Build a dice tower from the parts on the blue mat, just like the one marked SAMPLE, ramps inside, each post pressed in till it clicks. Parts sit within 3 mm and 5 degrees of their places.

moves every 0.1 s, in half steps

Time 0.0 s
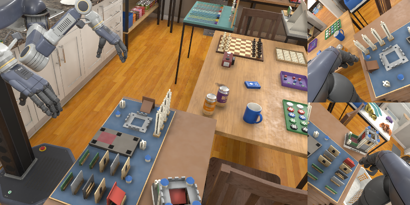C537 R424622397499600500598501479096t515488623i521606624m504606625r487607622l472604602e341619381 L461633503500600500402500521096t515512623i521394624m504394625r487393622l472396602e383631487

R498498504 L498498504
B504500500
B515498500
B528497500
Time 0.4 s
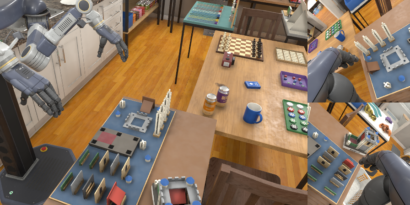C537 R426621397500600500598500479096t515488623i521606624m504606625r487607622l472604602e344619381 L464632503501600500402501521096t515512623i521394624m504394625r487393622l472396602e386631487

B539496500
B543495500
B542495501
B534496501
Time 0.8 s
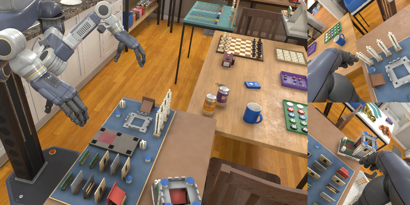C537 R447623390499600500598501480096t515488623i521606624m504606625r487607622l472604602e361619375 L484634496499600501402499521096t515512623i521394624m504394625r487393622l472396602e403631481

L487494506 B522498500
B509499499
L487494506
hold
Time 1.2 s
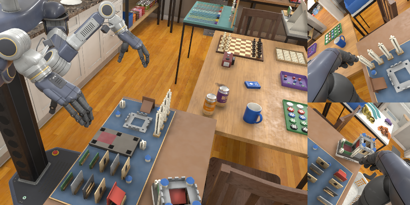C537 R448621389500600500598500479096t515488623i521606624m504606625r487607622l472604602e365619373 L486633495500600500402500521096t515512623i521394624m504394625r487393622l472396602e408631479

hold
hold
hold
hold
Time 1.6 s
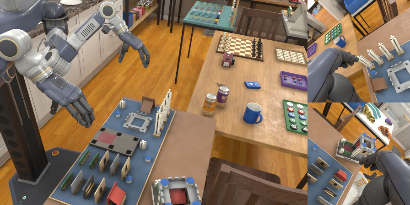C537 R449622389499600500598501480096t515488623i521606624m504606625r487607622l472604602e366619373 L487634495500600500402500521096t515512623i521394624m504394625r487393622l472396602e409631479

hold
L495498503
R498498504 L499498503
L504492499498500497500
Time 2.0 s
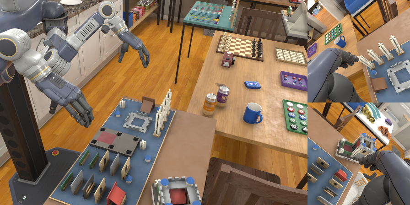C537 R448622389499600500598501479096t515488623i521606624m504606625r487607622l472604602e366619373 L487633495500600500402500521096t515512623i521394624m504394625r487393622l472396602e409631479

L513480494497500492500e509502503
L518468488497502488500e519504507
L523456480495504484500e522504507
L527444475491504479500e528502510
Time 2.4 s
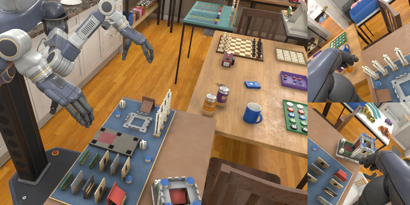C537 R449622389499600500598501479096t515488623i521606624m504606625r487607622l472604602e366619373 L492625491510599497403511522096t515512623i521394624m504394625r487393622l472396602e412631480

L530434469492506477500e536506515
L532428462491506475500e537506516
L531426453492508474500e542506520
L525426447492512474500e548510526
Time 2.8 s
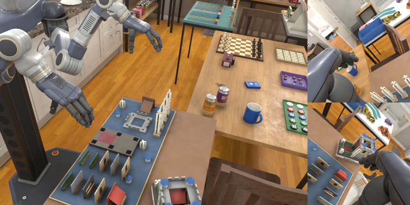C537 R449622389499600500598501479096t515488623i521606624m504606625r487607622l472604602e366619373 L500609481528595490408530527096t515512623i521394624m504394625r487393622l472396602e420632484

L521430441492514474500e550508529
L518438433495516477500e550506532
L512454427496518483500e554508539
L511474426498518487500e555510543
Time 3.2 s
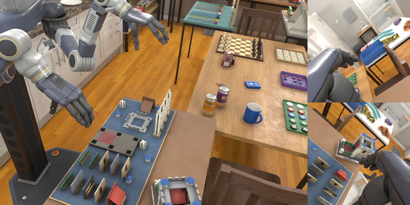C537 R449622389499600500598501479096t515488623i521606624m504606625r487607622l472604602e366619373 L504597465541590484418544536096t515512623i521394624m504394625r487393622l472396602e432633491

L511498426501518494500e557508551
L513522432504518502500e555506555
L515544442504514507500e553502556
L516554456505510511500e548504559
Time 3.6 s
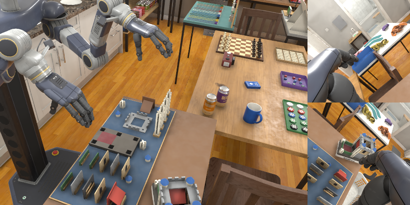C537 R449622389499600500598501479096t515488623i521606624m504606625r487607622l472604602e366619373 L507604450537591483422540547096t515512623i521394624m504394625r487393622l472396602e444634502

L515554468503508512500e547496560
L511544481502506511500e543488562
L509538492503504508500e538482559
L510538501505502508500e534476559
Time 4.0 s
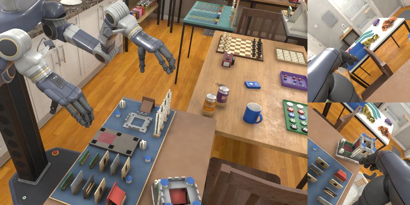C537 R449622389499600500598501479096t515488623i521606624m504606625r487607622l472604602e366619373 L510614446530594486421533551096t515512623i521394624m504394625r487393622l472396602e453631515

L514544510505500511500e529476555
L518552520506496513500e525478556
L520556527507492514500e521476553
L521558536505490516500e519476550
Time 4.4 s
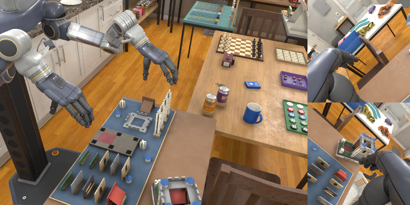C537 R449622389499600500598501479096t515488623i521606624m504606625r487607622l472604602e366619373 L514626450520598493416521549096t515512623i521394624m504394625r487393622l472396602e459626527

L522556541504488517500e514482546
L522556545504488517500e511482543
L521552546505488516500e509482539
Re503498501 L521546546504486514500e506482534
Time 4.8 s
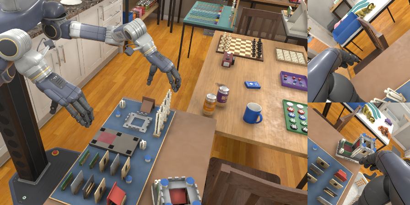C537 R449622389499600500598501479096t515488623i521606624m504606625r487607622l472604602e366619373 L519639460509600498409509541096t515512623i521394624m504394625r487393622l472396602e462622537

L517540544503486512500e503486529
L515534541502488511500e502490525
L511526536501490509500e502492518
L509520528502492506500e500494514
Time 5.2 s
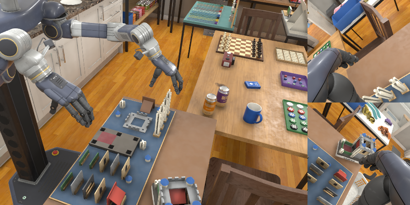C537 R449622389499600500598501479096t515488623i521606624m504606625r487607622l472604602e366619373 L522646467501600500406501533096t515512623i521394624m504394625r487393622l472396602e463620544

L505514518501494504500e500494507
L502504511
hold
hold
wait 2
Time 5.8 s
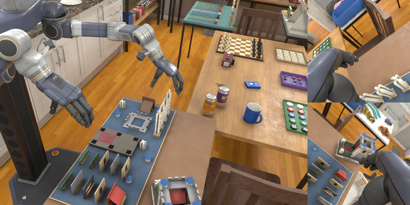C537 R449622389499600500598501479096t515488623i521606624m504606625r487607622l472604602e366619373 L523647469500600500405500531096t515512623i521394624m504394625r487393622l472396602e463619545

hold
L496498505
L494498506
hold
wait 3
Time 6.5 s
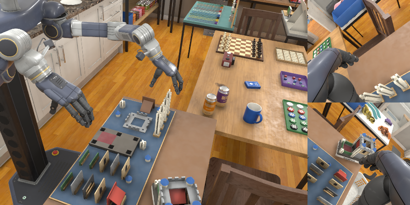C537 R449622389499600500598501479096t515488623i521606624m504606625r487607622l472604602e366619373 L522647469500600500405500531096t515512623i521394624m504394625r487393622l472396602e463619545

Li501500500r500516501l500505502
Li502500500m501500500r500543492l502529507
Li502500500m502500500r502562465l506558491
Lr503549448l507559463
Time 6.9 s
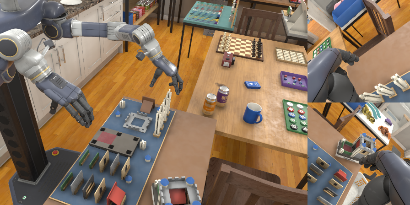C537 R449622389499600500598501479096t515488623i521606624m504606625r487607622l472604602e366619373 L522647469500600500405500531096t515512623i523395624m505394625r488449601l475442604e463619545

Ll505534455
Li501500500r501504480l501507468
Lr500500495l500499489
Lr500499495l501500495
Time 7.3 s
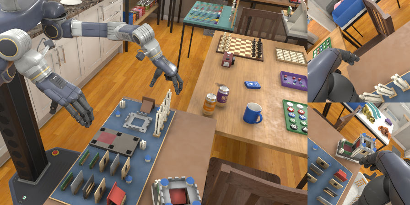C537 R449622389499600500598501479096t515488623i521606624m504606625r487607622l472604602e366619373 L522647469500600500405500531096t515512623i524395624m506394625r490461570l479461563e463619545

L498486501l500500497
L497470502t500498501i500504501m500502500
L497472502t500489501i500514501m500511500
L498484504t500489501i500515501m500512500
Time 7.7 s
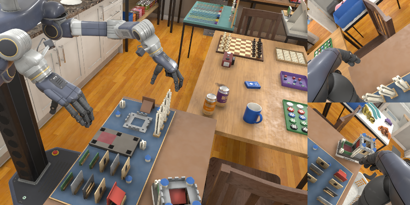C537 R449622389499600500598501479096t515488623i521606624m504606625r487607622l472604602e366619373 L522643469500600500405500531088t515506624i524404626m506400625r490460566l478461560e463617545

L499514503t500487501i500511500m500512500
L499542503t500488500i500511500m500512500
L501564504t500488500i500511500m500512500
L499574503t500488500i500511500m500512500e500536512
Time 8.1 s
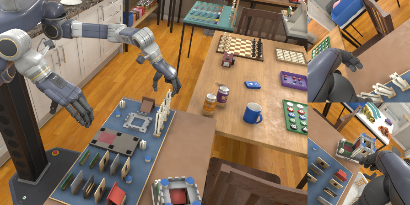C537 R449622389499600500598501479096t515488623i521606624m504606625r487607622l472604602e366619373 L523653469500600500405500531059t515491624i524419626m506415625r490460566l478461560e463621546

L498562504500498500500t500489500i500512500m500512500
L498540504t500490500i500505500m500511500
L497520502t500492500i500505500m500505500
Lt500497500m500504500
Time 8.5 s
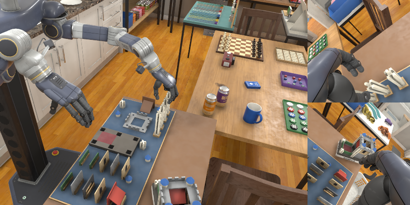C537 R449622389499600500598501479096t515488623i521606624m504606625r487607622l472604602e366619373 L523661469500600500405500531037t515480625i524427626m506427625r490460566l478461560e463626547

Lt500497500
Lt500496499i500504499m500504499l501500499
L499498503t500499500i500501500m501501500
L499510503
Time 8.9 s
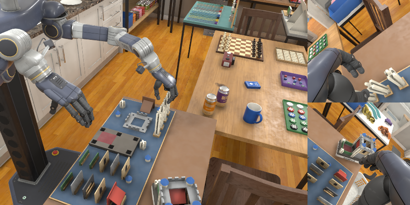C537 R449622389499600500598501479096t515488623i521606624m504606625r487607622l472604602e366619373 L523662469500600500405500531032t515477624i524430625m506429625r490460566l479461559e463626547

L498524504
L496540505
L497548502t500497500i500504500m500503500
L497542502t500495500i500506500m500505500
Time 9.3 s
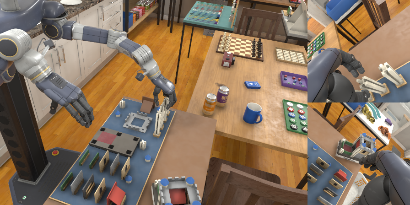C537 R449622389499600500598501479096t515488623i521606624m504606625r487607622l472604602e366618373 L523671470500600500405499531031t515477625i524431626m507430625r490460566l479461559e462631548

L498530504499502498500t500495500i500506500m500505500
L498516504t500495500i500506500m500505500
Lt500495500i500506500m500505500
Lt500495500i500506500m500505500
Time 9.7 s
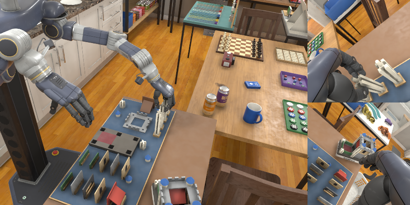C537 R449622389499600500598501479096t515488623i521606624m504606625r487607622l472604602e366618373 L522674470500600500405500531018t515471625i524438626m507437625r490460566l479461559e462634549

Lt500495500i500507500m500505500
Lt500500499i500501500m500503500
Lt501489497i499506498m499504498r500500499
Lt502476491i497511495m499509495r500500497l500500498
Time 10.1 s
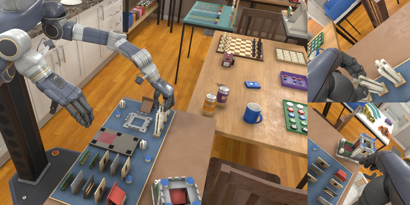C537 R449622389499600500598501479096t515488623i521606624m504606625r487607622l472604602e366619373 L522674470500600500405500531015t515471624i524440626m506439625r490460565l479461559e462634549

Lt504466486i497516493m499513493
Lt504468487r500500497l501500497
L498486501m499513494r500500497
L498468501r500500497l501500498e504478495
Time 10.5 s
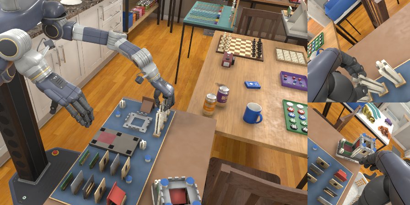C537 R449622389499600500598501479096t515488623i521606624m504606625r487607622l472604602e366619373 L523672469500600500405500531013t515469624i525441625m507440625r490460562l480461556e462633549

L498456504i496516494r500500497l500500498
L498450504
L497448502r500500497l500500498
L498448501
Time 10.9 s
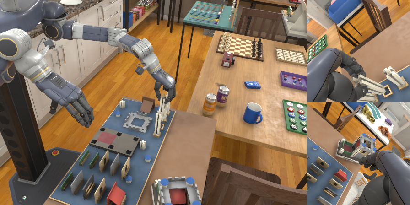C537 R449622389499600500598501479096t515488623i521606624m504606625r487607622l472604602e366619373 L522661470500600500405500531013t515469624i523440626m506440625r491460559l479461554e463627548

L499448503i497517493r499499498l500499498
L498448504
Re503498501 L497448502e501468490
L497446502r500499499l500499499e500466488
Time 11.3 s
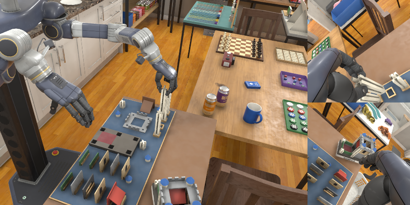C537 R449622389499600500598501479096t515488623i521606624m504606625r487607622l472604602e366619373 L523650470500600500405500531013t515469624i523440626m506440625r490460557l479460552e463621547

L496444501e499468484
L491444497e498468482
L481444486t503470487r500498499l500499499
L469446475
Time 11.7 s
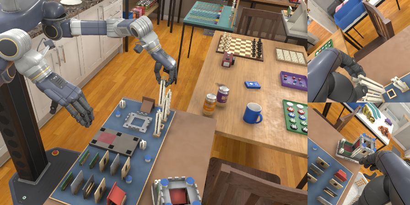C537 R449622389499600500598501479096t515488623i521606624m504606625r487607622l472604602e366618373 L520638467500600500405500532013t515469624i523440626m506440625r490458556l478458551e462614543

L454460463
L441478450
L432500444
L427518440e494502461
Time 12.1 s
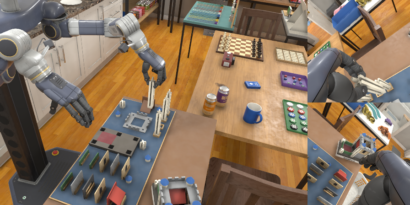C537 R449622389499600500598501479096t515488623i521606624m504606625r487607622l472604602e366618373 L507635455500600500405500531013t515468624i523440626m506440625r490457556l478458551e461612536

L434540443e494512466
L442558452
L456576466
L471588478
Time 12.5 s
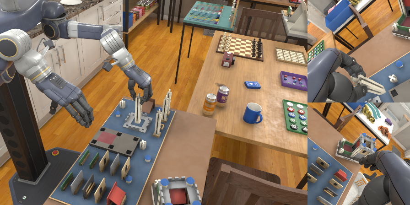C537 R449622389499600500598501479096t515488623i521606624m504606625r487607622l472604602e366618373 L496650446500600500405500531013t515468624i523440626m506439625r490457556l478458551e460617530

L485590491e501546502
L493586500e502538506
L499564503e500534507
L498542501e499524498
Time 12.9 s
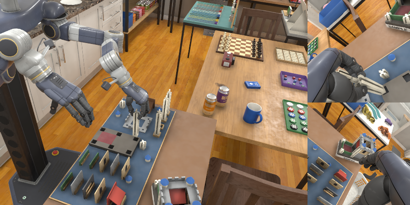C537 R449622389499600500598501479096t515488623i521606624m504606625r487607622l472604602e366618373 L495666445500600500405500531013t515468624i523440626m506439625r490457556l478458551e460626531

L497520502
L498506504
hold
hold
hold
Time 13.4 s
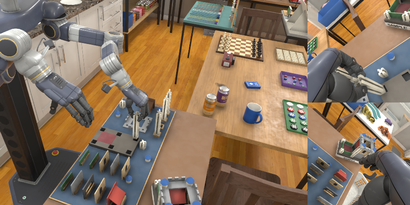C537 R449622389499600500598501479096t515488623i521606624m504606625r487607622l472604602e366618373 L495668445500600500405500532013t515468624i523440626m506439625r490457556l478458551e460628532

L498498501498498501500
L500500500497496499500
L499504503497496499500
L499508503
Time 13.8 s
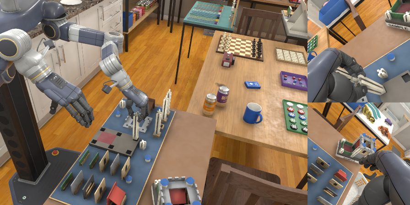C537 R449622389499600500598501479096t515488623i521606624m504606625r487607622l472604602e366618373 L495669444500600499404501529013t515468624i523440626m506439625r490457556l478458551e460628532

L499510503
L499510503
L497508502
L497510502
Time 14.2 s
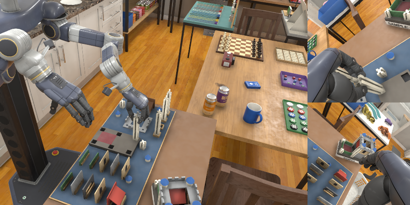C537 R449622389499600500598501479096t515488623i521606624m504606625r487607622l472604602e366618373 L495671444500600499404501529013t515468624i523440626m506439625r490457556l478458551e460630532

L498510504
L499510503
L499510503
L497512502
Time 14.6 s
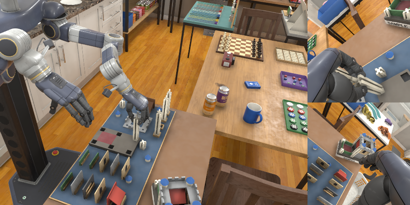C537 R448622389499600500598501479096t515488623i521606624m504606625r487607622l472604602e366618373 L495673444501600498404501529013t515468624i523440626m506439625r490457556l478458551e460631532

L498516504
L499520503
L499526503
L498526504
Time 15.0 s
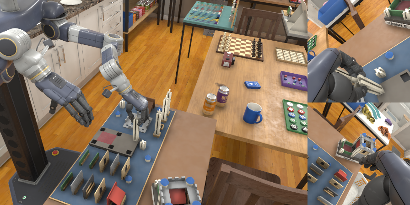C537 R448622390500600500598500479096t515488623i521606624m504606625r487607622l472604602e366618373 L495673444501600498404502529013t514469624i523441626m506440625r490457556l478458551e460631532

hold
hold
L501500502500500500500
hold
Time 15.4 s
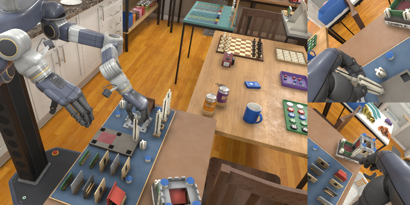C537 R449622389499600500598501479096t515488623i521606624m504606625r487607622l472604602e366619373 L495673444501600498404502529013t514469624i523441626m506440625r490457556l478458551e460631532

hold
hold
hold
L498498501
hold
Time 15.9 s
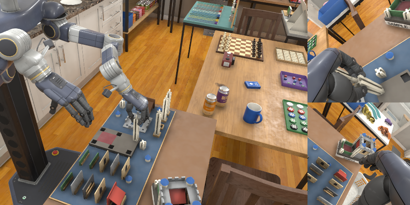C537 R449622389499600500598501479096t515488623i521606624m504606625r487607622l472604602e366618373 L495673444501600498404502529013t514469624i523441626m506440625r490457556l478458551e460631532

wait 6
Lt503478493i499511496m500510496
Lt501493498i500503499m500503499
Lt500501500i500499500m500499500
Lt500502500i499498500m499498500
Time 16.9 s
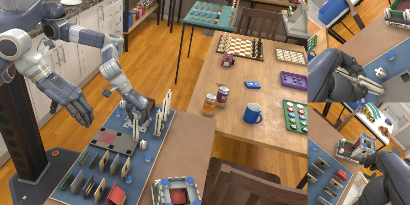C537 R449622389499600500598501479096t515488623i521606624m504606625r487607622l472604602e366618373 L495673444501600498404502529017t514471624i523439626m506439625r490457556l478458551e460631532

Lt500503500i499497500m500497500
Lt500503500i500496500m500496500
Li500497500
Lt500501500i500496500r500501502l500501501
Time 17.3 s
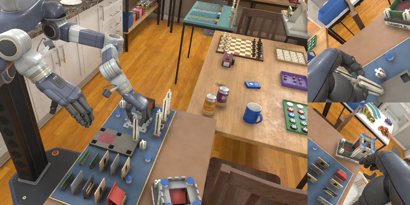C537 R449622389499600500598501479096t515488623i521606624m504606625r487607622l472604602e366618373 L495673444501600498404502529023t514474624i523436626m506435625r490457556l478458551e460631532

L498498504t501503500i500494500m500495500r500503503
L497496507501500502500i501494500r500502506l501502505
L497488507m500496500r500501504l501501503
L498458504i501499500r500500503l501501506
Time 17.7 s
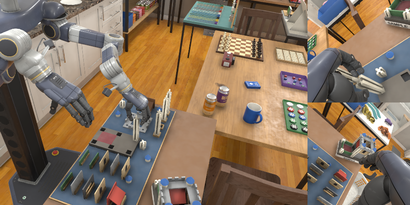C537 R449622389499600500598501479096t515488623i521606624m504606625r487607622l472604602e366618373 L495671445500600498404501529031t515476624i523429626m506430625r490460561l479460555e460631532

L501428502t500501500i500499500m500498500r500500502
L510416508r500500502l500501504
L523422516r500500502l500500502e503456498
L546442530503500501500r500500502
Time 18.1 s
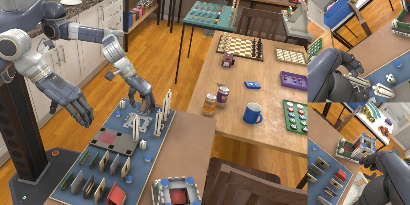C537 R449622389499600500598501479096t515488623i521606624m504606625r487607622l472604602e366618373 L499654446500600499404501529033t515477624i523429626m506429625r490460564l478461559e461623531

L567464540503502501500r500500502
L576488543r500500502
L572506541
L552530533500500500500
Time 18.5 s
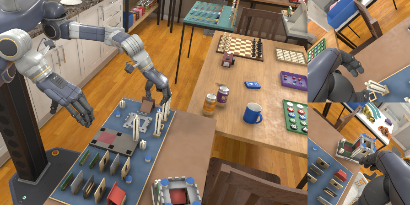C537 R449622389499600500598501479096t515488623i521606624m504606625r487607622l472604602e366618373 L515653455500600500405500530033t515477624i523429626m506428625r490460566l479461559e461621534

L533546521
L515542512
L503530508e502510503
L498514504
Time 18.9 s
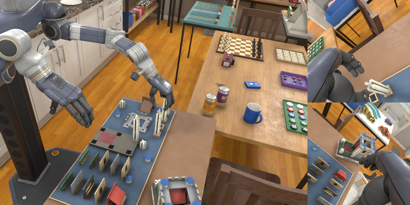C537 R449622389499600500598501479096t515488623i521606624m504606625r487607622l472604602e366619373 L518662457500600500405500530033t515477624i523429626m506428625r490460566l479461559e462625536

hold
hold
L498500501
L498514501500502500500
L498528504
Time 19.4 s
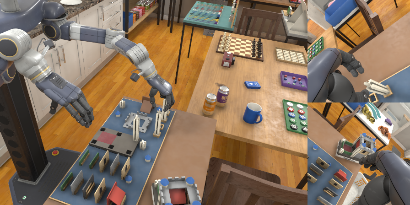C537 R449622389499600500598501479096t515488623i521606624m504606625r487607622l472604602e366619373 L518663456500600500405500531033t515477624i523429626m506428625r490460566l479461559e462626536

L498540504502502499500
L499546503t500497500i500505499m500504500
L498540501t500496500i500506499m500505500
L497526502i500505500
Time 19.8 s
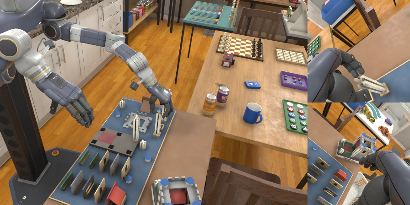C537 R449622389499600500598501479096t515488623i521606624m504606625r487607622l472604602e366619373 L518672456500600501405500532028t515475624i523433625m506431625r490460566l479461559e461631537

L497512502t500497500i500504500m500505500
Lt500497500i500504500m500505500
Lt500497500i500505500m500505500
Lt500496500i500504500m500505500
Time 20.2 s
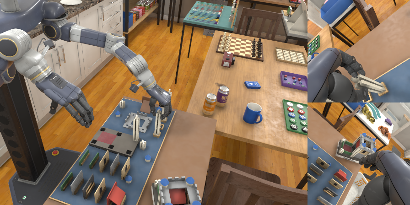C537 R449622389499600500598501479096t515488623i521606624m504606625r487607622l472604602e366619373 L518674456500600501405500532019t515472624i523438625m506437625r490460566l479461559e461632537

Lt500496500i500504500m500505500
Lt501500500i500501500m500501500
Lt501489497i499505499m500504498r500500499l500500499
L498500504t502477492i498510496m499509495r500500497l500500497
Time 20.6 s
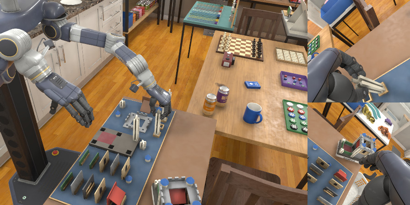C537 R449622389499600500598501479096t515488623i521606624m504606625r487607622l472604602e366619373 L518674456500600501405500532016t515471624i524439626m506439626r490460566l479461559e461632537

Lt503469487i498514494m499514493l501500497
L499496503t503471488i498514494r500500497
L499482503t503471488i498515494m500514493r500500497l501499498
L497464502l500500498
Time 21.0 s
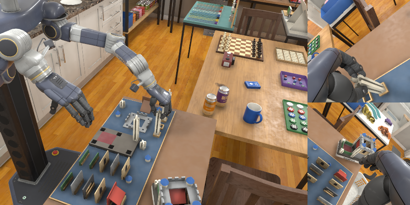C537 R449622389499600500598501479096t515488623i521606624m504606625r487607622l472604602e366619373 L518673457500600501405500532013t515469624i524440625m506440625r490460562l479460556e461631537

L496450501r500500497l500500498e501470497
L494444499r500500497l500500498
L491440497
L486438490m498515493r500499498l500499498
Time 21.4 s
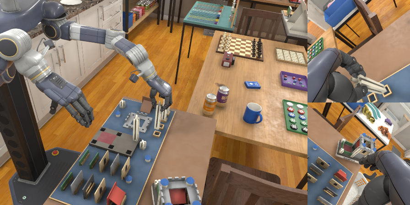C537 R449622389499600500598501479096t515488623i521606624m504606625r487607622l472604602e366618373 L518661456500600501405500532013t515469624i524440625m507440625r491460559l479460553e462625536

L478434481
L470434472
L458436461r499499499l500499499
L449440452
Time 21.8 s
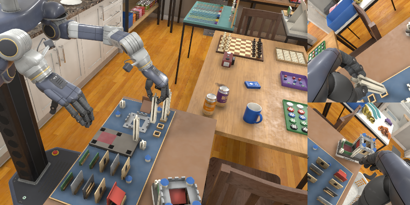C537 R449622389499600500598501479096t515488623i521606624m504606625r487607622l472604602e366618373 L511647449500600501405500532013t515469624i524440625m507440625r490459557l478459552e460618529

L441446443e477460443
L435454437r500499499e472462442
L433462434
L434478436
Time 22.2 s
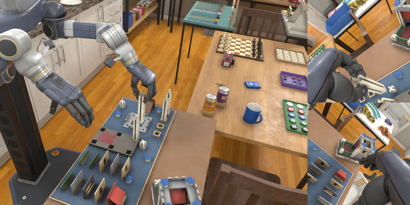C537 R449622389499600500598501479096t515488623i521606624m504606625r487607622l472604602e366618373 L498637435500600501405500532013t515469624i524440625m507440625r490458556l478458551e454610517

L443516446
L458554461500498500500
L477584479
L491596494498500501500e508552504
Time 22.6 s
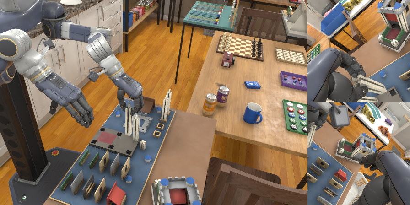C537 R449622389499600500598501479096t515488623i521606624m504606625r487607622l472604602e366618373 L488647425500600501405500531013t515469624i524440625m507440625r490458556l478458551e450615510

L498596504e511548510
L498586504e506542506
L497562502
L497538502
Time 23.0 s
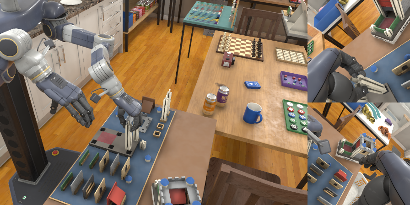C537 R449622389499600500598501479096t515488623i521606624m504606625r487607622l472604602e366618373 L488666425499600501405499531013t515469624i524440625m507440625r490458556l478458551e452624512

L498518504
hold
hold
hold
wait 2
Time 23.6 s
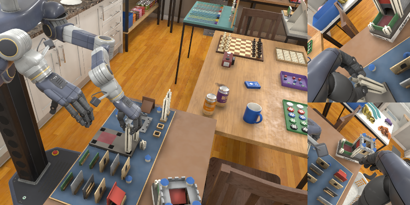C537 R449622389499600500598501479096t515488623i521606624m504606625r487607622l472604602e366618373 L488668426499600500405499531013t515469624i524440625m507440625r490458556l478458551e452626512

L498498501
L500500500501498497500
L500502500502498496500
L499506503
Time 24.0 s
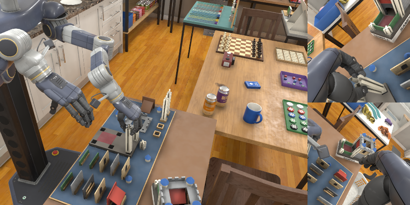C537 R449622389499600500598501479096t515488623i521606624m504606625r487607622l472604602e366618373 L489669425501600502405501530013t515469624i524440625m507440625r490458556l478458551e452626511

L499510503
L498510504
L498510504
L499510503
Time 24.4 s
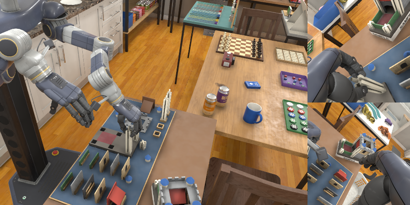C537 R449622389499600500598501479096t515488623i521606624m504606625r487607622l472604602e366618373 L489672425501600502405501530013t515469624i524440625m507440625r490458556l478458551e452627511

L499510503
L497510502
L497510502
L498512504
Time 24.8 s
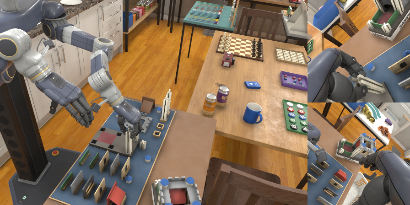C537 R448622389499600500598501479096t515488623i521606624m504606625r487607622l472604602e366618373 L489673425501600501405501530013t515468624i524440625m507440625r490458556l478458551e452628511

L498516504
L499520503
L499524503
L498526504
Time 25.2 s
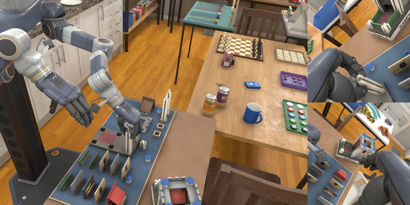C537 R448622390499600500598501479096t515488623i521606624m504606625r487607622l472604602e366618373 L489674425502600501405502530013t515469624i524440625m507440625r490458556l478458551e451629511

hold
hold
L500500500500500500500
hold
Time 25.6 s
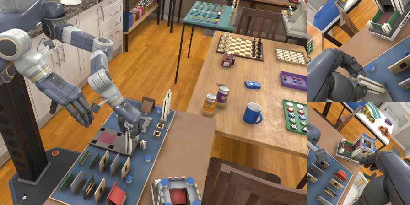C537 R449622389499600500598501479096t515488623i521606624m504606625r487607622l472604602e366619373 L489673425502600501405501530013t515469624i524441625m507440625r490458556l478458551e451629511

hold
hold
hold
L498498501
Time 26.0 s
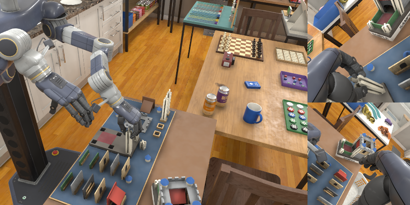C537 R449622389499600500598501479096t515488623i521606624m504606625r487607622l472604602e366618373 L489673425502600501405502530013t514469624i524441625m507440625r490458556l478458551e451629511

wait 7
Lt503477492i498510496m499510495
Lt501492498i499504499m500504499
Lt500501500i500499500m500499500
Lt500502500i500498500m500498500
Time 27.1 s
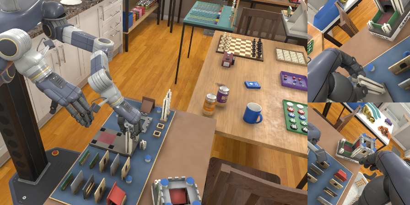C537 R449622389499600500598501479096t515488623i521606624m504606625r487607622l472604602e366618373 L489673425502600501405502530015t514471624i523440625m507440625r490458556l478458551e451629511

Lt500503500i500497500m500497500
Li500497500m500497500
L498498504
hold
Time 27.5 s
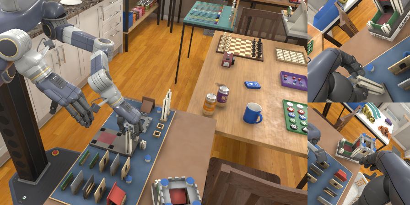C537 R449622389499600500598501479096t515488623i521606624m504606625r487607622l472604602e366618373 L489673425502600501405502530022t514473624i524436625m507436625r490458556l478458551e451629511

Lt501504500i500495500m500495500r500501502l500501501
L499494506501500502500i500494500m500494500r500503503l501503503
L497484507r500501506l501502505
L497452507501500502500t500501500r500501504l500501503
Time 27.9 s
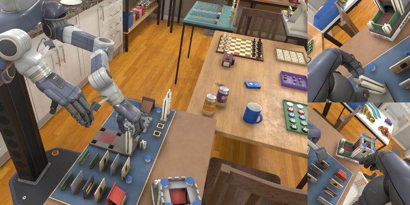C537 R449622389499600500598501479096t515488623i521606624m504606625r487607622l472604602e366618373 L489671425501600501405500530031t515477624i524431625m507430625r490460561l479461555e452628511

L501420509t500501500i500498500m500498500r500500503l500500502
L513408523r500500502l500500502
L524416544r500500502
L538440566r500500502e525474548
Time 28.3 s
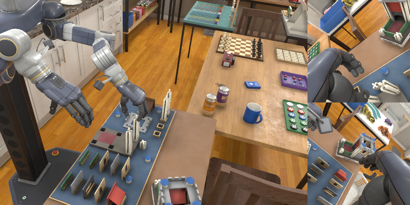C537 R448622389499600500598501479096t515488623i521606624m504606625r487607622l472604602e366618373 L493652432501600502405500530033t515478624i524429625m507429625r490460564l478461557e453620514

L548464581r500500502l500500502e529484567
L554484586498500501500r500500502e529498577
L555496588
L554500589
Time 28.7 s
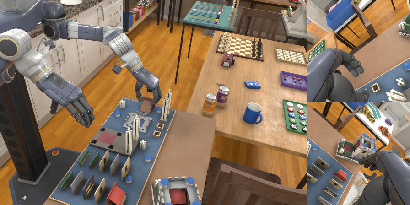C537 R449622389499600500598501480096t515488623i521606624m504606625r487607622l472604602e366618373 L505649450500600501405500530033t515478624i524429625m507429625r490460566l478461559e460619530

L554500589
L554500589
L554502589e507510565
L554504589498502501500e505506566
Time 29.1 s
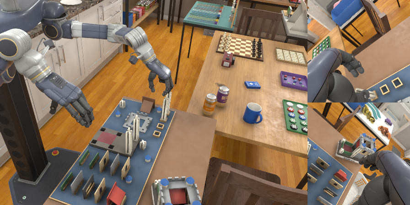C537 R449622389499600500598501479096t515488623i521606624m504606625r487607622l472604602e366618373 L518650469500600501405500531033t515478624i524429625m507429625r490460566l478461559e463622545

L552510586
L541530569
L529548548
L515548526
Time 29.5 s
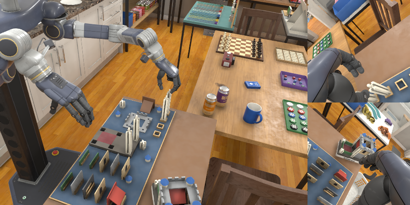C537 R449622389499600500598501479096t515488623i521606624m504606625r487607622l472604602e366619373 L527658482500600500405499531033t515478624i524429625m507429625r490460566l478461559e463626556

L504536509
L498518504
hold
hold
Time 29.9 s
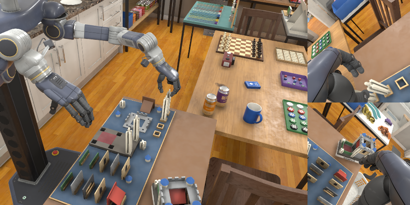C537 R449622389499600500598501479096t515488623i521606624m504606625r487607622l472604602e366618373 L527661483500600500405500531033t515478624i524429625m507429625r490460566l478461559e462630557

hold
L498514501499500498500
L498530501
L498544504e497518507
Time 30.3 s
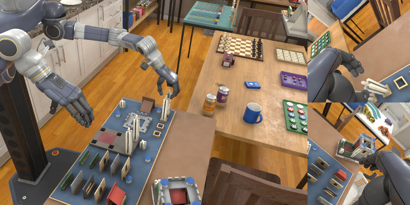C537 R449622389499600500598501479096t515488623i521606624m504606625r487607622l472604602e366619373 L527666482500600500405500531033t515478624i524429625m507429625r490460566l478461559e462632557

L498548504t500497500i500503500m500504500
L498540504t500496500m500505500
L497528502i500504500m500505500
L497512502t500497500i500504500m500505500
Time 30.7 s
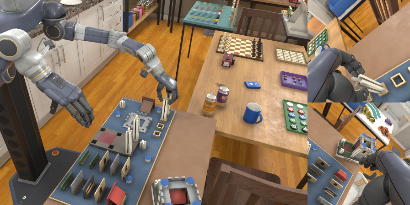C537 R449622389499600500598501479096t515488623i521606624m504606625r487607622l472604602e366619373 L527674483500600500405500531025t515474624i524433625m507434625r490460566l478461559e462635558

Lt500497500m500505500
Li500504500m500505500
Lt500497500i500504500m500505500
L499500503t500497500m500505500
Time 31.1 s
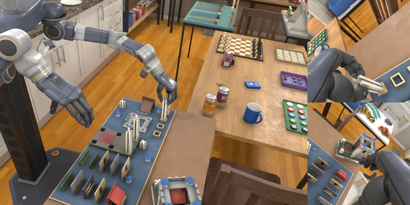C537 R449622389499600500598501479096t515488623i521606624m504606625r487607622l472604602e366619373 L527674483500600500405500531018t515472624i524438625m507439626r490460566l478461559e461636559

Lt500501500i500504500m499500500
Li500504500
Li500504500
Lt500494499i500501500m500504499
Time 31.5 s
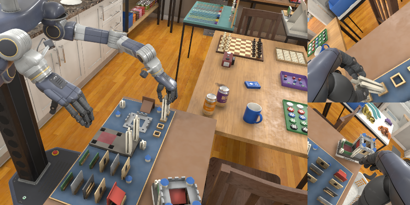C537 R449622389499600500598501479096t515488623i521606624m504606625r487607622l472604602e366619373 L527674483500600500405500531018t515474624i524441625m506439625r490460566l478461559e461636559

L497496502t502481495i499505498m500509496r500499498l501500498
L498482504t503471490i498511496m500514494r500500497
L498464501t503470488i497514494m499515493l501499497
L494450499t503471489i497515494m499516493r500500497
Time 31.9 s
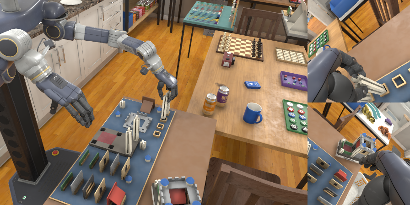C537 R449622389499600500598501479096t515488623i521606624m504606625r487607622l472604602e366619373 L526669482500600500405500531013t515469624i523440625m506441625r490460563l479460557e462634558

L487444494r500500497l501500498
L468446485r500500497l500500498e504468492
L448454472t503470488m498515492r500500497l500500498
L429470458
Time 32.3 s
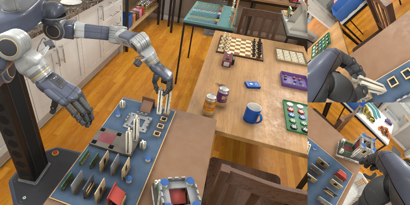C537 R449622389499600500598501479096t515488623i521606624m504606625r487607622l472604602e366618373 L518659478501600500405501531013t515470624i523441625m507441625r490460560l479460554e463628557

L417486449r500499497l500499498
L410496447
L410498447e501496466
L410496447r499499499l500499498e501492461
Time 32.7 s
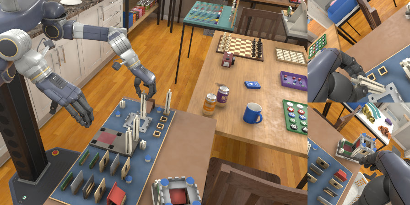C537 R449622389499600500598501479096t515488623i521606624m504606625r487607622l472604602e366619373 L499658465501600500405501531013t515470624i523441625m506441625r490459557l479459552e463628551

L410496447e499492455
L412500446
L415506448r500499499
L430528460
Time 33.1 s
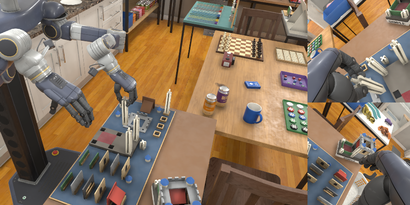C537 R449622389499600500598501479096t515488623i521606624m504606625r487607622l472604602e366618373 L480659454501600500405501531013t515470624i523441625m506441625r490458556l478458551e462627540

L451546472
L473546489
L490534499e498514497
L497520502e501502504
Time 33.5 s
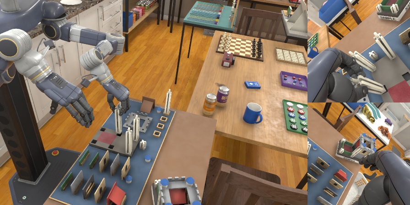C537 R449622389499600500598501479096t515488623i521606624m504606625r487607622l472604602e366618373 L475668451501600500405501531013t515470624i523441625m506441625r490458556l478458551e461632536

Le500500500
hold
hold
L499498503
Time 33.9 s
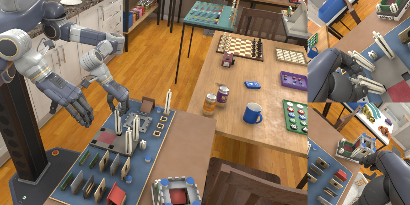C537 R449622389499600500598501479096t515488623i521606624m504606625r487607622l472604602e366618373 L475668451501600500405500531013t515470624i523441625m506441625r490458556l478458551e461632536

L503500501499502503500
L507502500501504504500
L506504501
L501508502t502470488r500499500
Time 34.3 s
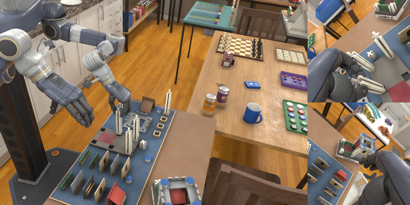C537 R449622389499600500598501479096t515488623i521606624m504606625r487607622l472604602e366618373 L477669450498600501406498533013t515470624i523441625m506441625r490458556l478458551e461632536

L498510501
L497510502
L497510502
L499510503
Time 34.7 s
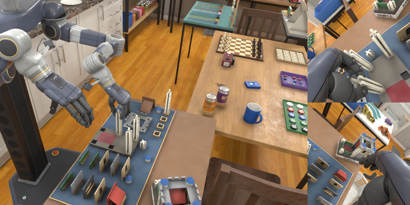C537 R449622389499600500598501479096t515488623i521606624m504606625r487607622l472604602e366618373 L476672450498600500406498533013t515470624i523441625m506441625r490457556l478458551e461633537

L499510503
L498510504
L497510502
L498514504
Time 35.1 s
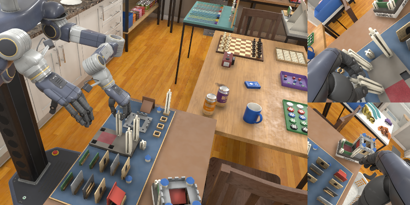C537 R448622389499600500598501479096t515488623i521606624m504606625r487607622l472604602e366618373 L476673450499600500406499533013t515470624i523441625m506442625r490457556l478458551e461635537

L499518503
L499522503
L498526504
L498524504
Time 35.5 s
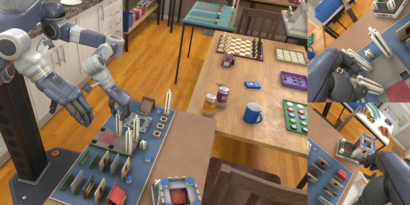C537 R448622390500600500598501479096t515488623i521606624m504606625r487607622l472604602e366618373 L476674450499600499406499533013t515470624i523441625m506442625r490457556l478458551e461635537

L501500502500500500500
L499500503
L499504503500500500500
L499502503
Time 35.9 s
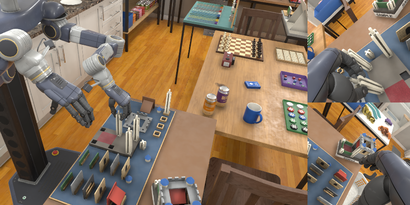C537 R449622389499600500598501480096t515488623i521606624m504606625r487607622l472604602e366619373 L476673450499600500406499533013t515470624i523441625m506442625r490457556l478458551e461635537

hold
hold
L499498503
hold
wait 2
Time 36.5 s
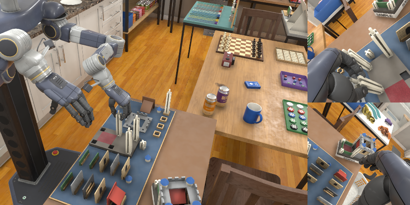C537 R449622389499600500598501479096t515488623i521606624m504606625r487607622l472604602e366618373 L476673450499600500406499533013t515470624i523441625m506442625r490457556l478458551e461635537

hold
Lt502483494i499508497m500508496
Lt500498500i500501500m500501500
L498500501t500501500i500499500m500499500
L498500501t500502500i500497500m500497500
Lt500503500i500496500m500496500
Li500496500m500496500
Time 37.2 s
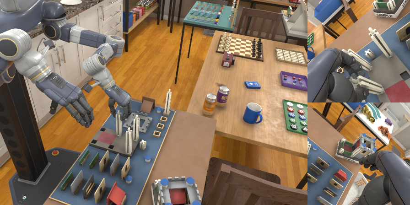C537 R449622389499600500598501479096t515488623i521606624m504606625r487607622l472604602e366618373 L477673450499600500406499533021t515474624i523437625m506438625r490457556l478458551e461635537

Lt500502500
Lt500499500i500498500m500497500r500501502l500501501
L498492504t500503500i500494500m500494500r500500504l500502505
L498476504501500502500t500502500m500494500r500501504l500502504
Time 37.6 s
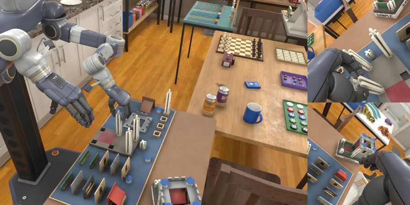C537 R449622389499600500598501479096t515488623i521606624m504606625r487607622l472604602e366618373 L476672450499600500406499533027t515476624i523433625m506433625r490457559l478460553e461635537

L497452507i501496500r500502506l500500504
L497426509500502500500r500502505l501501504
L497420524499508498500t500501500i501498500m500498500r500501504l501501504e508462519
L495438551500518500500e510476551
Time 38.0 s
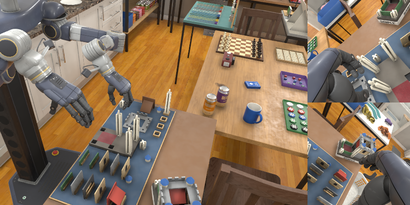C537 R449622389499600500598501479096t515488623i521606624m504606625r487607622l472604602e366618373 L476658454499600500407499537032t515477624i524429625m506429625r490459565l479461558e462629538

L494468575500528500500r500500502l500500502e508500585
L494508590500534500500e501524607
L493536595500534500500
L493546595500534500500
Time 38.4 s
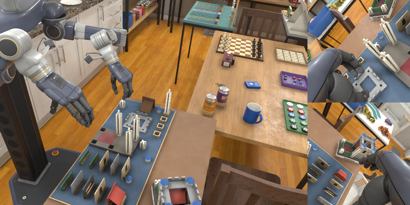C537 R449622390499600500598501480096t515488623i521606624m504606625r487607622l472604602e366618373 L475660473499600500419499559033t514477624i524428625m506428625r490460566l478461560e462633560

L492546594500534500500
L492546594500536500500e449550612
L494550593500534500500
L495554591500534500500
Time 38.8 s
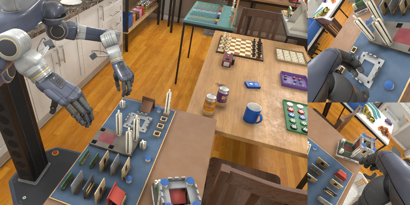C537 R449622389499600500598501479096t515488623i521606624m504606625r487607622l472604602e366619373 L474671493500600500437500578033t514477624i524428625m506428625r490460566l478461560e451645585

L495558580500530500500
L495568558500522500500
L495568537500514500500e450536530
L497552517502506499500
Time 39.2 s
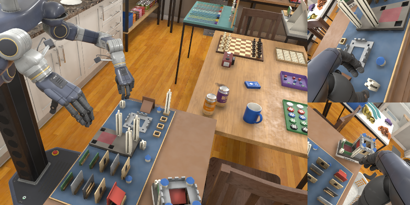C537 R449622390499600500598501479096t515488623i521606624m504606625r487607622l472604602e366619373 L474686504500600500449500586034t514477624i524428625m506428625r490460566l478461560e437656597

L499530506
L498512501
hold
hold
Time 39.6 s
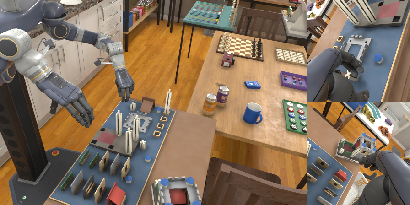C537 R449622389499600500598501479096t515488623i521606624m504606625r487607622l472604602e366619373 L474688504500600501449500586034t514477624i524428625m506428625r490460566l478461560e435658598

hold
L501482502500496500500
L506468498500492500500
L513470494500480500500
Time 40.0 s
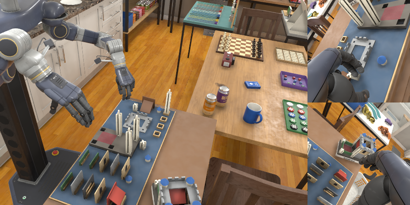C537 R449622389499600500598501479096t515488623i521606624m504606625r487607622l472604602e366619373 L475684504500600501445499584034t514477624i524428625m506428625r490460566l478461560e437656597

L520480494500470500500
L522490493500466500500
L522500493500464500500
L522502493499464498500e519498478
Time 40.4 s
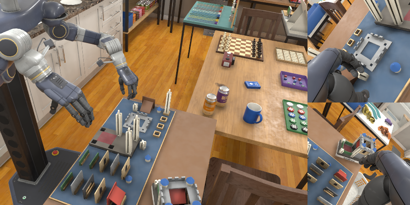C537 R449622389499600500598501479096t515488623i521606624m504606625r487607622l472604602e366619373 L480683502500600500425499566034t514477624i524428625m506428625r490460566l478461560e441655593

L522502493499466498500
L522508493500466500500
L522516493500468500500
L514524496500478500500
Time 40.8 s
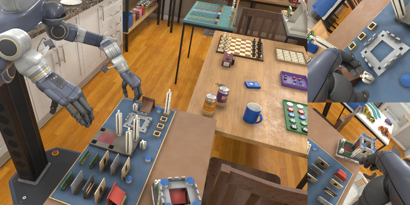C537 R449622389499600500598501479096t515488623i521606624m504606625r487607622l472604602e366619373 L485685500500600500411500546034t514477624i524428625m506428625r490460566l478461560e445656587

L507526500502488499500
L501516502
hold
hold
hold
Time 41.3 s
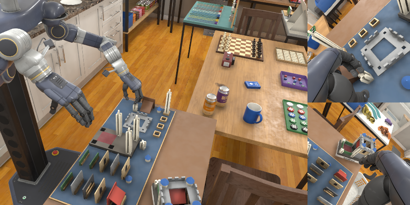C537 R449622389499600500598501479096t515488623i521606624m504606625r487607622l472604602e366619373 L486688500500600501410500543034t514477624i524428625m506428625r490460566l478461560e444658586

L498484501
L498466501e513478498
L498448501e519470497
L500444500498498501500e520470494
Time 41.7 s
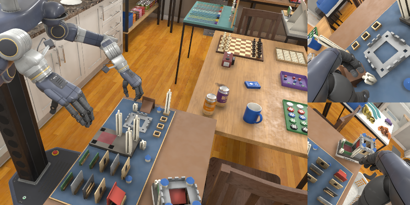C537 R449622389499600500598501479096t515488623i521606624m504606625r487607622l472604602e366619373 L486682500500600501410500543034t514477624i524428625m506428625r490460566l478461560e447654585

L506468498498492501500
L515498497500484500500
L519530497500480500500
L518552495500482500500
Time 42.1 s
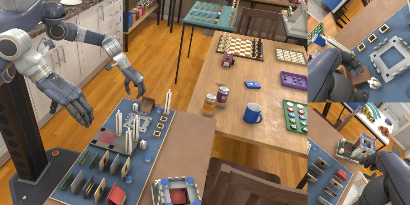C537 R449622389499600500598501479096t515488623i521606624m504606625r487607622l472604602e366619373 L489681499499600500406499534034t514477624i524428625m506428625r490460566l478461560e449653582

L512548497500488500500
L504532499500494500500
L499514503
hold
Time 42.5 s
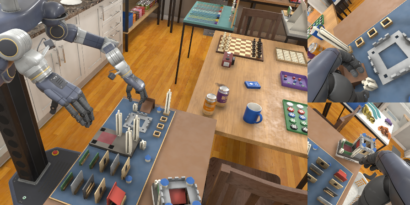C537 R449622389499600500598501479096t515488623i521606624m504606625r487607622l472604602e366619373 L491688498499600500404499528034t514477624i524428625m506428625r490460566l478461560e448657581

hold
hold
L498516501501500497500e498502501
L497530499t501496500i500503500m500504500e492510503
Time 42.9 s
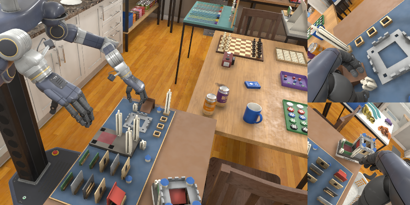C537 R449622389499600500598501479096t515488623i521606624m504606625r487607622l472604602e366619373 L491691498500600501404500528033t514477624i524429625m506428625r490460566l478461560e448657581

L498532501499498498500t501495500i500504500m500505500e489516502
L498526501t500495500i500504500e491514501
L498516501t500496500i500504500m500505500
Lt500496500i500504500m500505500
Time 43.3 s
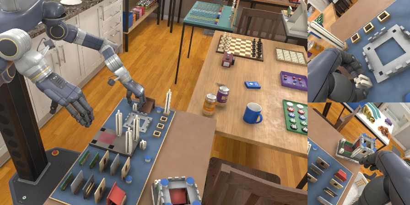C537 R449622389499600500598501479096t515488623i521606624m504606625r487607622l472604602e366619373 L491696498500600500404500527022t515472624i524434625m506435625r490460566l478461560e446660581

Lt500496500i500504500m500505500
Lt500496500i500504500m500505500
Lt500501500i500504500m500501500
Lt500499500i499500500
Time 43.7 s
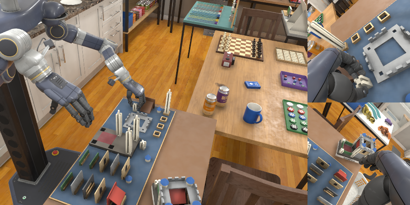C537 R449622389499600500598501479096t515488623i521606624m504606625r487607622l472604602e366619373 L491696498501600500404500527018t515471625i524438625m506438626r490460566l478461560e446660581

Lt501487496i499505498m500506497r500500498l501500499
Lt502474491i498509497m500512495r500500497l501500497
Lt503469487i498514495m499515493
Lr500500497l501500497
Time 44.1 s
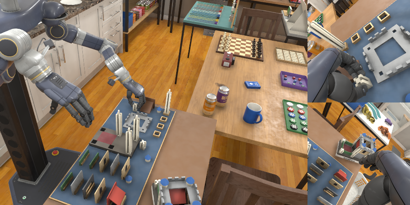C537 R449622389499600500598501479096t515488623i521606624m504606625r487607622l472604602e366619373 L491696498501600500404500527013t515467624i523437625m506438625r490460563l479461557e446660581

L498490504i498515495m499516493r500500497l501500497
L497474502
L491454494r500500497l500500498
L480440477500502500500l500500498
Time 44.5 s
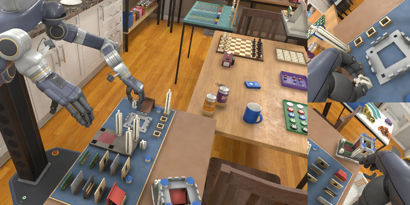C537 R449622389499600500598501479096t515488623i521606624m504606625r487607622l472604602e366619373 L489688497501600500404501528013t515467624i524438625m506439625r490460560l479461554e447658580

L465444458e534470464
L449464440500502500500r500499497l500499498e534476446
L439478430e530488433
L436486425500502500500e526492423
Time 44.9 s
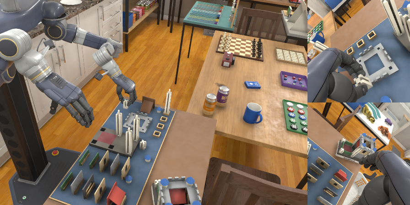C537 R449622389499600500598501479096t515488623i521606624m504606625r487607622l472604602e366619373 L478681483501600500404501529013t515467624i524438625m506439625r491459557l479460552e454653569

L435492423e520492417
L436492425500502500500r499499499l500499499e514492416
L437492426e508494414
L436498427500502500500e502494412
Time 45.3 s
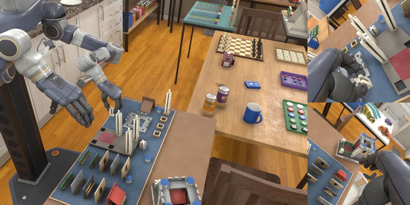C537 R449622389499600500598501479096t515488623i521606624m504606625r487607622l472604602e366618373 L464680466501600500405501530013t515467624i524438625m506439625r490458556l478459551e457651550

L444514436e495500427
L458536454498502501500e488512453
L475546473
L489540490
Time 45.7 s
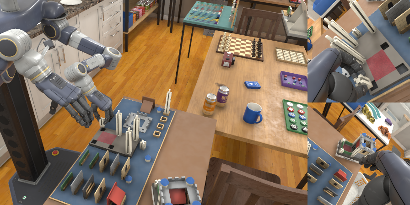C537 R449622389499600500598501479096t515488623i521606624m504606625r487607622l472604602e366618373 L457687457500600500405500531013t515467624i524438625m506439625r490458556l478459551e455653539

L496526501
hold
hold
hold
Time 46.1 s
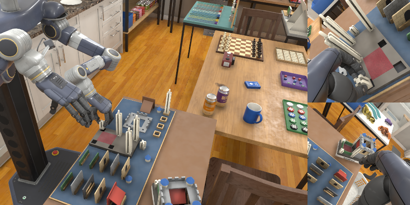C537 R449622389499600500598501479096t515488623i521606624m504606625r487607622l472604602e366618373 L456690457500600500405500531013t515467624i524438625m506439625r490458556l478459551e454655539

L499500503499502498500
L501502502498504494500
L501504502498504494500
L498508501
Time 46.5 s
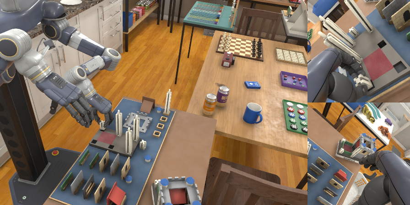C537 R449622389499600500598501479096t515488623i521606624m504606625r487607622l472604602e366618373 L457691457503600499406504533013t515467624i524438625m506439625r490458556l478459551e454655540

L497510502
L498510501
L499510503
L499510503
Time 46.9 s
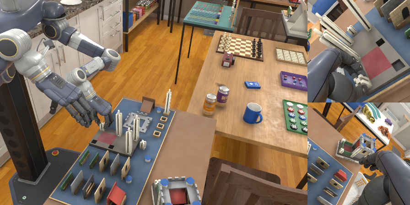C537 R449622389499600500598501479096t515488623i521606624m504606625r487607622l472604602e366618373 L457693457503600499406503533013t515467624i524438625m506439625r490458556l478459551e454657540

L499512503
L499512503
L499510503
L499512503
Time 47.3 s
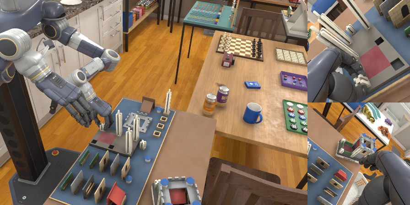C537 R448622389499600500598501479096t515488623i521606624m504606625r487607622l472604602e366618373 L457695457504600499406504533013t515467624i524438625m506439625r490458556l478459551e453658541

L499516503e500500500
L499520503
L499524503
L499526503
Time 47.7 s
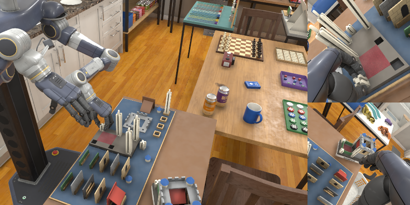C537 R448622390500600500598501479096t515488623i521606624m504606625r487607622l472604602e366618373 L457695457504600498406505533013t515467624i524439625m506439625r490458556l478459551e453657541

L501500502500500500500
L499498503501500502500
hold
hold
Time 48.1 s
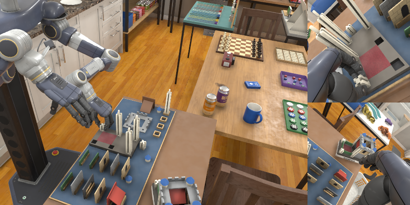C537 R449622389499600500598501480096t515488623i521606624m504606625r487607622l472604602e366619373 L457695457503600499406504534013t515468624i524439625m506439625r490458556l478459551e453657541

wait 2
Lt502477491i498510496m499511495r500499500l500499500
Lt501492498i499503499m500504499l500499500
Lt500501500i500499500m500499500r500501500l500501500
L498502504t500502500i500498500m500498500r500501500l500501500
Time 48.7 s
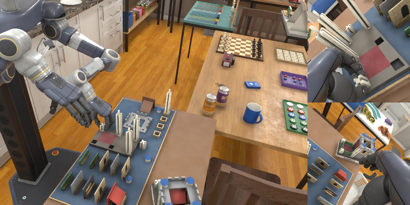C537 R449622389499600500598501479096t515488623i521606624m504606625r487607622l472604602e366618373 L457695457504600499406504533016t515469624i523437625m506438626r490458556l478459551e453657541

Lt500503500i500497500m500497500
Lt500503500i500497500m500497500
hold
L498498501500500500500i500499500m500498500r500501502l501501502
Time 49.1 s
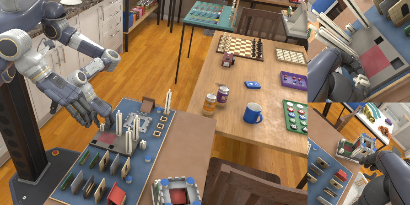C537 R449622389499600500598501479096t515488623i521606624m504606625r487607622l472604602e366618373 L457695457503600499406504533022t515472624i523434625m506435625r490459556l478459551e453658541

L498496501t500504500i500496500m500495500r500501506l501501505
L498482501t500504500r500500505l501501505
L498462501r500500503
L499438503r500500502l500500502
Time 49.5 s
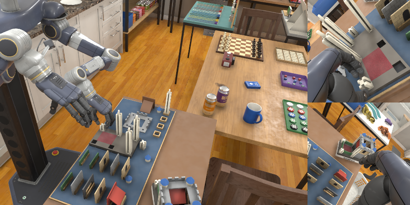C537 R449622389499600500598501479096t515488623i521606624m504606625r487607622l472604602e366618373 L457690457503600499406504533030t515476624i523430625m506430625r490459562l479460556e454656540

L501418504r500500502l500500502e516458485
L511406510i500499500r500500502e519450490
L525406517t500502500i500498500m500499499r500500502l500500502e519452500
L545420528501500502500m500499499r500500502e517460518
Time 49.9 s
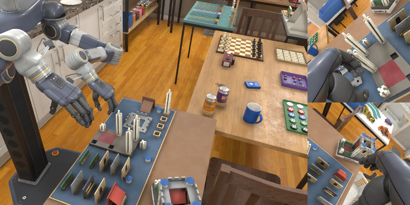C537 R449622389499600500598501479096t515488623i521606624m504606625r487607622l472604602e366618373 L461670459503600499406504534032t515477624i523429625m506430625r490460564l478461558e458647538

L563436538m500499500r500500502e514466532
L577456545501498502500l501500501e511478546
L584472548e507486551
L585480549e504488550
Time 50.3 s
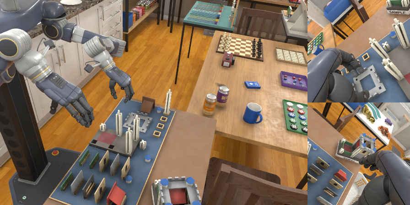C537 R449622389499600500598501479096t515488623i521606624m504606625r487607622l472604602e366618373 L479661468502600500406502533034t515478624i523428625m506429625r490460566l479461560e460641548

L585480549500500500500
L585480549
L587482548500498500500
L587484548
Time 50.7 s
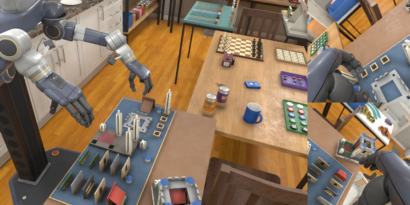C537 R449622389499600500598501479096t515488623i521606624m504606625r487607622l472604602e366618373 L498658478501600500405501532034t515478624i523428625m506429625r490460566l479461560e461639557

L585482549500498500500
L586482551e502480521
L586482551500500500500e503476515
L585486549e504476507
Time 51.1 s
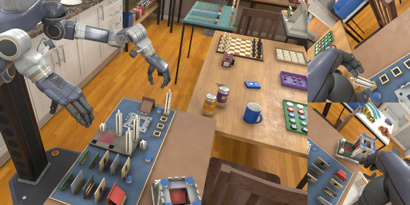C537 R449622389499600500598501479096t515488623i521606624m504606625r487607622l472604602e366618373 L518654489500600501405500532034t515478624i523428625m506429625r490460566l479461560e461635562

L580494545500498500500
L564516539500498500500
L544540526
L522544515
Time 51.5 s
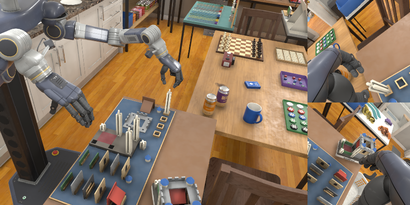C537 R449622389499600500598501479096t515488623i521606624m504606625r487607622l472604602e366618373 L531659496499600501405499531034t515478624i523428625m506429625r490460566l479461560e461635562

L504534507
L498518504
hold
hold
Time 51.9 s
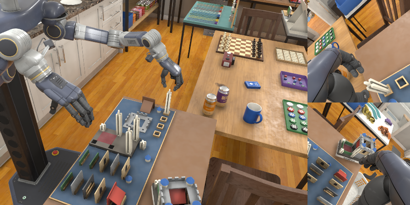C537 R449622389499600500598501479096t515488623i521606624m504606625r487607622l472604602e366618373 L531662496500600501405500531034t515478624i523428625m506429625r490460566l479461560e460638563

L498512501
L498528501497500499500
L497540502
L497542502t500497500i500503500m500504500
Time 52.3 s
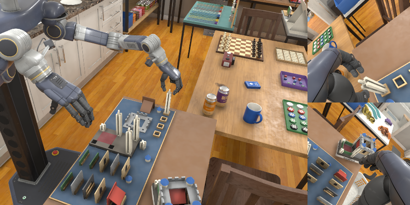C537 R449622389499600500598501479096t515488623i521606624m504606625r487607622l472604602e366618373 L531669496500600500405500531034t515478624i523428625m506429625r490460566l479461560e459641563

L498536501t500496500i500504500m500505500
L498524501i500504500m500505500
L497512502t500497500i500504500m500505500
Lt500497500i500504500m500505500
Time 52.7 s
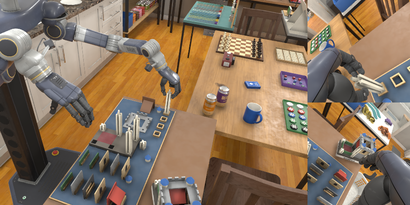C537 R449622389499600500598501479096t515488623i521606624m504606625r487607622l472604602e366618373 L531674496500600500405500531024t515474624i523434625m506435625r490460566l479461560e458645563

Li500504500m500505500
Lt500497500i500504500m500505500
Lt500497500i500504500m500505500
Lt500501500i500504500m500500499
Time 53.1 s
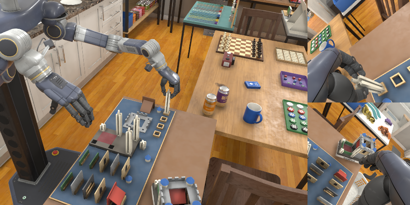C537 R449622389499600500598501479096t515488623i521606624m504606625r487607622l472604602e366618373 L531674496500600500405500531017t515472624i523438625m506440626r490460566l479461560e458645563

Li500504500m500499499
Li500505500
Lt500494499i500502499m500502499
L499496503t502481495i499506497m500508497r500500498l500500498
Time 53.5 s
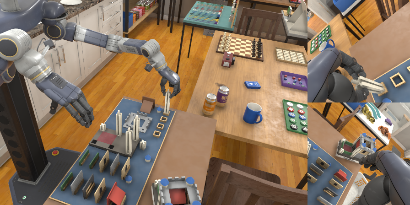C537 R449622389499600500598501479096t515488623i521606624m504606625r487607622l472604602e366618373 L531674496500600500405500531017t515473624i524441625m506440625r490460566l479461560e458645563

L499484503t503471490i498511495m499513495r500500497e506484498
L498466501t504470488i497514494m499514494l501500497
L496450501i497515494r500500497
L489442495m499514493r500500497l501500498
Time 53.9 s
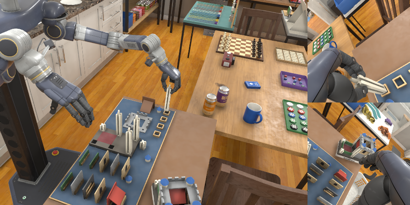C537 R449622389499600500598501479096t515488623i521606624m504606625r487607622l472604602e366618373 L531666495500600500405500531013t515469624i523440625m506441625r490460562l479461556e460641563

L479440483t503472489l500500498
L466440467r500500497l500500498
L451448451
L439458440r500499497l500499498e509476466
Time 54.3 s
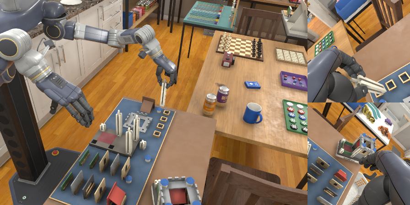C537 R449622389499600500598501479096t515488623i521606624m504606625r487607622l472604602e366618373 L522654487500600500405500531013t515469624i523440625m505441625r490460559l479460554e461635559

L433466434e508474461
L431466431e506474455
L431466431r500499498l500499498
L431468431
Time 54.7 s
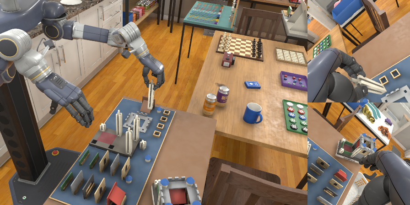C537 R449622389499600500598501479096t515488623i521606624m504606625r487607622l472604602e366619373 L507647471500600500405500531013t515469624i523440625m505441625r490459557l478459552e463630550

L431468431
L431466431t502472489r499499499
L432466432e493468438
L432468432
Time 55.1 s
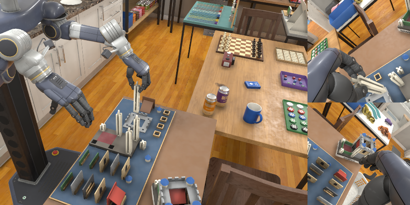C537 R449622389499600500598501479096t515488623i521606624m504606625r487607622l472604602e366618373 L492640455500600500405500531013t515469624i523440625m505441625r490458556l478459551e462624536

L430466434
L429468432
L429478429
L432494432
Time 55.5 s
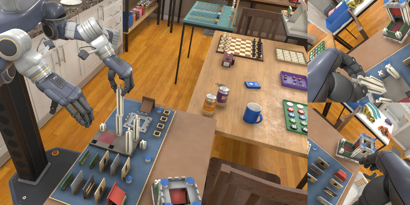C537 R449622389499600500598501479096t515488623i521606624m504606625r487607622l472604602e366618373 L477635439500600500405500531013t515469624i523440625m505441625r490458556l478459551e457619520

L442530445e477502450
L459564460
L478588481
L489598495
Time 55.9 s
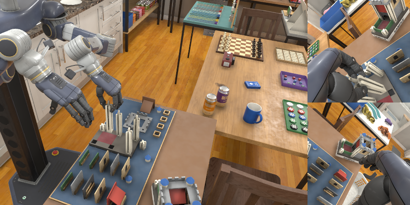C537 R449622389499600500598501479096t515488623i521606624m504606625r487607622l472604602e366618373 L469650432500600500405500531013t515469624i523440625m505441625r490458556l478459551e453624514

L497594502
L498586504e502546513
L498564504e501530509
L499538503
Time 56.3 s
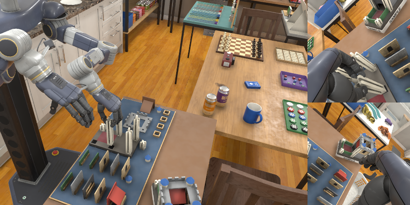C537 R449622389499600500598501479096t515488623i521606624m504606625r487607622l472604602e366618373 L469667432500600500405500531013t515469624i523440625m505441625r490458556l478459551e454634516

L498516501
hold
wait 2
L499500503
L503500501503502501500
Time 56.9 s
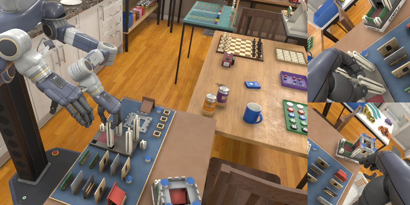C537 R449622389499600500598501479096t515488623i521606624m504606625r487607622l472604602e366618373 L469668431500600500405500531013t515469624i523440625m505441625r490458556l478459551e453636516

L503504501t501472489m500515492r500499500
L501506502
L498510504
L498510504
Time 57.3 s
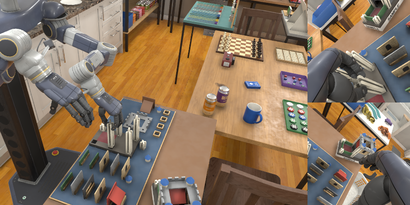C537 R449622389499600500598501479096t515488623i521606624m504606625r487607622l472604602e366618373 L470670431500600501405499532013t514469624i523441625m505441624r490457556l478459551e453636516

L499510503
L499510503
L498510501
L497510502
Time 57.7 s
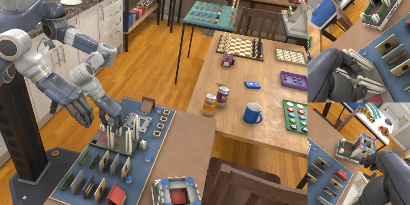C537 R449622389499600500598501479096t515488623i521606624m504606625r487607622l472604602e366618373 L470673431500600501405499532013t514469624i523441625m505441624r490457556l478459551e453638517

L498510504
L498512504
L498516504
L499522503
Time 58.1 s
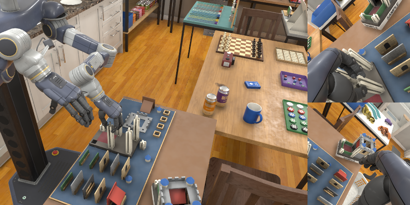C537 R448622389499600500598501479096t515488623i521606624m504606625r487607622l472604602e366618373 L470673431500600501405500532013t514469624i523441625m505441624r490457556l478459551e453638517

L499526503
L498526504t505471488m501513494
hold
L499500503
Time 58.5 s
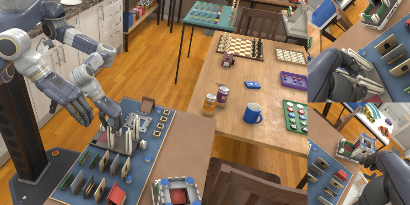C537 R448622390500600500598501479096t515488623i521606624m504606625r487607622l472604602e366618373 L470674431501600500405500532013t514469623i523441625m507441624r490457556l478459551e453639517

hold
hold
L498502504499500498500
hold
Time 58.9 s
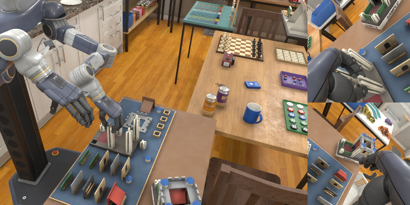C537 R449622389499600500598501479096t515488623i521606624m504606625r487607622l472604602e366618373 L470673431500600501405500532013t515470624i523441625m507441624r490457556l478459551e453638516

hold
hold
Ri501500500r500494501l500499500
Ri502500500m501500500r500467498l502482507
Rm502500500r502438474l505451500
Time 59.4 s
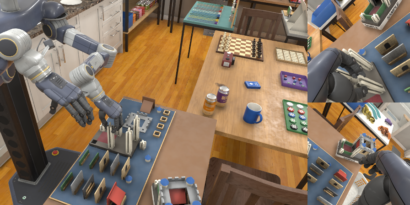C537 R449622389499600500598501479096t515488623i522605624m504606625r487585622l473594607e366618373 L470673431500600501405500532013t515470624i523441625m507441624r490457556l478459551e453638517

Ri502500500m502500500r502444453l507437475
Rr503469452l505456455
Rl503483458
Rl500499479
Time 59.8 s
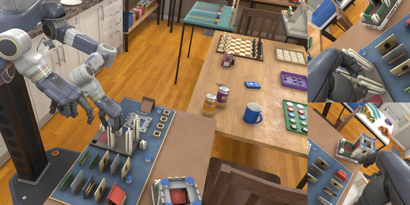C537 R449622389499600500598501479096t515488623i524605624m506606625r490540571l478538564e366618373 L470673431500600501405500532013t515470624i523441625m507441624r490457556l478459551e453638517

Rl501500496
Rr500500498l501500498 L499498503
hold
Rr500500498l500501498
Rr500500498
hold
Rr500500498
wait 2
Lt502478492i499510496m498510495
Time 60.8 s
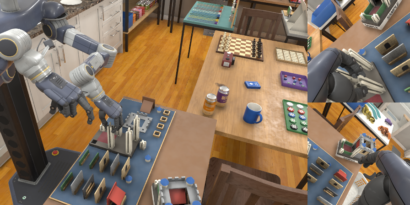C537 R449622389499600500598501479096t515488623i524605624m506606625r490540566l479539560e366618373 L470673431500600501405500532013t515470624i523441625m507441624r490457556l478459551e453638517

Lt501492498i500504499m499504499
Lt500501500i500499500m500499500
Lt500502500i499498500m501498500
Lt500503500i499497500m501497500
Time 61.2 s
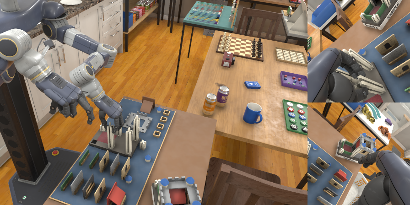C537 R449622389499600500598501479096t515488623i524605624m506606625r490540566l479539560e366618373 L470673431500600501405500532018t515473624i523439625m507439625r490457556l478459551e453638517

Li500497500m501497500
hold
hold
R498496504 L497496502t500503500i500494500m499494500r500502503l500500503
R499480506 L497484502i500494500m499494500r500503504l500501503
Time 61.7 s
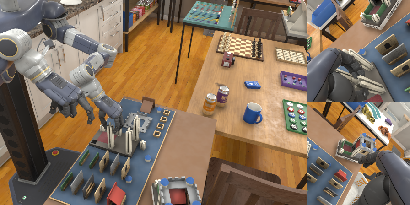C537 R449622389499600500598501479096t515488623i524605624m506606625r490540566l479539560e366618373 L470673431500600501405500532023t515474624i523436625m508436625r490457557l478459552e453638517

R503464508500496500500t500504501i500493501m500496500 L496466505501502502500m499494500r500502506l501502506
R514466517500490500500t500512501i500485501m500488500 L498442511i501497500
R525478527500484500500t500511501i500486501m500488500 L500424522500500500500m500499501l500500503
R533502531500478500500t500513500i500489500m500488500 L505428547499498498500r500500502l500500502
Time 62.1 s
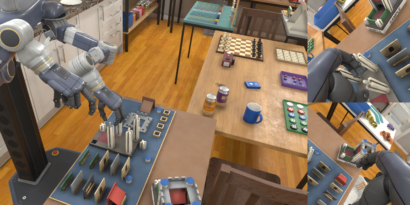C537 R452616392499600500599501487082t515498624i524592626m506596625r490540566l479539560e371614374 L470662433500600501405499532031t515477624i524430625m507430625r490460563l479460557e454633517

R534522533499478498500t500512500i500489500m500488500 L508444574500496500500r500500502l500500502e525482548
R534532533499478498500t500513500i500489500m500488500 L510462592r500500502e528492568
R532534534500478500500t500513500i500489500m500488500 L510472599500498500500r500500502e526502579
R532534534500478500500t500511500i500489500m500488500 L511480600500496500500e519510576
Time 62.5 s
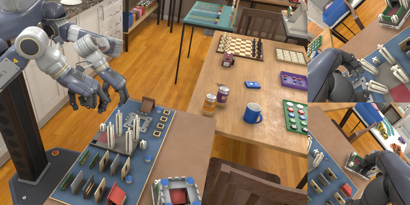C537 R460622399499600500600501504053t515512624i524579626m506582625r490540566l479539560e378619374 L473652451501600501405500530032t515477624i524430625m507430626r490460565l478461559e460632531

R534534533499478498500t500510500i500495500m500489500 L511480600e514506577
R533534531499478498500t500502500i500496500m500495500 L511480600501498502500e515480596
R533534531500478500500t500502500i500498500m500497500 L511480600501496502500e511454608
R534534533500478500500i500497500 L509478602500496500500e501440614
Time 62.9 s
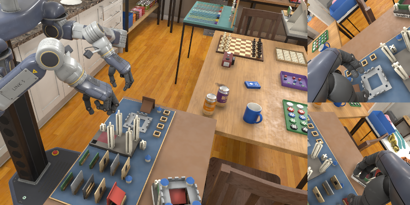C537 R468630405499600500598501521038t515519624i524572626m506573625r490540566l479539560e385623375 L476648473500600501404500528032t515477624i524430625m507430626r490460566l478460559e463628551

R532534534500478500500t501510498i499494498m500494498r500501498l500500498e520514506 L509478602500496500500e489442615
R531534532499478498500t500502500i500499500m500498500r500501500l501500500e531520511 L509480602e481470606
R531532532499478498500i500502500m500501500e536526515 L511480600501498502500e470480601
R534534533502478499500l500500501e536522515 L513480599501496502500e464476598
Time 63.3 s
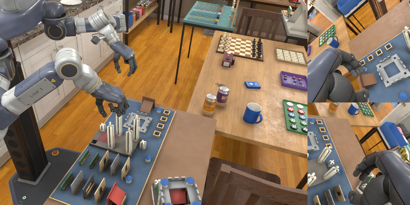C537 R475638412500600499593501537031t515523624i524570625m506570625r490540566l479539559e391628378 L478644495500600501403500526032t515477624i524430625m507430626r490460566l478460559e459619575

R534534530500478500500 L510478599e458488592
R533534531500478500500 L510478599500496500500
R532534534500478500500 L511480600
R534536533499478498500 L510484599500496500500
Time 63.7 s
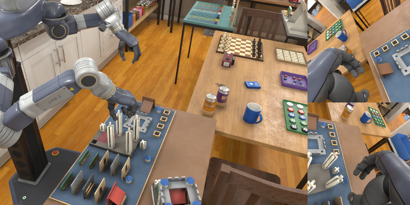C537 R483646419499600500585501553035t515522624i524572625m506572625r490541566l478539560e399631381 L481639516500600500403500523032t515477624i524430625m507430626r490460566l478460559e449619594

R533534531501478497500 L509490594e448520563
R531534530502478499500 L506514575e450526552
R533534531500478500500 L505538552500498500500
R533536531499478498500 L503542527
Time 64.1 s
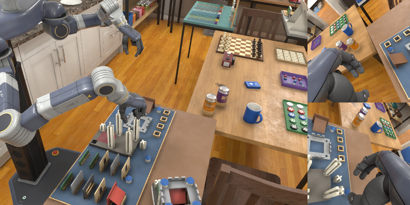C537 R491654426499600500575501566035t515522624i524572625m506572625r490541566l478539560e407635386 L483642533500600500402500521032t515477624i524430625m507430626r490460566l478460559e438626606

R531536530499480498500 L499534510
R532538527500480500500 L498518501
R530542528500480500500 L496504498
R525548524501482497500
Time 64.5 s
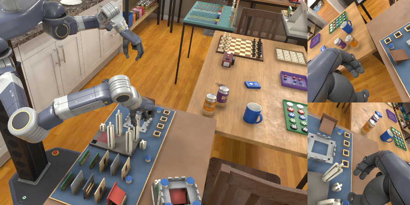C537 R499663432499600499563501577035t515522624i524572625m506572625r490541566l478539560e415637393 L484647534500600500402500521032t515477624i524430625m507430626r490460566l478460559e437630608

R520552520501486497500e520516523
R512558514500490500500e511518517
R504560507e503526512
R501562502e497530509
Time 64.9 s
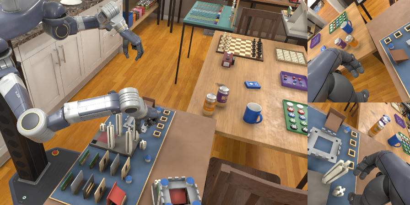C537 R502676435500600500557501582035t515522624i524572625m506572625r490541566l478539560e417642397 L484647534500600500402500521032t515477624i524430625m507430626r490460566l478460559e437630608

R498560501
R497550499
R497538499
R497520499
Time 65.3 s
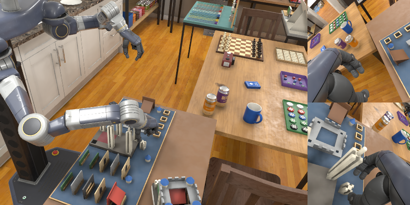C537 R502687435500600500557500582035t515522624i524572625m506572625r490541566l478539560e416648398 L484647534500600500402500521032t515477624i524430625m507430626r490460566l478460559e437630608

hold
hold
hold
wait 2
R496496501 L499498498
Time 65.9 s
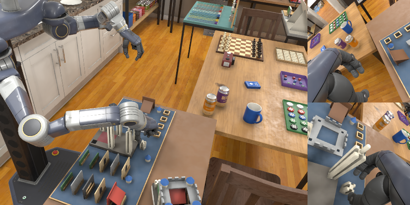C537 R502688435500600500557500582035t515522624i524572625m506572625r490541566l478539560e415648398 L484647534500600500402500521032t515477624i524430625m507430626r490460566l478460559e437630608

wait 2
L497500499
hold
R497500499500498500500
R499508498500494500500
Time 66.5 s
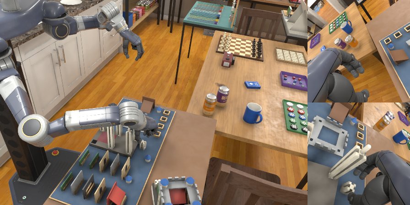C537 R502688435500600500556500583035t515522624i524572625m506572625r490541566l478539560e415648398 L484647534500600500402500521032t515477624i524430625m507430626r490460566l478460559e437630607

R501516497500490500500
R499526498500490500500
R499530498500492500500t500505500i500496500m500496500
R499526498t500506500i500495500
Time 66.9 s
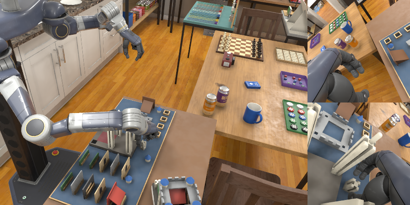C537 R503694435500600500551501586031t515524624i524570625m506570625r490541566l478539560e417650400 L484647534500600500402500521032t515477624i524430625m507430626r490460566l478460559e437630607

R497518499i500495500m500495500
R497508499t500505500i500495500m500495500
R497502499t500504500i500495500m500495500
Rt500504500i500495500m500495500
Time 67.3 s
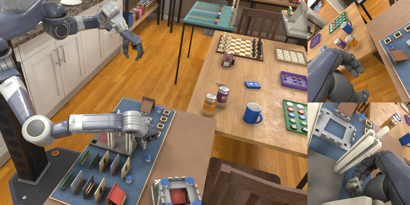C537 R502696435500600500551501586019t515530625i524564625m506564625r490541566l478539560e416651400 L484647534500600500402500521032t515477624i524430625m507430626r490460566l478460559e437630607

Rt500504500i500495500m500495500
Rt500501500i500499500m501500500
Rt501512496i499495498m500496498r500500498l501500499
Rt502524491i498490496m500491495r500500497l501500497
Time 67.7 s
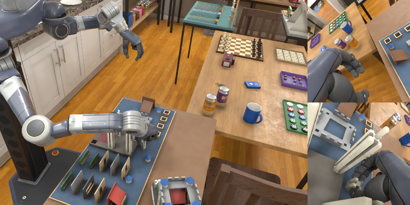C537 R502696435500600499551501586016t515532624i524562625m506563625r490540566l479539559e416651400 L484647534500600500402500521032t515477624i524430625m507430626r490460566l478460559e437630607

Rt503531487i498485494m499486493
R498496501t503528488r500500497l501500497
R498478501t503528488i497484494m499485494r500500497l501500498
R497456499l501500498e504478492
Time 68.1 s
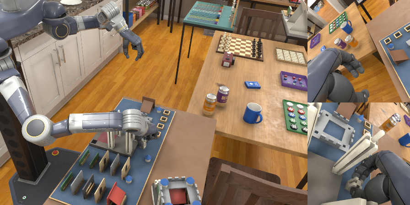C537 R503693435500600500551500586014t515533624i523562625m507562625r490540562l479539556e417650400 L484647534500600500402500521032t515477624i524430625m507430626r490460566l478460559e437630607

R497430499r500500497l500500498e507464488
R497410499e513454491
R498396501m499486493r500501497l500500498e517450496
R496394501e514446496
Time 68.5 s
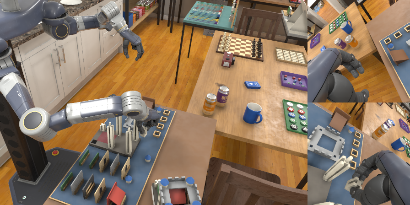C537 R503673435500600499551500586014t515533624i523562625m507562625r490541559l479539553e418641398 L484647534500600500402500521032t515477624i524430625m507430626r490460566l478460559e437630607

R494398502r500501497l500501498
R486408500500498500500
R459434503500494500500
R430462503500492500500r500501499l500501499
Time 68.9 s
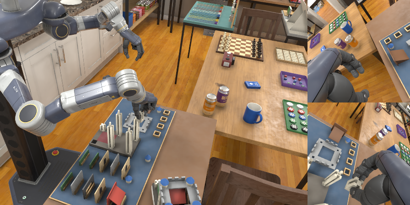C537 R497656435500600499548501588014t515533624i523562625m507562625r490541557l478540552e419633395 L484647534500600500402500521032t515477624i524430625m507430626r490460566l478460559e437630607

R408480503500490500500e451514458
R397488503501488502500e441522457
R391492505501488502500r499501499l500501500e440528463
R389492506501486502500e440528467
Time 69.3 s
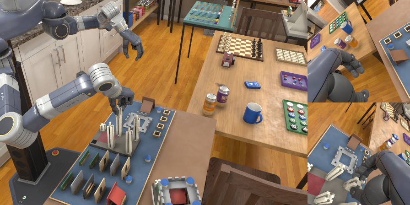C537 R474653436501600499540500591014t515533624i523562625m507562625r490542556l478542551e406637386 L484647534500600500402500521032t515477624i524430625m507430626r490460566l478460559e437630607

R392502506501486502500e439530473
R396516506501488502500e439538480
R410544504501490502500e437552488
R431574505501492502500e440564499
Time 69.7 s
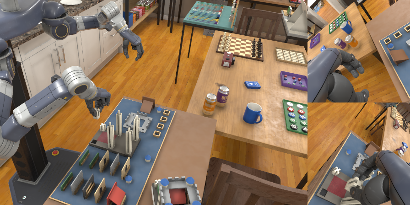C537 R454660437501600499533500595014t515533624i523562625m507562625r489543556l478542551e392646382 L484647534500600500402500521032t515477624i524430625m507430626r490460566l478460559e437630607

R461594502501494502500e450566511
R484602501e457562519
R494600502e464556521
R498590501e471548521
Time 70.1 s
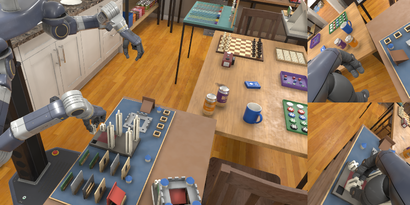C537 R450682438500600500531500595014t515533624i523562625m507562625r489543556l478542551e381660385 L484647534500600500402500521032t515477624i524430625m507430626r490460566l478460559e437630607

R498568501
R498542501
R498520501
hold
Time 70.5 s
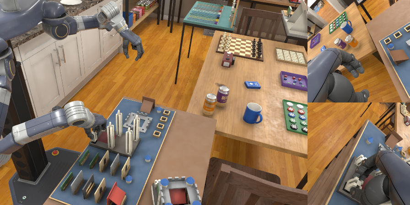C537 R450690438500600500531500595014t515533624i523562625m507562625r489543556l478542551e378666388 L484647534500600500402500521032t515477624i524430625m507430626r490460566l478460559e437630607

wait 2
R499498498i499485495
R498500497501500497500
R497504499
R497508499501500497500
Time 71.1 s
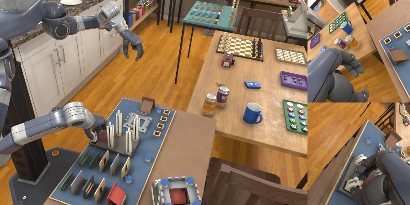C537 R450690437501600500531499595014t515533624i524561625m507562625r489543556l478542551e377666389 L484647534500600500402500521032t515477624i524430625m507430626r490460566l478460559e437630607

R497510499
R498510501
R498510501
R498510501
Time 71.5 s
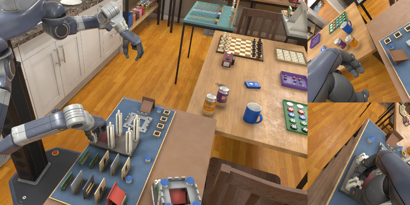C537 R450693438502600500531499595014t515533624i524561625m507562625r489543556l478542551e376668389 L484647534500600500402500521032t515477624i524430625m507430626r490460566l478460559e437630607

R497512499
R497510499
R497510499
R497510499
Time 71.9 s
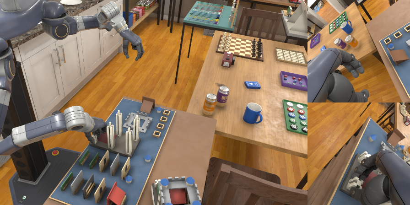C537 R450695438502600501531499595014t515533624i524561625m507562625r489543556l478542551e375669390 L484647534500600500402500521032t515477624i524430625m507430626r490460566l478460559e437630607

R497514499
R499518498
R499522498
R497522499
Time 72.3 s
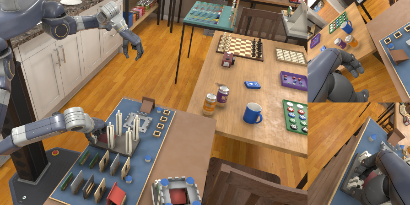C537 R450695438503600501531498595013t515533624i524561625m507562624r489543556l478542551e375669391 L483647534500600500402500521032t515477624i524430625m507430626r490460566l478460559e437630607

R499500498500500500500
hold
hold
hold
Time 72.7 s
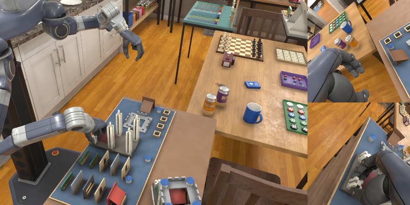C537 R450695438502600501531498595014t516533624i524561625m507562625r489543556l478542551e375669391 L484647534500600500402500521032t515477624i524430625m507430626r490460566l478460559e437630607

hold
hold
R499500498
hold
R498500501
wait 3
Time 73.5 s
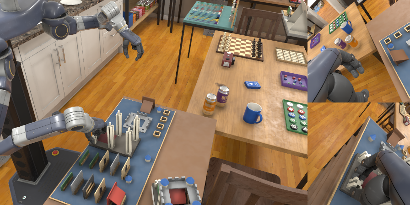C537 R450695438502600501531499595014t516532624i524562625m507562625r489543556l478542551e375669391 L484647534500600500402500521032t515477624i524430625m507430626r490460566l478460559e437630607

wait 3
Rt501515495i498492497m499493497
Rt501500500i500499500m500499500
Rt500499500i500502500m500501500
Rt500498500i500503500m500503500
Rt500498500i500504500m500504500
Rt500498500
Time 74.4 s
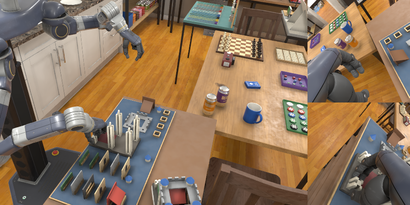C537 R450695438502600501531499595021t516530624i524565625m507566625r489543556l478542551e375669391 L484647534500600500402500521032t515477624i524430625m507430626r490460566l478460559e437630607

R497498499m500501500
Rt500498500r500498502l500499501
R497490499t500495500i500504500m500504500r500498506l501498505
R497476499499500503500r500500505l501499503
R498452497498502501500r500500503l501499505
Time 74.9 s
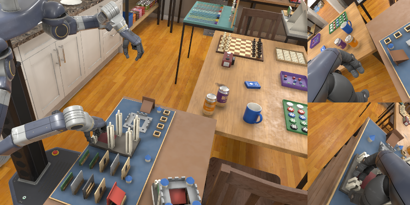C537 R450693437502600501531499595029t515525624i524569626m507569625r490541560l478540555e376668390 L484647534500600500402500521032t515477624i524430625m507430626r490460566l478460559e437630607

R499426491499508498500i499501500r500500502l501499504
R501420483499516498500t500505500i499494500m499495500r500499505l501499505
R502434470498526497500t500504500e497466478
R501454461498532497500i500494500m500495500
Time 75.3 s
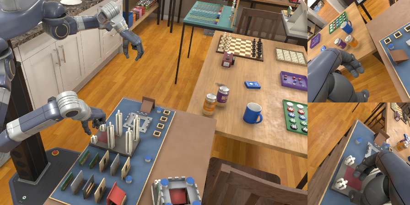C537 R451677433503600499542500591024t516527624i523566626m506567625r490540565l479539560e378662385 L484647534500600500402500521032t515477624i524430625m507430626r490460566l478460559e437630607

R503474457495536496500t499503500i500497500m500496500
R503488457495536496500i500498500
R504496459495536496500t500501500m500500501
R504502459497536495500t501505499i500496499m500497499r500500499l500500499
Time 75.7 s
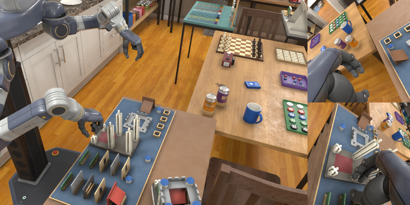C537 R452674424505600494565501576018t515530624i523563626m506563625r490540566l479539560e372661384 L484647534500600500402500521032t515477624i524430625m507430626r490460566l478460559e437630607

R504504459497536495500t500501500i501500500m500499500r501500500
R502506460495536496500t500504499i500498499m500497499
R501506458495536496500t500499501i500502500m500501500r500500501e477502501
R504504459495534496500
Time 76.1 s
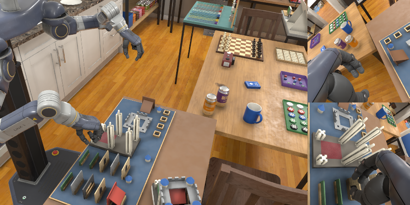C537 R453675414506599490584500555013t515533624i524561625m506561625r490540566l479539559e366663385 L484647534500600500402500521032t515477624i524430625m507430626r490460566l478460559e437630607

R504504459495534496500
R504506459495536496500
R504506459495536496500
R504504459494536494500
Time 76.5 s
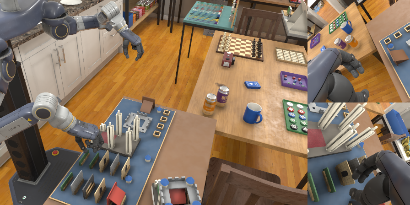C537 R454676405505599485595500530016t515531625i524562625m506563625r490540566l479539559e363664386 L484647534500600500402500521032t515477624i524430625m507430626r490460566l478460559e437630607

R502504460494536494500
R502504460497536495500
R504506459497534495500e497502502
R506506458495534496500
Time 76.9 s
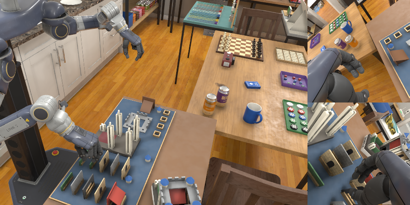C537 R455678395504598481600496504016t515531625i524562625m506563625r490540566l479539559e361666388 L484647534500600500402500521032t515477624i524430625m507430626r490460566l478460559e437630607

R504504459495536496500
R504508462495536496500
R505514461495534496500
R504520469495528496500
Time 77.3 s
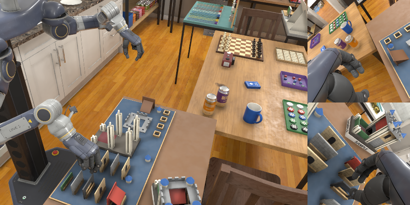C537 R457680386501597477597493477016t515531625i524562625m506563625r490540566l479539559e363668389 L484647534500600500402500521032t515477624i524430625m507430626r490460566l478460559e437630607

R501526483496516498500
R498522494499506498500
R499512498500502500500
R497502499
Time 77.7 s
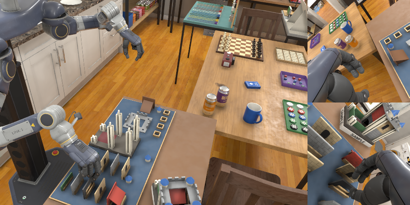C537 R457684383500597476595492469016t515531625i524562625m506563625r490540566l479539559e363671391 L484647534500600500402500521032t515477624i524430625m507430626r490460566l478460559e437630607

hold
hold
R499512503
R499524503497500499500t500505500i500497500m500496500
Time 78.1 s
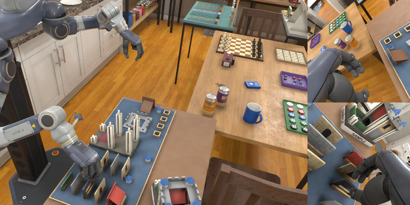C537 R457686384500597475595492469016t515531625i524562625m506563625r490540566l479539559e362671391 L484647534500600500402500521032t515477624i524430625m507430626r490460566l478460559e437630607

R499526503t500506500i500496500e491508508
R498520501i500496500m500496500
R498510501t500505500i500496500m500495500
R498502501t500505500i500496500
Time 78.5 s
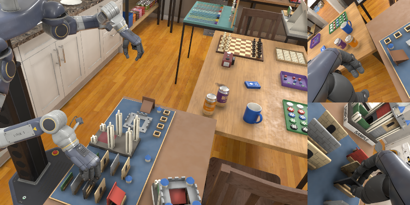C537 R457690384500597474595492469004t515538625i524557625m506557625r490540566l479539559e361673393 L484647534500600500402500521032t515477624i524430625m507430626r490460566l478460559e437630607

Rt500505500i500495500m500495500
Rt500501500i500495500m500499500
Rt500503499i500499500
Rt500508497i499499499m500498498r500500499
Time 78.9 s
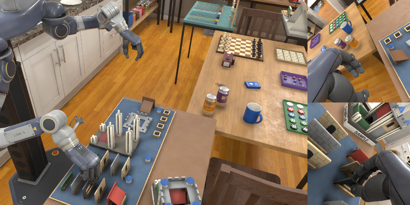C537 R457690384500597474595492469002t515539625i524555626m506556626r490540566l479539559e361673393 L484647534500600500402500521032t515477624i524430625m507430626r490460566l478460559e437630607

Rt501513496i499497498m500496498r500500497l500500497
Rt501514495i499495497m500494497l501500497
R498496501t501512496i499494498r500500497
R498482501r500500497l501501498
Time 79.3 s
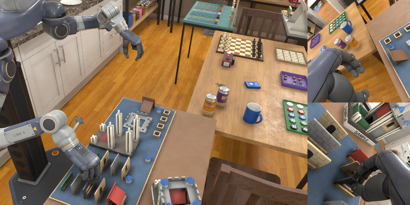C537 R457689384500597474595492469000t515541624i524556625m507556625r490540563l479539556e361673393 L484647534500600500402500521032t515477624i524430625m507430626r490460566l478460559e437630607

R498466501l500500498
R498454501r500500497l500500498
R499446503m499494497r500500497l500500498
R500440507
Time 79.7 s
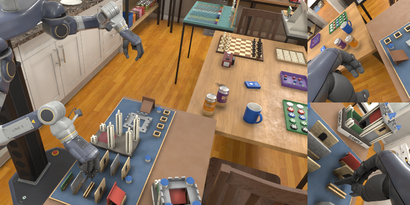C537 R457679384500597474595492469000t515541624i524555625m507556625r490540559l479540554e364669389 L484647534500600500402500521032t515477624i524430625m507430626r490460566l478460559e437630607

R501438516r500501497l500501498e530464473
R505436526e539458472
R507436536e548458475
R512438552r500501499l500501499e560458482
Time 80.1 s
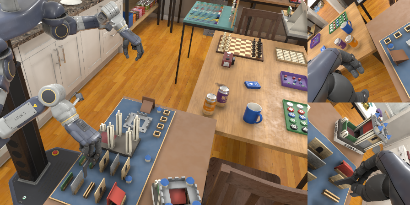C537 R459665390500597474595492469000t515541624i524555625m507556625r490541557l478541552e372660384 L484647534500600500402500521032t515477624i524430625m507430626r490460566l478460559e437630607

R515442567e572456489
R519450581e582458497
R520456589r499501499e591458507
R521456594e590442510
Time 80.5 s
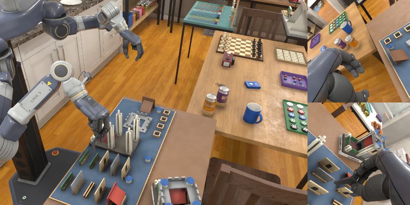C537 R464655408500597474595492469000t515541624i524555625m507556625r490542556l478541551e390651383 L484647534500600500402500521032t515477624i524430625m507430626r490460566l478460559e437630607

R521458594e580414505
R523460593e575396508
R521460594e573392519
R521460594e567390533 Le502502499
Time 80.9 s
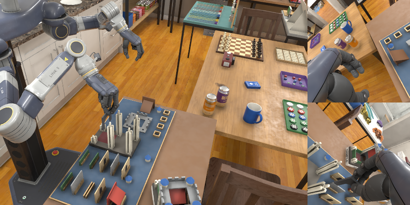C537 R469646429500596474595492469000t515541624i524555625m507556625r490542556l478542551e407629385 L484647534500600500402500521032t515477624i524430625m507430626r490460566l478460559e437630607

R520466589e555392540
R518496574e539418537
R512526554e524448530
R504536528e509472513
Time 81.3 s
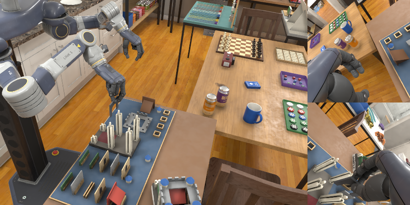C537 R473647444500596474595492469000t515541624i524555625m507556625r490542556l478542551e416611393 L484647534500600500402500521032t515477624i524430625m507430626r490460566l478460559e437630607

R501532509e498482501
R497518499e496486501
hold
hold
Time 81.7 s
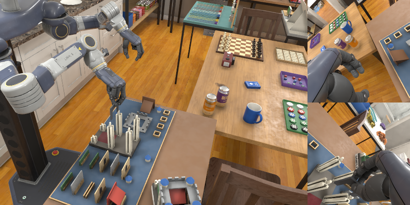C537 R473650444500597474595492469000t515541624i524555625m507556625r490542556l478542551e416608394 L484647534500600500402500521032t515477624i524430625m507430626r490460566l478460559e437630607

hold
R501502504494500502500
R501506509486498504500
R500510507
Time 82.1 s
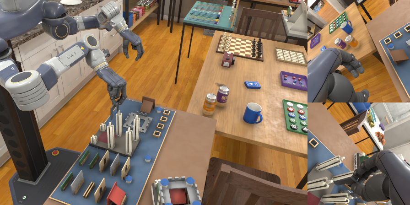C537 R474651445498595468595492470000t515541624i524555625m507556625r490542556l478542551e418607396 L484647534500600500402500521032t515477624i524430625m507430626r490460566l478460559e437630607

R497514502496500501500
R496516498
R496516498
R496512498
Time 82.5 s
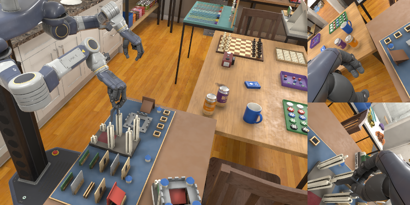C537 R473655445498594467595492470000t515541624i524555625m507556625r490542556l478542551e419608397 L484647534500600500402500521032t515477624i524430625m507430626r490460566l478460559e437630607

R497508499
R498506501
R499504503t502511496i498494497m499494498r500501500
R498504501
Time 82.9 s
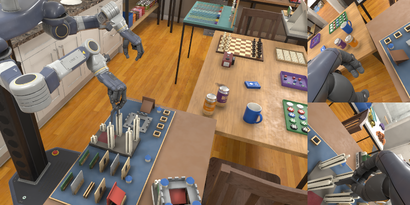C537 R474656445498594467595492470000t515541624i524555625m506555625r490543556l478542551e419609397 L484647534500600500402500521032t515477624i524430625m507430626r490460566l478460559e437630607

R497504499
R496506498503500501500
R498506497506500498500
R497508492509500496500
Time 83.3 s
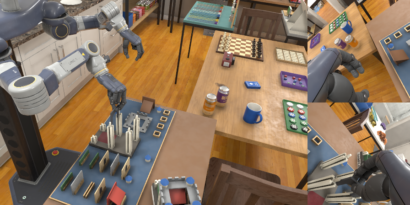C537 R473658445499595470595492470000t515540624i523555625m506555625r490543556l478542551e419610396 L484647534500600500402500521032t515477624i524430625m507430626r490460566l478460559e437630607

R493510490514500496500
hold
R498500497503500498500
hold
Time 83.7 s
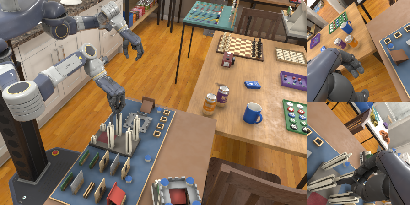C537 R473659444501597475595492470000t515540624i523555625m506555625r490543556l478542551e416613392 L484647534500600500402500521032t515477624i524430625m507430626r490460566l478460559e437630607

hold
R498514501501500504500e503504501
R500530500503500508500e504510502
R500546500502502511500e507518503
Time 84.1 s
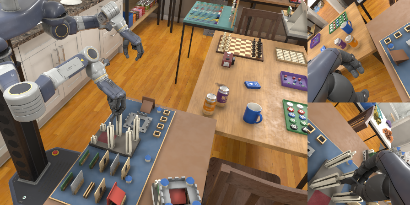C537 R473664444497597476595496469000t515540624i523555625m506555625r490543556l478542551e416614392 L484647534500600500402500521032t515477624i524430625m507430626r490460566l478460559e437630607

R500556500503502512500e509526506
R500558500504500514500
R501558497503500512500
R499552498503500508500
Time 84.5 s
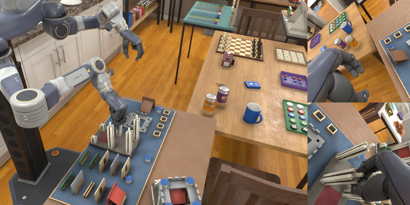C537 R473677444487597479595506469000t515540624i523555625m506555625r490543556l478542551e417620393 L484647534500600500402500521032t515477624i524430625m507430626r490460566l478460559e437630607

R497546499
R498536501
R498524501t501509497i500496499m500496498e503510505
R497512499t500503499i500499499m500499499e503502505
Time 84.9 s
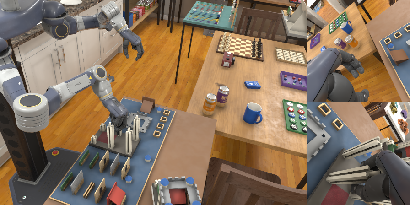C537 R473684444486597479595507469000t515540625i524555625m506555625r490543556l478542551e418625393 L484647534500600500402500521032t515477624i524430625m507430626r490460566l478460559e437630607

Rt500499500i500501500m500501500e501498502
Rt500498500i499502500m500502500
Rt500497500i500503500m500503500
Rt500496500i500504500m500504500
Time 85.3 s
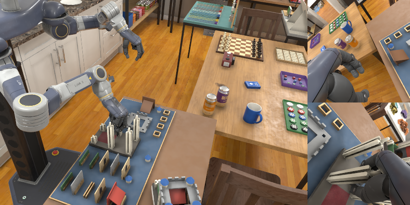C537 R473684444487597479595506469006t515537625i523558625m506558625r490543556l478542551e417625393 L484647534500600500402500521032t515477624i524430625m507430626r490460566l478460559e437630607

Rt500495500i500503500r500499501l500499501
Ri500501500r500500503l500499504
Rr500499504l500499503
Rr500499503l501499505
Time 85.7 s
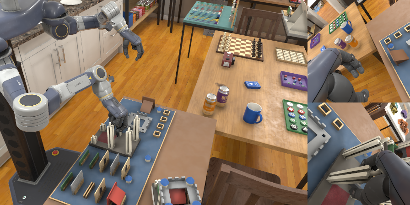C537 R473684444486597479595507469012t515533625i523560625m506560625r490542560l478540554e417625393 L484647534500600500402500521032t515477624i524430625m507430626r490460566l478460559e437630607

Ri500500501r500497504l501499504
Rr500498504l501499504
hold
R497496499r500500502
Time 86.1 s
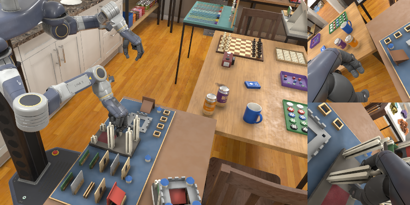C537 R473684444486597479595507469012t515533625i523560626m506560625r490540564l479539559e417625393 L484647534500600500402500521032t515477624i524430625m507430626r490460566l478460559e437630607

R497480499r500500502l500500501
R497458499
R498430501
R499410498e499452503
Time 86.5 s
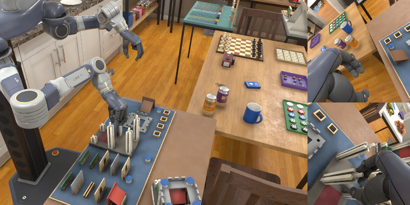C537 R473673444487597479595506469012t515533625i523560626m506560625r490540565l478539560e417621393 L484647534500600500402500521032t515477624i524430625m507430626r490460566l478460559e437630607

R499400491e494448499
R498404479499500498500t500498500i500502500m500502500e486454493
R501440451498500494500e467476476
R506484425496500491500e449500459
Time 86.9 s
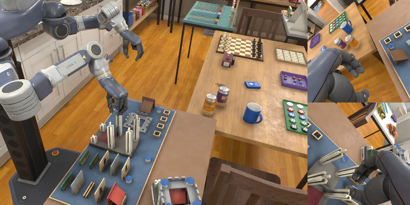C537 R474657436490597478595503469015t515531625i523562626m506562625r490540565l478539560e413612390 L484647534500600500402500521032t515477624i524430625m507430626r490460566l478460559e437630607

R508522411496500491500e440520453
R507548409496500491500e436532454
R507562412498500489500e439542461
R507566419498500489500e443544468
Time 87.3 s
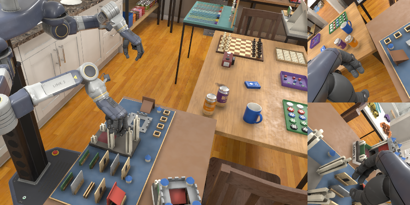C537 R476667417496597476595496469016t515531625i523562626m506562625r490540565l478539560e399618381 L484647534500600500402500521032t515477624i524430625m507430626r490460566l478460559e437630607

R504574437496500491500e456546481
R501578458e470544486
R500562478499500496500
R500540493
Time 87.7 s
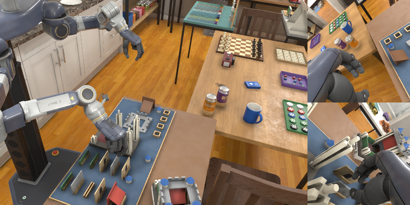C537 R477682408500597475595492469016t515531625i523562626m506562625r490540565l478539560e392627378 L484647534500600500402500521032t515477624i524430625m507430626r490460566l478460559e437630607

R497520499
hold
hold
hold
R499514503498500501500
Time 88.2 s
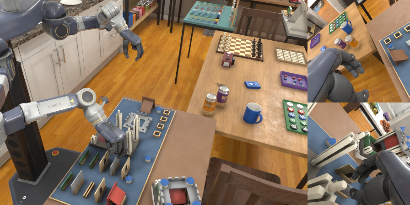C537 R477684408501597475595491469016t515531625i523562626m506562625r490540565l478539560e392628378 L484647534500600500402500521032t515477624i524430625m507430626r490460566l478460559e437630607

R499528503t500506500i500495500m500496500
R499528503i500494500m500495500
R498522501t500506500i500494500m500495500
R497512499t500506500i500493500m500495500
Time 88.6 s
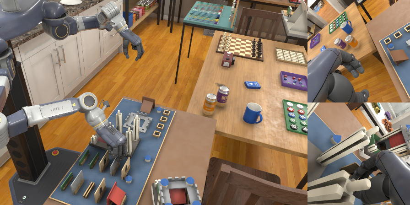C537 R477690409500597474595492469006t515536625i523557626m506558625r490540565l478539560e393632378 L484647534500600500402500521032t515477624i524430625m507430626r490460566l478460559e437630607

R497504499t500505500i500494500m500495500
Ri500495499m500495500
Rt500504498m500499499
Rt501509497i499494498m500498498r500501499l501500499
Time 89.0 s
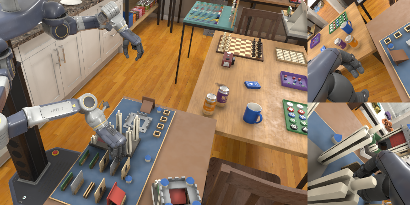C537 R477690409500597474595492469001t515538625i524553626m506554626r490540565l478539560e392632378 L484647534500600500402500521032t515477624i524430625m507430626r490460566l478460559e437630607

Rt501514495i498493497m500497497r500500497l501500497
R498496501t501515495i498492497m500495498
R498482501r500500497e504482499
R498466501r500500497l501500497
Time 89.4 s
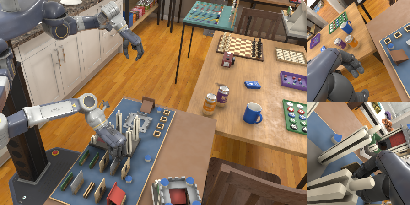C537 R477689409500597474595492469000t515539625i524553626m507555625r490540562l479539557e393631378 L484647534500600500402500521032t515477624i524430625m507430626r490460566l478460559e437630607

R497452502500498500500
R497444502500494500500m499495497r500500497
R496442508500482500500t502513495r500501497l500500498
R494444513500472500500
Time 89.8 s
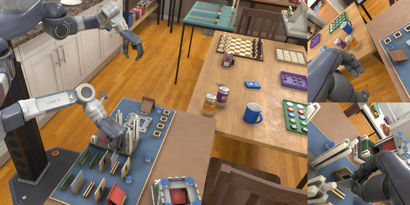C537 R477678410502597474597492476000t515539625i524553626m506555625r490540559l479539554e391625377 L484647534500600500402500521032t515477624i524430625m507430626r490460566l478460559e437630607

R495452515500468500500e476470489
R495460515500466500500t502513496r500501498l500501498e476474492 Le500496500
R495462515500464500500e474480493
R497462517500464500500
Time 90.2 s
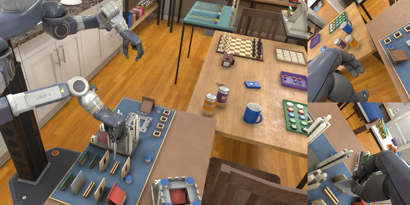C537 R477668413508596475600492501000t515539625i524553626m506555625r490541557l479540552e385619375 L484647534500600500402500521032t515477624i524430625m507430626r490460566l478460559e437629607

R497462517500466500500i498492497r499502499l500501499
R494466516501466502500
R495464515500464500500
R495462515502464499500
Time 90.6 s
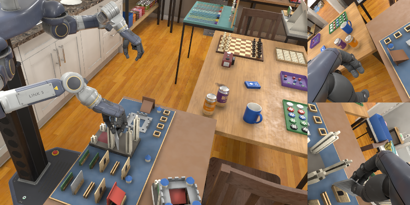C537 R477660417514596478596492528000t515539625i525553626m506555625r490543556l478541551e380617374 L484647534500600500402500521032t515477624i524430625m507430626r490460566l478460559e437629607

R495462515502466499500
R495464515500466500500e494496499
R495464515500464500500
R495462515500464500500
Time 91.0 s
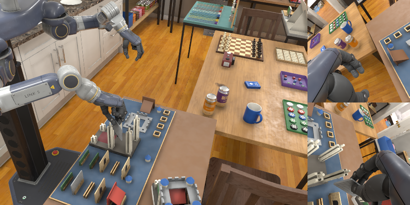C537 R476652420520597483585492552000t515539625i525553626m506555625r490543556l478541551e379617374 L484647534500600500402500521032t515477624i524430625m507430626r490460566l478460559e437630607

R495462515500466500500
R495464515500466500500
R495466515500464500500
R497466517500464500500e522502505
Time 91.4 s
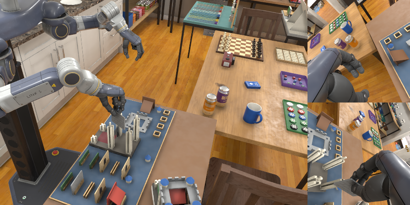C537 R476644424524597489568492573000t515539625i525553626m506555625r490543556l478541551e382619375 L484647534500600500402500521032t515477624i524430625m507430626r490460566l478460559e437629607

R497470517500466500500
R495476515500466500500t503514495i497492497l500501500
R495490515500466500500
R497502514500466500500
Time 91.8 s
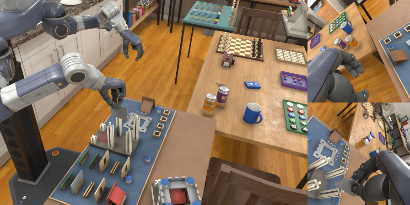C537 R476640427526597496547491588000t515539625i524553626m506555625r490543556l478542551e388621376 L484647534500600500402500521032t515477624i524430625m507430626r490460566l478460559e437629607

R498528511498472501500e522524507
R497548509500480500500e513530506
R497548507500488500500e504528502
R497536502e501522502
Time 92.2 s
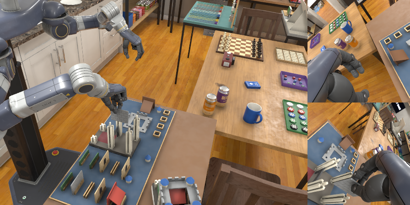C537 R476648429526597500531492595000t515540625i524553626m506555625r490543556l478542551e390626377 L484647534500600500402500521032t515477624i524430625m507430626r490460566l478460559e437630607

R497518499e501512502
hold
hold
hold
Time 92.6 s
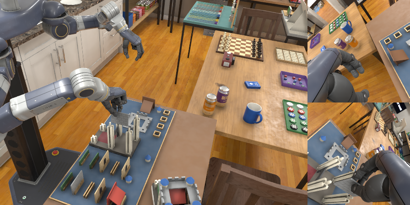C537 R475650429526597500531492595000t515540625i524553626m506555625r490543556l478542551e390628377 L484647534500600500402500521032t515477624i524430625m507430626r490460566l478460559e437629607

R492502503499506491500
R487504506496510483500
R488512503497506488500
R494518502499502496500
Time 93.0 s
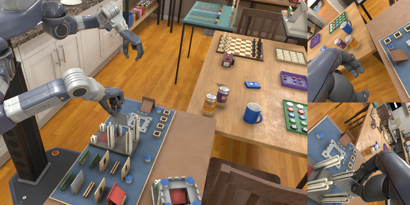C537 R474652430533594496535491593000t515540625i524553626m506555625r490543556l478542551e385631376 L484647534500600500402500521032t515477624i524430625m507430626r490460566l478460559e437629607

R500520500e494508499
R501518502
R500512500
R498506501
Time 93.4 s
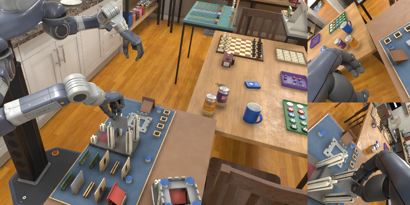C537 R475656430533594497535491593000t515540625i524553626m506555625r490543556l478542551e384632376 L484647534500600500402500521032t515477624i524430625m507430626r490460566l478460559e437629607

R496504501
R494504502
R496504501
R498504501
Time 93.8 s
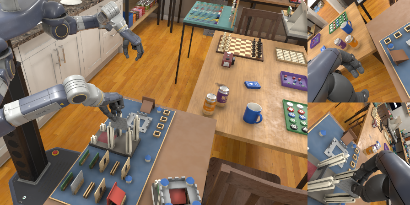C537 R474657430533594497535491593000t515540625i524553626m506555625r490543556l478542551e384633376 L484647534500600500402500521032t515477624i524430625m507430626r490460566l478460559e437629607

R498506501
R500508500501500504500
R503508498502500511500
R508508497504500514500
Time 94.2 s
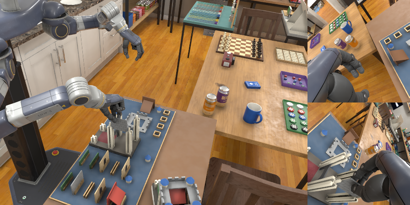C537 R475659429530595497535492593000t515540625i524553626m506555625r490543556l478542551e386633376 L484647534500600500402500521032t515477624i524430625m507430626r490460566l478460559e437629607

R504504499504500509500
R500500500
R498498501
hold
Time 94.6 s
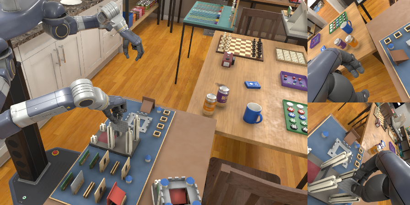C537 R475660429525597499536491593000t515540625i524553626m506555625r490543556l478542551e388633377 L484647534500600500402500521032t515477624i524430625m507430626r490460566l478460559e437629607

hold
hold
R498500501
hold
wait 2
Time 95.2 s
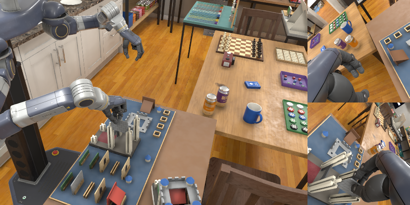C537 R476660429526597499536491593000t515540625i524553626m506555625r490543556l478542551e388633377 L484647534500600500402500521032t515477624i524430625m507430626r490460566l478460559e437629607

R498514501496498501500
R499530503492498503500
R499544503489496505500e512500504
R499554503486496504500e512500504
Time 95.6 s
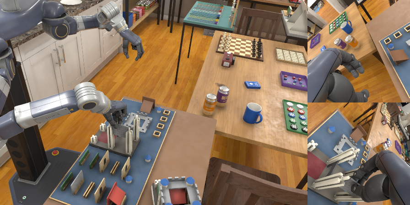C537 R476668429523597493534499594000t515539625i524553626m506555625r490543556l478542551e389634377 L484647534500600500402500521032t515477624i524430625m507430626r490460566l478460559e437629607

R498558504486496504500e513506506
R498556504488496503500e514510507
R497552502492496503500t503514495i498491496m500496498e509516506
R497546502e503520505
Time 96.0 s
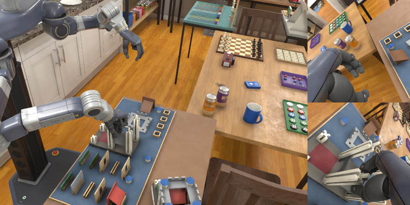C537 R476680430521597487531506595000t516539625i524553626m506554624r490543556l478542551e391636378 L484647534500600500402500521032t515477624i524430625m507430626r490460566l478460559e437630607

R498536501
R497524499t502511497i498493498m500498500
R497512499t501504499i499498500m500499500
Rt500499500i500501500m500501500
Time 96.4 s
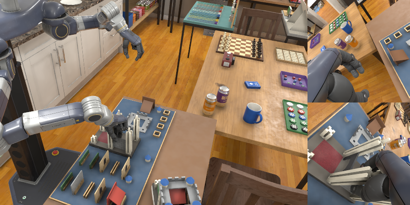C537 R476684430521597487531506595001t516538625i524554627m506554625r490543556l478542551e390639379 L484647534500600500402500521032t515477624i524430625m507430626r490460566l478460559e437630607

R498500501t500498500i500502500m500502500
Rt500497499i500503499m500504499
Rt500496500i500505500m500505500
Ri500506499r500498504l501498502
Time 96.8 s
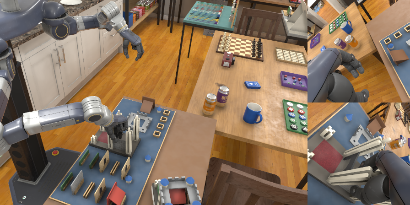C537 R476685430521597487531506595009t516534625i524558626m506559624r490543556l478542551e390639379 L484647534500600500402500521032t515477624i524430625m507430626r490460566l478460559e437630607

Rt500498500i500504500r500499504l500499503
Rr500498507l500499504
Rl500499503
Rr500500504l502498504
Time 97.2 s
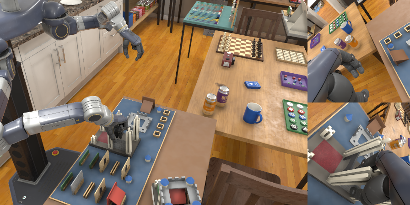C537 R476685430521597487531506595012t516533625i524561626m506560625r490540563l478540555e390639379 L484647534500600500402500521032t515477624i524430625m507430626r490460566l478460559e437630607

Rr500500502l501498503
Rt499500500r500500502l501499503
Rr500500502
hold
R497496499r500500501l500501501
R497480499
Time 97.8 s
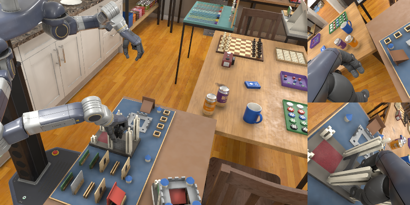C537 R476684430521597487531506595012t515533625i524561626m506560625r490541566l479539559e390639379 L484647534500600500402500521032t515477624i524430625m507430626r490460566l478460559e437630607

R498458501
R498432501e509462496
R498410501e511446495
R496398501
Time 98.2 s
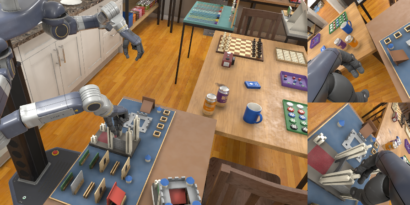C537 R476670430521597487531506595012t515533625i524561626m506560625r490540566l478539560e391631378 L484647534500600500402500521032t515477624i524430625m507430626r490460566l478460559e437629607

R494398499500504500500t500498500i500501500m500503501
R491410489500514500500e497450495
R484430479501524497500e477458491
R479460471502530496500e463476488
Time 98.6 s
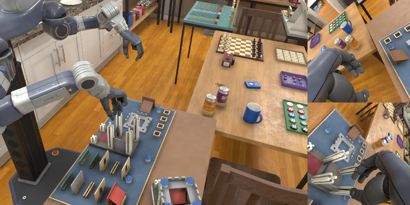C537 R474651427520597485541506591016t515532625i524562626m506563626r490540566l478539560e390621377 L484647534500600500402500521032t515477624i524430625m507430626r490460566l478460559e437630607

R475490466502534496500e450490485
R474512464502536496500
R475522466501536497500
R476528468501536497500
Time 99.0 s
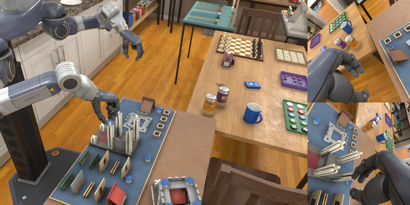C537 R469652419518596481563504577016t515531625i524562626m506563626r490540566l478539560e378620374 L484647534500600500402500521032t515477624i524430625m507430626r490460566l478460559e437630607

R476530468502538496500
R475530466502538496500
R474530467502536496500e456500498
R474532467502536496500
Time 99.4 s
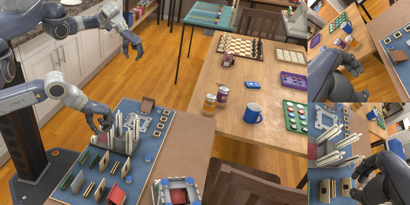C537 R463659412515596478583500556016t515531625i524562626m506563626r490540566l478539560e367622373 L484647534500600500402500521032t515477624i524430625m507430626r490460566l478460559e437630607

R475530466502536496500
R476530468501536497500
R476530468501536497500
R475532466502536496500
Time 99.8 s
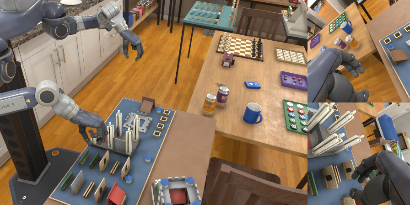C537 R458666404511596475595498531016t515531625i524562626m506563626r490540566l478539560e359624373 L484647534500600500402500521032t515477624i524430625m507430626r490460566l478460559e437630607

R475530466502536496500e474514505
R476530468501536497500e478514503
R476530468501536497500e483516504
R475532466501538497500
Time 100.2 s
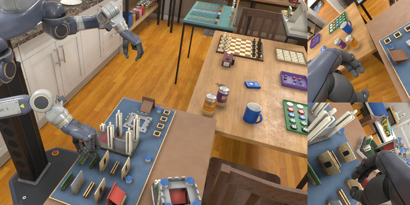C537 R453673397506596474600495504016t515531625i524562626m506563626r490540566l478539560e353628374 L484647534500600500402500521032t515477624i524430625m507430626r490460566l478460559e437630607

R475530466501538497500
R475530466502536496500
R478530467502534496500
R483528478501526497500
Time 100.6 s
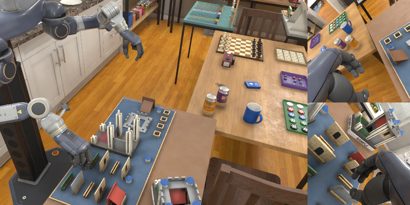C537 R448680389502597475597492476016t515531625i524562626m506563626r490540566l478539560e349635376 L484647534500600500402500521032t515477624i524430625m507430626r490460566l478460559e437630607

R490524488500516500500
R494516494
hold
hold
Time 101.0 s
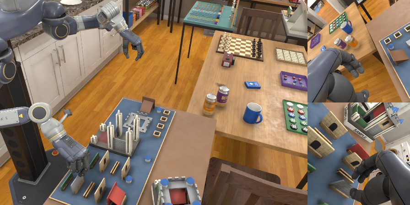C537 R446684387500597475595492469016t515531625i524562626m506563626r490540566l478539560e348638377 L484647534500600500402500521032t515477624i524430625m507430626r490460566l478460559e437630607

hold
R498512501
R498524501497500499500t500506500i500494500m500495500e498510501
R497526499m500494500
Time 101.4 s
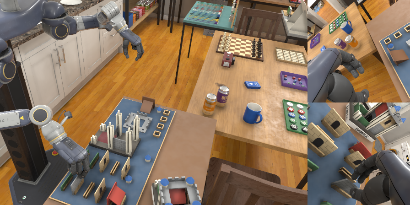C537 R446688387500597474595492469011t515534625i524559626m506560626r490540566l478539560e348639377 L484647534500600500402500521032t515477624i524430625m507430626r490460566l478460559e437630607

R498522501t500506500i499493500m500494500
R498512501t500506499i499493499m500494499
Rt500505500m500494500
Rt500502499i500498499m500499499
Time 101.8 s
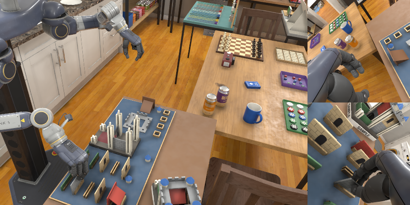C537 R446690387500597474595492469001t515538625i524554626m507554626r490540566l478539560e348641378 L484647534500600500402500521032t515477624i524430625m507430626r490460566l478460559e437630607

Rt501506498i499497499m500498499r500500499l500500499
R498496501t501511496i499495498m499497497r500500497l501500497
R500482500t501512496i499494498m499495498
R498466501m499495497r500500497
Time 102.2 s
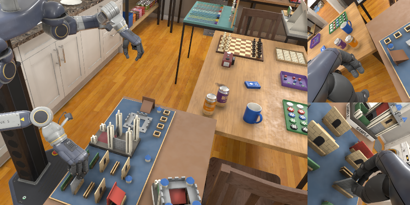C537 R446687387500596474595492469000t515539624i524554626m506554625r490540564l479539557e348640377 L484647534500600500402500521032t515477624i524430625m507430626r490460566l478460559e437630607

R501454504500498500500i498493498r500500497l501500498
R501446509500494500500l501500498e506466491
R510444522500484500500m500495498r500500497l500500498e512458490
R518446538500472500500t502512496r500500497l500500498
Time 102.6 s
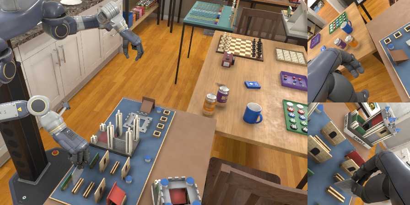C537 R448676390502596474597492478000t514539624i524553626m506554625r490540560l479539555e350633376 L484647534500600500402500521032t515477624i524430625m507430626r490460566l478460559e437629607

R524452547500466500500
R524460547500466500500i499494497r500501497l500501498
R524462547502466499500
R525462548502464499500
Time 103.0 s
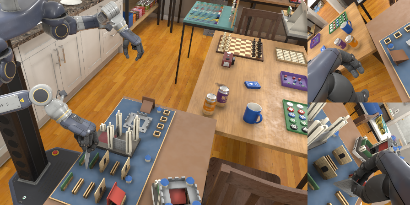C537 R455667401509597476600492504000t514539624i524553625m506554625r490541557l479540552e354627374 L484647534500600500402500521032t515477624i524430625m507430626r490460566l478460559e437630607

R525462548500464500500r500501499l500501499e530474495
R525464548500464500500e533476495
R525464548500464500500e536482496
R523462550500466500500r500501499l500501499
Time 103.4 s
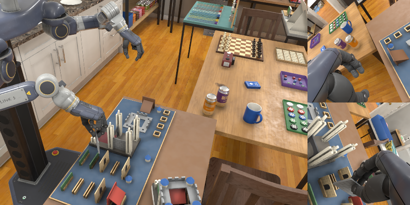C537 R461659412515597479595492531000t515539624i524553625m506554625r490542557l478541552e361622373 L484647534500600500402500521032t515477624i524430625m507430626r490460566l478460559e437630607

R524462547502466499500
R524462547502464499500
R524462547500464500500
R524464547500466500500
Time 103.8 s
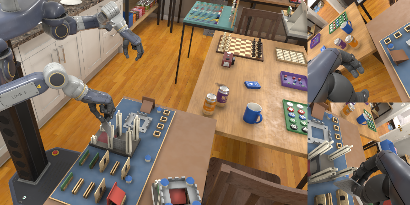C537 R467651422520597484583492555000t515539624i524553625m506554625r490542556l478542551e371621373 L484647534500600500402500521032t515477624i524430625m507430626r490460566l478460559e437630607

R525464548502466499500e552492506 Le500500500
R525462548502464499500
R524462547500464500500
R524464547500466500500
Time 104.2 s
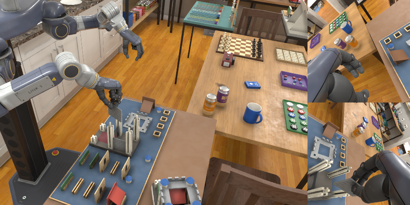C537 R473643433524597490565492576000t515539624i524553625m506554625r490542556l478542551e383619375 L484647534500600500402500521032t515477624i524430625m507430626r490460566l478460559e437629607

R526466547499466498500
R526470547499464498500e563492523
R525482548502464499500e559500524
R522500545502468499500
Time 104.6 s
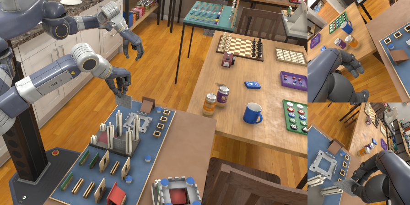C537 R479638444526597497542491590000t515539624i524553625m506554625r490542556l478542551e397619380 L484647534500600500402500521032t515477624i524430625m507430626r490460566l478460559e437629607

R519534536500474500500
R511560524500482500500
R505554511500490500500
R499536503e501520502
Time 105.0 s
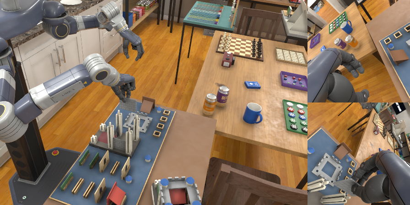C537 R482649448526597500531492595000t515539624i524553625m506554625r490542556l478542551e403626383 L484647534500600500402500521032t515477624i524430625m507430626r490460566l478460559e437629607

R497518502e500504500
hold
hold
hold
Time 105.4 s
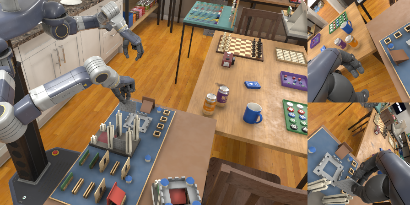C537 R482650448526597500531492595000t515539624i524553625m506554625r490542556l478542551e402626382 L484647534500600500402500521032t515477624i524430625m507430626r490460566l478460559e437630607

R491502501497506488500
R486506504494510480500
R488512503496508486500
R496516501
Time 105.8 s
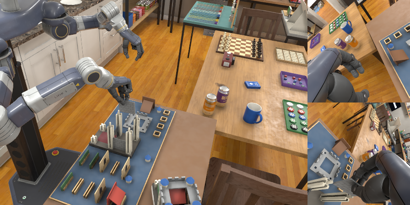C537 R480652449535594495535491593000t515539624i524553625m506554625r490542556l478542551e398628380 L484647534500600500402500521032t515477624i524430625m507430626r490460566l478460559e437630607

R500518500
R502518499
R500514500
R497508499
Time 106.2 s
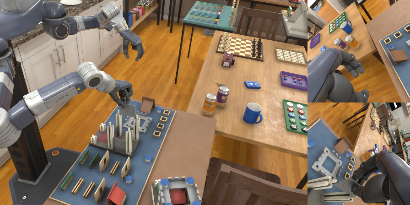C537 R481656449535594496535491593000t515539624i524553625m506554625r490542556l478542551e398630380 L484647534500600500402500521032t515477624i524430625m507430626r490460566l478460559e437630607

R494504502
R494502502
R496504501
R497506499
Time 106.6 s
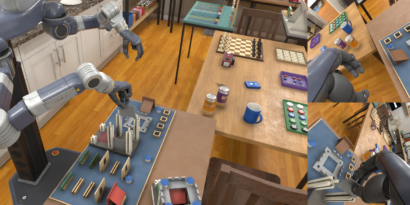C537 R481657449535594496535491593000t514539624i524553625m506554625r490542556l478542551e397631380 L484647534500600500402500521032t515477624i524430625m507430626r490460566l478460559e437630607

R500506500e504498502
R502506499502500503500e503496501
R503508498504500509500
R508508497504500514500
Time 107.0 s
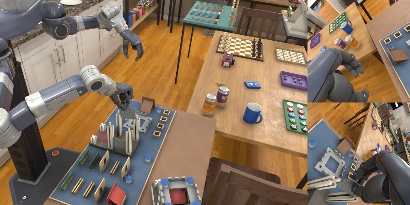C537 R481659448530595497536491593000t515539624i524553625m506554625r490542556l478542551e398631381 L484647534500600500402500521032t515477624i524430625m507430626r490460566l478460559e437630607

hold
R500500500
R497500499500500500500
hold
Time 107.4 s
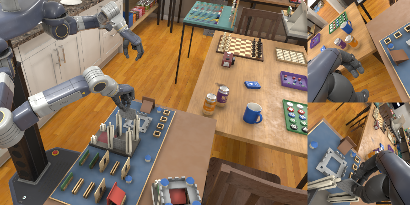C537 R482660448527596498536492593000t515539624i524553625m506554625r490542556l478542551e400631381 L484647534500600500402500521032t515477624i524430625m507430626r490460566l478460559e437630607

hold
R498512501497498502500
R498528501493498504500
R498546504489496505500
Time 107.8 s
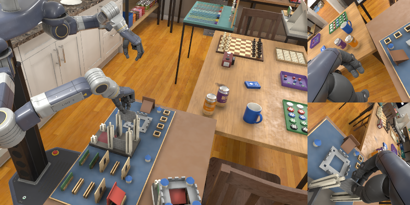C537 R482664448525597495535495594000t515539624i524553625m506554625r490542556l478542551e401631382 L484647534500600500402500521032t515477624i524430625m507430626r490460566l478460559e437630607

R498556504486494507500
R498558501486494507500e519500511
R498558501487496506500
R498554501
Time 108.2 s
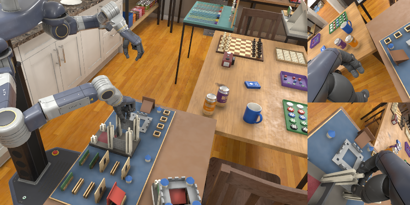C537 R482677448521597487531506595000t515539624i524553625m506554625r490542556l478542551e404633384 L484647534500600500402500521032t515477624i524430625m507430626r490460566l478460559e437630607

R498546501
R497534499
R497524499t502509497i498495498m500497498
R497514499t501503499i499498499m500499499
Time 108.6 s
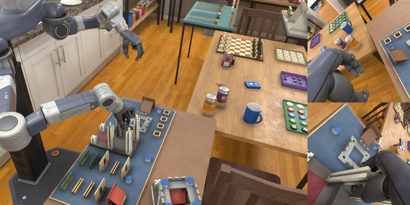C537 R482684449521597487531506595000t515539624i524554625m506554625r490542556l478542551e404637385 L484647534500600500402500521032t515477624i524430625m507430626r490460566l478460559e437630607

Rt500499500i500501500m500501500
Rt500498500i501502500m500502500
Rt500497500i500503500m500503500
Rt500496500i500504500m500504500
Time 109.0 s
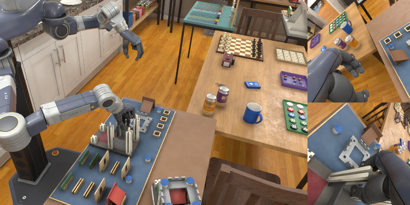C537 R482685448521597487531506595006t515536625i524556625m506557625r490542556l478542551e403638385 L484647534500600500402500521032t515477624i524430625m507430626r490460566l478460559e437630607

Ri500505500m500504500r500500503l500498503
Rr500499504l500499503
Ri500502500r500500505l501498506
Rr500500504l501499503
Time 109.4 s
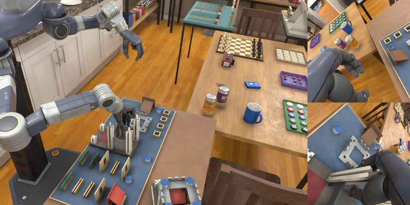C537 R482685448521597487531506595012t515533625i524561625m506560625r490542561l478540555e403638385 L484647534500600500402500521032t515477624i524430625m507430626r490460566l478460559e437630607

Rr500500504l501498503
Rl501499503
hold
Rr500500502l500500502
Rr500499501
R497496499
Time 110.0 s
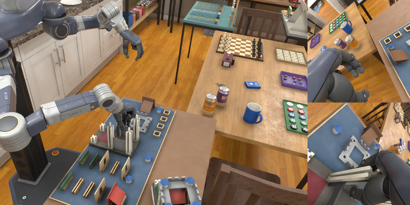C537 R482685448521597487531506595012t515533625i524561625m506560625r490541565l479539559e403638385 L484647534500600500402500521032t515477624i524430625m507430626r490460566l478460559e437630607

R497482499r500499501
R498462501e506476498
R498438501e512460500
R498418501e512454500
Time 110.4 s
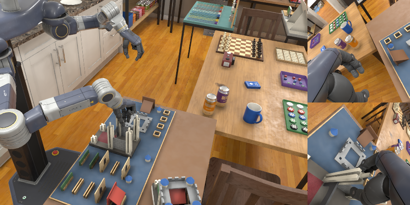C537 R482677448521597487531506595012t515533625i524561625m506560625r490540566l479539559e404633384 L484647534500600500402500521032t515477624i524430625m507430626r490460566l478460559e437630607

R498406504e514452503
R502404511t500498500i500502500m500502501e520450508
R509418532503500501500e534456519
R517440556504500499500m500502500e540466529
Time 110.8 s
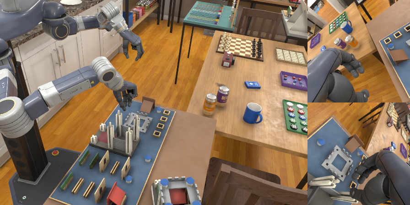C537 R483657452521597487531506595015t515532625i524562625m506561626r490540566l479539559e408622386 L484647534500600500402500521032t515477624i524430625m507430626r490460566l478460559e437630607

R525474575503502498500
R529508584506502498500
R531526587506502498500
R528534587505502497500e549512549
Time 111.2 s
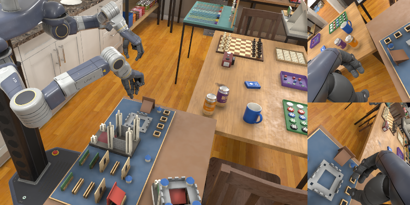C537 R490657470521597491533502595016t515531625i524562625m506562625r490540566l479539559e420621395 L484647534500600500402500521032t515477624i524430625m507430626r490460566l478460559e437630607

R528536587507502496500e543510551
R528536587507502496500
R528536587507502496500
R528536587508502497500
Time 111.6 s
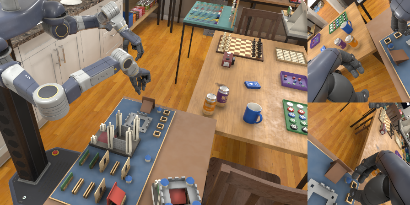C537 R497665489523597495534497594016t515531625i524562625m506562625r490540566l479539559e429624408 L484647534500600500402500521032t515477624i524430625m507430626r490460566l478460559e437629607

R529540584506502498500e534522566
R527546578505502497500e527522563
R520556559505500497500e519530550
R511566538503500498500e509538535
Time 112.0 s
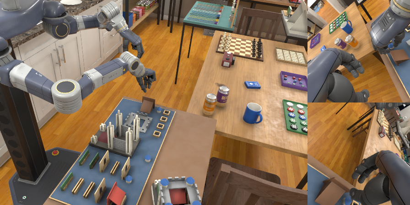C537 R503675506524597498535493594016t515531625i524562625m506562625r490540566l479539559e436629421 L484647534500600500402500521032t515477624i524430625m507430626r490460566l478460559e437629607

R504554517e502532518
R499536503e499518506
R499518498501500497500e498512501
hold
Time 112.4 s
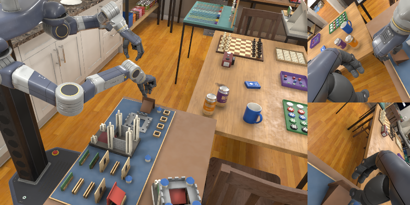C537 R504684509525597499535492593016t515531625i524562625m506562625r490540566l479539559e436634424 L484647534500600500402500521032t515477624i524430625m507430626r490460566l478460559e437630607

hold
hold
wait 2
R495498496
hold
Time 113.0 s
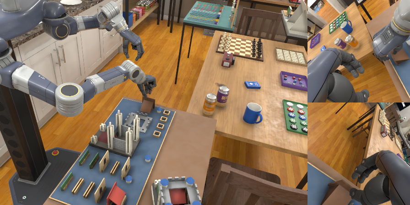C537 R504684508525597499535492593016t515531625i524562625m506562625r490540566l479539559e436634423 L484647534500600500402500521032t515477624i524430625m507430626r490460566l478460559e437630607

hold
hold
R499512498
R499524498502500499500t500505500i500495500m500496500
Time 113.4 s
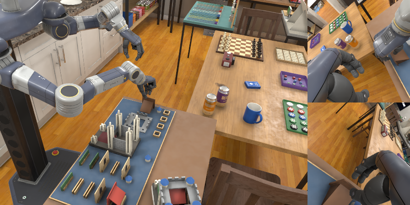C537 R504686508525597499535492593016t515531625i524562625m506562625r490540566l479539559e436635423 L484647534500600500402500521032t515477624i524430625m507430626r490460566l478460559e437630607

R496528498t500506500
R498522497t500506500i500494500m500495500
R499512498t500506500i500494500m500495500
R497502499t500505500i500494500m500495500
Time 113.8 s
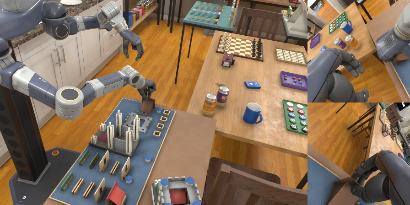C537 R504690508525597499535491593003t515538625i524556626m506556625r490540566l479539559e435638423 L484647534500600500402500521032t515477624i524430625m507430626r490460566l478460559e437630607

Rt500505500i499494500m500495500
Rt500504499i499497499m500499500
R498496497t501508497i498496498m500497498r500500499l500501499
R497484495500502500500t502513495i498494497m499496497r500500497l501500497
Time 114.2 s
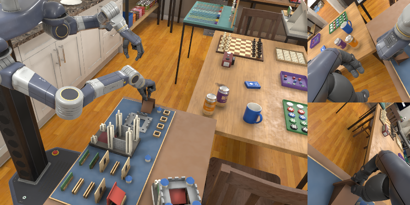C537 R504690508525597499535492593000t514538625i523552626m507555625r490540565l479539559e435638423 L484647534500600500402500521032t515477624i524430625m507430626r490460566l478460559e437630607

R496466491500506500500t502514495i499496498m499495497
R494456476500514500500i500498498r500500497l501501497e496468476
R490454459500524500500i500498498r500500497l501500497e493456464
R489454447500532500500i500498498
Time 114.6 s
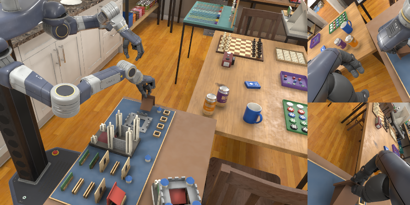C537 R503681502525597496547492588000t514538625i524551626m506555625r491540561l480539555e434631418 L484647534500600500402500521032t515477624i524430625m507430626r490460566l478460559e437630607

R490456444500534500500i499498498r499500497l500500498
R490456444500534500500
R488456446500536500500t503513495i499498498r500501497l500501498
R488454446500536500500
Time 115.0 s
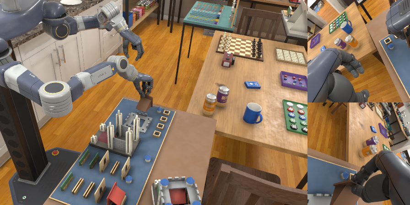C537 R501671489523597489569491572000t514538625i523551626m506555625r490541558l479540553e431624409 L484647534500600500402500521032t515477624i524430625m507430626r490460566l478460559e437630607

R488456446500534500500e485460477
R490456444500534500500i500498498r499501498l500501499
R489456443498536501500
R490456444498536501500
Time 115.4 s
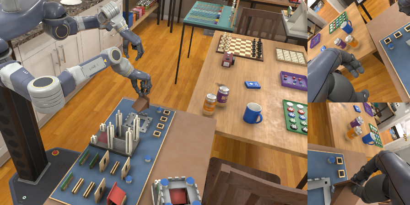C537 R499662477520597483586491551000t514538625i524551626m506555625r490542556l479541551e427616404 L484647534500600500402500521032t515477624i524430625m507430626r490460566l478460559e437630607

R490456444500534500500
R490456444500534500500i499499498r500502499l500501499
R490456444500536500500e486466490
R490456444498536501500e486460493
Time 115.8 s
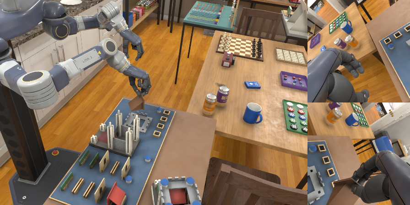C537 R497652464515597479596491526000t515540624i524554626m506555625r490543556l478542551e423609401 L484647534500600500402500521032t515477624i524430625m507430626r490460566l478460559e437630607

R490456444498534501500i499495498e487466494
R490456444500534500500e487472494
R490456444500536500500i499493497e486468497
R489458443498536501500
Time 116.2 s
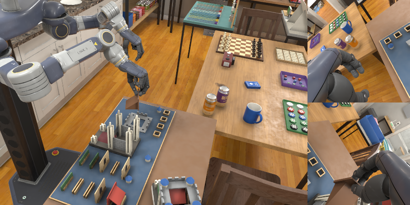C537 R495643452508597476600491499000t515540624i524554625m506555625r490543556l478542550e419601399 L484647534500600500402500521032t515477624i524430625m507430626r490460566l478460559e437630607

R492462443498534501500e493492497
R492476443500534500500e499510496
R491498446500534500500
R492530455500526500500
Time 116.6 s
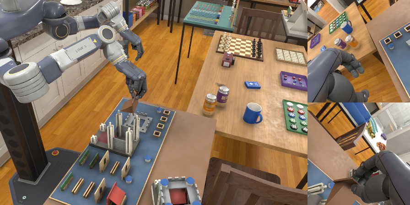C537 R493640440502597475596491474000t515540624i524554625m506555625r490543556l478542550e418601398 L484647534500600500402500521032t515477624i524430625m507430626r490460566l478460559e437630607

R495554470500518500500
R496554486498510501500
R495538496
R496518501
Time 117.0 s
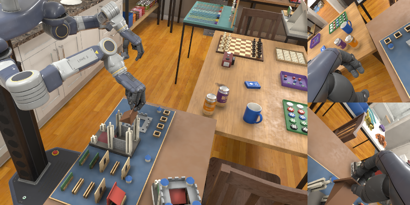C537 R492650437500597474595492468000t515540624i524554625m506555625r490543556l478542550e418606396 L484647534500600500402500521032t515477624i524430625m507430626r490460566l478460559e437630607

hold
hold
hold
R501500504492502505500
R504502509485502510500
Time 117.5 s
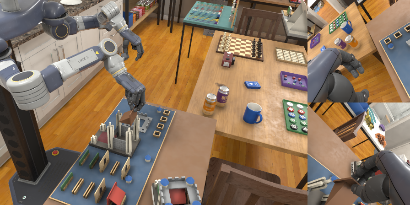C537 R492651437498596472594492468000t515540624i524554625m506555625r490543556l478542550e419606398 L484647534500600500402500521032t515477624i524430625m507430626r490460566l478460559e437630607

R503502512482502509500e528482539
R501504509482502509500
R499508503490502507500
R497518499
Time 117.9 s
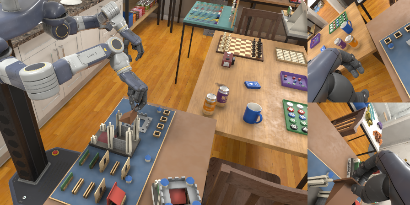C537 R493652439491592461594495467000t515540624i524554625m506555625r490543556l478542550e424604404 L484647534500600500402500521032t515477624i524430625m507430626r490460566l478460559e437630607

R496520498
R498516497
R498512497
R497508499
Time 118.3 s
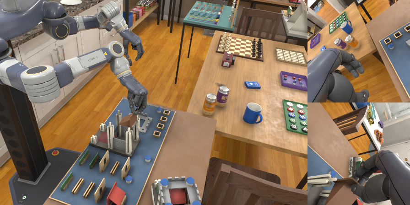C537 R493656438491592461594496467000t515540624i524554625m506555625r490543556l478542550e424606404 L484647534500600500402500521032t515477624i524430625m507430626r490460566l478460559e437630607

R497504502
R498502504
R498504501
R499506498
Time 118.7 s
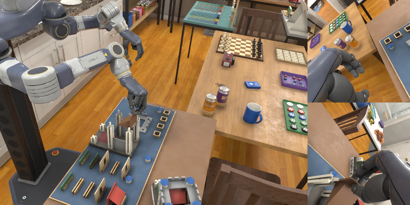C537 R493657439491592461594496467000t515540624i524554625m506555625r490543556l478542550e425607404 L484647534500600500402500521032t515477624i524430625m507430626r490460566l478460559e437630607

R498506497502500499500
R495506496503500498500
R496508493509500496500
R495508492514500496500
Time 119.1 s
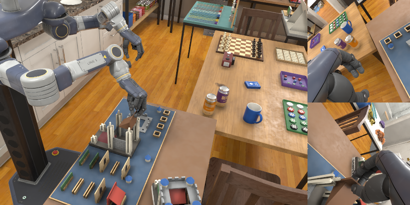C537 R493659438492593464594495467000t515540624i524554625m506555625r490543556l478542550e424608402 L484647534500600500402500521032t515477624i524430625m507430626r490460566l478460559e437630607

R495504492512500497500
hold
hold
hold
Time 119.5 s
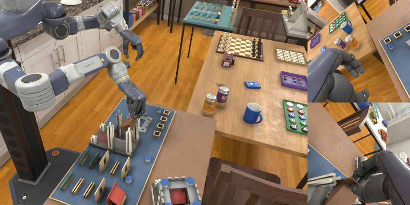C537 R492660437494595470594496467000t515540624i524554625m506555625r490543556l478542550e422610399 L484647534500600500402500521032t515477624i524430625m507430626r490460566l478460559e437630607

hold
R497514499501500502500e500500500
R499530498505500504500
R499544498506498506500
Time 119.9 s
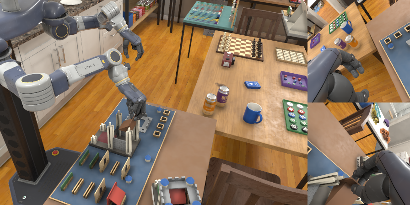C537 R492663437492595471594498467000t515540624i524554625m506555625r490543556l478542550e422611399 L484647534500600500402500521032t515477624i524430625m507430626r490460566l478460559e437630607

R499554498509498506500
R499558498510498508500
R499556498510498508500
R499552498e503526501
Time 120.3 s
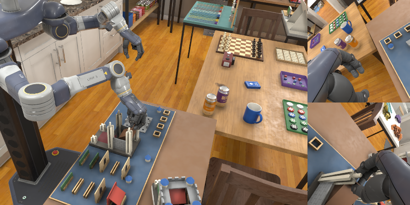C537 R493676437487597477595505469000t515540624i524554625m506554625r490543556l478542550e422619398 L484647534500600500402500521032t515477624i524430625m507430626r490460566l478460559e437630607

R497546499e505520504
R498534501e504518502
R498524501t500508497i498495498m500497498e502514503
R498512501t500503499i499498499m500499499
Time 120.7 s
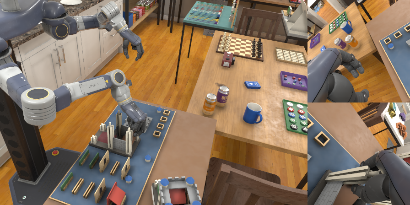C537 R493684437487597478595506469000t515539624i524554625m506554624r490543556l478542550e422622398 L484647534500600500402500521032t515477624i524430625m507430626r490460566l478460559e437630607

Rt500499500i500501500m500501500
Rt500498500i501502500m500502500
Rt500497500i501503500m500504500
Rt501497500i500504500m500504500
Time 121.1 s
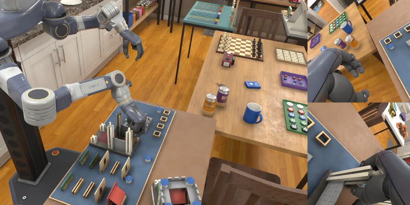C537 R493684438487597478595506469005t514537624i525556625m506556624r490543556l478542550e422622398 L484647534500600500402500521032t515477624i524430625m507430626r490460566l478460559e437629607

Rm500502501
Rt500498500m500501501r500499502l500499501
Rm500501501r500498506l501498505
Rt500499500i499501500r500498504l501497505
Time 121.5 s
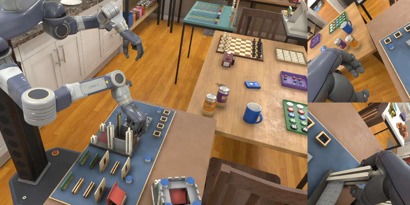C537 R493684438487597478595506469010t515534624i524559625m506559625r490542558l478541552e422622398 L484647534500600500402500521032t515477624i524430625m507430626r490460566l478460559e437629607

Rr500498506l501498506
R497498499r500499505l500500503
Rr500499505l500500503
R497496499r500500502
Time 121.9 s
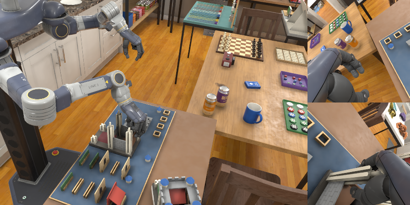C537 R493684438487597478595506469011t515534624i523560625m506560625r490540565l478539558e422622398 L484647534500600500402500521032t515477624i524430625m507430626r490460566l478460559e437629607

R497480499r500500501l500500502
R497458499
R497432499
R496412498e499456503
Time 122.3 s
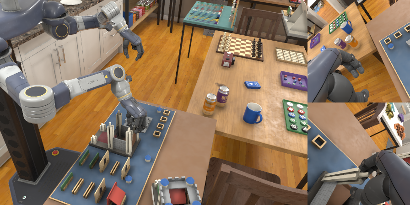C537 R493676437487597478595505469011t515534624i523560625m506560625r490540566l478539559e421619397 L484647534500600500402500521032t515477624i524430625m507430626r490460566l478460559e437629607

R496400491502500499500e491448497
R495406477503500498500t500497500i500502500m500503500e478456485
R489442447507500493500e459486463
R484484422513500487500t500498500e433512439
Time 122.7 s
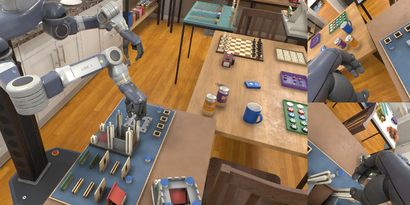C537 R492657432490598481595504469015t515532624i523562625m506562625r490540566l478539560e416610393 L484647534500600500402500521032t515477624i524430625m507430626r490460566l478460559e437630607

R482524407513498484500e420534433
R482548407513498484500e413550437
R482560411513500484500
R484564417513500487500
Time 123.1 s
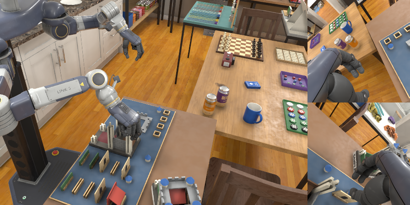C537 R489666412502600491595496469016t515531624i523562625m506563625r490540566l478539560e397620380 L484647534500600500402500521032t515477624i524430625m507430626r490460566l478460559e437630607

R487572437510500489500
R490576456506500491500e457554490
R493562478e479534497
R497540492
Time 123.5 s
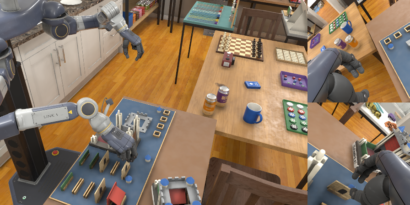C537 R487682402508600496595491469016t515531624i523562625m506563625r490540566l478539560e386632376 L484647534500600500402500521032t515477624i524430625m507430626r490460566l478460559e437630607

R498518501
R498504501
hold
hold
hold
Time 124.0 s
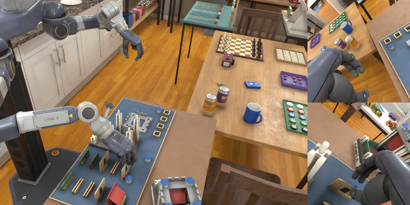C537 R487684402508600496595491469016t515531624i523562625m506563625r490540566l478539560e386633377 L484647534500600500402500521032t515477624i524430625m507430626r490460566l478460559e437630607

hold
R499498503
R498498504
hold
R498498501
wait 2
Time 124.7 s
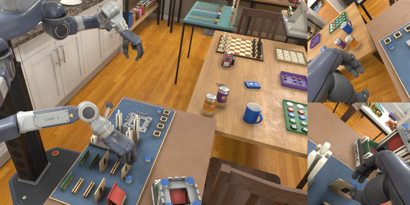C537 R487684402508600496595491469016t515531624i523562625m506563625r490540566l478539560e387633377 L484647534500600500402500521032t515477624i524430625m507430626r490460566l478460559e437630607

R498514501502500499500
R499526498t500504500i500496500m500495500
R498528497502500499500t500505500i500495500
R497522499t500505500i500495500m500495500
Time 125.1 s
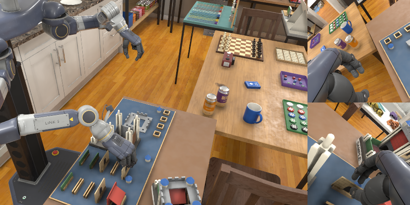C537 R487689402508600497595491469010t515534624i524559625m506559626r490540566l478539560e386636377 L484647534500600500402500521032t515477624i524430625m507430626r490460566l478460559e437630607

R498514501t500504500i500495500m500494500
Rt500504500i500495500
Rt500504500i500495500m500494500
Rt500501499i500499499m500499499
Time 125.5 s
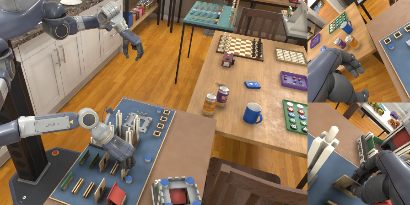C537 R487691402508600497595491469002t515537625i524554626m506554626r490540566l478539560e386638377 L484647534500600500402500521032t515477624i524430625m507430626r490460566l478460559e437630607

Rt501505498i499498499m500498498l501500499
Rt501510496i499497498m500496497r500500497l501500497
R497496499t501512496i499496498m500495497
R497480499i499495498r500500497
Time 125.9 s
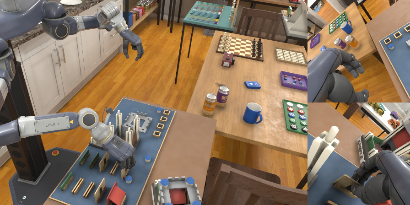C537 R487691402508600497595491469000t515539624i523554625m506554625r490540563l479539557e386638377 L484647534500600500402500521032t515477624i524430625m507430626r490460566l478460559e437630607

R498464501t501510497r500500497l501500498e505476497
R498452501l501501498e504466495
R498446501r500500497l500500498
R498444501r500500497l500500498
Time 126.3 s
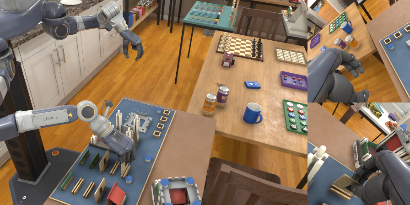C537 R487681402508600497595491469000t515539624i523554625m506554625r490540561l479540555e386632376 L484647534500600500402500521032t515477624i524430625m507430626r490460566l478460559e437629607

R498444501
R497444502r500501497l500501498
R498444504e507470500
R499440510e510462501
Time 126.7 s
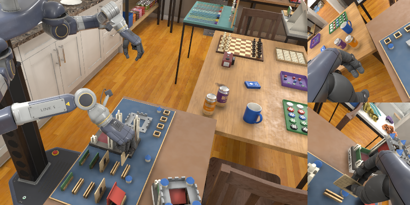C537 R487669402508600497595491469000t515539624i523554625m506554625r490541557l479541552e387626376 L484647534500600500402500521032t515477624i524430625m507430626r490460566l478460559e437630607

R501436516r500501499l500501499
R503434529
R504432543
R505436559r499501499e541458519
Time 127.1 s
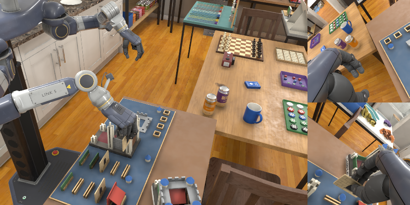C537 R488655408508600497595491469000t515539624i523554625m506554625r490541557l478542552e391618377 L484647534500600500402500521032t515477624i524430625m507430626r490460566l478460559e437630607

R506442575e547452524
R507450587
R509462590
R508492578501502502500
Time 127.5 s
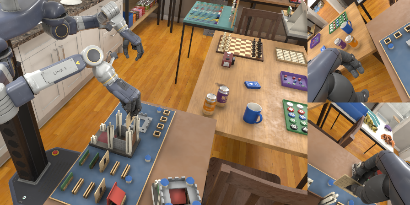C537 R490644426509600497595491469000t515539624i523554625m506554625r490542556l478542551e402609383 L484647534500600500402500521032t515477624i524430625m507430626r490460566l478460559e437630607

R506520561e541498526
R502534532e523510513
R498532511e509516503
R497520502e502510499
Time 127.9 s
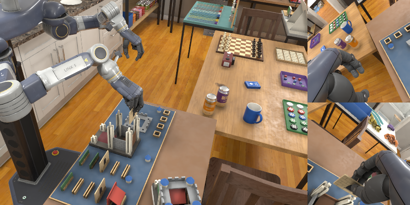C537 R491650435508600497594492468000t515539624i523554625m506554625r490542556l478542551e408610387 L484647534500600500402500521032t515477624i524430625m507430626r490460566l478460559e437630607

hold
R497500499
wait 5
R497498499
hold
hold
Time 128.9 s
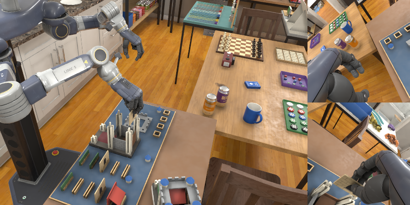C537 R491651435508600498594492468000t515539624i523554625m506554625r490542556l478542551e408611387 L484647534500600500402500521032t515477624i524430625m507430626r490460566l478460559e437630607

R499500506491498501500
R502502511483494504500
R501510509486496504500
R498516501
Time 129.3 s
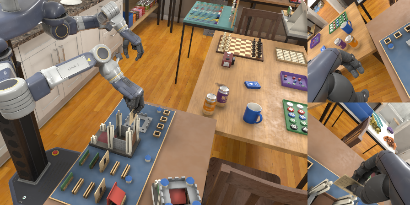C537 R492652436506599489595492471000t515539624i523554625m506554625r490542556l478542551e411609389 L484647534500600500402500521032t515477624i524430625m507430626r490460566l478460559e437630607

R498518497
R497516495
R496512498
R497508499
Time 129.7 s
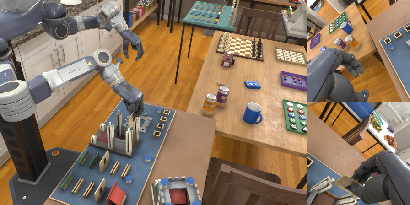C537 R492656435506599489595492471000t515539624i523554625m506554625r490542556l478542551e411611389 L484647534500600500402500521032t515477624i524430625m507430626r490460566l478460559e437630607

R497506502
R498504504
R499504503
R499504498
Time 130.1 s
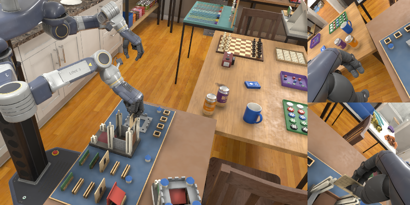C537 R492657436505599489595492471000t515539624i523554625m506554625r490542556l478542551e411612389 L484647534500600500402500521032t515477624i524430625m507430626r490460566l478460559e437630607

R496506498502500499500
R495508496506500498500
R496510493511500498500e483510485
R496510491514500496500
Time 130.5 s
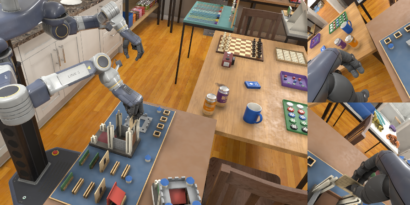C537 R491659435506600493595492471000t515539624i523554625m506554625r490542556l478542551e409613387 L484647534500600500402500521032t515477624i524430625m507430626r490460566l478460559e437630607

R496506493509500496500
hold
hold
hold
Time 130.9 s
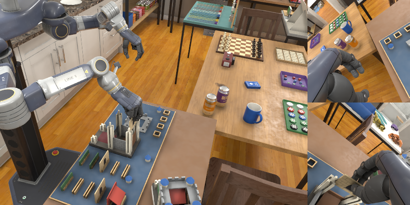C537 R491660434508600498595492471000t515539624i523554625m506554625r490542556l478542551e407615386 L484647534500600500402500521032t515477624i524430625m507430626r490460566l478460559e437630607

R497512499
R497528499
R498540501
R498542501
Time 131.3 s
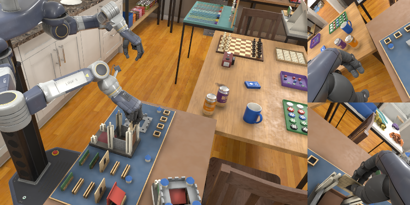C537 R491666434508600497595492471000t515539624i523554625m506554625r490542556l478542551e407618385 L484647534500600500402500521032t515477624i524430625m507430626r490460566l478460559e437630607

R498536501
R497524499t500507498i500497499m500497499r500501500e504510502
R497510499t500502500i500499500m500499500e501500502
Rt500499500i500501500m500501500r500499500
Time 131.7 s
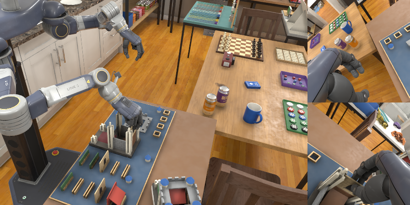C537 R491671435508600497595492471001t515539624i524554625m507554625r490543556l478542551e407621385 L484647534500600500402500521032t515477624i524430625m507430626r490460566l478460559e437629607

Rt500498500i500502500m500502500r500499500
Rt500497499i500503499m500503499
Rt500497500i500503500m500503500
Ri500503500m500504500r500500502l500499501
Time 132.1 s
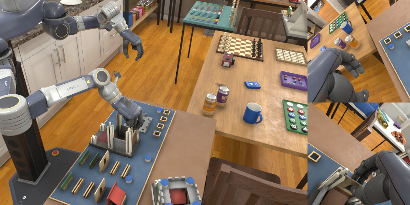C537 R491671435508600498595492471007t515536624i524557625m506557625r490542556l478542551e407621385 L484647534500600500402500521032t515477624i524430625m507430626r490460566l478460559e437630607

Rr500499504
Rt500499500i500502500l501498505
Rt500499500r500499506l500500504
Rl500499503
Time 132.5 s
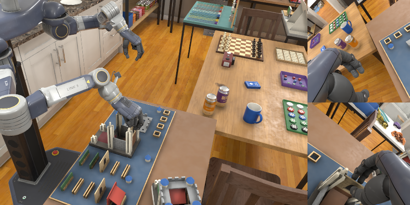C537 R491671435508600498595492471011t515534624i524560625m507560625r490540561l478540555e407621385 L484647534500600500402500521032t515477624i524430625m507430626r490460566l478460559e437630607

Rr500500504l500500502
Rr500500502
R497496499r500500502l501500502
R497482499
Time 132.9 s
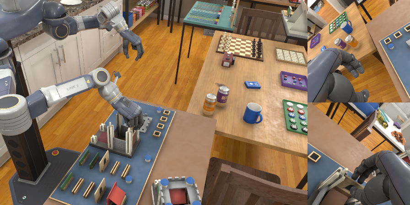C537 R491671434508600498595492471011t515534624i524560625m507560625r490540565l478540558e407621385 L484647534500600500402500521032t515477624i524430625m507430626r490460566l478460559e437630607

R499464498t500497500i500502500m500502500
R497444488l500500501
R491436472498500501500t500498500e482466490
R485458445497500499500e462476479
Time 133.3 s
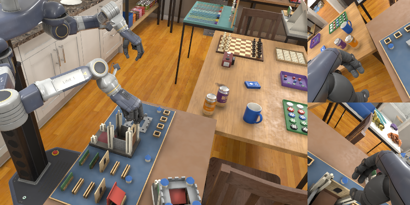C537 R491659430508600497595491471016t515531624i524562625m507562625r490540566l478540559e405616384 L484647534500600500402500521032t515477624i524430625m507430626r490460566l478460559e437630607

R479490421495502496500e444496470
R476512406495502496500
R476522401494502499500
R475526404494500499500e436522475
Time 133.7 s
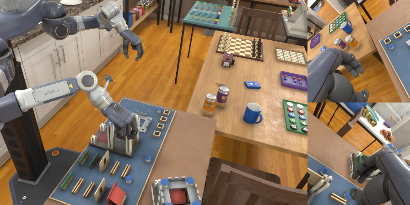C537 R486662409509599493595489470016t515531624i524562625m507562625r490540566l478540559e391618377 L484647534500600500402500521032t515477624i524430625m507430626r490460566l478460559e437630607

R476524406493500497500e436518480
R475524404493502497500e440518485
R475526404493502497500e442520488
R478526404495502496500e447520492
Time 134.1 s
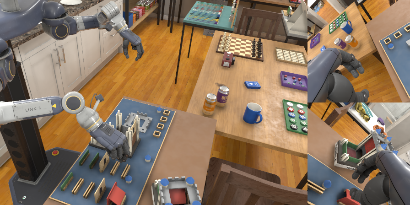C537 R481668388511599488594485470016t515531624i524562625m507562625r490540566l478540559e377622374 L484647534500600500402500521032t515477624i524430625m507430626r490460566l478460559e437630607

R478534409495502496500e453520495
R482550428
R486560454496500498500
R493552478
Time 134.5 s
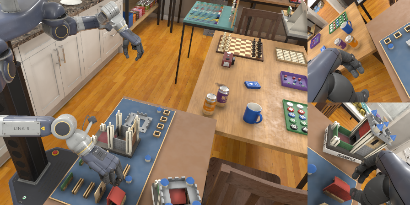C537 R477680374513598486594483470016t515531624i524562625m507562625r490540566l478540559e369628373 L484647534500600500402500521032t515477624i524430625m507430626r490460566l478460559e437630607

R497536492
R497518499
hold
hold
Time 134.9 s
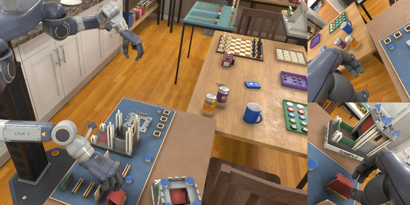C537 R477683373513598485594483470016t515531624i524562625m507562625r490540566l478540559e368632374 L484647534500600500402500521032t515477624i524430625m507430626r490460566l478460559e437630607

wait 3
R499496503
hold
R499498503
hold
hold
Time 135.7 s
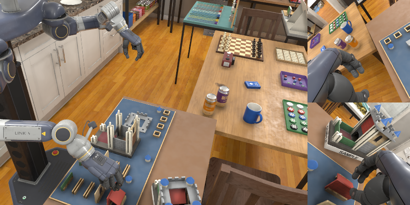C537 R477683374513598485594483470016t515531624i524562625m507562625r490540566l478540559e368632374 L484647534500600500402500521032t515477624i524430625m507430626r490460566l478460559e437630607

R498514501
R500528500498502501500t500504500i500497500m500496500
R501530502t500505500i500496500m500495500e509514503
R498522501500500500500i500496500m500495500e504506502
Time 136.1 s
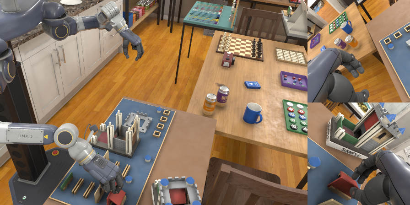C537 R478688374512598484594483469011t515534624i524560625m507559625r490540566l478540559e369634374 L484647534500600500402500521032t515477624i524430625m507430626r490460566l478460559e437630607

R497512502t500504500i500496500m500495500
Rt500504500i500496500m500495500
R498498501i500496500m500495500
Rt500499500i500495500m500499500
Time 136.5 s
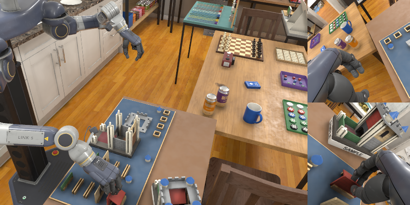C537 R478689374513598485594483469003t515537625i524555625m507554626r490540566l478540559e369635374 L484647534500600500402500521032t515477624i524430625m507430626r490460566l478460559e437630607

Ri500495500
Rt500505499i499499500m499497499
R498496501t501511497i499499499m499495498r500500498l501500499
R498486501t501516495i498497498m499493497r500500497l501500497
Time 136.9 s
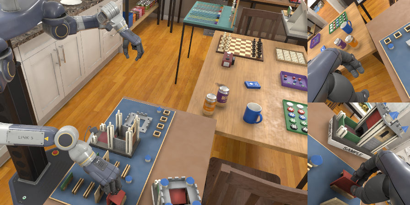C537 R478689374512598485594483469001t515538624i524554626m506554626r490540566l478540559e369635374 L484647534500600500402500521032t515477624i524430625m507430626r490460566l478460559e437630607

R498472501t501514495i499495497
R498464501m500492496r500500497
R497460502i499494498r500500497l500500498
R497454507t501512496l500500498
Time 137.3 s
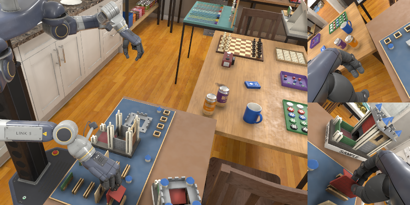C537 R478682374513598485594483469000t515539624i524554625m507553626r490540562l479540556e369631374 L484647534500600500402500521032t515477624i524430625m507430626r490460566l478460559e437630607

R499448513r500500497l500501498e505466497
R496444527
R494442542r500501497l500501498
R492444565
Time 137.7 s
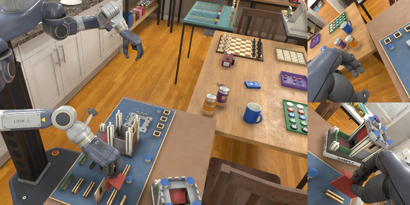C537 R477671379513598485594483469000t515539624i524554625m507553626r490540559l478541553e369624373 L484647534500600500402500521032t515477624i524430625m507430626r490460566l478460559e437630607

R492450582e526464502
R492452589r500501499l500501498
R491452592
R489452593e543468508
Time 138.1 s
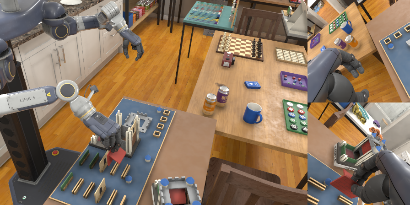C537 R476660398513598485594483469000t515539624i524554625m507553626r490541557l478542551e376617374 L484647534500600500402500521032t515477624i524430625m507430626r490460566l478460559e437630607

R489454593i499495498r499501499e552460514
R491454592e560466518
R491454592e568492520
R488454591e574498525
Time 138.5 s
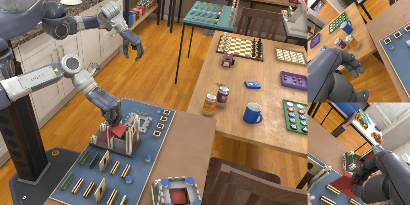C537 R474650418513598484594483469000t515539624i524554625m507553626r490542556l478542551e388611377 L484647534500600500402500521032t515477624i524430625m507430626r490460566l478460559e437630607

R490456590e576490532
R490464583e569478536
R491480573e559478535
R492508553e544494526
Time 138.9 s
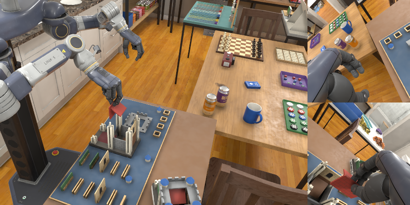C537 R473643437513598485594483469000t515539624i524554625m507553626r490542556l478542551e403608384 L484647534500600500402500521032t515477624i524430625m507430626r490460566l478460559e437629607

R494532535e530508516
R497534517e517516508
R498526504e506512501
R497514499
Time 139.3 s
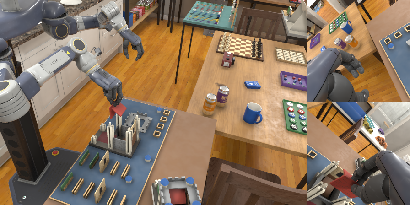C537 R472649441513598484594483469000t515539624i524554625m507553626r490542556l478542551e407610386 L484647534500600500402500521032t515477624i524430625m507430626r490460566l478460559e437630607

hold
hold
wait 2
R499500498
R498500497
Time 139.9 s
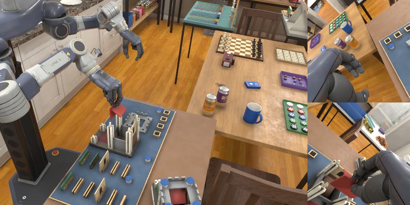C537 R472650441513598485594483469000t515539624i524554625m507553626r490542556l478542551e407610386 L484647534500600500402500521032t515477624i524430625m507430626r490460566l478460559e437630607

hold
hold
hold
R500500507489498505500m499491496r500501499
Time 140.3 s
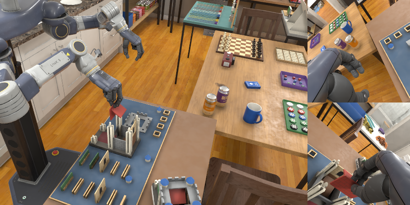C537 R472650441512598484594483470000t515539624i524554625m507553626r490542556l478542551e406610386 L484647534500600500402500521032t515477624i524430625m507430626r490460566l478460559e437630607

R504502514478496510500
R502510511484496508500
R498516504
R496518498
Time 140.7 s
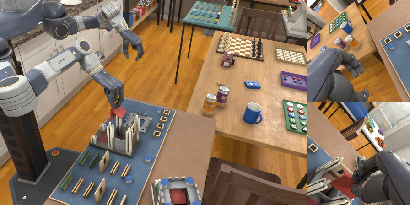C537 R473652442508596475595485473000t515539624i524554625m507553626r490543556l478542551e411608390 L484647534500600500402500521032t515477624i524430625m507430626r490460566l478460559e437630607

R497516495
R496512498
R498508501
R499506503
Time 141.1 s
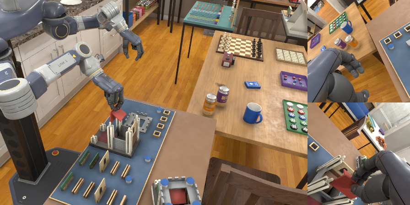C537 R473655442508596475595485473000t515539624i524554625m507553626r490543556l478542551e412609390 L484647534500600500402500521032t515477624i524430625m507430626r490460566l478460559e437630607

R499504503
R497502502
R497504499e500498500
R497506499502500499500e498502497
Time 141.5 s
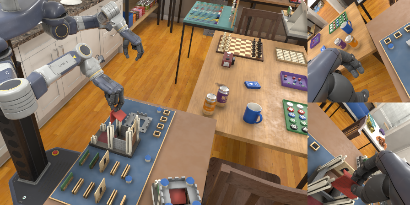C537 R473656442508596475595485473000t515538624i524554625m507553626r490543556l478542551e412610390 L484647534500600500402500521032t515477624i524430625m507430626r490460566l478460559e437629607

R498508497505500497500e491504494
R495512492509500496500e481518482
R493510490514500496500e475526476
R496506493e483514485
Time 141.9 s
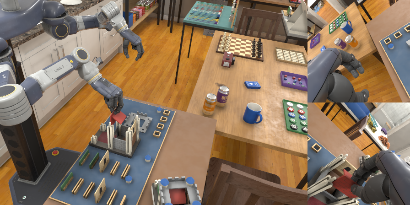C537 R472659441511598482595485472000t515538624i524553625m507553626r490543556l478542551e408613386 L484647534500600500402500521032t515477624i524430625m507430626r490460566l478460559e437629607

R496502498504500499500
hold
hold
R497512499
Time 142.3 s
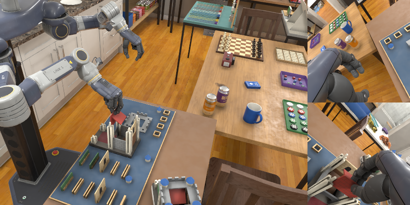C537 R473659441511598483595485472000t515538624i524553625m507553626r490543556l478542551e407613386 L484647534500600500402500521032t515477624i524430625m507430626r490460566l478460559e437630607

R499528498
R500538500499500503500i499496499m498491495
R500542500
R497534499
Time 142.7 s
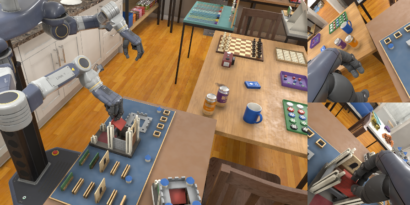C537 R473668441509598483595486472000t515538624i524553626m506552626r490543556l478542551e408618386 L484647534500600500402500521032t515477624i524430625m507430626r490460566l478460559e437630607

R497524499t501509497i499497498m499493496e500506500
R497512499t500503499i500499499m500498499
Rt500499500i500501500m501501500
Rt500498500i500502500m501502500
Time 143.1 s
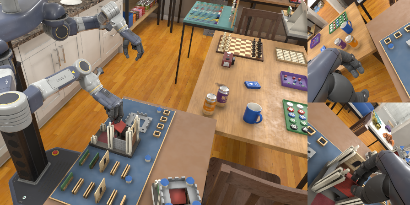C537 R473670441509598483595486472002t515537625i524555625m507554626r490543556l478542551e408618386 L484647534500600500402500521032t515477624i524430625m507430626r490460566l478460559e437630607

Rt500497500i500504500m500503500
Rt500496500i500505500m500504500
Ri500505500m500506500r500498504l500498504
Rt500499500r500499504l500499503
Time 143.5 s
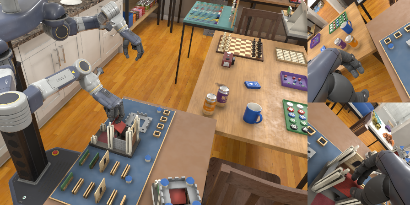C537 R473670441509598483595486472011t515533625i524560625m507559626r490542558l478541553e408618386 L484647534500600500402500521032t515477624i524430625m507430626r490460566l478460559e437630607

Ri500501500m499503500r500498507l501498506
hold
Rr500500504l500500503
Rr500500502l500500502
Rr500500502
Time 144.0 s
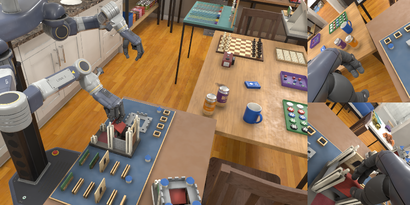C537 R473670441509598483595486472012t515534624i524560625m506561626r490541564l478540558e408618386 L484647534500600500402500521032t515477624i524430625m507430626r490460566l478460559e437630607

Rr500500502l501499502
Rr500500502
R498496501
R498482501
R498464497t500498500i500502500m500502499
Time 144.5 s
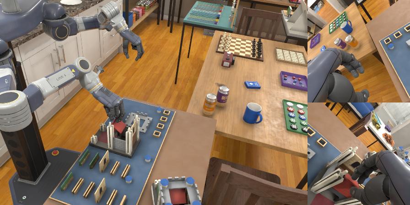C537 R473667441509598483595486472012t515534624i524560625m506561626r490540566l479539559e408618386 L484647534500600500402500521032t515477624i524430625m507430626r490460566l478460559e437630607

R496448486502500499500
R490442471504500499500t500498500m500501500e464476481
R485464445507500500500e436492465
R482494421510500501500e414520456
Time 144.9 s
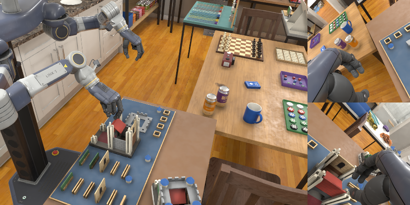C537 R471659432509599487595487472016t515532624i524562625m506562626r490541566l479539559e399614381 L484647534500600500402500521032t515477624i524430625m507430626r490460566l478460559e437630607

R480520408511502502500e401538455
R478534409513502501500e401544467
R481552419510502501500e413546476
R485566433507502500500e430550488
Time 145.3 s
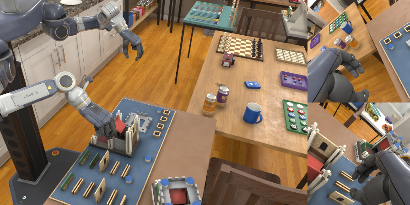C537 R466668414508600495595491469016t515531624i524562625m506562626r490541566l479539560e378623374 L484647534500600500402500521032t515477624i524430625m507430626r490460566l478460559e437630607

R489576454506502501500e451550494
R494574476
R496558491502500499500
R496538498
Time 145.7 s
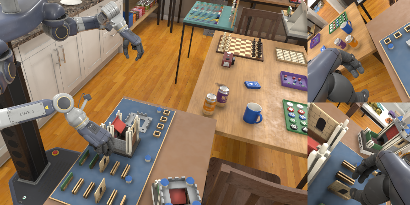C537 R465683409508600498595492469016t515531624i524562625m506562626r490541566l479539560e370633374 L484647534500600500402500521032t515477624i524430625m507430626r490460566l478460559e437630607

R496518501
hold
hold
hold
R501514502
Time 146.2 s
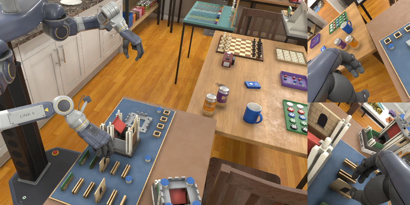C537 R465684409508600498595492469016t515531624i524562625m506562626r490541566l479539560e370635374 L484647534500600500402500521032t515477624i524430625m507430626r490460566l478460559e437630607

R501528502t500505500i500496500m500495500
R498530501t500506500
R498524501i500495500m500494500e501508502
R498512501t500505500i500495500m500494500e503500501
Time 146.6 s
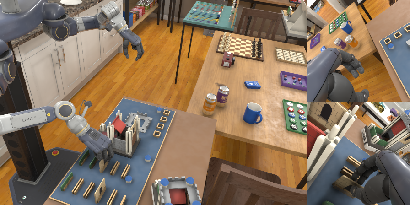C537 R466690409508600498595492469006t515536625i524558625m506557626r490541566l479539560e370638375 L484647534500600500402500521032t515477624i524430625m507430626r490460566l478460559e437630607

Rt500505500i500495500m500494500e503500501
Rt500505500i500495500m500495500
Rt500502499i500497500m500498499
Rt501507498i499498499m500496498r500500499
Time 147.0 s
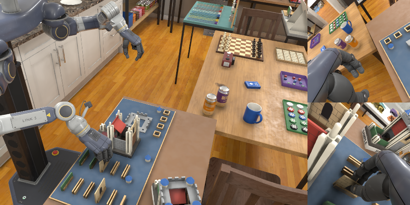C537 R466690409508600497595491469001t515538625i524554626m506554627r490541566l479539560e370638375 L484647534500600500402500521032t515477624i524430625m507430626r490460566l478460559e437630607

Rt501511496i499497498m500495497r500500497l500500498
R498496501t501514495i499496498m500494497l501500497
R498482501t501513495m499494496r500500497
R498464501i498494498m499492496r500500497l501501497
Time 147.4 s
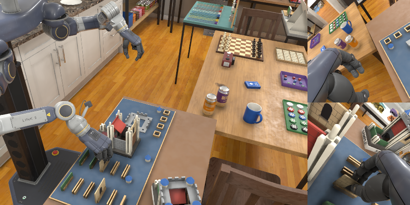C537 R466689409508600498595492469000t515540624i524554625m507554626r490540563l479539557e370638374 L484647534500600500402500521032t515477624i524430625m507430626r490460566l478460559e437630607

R498452501
R498448501r500500497l500500498
R498446501t501513496i499494498r500500497l500500498e507460496
R498444501e504460495
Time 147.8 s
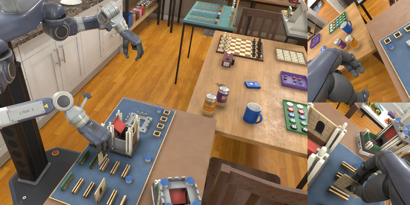C537 R466678409508600497595492469000t515539624i523554625m506553626r490540560l479539554e371631374 L484647534500600500402500521032t515477624i524430625m507430626r490460566l478460559e437630607

R498444501500498500500m499493497r500501497l500501498
R499442503498496501500
R500438507500492500500
R504436514500486500500r500501499l500501499
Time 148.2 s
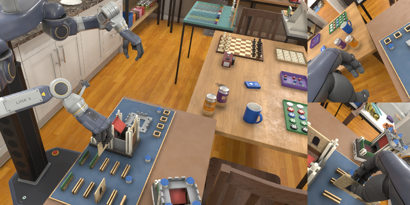C537 R466665410508600497596492472000t515539625i524554626m506553626r490541557l478540552e371624373 L484647534500600500402500521032t515477624i524430625m507430626r490460566l478460559e437630607

R508436519500476500500e510468501 Le502498499
R512438526500468500500
R513448530500466500500r500501499l500501499
R514460532500464500500
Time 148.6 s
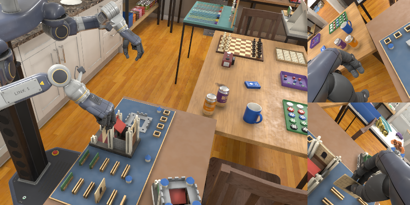C537 R469652415508600499599492493000t515539625i524554626m506553626r490542557l478541551e374619374 L484647534500600500402500521032t515477624i524430625m507430626r490460566l478460559e437630607

R514470532500464500500
R513476530500464500500
R513478530502462499500e528504506
R514480532502462499500
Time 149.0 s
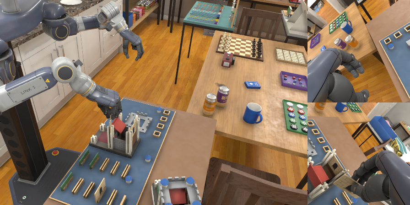C537 R472647422508600501597492521000t515539625i524554626m506553626r490543556l478542551e379620374 L484647534500600500402500521032t515477624i524430625m507430626r490460566l478460559e437630607

R514482532500464500500
R514482532500464500500
R514480532500464500500
R513480530500464500500
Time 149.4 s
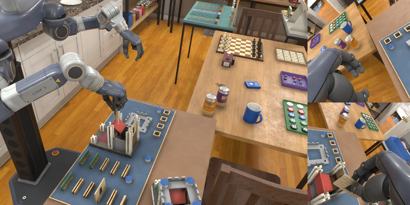C537 R476643429507600504588492548000t515539625i524554626m506553626r490543556l478542551e388621376 L484647534500600500402500521032t515477624i524430625m507430626r490460566l478460559e437630607

R513480530502464499500
R514480532500462500500
R514482532500462500500e548492521
R514482532500464500500
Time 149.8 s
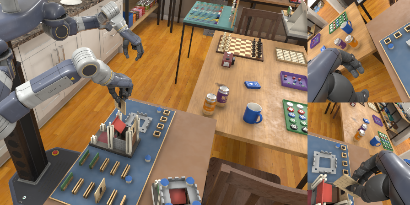C537 R479639436506600506570492571000t515539625i524554626m506553626r490543556l478542551e398622380 L484647534500600500402500521032t515477624i524430625m507430626r490460566l478460559e437630607

R514486532499464498500
R514492532499464498500
R514504532500464500500
R513516530500464500500
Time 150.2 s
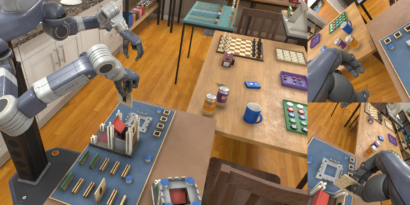C537 R483637443504600507548492587000t515539625i524554626m506553626r490543556l478542551e408622386 L484647534500600500402500521032t515477624i524430625m507430626r490460566l478460559e437630607

R510540527500470500500
R508560519500478500500e521532517
R504556509500488500500e507526507
R499538503
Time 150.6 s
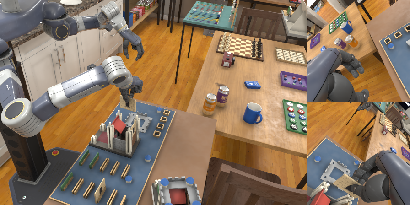C537 R485648447502600508532492594000t515539625i524554626m506553626r490543556l478542551e413628389 L484647534500600500402500521032t515477624i524430625m507430626r490460566l478460559e437630607

R497518499500498500500
R497504499
hold
hold
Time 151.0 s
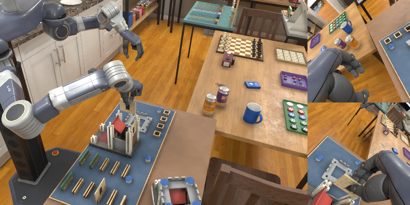C537 R485651447502600508531492595000t515539625i524554626m506553626r490543556l478542551e413629390 L484647534500600500402500521032t515477624i524430625m507430626r490460566l478460559e437630607

R491500504499494491500
R484502505498490482500
R489510502498492487500
R497518499
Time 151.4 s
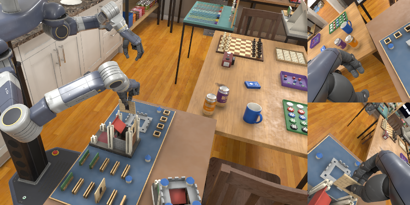C537 R484652448510599507525491596000t515539625i524554626m506553626r490543556l478542551e411632388 L484647534500600500402500521032t515477624i524430625m507430626r490460566l478460559e437630607

R500520500
R500518500t500513496m500494497
R498512501
R497506499
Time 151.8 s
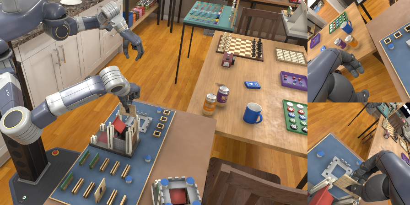C537 R484656448510599507525491596000t515539625i524554626m506553626r490543556l478542551e410634388 L484647534500600500402500521032t515477624i524430625m507430626r490460566l478460559e437630607

R496504501
R494504502
R496504501
R497504499
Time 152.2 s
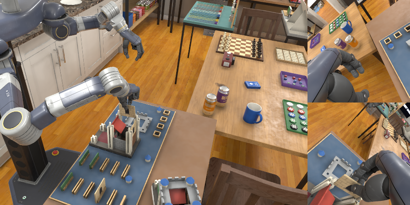C537 R484657448510599507525491596000t515539625i524554626m506554626r490543556l478542551e410635388 L484647534500600500402500521032t515477624i524430625m507430626r490460566l478460559e437630607

R499506498501500502500
R502508499502500503500
R504510499504500509500
R508512497504500514500e518494512
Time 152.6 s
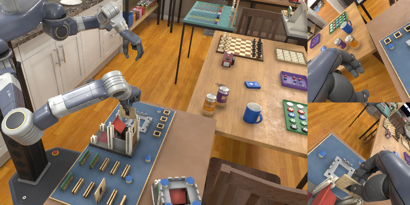C537 R485659448505599509526490596000t515539625i524554626m506553626r490543556l478542551e411636389 L484647534500600500402500521032t515477624i524430625m507430626r490460566l478460559e437630607

R503506498502500511500
R500500500
hold
hold
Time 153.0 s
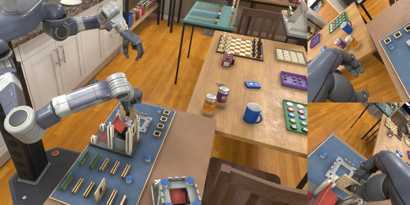C537 R485660447502600509526490596000t515539625i524554626m506553626r490543556l478542551e412635390 L484647534500600500402500521032t515477624i524430625m507430626r490460566l478460559e437630607

R497512499502500499500
R497528499
R497540499
R497542499
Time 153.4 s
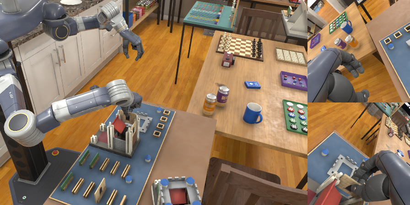C537 R485667447502599510526490596000t515539625i524554626m506553626r490543556l478542551e411638390 L484647534500600500402500521032t515477624i524430625m507430626r490460566l478460559e437630607

R497536499
R498524501t500510497i499496499m500495498
R498512501t500503499i500498499m500498499
Rt500499500i500501500m500501500
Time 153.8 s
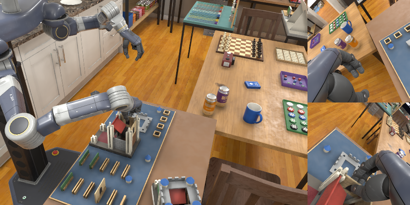C537 R485671447502599510526490596001t515538625i524555626m507554626r490543556l478542551e411642391 L484647534500600500402500521032t515477624i524430625m507430626r490460566l478460559e437630607

Rt500498500i500502500m500502500
Rt500497500i500504500m500504500
Rt500496500i500504500m500505500
Rt500495500i500504500m500505500r500500503l501498503
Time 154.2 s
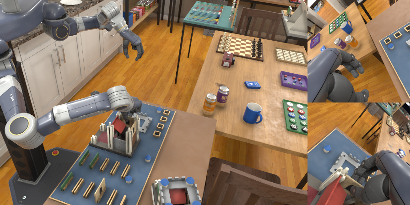C537 R485672447502599510526490596009t515535625i524559626m507558626r490543556l478542551e411642391 L484647534500600500402500521032t515477624i524430625m507430626r490460566l478460559e437630607

Rt500497499m500503499r500499504l500499503
Rt500499499r500498507l501498506
Rr500499504l500499504
Rr499500504
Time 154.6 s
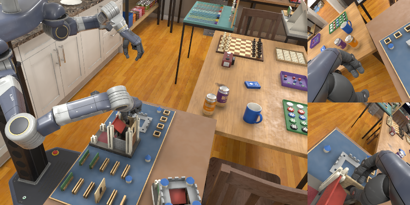C537 R485671447502599510526490596012t515533624i524560626m507560625r490541563l478540557e411642391 L484647534500600500402500521032t515477624i524430625m507430626r490460566l478460559e437630607

Rr500500502l500500502
Rr500500502
Rr500500502l501500502
hold
R497496499r500499501
R497480499e503484498
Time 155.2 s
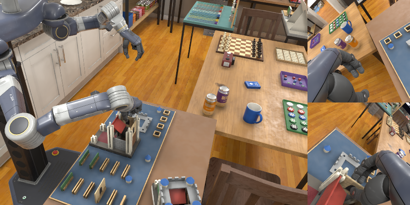C537 R485671447502599510526490596012t515533624i524560626m507560625r490541566l479540559e411642391 L484647534500600500402500521032t515477624i524430625m507430626r490460566l478460559e437630607

R497458499502502499500e505476497
R496434491500506500500e503466493
R492418481500512500500t500498500i500502500m500502500e497458488
R489434464500522500500e475468476
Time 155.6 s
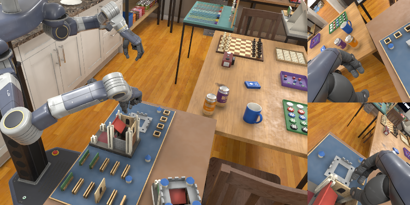C537 R484656444503599510533489594014t515532624i524561626m507561625r490540566l479540559e410635388 L484647534500600500402500521032t515477624i524430625m507430626r490460566l478460559e437630607

R484462451500532500500
R483488444500536500500
R483506444500538500500
R483518444501538502500
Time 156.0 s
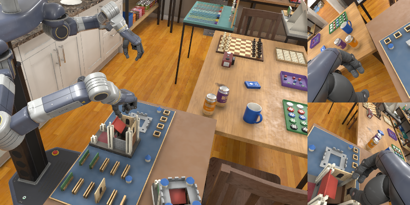C537 R481655432505599509558490581016t515531624i524562626m507562625r490540566l479540559e399634382 L484647534500600500402500521032t515477624i524430625m507430626r490460566l478460559e437630607

R485522445500536500500e447508477
R485524445498536501500
R483524444498536501500
R483524444500536500500
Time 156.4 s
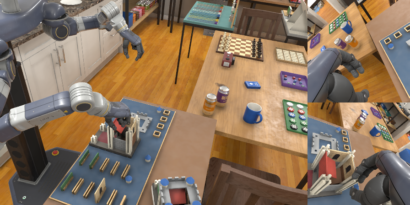C537 R478660420507600507578490562016t515531624i524562626m507562625r490540566l479540559e387636377 L484647534500600500402500521032t515477624i524430625m507430626r490460566l478460559e437630607

R484522446500538500500
R484524446500538500500e453504490
R484524446498536501500e454502492
R484522446498536501500e458502494
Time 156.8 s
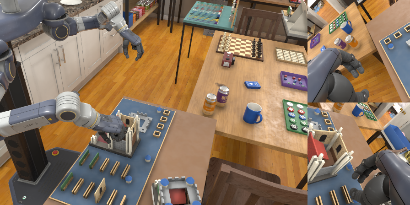C537 R475666407508600504592491538016t515531624i524562626m507562625r490540566l479540559e376638375 L484647534500600500402500521032t515477624i524430625m507430626r490460566l478460559e437630607

R484522446500536500500
R484524446500536500500
R485524445497536499500
R485524445498538501500
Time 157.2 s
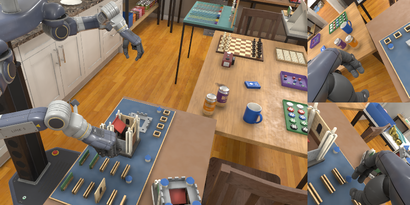C537 R471671395509600502599491511016t515531624i524562626m507562625r490540566l479540559e367640375 L484647534500600500402500521032t515477624i524430625m507430626r490460566l478460559e437630607

R484522446500538500500e474500500
R484524446498536501500
R484524446498536501500
R486528449500536500500
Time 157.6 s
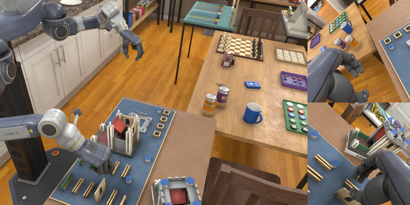C537 R468677383508600499598492482016t515531624i524562626m507562625r490540566l479540559e362641375 L484647534500600500402500521032t515477624i524430625m507430626r490460566l478460559e437630607

R488532453497532499500
R490534471497520499500
R494530487500510500500e495512503
R498518497
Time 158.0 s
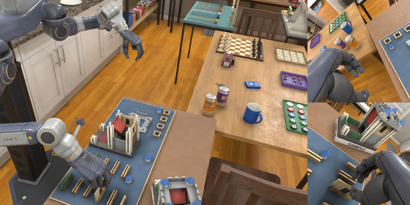C537 R467684377508600498595491469016t515531624i524562626m507562625r490540566l479540559e360645376 L484647534500600500402500521032t515477624i524430625m507430626r490460566l478460559e437630607

hold
hold
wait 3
R497498502
hold
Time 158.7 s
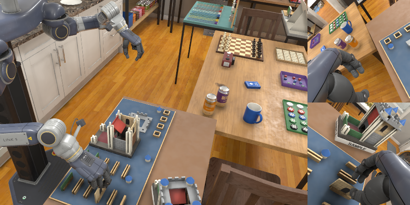C537 R467684377508600498595491469016t515531624i524562626m507562625r490540566l479540559e360645377 L484647534500600500402500521032t515477624i524430625m507430626r490460566l478460559e437630607

hold
R498498501
hold
R498500501
R498512501
R498524501498500501500t500504500i500495500m500496500
R498528501t500505500i500494500m500495500
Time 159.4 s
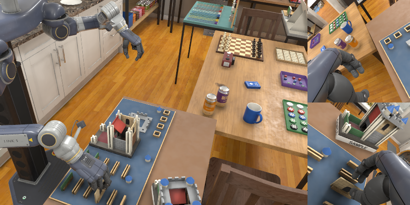C537 R467687377508600497595492469015t515532624i524562626m507562625r490540566l479540559e360647377 L484647534500600500402500521032t515477624i524430625m507430626r490460566l478460559e437630607

R498524501i500494499m500495500
R498512501t500504500i500493499m500495500
Rt500504500i500494500m500495500
Rt500504500m500495500
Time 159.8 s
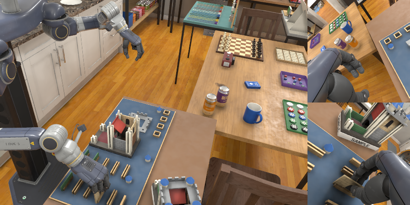C537 R467691377508600497595492469003t515537624i524554626m507555625r490540566l479540559e360649378 L484647534500600500402500521032t515477624i524430625m507430626r490460566l478460559e437630607

Rt500501500i499499500m500499500
Rt501505498i499497498m499498498r500500499
Rt501510496i498496497m499497497r500500497l500500497
R498496501t501511496i499495497m499496497
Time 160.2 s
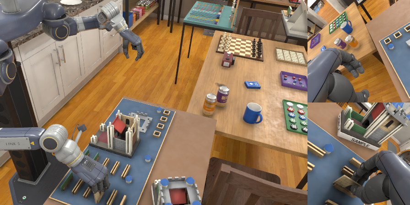C537 R467691377508600497595492469001t515538624i524553625m506554625r490540565l479540558e360649378 L484647534500600500402500521032t515477624i524430625m507430626r490460566l478460559e437630607

R498482501i499494498m500495498r500500497
R498466501r500500497l501501498
R499452503500498500500l501501498e505470489
R501444509500494500500i498494498r500500497l501501498e507464488
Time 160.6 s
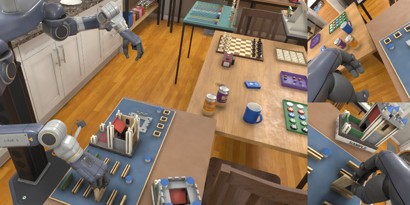C537 R467684377508600497595492470000t515539624i524553625m507554625r490540561l479540555e360645376 L484647534500600500402500521032t515477624i524430625m507430626r490460566l478460559e437630607

R503442519500484500500r500500497l500500498e508468490
R505446533500472500500e510476493
R506452539500466500500r500501498l500500498e511482495
R507458541502466499500e514482496
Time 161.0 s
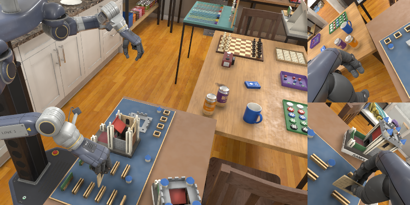C537 R468673383508600498599492488000t515539624i524553625m507554625r490540558l479540553e362639375 L484647534500600500402500521032t515477624i524430625m507430626r490460566l478460559e437630607

R507462541500466500500
R506462539500464500500r499501499l500501499
R507464541500464500500
R506464542500464500500
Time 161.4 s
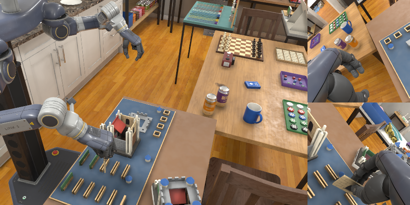C537 R470665392508600500599492515000t515539624i524553625m507554625r490541557l478541551e367636374 L484647534500600500402500521032t515477624i524430625m507430626r490460566l478460559e437630607

R506462542502466499500r500501499
R506462539502466499500
R506462539500464500500e536482500
R507462541500464500500e539476501
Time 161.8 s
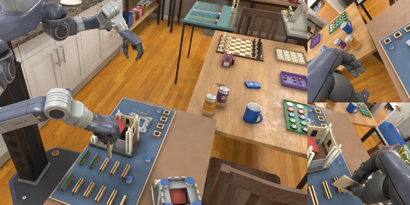C537 R472657401508600503591491541000t515539624i524553625m507554625r490542556l478542551e373634374 L484647534500600500402500521032t515477624i524430625m507430626r490460566l478460559e437630607

R507464541500466500500
R507464541500466500500
R507462541500466500500
R506462542500464500500
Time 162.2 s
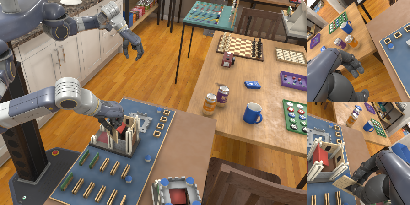C537 R475649410507600505577491563000t515539624i524553625m507554625r490542556l478542551e383630375 L484647534500600500402500521032t515477624i524430625m507430626r490460566l478460559e437630607

R506464542500464500500
R507464541500466500500
R507466541501466502500e550476518
R507472541500464500500e548474519
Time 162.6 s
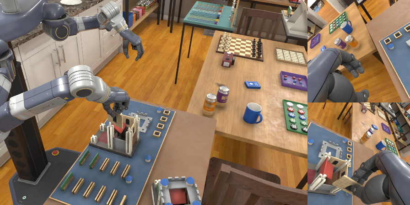C537 R477641419505600507557491582000t515539624i524553625m507554625r490542556l478542551e394626378 L484647534500600500402500521032t515477624i524430625m507430626r490460566l478460559e437630607

R506486539500464500500e548486521
R506502539500468500500
R505532533500474500500
R503554522500480500500
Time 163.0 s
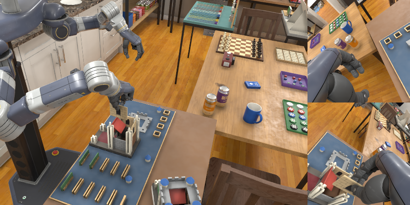C537 R478642427504600508536491593000t515539624i524553625m507554625r490542556l478542551e403626382 L484647534500600500402500521032t515477624i524430625m507430626r490460566l478460559e437630607

R499552510500490500500
R498536504
R497518502500500500500
hold
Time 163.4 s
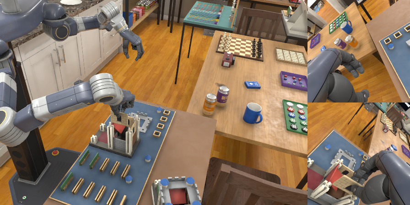C537 R479651428503600508531491595000t515539624i524553625m507554625r490542556l478542551e403631383 L484647534500600500402500521032t515477624i524430625m507430626r490460566l478460559e437630607

hold
hold
R494500502496502491500
R488502503495504484500e471506485
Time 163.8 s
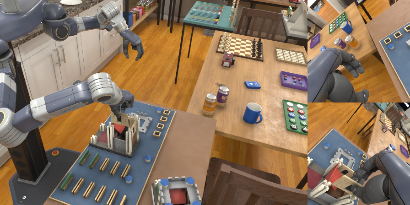C537 R478651429507600506532492595000t515539624i524553625m507554625r490542556l478542551e402631383 L484647534500600500402500521032t515477624i524430625m507430626r490460566l478460559e437630607

R489508502497502488500
R496514501
R500518500
R500518500
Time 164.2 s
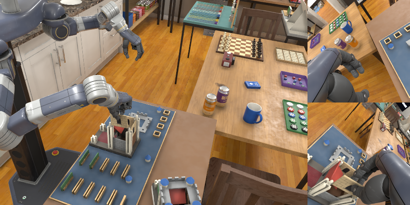C537 R478654429511599505532491594000t515539624i524553625m507554625r490542556l478542551e399634381 L484647534500600500402500521032t515477624i524430625m507430626r490460566l478460559e437630607

R498512501
R498508501
R496504501
R494502502
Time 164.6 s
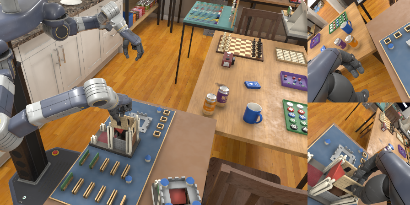C537 R478656429511599505532491594000t515539624i524553625m507554625r490542556l478542551e398635381 L484647534500600500402500521032t515477624i524430625m507430626r490460566l478460559e437630607

R497504502
R498506501
R500506500501500502500
R502508499501500504500
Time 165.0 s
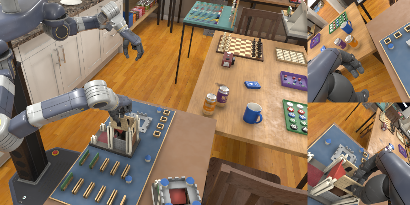C537 R478658429510599506532491594000t515539624i524553625m507554625r490542556l478542551e398636381 L484647534500600500402500521032t515477624i524430625m507430626r490460566l478460559e437630607

R504510499502500511500
R506510498504500514500
R503506498
hold
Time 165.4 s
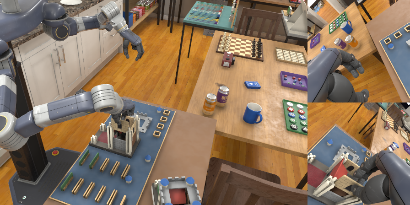C537 R479660428503600508532492594000t515539624i524553625m507554625r490542556l478542551e401636383 L484647534500600500402500521032t515477624i524430625m507430626r490460566l478460559e437630607

R497498499
hold
R498500501
R497512499
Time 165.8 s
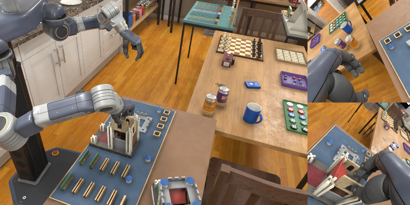C537 R479660428503600508532492594000t515539624i524553625m507554625r490542556l478542551e401636383 L484647534500600500402500521032t515477624i524430625m507430626r490460566l478460559e437630607

R497526499502502499500
R497538499e490520499
R496544501502500499500e490520499
R496536501502500499500
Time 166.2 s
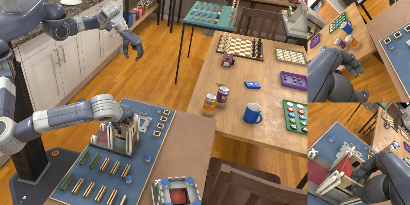C537 R479669428504600509533490594000t515539624i524553625m507554625r490542556l478542551e399640383 L484647534500600500402500521032t515477624i524430625m507430626r490460566l478460559e437630607

R498524501t500507498i499495498m499497499
R498510501t500502499i500498499m500499499
Rt500499500i500501500m500501500
Rt500498500i500503500m500502500
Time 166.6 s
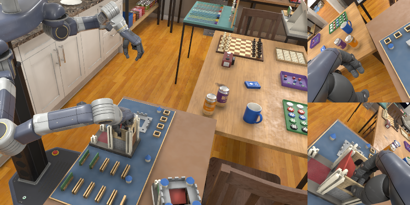C537 R479671428504599509533490594003t515537624i524554625m507555625r490542556l478542551e399642383 L484647534500600500402500521032t515477624i524430625m507430626r490460566l478460559e437630607

Rt500497500i500504500m500503500
Rt500497500i500504500m500504500
Ri500505500m500504500r500499502l500499501
Rm500503500r500497503l500498504
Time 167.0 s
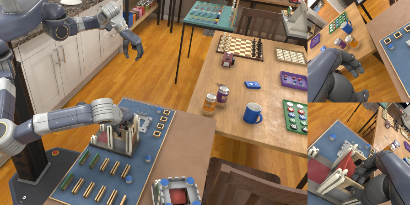C537 R479671428504599509533490594010t514534624i524559625m507559625r490541557l478541552e399642383 L484647534500600500402500521032t515477624i524430625m507430626r490460566l478460559e437630607

Rr500499506l500499503
Rr500499504l501499505
Rr500500503
Rr500500502l501499504
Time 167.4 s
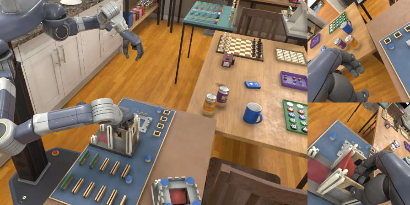C537 R479671428504599509533490594012t515534624i524560625m507560625r490540563l479539558e399642383 L484647534500600500402500521032t515477624i524430625m507430626r490460566l478460559e437630607

Rr500500502l500500502
R497496499r500500502l500500502
R497482499r500500502
R497462499r500500502
R494442499500506500500
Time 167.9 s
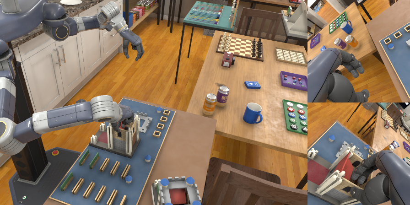C537 R479667428504599509533490594012t515534624i524560625m507560625r490540565l479539559e399640383 L484647534500600500402500521032t515477624i524430625m507430626r490460566l478460559e437630607

R492430498500512500500t500498500i500502500m500502500e496464491
R486444493500522500500e483468485
R481466489500530500500
R478490488501534502500
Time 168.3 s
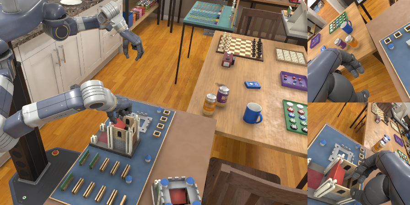C537 R476656427505600508548490587015t514532624i524562625m507562625r490540566l479539559e395635380 L484647534500600500402500521032t515477624i524430625m507430626r490460566l478460559e437630607

R478506488501536502500
R480518487498536501500
R481522489498534501500e456506488
R479526490501534502500e455506489
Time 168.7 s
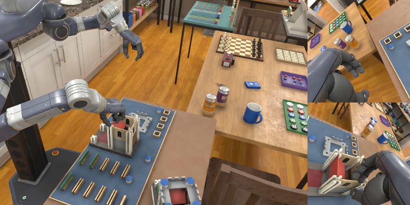C537 R472659424506600506570491571015t514532624i524562625m507562625r490540566l479539559e384637376 L484647534500600500402500521032t515477624i524430625m507430626r490460566l478460559e437630607

R478530488500536500500
R480530487500536500500
R480528487500534500500
R479530490498534501500
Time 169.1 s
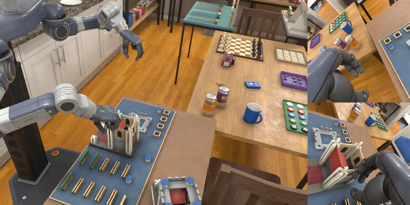C537 R468665421507600505586491550015t514532624i524562625m507562625r490540566l479539559e374639375 L484647534500600500402500521032t515477624i524430625m507430626r490460566l478460559e437630607

R479530490498534501500e465502497
R479530490500536500500e468502499
R478530488501536502500e471506500
R480530487501534502500e477508501
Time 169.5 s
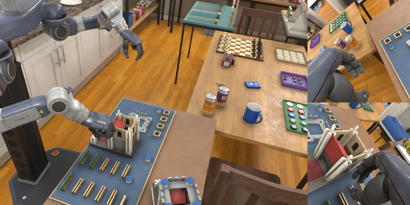C537 R463673418507600503597492525015t514532624i524562625m507562625r490540566l479539559e367640375 L484647534500600500402500521032t515477624i524430625m507430626r490460566l478460559e437630607

R481528489500534500500
R479530490498536501500
R479530490498536501500
R481530489500534500500
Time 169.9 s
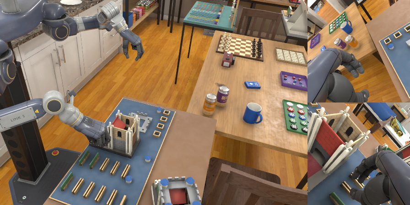C537 R459679416507600501600493498015t514532624i524562625m507562625r490540566l479539559e363644376 L484647534500600500402500521032t515477624i524430625m507430626r490460566l478460559e437630607

R480530487501534502500
R481536489499534503500e498524508
R482540490498532501500e499526510
R487538494500522500500e497524509
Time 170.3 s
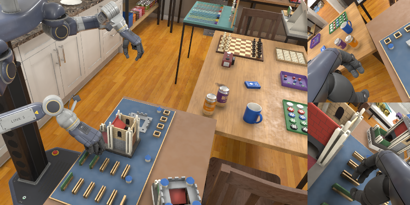C537 R456687413506600499596494473015t514532624i524562625m507562625r490540566l479539559e361650378 L484647534500600500402500521032t515477624i524430625m507430626r490460566l478460559e437630607

R493530497500510500500
R497518499
hold
hold
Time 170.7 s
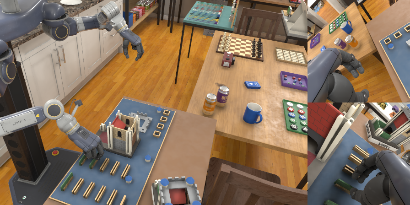C537 R455692413506600499595494469015t514532624i524562625m507562625r490540566l479539559e360653379 L484647534500600500402500521032t515477624i524430625m507430626r490460566l478460559e437630607

hold
R498512501
R497526499498498501500t501504500i500496500m500496500
R497530499i500495500m500495500
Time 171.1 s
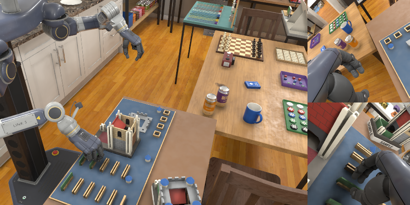C537 R455696412506600498595494470012t515533624i524561625m507560625r490540566l479539559e359654380 L484647534500600500402500521032t515477624i524430625m507430626r490460566l478460559e437630607

R498524501t500504500i500495500
R498514501t500503500i500495500m500495500
Rt500503500i500495500m500495500
Rt500503500i500495500m500495500
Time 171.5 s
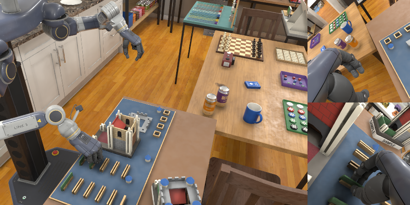C537 R455698412506600498595494470003t515537624i524555626m507554626r490540566l479539559e359656381 L484647534500600500402500521032t515477624i524430625m507430626r490460566l478460559e437630607

Rt500504500i500495500m500498500
Rt500503499i499498499m499498499
Rt501507498i498497498m499497498r500501498l500500498
R497496502t501511496i498495497m499495497r500500497
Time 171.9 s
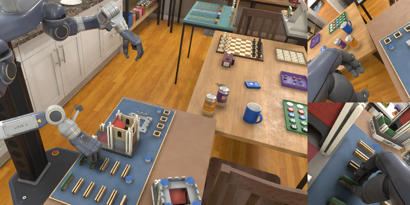C537 R455698412506600498595494470001t515538624i523554626m506554625r490540565l479539559e359656381 L484647534500600500402500521032t515477624i524430625m507430626r490460566l478460559e437630607

R498482501t501510496l501500497
R498466501t501510496i499493498m500494497r500500497
R498456501i499494498r500500497l501501498
R498448504l501500498e516472487
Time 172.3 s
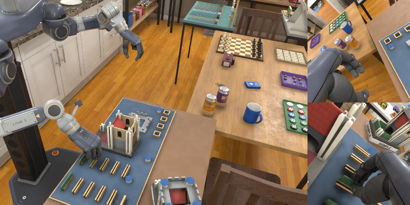C537 R455691413506600498595494470000t515538624i524553625m506553625r490540561l479540556e360653379 L484647534500600500402500521032t515477624i524430625m507430626r490460566l478460559e437630607

R498444511r500500497l500500498e522468486
R498442518e530470487
R497444535r500501497l500500498e544474490
R495448554e558476493
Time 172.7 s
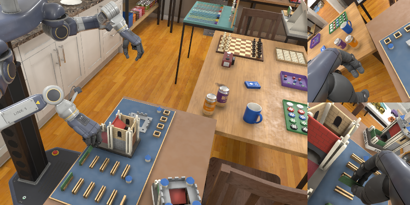C537 R454679418506600498595494470000t515538624i524553625m506553625r490540558l479540553e366647377 L484647534500600500402500521032t515477624i524430625m507430626r490460566l478460559e437630607

R495462573r500501498l500501498e577480500
R495478587e593486511
R493492595e604496523
R492504594500502500500r499501499l500501499e605500532
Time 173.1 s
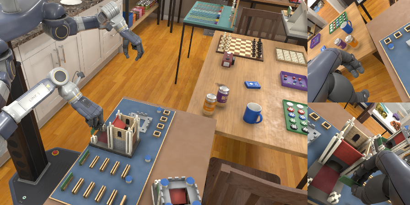C537 R454675438506600498595494469000t515538624i524553625m506553625r490541557l478541552e385644379 L484647534500600500402500521032t515477624i524430625m507430626r490460566l478460559e437630607

R493528577e580508531
R495546551
R496546527r500502499
R497534509
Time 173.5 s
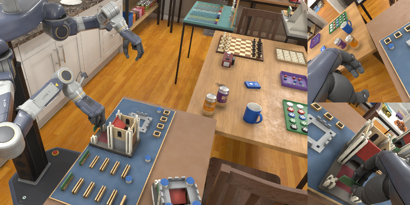C537 R453683447506600498595494469000t515538624i524553625m506553625r490543556l478541551e397647384 L484647534500600500402500521032t515477624i524430625m507430626r490460566l478460559e437630607

R497518499
hold
hold
R498498501
R498498501497500499500
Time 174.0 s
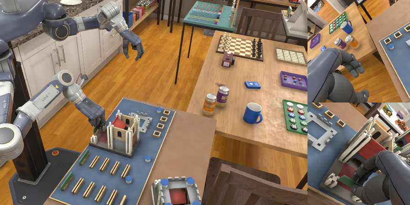C537 R453685447506600498595494469000t515538624i524553625m506553625r490543556l478541551e396648384 L484647534500600500402500521032t515477624i524430625m507430626r490460566l478460559e437630607

R499500503488502500500
R502502506481504500500
R502504506487502502500
R500506500
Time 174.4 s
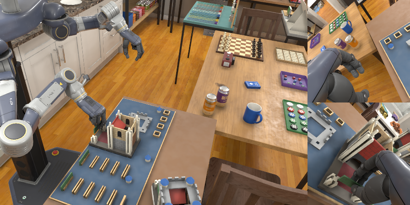C537 R454685448505599488594492468000t515538624i524553625m506553625r490543556l478541551e404647387 L484647534500600500402500521032t515477624i524430625m507430626r490460566l478460559e437630607

R496506498
R496506498
R498504501
R499504503
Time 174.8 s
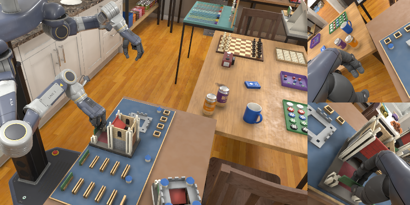C537 R454687447505599488594492468000t515538624i524553625m506553625r490543556l478541551e403648387 L484647534500600500402500521032t515477624i524430625m507430626r490460566l478460559e437630607

R499504503
R498506501
R497508499502500499500
R497508499503500498500
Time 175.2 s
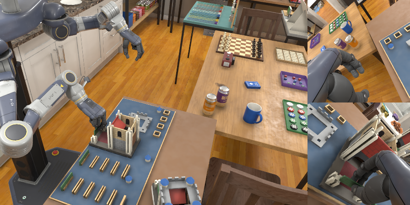C537 R454688448505599488594492468000t514538624i524553625m506553625r490543556l478541551e403648387 L484647534500600500402500521032t515477624i524430625m507430626r490460566l478460559e437630607

R496510498509500496500e474504486
R497512495514500496500
R498506497509500496500
R497502499503500498500
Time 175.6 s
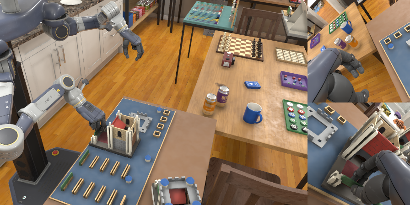C537 R454690447507600496594491467000t515538624i524553625m506553625r490543556l478541551e397650385 L484647534500600500402500521032t515477624i524430625m507430626r490460566l478460559e437630607

hold
hold
R497506499
R497516499
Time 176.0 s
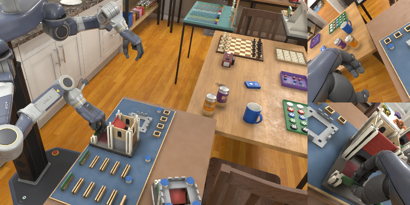C537 R454691447508600496594491467000t515538624i524553625m506553625r490543556l478541551e396650385 L484647534500600500402500521032t515477624i524430625m507430626r490460566l478460559e437630607

R497518499
R497514499t501508498i499496499m499496498
Rt500503499i500499499m500498499
Rt500499500i500501500m500501500
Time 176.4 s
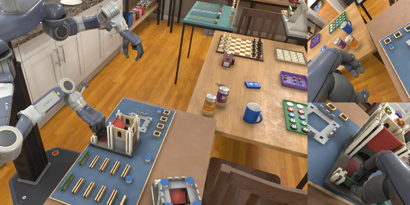C537 R454694447508600496594491467000t515538624i524553626m506554625r490543556l478541551e395652385 L484647534500600500402500521032t515477624i524430625m507430626r490460566l478460559e437630607

R498500501t500498500i500502500m500502500
Rt500497500i500503500m500503500
Rt500497500i500503500m500503500
Ri500505500m500504500r500499501l500499501
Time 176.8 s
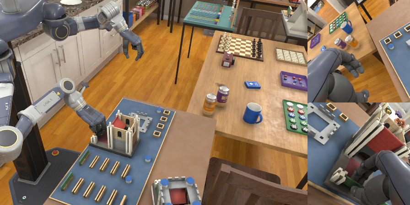C537 R454694447508600496594491467007t514535624i524556625m506557625r490543556l478541551e395652385 L484647534500600500402500521032t515477624i524430625m507430626r490460566l478460559e437630607

Rr500499502l500499504
Rm500502500r500498506l500499503
Rm500501500r500499504l501499506
Rm500501500r500498506l501499504
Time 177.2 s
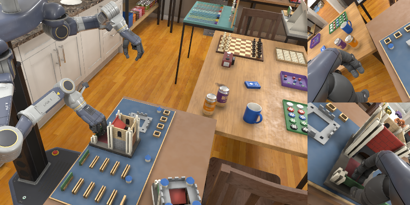C537 R454694447508600496594491467011t515534624i524560625m506560625r490541561l478540555e395652385 L484647534500600500402500521032t515477624i524430625m507430626r490460566l478460559e437630607

Rr500499505l501499504
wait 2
Rr500500501l500500501
R499500498
hold
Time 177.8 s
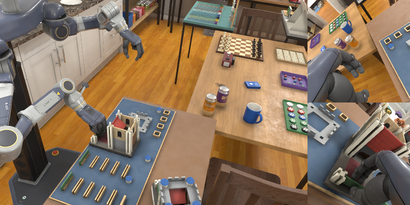C537 R454694447508600496594491467011t515534624i524560625m506560625r490540566l478539560e395652385 L484647534500600500402500521032t515477624i524430625m507430626r490460566l478460559e437630607

hold
hold
R497480499
R496460498t500497501i500502500m500502500
R493440486e501472490
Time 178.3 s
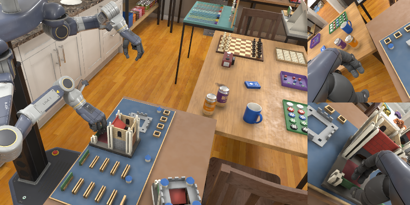C537 R453690447508600496594491467012t515533624i524560625m506561625r490540566l478539560e395651385 L484647534500600500402500521032t515477624i524430625m507430626r490460566l478460559e437630607

R489432469e483462478
R479450439e433470463
R473476415501498502500e380484456
R469496401e354488467
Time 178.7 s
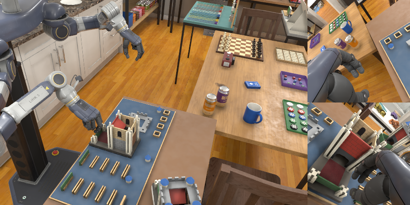C537 R450680435507600496594492468016t515531625i524562625m506562625r490540566l478539560e381644378 L484647534500600500402500521032t515477624i524430625m507430626r490460566l478460559e437630607

R470512403501498502500e353494484
R474534421501498502500e377506502
R483552444501498502500e412518512
R490550471e451520513
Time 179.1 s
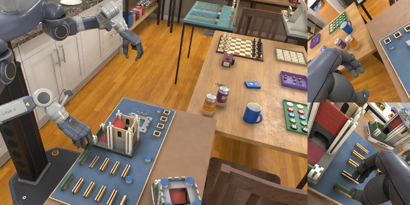C537 R444687417506600498595494469016t515531625i524562625m506562625r490540566l478539560e354645377 L484647534500600500402500521032t515477624i524430625m507430626r490460566l478460559e437630607

R496538491e478516507
R499520498
hold
hold
hold
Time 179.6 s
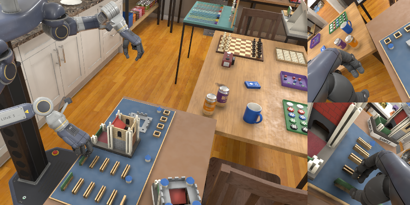C537 R444692416506600498595494469016t515531625i524562625m506562625r490540566l478539560e352647378 L484647534500600500402500521032t515477624i524430625m507430626r490460566l478460559e437630607

R498512501502500499500
R499524503t500506500i500495500m500496500
R498526501t500507500m500495500
R498522501499498498500t500507500i500494500m500495500
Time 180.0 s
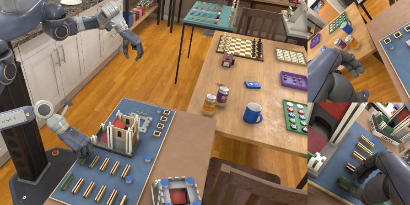C537 R444696416506600498595494469009t515535625i524559626m506559625r490540566l478539560e350650380 L484647534500600500402500521032t515477624i524430625m507430626r490460566l478460559e437630607

R498512501t500506500i500494500m500495500
R497504499500500500500t500506500i500494500m500495500
Rt500502500i500497500m500495500
R498500501t501505498i499497499m500499499
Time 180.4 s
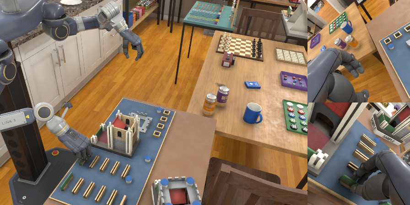C537 R444698416507600498595493470001t515539626i525555626m506555626r490540566l478539560e350651380 L484647534500600500402500521032t515477624i524430625m507430626r490460566l478460559e437630607

Rt501509496i498495498m500498498r500500499l500500499
Rt501514495i498494497m499496497r500500497l501500497
Rt501515495i498493497m499495497
R497498499r500500497l501501497e492532517
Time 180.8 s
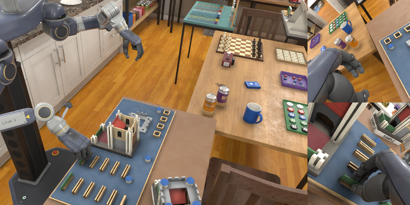C537 R444698416506600498595493470000t515540625i524554626m506555625r490540563l479539557e350651380 L484647534500600500402500521032t515477624i524430625m507430626r490460566l478460559e437630607

Rt502513496r500500497l501501497e485566536
Re486580548
Rr500500497l500500498e490578554
Re495574558
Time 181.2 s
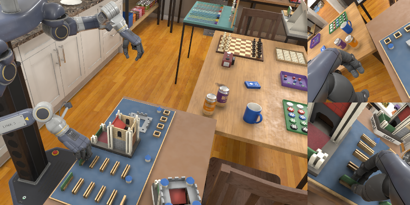C537 R444698416506600498595493470000t515540625i524555626m506555625r490540560l479540554e346667390 L484647534500600500402500521032t515477624i524430625m507430626r490460566l478460559e437630607

Rm500495498r500501497l500500498e500570562
Re503568567
Re508564571
Rr499501498l500501499e512558573
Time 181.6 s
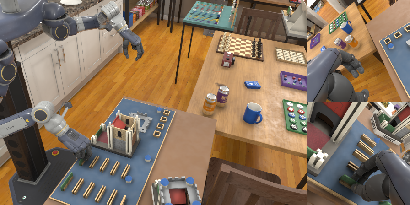C537 R444698416507600498595493470000t515540625i524555626m506555625r490541558l479540553e347682405 L484647534500600500402500521032t515477624i524430625m507430626r490460566l478460559e437630607

Re516552576
Re518546579
R497500499r500502499l500501499e524542580
Re527536581
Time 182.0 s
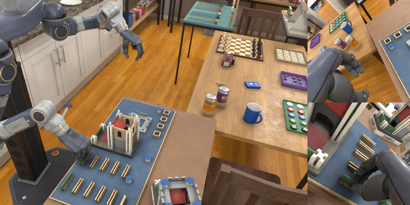C537 R444698416507600499595493470000t515540625i524555626m506555625r490542556l478541552e351692422 L484647534500600500402500521032t515477624i524430625m507430626r490460566l478460559e437630607

Re531530580
Re533522576
Re531516568
Re526510555
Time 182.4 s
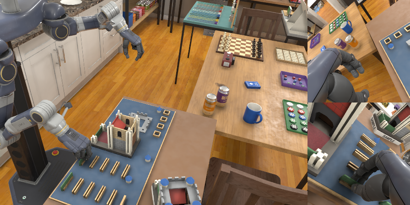C537 R444698416507600498595493470000t515540625i524555626m506555625r490543556l478542551e358697439 L484647534500600500402500521032t515477624i524430625m507430626r490460566l478460559e437630607

Re521506539
Re515502526
hold
Re507500510
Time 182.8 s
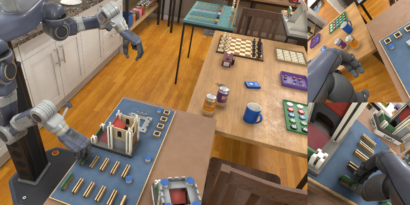C537 R444698416507600498595493470000t515540625i524555626m506555625r490543556l478542551e361698446 L484647534500600500402500521032t515477624i524430625m507430626r490460566l478460559e437630607

hold
hold
Rt501513496e504500507
hold
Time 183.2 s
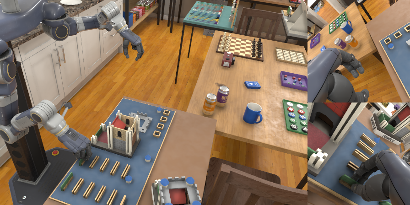C537 R444698416507600498595493470000t515540625i524555626m506555625r490543556l478542551e362698448 L484647534500600500402500521032t515477624i524430625m507430626r490460566l478460559e437630607

R498500501500500500500
hold
Re504500507
hold
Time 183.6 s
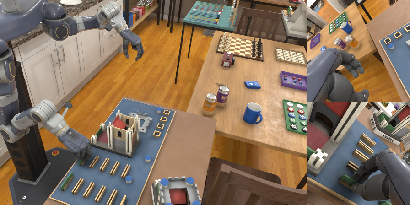C537 R444698416507600498595493470000t514540625i524555626m506555625r490543556l478542551e363698448 L484647534500600500402500521032t515477624i524430625m507430626r490460566l478460559e437630607

R498498501
R497484499
R497466499500502500500e525502472
R502452503500510500500e537500461
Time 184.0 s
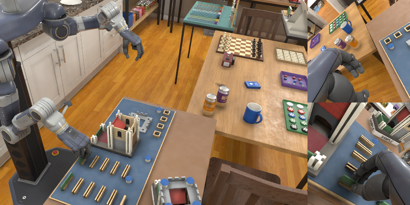C537 R444695416506600498595493469000t514540625i524555626m506555625r490543556l478542551e365698446 L484647534500600500402500521032t515477624i524430625m507430626r490460566l478460559e437630607

R507446510500520500500e543496453
R508450512500530500500
R509456513500536500500
R510458515500536500500
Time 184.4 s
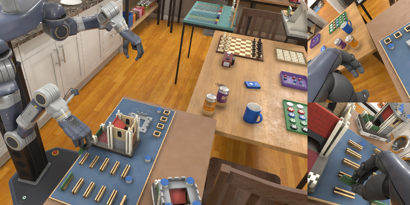C537 R446684419506600497586493450000t514540625i524555626m506555625r490543556l478542551e375697436 L484647534500600500402500521032t515477624i524430625m507430626r490460566l478460559e437630607

R512460514500534500500
R509470511500526500500
R504482507500514500500e534492501
R502486503500508500500e529498529
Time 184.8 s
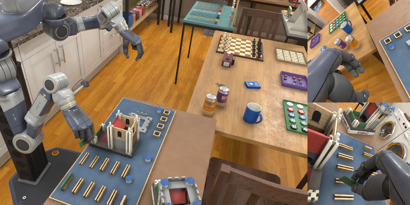C537 R448677421506600495575493434000t514540625i524555626m506555625r490543556l478542551e386694432 L484647534500600500402500521032t515477624i524430625m507430626r490460566l478460559e437630607

R504484502501508497500e532500556
R501488504500510500500e529502574
R498494504499510503500e524498566
R499494503499510503500e519494547
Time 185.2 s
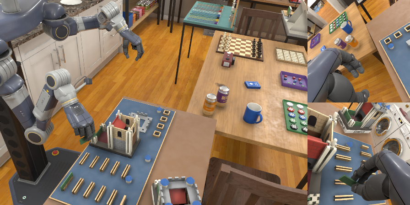C537 R449675422505600495570493429000t514540625i524555626m506555625r490543556l478542551e392694445 L484647534500600500402500521032t515477624i524430625m507430626r490460566l478460559e437630607

R502486503500512500500e527490549
R505474508500522500500e542480571
R509466513500530500500e549468582
R511462517500532500500e547460579
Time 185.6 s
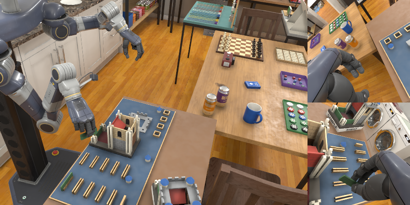C537 R450670423504600495558493419000t514540625i524555626m506555625r490543556l478542551e401689459 L484647534500600500402500521032t515477624i524430625m507430626r490460566l478460559e437630607

R508460516500534500500e544456571
R510458515498538501500e543454565
R510458512498538501500e538450559
R510458512500536500500e535448553
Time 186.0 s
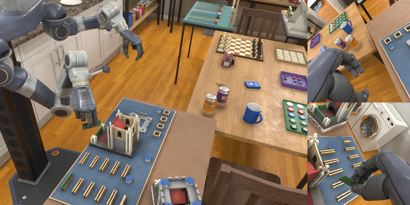C537 R453661427502600494534493406000t514540625i524555626m506555625r490543556l478542551e410679473 L484647534500600500402500521032t515477624i524430625m507430626r490460566l478460559e437630607

R509460513500536500500e530446550
R510460515500536500500e528444546
R512460514500536500500e524442544
R510464512500536500500e520440542
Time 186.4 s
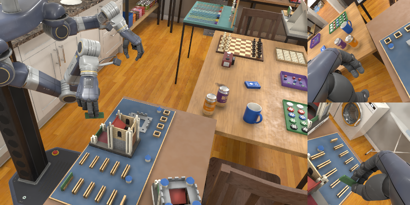C537 R456652430501600494507494400000t514540625i524555626m506555625r490543556l478542551e416666484 L484647534500600500402500521032t515477624i524430625m507430626r490460566l478460559e437630607

R510468512500536500500e516442539
R510480512498536501500e510448534
R509496513500536500500e502454532
R507524510499530498500e489470534
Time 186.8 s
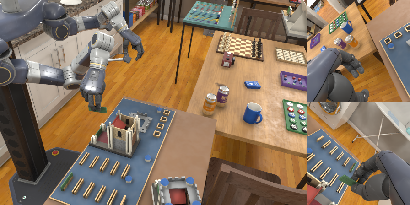C537 R459648434498600494479493402000t514540625i524555626m506555625r490543556l478542551e419654492 L484647534500600500402500521032t515477624i524430625m507430626r490460566l478460559e437630607

R504548507499522498500e481490529
R502548503500512500500e479498523
R500536500e483496518
R497520499e490496511
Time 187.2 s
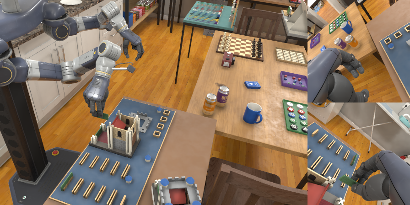C537 R460658435498600493469493405000t514540625i524555626m506555625r490543556l478542551e414653498 L484647534500600500402500521032t515477624i524430625m507430626r490460566l478460559e437630607

hold
hold
hold
R498500497503504498500e506488501
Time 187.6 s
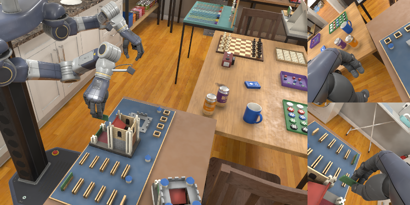C537 R460658435498600494469493405000t514540625i524555626m506555625r490543556l478542551e414653498 L484647534500600500402500521032t515477624i524430625m507430626r490460566l478460559e437630607

R499504498506508498500e506480506
R499516498e498482511
R499526498e488490515
R497524499e487494513
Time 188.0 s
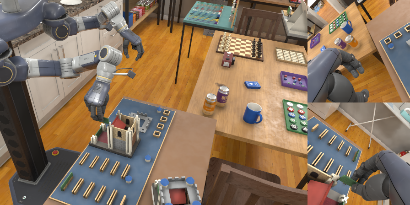C537 R460663435498600496466496406000t514540625i524555626m506555625r490543556l478542551e413649501 L484647534500600500402500521032t515477624i524430625m507430626r490460566l478460559e437630607

R496518498e492494510
R498516497e494494509
R499514498e496492508
R497508499
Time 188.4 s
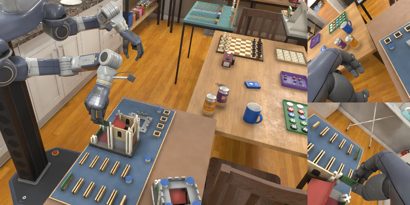C537 R460666435498600496466496406000t514540625i524555626m506555625r490543556l478542551e411648503 L484647534500600500402500521032t515477624i524430625m507430626r490460566l478460559e437630607

hold
hold
hold
R499514498
R499528498
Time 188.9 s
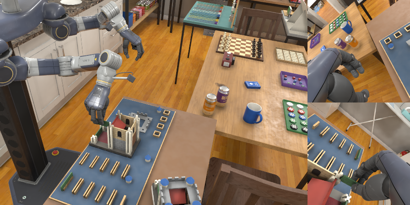C537 R460667435498600496466496406000t514540625i524555626m506555625r490543556l478542551e410649503 L484647534500600500402500521032t515477624i524430625m507430626r490460566l478460559e437630607

R499542498
R499550498502500499500
R498552497
R498550497503502501500e492518496
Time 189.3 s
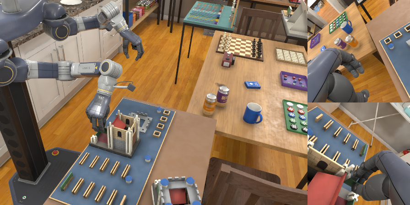C537 R460678435498600497466496406000t514540625i524555626m506555625r490543556l478542551e408655502 L484647534500600500402500521032t515477624i524430625m507430626r490460566l478460559e437630607

R499540498e493512497
R499528498e496510498
R499520498
R499516498t501513495i499494498m500494497
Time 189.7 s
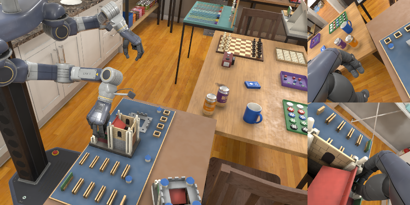C537 R460685435498600497465497406000t514540625i524554626m506555625r490543556l478542551e407657502 L484647534500600500402500521032t515477624i524430625m507430626r490460566l478460559e437630607

R499512498
R499510498
R497512499
R497512499
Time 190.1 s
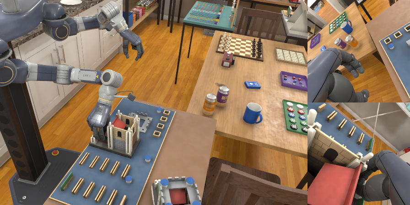C537 R460688435498600498465497406000t514540625i524554626m507555625r490543556l478542551e406659501 L484647534500600500402500521032t515477624i524430625m507430626r490460566l478460559e437630607

hold
hold
hold
R497512499
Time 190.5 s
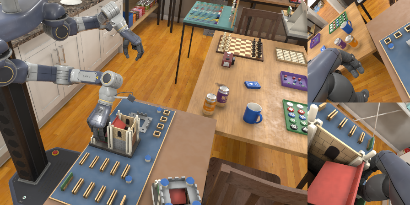C537 R460689435498600497465497406000t514540625i524554626m507555625r490543556l478542551e406659501 L484647534500600500402500521032t515477624i524430625m507430626r490460566l478460559e437630607

R497524499498498501500
R497526499
R496520498t501509497i499495499m499495498
R496510498t500503499i500498499m500498499
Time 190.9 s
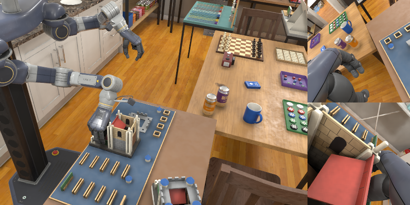C537 R460694435497600497466496406000t514540625i524555626m507555625r490543556l478542551e404662500 L484647534500600500402500521032t515477624i524430625m507430626r490460566l478460559e437630607

Rt500499500i500501500m500501500
Rt500498500i500503500m500502500
Rt500497500i500504500m500504500
Rt500496500i500504500m500505500
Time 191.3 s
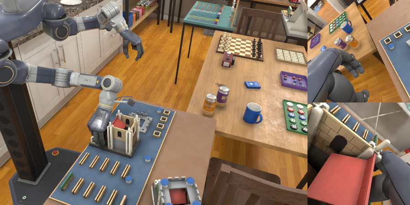C537 R460694435497600497466496406005t514538625i524557626m507557625r490543556l478542551e404662500 L484647534500600500402500521032t515477624i524430625m507430626r490460566l478460559e437630607

Rt500495500i500504500r500498504l501498502
Rm500501500l501497503
Rt501498500r500498507l501498506
Rr500500504
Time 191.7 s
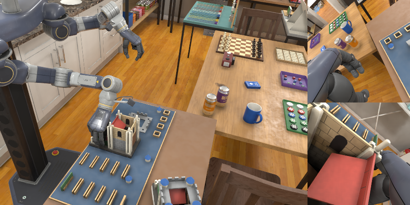C537 R460694435497600497466496406013t514533625i524561626m507561625r490541560l479539554e404662500 L484647534500600500402500521032t515477624i524430625m507430626r490460566l478460559e437630607

Ri499500499r500500502l500500503
Rr500500502l500500502
Rr500500502l500500502
hold
Rr500500502
Rl500500501
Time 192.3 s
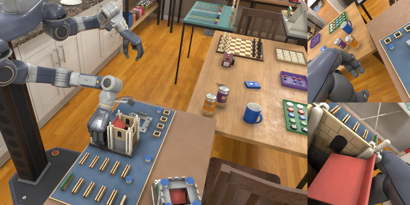C537 R460694435497600497466496406012t515533625i523561625m507560625r490541565l478539559e404662500 L484647534500600500402500521032t515477624i524430625m507430626r490460566l478460559e437630607

Rr500499501 L498496497e506506494
L498494497e507512493
L499494498e506508494
Le504504495
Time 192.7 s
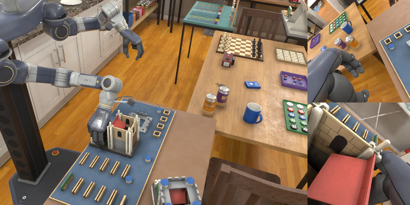C537 R460694435497600497466496406012t515533625i523561625m507560625r490540566l478539560e404662500 L484646534500600500402500521032t515477624i524430625m507430626r490460566l478460559e438631606

hold
hold
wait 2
L497498495
hold
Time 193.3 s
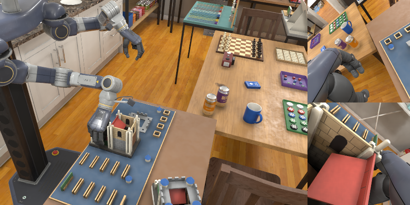C537 R460694435497600497466496406012t515533625i523561625m507560625r490540566l478539560e404662500 L484646534500600500402500521032t515477624i524430625m507430626r490460566l478460559e439631606

hold
hold
R499480498
R499458498t500498499i500502500m500502500e512478507
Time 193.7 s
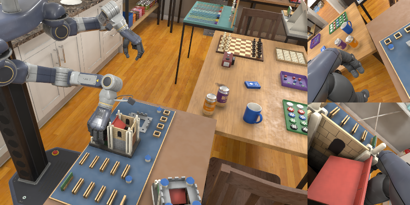C537 R460691435498600497466496406013t515533625i523561625m507560625r490540566l478539560e404661501 L484646534500600500402500521032t515477624i524430625m507430626r490460566l478460559e439631606

R495430496500498500500e517466511
R493408493500494500500t500498500e519462511
R491398487500488500500e521458510
R488396482500482500500e520456508
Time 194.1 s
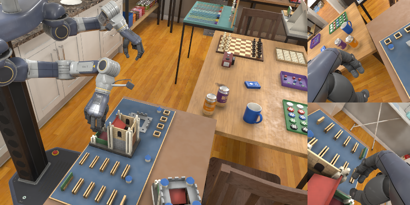C537 R459671433498600497472496404017t515531625i523563625m507562625r490540566l478539560e408653503 L484646534500600500402500521032t515477624i524430625m507430626r490460566l478460559e439631606

R484394479500478500500e520452508
R483396478500476500500e520450506
R485400477500476500500e521448503
R486410478499478498500e518446502
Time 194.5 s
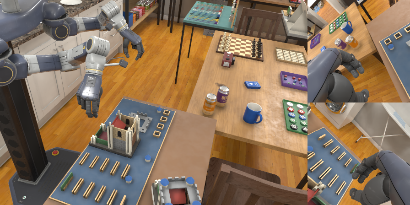C537 R456649428499600496490496401017t515531625i523563625m507562625r490540566l478539560e413642504 L484646534500600500402500521032t515477624i524430625m507430626r490460566l478460559e439631606

R487444480497480499500e508462504
R487482484498484501500e501488502
R492512491e496508501
R497526495500496500500
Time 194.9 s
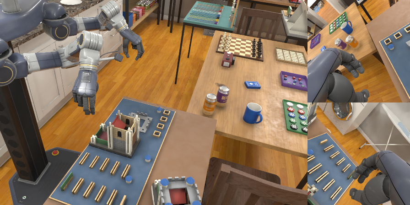C537 R454646426499600496499496400017t515531625i523563625m507562625r490540566l478539560e413638505 L484646534500600500402500521032t515477624i524430625m507430626r490460566l478460559e439631606

R499520498
hold
hold
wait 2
R499498496501504494500
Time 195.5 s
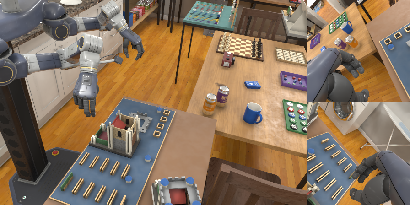C537 R455648426499600496500496400017t515531625i523563625m507562625r490540566l478539560e412639505 L484646534500600500402500521032t515477624i524430625m507430626r490460566l478460559e439631606

R502494492501508490500e509504492
R504490488502510484500e515508486
R509486485503514479500e518510481
R511482481504520473500e522512476
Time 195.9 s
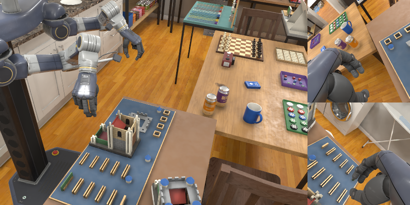C537 R457646424510599496491497400017t515531625i523563625m507562625r490540566l478539560e415641503 L484646534500600500402500521032t515477624i524430625m507430626r490460566l478460559e439631606

R513478477504522466500e525514472
R517472475507524460500e529518467
R517464472506528455500e532520458
R519458471507530452500e533522452
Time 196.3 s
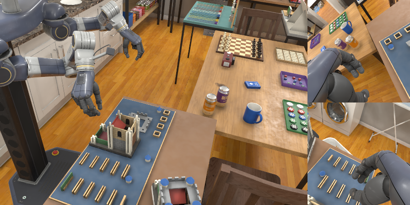C537 R462639419537593496473506404017t515531625i523563625m507562625r490540566l478539560e421644495 L484646534500600500402500521032t515477624i524430625m507430626r490460566l478460559e439631606

R521454470508528447500e533522448
R519450471509528444500e531528441
R517446472509526444500e530528433
R516446477511524445500e528528426
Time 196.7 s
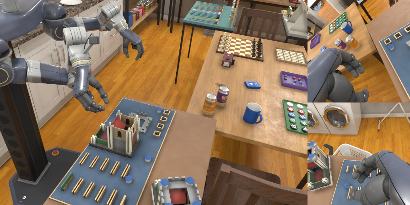C537 R468627412570570489460526412017t515531625i523563625m507562625r490540566l478539560e428650482 L484646534500600500402500521032t515477624i524430625m507430626r490460566l478460559e439631606

R515446483513522444500e525528421
R513450487513518446500e520528417
R511458495515514450500e514532412 L497498499
R511464502512506456500e507532405
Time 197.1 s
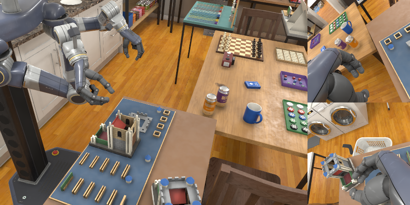C537 R473616410590539482463550422017t515531625i523563625m507562625r490540566l478539560e432656464 L484646534500600500402500521032t515477624i524430625m507430626r490460566l478460559e439632606

R513464508494492476500e502524405
R516458513465474501500e501510403
R518458517440462522500e500502405
R518468517428458536500e494496403
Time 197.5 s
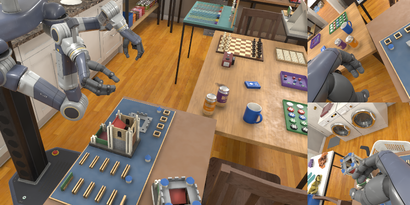C537 R477607413593534489478531408017t515531625i523563625m507562625r490540566l478539560e432659443 L484646534500600500402500521032t515477624i524430625m507430626r490460566l478460559e438632606

R517486515426460544500e487496403
R514504510426462548500e478494402
R506504494431464545500e471488397
R492494477442466536500e464482394
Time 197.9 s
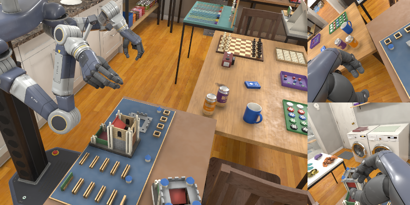C537 R480608415579560488505474404017t515531625i523563625m507562625r490540566l478539560e428657421 L484646534500600500402500521032t515477624i524430625m507430626r490460566l478460559e438632606

R482492469450470530500e457478399
R476500468455472530500e449478407
R474510467460474531500e440480412
R470522469463478534500e433480417
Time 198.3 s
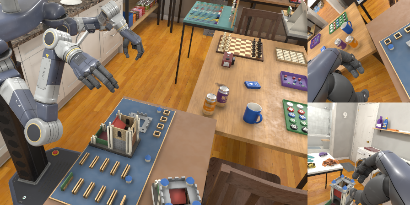C537 R475609408566572481534448422017t515531625i523563625m507562625r490540566l478539560e416652400 L484646533500600500402500521032t515477624i524430625m507430626r490460566l478460559e439631606

R466532470464480536500e427480426
R463540469469480537500e423480433
R460546471473482539500e424480442
R455550472476484540500e422480451
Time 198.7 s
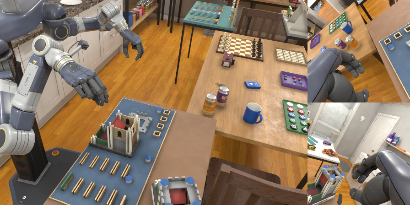C537 R467618400547583470560445442017t515531625i523563625m507562625r490540566l478539560e400647385 L484646533500600500402500521032t515477624i524430625m507430626r490460566l478460559e439632606

R454550473480484539500e422480458
R452552474483484540500e422480465
R450552478486486538500e428482473
R449550481490488535500e431484478
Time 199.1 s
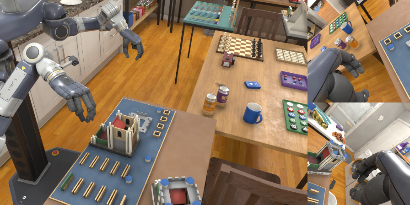C537 R456630394525589462580459457017t515531625i523563625m507562625r490540566l478539560e382643377 L484646533500600500402500521032t515477624i524430625m507430626r490460566l478460559e439632606

R449548484493490533500e437484484
R451544487496490531500e442486488
R455540489499490527500e448488494
R458534491499492524500e453488495
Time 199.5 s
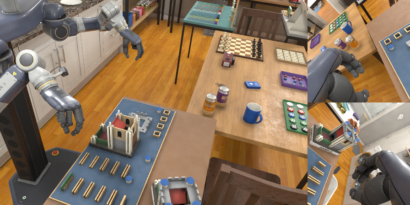C537 R444641391506591460591478465017t515531625i523563625m507562625r490540566l478539560e369640375 L484646533500600500402500521032t515477624i524430625m507430626r490460566l478460559e439632606

R462528494502494521500e463488498
R469524496501496516500e467492498
R474518498500496512500e477494501
R480512499501498509500e487494502
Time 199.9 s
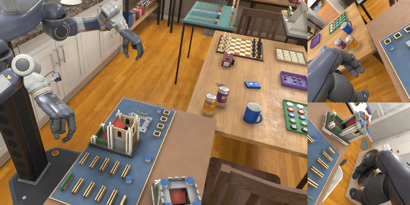C537 R437646390496592460594490468017t515531625i523563625m507562625r490540566l478539560e361638375 L484646533500600500402500521032t515477624i524430625m507430626r490460566l478460559e439632606

R488506500502498506500e493496500
R494502502
hold
hold
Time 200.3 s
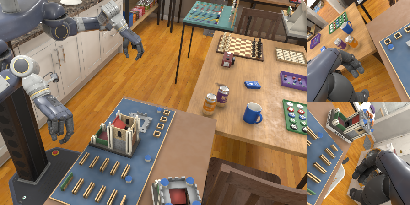C537 R436647390494592461595493469017t515531625i523563625m507562625r490540566l478539560e360638375 L484646533500600500402500521032t515477624i524430625m507430626r490460566l478460559e439631606

R498484501e501472497
R498470501e493450493
R498472501e491456494
Re492470498
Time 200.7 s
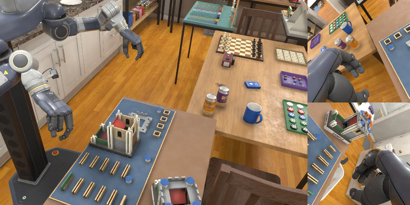C537 R436643390494592461595493469017t515531625i523563625m507562625r490540566l478539560e358630374 L484646533500600500402500521032t515477624i524430625m507430626r490460566l478460559e439632606

R498516501e484488501
R498546501e482512505
R498570501e478536507
R498586501e476550511
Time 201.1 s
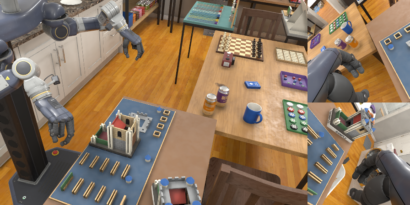C537 R436652390494592461595493469017t515531625i523563625m507562625r490540566l478539560e354632375 L484646533500600500402500521032t515477624i524430625m507430626r490460566l478460559e439632606

R498592501e477556515
R498594504e476560518
R497594502e473554520
R498594501e474550522
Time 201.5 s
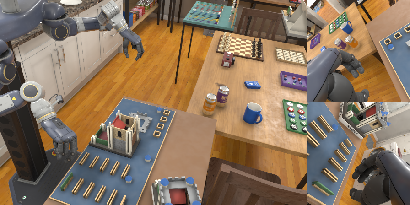C537 R436673390494592461595493469017t515531625i523563625m507562625r490540566l478539560e348645378 L484646533500600500402500521032t515477624i524430625m507430626r490460566l478460559e439632606

R498586501e478544521
R498576501e482538519
R498556501e488526515
R498534501
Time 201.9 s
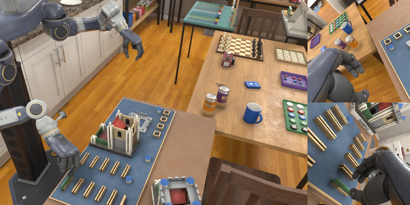C537 R436690390494592461595493469017t515531625i523563625m507562625r490540566l478539560e344653383 L484646533500600500402500521032t515477624i524430625m507430626r490460566l478460559e439632606

R498516501
hold
hold
hold
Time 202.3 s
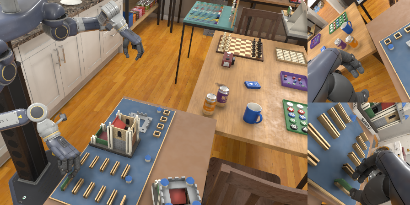C537 R436692390494592461595493469017t515531625i523563625m507562625r490540566l478539560e343654383 L484646533500600500402500521032t515477624i524430625m507430626r490460566l478460559e439632606

R496512498
R496526498t500505500i500497500m500496500
R497528499t500506500i500496500m500495500
R497524499t500506500m500495500
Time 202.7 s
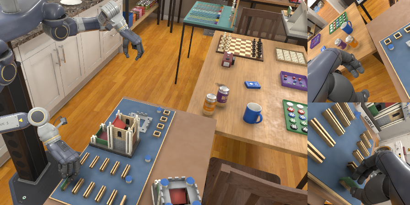C537 R436697390494592461595493469009t515535625i523560625m507558625r490540566l478539560e342656385 L484646533500600500402500521032t515477624i524430625m507430626r490460566l478460559e439632606

Rt500506500i500496500m500495500
R498504501t500505500i500496500m500495500
Rt500505500i500496500m500495500
Rt500501499i500496500m500500499
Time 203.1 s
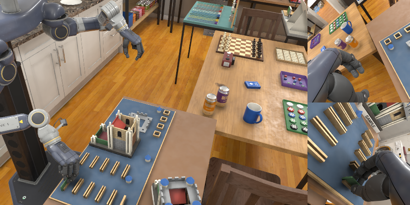C537 R436698390494592461595493469002t515539625i524555625m507555626r490540566l478539560e342656385 L484646533500600500402500521032t515477624i524430625m507430626r490460566l478460559e439632606

Ri500496500
Rt500504499i500499500m499497499
Rt501509498m499495499l501500499
Rt501513496i499497498m499493498r500500497l501500497
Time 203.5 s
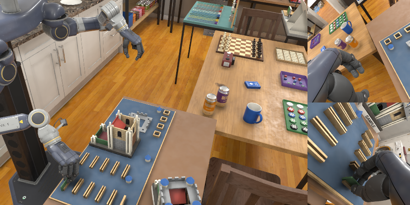C537 R436698390494592461595493469001t515539625i524555626m506555626r490540566l479539559e342656385 L484646533500600500402500521032t515477624i524430625m507430626r490460566l478460559e439632606

R498496501t502515495i499495498m500493497
R498482501r500500497
R499464503m500492496r500500497l501500497
R503454512500492500500
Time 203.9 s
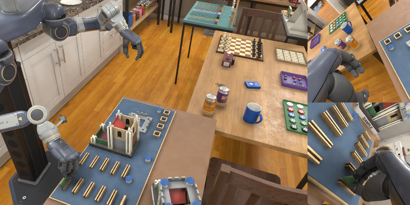C537 R436693390494592461595493470000t515540625i524555625m507554626r490540562l479539556e342655384 L484646533500600500402500521032t515477624i524430625m507430626r490460566l478460559e439632606

R508450526500482500500r500500497e514468481
R513452542500472500500r500500497l500500498e518464481
R516456549500466500500
R518458553500464500500
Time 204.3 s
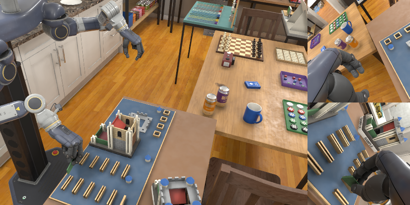C537 R440683399503592461599493492000t515540625i524555625m507554626r490540559l479539553e345648380 L484646533500600500402500521032t515477624i524430625m507430626r490460566l478460559e439632606

R518458553500464500500t501513496r500501498l500501498
R518458553500464500500
R518458553500462500500
R518458553500462500500r499501499l500501499e529462486
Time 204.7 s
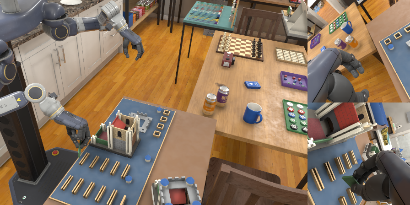C537 R445674411513592463598494520000t515540625i524555625m507554626r491541557l479540551e351642377 L484646533500600500402500521032t515477624i524430625m507430626r490460566l478460559e439632606

R520458552502464499500
R520458552502464499500
R520458552500464500500r500502499l500501500
R518458553500464500500
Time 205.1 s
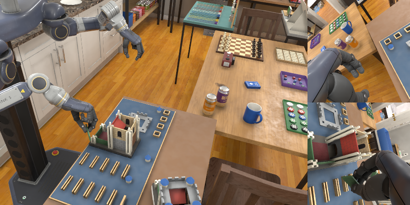C537 R450665423523592468589494546000t515540625i524555625m507554626r490542556l478542551e358634374 L484646533500600500402500521032t515477624i524430625m507430626r490460566l478460559e439632606

R517458551500464500500
R519458550502462499500e538474496
R520458552502462499500
R520458552500464500500
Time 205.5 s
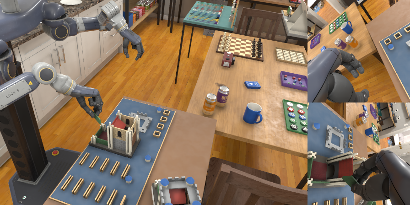C537 R455656434531592476572494569000t515540625i524555625m507554626r490543556l478542551e367629373 L484646533500600500402500521032t515477624i524430625m507430626r490460566l478460559e439632606

R520458552500464500500
R519458550500464500500
R519462550500464500500
R519476550502462499500
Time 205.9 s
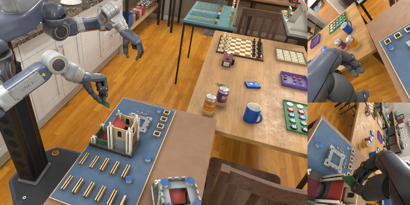C537 R460647446537592485550494586000t515540625i524555625m507554626r490543556l478542551e380626374 L484646533500600500402500521032t515477624i524430625m507430626r490460566l478460559e439632606

R519494547502464499500e553506515
R516528539500472500500
R510556529500480500500
R504554517502488499500
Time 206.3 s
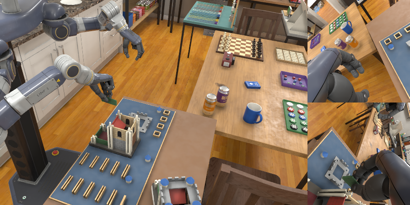C537 R463655454538592493532494594000t515540625i524555625m507554626r490543556l478542551e389631377 L484646534500600500402500521032t515477624i524430625m507430626r490460566l478460559e439632606

R501538504
R497518499
hold
hold
hold
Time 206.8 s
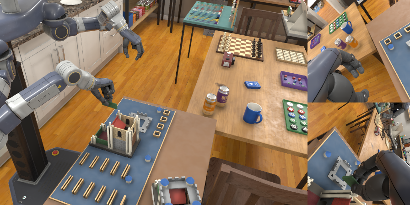C537 R464658454539592494531493595000t515540625i524555625m507554626r490543556l478542551e388635377 L484646533500600500402500521032t515477624i524430625m507430626r490460566l478460559e439632606

R497500499497496502500
R497504499492490503500
R498516501t501512496m498491496e506494501
R497528502498498501500e498506501
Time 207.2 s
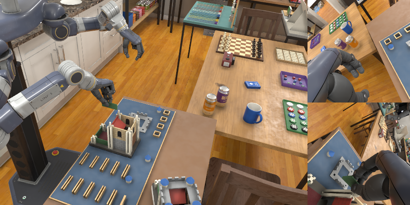C537 R464660454538592492527497596000t515540625i524555625m507554626r490543556l478542551e390634378 L484646533500600500402500521032t515477624i524430625m507430626r490460566l478460559e439632606

R496528501
R497520499
R500516500
R500514500
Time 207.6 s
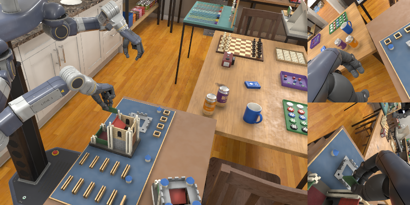C537 R464665454538592492527497596000t515540625i524555625m506553626r490543556l478542551e389637378 L484646533500600500402500521032t515477624i524430625m507430626r490460566l478460559e439631606

hold
hold
hold
R497512499498500501500
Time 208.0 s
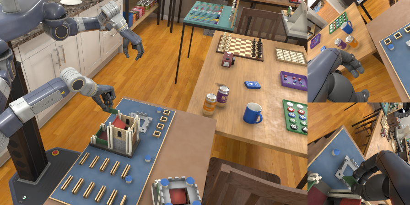C537 R464667454538592492527497596000t515540625i524555625m506553626r490543556l478542551e389637378 L484646533500600500402500521032t515477624i524430625m507430626r490460566l478460559e439631606

R497528499
R500542500497500502500
R500550500495500503500e502514503
R500552500494500502500e502514503
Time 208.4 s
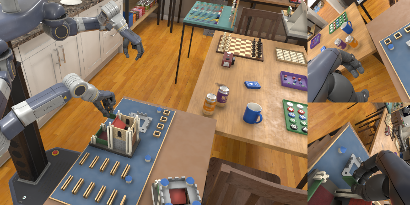C537 R464675454536593490527500596000t515540625i524555625m506554626r490543556l478542551e389640379 L484646533500600500402500521032t515477624i524430625m507430626r490460566l478460559e439631606

R498550501496500501500t500512496e501518504
R498540501
R497528499498500501500
R499518498
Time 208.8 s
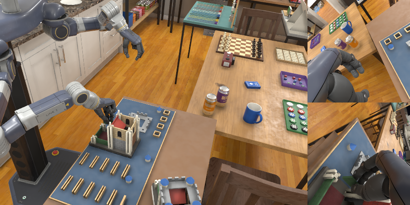C537 R464684454535593488527502596000t515540625i524555625m506554626r490543556l478542551e388644379 L484646533500600500402500521032t515477624i524430625m507430626r490460566l478460559e439632606

R500514500
R498512501
R497512499
R497512499
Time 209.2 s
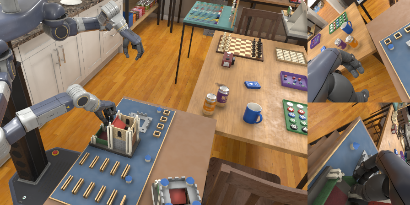C537 R464687454535593488527503596000t515540625i524555625m506553626r490543556l478542551e388646380 L484646534500600500402500521032t515477624i524430625m507430626r490460566l478460559e439632606

R497510499
R497506499
hold
hold
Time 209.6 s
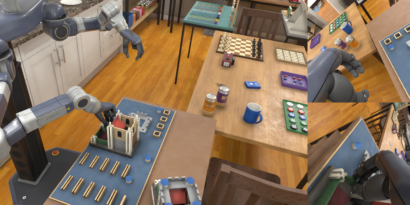C537 R464689454535593488527503596000t515540625i524555625m506554626r490543556l478542551e388647380 L484646534500600500402500521032t515477624i524430625m507430626r490460566l478460559e439632606

R496510498507504496500
R496520498514508493500
R496522498512506492500
R496520498507504496500t500509497i499496498m500494496
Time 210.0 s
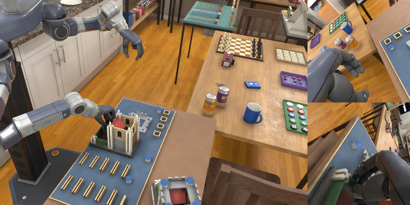C537 R464693454538592493530495595000t514540625i524554625m506554626r490543556l478542551e382653381 L484646533500600500402500521032t515477624i524430625m507430626r490460566l478460559e439632606

R497512499t500503499i500499500m500498499
Rt500499500i500501500m500501500
Rt500498500i500502500m500502500
Rt500497500i500504500m500503500
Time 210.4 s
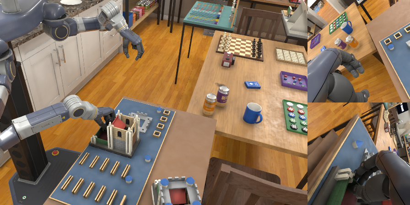C537 R464694454538592494531494595003t514538625i524556625m506556626r490543556l478542551e380654381 L484646533500600500402500521032t515477624i524430625m507430626r490460566l478460559e439632606

Rt500496500i500505500m500504500
Rt500495500m500504500r500498504l500498504
Rt501497499i500502500r500499504l500499503
Rr500498507l501498506
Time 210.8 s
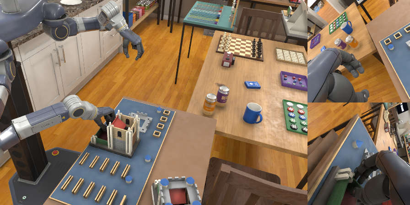C537 R463694454538592494531494595012t514533625i524560625m506560626r490541559l478540554e380654381 L484646533500600500402500521032t515477624i524430625m507430626r490460566l478460559e439632606

Rl501500503
Rr500500504l500500503
Rr500500502l500500502
Rr500500502
hold
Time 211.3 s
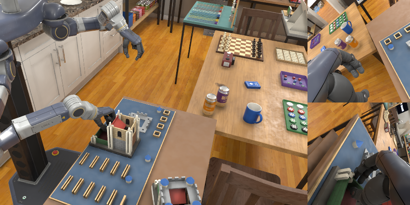C537 R463694454538592494531494595012t515533624i524560625m506561626r490540565l478540559e380654381 L484646533500600500402500521032t515477624i524430625m507430626r490460566l478460559e439632606

Rr500500502l501500501
hold
Rl500499501 Lt500507502i500490501m500496500r500500501
Lt499526501i500470497m500480499r499499515l501501506
Lt499543494i498458492m499462495r497476542l499495529
Lt500545486i497455484m498449485r494435545l495461545
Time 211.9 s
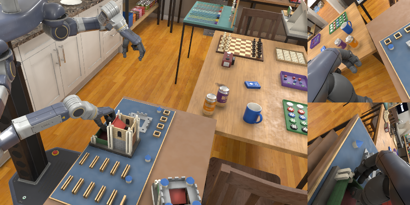C537 R463694454538592494531494595012t515533624i524560625m506561626r490540566l478539560e380654381 L484646533500600500402500521078t514500625i524403623m507411625r489458584l480462569e439632606

Lt499534483m497463486r498412521l487424526
Lt500519486i499482489l489424499
Lt501508493m499491494l497453482
R497500499 Lt502504496r501491495l502482484
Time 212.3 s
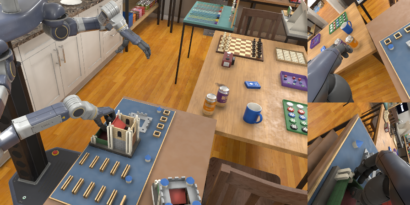C537 R463694454538592494531494595012t515533624i524560625m506561626r490540566l478539560e380654381 L484646533500600500402500521096t514535608i521371608m504373611r487372606l467382592e439632606

R497496499 L497496499
R498480501e508482495 L497482499l502496495
R497462499 L498468494t500497504i500506505m500504504r500505504l502505505
R497446495500502500500 L502470477t500489509i500512509m500512509r500512509l502505506
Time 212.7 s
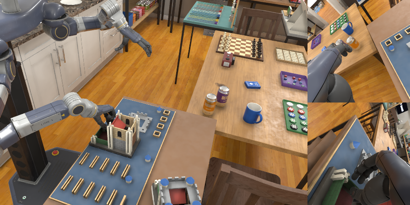C537 R463690454539592493531494595012t515533624i524560625m506561626r490540566l478539560e381651380 L484642533500600500402500521096t515536607i521371608m504371609r487370606l470377585e440629605

R494438487501506502500 L506482458500502500500t500493506i500503501m500501500r500507505
R488442467504516502500 L511514440t500490506i499506503m500503501r500505504l501503503
R481452446506526506500 L513544429500504500500t499500500i500504503m500504503r500503503l501504504
R476454434509532506500e445478486 L512558423t499500500i500502503m500504504e531516453
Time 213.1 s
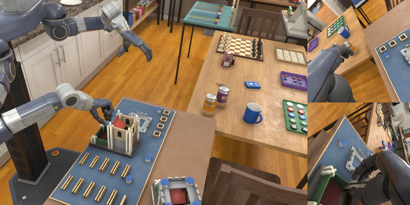C537 R461678447536593492542492590012t515533624i524560625m506561626r490540566l478539560e376646377 L487645521500600500403500523096t515526615i521380614m504377614r487379613l472383592e448628596

R474452431509534506500e441474486 L512560423499504498500t500501499i500502502m500504503e529516452
R473452429507536507500 L513560425499504498500t500498501i500502501m500502502e531522449
R474452431508536509500 L513560425499504498500t500497502m500501501e529526445
R476452430508534509500 L514560426499504498500t500488506i500508504m500504502e526522445
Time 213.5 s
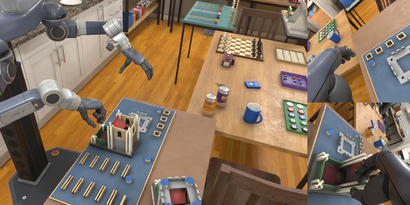C537 R455667431528595489565489575012t515533624i524560625m506561626r490540566l478539560e363640375 L490659504500600500403500526096t515525615i521382616m504381617r487381615l472384594e454632585

R477452429507534507500 L514560426500504500500t500497501i500500501m500501500e524522441
R476452430507536507500 L513560425500504500500t501491504i500503502m500503501e521524441
R474452428509536506500 L513560425499504498500t500505498i500496499m500499500e517524439
R474452428509536506500 L512564430t500505498i500498499e512528442
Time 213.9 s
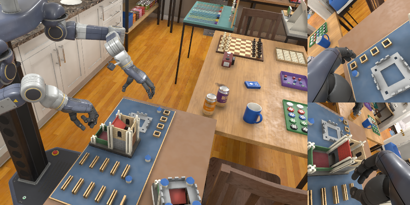C537 R450657415520597489583489554012t515533624i524560625m506561626r490540566l478539560e352635375 L493672487500600501404500529096t515518619i521385618m504383618r487381615l472384594e459637571

R476452430507534507500 L512568437497502499500e507530445
R477452432508534509500 L508572454e501532461
R477452432508536509500 L506572472499502498500e496532476
R474452431507536507500 L502556489
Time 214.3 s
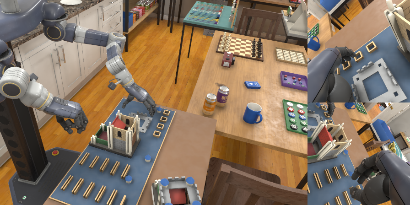C537 R444647399512599492595491529012t515533624i524560625m506561626r490540566l478539560e344628376 L495688475500600500405500530096t515524616i521382617m504382618r487381615l472384594e460643562

R474450431507534507500 L499534498
R474450431507534507500 L498516501
R476456430507536507500e487456506
R476468430507536507500e486462507
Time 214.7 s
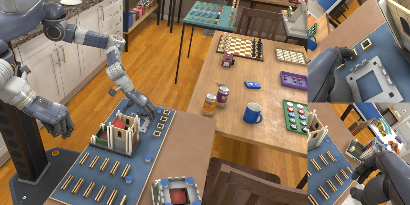C537 R438637383505600496600495502012t515533624i524560625m506561626r490540566l478539560e340620378 L495693475500600500405500531096t515524616i521382617m504382618r487381615l472384594e459646562

R475488433507534507500e487480506
R480524448506526506500e484504505
R486554464504518502500e484522505
R493556483501510502500
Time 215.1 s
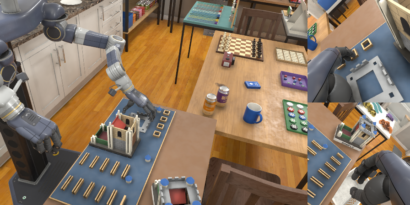C537 R434641371500600501598500481012t515533624i524560625m506561626r490540566l478539560e336620379 L495693475500600500405500531096t515524616i521382617m504382618r487381615l472384594e459646562

R498540497
R498520504
R498504504
hold
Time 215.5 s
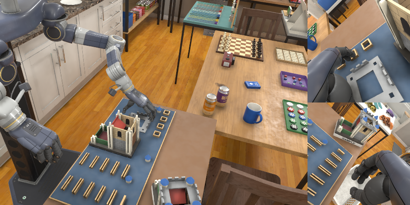C537 R434647371500600500598500480012t515533624i524560625m506561626r490540566l478539560e335623380 L495693475500600500405500531096t515524616i521382617m504382618r487381615l472384594e459646562

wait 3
R498498504
R499496506 L499500506
hold
hold
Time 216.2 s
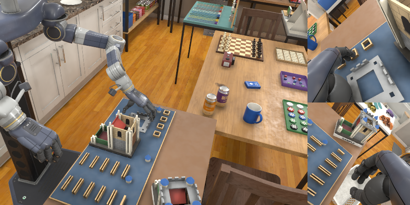C537 R434646371500600500598500480012t515533624i524560625m506561626r490540566l478539560e335623379 L495693475500600500405500531096t515524616i521382617m504382618r487381615l472384594e459646562

L499498503
hold
L499508503
L498526504
L498536504t500495503i500506504m500505503r500506504l500505504
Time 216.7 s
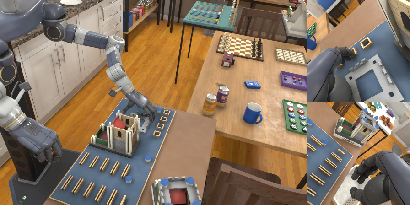C537 R434646371500600500598500480012t515533624i524560625m506561626r490540566l478539560e336623379 L495696475500600500405500531096t515524616i521382617m504382618r487381615l472384594e458648562

L499534503499502498500
L499522503i500507504m500505503r500506504l500505504
L499510503i500507504m500504503r500506503l500505503
Lt500499501i500507504m500504503r500506503l500505503
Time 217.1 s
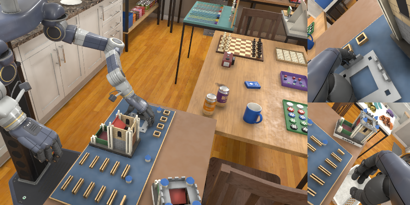C537 R434646371500600500598500480012t515533624i524560625m506561626r490540566l478539560e336623379 L496701475501600500405501531096t515519619i521389622m504388622r487388619l472391599e457651563

L497500502t500499501i500501501m500504503r500506502l500505503
Lt500496502m500505502r500505501l500504503
Lt500499500m500506502r500505501
Lm500506501r500499500
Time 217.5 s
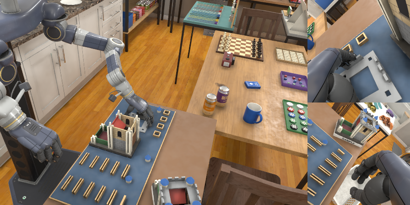C537 R434646371500600500598500480012t515533624i524560625m506561626r490540566l478539560e336623379 L495701475501600500405501531096t515519620i522388622m504392625r487393621l472396602e457651563

Lt500494502i499508503m500501500r500502501l500503502
Lt500487504i499511504m500502500r500503501
Lt500481505i499513504m500504500
Lt500482504m500506501
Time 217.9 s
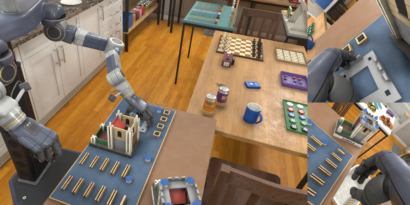C537 R434646371500600500598500480012t515533624i524560625m506561626r490540566l478539560e336623379 L495701475501600500405501532096t515516621i522390623m504392625r487393621l472399604e457651563

L502492503i499512504r501503501e504488499
L502474503t499485503m501508501
L501448502i499513504
L498422501
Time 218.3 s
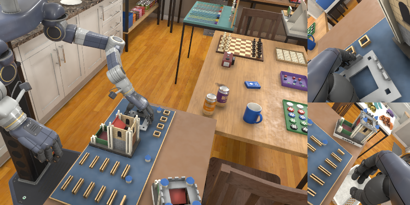C537 R434647371500600500598500480012t515533624i524560625m506561626r490540566l478539560e336623379 L496696476501600500405501531096t516514622i522390622m504391624r487392621l472399604e458647563

L497404502e516450495
L496398501t497486502r501505501
L495398492
L490402478
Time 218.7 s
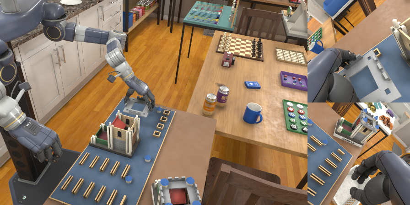C537 R434646371500600500598500480012t515533624i524560625m506561626r490540566l478539560e335623380 L495674475501600499405501531096t516513622i522390622m504391624r487392621l472399604e461637561

L485412459t496487503e513446451
L479424442e510446431
L472440428e504454423
L467456417
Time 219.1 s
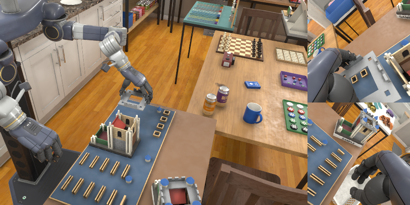C537 R434646371500600500598500480012t515533624i524560625m506561626r490540566l478539560e336623379 L491658462501600500405501531096t514516621i522391623m504392624r487392621l472399604e463626548

L466468412
L468474411
L470492422
L476522442t500485503i499510503r501503501e483502442
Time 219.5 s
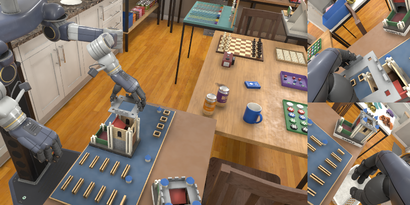C537 R434646371500600500598500480012t515533624i524560625m506561626r490540566l478539560e336623379 L484653443501600500405501531096t514516621i522391623m504392624r487392621l472399604e460622528

L485538467e491510468
L494536487
L497526499i499512505m501509502r500505502
L498510501498502501500
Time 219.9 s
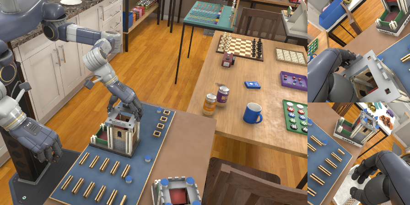C537 R434646371500600500598500480012t515533624i524560625m506561626r490540566l478539560e336623379 L482660438501600500405501531096t516514622i522389622m504391624r487391621l472399604e458625524

Lt497489502i499514505m501510502r500507502
hold
Li499513504r501508502
L498498504
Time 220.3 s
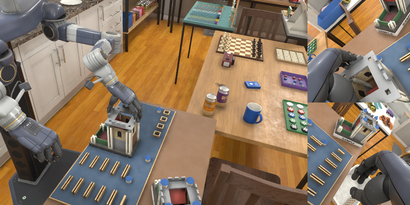C537 R434646371500600500598500480012t515533624i524560625m506561626r490540566l478539560e335623380 L482661437500600500405500532096t515515622i522390622m504392625r487392621l472399604e458625524

L496500505498504501500
L498502504
L497506502497502499500
L498508501t496486503i498511504m501508501r501506502
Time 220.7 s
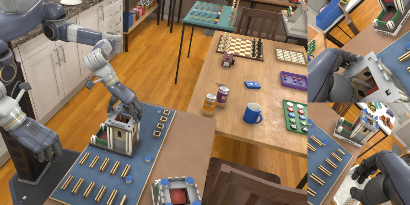C537 R434646371500600500598500480012t515533624i524560625m506561626r490540566l478539560e335623379 L482662438500600498406501534096t515516622i522391623m504392625r487393621l472399604e459626526

L498510504
L498512504
L497512502
L497510502
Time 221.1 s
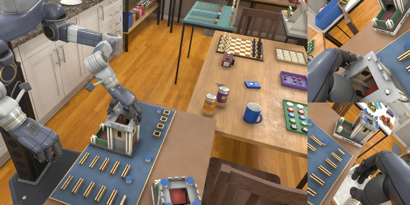C537 R434646371500600500598500480012t515533624i524560625m506561626r490540566l478539560e335623380 L482664438500600498406501534096t515516621i522391623m504392625r487392622l472399604e459628526

L497508502
L498508504
L498506504
hold
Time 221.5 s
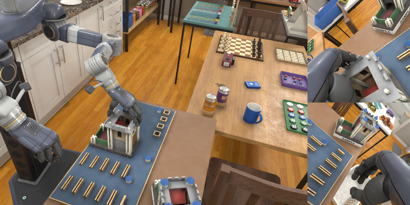C537 R434646371500600500598500480012t515533624i524560625m506561626r490540566l478539560e335623380 L482666438500600498406501534096t515516621i522391623m504392625r487392622l472399604e459629526

L497500502
hold
Lt497489502i499509503m502507501r501505501
Lt499495501i500504501m501503500r500502501
Lt500501500i500499500m500499500r500499500
Lt500503498i500498499m500498499r500498499l500498499
Lt500503498i500494497m500497498r500497498l500497498
Lt500503498i500493496m500496497r500496497l500496498
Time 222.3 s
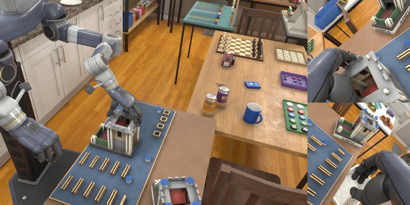C537 R434646371500600500598500480012t515533624i524560625m506561626r490540566l478539560e335623380 L482666437500600498406501534096t515521619i522388622m504390624r487390621l472398604e459629526

Lt500503498i500492495m500495497r500495496l501494496
L499498503500500500500t500503497i500493495m500497498l500493496
L499498503t500500499i500494495
Lt501498500r501499500l499496497
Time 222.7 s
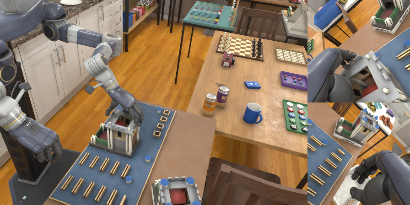C537 R434646371500600500598500480012t515533624i524560625m506561626r490540566l478539560e335623379 L482666438500600498406500534096t515523617i521382619m504385621r487385617l473392600e459629526

Lt502499500i500500498m500498498r501498499l499494496
L498486504t500502499i500502500m500497498r501497498l499494495
L498470504
L499464503
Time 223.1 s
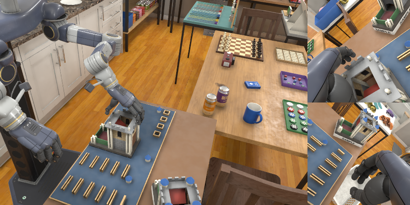C537 R434646371500600500598500480012t515533624i524560625m506561626r490540566l478539560e335623379 L481664438500600498406500534096t515523617i521383617m504383619r488382615l471386595e459628526

L499466503e499478496
L498478501
hold
hold
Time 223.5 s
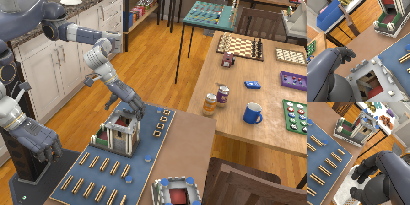C537 R434646371500600500598500480012t515533624i524560625m506561626r490540566l478539560e335623380 L482659437500600498406500534096t515523617i521383617m504383619r488382615l471386594e459624525

L498498504
hold
Lt500499501i500501502r500501500
Lt500496503i501504504m501503502r499514504l501505504
Lt501493505i502509506m502506504r500550498l503532513
Lt501490505i502510505m502509505r501572472l506565499
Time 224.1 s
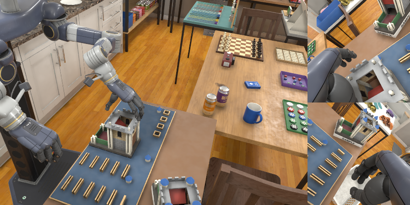C537 R434646371500600500598500480012t515533624i524560625m506561626r490540566l478539560e335623380 L482659438500600498406500534096t515520619i522386621m505385621r487401619l472394601e459624525

Lt500492503m502508504r502559454l507568469
Lr502528459l505542454
Lt499498501r501506476l502512468
Ll500500487
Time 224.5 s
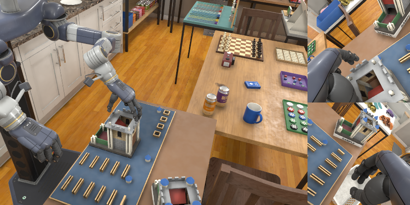C537 R434646371500600500598500480012t515533624i524560625m506561626r490540566l478539560e335623380 L482659438500600498406500534096t515512623i523394624m506393625r490460572l479462564e459624525

Lr500500495l500499496
hold
hold
L498480504r500500499
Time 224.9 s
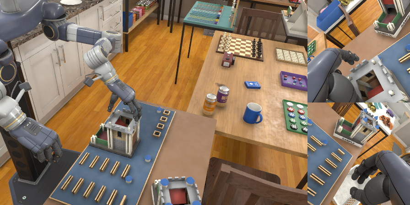C537 R434646371500600500598500480012t515533624i524560625m506561626r490540566l478539560e335623380 L482659438500600498406500534096t515512623i523394624m506393625r490460567l479461560e459624525

L496462512t500496501i500508501m500505500
L490462533500502500500t500489501i500517501m500513500
L485476558500504500500m500513500
R498498504 L479504581500506500500t500487500i500513500m500513500e519508573
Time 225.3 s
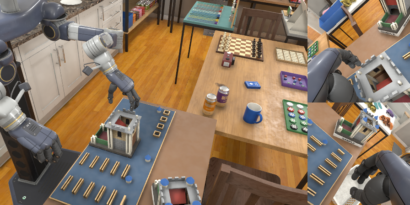C537 R434647371500600501598500480012t515533624i524560625m506561626r490540566l478539560e335623380 L479652446500600498407501536079t515502624i523410625m506406625r490460566l479461560e460623531

L476532595502506499500t500488500i500513500m500513500
L475544597502508499500t500487500i500513500m500512500
L474546596500508500500t500487500i500511500m500512500
L474550596502506499500t500488500i500505500m500511500e493540595
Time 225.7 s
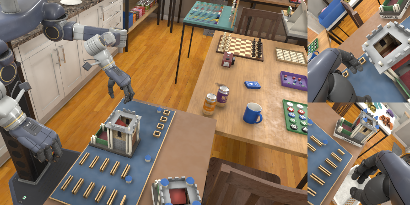C537 R434646371500600500598500480012t515533624i524560625m506561626r490540566l478539560e335623380 L475662467501600498409502541048t515486624i523425625m506421625r490460566l479461560e463630552

L475554593502506499500i500503500m500505500e485538594
L478564584503506501500t500497500m500504500e478544591
L482576571501506502500t500502500i500499500m500500501e471546579
L487584549500504500500t501497500i500502500m500503500r500500499l500500499e470548560
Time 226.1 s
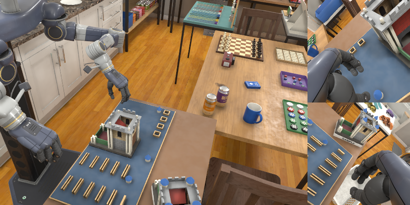C537 R434646371500600500598500480012t515533624i524560625m506561626r490540566l478539560e335623380 L471677484502600499410502545041t515482624i523426625m506425626r490460566l478461560e458639572

L491584530t500498500i500501500m500501500r501500500e475544538
L494566516t501494499i500503500m500503499r500500499
L497542507t500499500i501500500m499500500r500500501
L499520503t500501500i500499500m500499500
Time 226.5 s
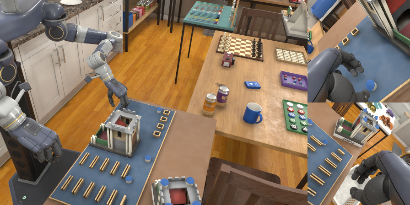C537 R434647371500600500598500480012t515533624i524560625m506561626r490540566l478539560e335623379 L470690487502600499411502545035t515478624i524428625m506427625r490460566l478461559e454647578

Lm500499500
hold
hold
L499510503
L499524503501502502500
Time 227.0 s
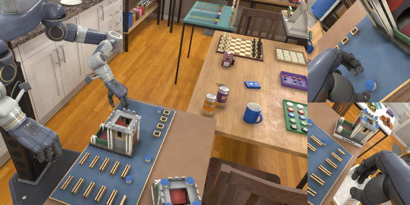C537 R434646371500600500598500480012t515533624i524560625m506561626r490540566l478539560e335623379 L470691487502600499411502545038t515480624i523426625m506427625r490460567l478461559e454648578

L498536501r500500499
L498538501t500496500i500503500m500503500
L498532504t500495500i500504500m500504500
L499522503m500504500e497504499
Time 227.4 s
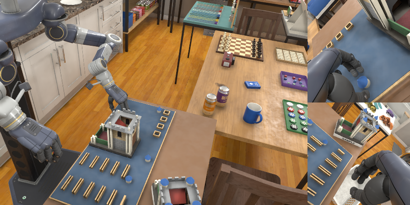C537 R434647371500600500598500480012t515533624i524560625m506561626r490540566l478539560e335623379 L470699487501600500411501546033t515477624i523429625m506429625r490460566l478461559e452652578

L498510501t500496500i500504500m500504500
L498502501t500497500i500504500m500504500
Lt500497500i500504500m500504500
Lt500496500i500504500m500504500
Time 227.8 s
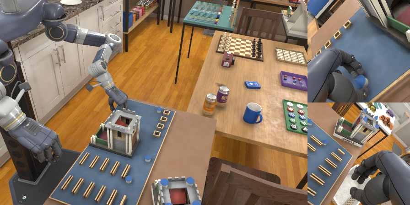C537 R434647371500600500598500480012t515533624i524560625m506561626r490540566l478539560e335623380 L470701487501600500411501546024t515473624i523433625m506434625r490460566l478461559e452652578

Lt500496500i500504500m500504500
Lt500496500i500504500m500504500
Lt500496500i500504500m500504500
Lt500496500i500504500m500504500
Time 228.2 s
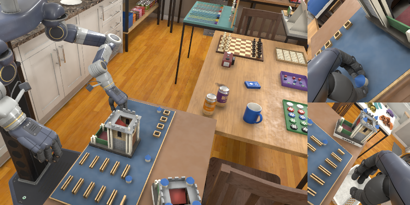C537 R434646371500600500598500480012t515533624i524560625m506561626r490540566l478539560e335623379 L470700487501600500411501546016t515469624i523437625m506438625r490460566l478461559e452652578

Lt500501500i500499500m500504500
Lt500497499i500501499m500501499
Lt500492498i500503499m500502499r500499498l501500499
Lm500501499r500500497l501500497
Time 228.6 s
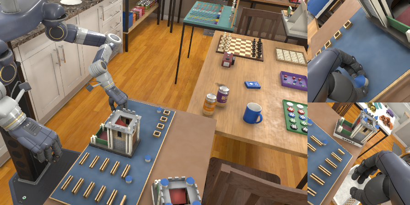C537 R434647371500600500598500480012t515533624i524560625m506561626r490540566l478539560e335623379 L470700487501600500411501546015t515469624i524438625m506440625r490460565l478461559e452652578

Lt500495499r500500497
L498496501t501495499r500500497
L498482501m500503499r500500497l500500498
L498464501l500499498
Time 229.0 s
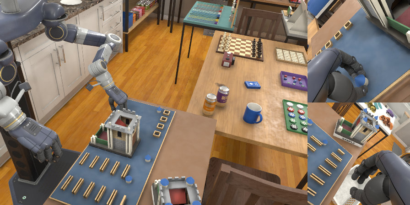C537 R434647371500600500598500480012t515533624i524560625m506561626r490540566l478539560e335623379 L470699487501600500411501546014t515468624i524438625m506439625r490460562l479461556e452652578

L502440492500502500500r500499498
L501420480500506500500e525458476
L505416463502512499500m500502499r500499499l500499499e531450463
L506418448500516500500e529452450
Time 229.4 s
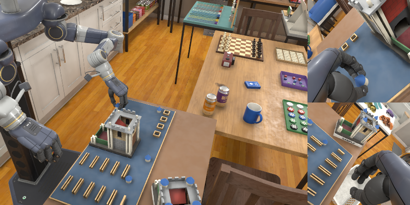C537 R434646371500600500598500480012t515533624i524560625m506561626r490540566l478539560e335623380 L471684482502600500413501550014t515468624i524438625m506440625r490459560l479460554e457643573

L508422440500518500500e527452446
L510424436500520500500
L509426434500520500500
L508426435497520499500
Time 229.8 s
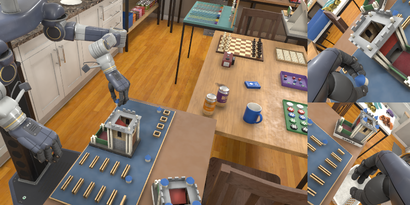C537 R434647371500600500598500480012t515533624i524560625m506561626r490540566l478539560e335623379 L473667467501600501421500562014t515468624i524438625m506439625r490459559l478459554e462633560

L509428437497520499500
L508438440500520500500e505462446
L508470450500516500500e502478456
L506504462499512498500e500500474
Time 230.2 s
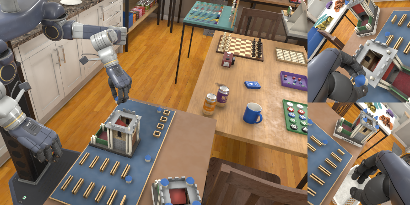C537 R434646371500600500598500480012t515533624i524560625m506561626r490540566l478539560e335623380 L475655454501600500431500573014t515468624i524438625m506439625r490459559l478459554e463626549

L503526479t501494498i499504499r500499499l500500499
L498528494497502499500
L499518503m500503499r499499498
hold
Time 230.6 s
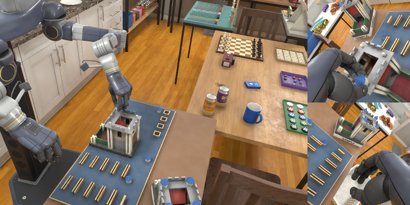C537 R434647371500600500598500480012t515533624i524560625m506561626r490540566l478539560e335623380 L476660451501600499434501575014t516468624i524438625m506439625r490458558l478459553e463629547

hold
L497498502
hold
hold
L498500504499500498500
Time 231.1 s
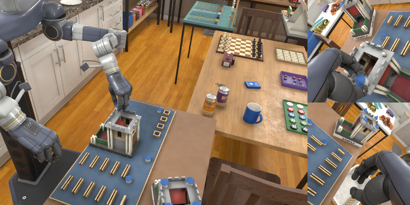C537 R434647371500600500598500480012t515533624i524560625m506561626r490540566l478539560e335623380 L476660451501600499433502575014t516468624i524438625m506440625r489458558l478459553e463629547

L497502507496500493500
L497504507495500492500
L498506504
L498510501
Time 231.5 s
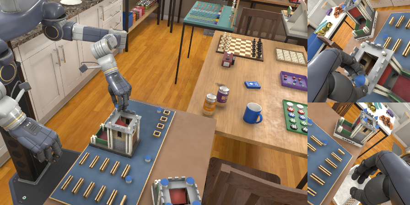C537 R434646371500600500598500480012t515533624i524560625m506561626r490540566l478539560e335623380 L475661451505600497434506575014t516468624i524438625m506440625r489458558l478459553e463631549

L498512501
L499510503
L498510504
L498510504
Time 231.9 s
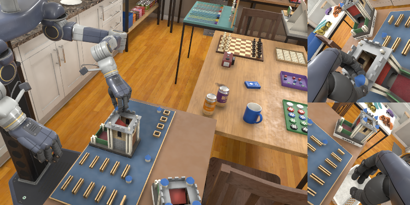C537 R434647371500600500598500480012t515533624i524560625m506561626r490540566l478539560e335623380 L476664451505600497434506575013t516468624i524438625m506440625r489458558l478459553e462632549

L497510502
L497506502
hold
Lt500494499i499505499
Ll501500499
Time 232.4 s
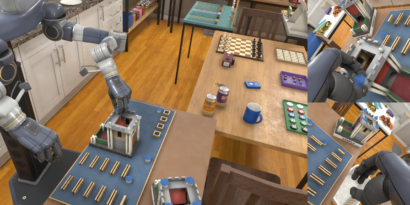C537 R434646371500600500598500480012t515533624i524560625m506561626r490540566l478539560e335623380 L475665451505600497434506575013t516468624i524438626m506440625r489458558l478459553e462633550

Ll500500499
Lt500497499i500502499m500501499
Lt500500499i500499500m500500499l500500501
Lt500502500i500498500m500498500l500500501
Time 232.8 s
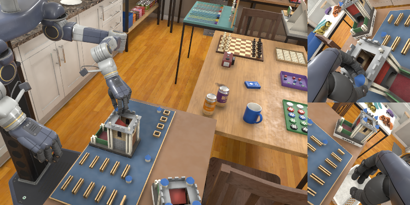C537 R434647371500600500598500480012t515533624i524560625m506561626r490540566l478539560e335623380 L475665451505600497434506575015t515468624i524437626m507439625r489458557l478459552e462633549

Lt500503500i500497500m500497500
L499500503t500504500i500496500m500496500
Lt500510500i500492500m500491500r500500502l500500502
L499500503t500511501r500501504
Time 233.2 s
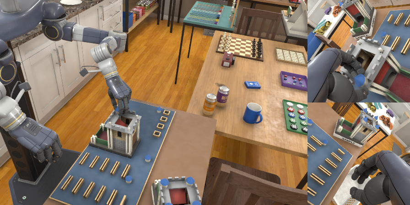C537 R434646371500600500598500480012t515533624i524560625m506561626r490540566l478539560e335623380 L475665451505600497434506575028t515474624i524431626m507432625r489458559l477459554e462633549

Lt500511501l501502503
Lt500503500r500500504l501501503
Lt500499500
L498486501t500497500r500500502
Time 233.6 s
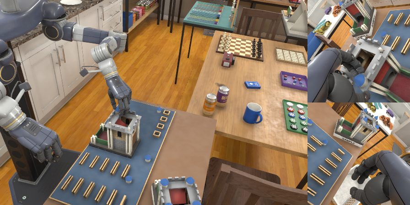C537 R434646371500600500598500480012t515533624i524560625m506561626r490540566l478539560e335623380 L475665451505600497434506575036t515480624i524428626m507429625r490458563l478460557e462633550

L498468501r500500502l500500502e503478498
L502444506500502500500e504464495
L506422513502504499500m500499500e503458498
L520430527501512497500t500501500i500499500m500498500r500501501l501500501e502470521
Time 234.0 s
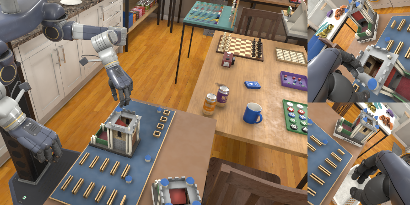C537 R434647371500600500598500480012t515533624i524560625m506561626r490540566l478539560e335623380 L477652452506600497436506576035t515478625i524428626m507428625r490458565l478460559e463627549

L537460545501524494500
L551498560503532493500
L556532566503534493500r500501501l500501501
L558550567503534493500
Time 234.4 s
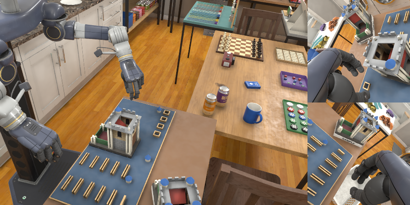C537 R434646371500600500598500480012t515533624i524560625m506561626r490540566l478539560e335623380 L489654465510599497456507589037t515479625i524427626m507427625r490460566l478461560e462630561

L557556565504536492500
L557558565504536492500e484538544
L556558566503536493500
L556558566503536493500
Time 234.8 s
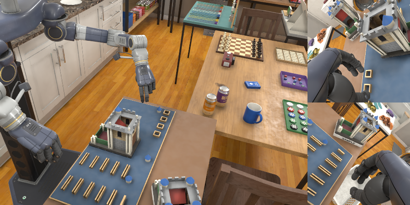C537 R434647371500600500598500480012t515533624i524560625m506561626r490540566l478539560e335623380 L502667479514599497482506598037t515479625i524427626m507427625r490460566l478461560e458640571

L556558566504536492500
L558558567503534491500
L557556565503534491500
L552556561504534492500
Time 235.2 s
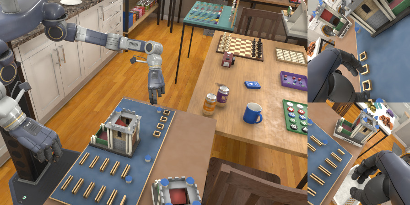C537 R434646371500600500598500480012t515533624i524560625m506561626r490540566l478539560e335623380 L515680493518598495508504600037t515479625i524427626m507427625r490460566l478461560e456646573

L544554552503530493500
L529548536502520496500
L512538518e502502492
L502524506501502497500
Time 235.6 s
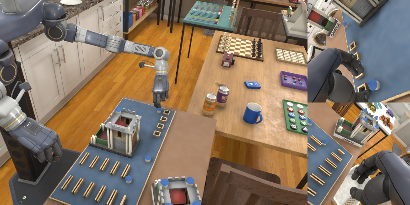C537 R434646371500600500598500480012t515533624i524560625m506561626r490540566l478539560e335623380 L521690499520598494520502598037t515479625i524427626m507427625r490460566l478461560e456648570

L499508503
hold
hold
L499510503503502501500
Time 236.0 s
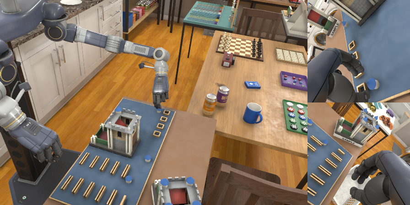C537 R434646371500600500598500480012t515533624i524560625m506561626r490540566l478539560e335623380 L521691499520598494520502598037t515479625i524427626m507427625r490460566l478461560e456648570

L499522503
L499532503
L498536504t500495500i500505500m500504500
L498530504i500506500m500505500
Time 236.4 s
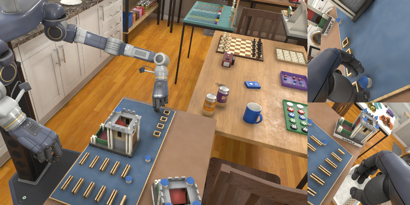C537 R434647371500600500598500480012t515533624i524560625m506561626r490540566l478539560e335623380 L521698499520598495521501598033t515477625i524429626m507428625r490460566l478461560e456651568

L498520501t500495500i500506500
L498510501t500495500i500506500m500505500
Lt500496500i500506500m500505500
Lt500495500i500506500m500505500
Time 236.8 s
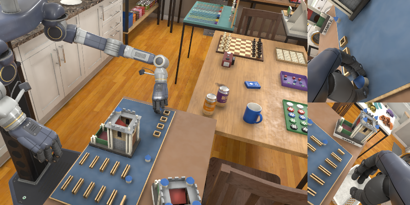C537 R434646371500600500598500480012t515533624i524560625m506561626r490540566l478539560e335623380 L521700499520598495521501598020t515471625i524437626m507435625r490460566l478461560e455652568

Lt500496500i500507499m500505500
Lt500495500i500507500m500505500
Lt500499500i500503500m499500500
Lt500495498i499502499m500501499r500500499l501500499
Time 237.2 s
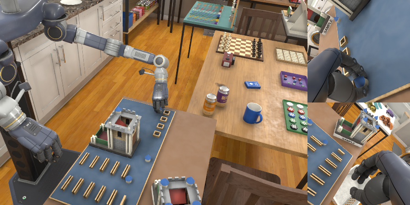C537 R434646371500600500598500480012t515533624i524560625m506561626r490540566l478539560e335623380 L521700499520598495521501598016t515470625i524441626m506438625r490460566l478461560e455652568

Lt501490497i499504498m500502498r500500497l501500497
hold
L499496503i499506498m500504499r500500497l501499497
L498480501r500500497l501499497
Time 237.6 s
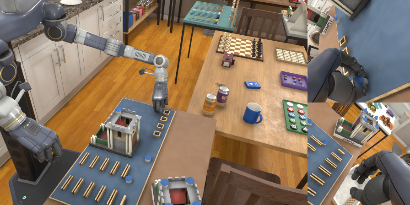C537 R434647371500600500598500480012t515533624i524560625m506561626r490540566l478539560e335623380 L521700499520598495521501598013t515468624i524441626m507438625r490460563l479461557e455652568

L497460499
L493434493r500500497l500500498
L488416482r500499497l500500498e514460503
L482412462500498500500
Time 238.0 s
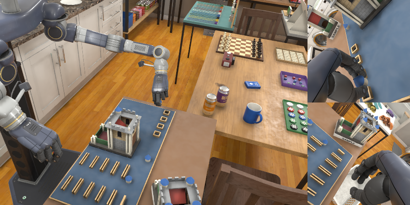C537 R434646371500600500598500480012t515533624i524560625m506561626r490540566l478539560e335623380 L520685496520598495521501598013t515468624i524441626m507438625r490460559l479460554e457647569

L473420444500496500500r500499497l500499498
L464436428500496500500
L462448420500496500500
L461456415498494501500r500499499l500499499e514472460
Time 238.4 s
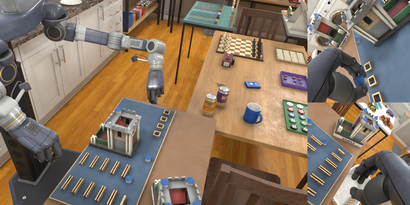C537 R434647371500600500598500480012t515533624i524560625m506561626r490540566l478539560e335623380 L512671479520598496517501598013t515468624i524441626m507438625r490459557l478459552e460640564

L460460414498494501500
L457462413500496500500
L459460412499494498500t502492498r500499499
L460460414499494498500e507468441
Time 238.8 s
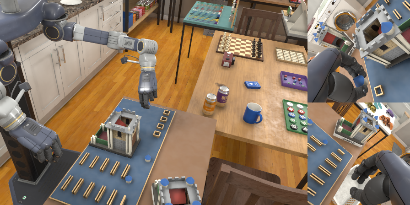C537 R434647371500600500598500480012t515533624i524560625m506561626r490540566l478539560e335623380 L503663459520598496513501599013t516468624i524441626m507438625r490458556l478459551e462634553

L458460415500496500500e503462436
L460460414498496501500e498464432
L460462414497494499500
L458464415499494498500
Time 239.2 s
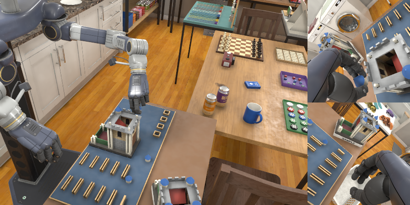C537 R434647371500600500598500480012t515533624i524560625m506561626r490540566l478539560e335623380 L495655440520598497509501600013t516468624i524441626m506439625r490458556l478459551e462627538

L461470418
L468496433500496500500
L475526452
L486536475499498498500
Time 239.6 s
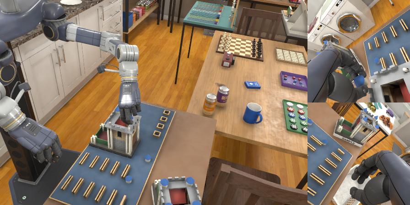C537 R434647371500600500598500480012t515533624i524560625m506561626r490540566l478539560e335623380 L488656426520598498507500600013t516468624i524441626m506439625r490458556l478459551e458624524

L494532494
L497518502
hold
hold
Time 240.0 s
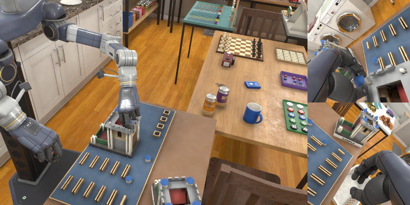C537 R434646371500600500598500480012t515533624i524560625m506561626r490540566l478539560e335623380 L488659426521598498506501600013t516468624i524441626m506439625r490458556l478459551e458627524

hold
L499502503498500504500
L501506504497500507500
L501508504498500504500
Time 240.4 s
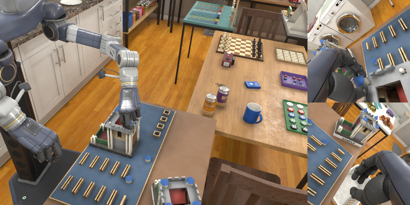C537 R434647371500600500598500480012t515533624i524560625m506561626r490540566l478539560e335623380 L488661426518598497506502600013t516468624i524441626m506439625r490458556l478459551e458628524

L499508503
L498508504e502498499
L497508502
L498510504
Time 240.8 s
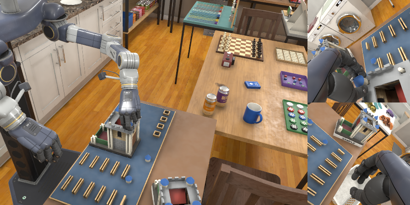C537 R434646371500600500598500480012t515533624i524560625m506561626r490540566l478539560e335623380 L488662426518598496506503600013t516468624i524441625m506439625r490458556l478459551e458628525

L498516504
L499498503
Lt500492498i499502500r500499500
hold
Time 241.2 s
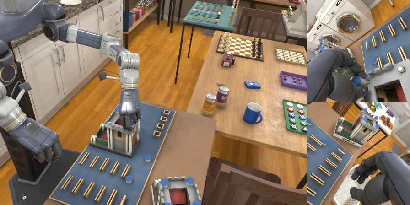C537 R434647371500600500598500480012t515533624i524560625m506561626r490540566l478539560e335623380 L489662426518598496506502600012t516467624i524442625m506438625r490457556l478459551e458628525

hold
hold
hold
L499492503
L499490503
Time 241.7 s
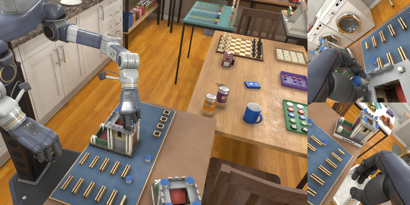C537 R434646371500600500598500480012t515533624i524560625m506561626r490540566l478539560e335623380 L489662426518598496506502600012t516467624i524442626m507438625r490457556l478459551e458628525

L497492502
hold
hold
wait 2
L493500504503500501500
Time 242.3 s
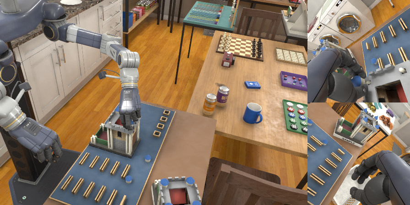C537 R434646371500600500598500480012t515533624i524560625m506561626r490540566l478539560e335623380 L488661426518598496506502600012t516467624i524442626m507438625r490457556l478459551e458628525

L491500504
L489500502502500499500
L492502503502500499500t499493498i500503499m499505498
L496502505
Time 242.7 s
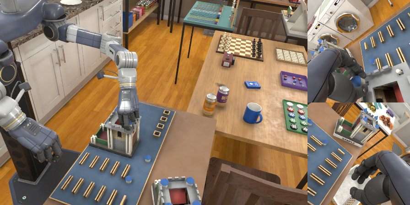C537 R434646371500600500598500480012t515533624i524560625m506561626r490540566l478539560e335623380 L487661426518598498506501600012t516467624i523442626m506438625r490457556l478459551e458627524

L496506505
L496510505
L498498504500500500500
hold
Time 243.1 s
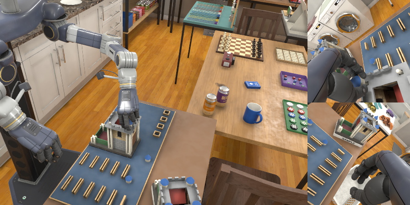C537 R434646371500600500598500480012t515533624i524560625m506561626r490540566l478539560e335623380 L487661426518598498506501600011t516467624i524442625m506438625r490457556l478459551e458628524

hold
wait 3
L495496503
L495492503
hold
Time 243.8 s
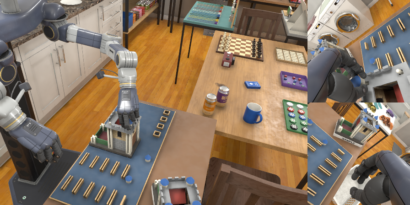C537 R434647371500600500598500480012t515533624i524560625m506561626r490540566l478539560e335623380 L487661426518598498506500600011t516467624i524442626m506438625r490457556l478459551e458627524

L497494502500500500500t499495498i500502499m500504498
Lt499496499i500501499m500503498r500500501
L497496502l501500501
Lr500501501
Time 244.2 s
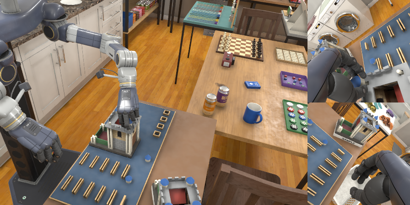C537 R434646371500600500598500480012t515533624i524560625m506561626r490540566l478539560e335623380 L487660426518598499506500600012t515468624i524442625m506438625r490457557l478459551e458627524

Lr500501501
L497500502502500499500
L495502503503500498500
L495506503
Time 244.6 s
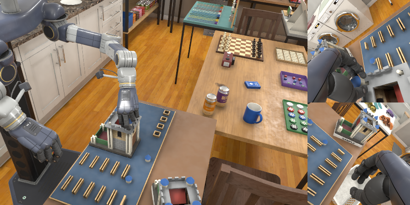C537 R434646371500600500598500480012t515533624i524560625m506561626r490540566l478539560e335623380 L487661426519598500506499600012t515468624i524442625m506438624r490458558l479459552e458627524

L497510502t499494499
L496512505t499493498i500502500m500504499
L498498504500500500500m500505499r499499499
Lt500492498l500500499
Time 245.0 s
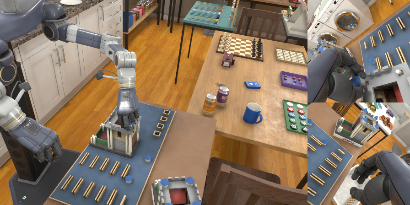C537 R434646371500600500598500480012t515533624i524560625m506561626r490540566l478539560e335623380 L487661426519598500506499600012t515467624i524442625m506438625r490458558l479459552e458627524

Lt500493498i500503499m500506498r500499498
hold
hold
hold
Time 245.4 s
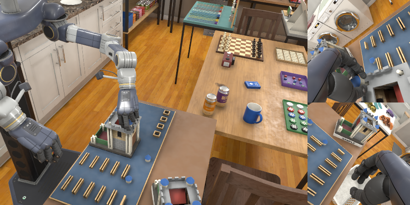C537 R434647371500600500598500480012t515533624i524560625m506561626r490540566l478539560e335623380 L487661425519598500506499600011t515467624i524443625m506438625r490457556l478459551e458627523

L496494505502502499500
L496492505
L495492503500500500500
hold
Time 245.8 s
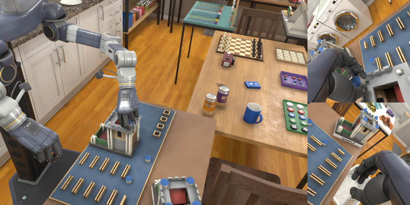C537 R434647371500600500598500480012t515533624i524560625m506561626r490540566l478539560e335623380 L487661426519598500506498600011t515467624i524443625m506438625r490457556l478459551e458627523

hold
hold
L495498503
L492500505498500497500
L492504505
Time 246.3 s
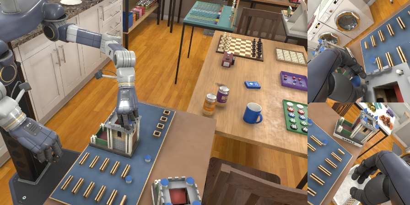C537 R434647371500600500598500480012t515533624i524560625m506561626r490540566l478539560e335623380 L487661426521598500506499600011t515467624i524442625m506438625r490457556l478459551e458627524

L492508505
L493512504
L497498502500500500500
L496496505
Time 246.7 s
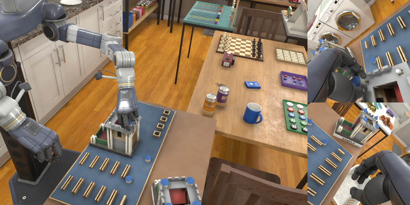C537 R434647371500600500598500480012t515533624i524560625m506561626r490540566l478539560e335623380 L487661426521598499505500600011t515467624i524442625m506438625r490457556l478459551e458627525

hold
hold
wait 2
L492494503501502502500t501493498i499503499m500506497
L492492503
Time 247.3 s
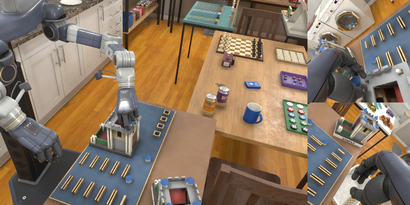C537 R434647371500600500598500480012t515533624i524560625m506561626r490540566l478539560e335623380 L487661426521598500506499600011t515467624i524442625m506438625r490457556l478459551e458627524

L492492503
hold
hold
hold
L495498503
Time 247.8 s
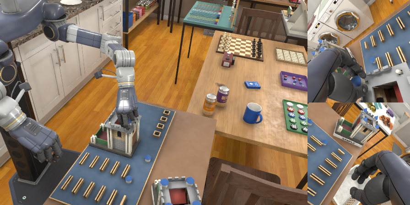C537 R434647371500600500598500480012t515533624i524560625m506561626r490540566l478539560e335623380 L486660426521598500506499600011t516467624i523442625m506438625r490457556l478459551e458627524

L497500502501502504500
L497504502
L495508503
L495512503
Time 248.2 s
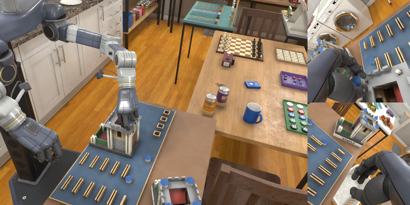C537 R434647371500600500598500480012t515533624i524560625m506561626r490540566l478539560e335623380 L487661426519598500506499600011t516467624i523442625m506439624r490457556l478459551e458627524

L495512503t498493498
L496496505
L496496505i500501500
hold
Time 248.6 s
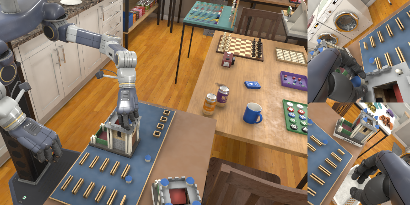C537 R434647371500600500598500480012t515533624i524560625m506561626r490540566l478539560e335623380 L487661426519598500506499600011t515467624i523442625m506438624r490457556l478459551e458628523

L495500503500500500500
hold
hold
L495494503
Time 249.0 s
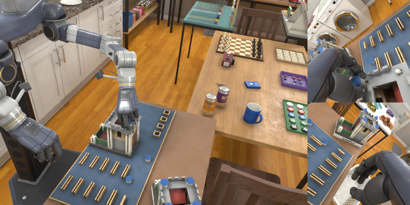C537 R434646371500600500598500480012t515533624i524560625m506561626r490540566l478539560e335623380 L487661426519598500506499600011t515467624i523442625m506438624r490457556l478459551e458628524

L494492502
L494492502
hold
hold
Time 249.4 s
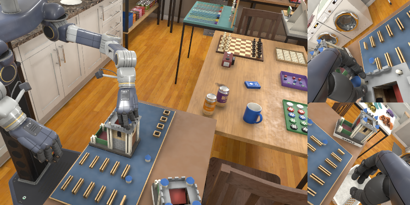C537 R434647371500600500598500480012t515533624i524560625m506561626r490540566l478539560e335623380 L486661426519598500506498600011t515467624i523442625m506438624r490457556l478459551e458627523

hold
L496496501501500502500
L496498501503500505500
L494502499502500506500
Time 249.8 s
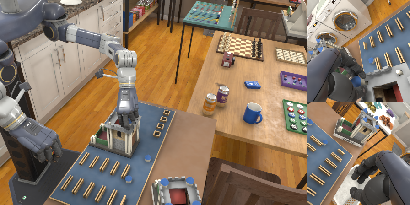C537 R434646371500600500598500480012t515533624i524560625m506561626r490540566l478539560e335623380 L486661426517599502506497600011t515467624i523442625m506438624r490457556l478459551e457627522

L494506499
L496510501
L495512503
L498498504
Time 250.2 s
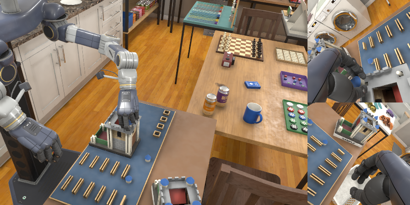C537 R434646371500600500598500480012t515533624i524560625m506561626r490540566l478539560e335623380 L486662425516599501506498600011t514468624i523444625m506438624r490457556l478459551e457627522

L496496505
hold
hold
hold
hold
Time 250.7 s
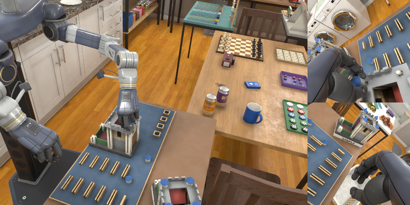C537 R434647371500600500598500480012t515533624i524560625m506561626r490540566l478539560e335623380 L486661426516599502506497600011t514467624i523443625m506438624r490457556l478459551e457627521

L494498502500488500500
L494498499501476502500
L494496499500470500500
L494496499500470500500
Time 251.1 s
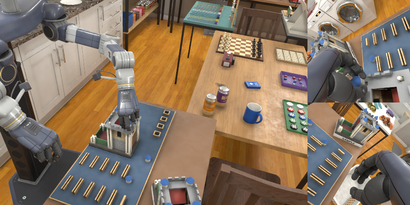C537 R434646371500600500598500480012t515533624i524560625m506561626r490540566l478539560e335623380 L486661425515599505491497600011t514467624i523443625m506438624r490457556l478459551e457626522

L497496499500470500500
L497496499500470500500
L498498501500468500500
L501498502500468500500e496486491
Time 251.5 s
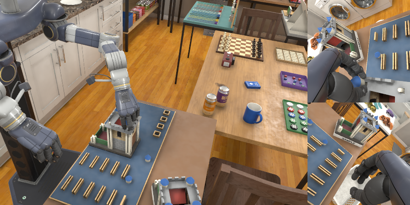C537 R434646371500600500598500480012t515533624i524560625m506561626r490540566l478539560e335623380 L486661425513599508468496595011t514467624i523443625m506438624r490457556l478459551e457625521

L500498500500470500500
L498498501500472500500t501492498i500501500m500505498
L498498501501470497500
L498498501501472497500
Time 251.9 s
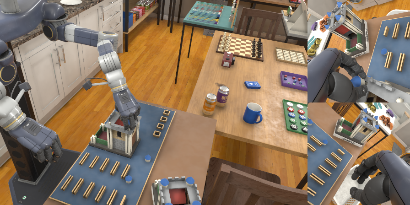C537 R434647371500600500598500480012t515533624i524560625m506561626r490540566l478539560e335623380 L486661425511599511447497585011t515467624i524443625m506438624r490457556l478459551e456622518

L498500501500482500500
hold
hold
L498498504
hold
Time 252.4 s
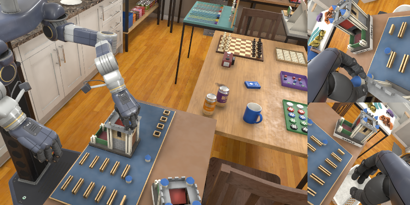C537 R434646371500600500598500480012t515533624i524560625m506561626r490540566l478539560e335623380 L486661424510599512441496580011t516467624i524443625m506438624r490457556l478459551e455622517

hold
hold
L498498504
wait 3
L499500503499500503500
L505502504496500505500
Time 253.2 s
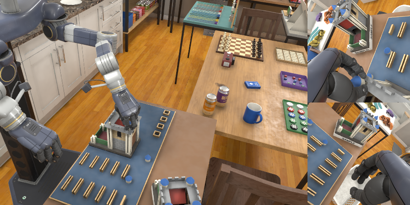C537 R434646371500600500598500480012t515533624i524560625m506561626r490540566l478539560e335623380 L486661424509599511441496580011t516467624i524443625m506438624r490457556l478459551e455622517

L505504504496500505500
L502506503
L498508501
L497508502t499493498
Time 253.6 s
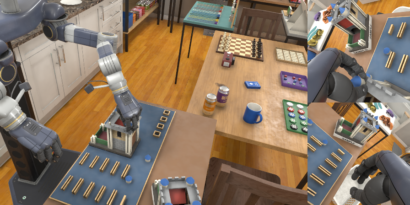C537 R434646371500600500598500480012t515533624i524560625m506561626r490540566l478539560e335623380 L487663425507599510441496580011t516467624i524443625m506438624r490457556l478459551e455623518

L498508504
L498510504
L498512504
hold
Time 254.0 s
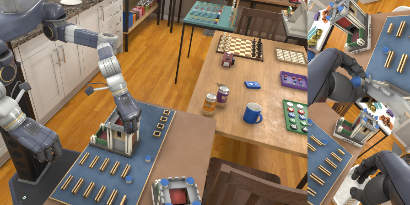C537 R434646371500600500598500480012t515533624i524560625m506561626r490540566l478539560e335623380 L487665424507599510441496580011t515467624i524443625m506438625r490457556l478459551e455625518

L498502504
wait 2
L498500504
Lt499494499m500504499
Lt500498500i500501500m500501500
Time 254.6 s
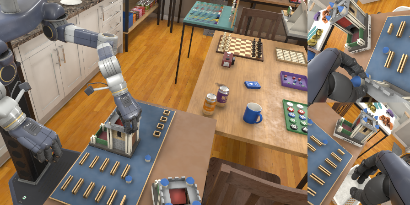C537 R434647371500600500598500480012t515533624i524560625m506561626r490540566l478539560e335623380 L487665425507599510441496580011t515467624i524443625m506438625r490457556l478459551e456625518

L498498504t500501500i500499500m500499500
Lt500502500i500498500m500498500
Lt500503500i500496500m500497500
Lt500504500i500495500m500496500
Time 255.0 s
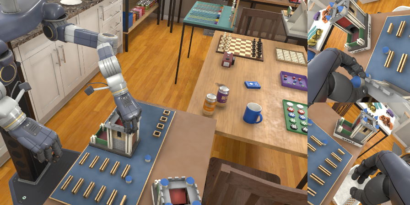C537 R434647371500600500598500480012t515533624i524560625m506561626r490540566l478539560e335623380 L487665425507599510441496580017t515470625i524440625m506435625r490457556l478459551e456625518

Lt500509500i501485500m500491500r500502503l500501502
Li500484500m500494500r500502506l500502505
Li500491500r500501504l500501504
Li499499500r500501503
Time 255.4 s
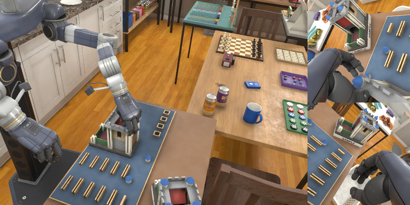C537 R434646371500600500598500480012t515533624i524560625m506561626r490540566l478539560e335623380 L487665425507599510441496580035t515478624i524427625m506428625r490459561l478460555e456625518

Lr500500502l500500502
Li500502500m501500500
Lr500500502
Lr500500502l501500502
hold
R499496503 L499496503r500500502
R499482503 L499480503l500500501e499486496
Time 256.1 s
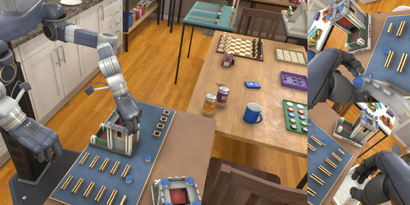C537 R434646371500600500598500480012t515533624i524560625m506561626r490540566l478539560e336623379 L487664425507599510441496580034t515478624i524428625m507428625r490459565l479460559e455625518

R503468505500498500500t500496500i500504500m500504499 L498460504e497474495
R518466512500494500500t500487500i500513500m500513499 L497432509r500501501e497464499
R538478521500490500500m500512500 L496412519498498501500e499456503
R557508525499484498500 L497410543498492501500
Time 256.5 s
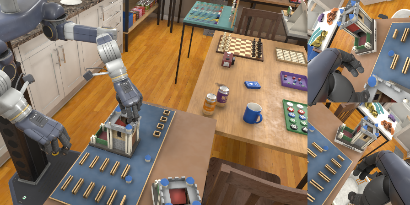C537 R440641373500600500599500486035t515522624i524572625m506572625r490540566l478539560e341619378 L487649427507599510440496580034t515478624i524428625m507428625r490460566l478460559e456617519

R567540530499482498500 L498426566498488501500
R571554532500482500500 L498448588498484501500
R572556534500480500500e563524487 L495470601497480502500e523488583
R571556532499480498500e564524492 L495486609497480502500e520496592
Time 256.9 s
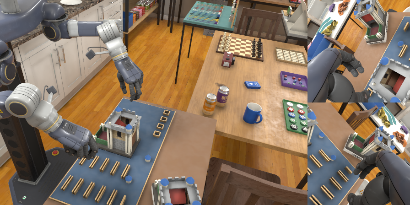C537 R456653380500600501600500501038t515520624i524573625m506573626r490540566l478539560e354624374 L486639446505600508430498571034t515478624i524428625m507428625r490460566l478460559e460612534

R571554532499480498500e566528495 L494492611498480501500e513500597
R571554532501480497500e568530498 L493494610498478501500e507504591
R571556532501480497500 L493494610497478502500e500504588
R570558530499482498500 L493494610497480502500e494506590
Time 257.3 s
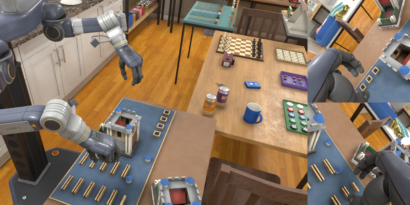C537 R473666386500600501599499516038t515520624i524573625m506573626r490540566l478539560e369630373 L486638470504600506419499559034t515478624i524428625m507428625r490460566l478460559e462612555

R570556530499482498500 L494494611497480502500e489508589
R569558532499482498500 L494496611498480501500e483510588
R562564529499482498500 L495496609498478501500e478512586
R546570520501488497500 L495496609497478502500e471512584
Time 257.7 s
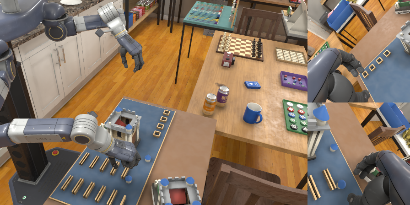C537 R488680392500600501596499529038t515520624i524573625m506573626r490540566l478539560e385636376 L485637494502600504411500546034t515478624i524428625m507428625r490460566l478460559e459614575

R528570513501492497500 L493494610497480502500e464512584
R512554507 L493492610497480502500
R502532503 L493494610498480501500
R498514501 L495496609498480501500
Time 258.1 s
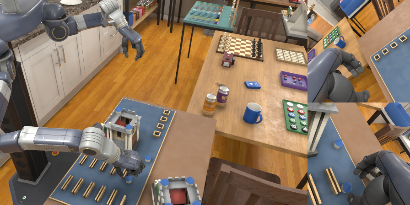C537 R490691393501600501595499532038t515520624i524573625m506573626r490540566l478539560e388643379 L484636517501600502405501532034t515478624i524428625m507428625r490460566l478460559e450618593

L494504604498480501500e447522566
L496526584498484501500e451530556
L496546560498488501500e456540543
L496546531
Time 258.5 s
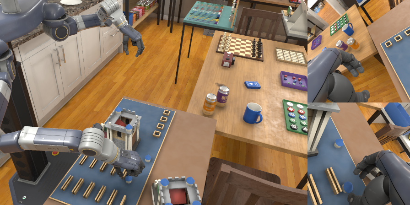C537 R490691393501600501595498532038t515520624i524573625m506573626r490540566l478539560e388644379 L484642534500600500402500521034t515478624i524428625m507428625r490460566l478460559e439625606

L498536511
R498498501 L498518501
hold
L497500499
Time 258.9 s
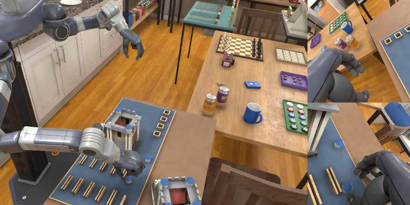C537 R490691393501600501595498532038t515520624i524573625m506573626r490540566l478539560e388644379 L484646534500600500402500521034t515478624i524428625m507428625r490460566l478460559e437629608

L498500501
hold
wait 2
L499498498
hold
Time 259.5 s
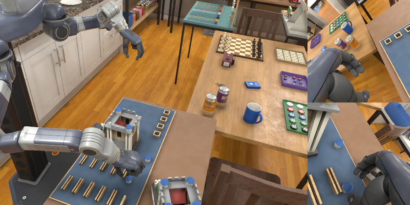C537 R490691393501600501595498532038t515520624i524573625m506573626r490540566l478539560e388644379 L484646534500600500402500521034t515478624i524428625m507428625r490460566l478460559e437629607

L498500501
hold
hold
R498510501
R498524501497500499500
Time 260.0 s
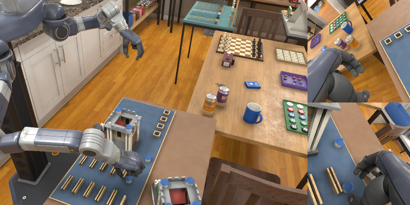C537 R490692393501600501595498532038t515520624i524573625m506573626r490540566l478539560e388644379 L484646534500600500402500521034t515478624i524428625m507428625r490460566l478460559e437629608

R498534501
R499538503t500504500i500496500m500495500
R498532501t500505500i500495500
R498520501t500505500i500495500m500494500e505504504
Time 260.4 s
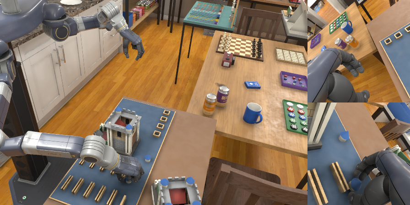C537 R490700393501600500595499532030t515524624i524569625m506569626r490540566l478539560e388648381 L484646534500600500402500521034t515478624i524428625m507428625r490460566l478460559e437629607

R498510501t500504500i500495500m500494500
Rt500503500i500495500m500494500
Rt500503500i500495500m500494500
Rt500504500i500495500m500494500
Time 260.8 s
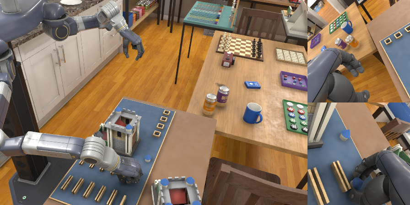C537 R490701393501600500595499532020t515527624i524564625m506562626r490540566l478539560e388648381 L484646534500600500402500521034t515478624i524428625m507428625r490460566l478460559e437629608

Rt500504500i500495500m500494500
Rt500504500i500495500m500494500
Rt500499500i500494500m500496499
Rt500503499i499498499m500498498
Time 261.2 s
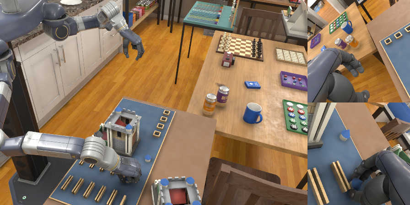C537 R491701393501600500595499532015t515528625i524559626m506557626r490540566l478539560e388648381 L484646534500600500402500521034t515478624i524428625m507428625r490460566l478460559e437629608

Rt500508498i499498499m500497498r500500498l501501498
Rt501512497i499498498r500500497
Rt501510498l501501497
Ri499495498m500495498r500500497
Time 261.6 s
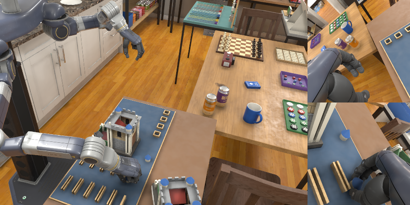C537 R491701393501600500595499532013t515531624i524560625m506558626r490540564l479540557e388648381 L484646534500600500402500521034t515478624i524428625m507428625r490460566l478460559e437629608

R498496501i499495499r500500497l500500498
R498482501r500500497l500500498
R498466501
R497456502r500500497l500501498
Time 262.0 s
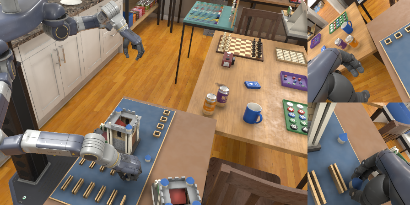C537 R490696393501600500595499532013t515530624i524560626m507557626r490540561l479540555e388647380 L484646534500600500402500521034t515478624i524428625m507428625r490460566l478460559e437629608

R495448503
R493442507r500501497l500501498
R492440513e502468492
R487436520500502500500r500501498l500501498e498462489
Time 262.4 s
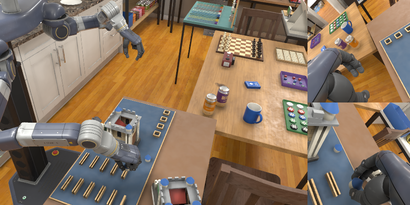C537 R489684395502600500595499531013t515530624i524560626m507557626r490541558l478541552e388641378 L484646534500600500402500521034t515478624i524428625m507428625r490460566l478460559e437629608

R481434529e493462490
R476434540500504500500e492464491
R471436550500506500500r499501499e490466492
R463442560501506502500e487466492
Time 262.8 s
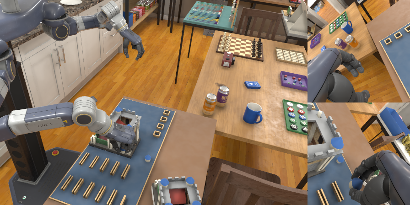C537 R484670405502600500596498528013t515530624i524560626m507557626r490542556l478542551e385633376 L484646534500600500402500521034t515478624i524428625m507428625r490460566l478460559e437629608

R461442569501506502500e494462494
R458444571500506500500e495462496
R458444571500506500500e498458497
R458450571501506502500e506460501
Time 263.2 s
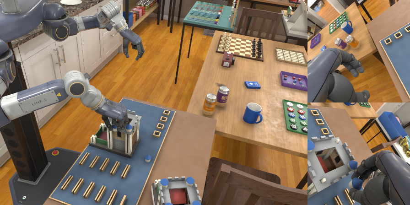C537 R475657420502600499597499523013t515530624i524560626m507557626r490542556l478542551e383624375 L484646534500600500402500521034t515478624i524428625m507428625r490460566l478460559e437629608

R460458570503506501500e507462503
R466490558e507482503
R476518540500502500500e506502501
R487530520500502500500
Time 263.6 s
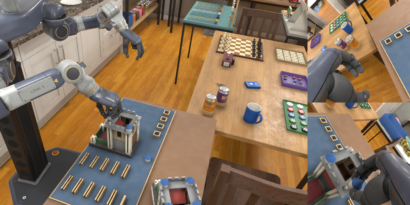C537 R469657431502600500598499520013t515530624i524560626m507557626r490542556l478542551e384620375 L484646534500600500402500521034t515478624i524428625m507428625r490460566l478460559e437629608

R493530507
R497518502
hold
hold
hold
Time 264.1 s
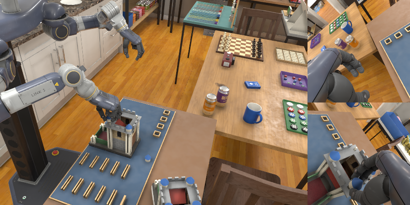C537 R469660432501600500598499520013t515530624i524560626m507557626r490542556l478542551e384622375 L484646534500600500402500521034t515478624i524428625m507428625r490460566l478460559e437629608

hold
hold
R499498498
hold
R497500499
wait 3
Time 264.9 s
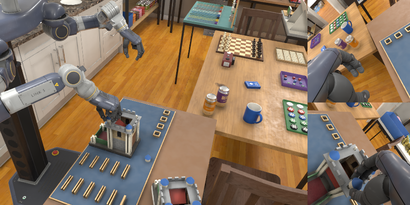C537 R469660431501600500598499520013t515530624i524560626m507557626r490542556l478542551e383622375 L484646534500600500402500521034t515478624i524428625m507428625r490460566l478460559e437629608

R497500499500492493500
R496502498500486488500
R496506498502490492500
R499510498
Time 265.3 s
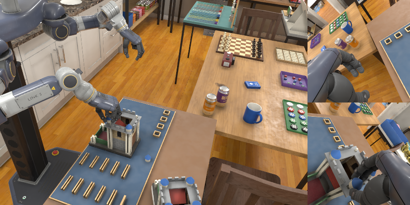C537 R469661431507600501596493526013t515530624i524560626m507557626r490542556l478542551e380626374 L484646534500600500402500521034t515478624i524428625m507428625r490460566l478460559e437629608

R500510500
R498510501
R497510502
R497510499
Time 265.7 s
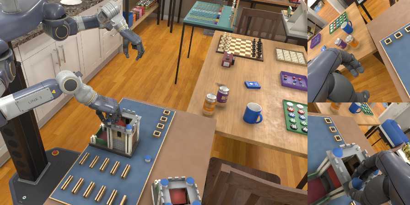C537 R469664431507600501596493526013t515530624i524560626m507557626r490542556l478542551e380627374 L484646534500600500402500521034t515478624i524428625m507428625r490460566l478460559e437629608

R497510499
R497510499
hold
hold
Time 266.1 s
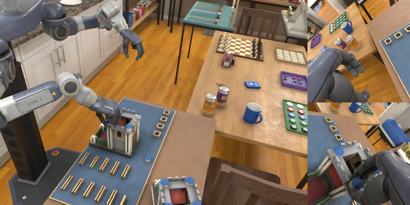C537 R469665431507600501596493526013t516531624i524560626m507557626r490542556l478542551e380628374 L484646534500600500402500521034t515478624i524428625m507428625r490460566l478460559e437629608

hold
R498500501
hold
R497500499
hold
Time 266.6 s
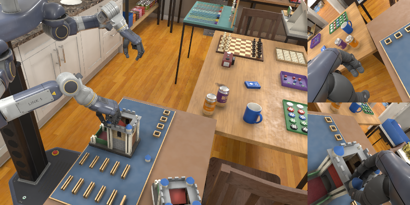C537 R469665431507600501596493526013t516531624i524560626m507557626r490542556l478542551e380628374 L484646534500600500402500521034t515478624i524428625m507428625r490460566l478460559e437629608

R498498501
hold
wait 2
Rt500507498i499496499m499496499r500501500
Rt500503499i500498499m500498499
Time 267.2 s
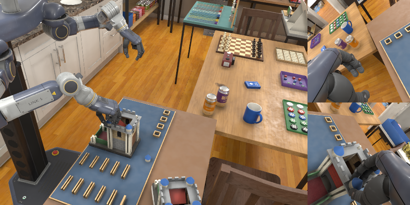C537 R469665431507600501596493526013t516531624i524560626m507557626r490542556l478542551e380628374 L484646534500600500402500521034t515478624i524428625m507428625r490460566l478460559e437629608

Rt500499500i500501500m500501500r500499500
Rt500498500i500502500m500502500r500499500
Rt500497500i500503500m500503500
Rt500496500i500504500m500504500
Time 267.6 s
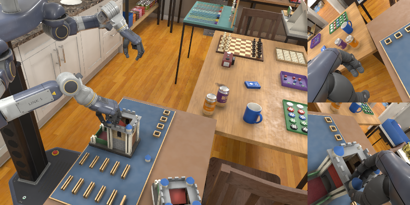C537 R469665431507600501596493526017t515528624i524562626m506559626r490542556l478542551e380628374 L484646534500600500402500521034t515478624i524428625m507428625r490460566l478460559e437629608

Rt500491500i500510500m500512500r500499502l500499501
Rt500494500m500511500r500499506l501498505
Rt500497500l500499503
Rl501498504
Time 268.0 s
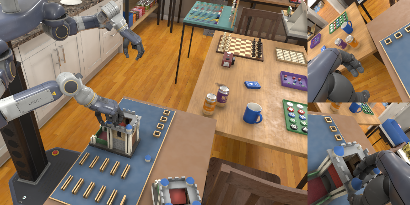C537 R469665431507600501596493526035t515521624i524571626m507571626r490541561l478540555e380628374 L484646534500600500402500521034t515478624i524428625m507428625r490460566l478460559e437629608

Rr500500502l501498503
R497488499r500500502
R497470499r500500502l500500502
R502444499500498500500r500500502
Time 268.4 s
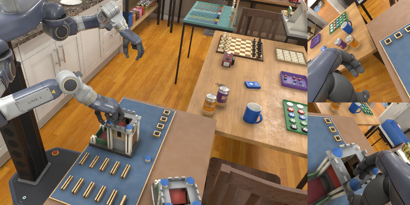C537 R469662431507600501596493526035t515522624i524572626m507572626r490540564l479538558e380627374 L484646534500600500402500521034t515478624i524428625m507428625r490460566l478460559e437629608

R509420499498496501500t500499500i500501500m500502500r500500502l500500501e519456504 Le500500500
R529424493498486501500l500500501e534460509 Le502500499
R555446485499476503500
R574482478499468503500
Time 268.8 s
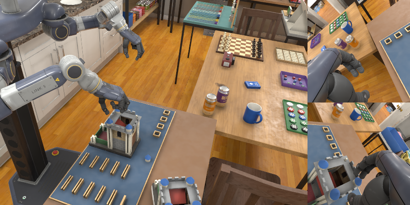C537 R476647429506600501593494536037t515521624i524573626m507573626r490540566l478539559e387620376 L484646534500600500402500521034t515478624i524428625m507428625r490460566l478460559e437629608

R583516474499464503500
R585540473499464503500e577528533
R585548473497464502500e577522540
R577560476496468501500e573530545
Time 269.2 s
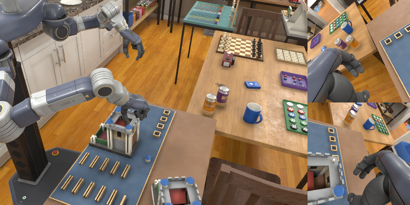C537 R495654423502600502580497560037t515521624i524573626m507574626r490540566l478539559e404626383 L484646534500600500402500521034t515478624i524428625m507428625r490460566l478460559e437629608

R568574479497472499500e568534549
R551586483498478501500e553532544
R534596487500484500500e536538536
R519598492499492498500e519546526
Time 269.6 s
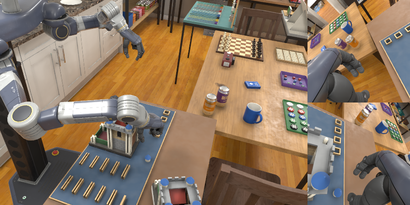C537 R507673419500600502568498574037t515521624i524573626m507574626r490540566l478539559e415633392 L484646534500600500402500521034t515478624i524428625m507428625r490460566l478460559e437629608

R505594497e505546516
R497574499
R496550498499500498500
R497526499
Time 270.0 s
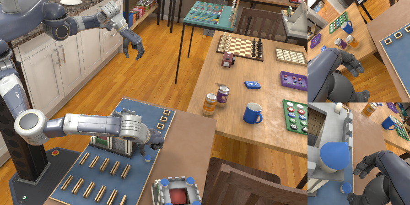C537 R508690419501600501567499574037t515521624i524573626m507574626r490540566l478539559e415642394 L484646534500600500402500521034t515478624i524428625m507428625r490460566l478460559e437629608

R498508501
hold
hold
hold
R497508499
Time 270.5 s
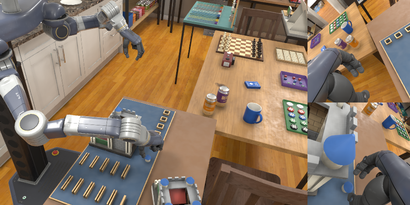C537 R508691419501600501567499574037t515521624i524573626m507574626r490540566l478539559e415642395 L484646534500600500402500521034t515478624i524428625m507428625r490460566l478460559e437629608

R497522499
R498534501
R498536501502500499500t500504500i500495500m500495500
R498530501t500505500i500494500m500494500
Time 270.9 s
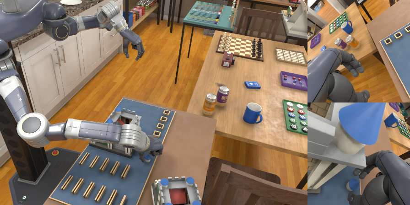C537 R508698419501600501567498574033t515523624i524570626m507571626r490540566l478539559e415646396 L484646534500600500402500521034t515478624i524428625m507428625r490460566l478460559e437629608

R497520499i500494499m500494499
R497508502t500504500i500494499m500494499
Rt500504500i500494500m500494500
R497500499i500496500
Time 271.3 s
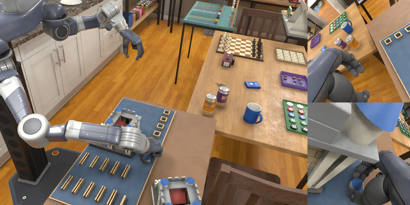C537 R508700419501600501567498574021t515528624i524563625m507564625r490540566l478539559e415647397 L484646534500600500402500521034t515478624i524428625m507428625r490460566l478460559e437629608

Rt500504500i500496500m500495500
Rt500504500i500495500m500494500
Rt500504500m500494500
Rt500502500i499500500m500499500
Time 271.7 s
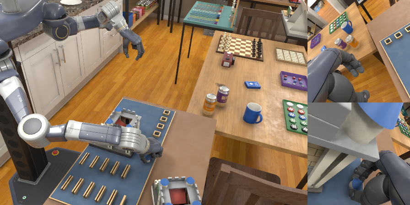C537 R508701419502600501567498574015t515529625i524559626m507559626r490540566l478539559e415647397 L484646534500600500402500521034t515478624i524428625m507428625r490460566l478460559e437629608

Rt500507498i499499499m500498498r500500499l501501499
Rt501510497i499498498m499497497r500500497l501501497
hold
Rt500509498i499494499m499494498r500500497
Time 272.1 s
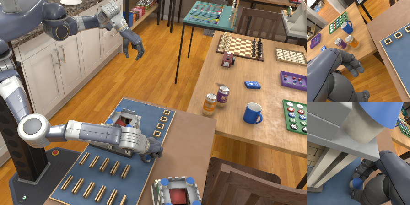C537 R508701419501600501567498574014t516531624i524561625m506560625r490540563l479540557e415647397 L484646534500600500402500521034t515478624i524428625m507428625r490460566l478460559e437629608

Rt500508498r500500497l500500498
R498494501l500500498
R498480501r500500497l500501498
R498462501i499496498r500501497l501501498e506476494
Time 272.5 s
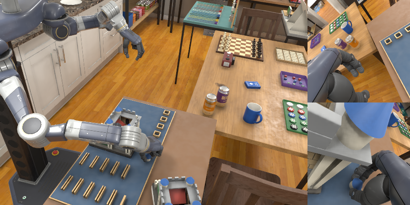C537 R508698419502600501567498574014t515531624i524560626m506559625r490540560l479540554e415647396 L484646534500600500402500521034t515478624i524428625m507428625r490460566l478460559e437629608

R497438499
R496418501m500496498r500501497l500501498
R494406506
R490402514e502452489
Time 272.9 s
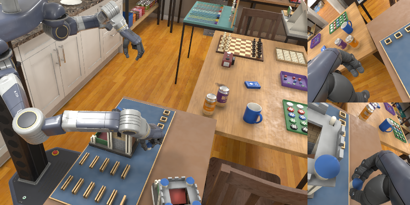C537 R508680420502600501567498574014t515531624i523560625m506559625r490542557l478541552e415639394 L484646534500600500402500521034t515478624i524428625m507428625r490460566l478460559e437629608

R483406525501504502500r500501499l500501499e498450487
R476412537501506502500
R468420550500506500500
R463428560500508500500
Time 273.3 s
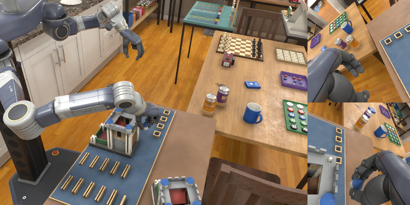C537 R502661429501600501570498571014t515531624i523560625m506559625r490542556l478542551e413630390 L484646534500600500402500521034t515478624i524428625m507428625r490460566l478460559e437629608

R462438566500510500500
R462452566500508500500e493468493
R467486555501506502500t499509497r499501499e495488496
R474516541501506502500e496510498
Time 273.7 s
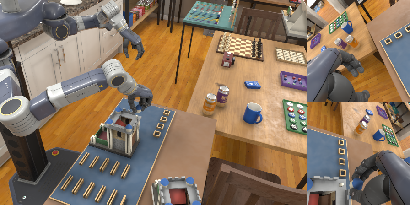C537 R495655442501600501574499567014t515531624i523560625m506559625r490543556l478542551e411624388 L484646534500600500402500521034t515478624i524428625m507428625r490460566l478460559e437629608

R485532522e496516498
R494530506
R497516502502500499500
hold
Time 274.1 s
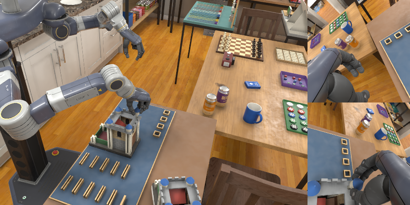C537 R494660444501600501575498566014t514531624i523560625m506560625r490543556l478542551e410627387 L484646534500600500402500521034t515478624i524428625m507428625r490460566l478460559e437629608

hold
R497498499
hold
R497502499499500498500
R497504499497500495500
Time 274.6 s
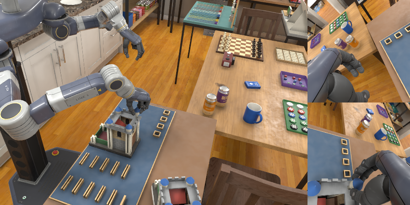C537 R494660444502600501575498566014t514531624i523560625m506560625r490543556l478542551e410628387 L484646534500600500402500521034t515478624i524428625m507428625r490460566l478460559e437629608

R497506499
R497508499
R497510499
R497510499
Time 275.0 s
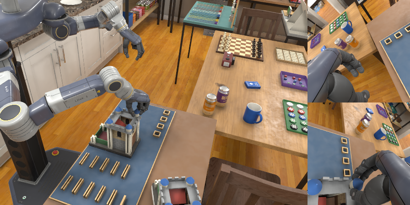C537 R494662444503600500575497566014t514531624i523560625m506560625r490543556l478542551e409629387 L484646534500600500402500521034t515478624i524428625m507428625r490460566l478460559e437629608

R497510499
R497512499
R497512499
R497510499
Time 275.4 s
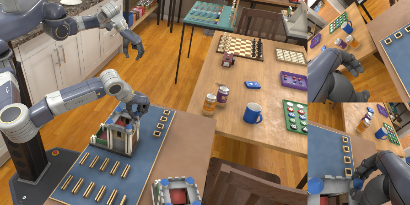C537 R494665444503600500575497566014t514531624i523560625m506560625r490543556l478542551e409631387 L484646534500600500402500521034t515478624i524428625m507428625r490460566l478460559e437629608

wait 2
Rt501508498i500496499m500495498
Rt500504499i500498499m500498499
Rt500499500i500501500m500501500
Rt500498500i500502500m500502500
Rt500497500i500503500m500503500
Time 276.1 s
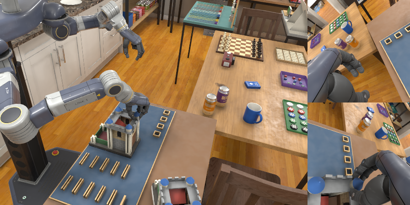C537 R494665444503600500575497566017t515530624i524561625m506561625r490543556l478542551e409631387 L484646534500600500402500521034t515478624i524428625m507428625r490460566l478460559e437629608

Rt500496500i500504500m500504500
Rt500492500i500509500m500510500r500498502l500499502
Rt500494500r500499504l500499503
Ri500506500r500498507l501498506
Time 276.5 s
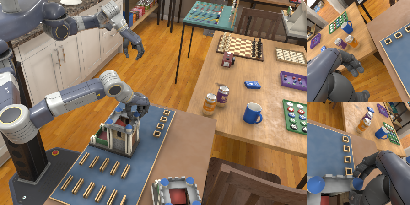C537 R494665444503600500575497566032t514523624i524569625m506570625r490542558l478541553e409631387 L484646534500600500402500521034t515478624i524428625m507428625r490460566l478460559e437629608

Rl500499503
Rr500500504l501498504
R498488501r500500502l501499503
R498472501r500500502l501499503
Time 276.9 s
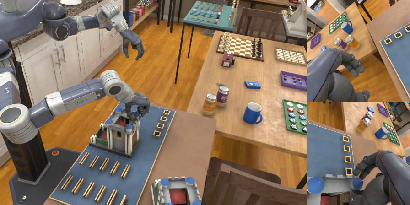C537 R494665444503600500575497566035t514522624i524571625m506572625r490541564l479539558e409631387 L484646534500600500402500521034t515478624i524428625m507428625r490460566l478460559e437629608

R494448494500502500500r500500502e501464497
R487428487500504500500r500499502
R473428470500510500500t501503500i500499500m500498499
R455444450500518500500t501507499i500497500m500496499r500500498l500500498
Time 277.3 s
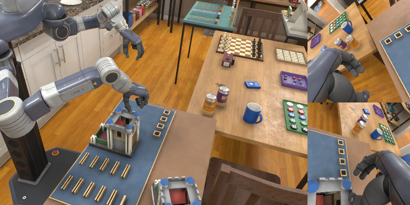C537 R492651441504600500577497563034t514522624i524571625m506572625r490540566l479539559e407623385 L484646534500600500402500521034t515478624i524428625m507428625r490460566l478460559e437629608

R443462432501526502500t501502500i500499500m500498500r501500500l501500500
R438476424501528502500t500498501i500501501m500501501r500500501l500500501e423486462
R434484421499528503500t500496501e421488468
R435486423499528503500i500501500e420492473
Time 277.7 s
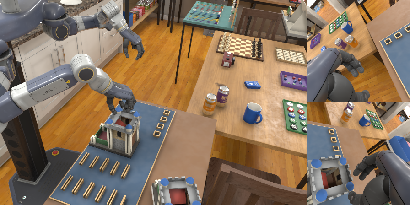C537 R478645425503600499589498546033t515523624i524571626m506571626r490540566l479539560e390620377 L484646534500600500402500521034t515478624i524428625m507428625r490460566l478460559e437629608

R436486425501528502500e419494479
R435484423501528502500
R434484421499528503500
R437484422499528503500e422498494
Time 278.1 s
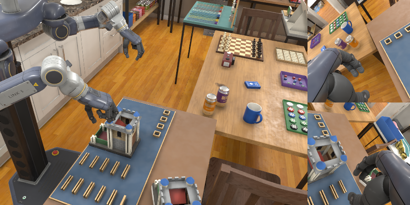C537 R464642408502600500597499526034t515522624i524571625m506571626r490540567l478539560e371620373 L484646534500600500402500521034t515478624i524428625m507428625r490460566l478460559e437629608

R437484422501528502500e425498499
R435484423501528502500e426500503
R435486423499528503500e431496507
R436486425499528503500e433494511
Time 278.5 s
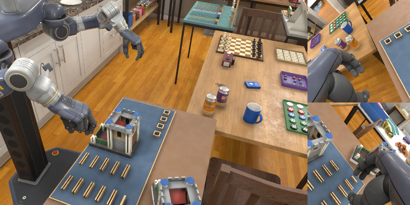C537 R450639390501600500600499504034t515522624i524571625m506571626r490540567l478539560e354620374 L484646534500600500402500521034t515478624i524428625m507428625r490460566l478460559e437629608

R436486425500528500500
R436490425500528500500
R447508437499522503500
R460534454499516503500e464520511
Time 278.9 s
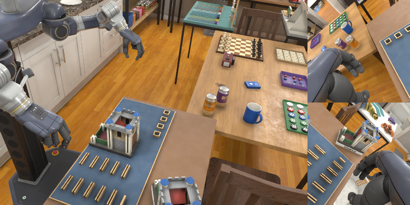C537 R437638374500600500599500484034t515522624i524571625m506571626r490540567l478539560e341621377 L484646534500600500402500521034t515478624i524428625m507428625r490460566l478460559e437629608

R477544472500510500500e472524511
R489538490500504500500e487520506
R497524499e492512503
Re500502500
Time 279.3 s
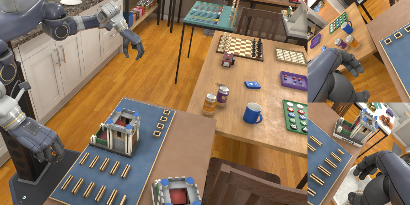C537 R434646371500600501598500480034t515522624i524571625m506571626r490540567l478539560e337625379 L484646534500600500402500521034t515478624i524428625m507428625r490460566l478460559e437629608

hold
R497498502
hold
hold
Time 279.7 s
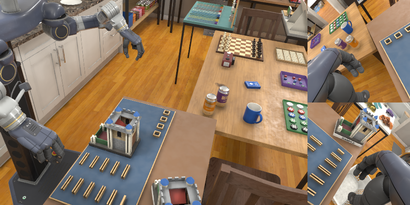C537 R434646371500600500598500480034t515522624i524571625m506571626r490540567l478539560e337626379 L484646534500600500402500521034t515478624i524428625m507428625r490460566l478460559e437629608

hold
hold
hold
hold
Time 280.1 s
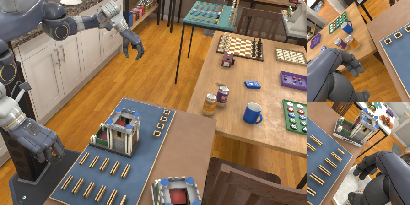C537 R434647371500600500598500480034t515522624i524571625m506571626r490540567l478539560e337626379 L484646534500600500402500521034t515478624i524428625m507428625r490460566l478460559e437629608

hold
hold
hold
hold
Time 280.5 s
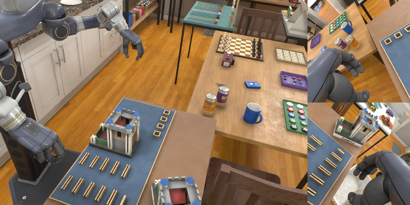C537 R434646371500600500598500480034t515522624i524571625m506571626r490540567l478539560e337626379 L484646534500600500402500521034t515478624i524428625m507428625r490460566l478460559e437629608

done
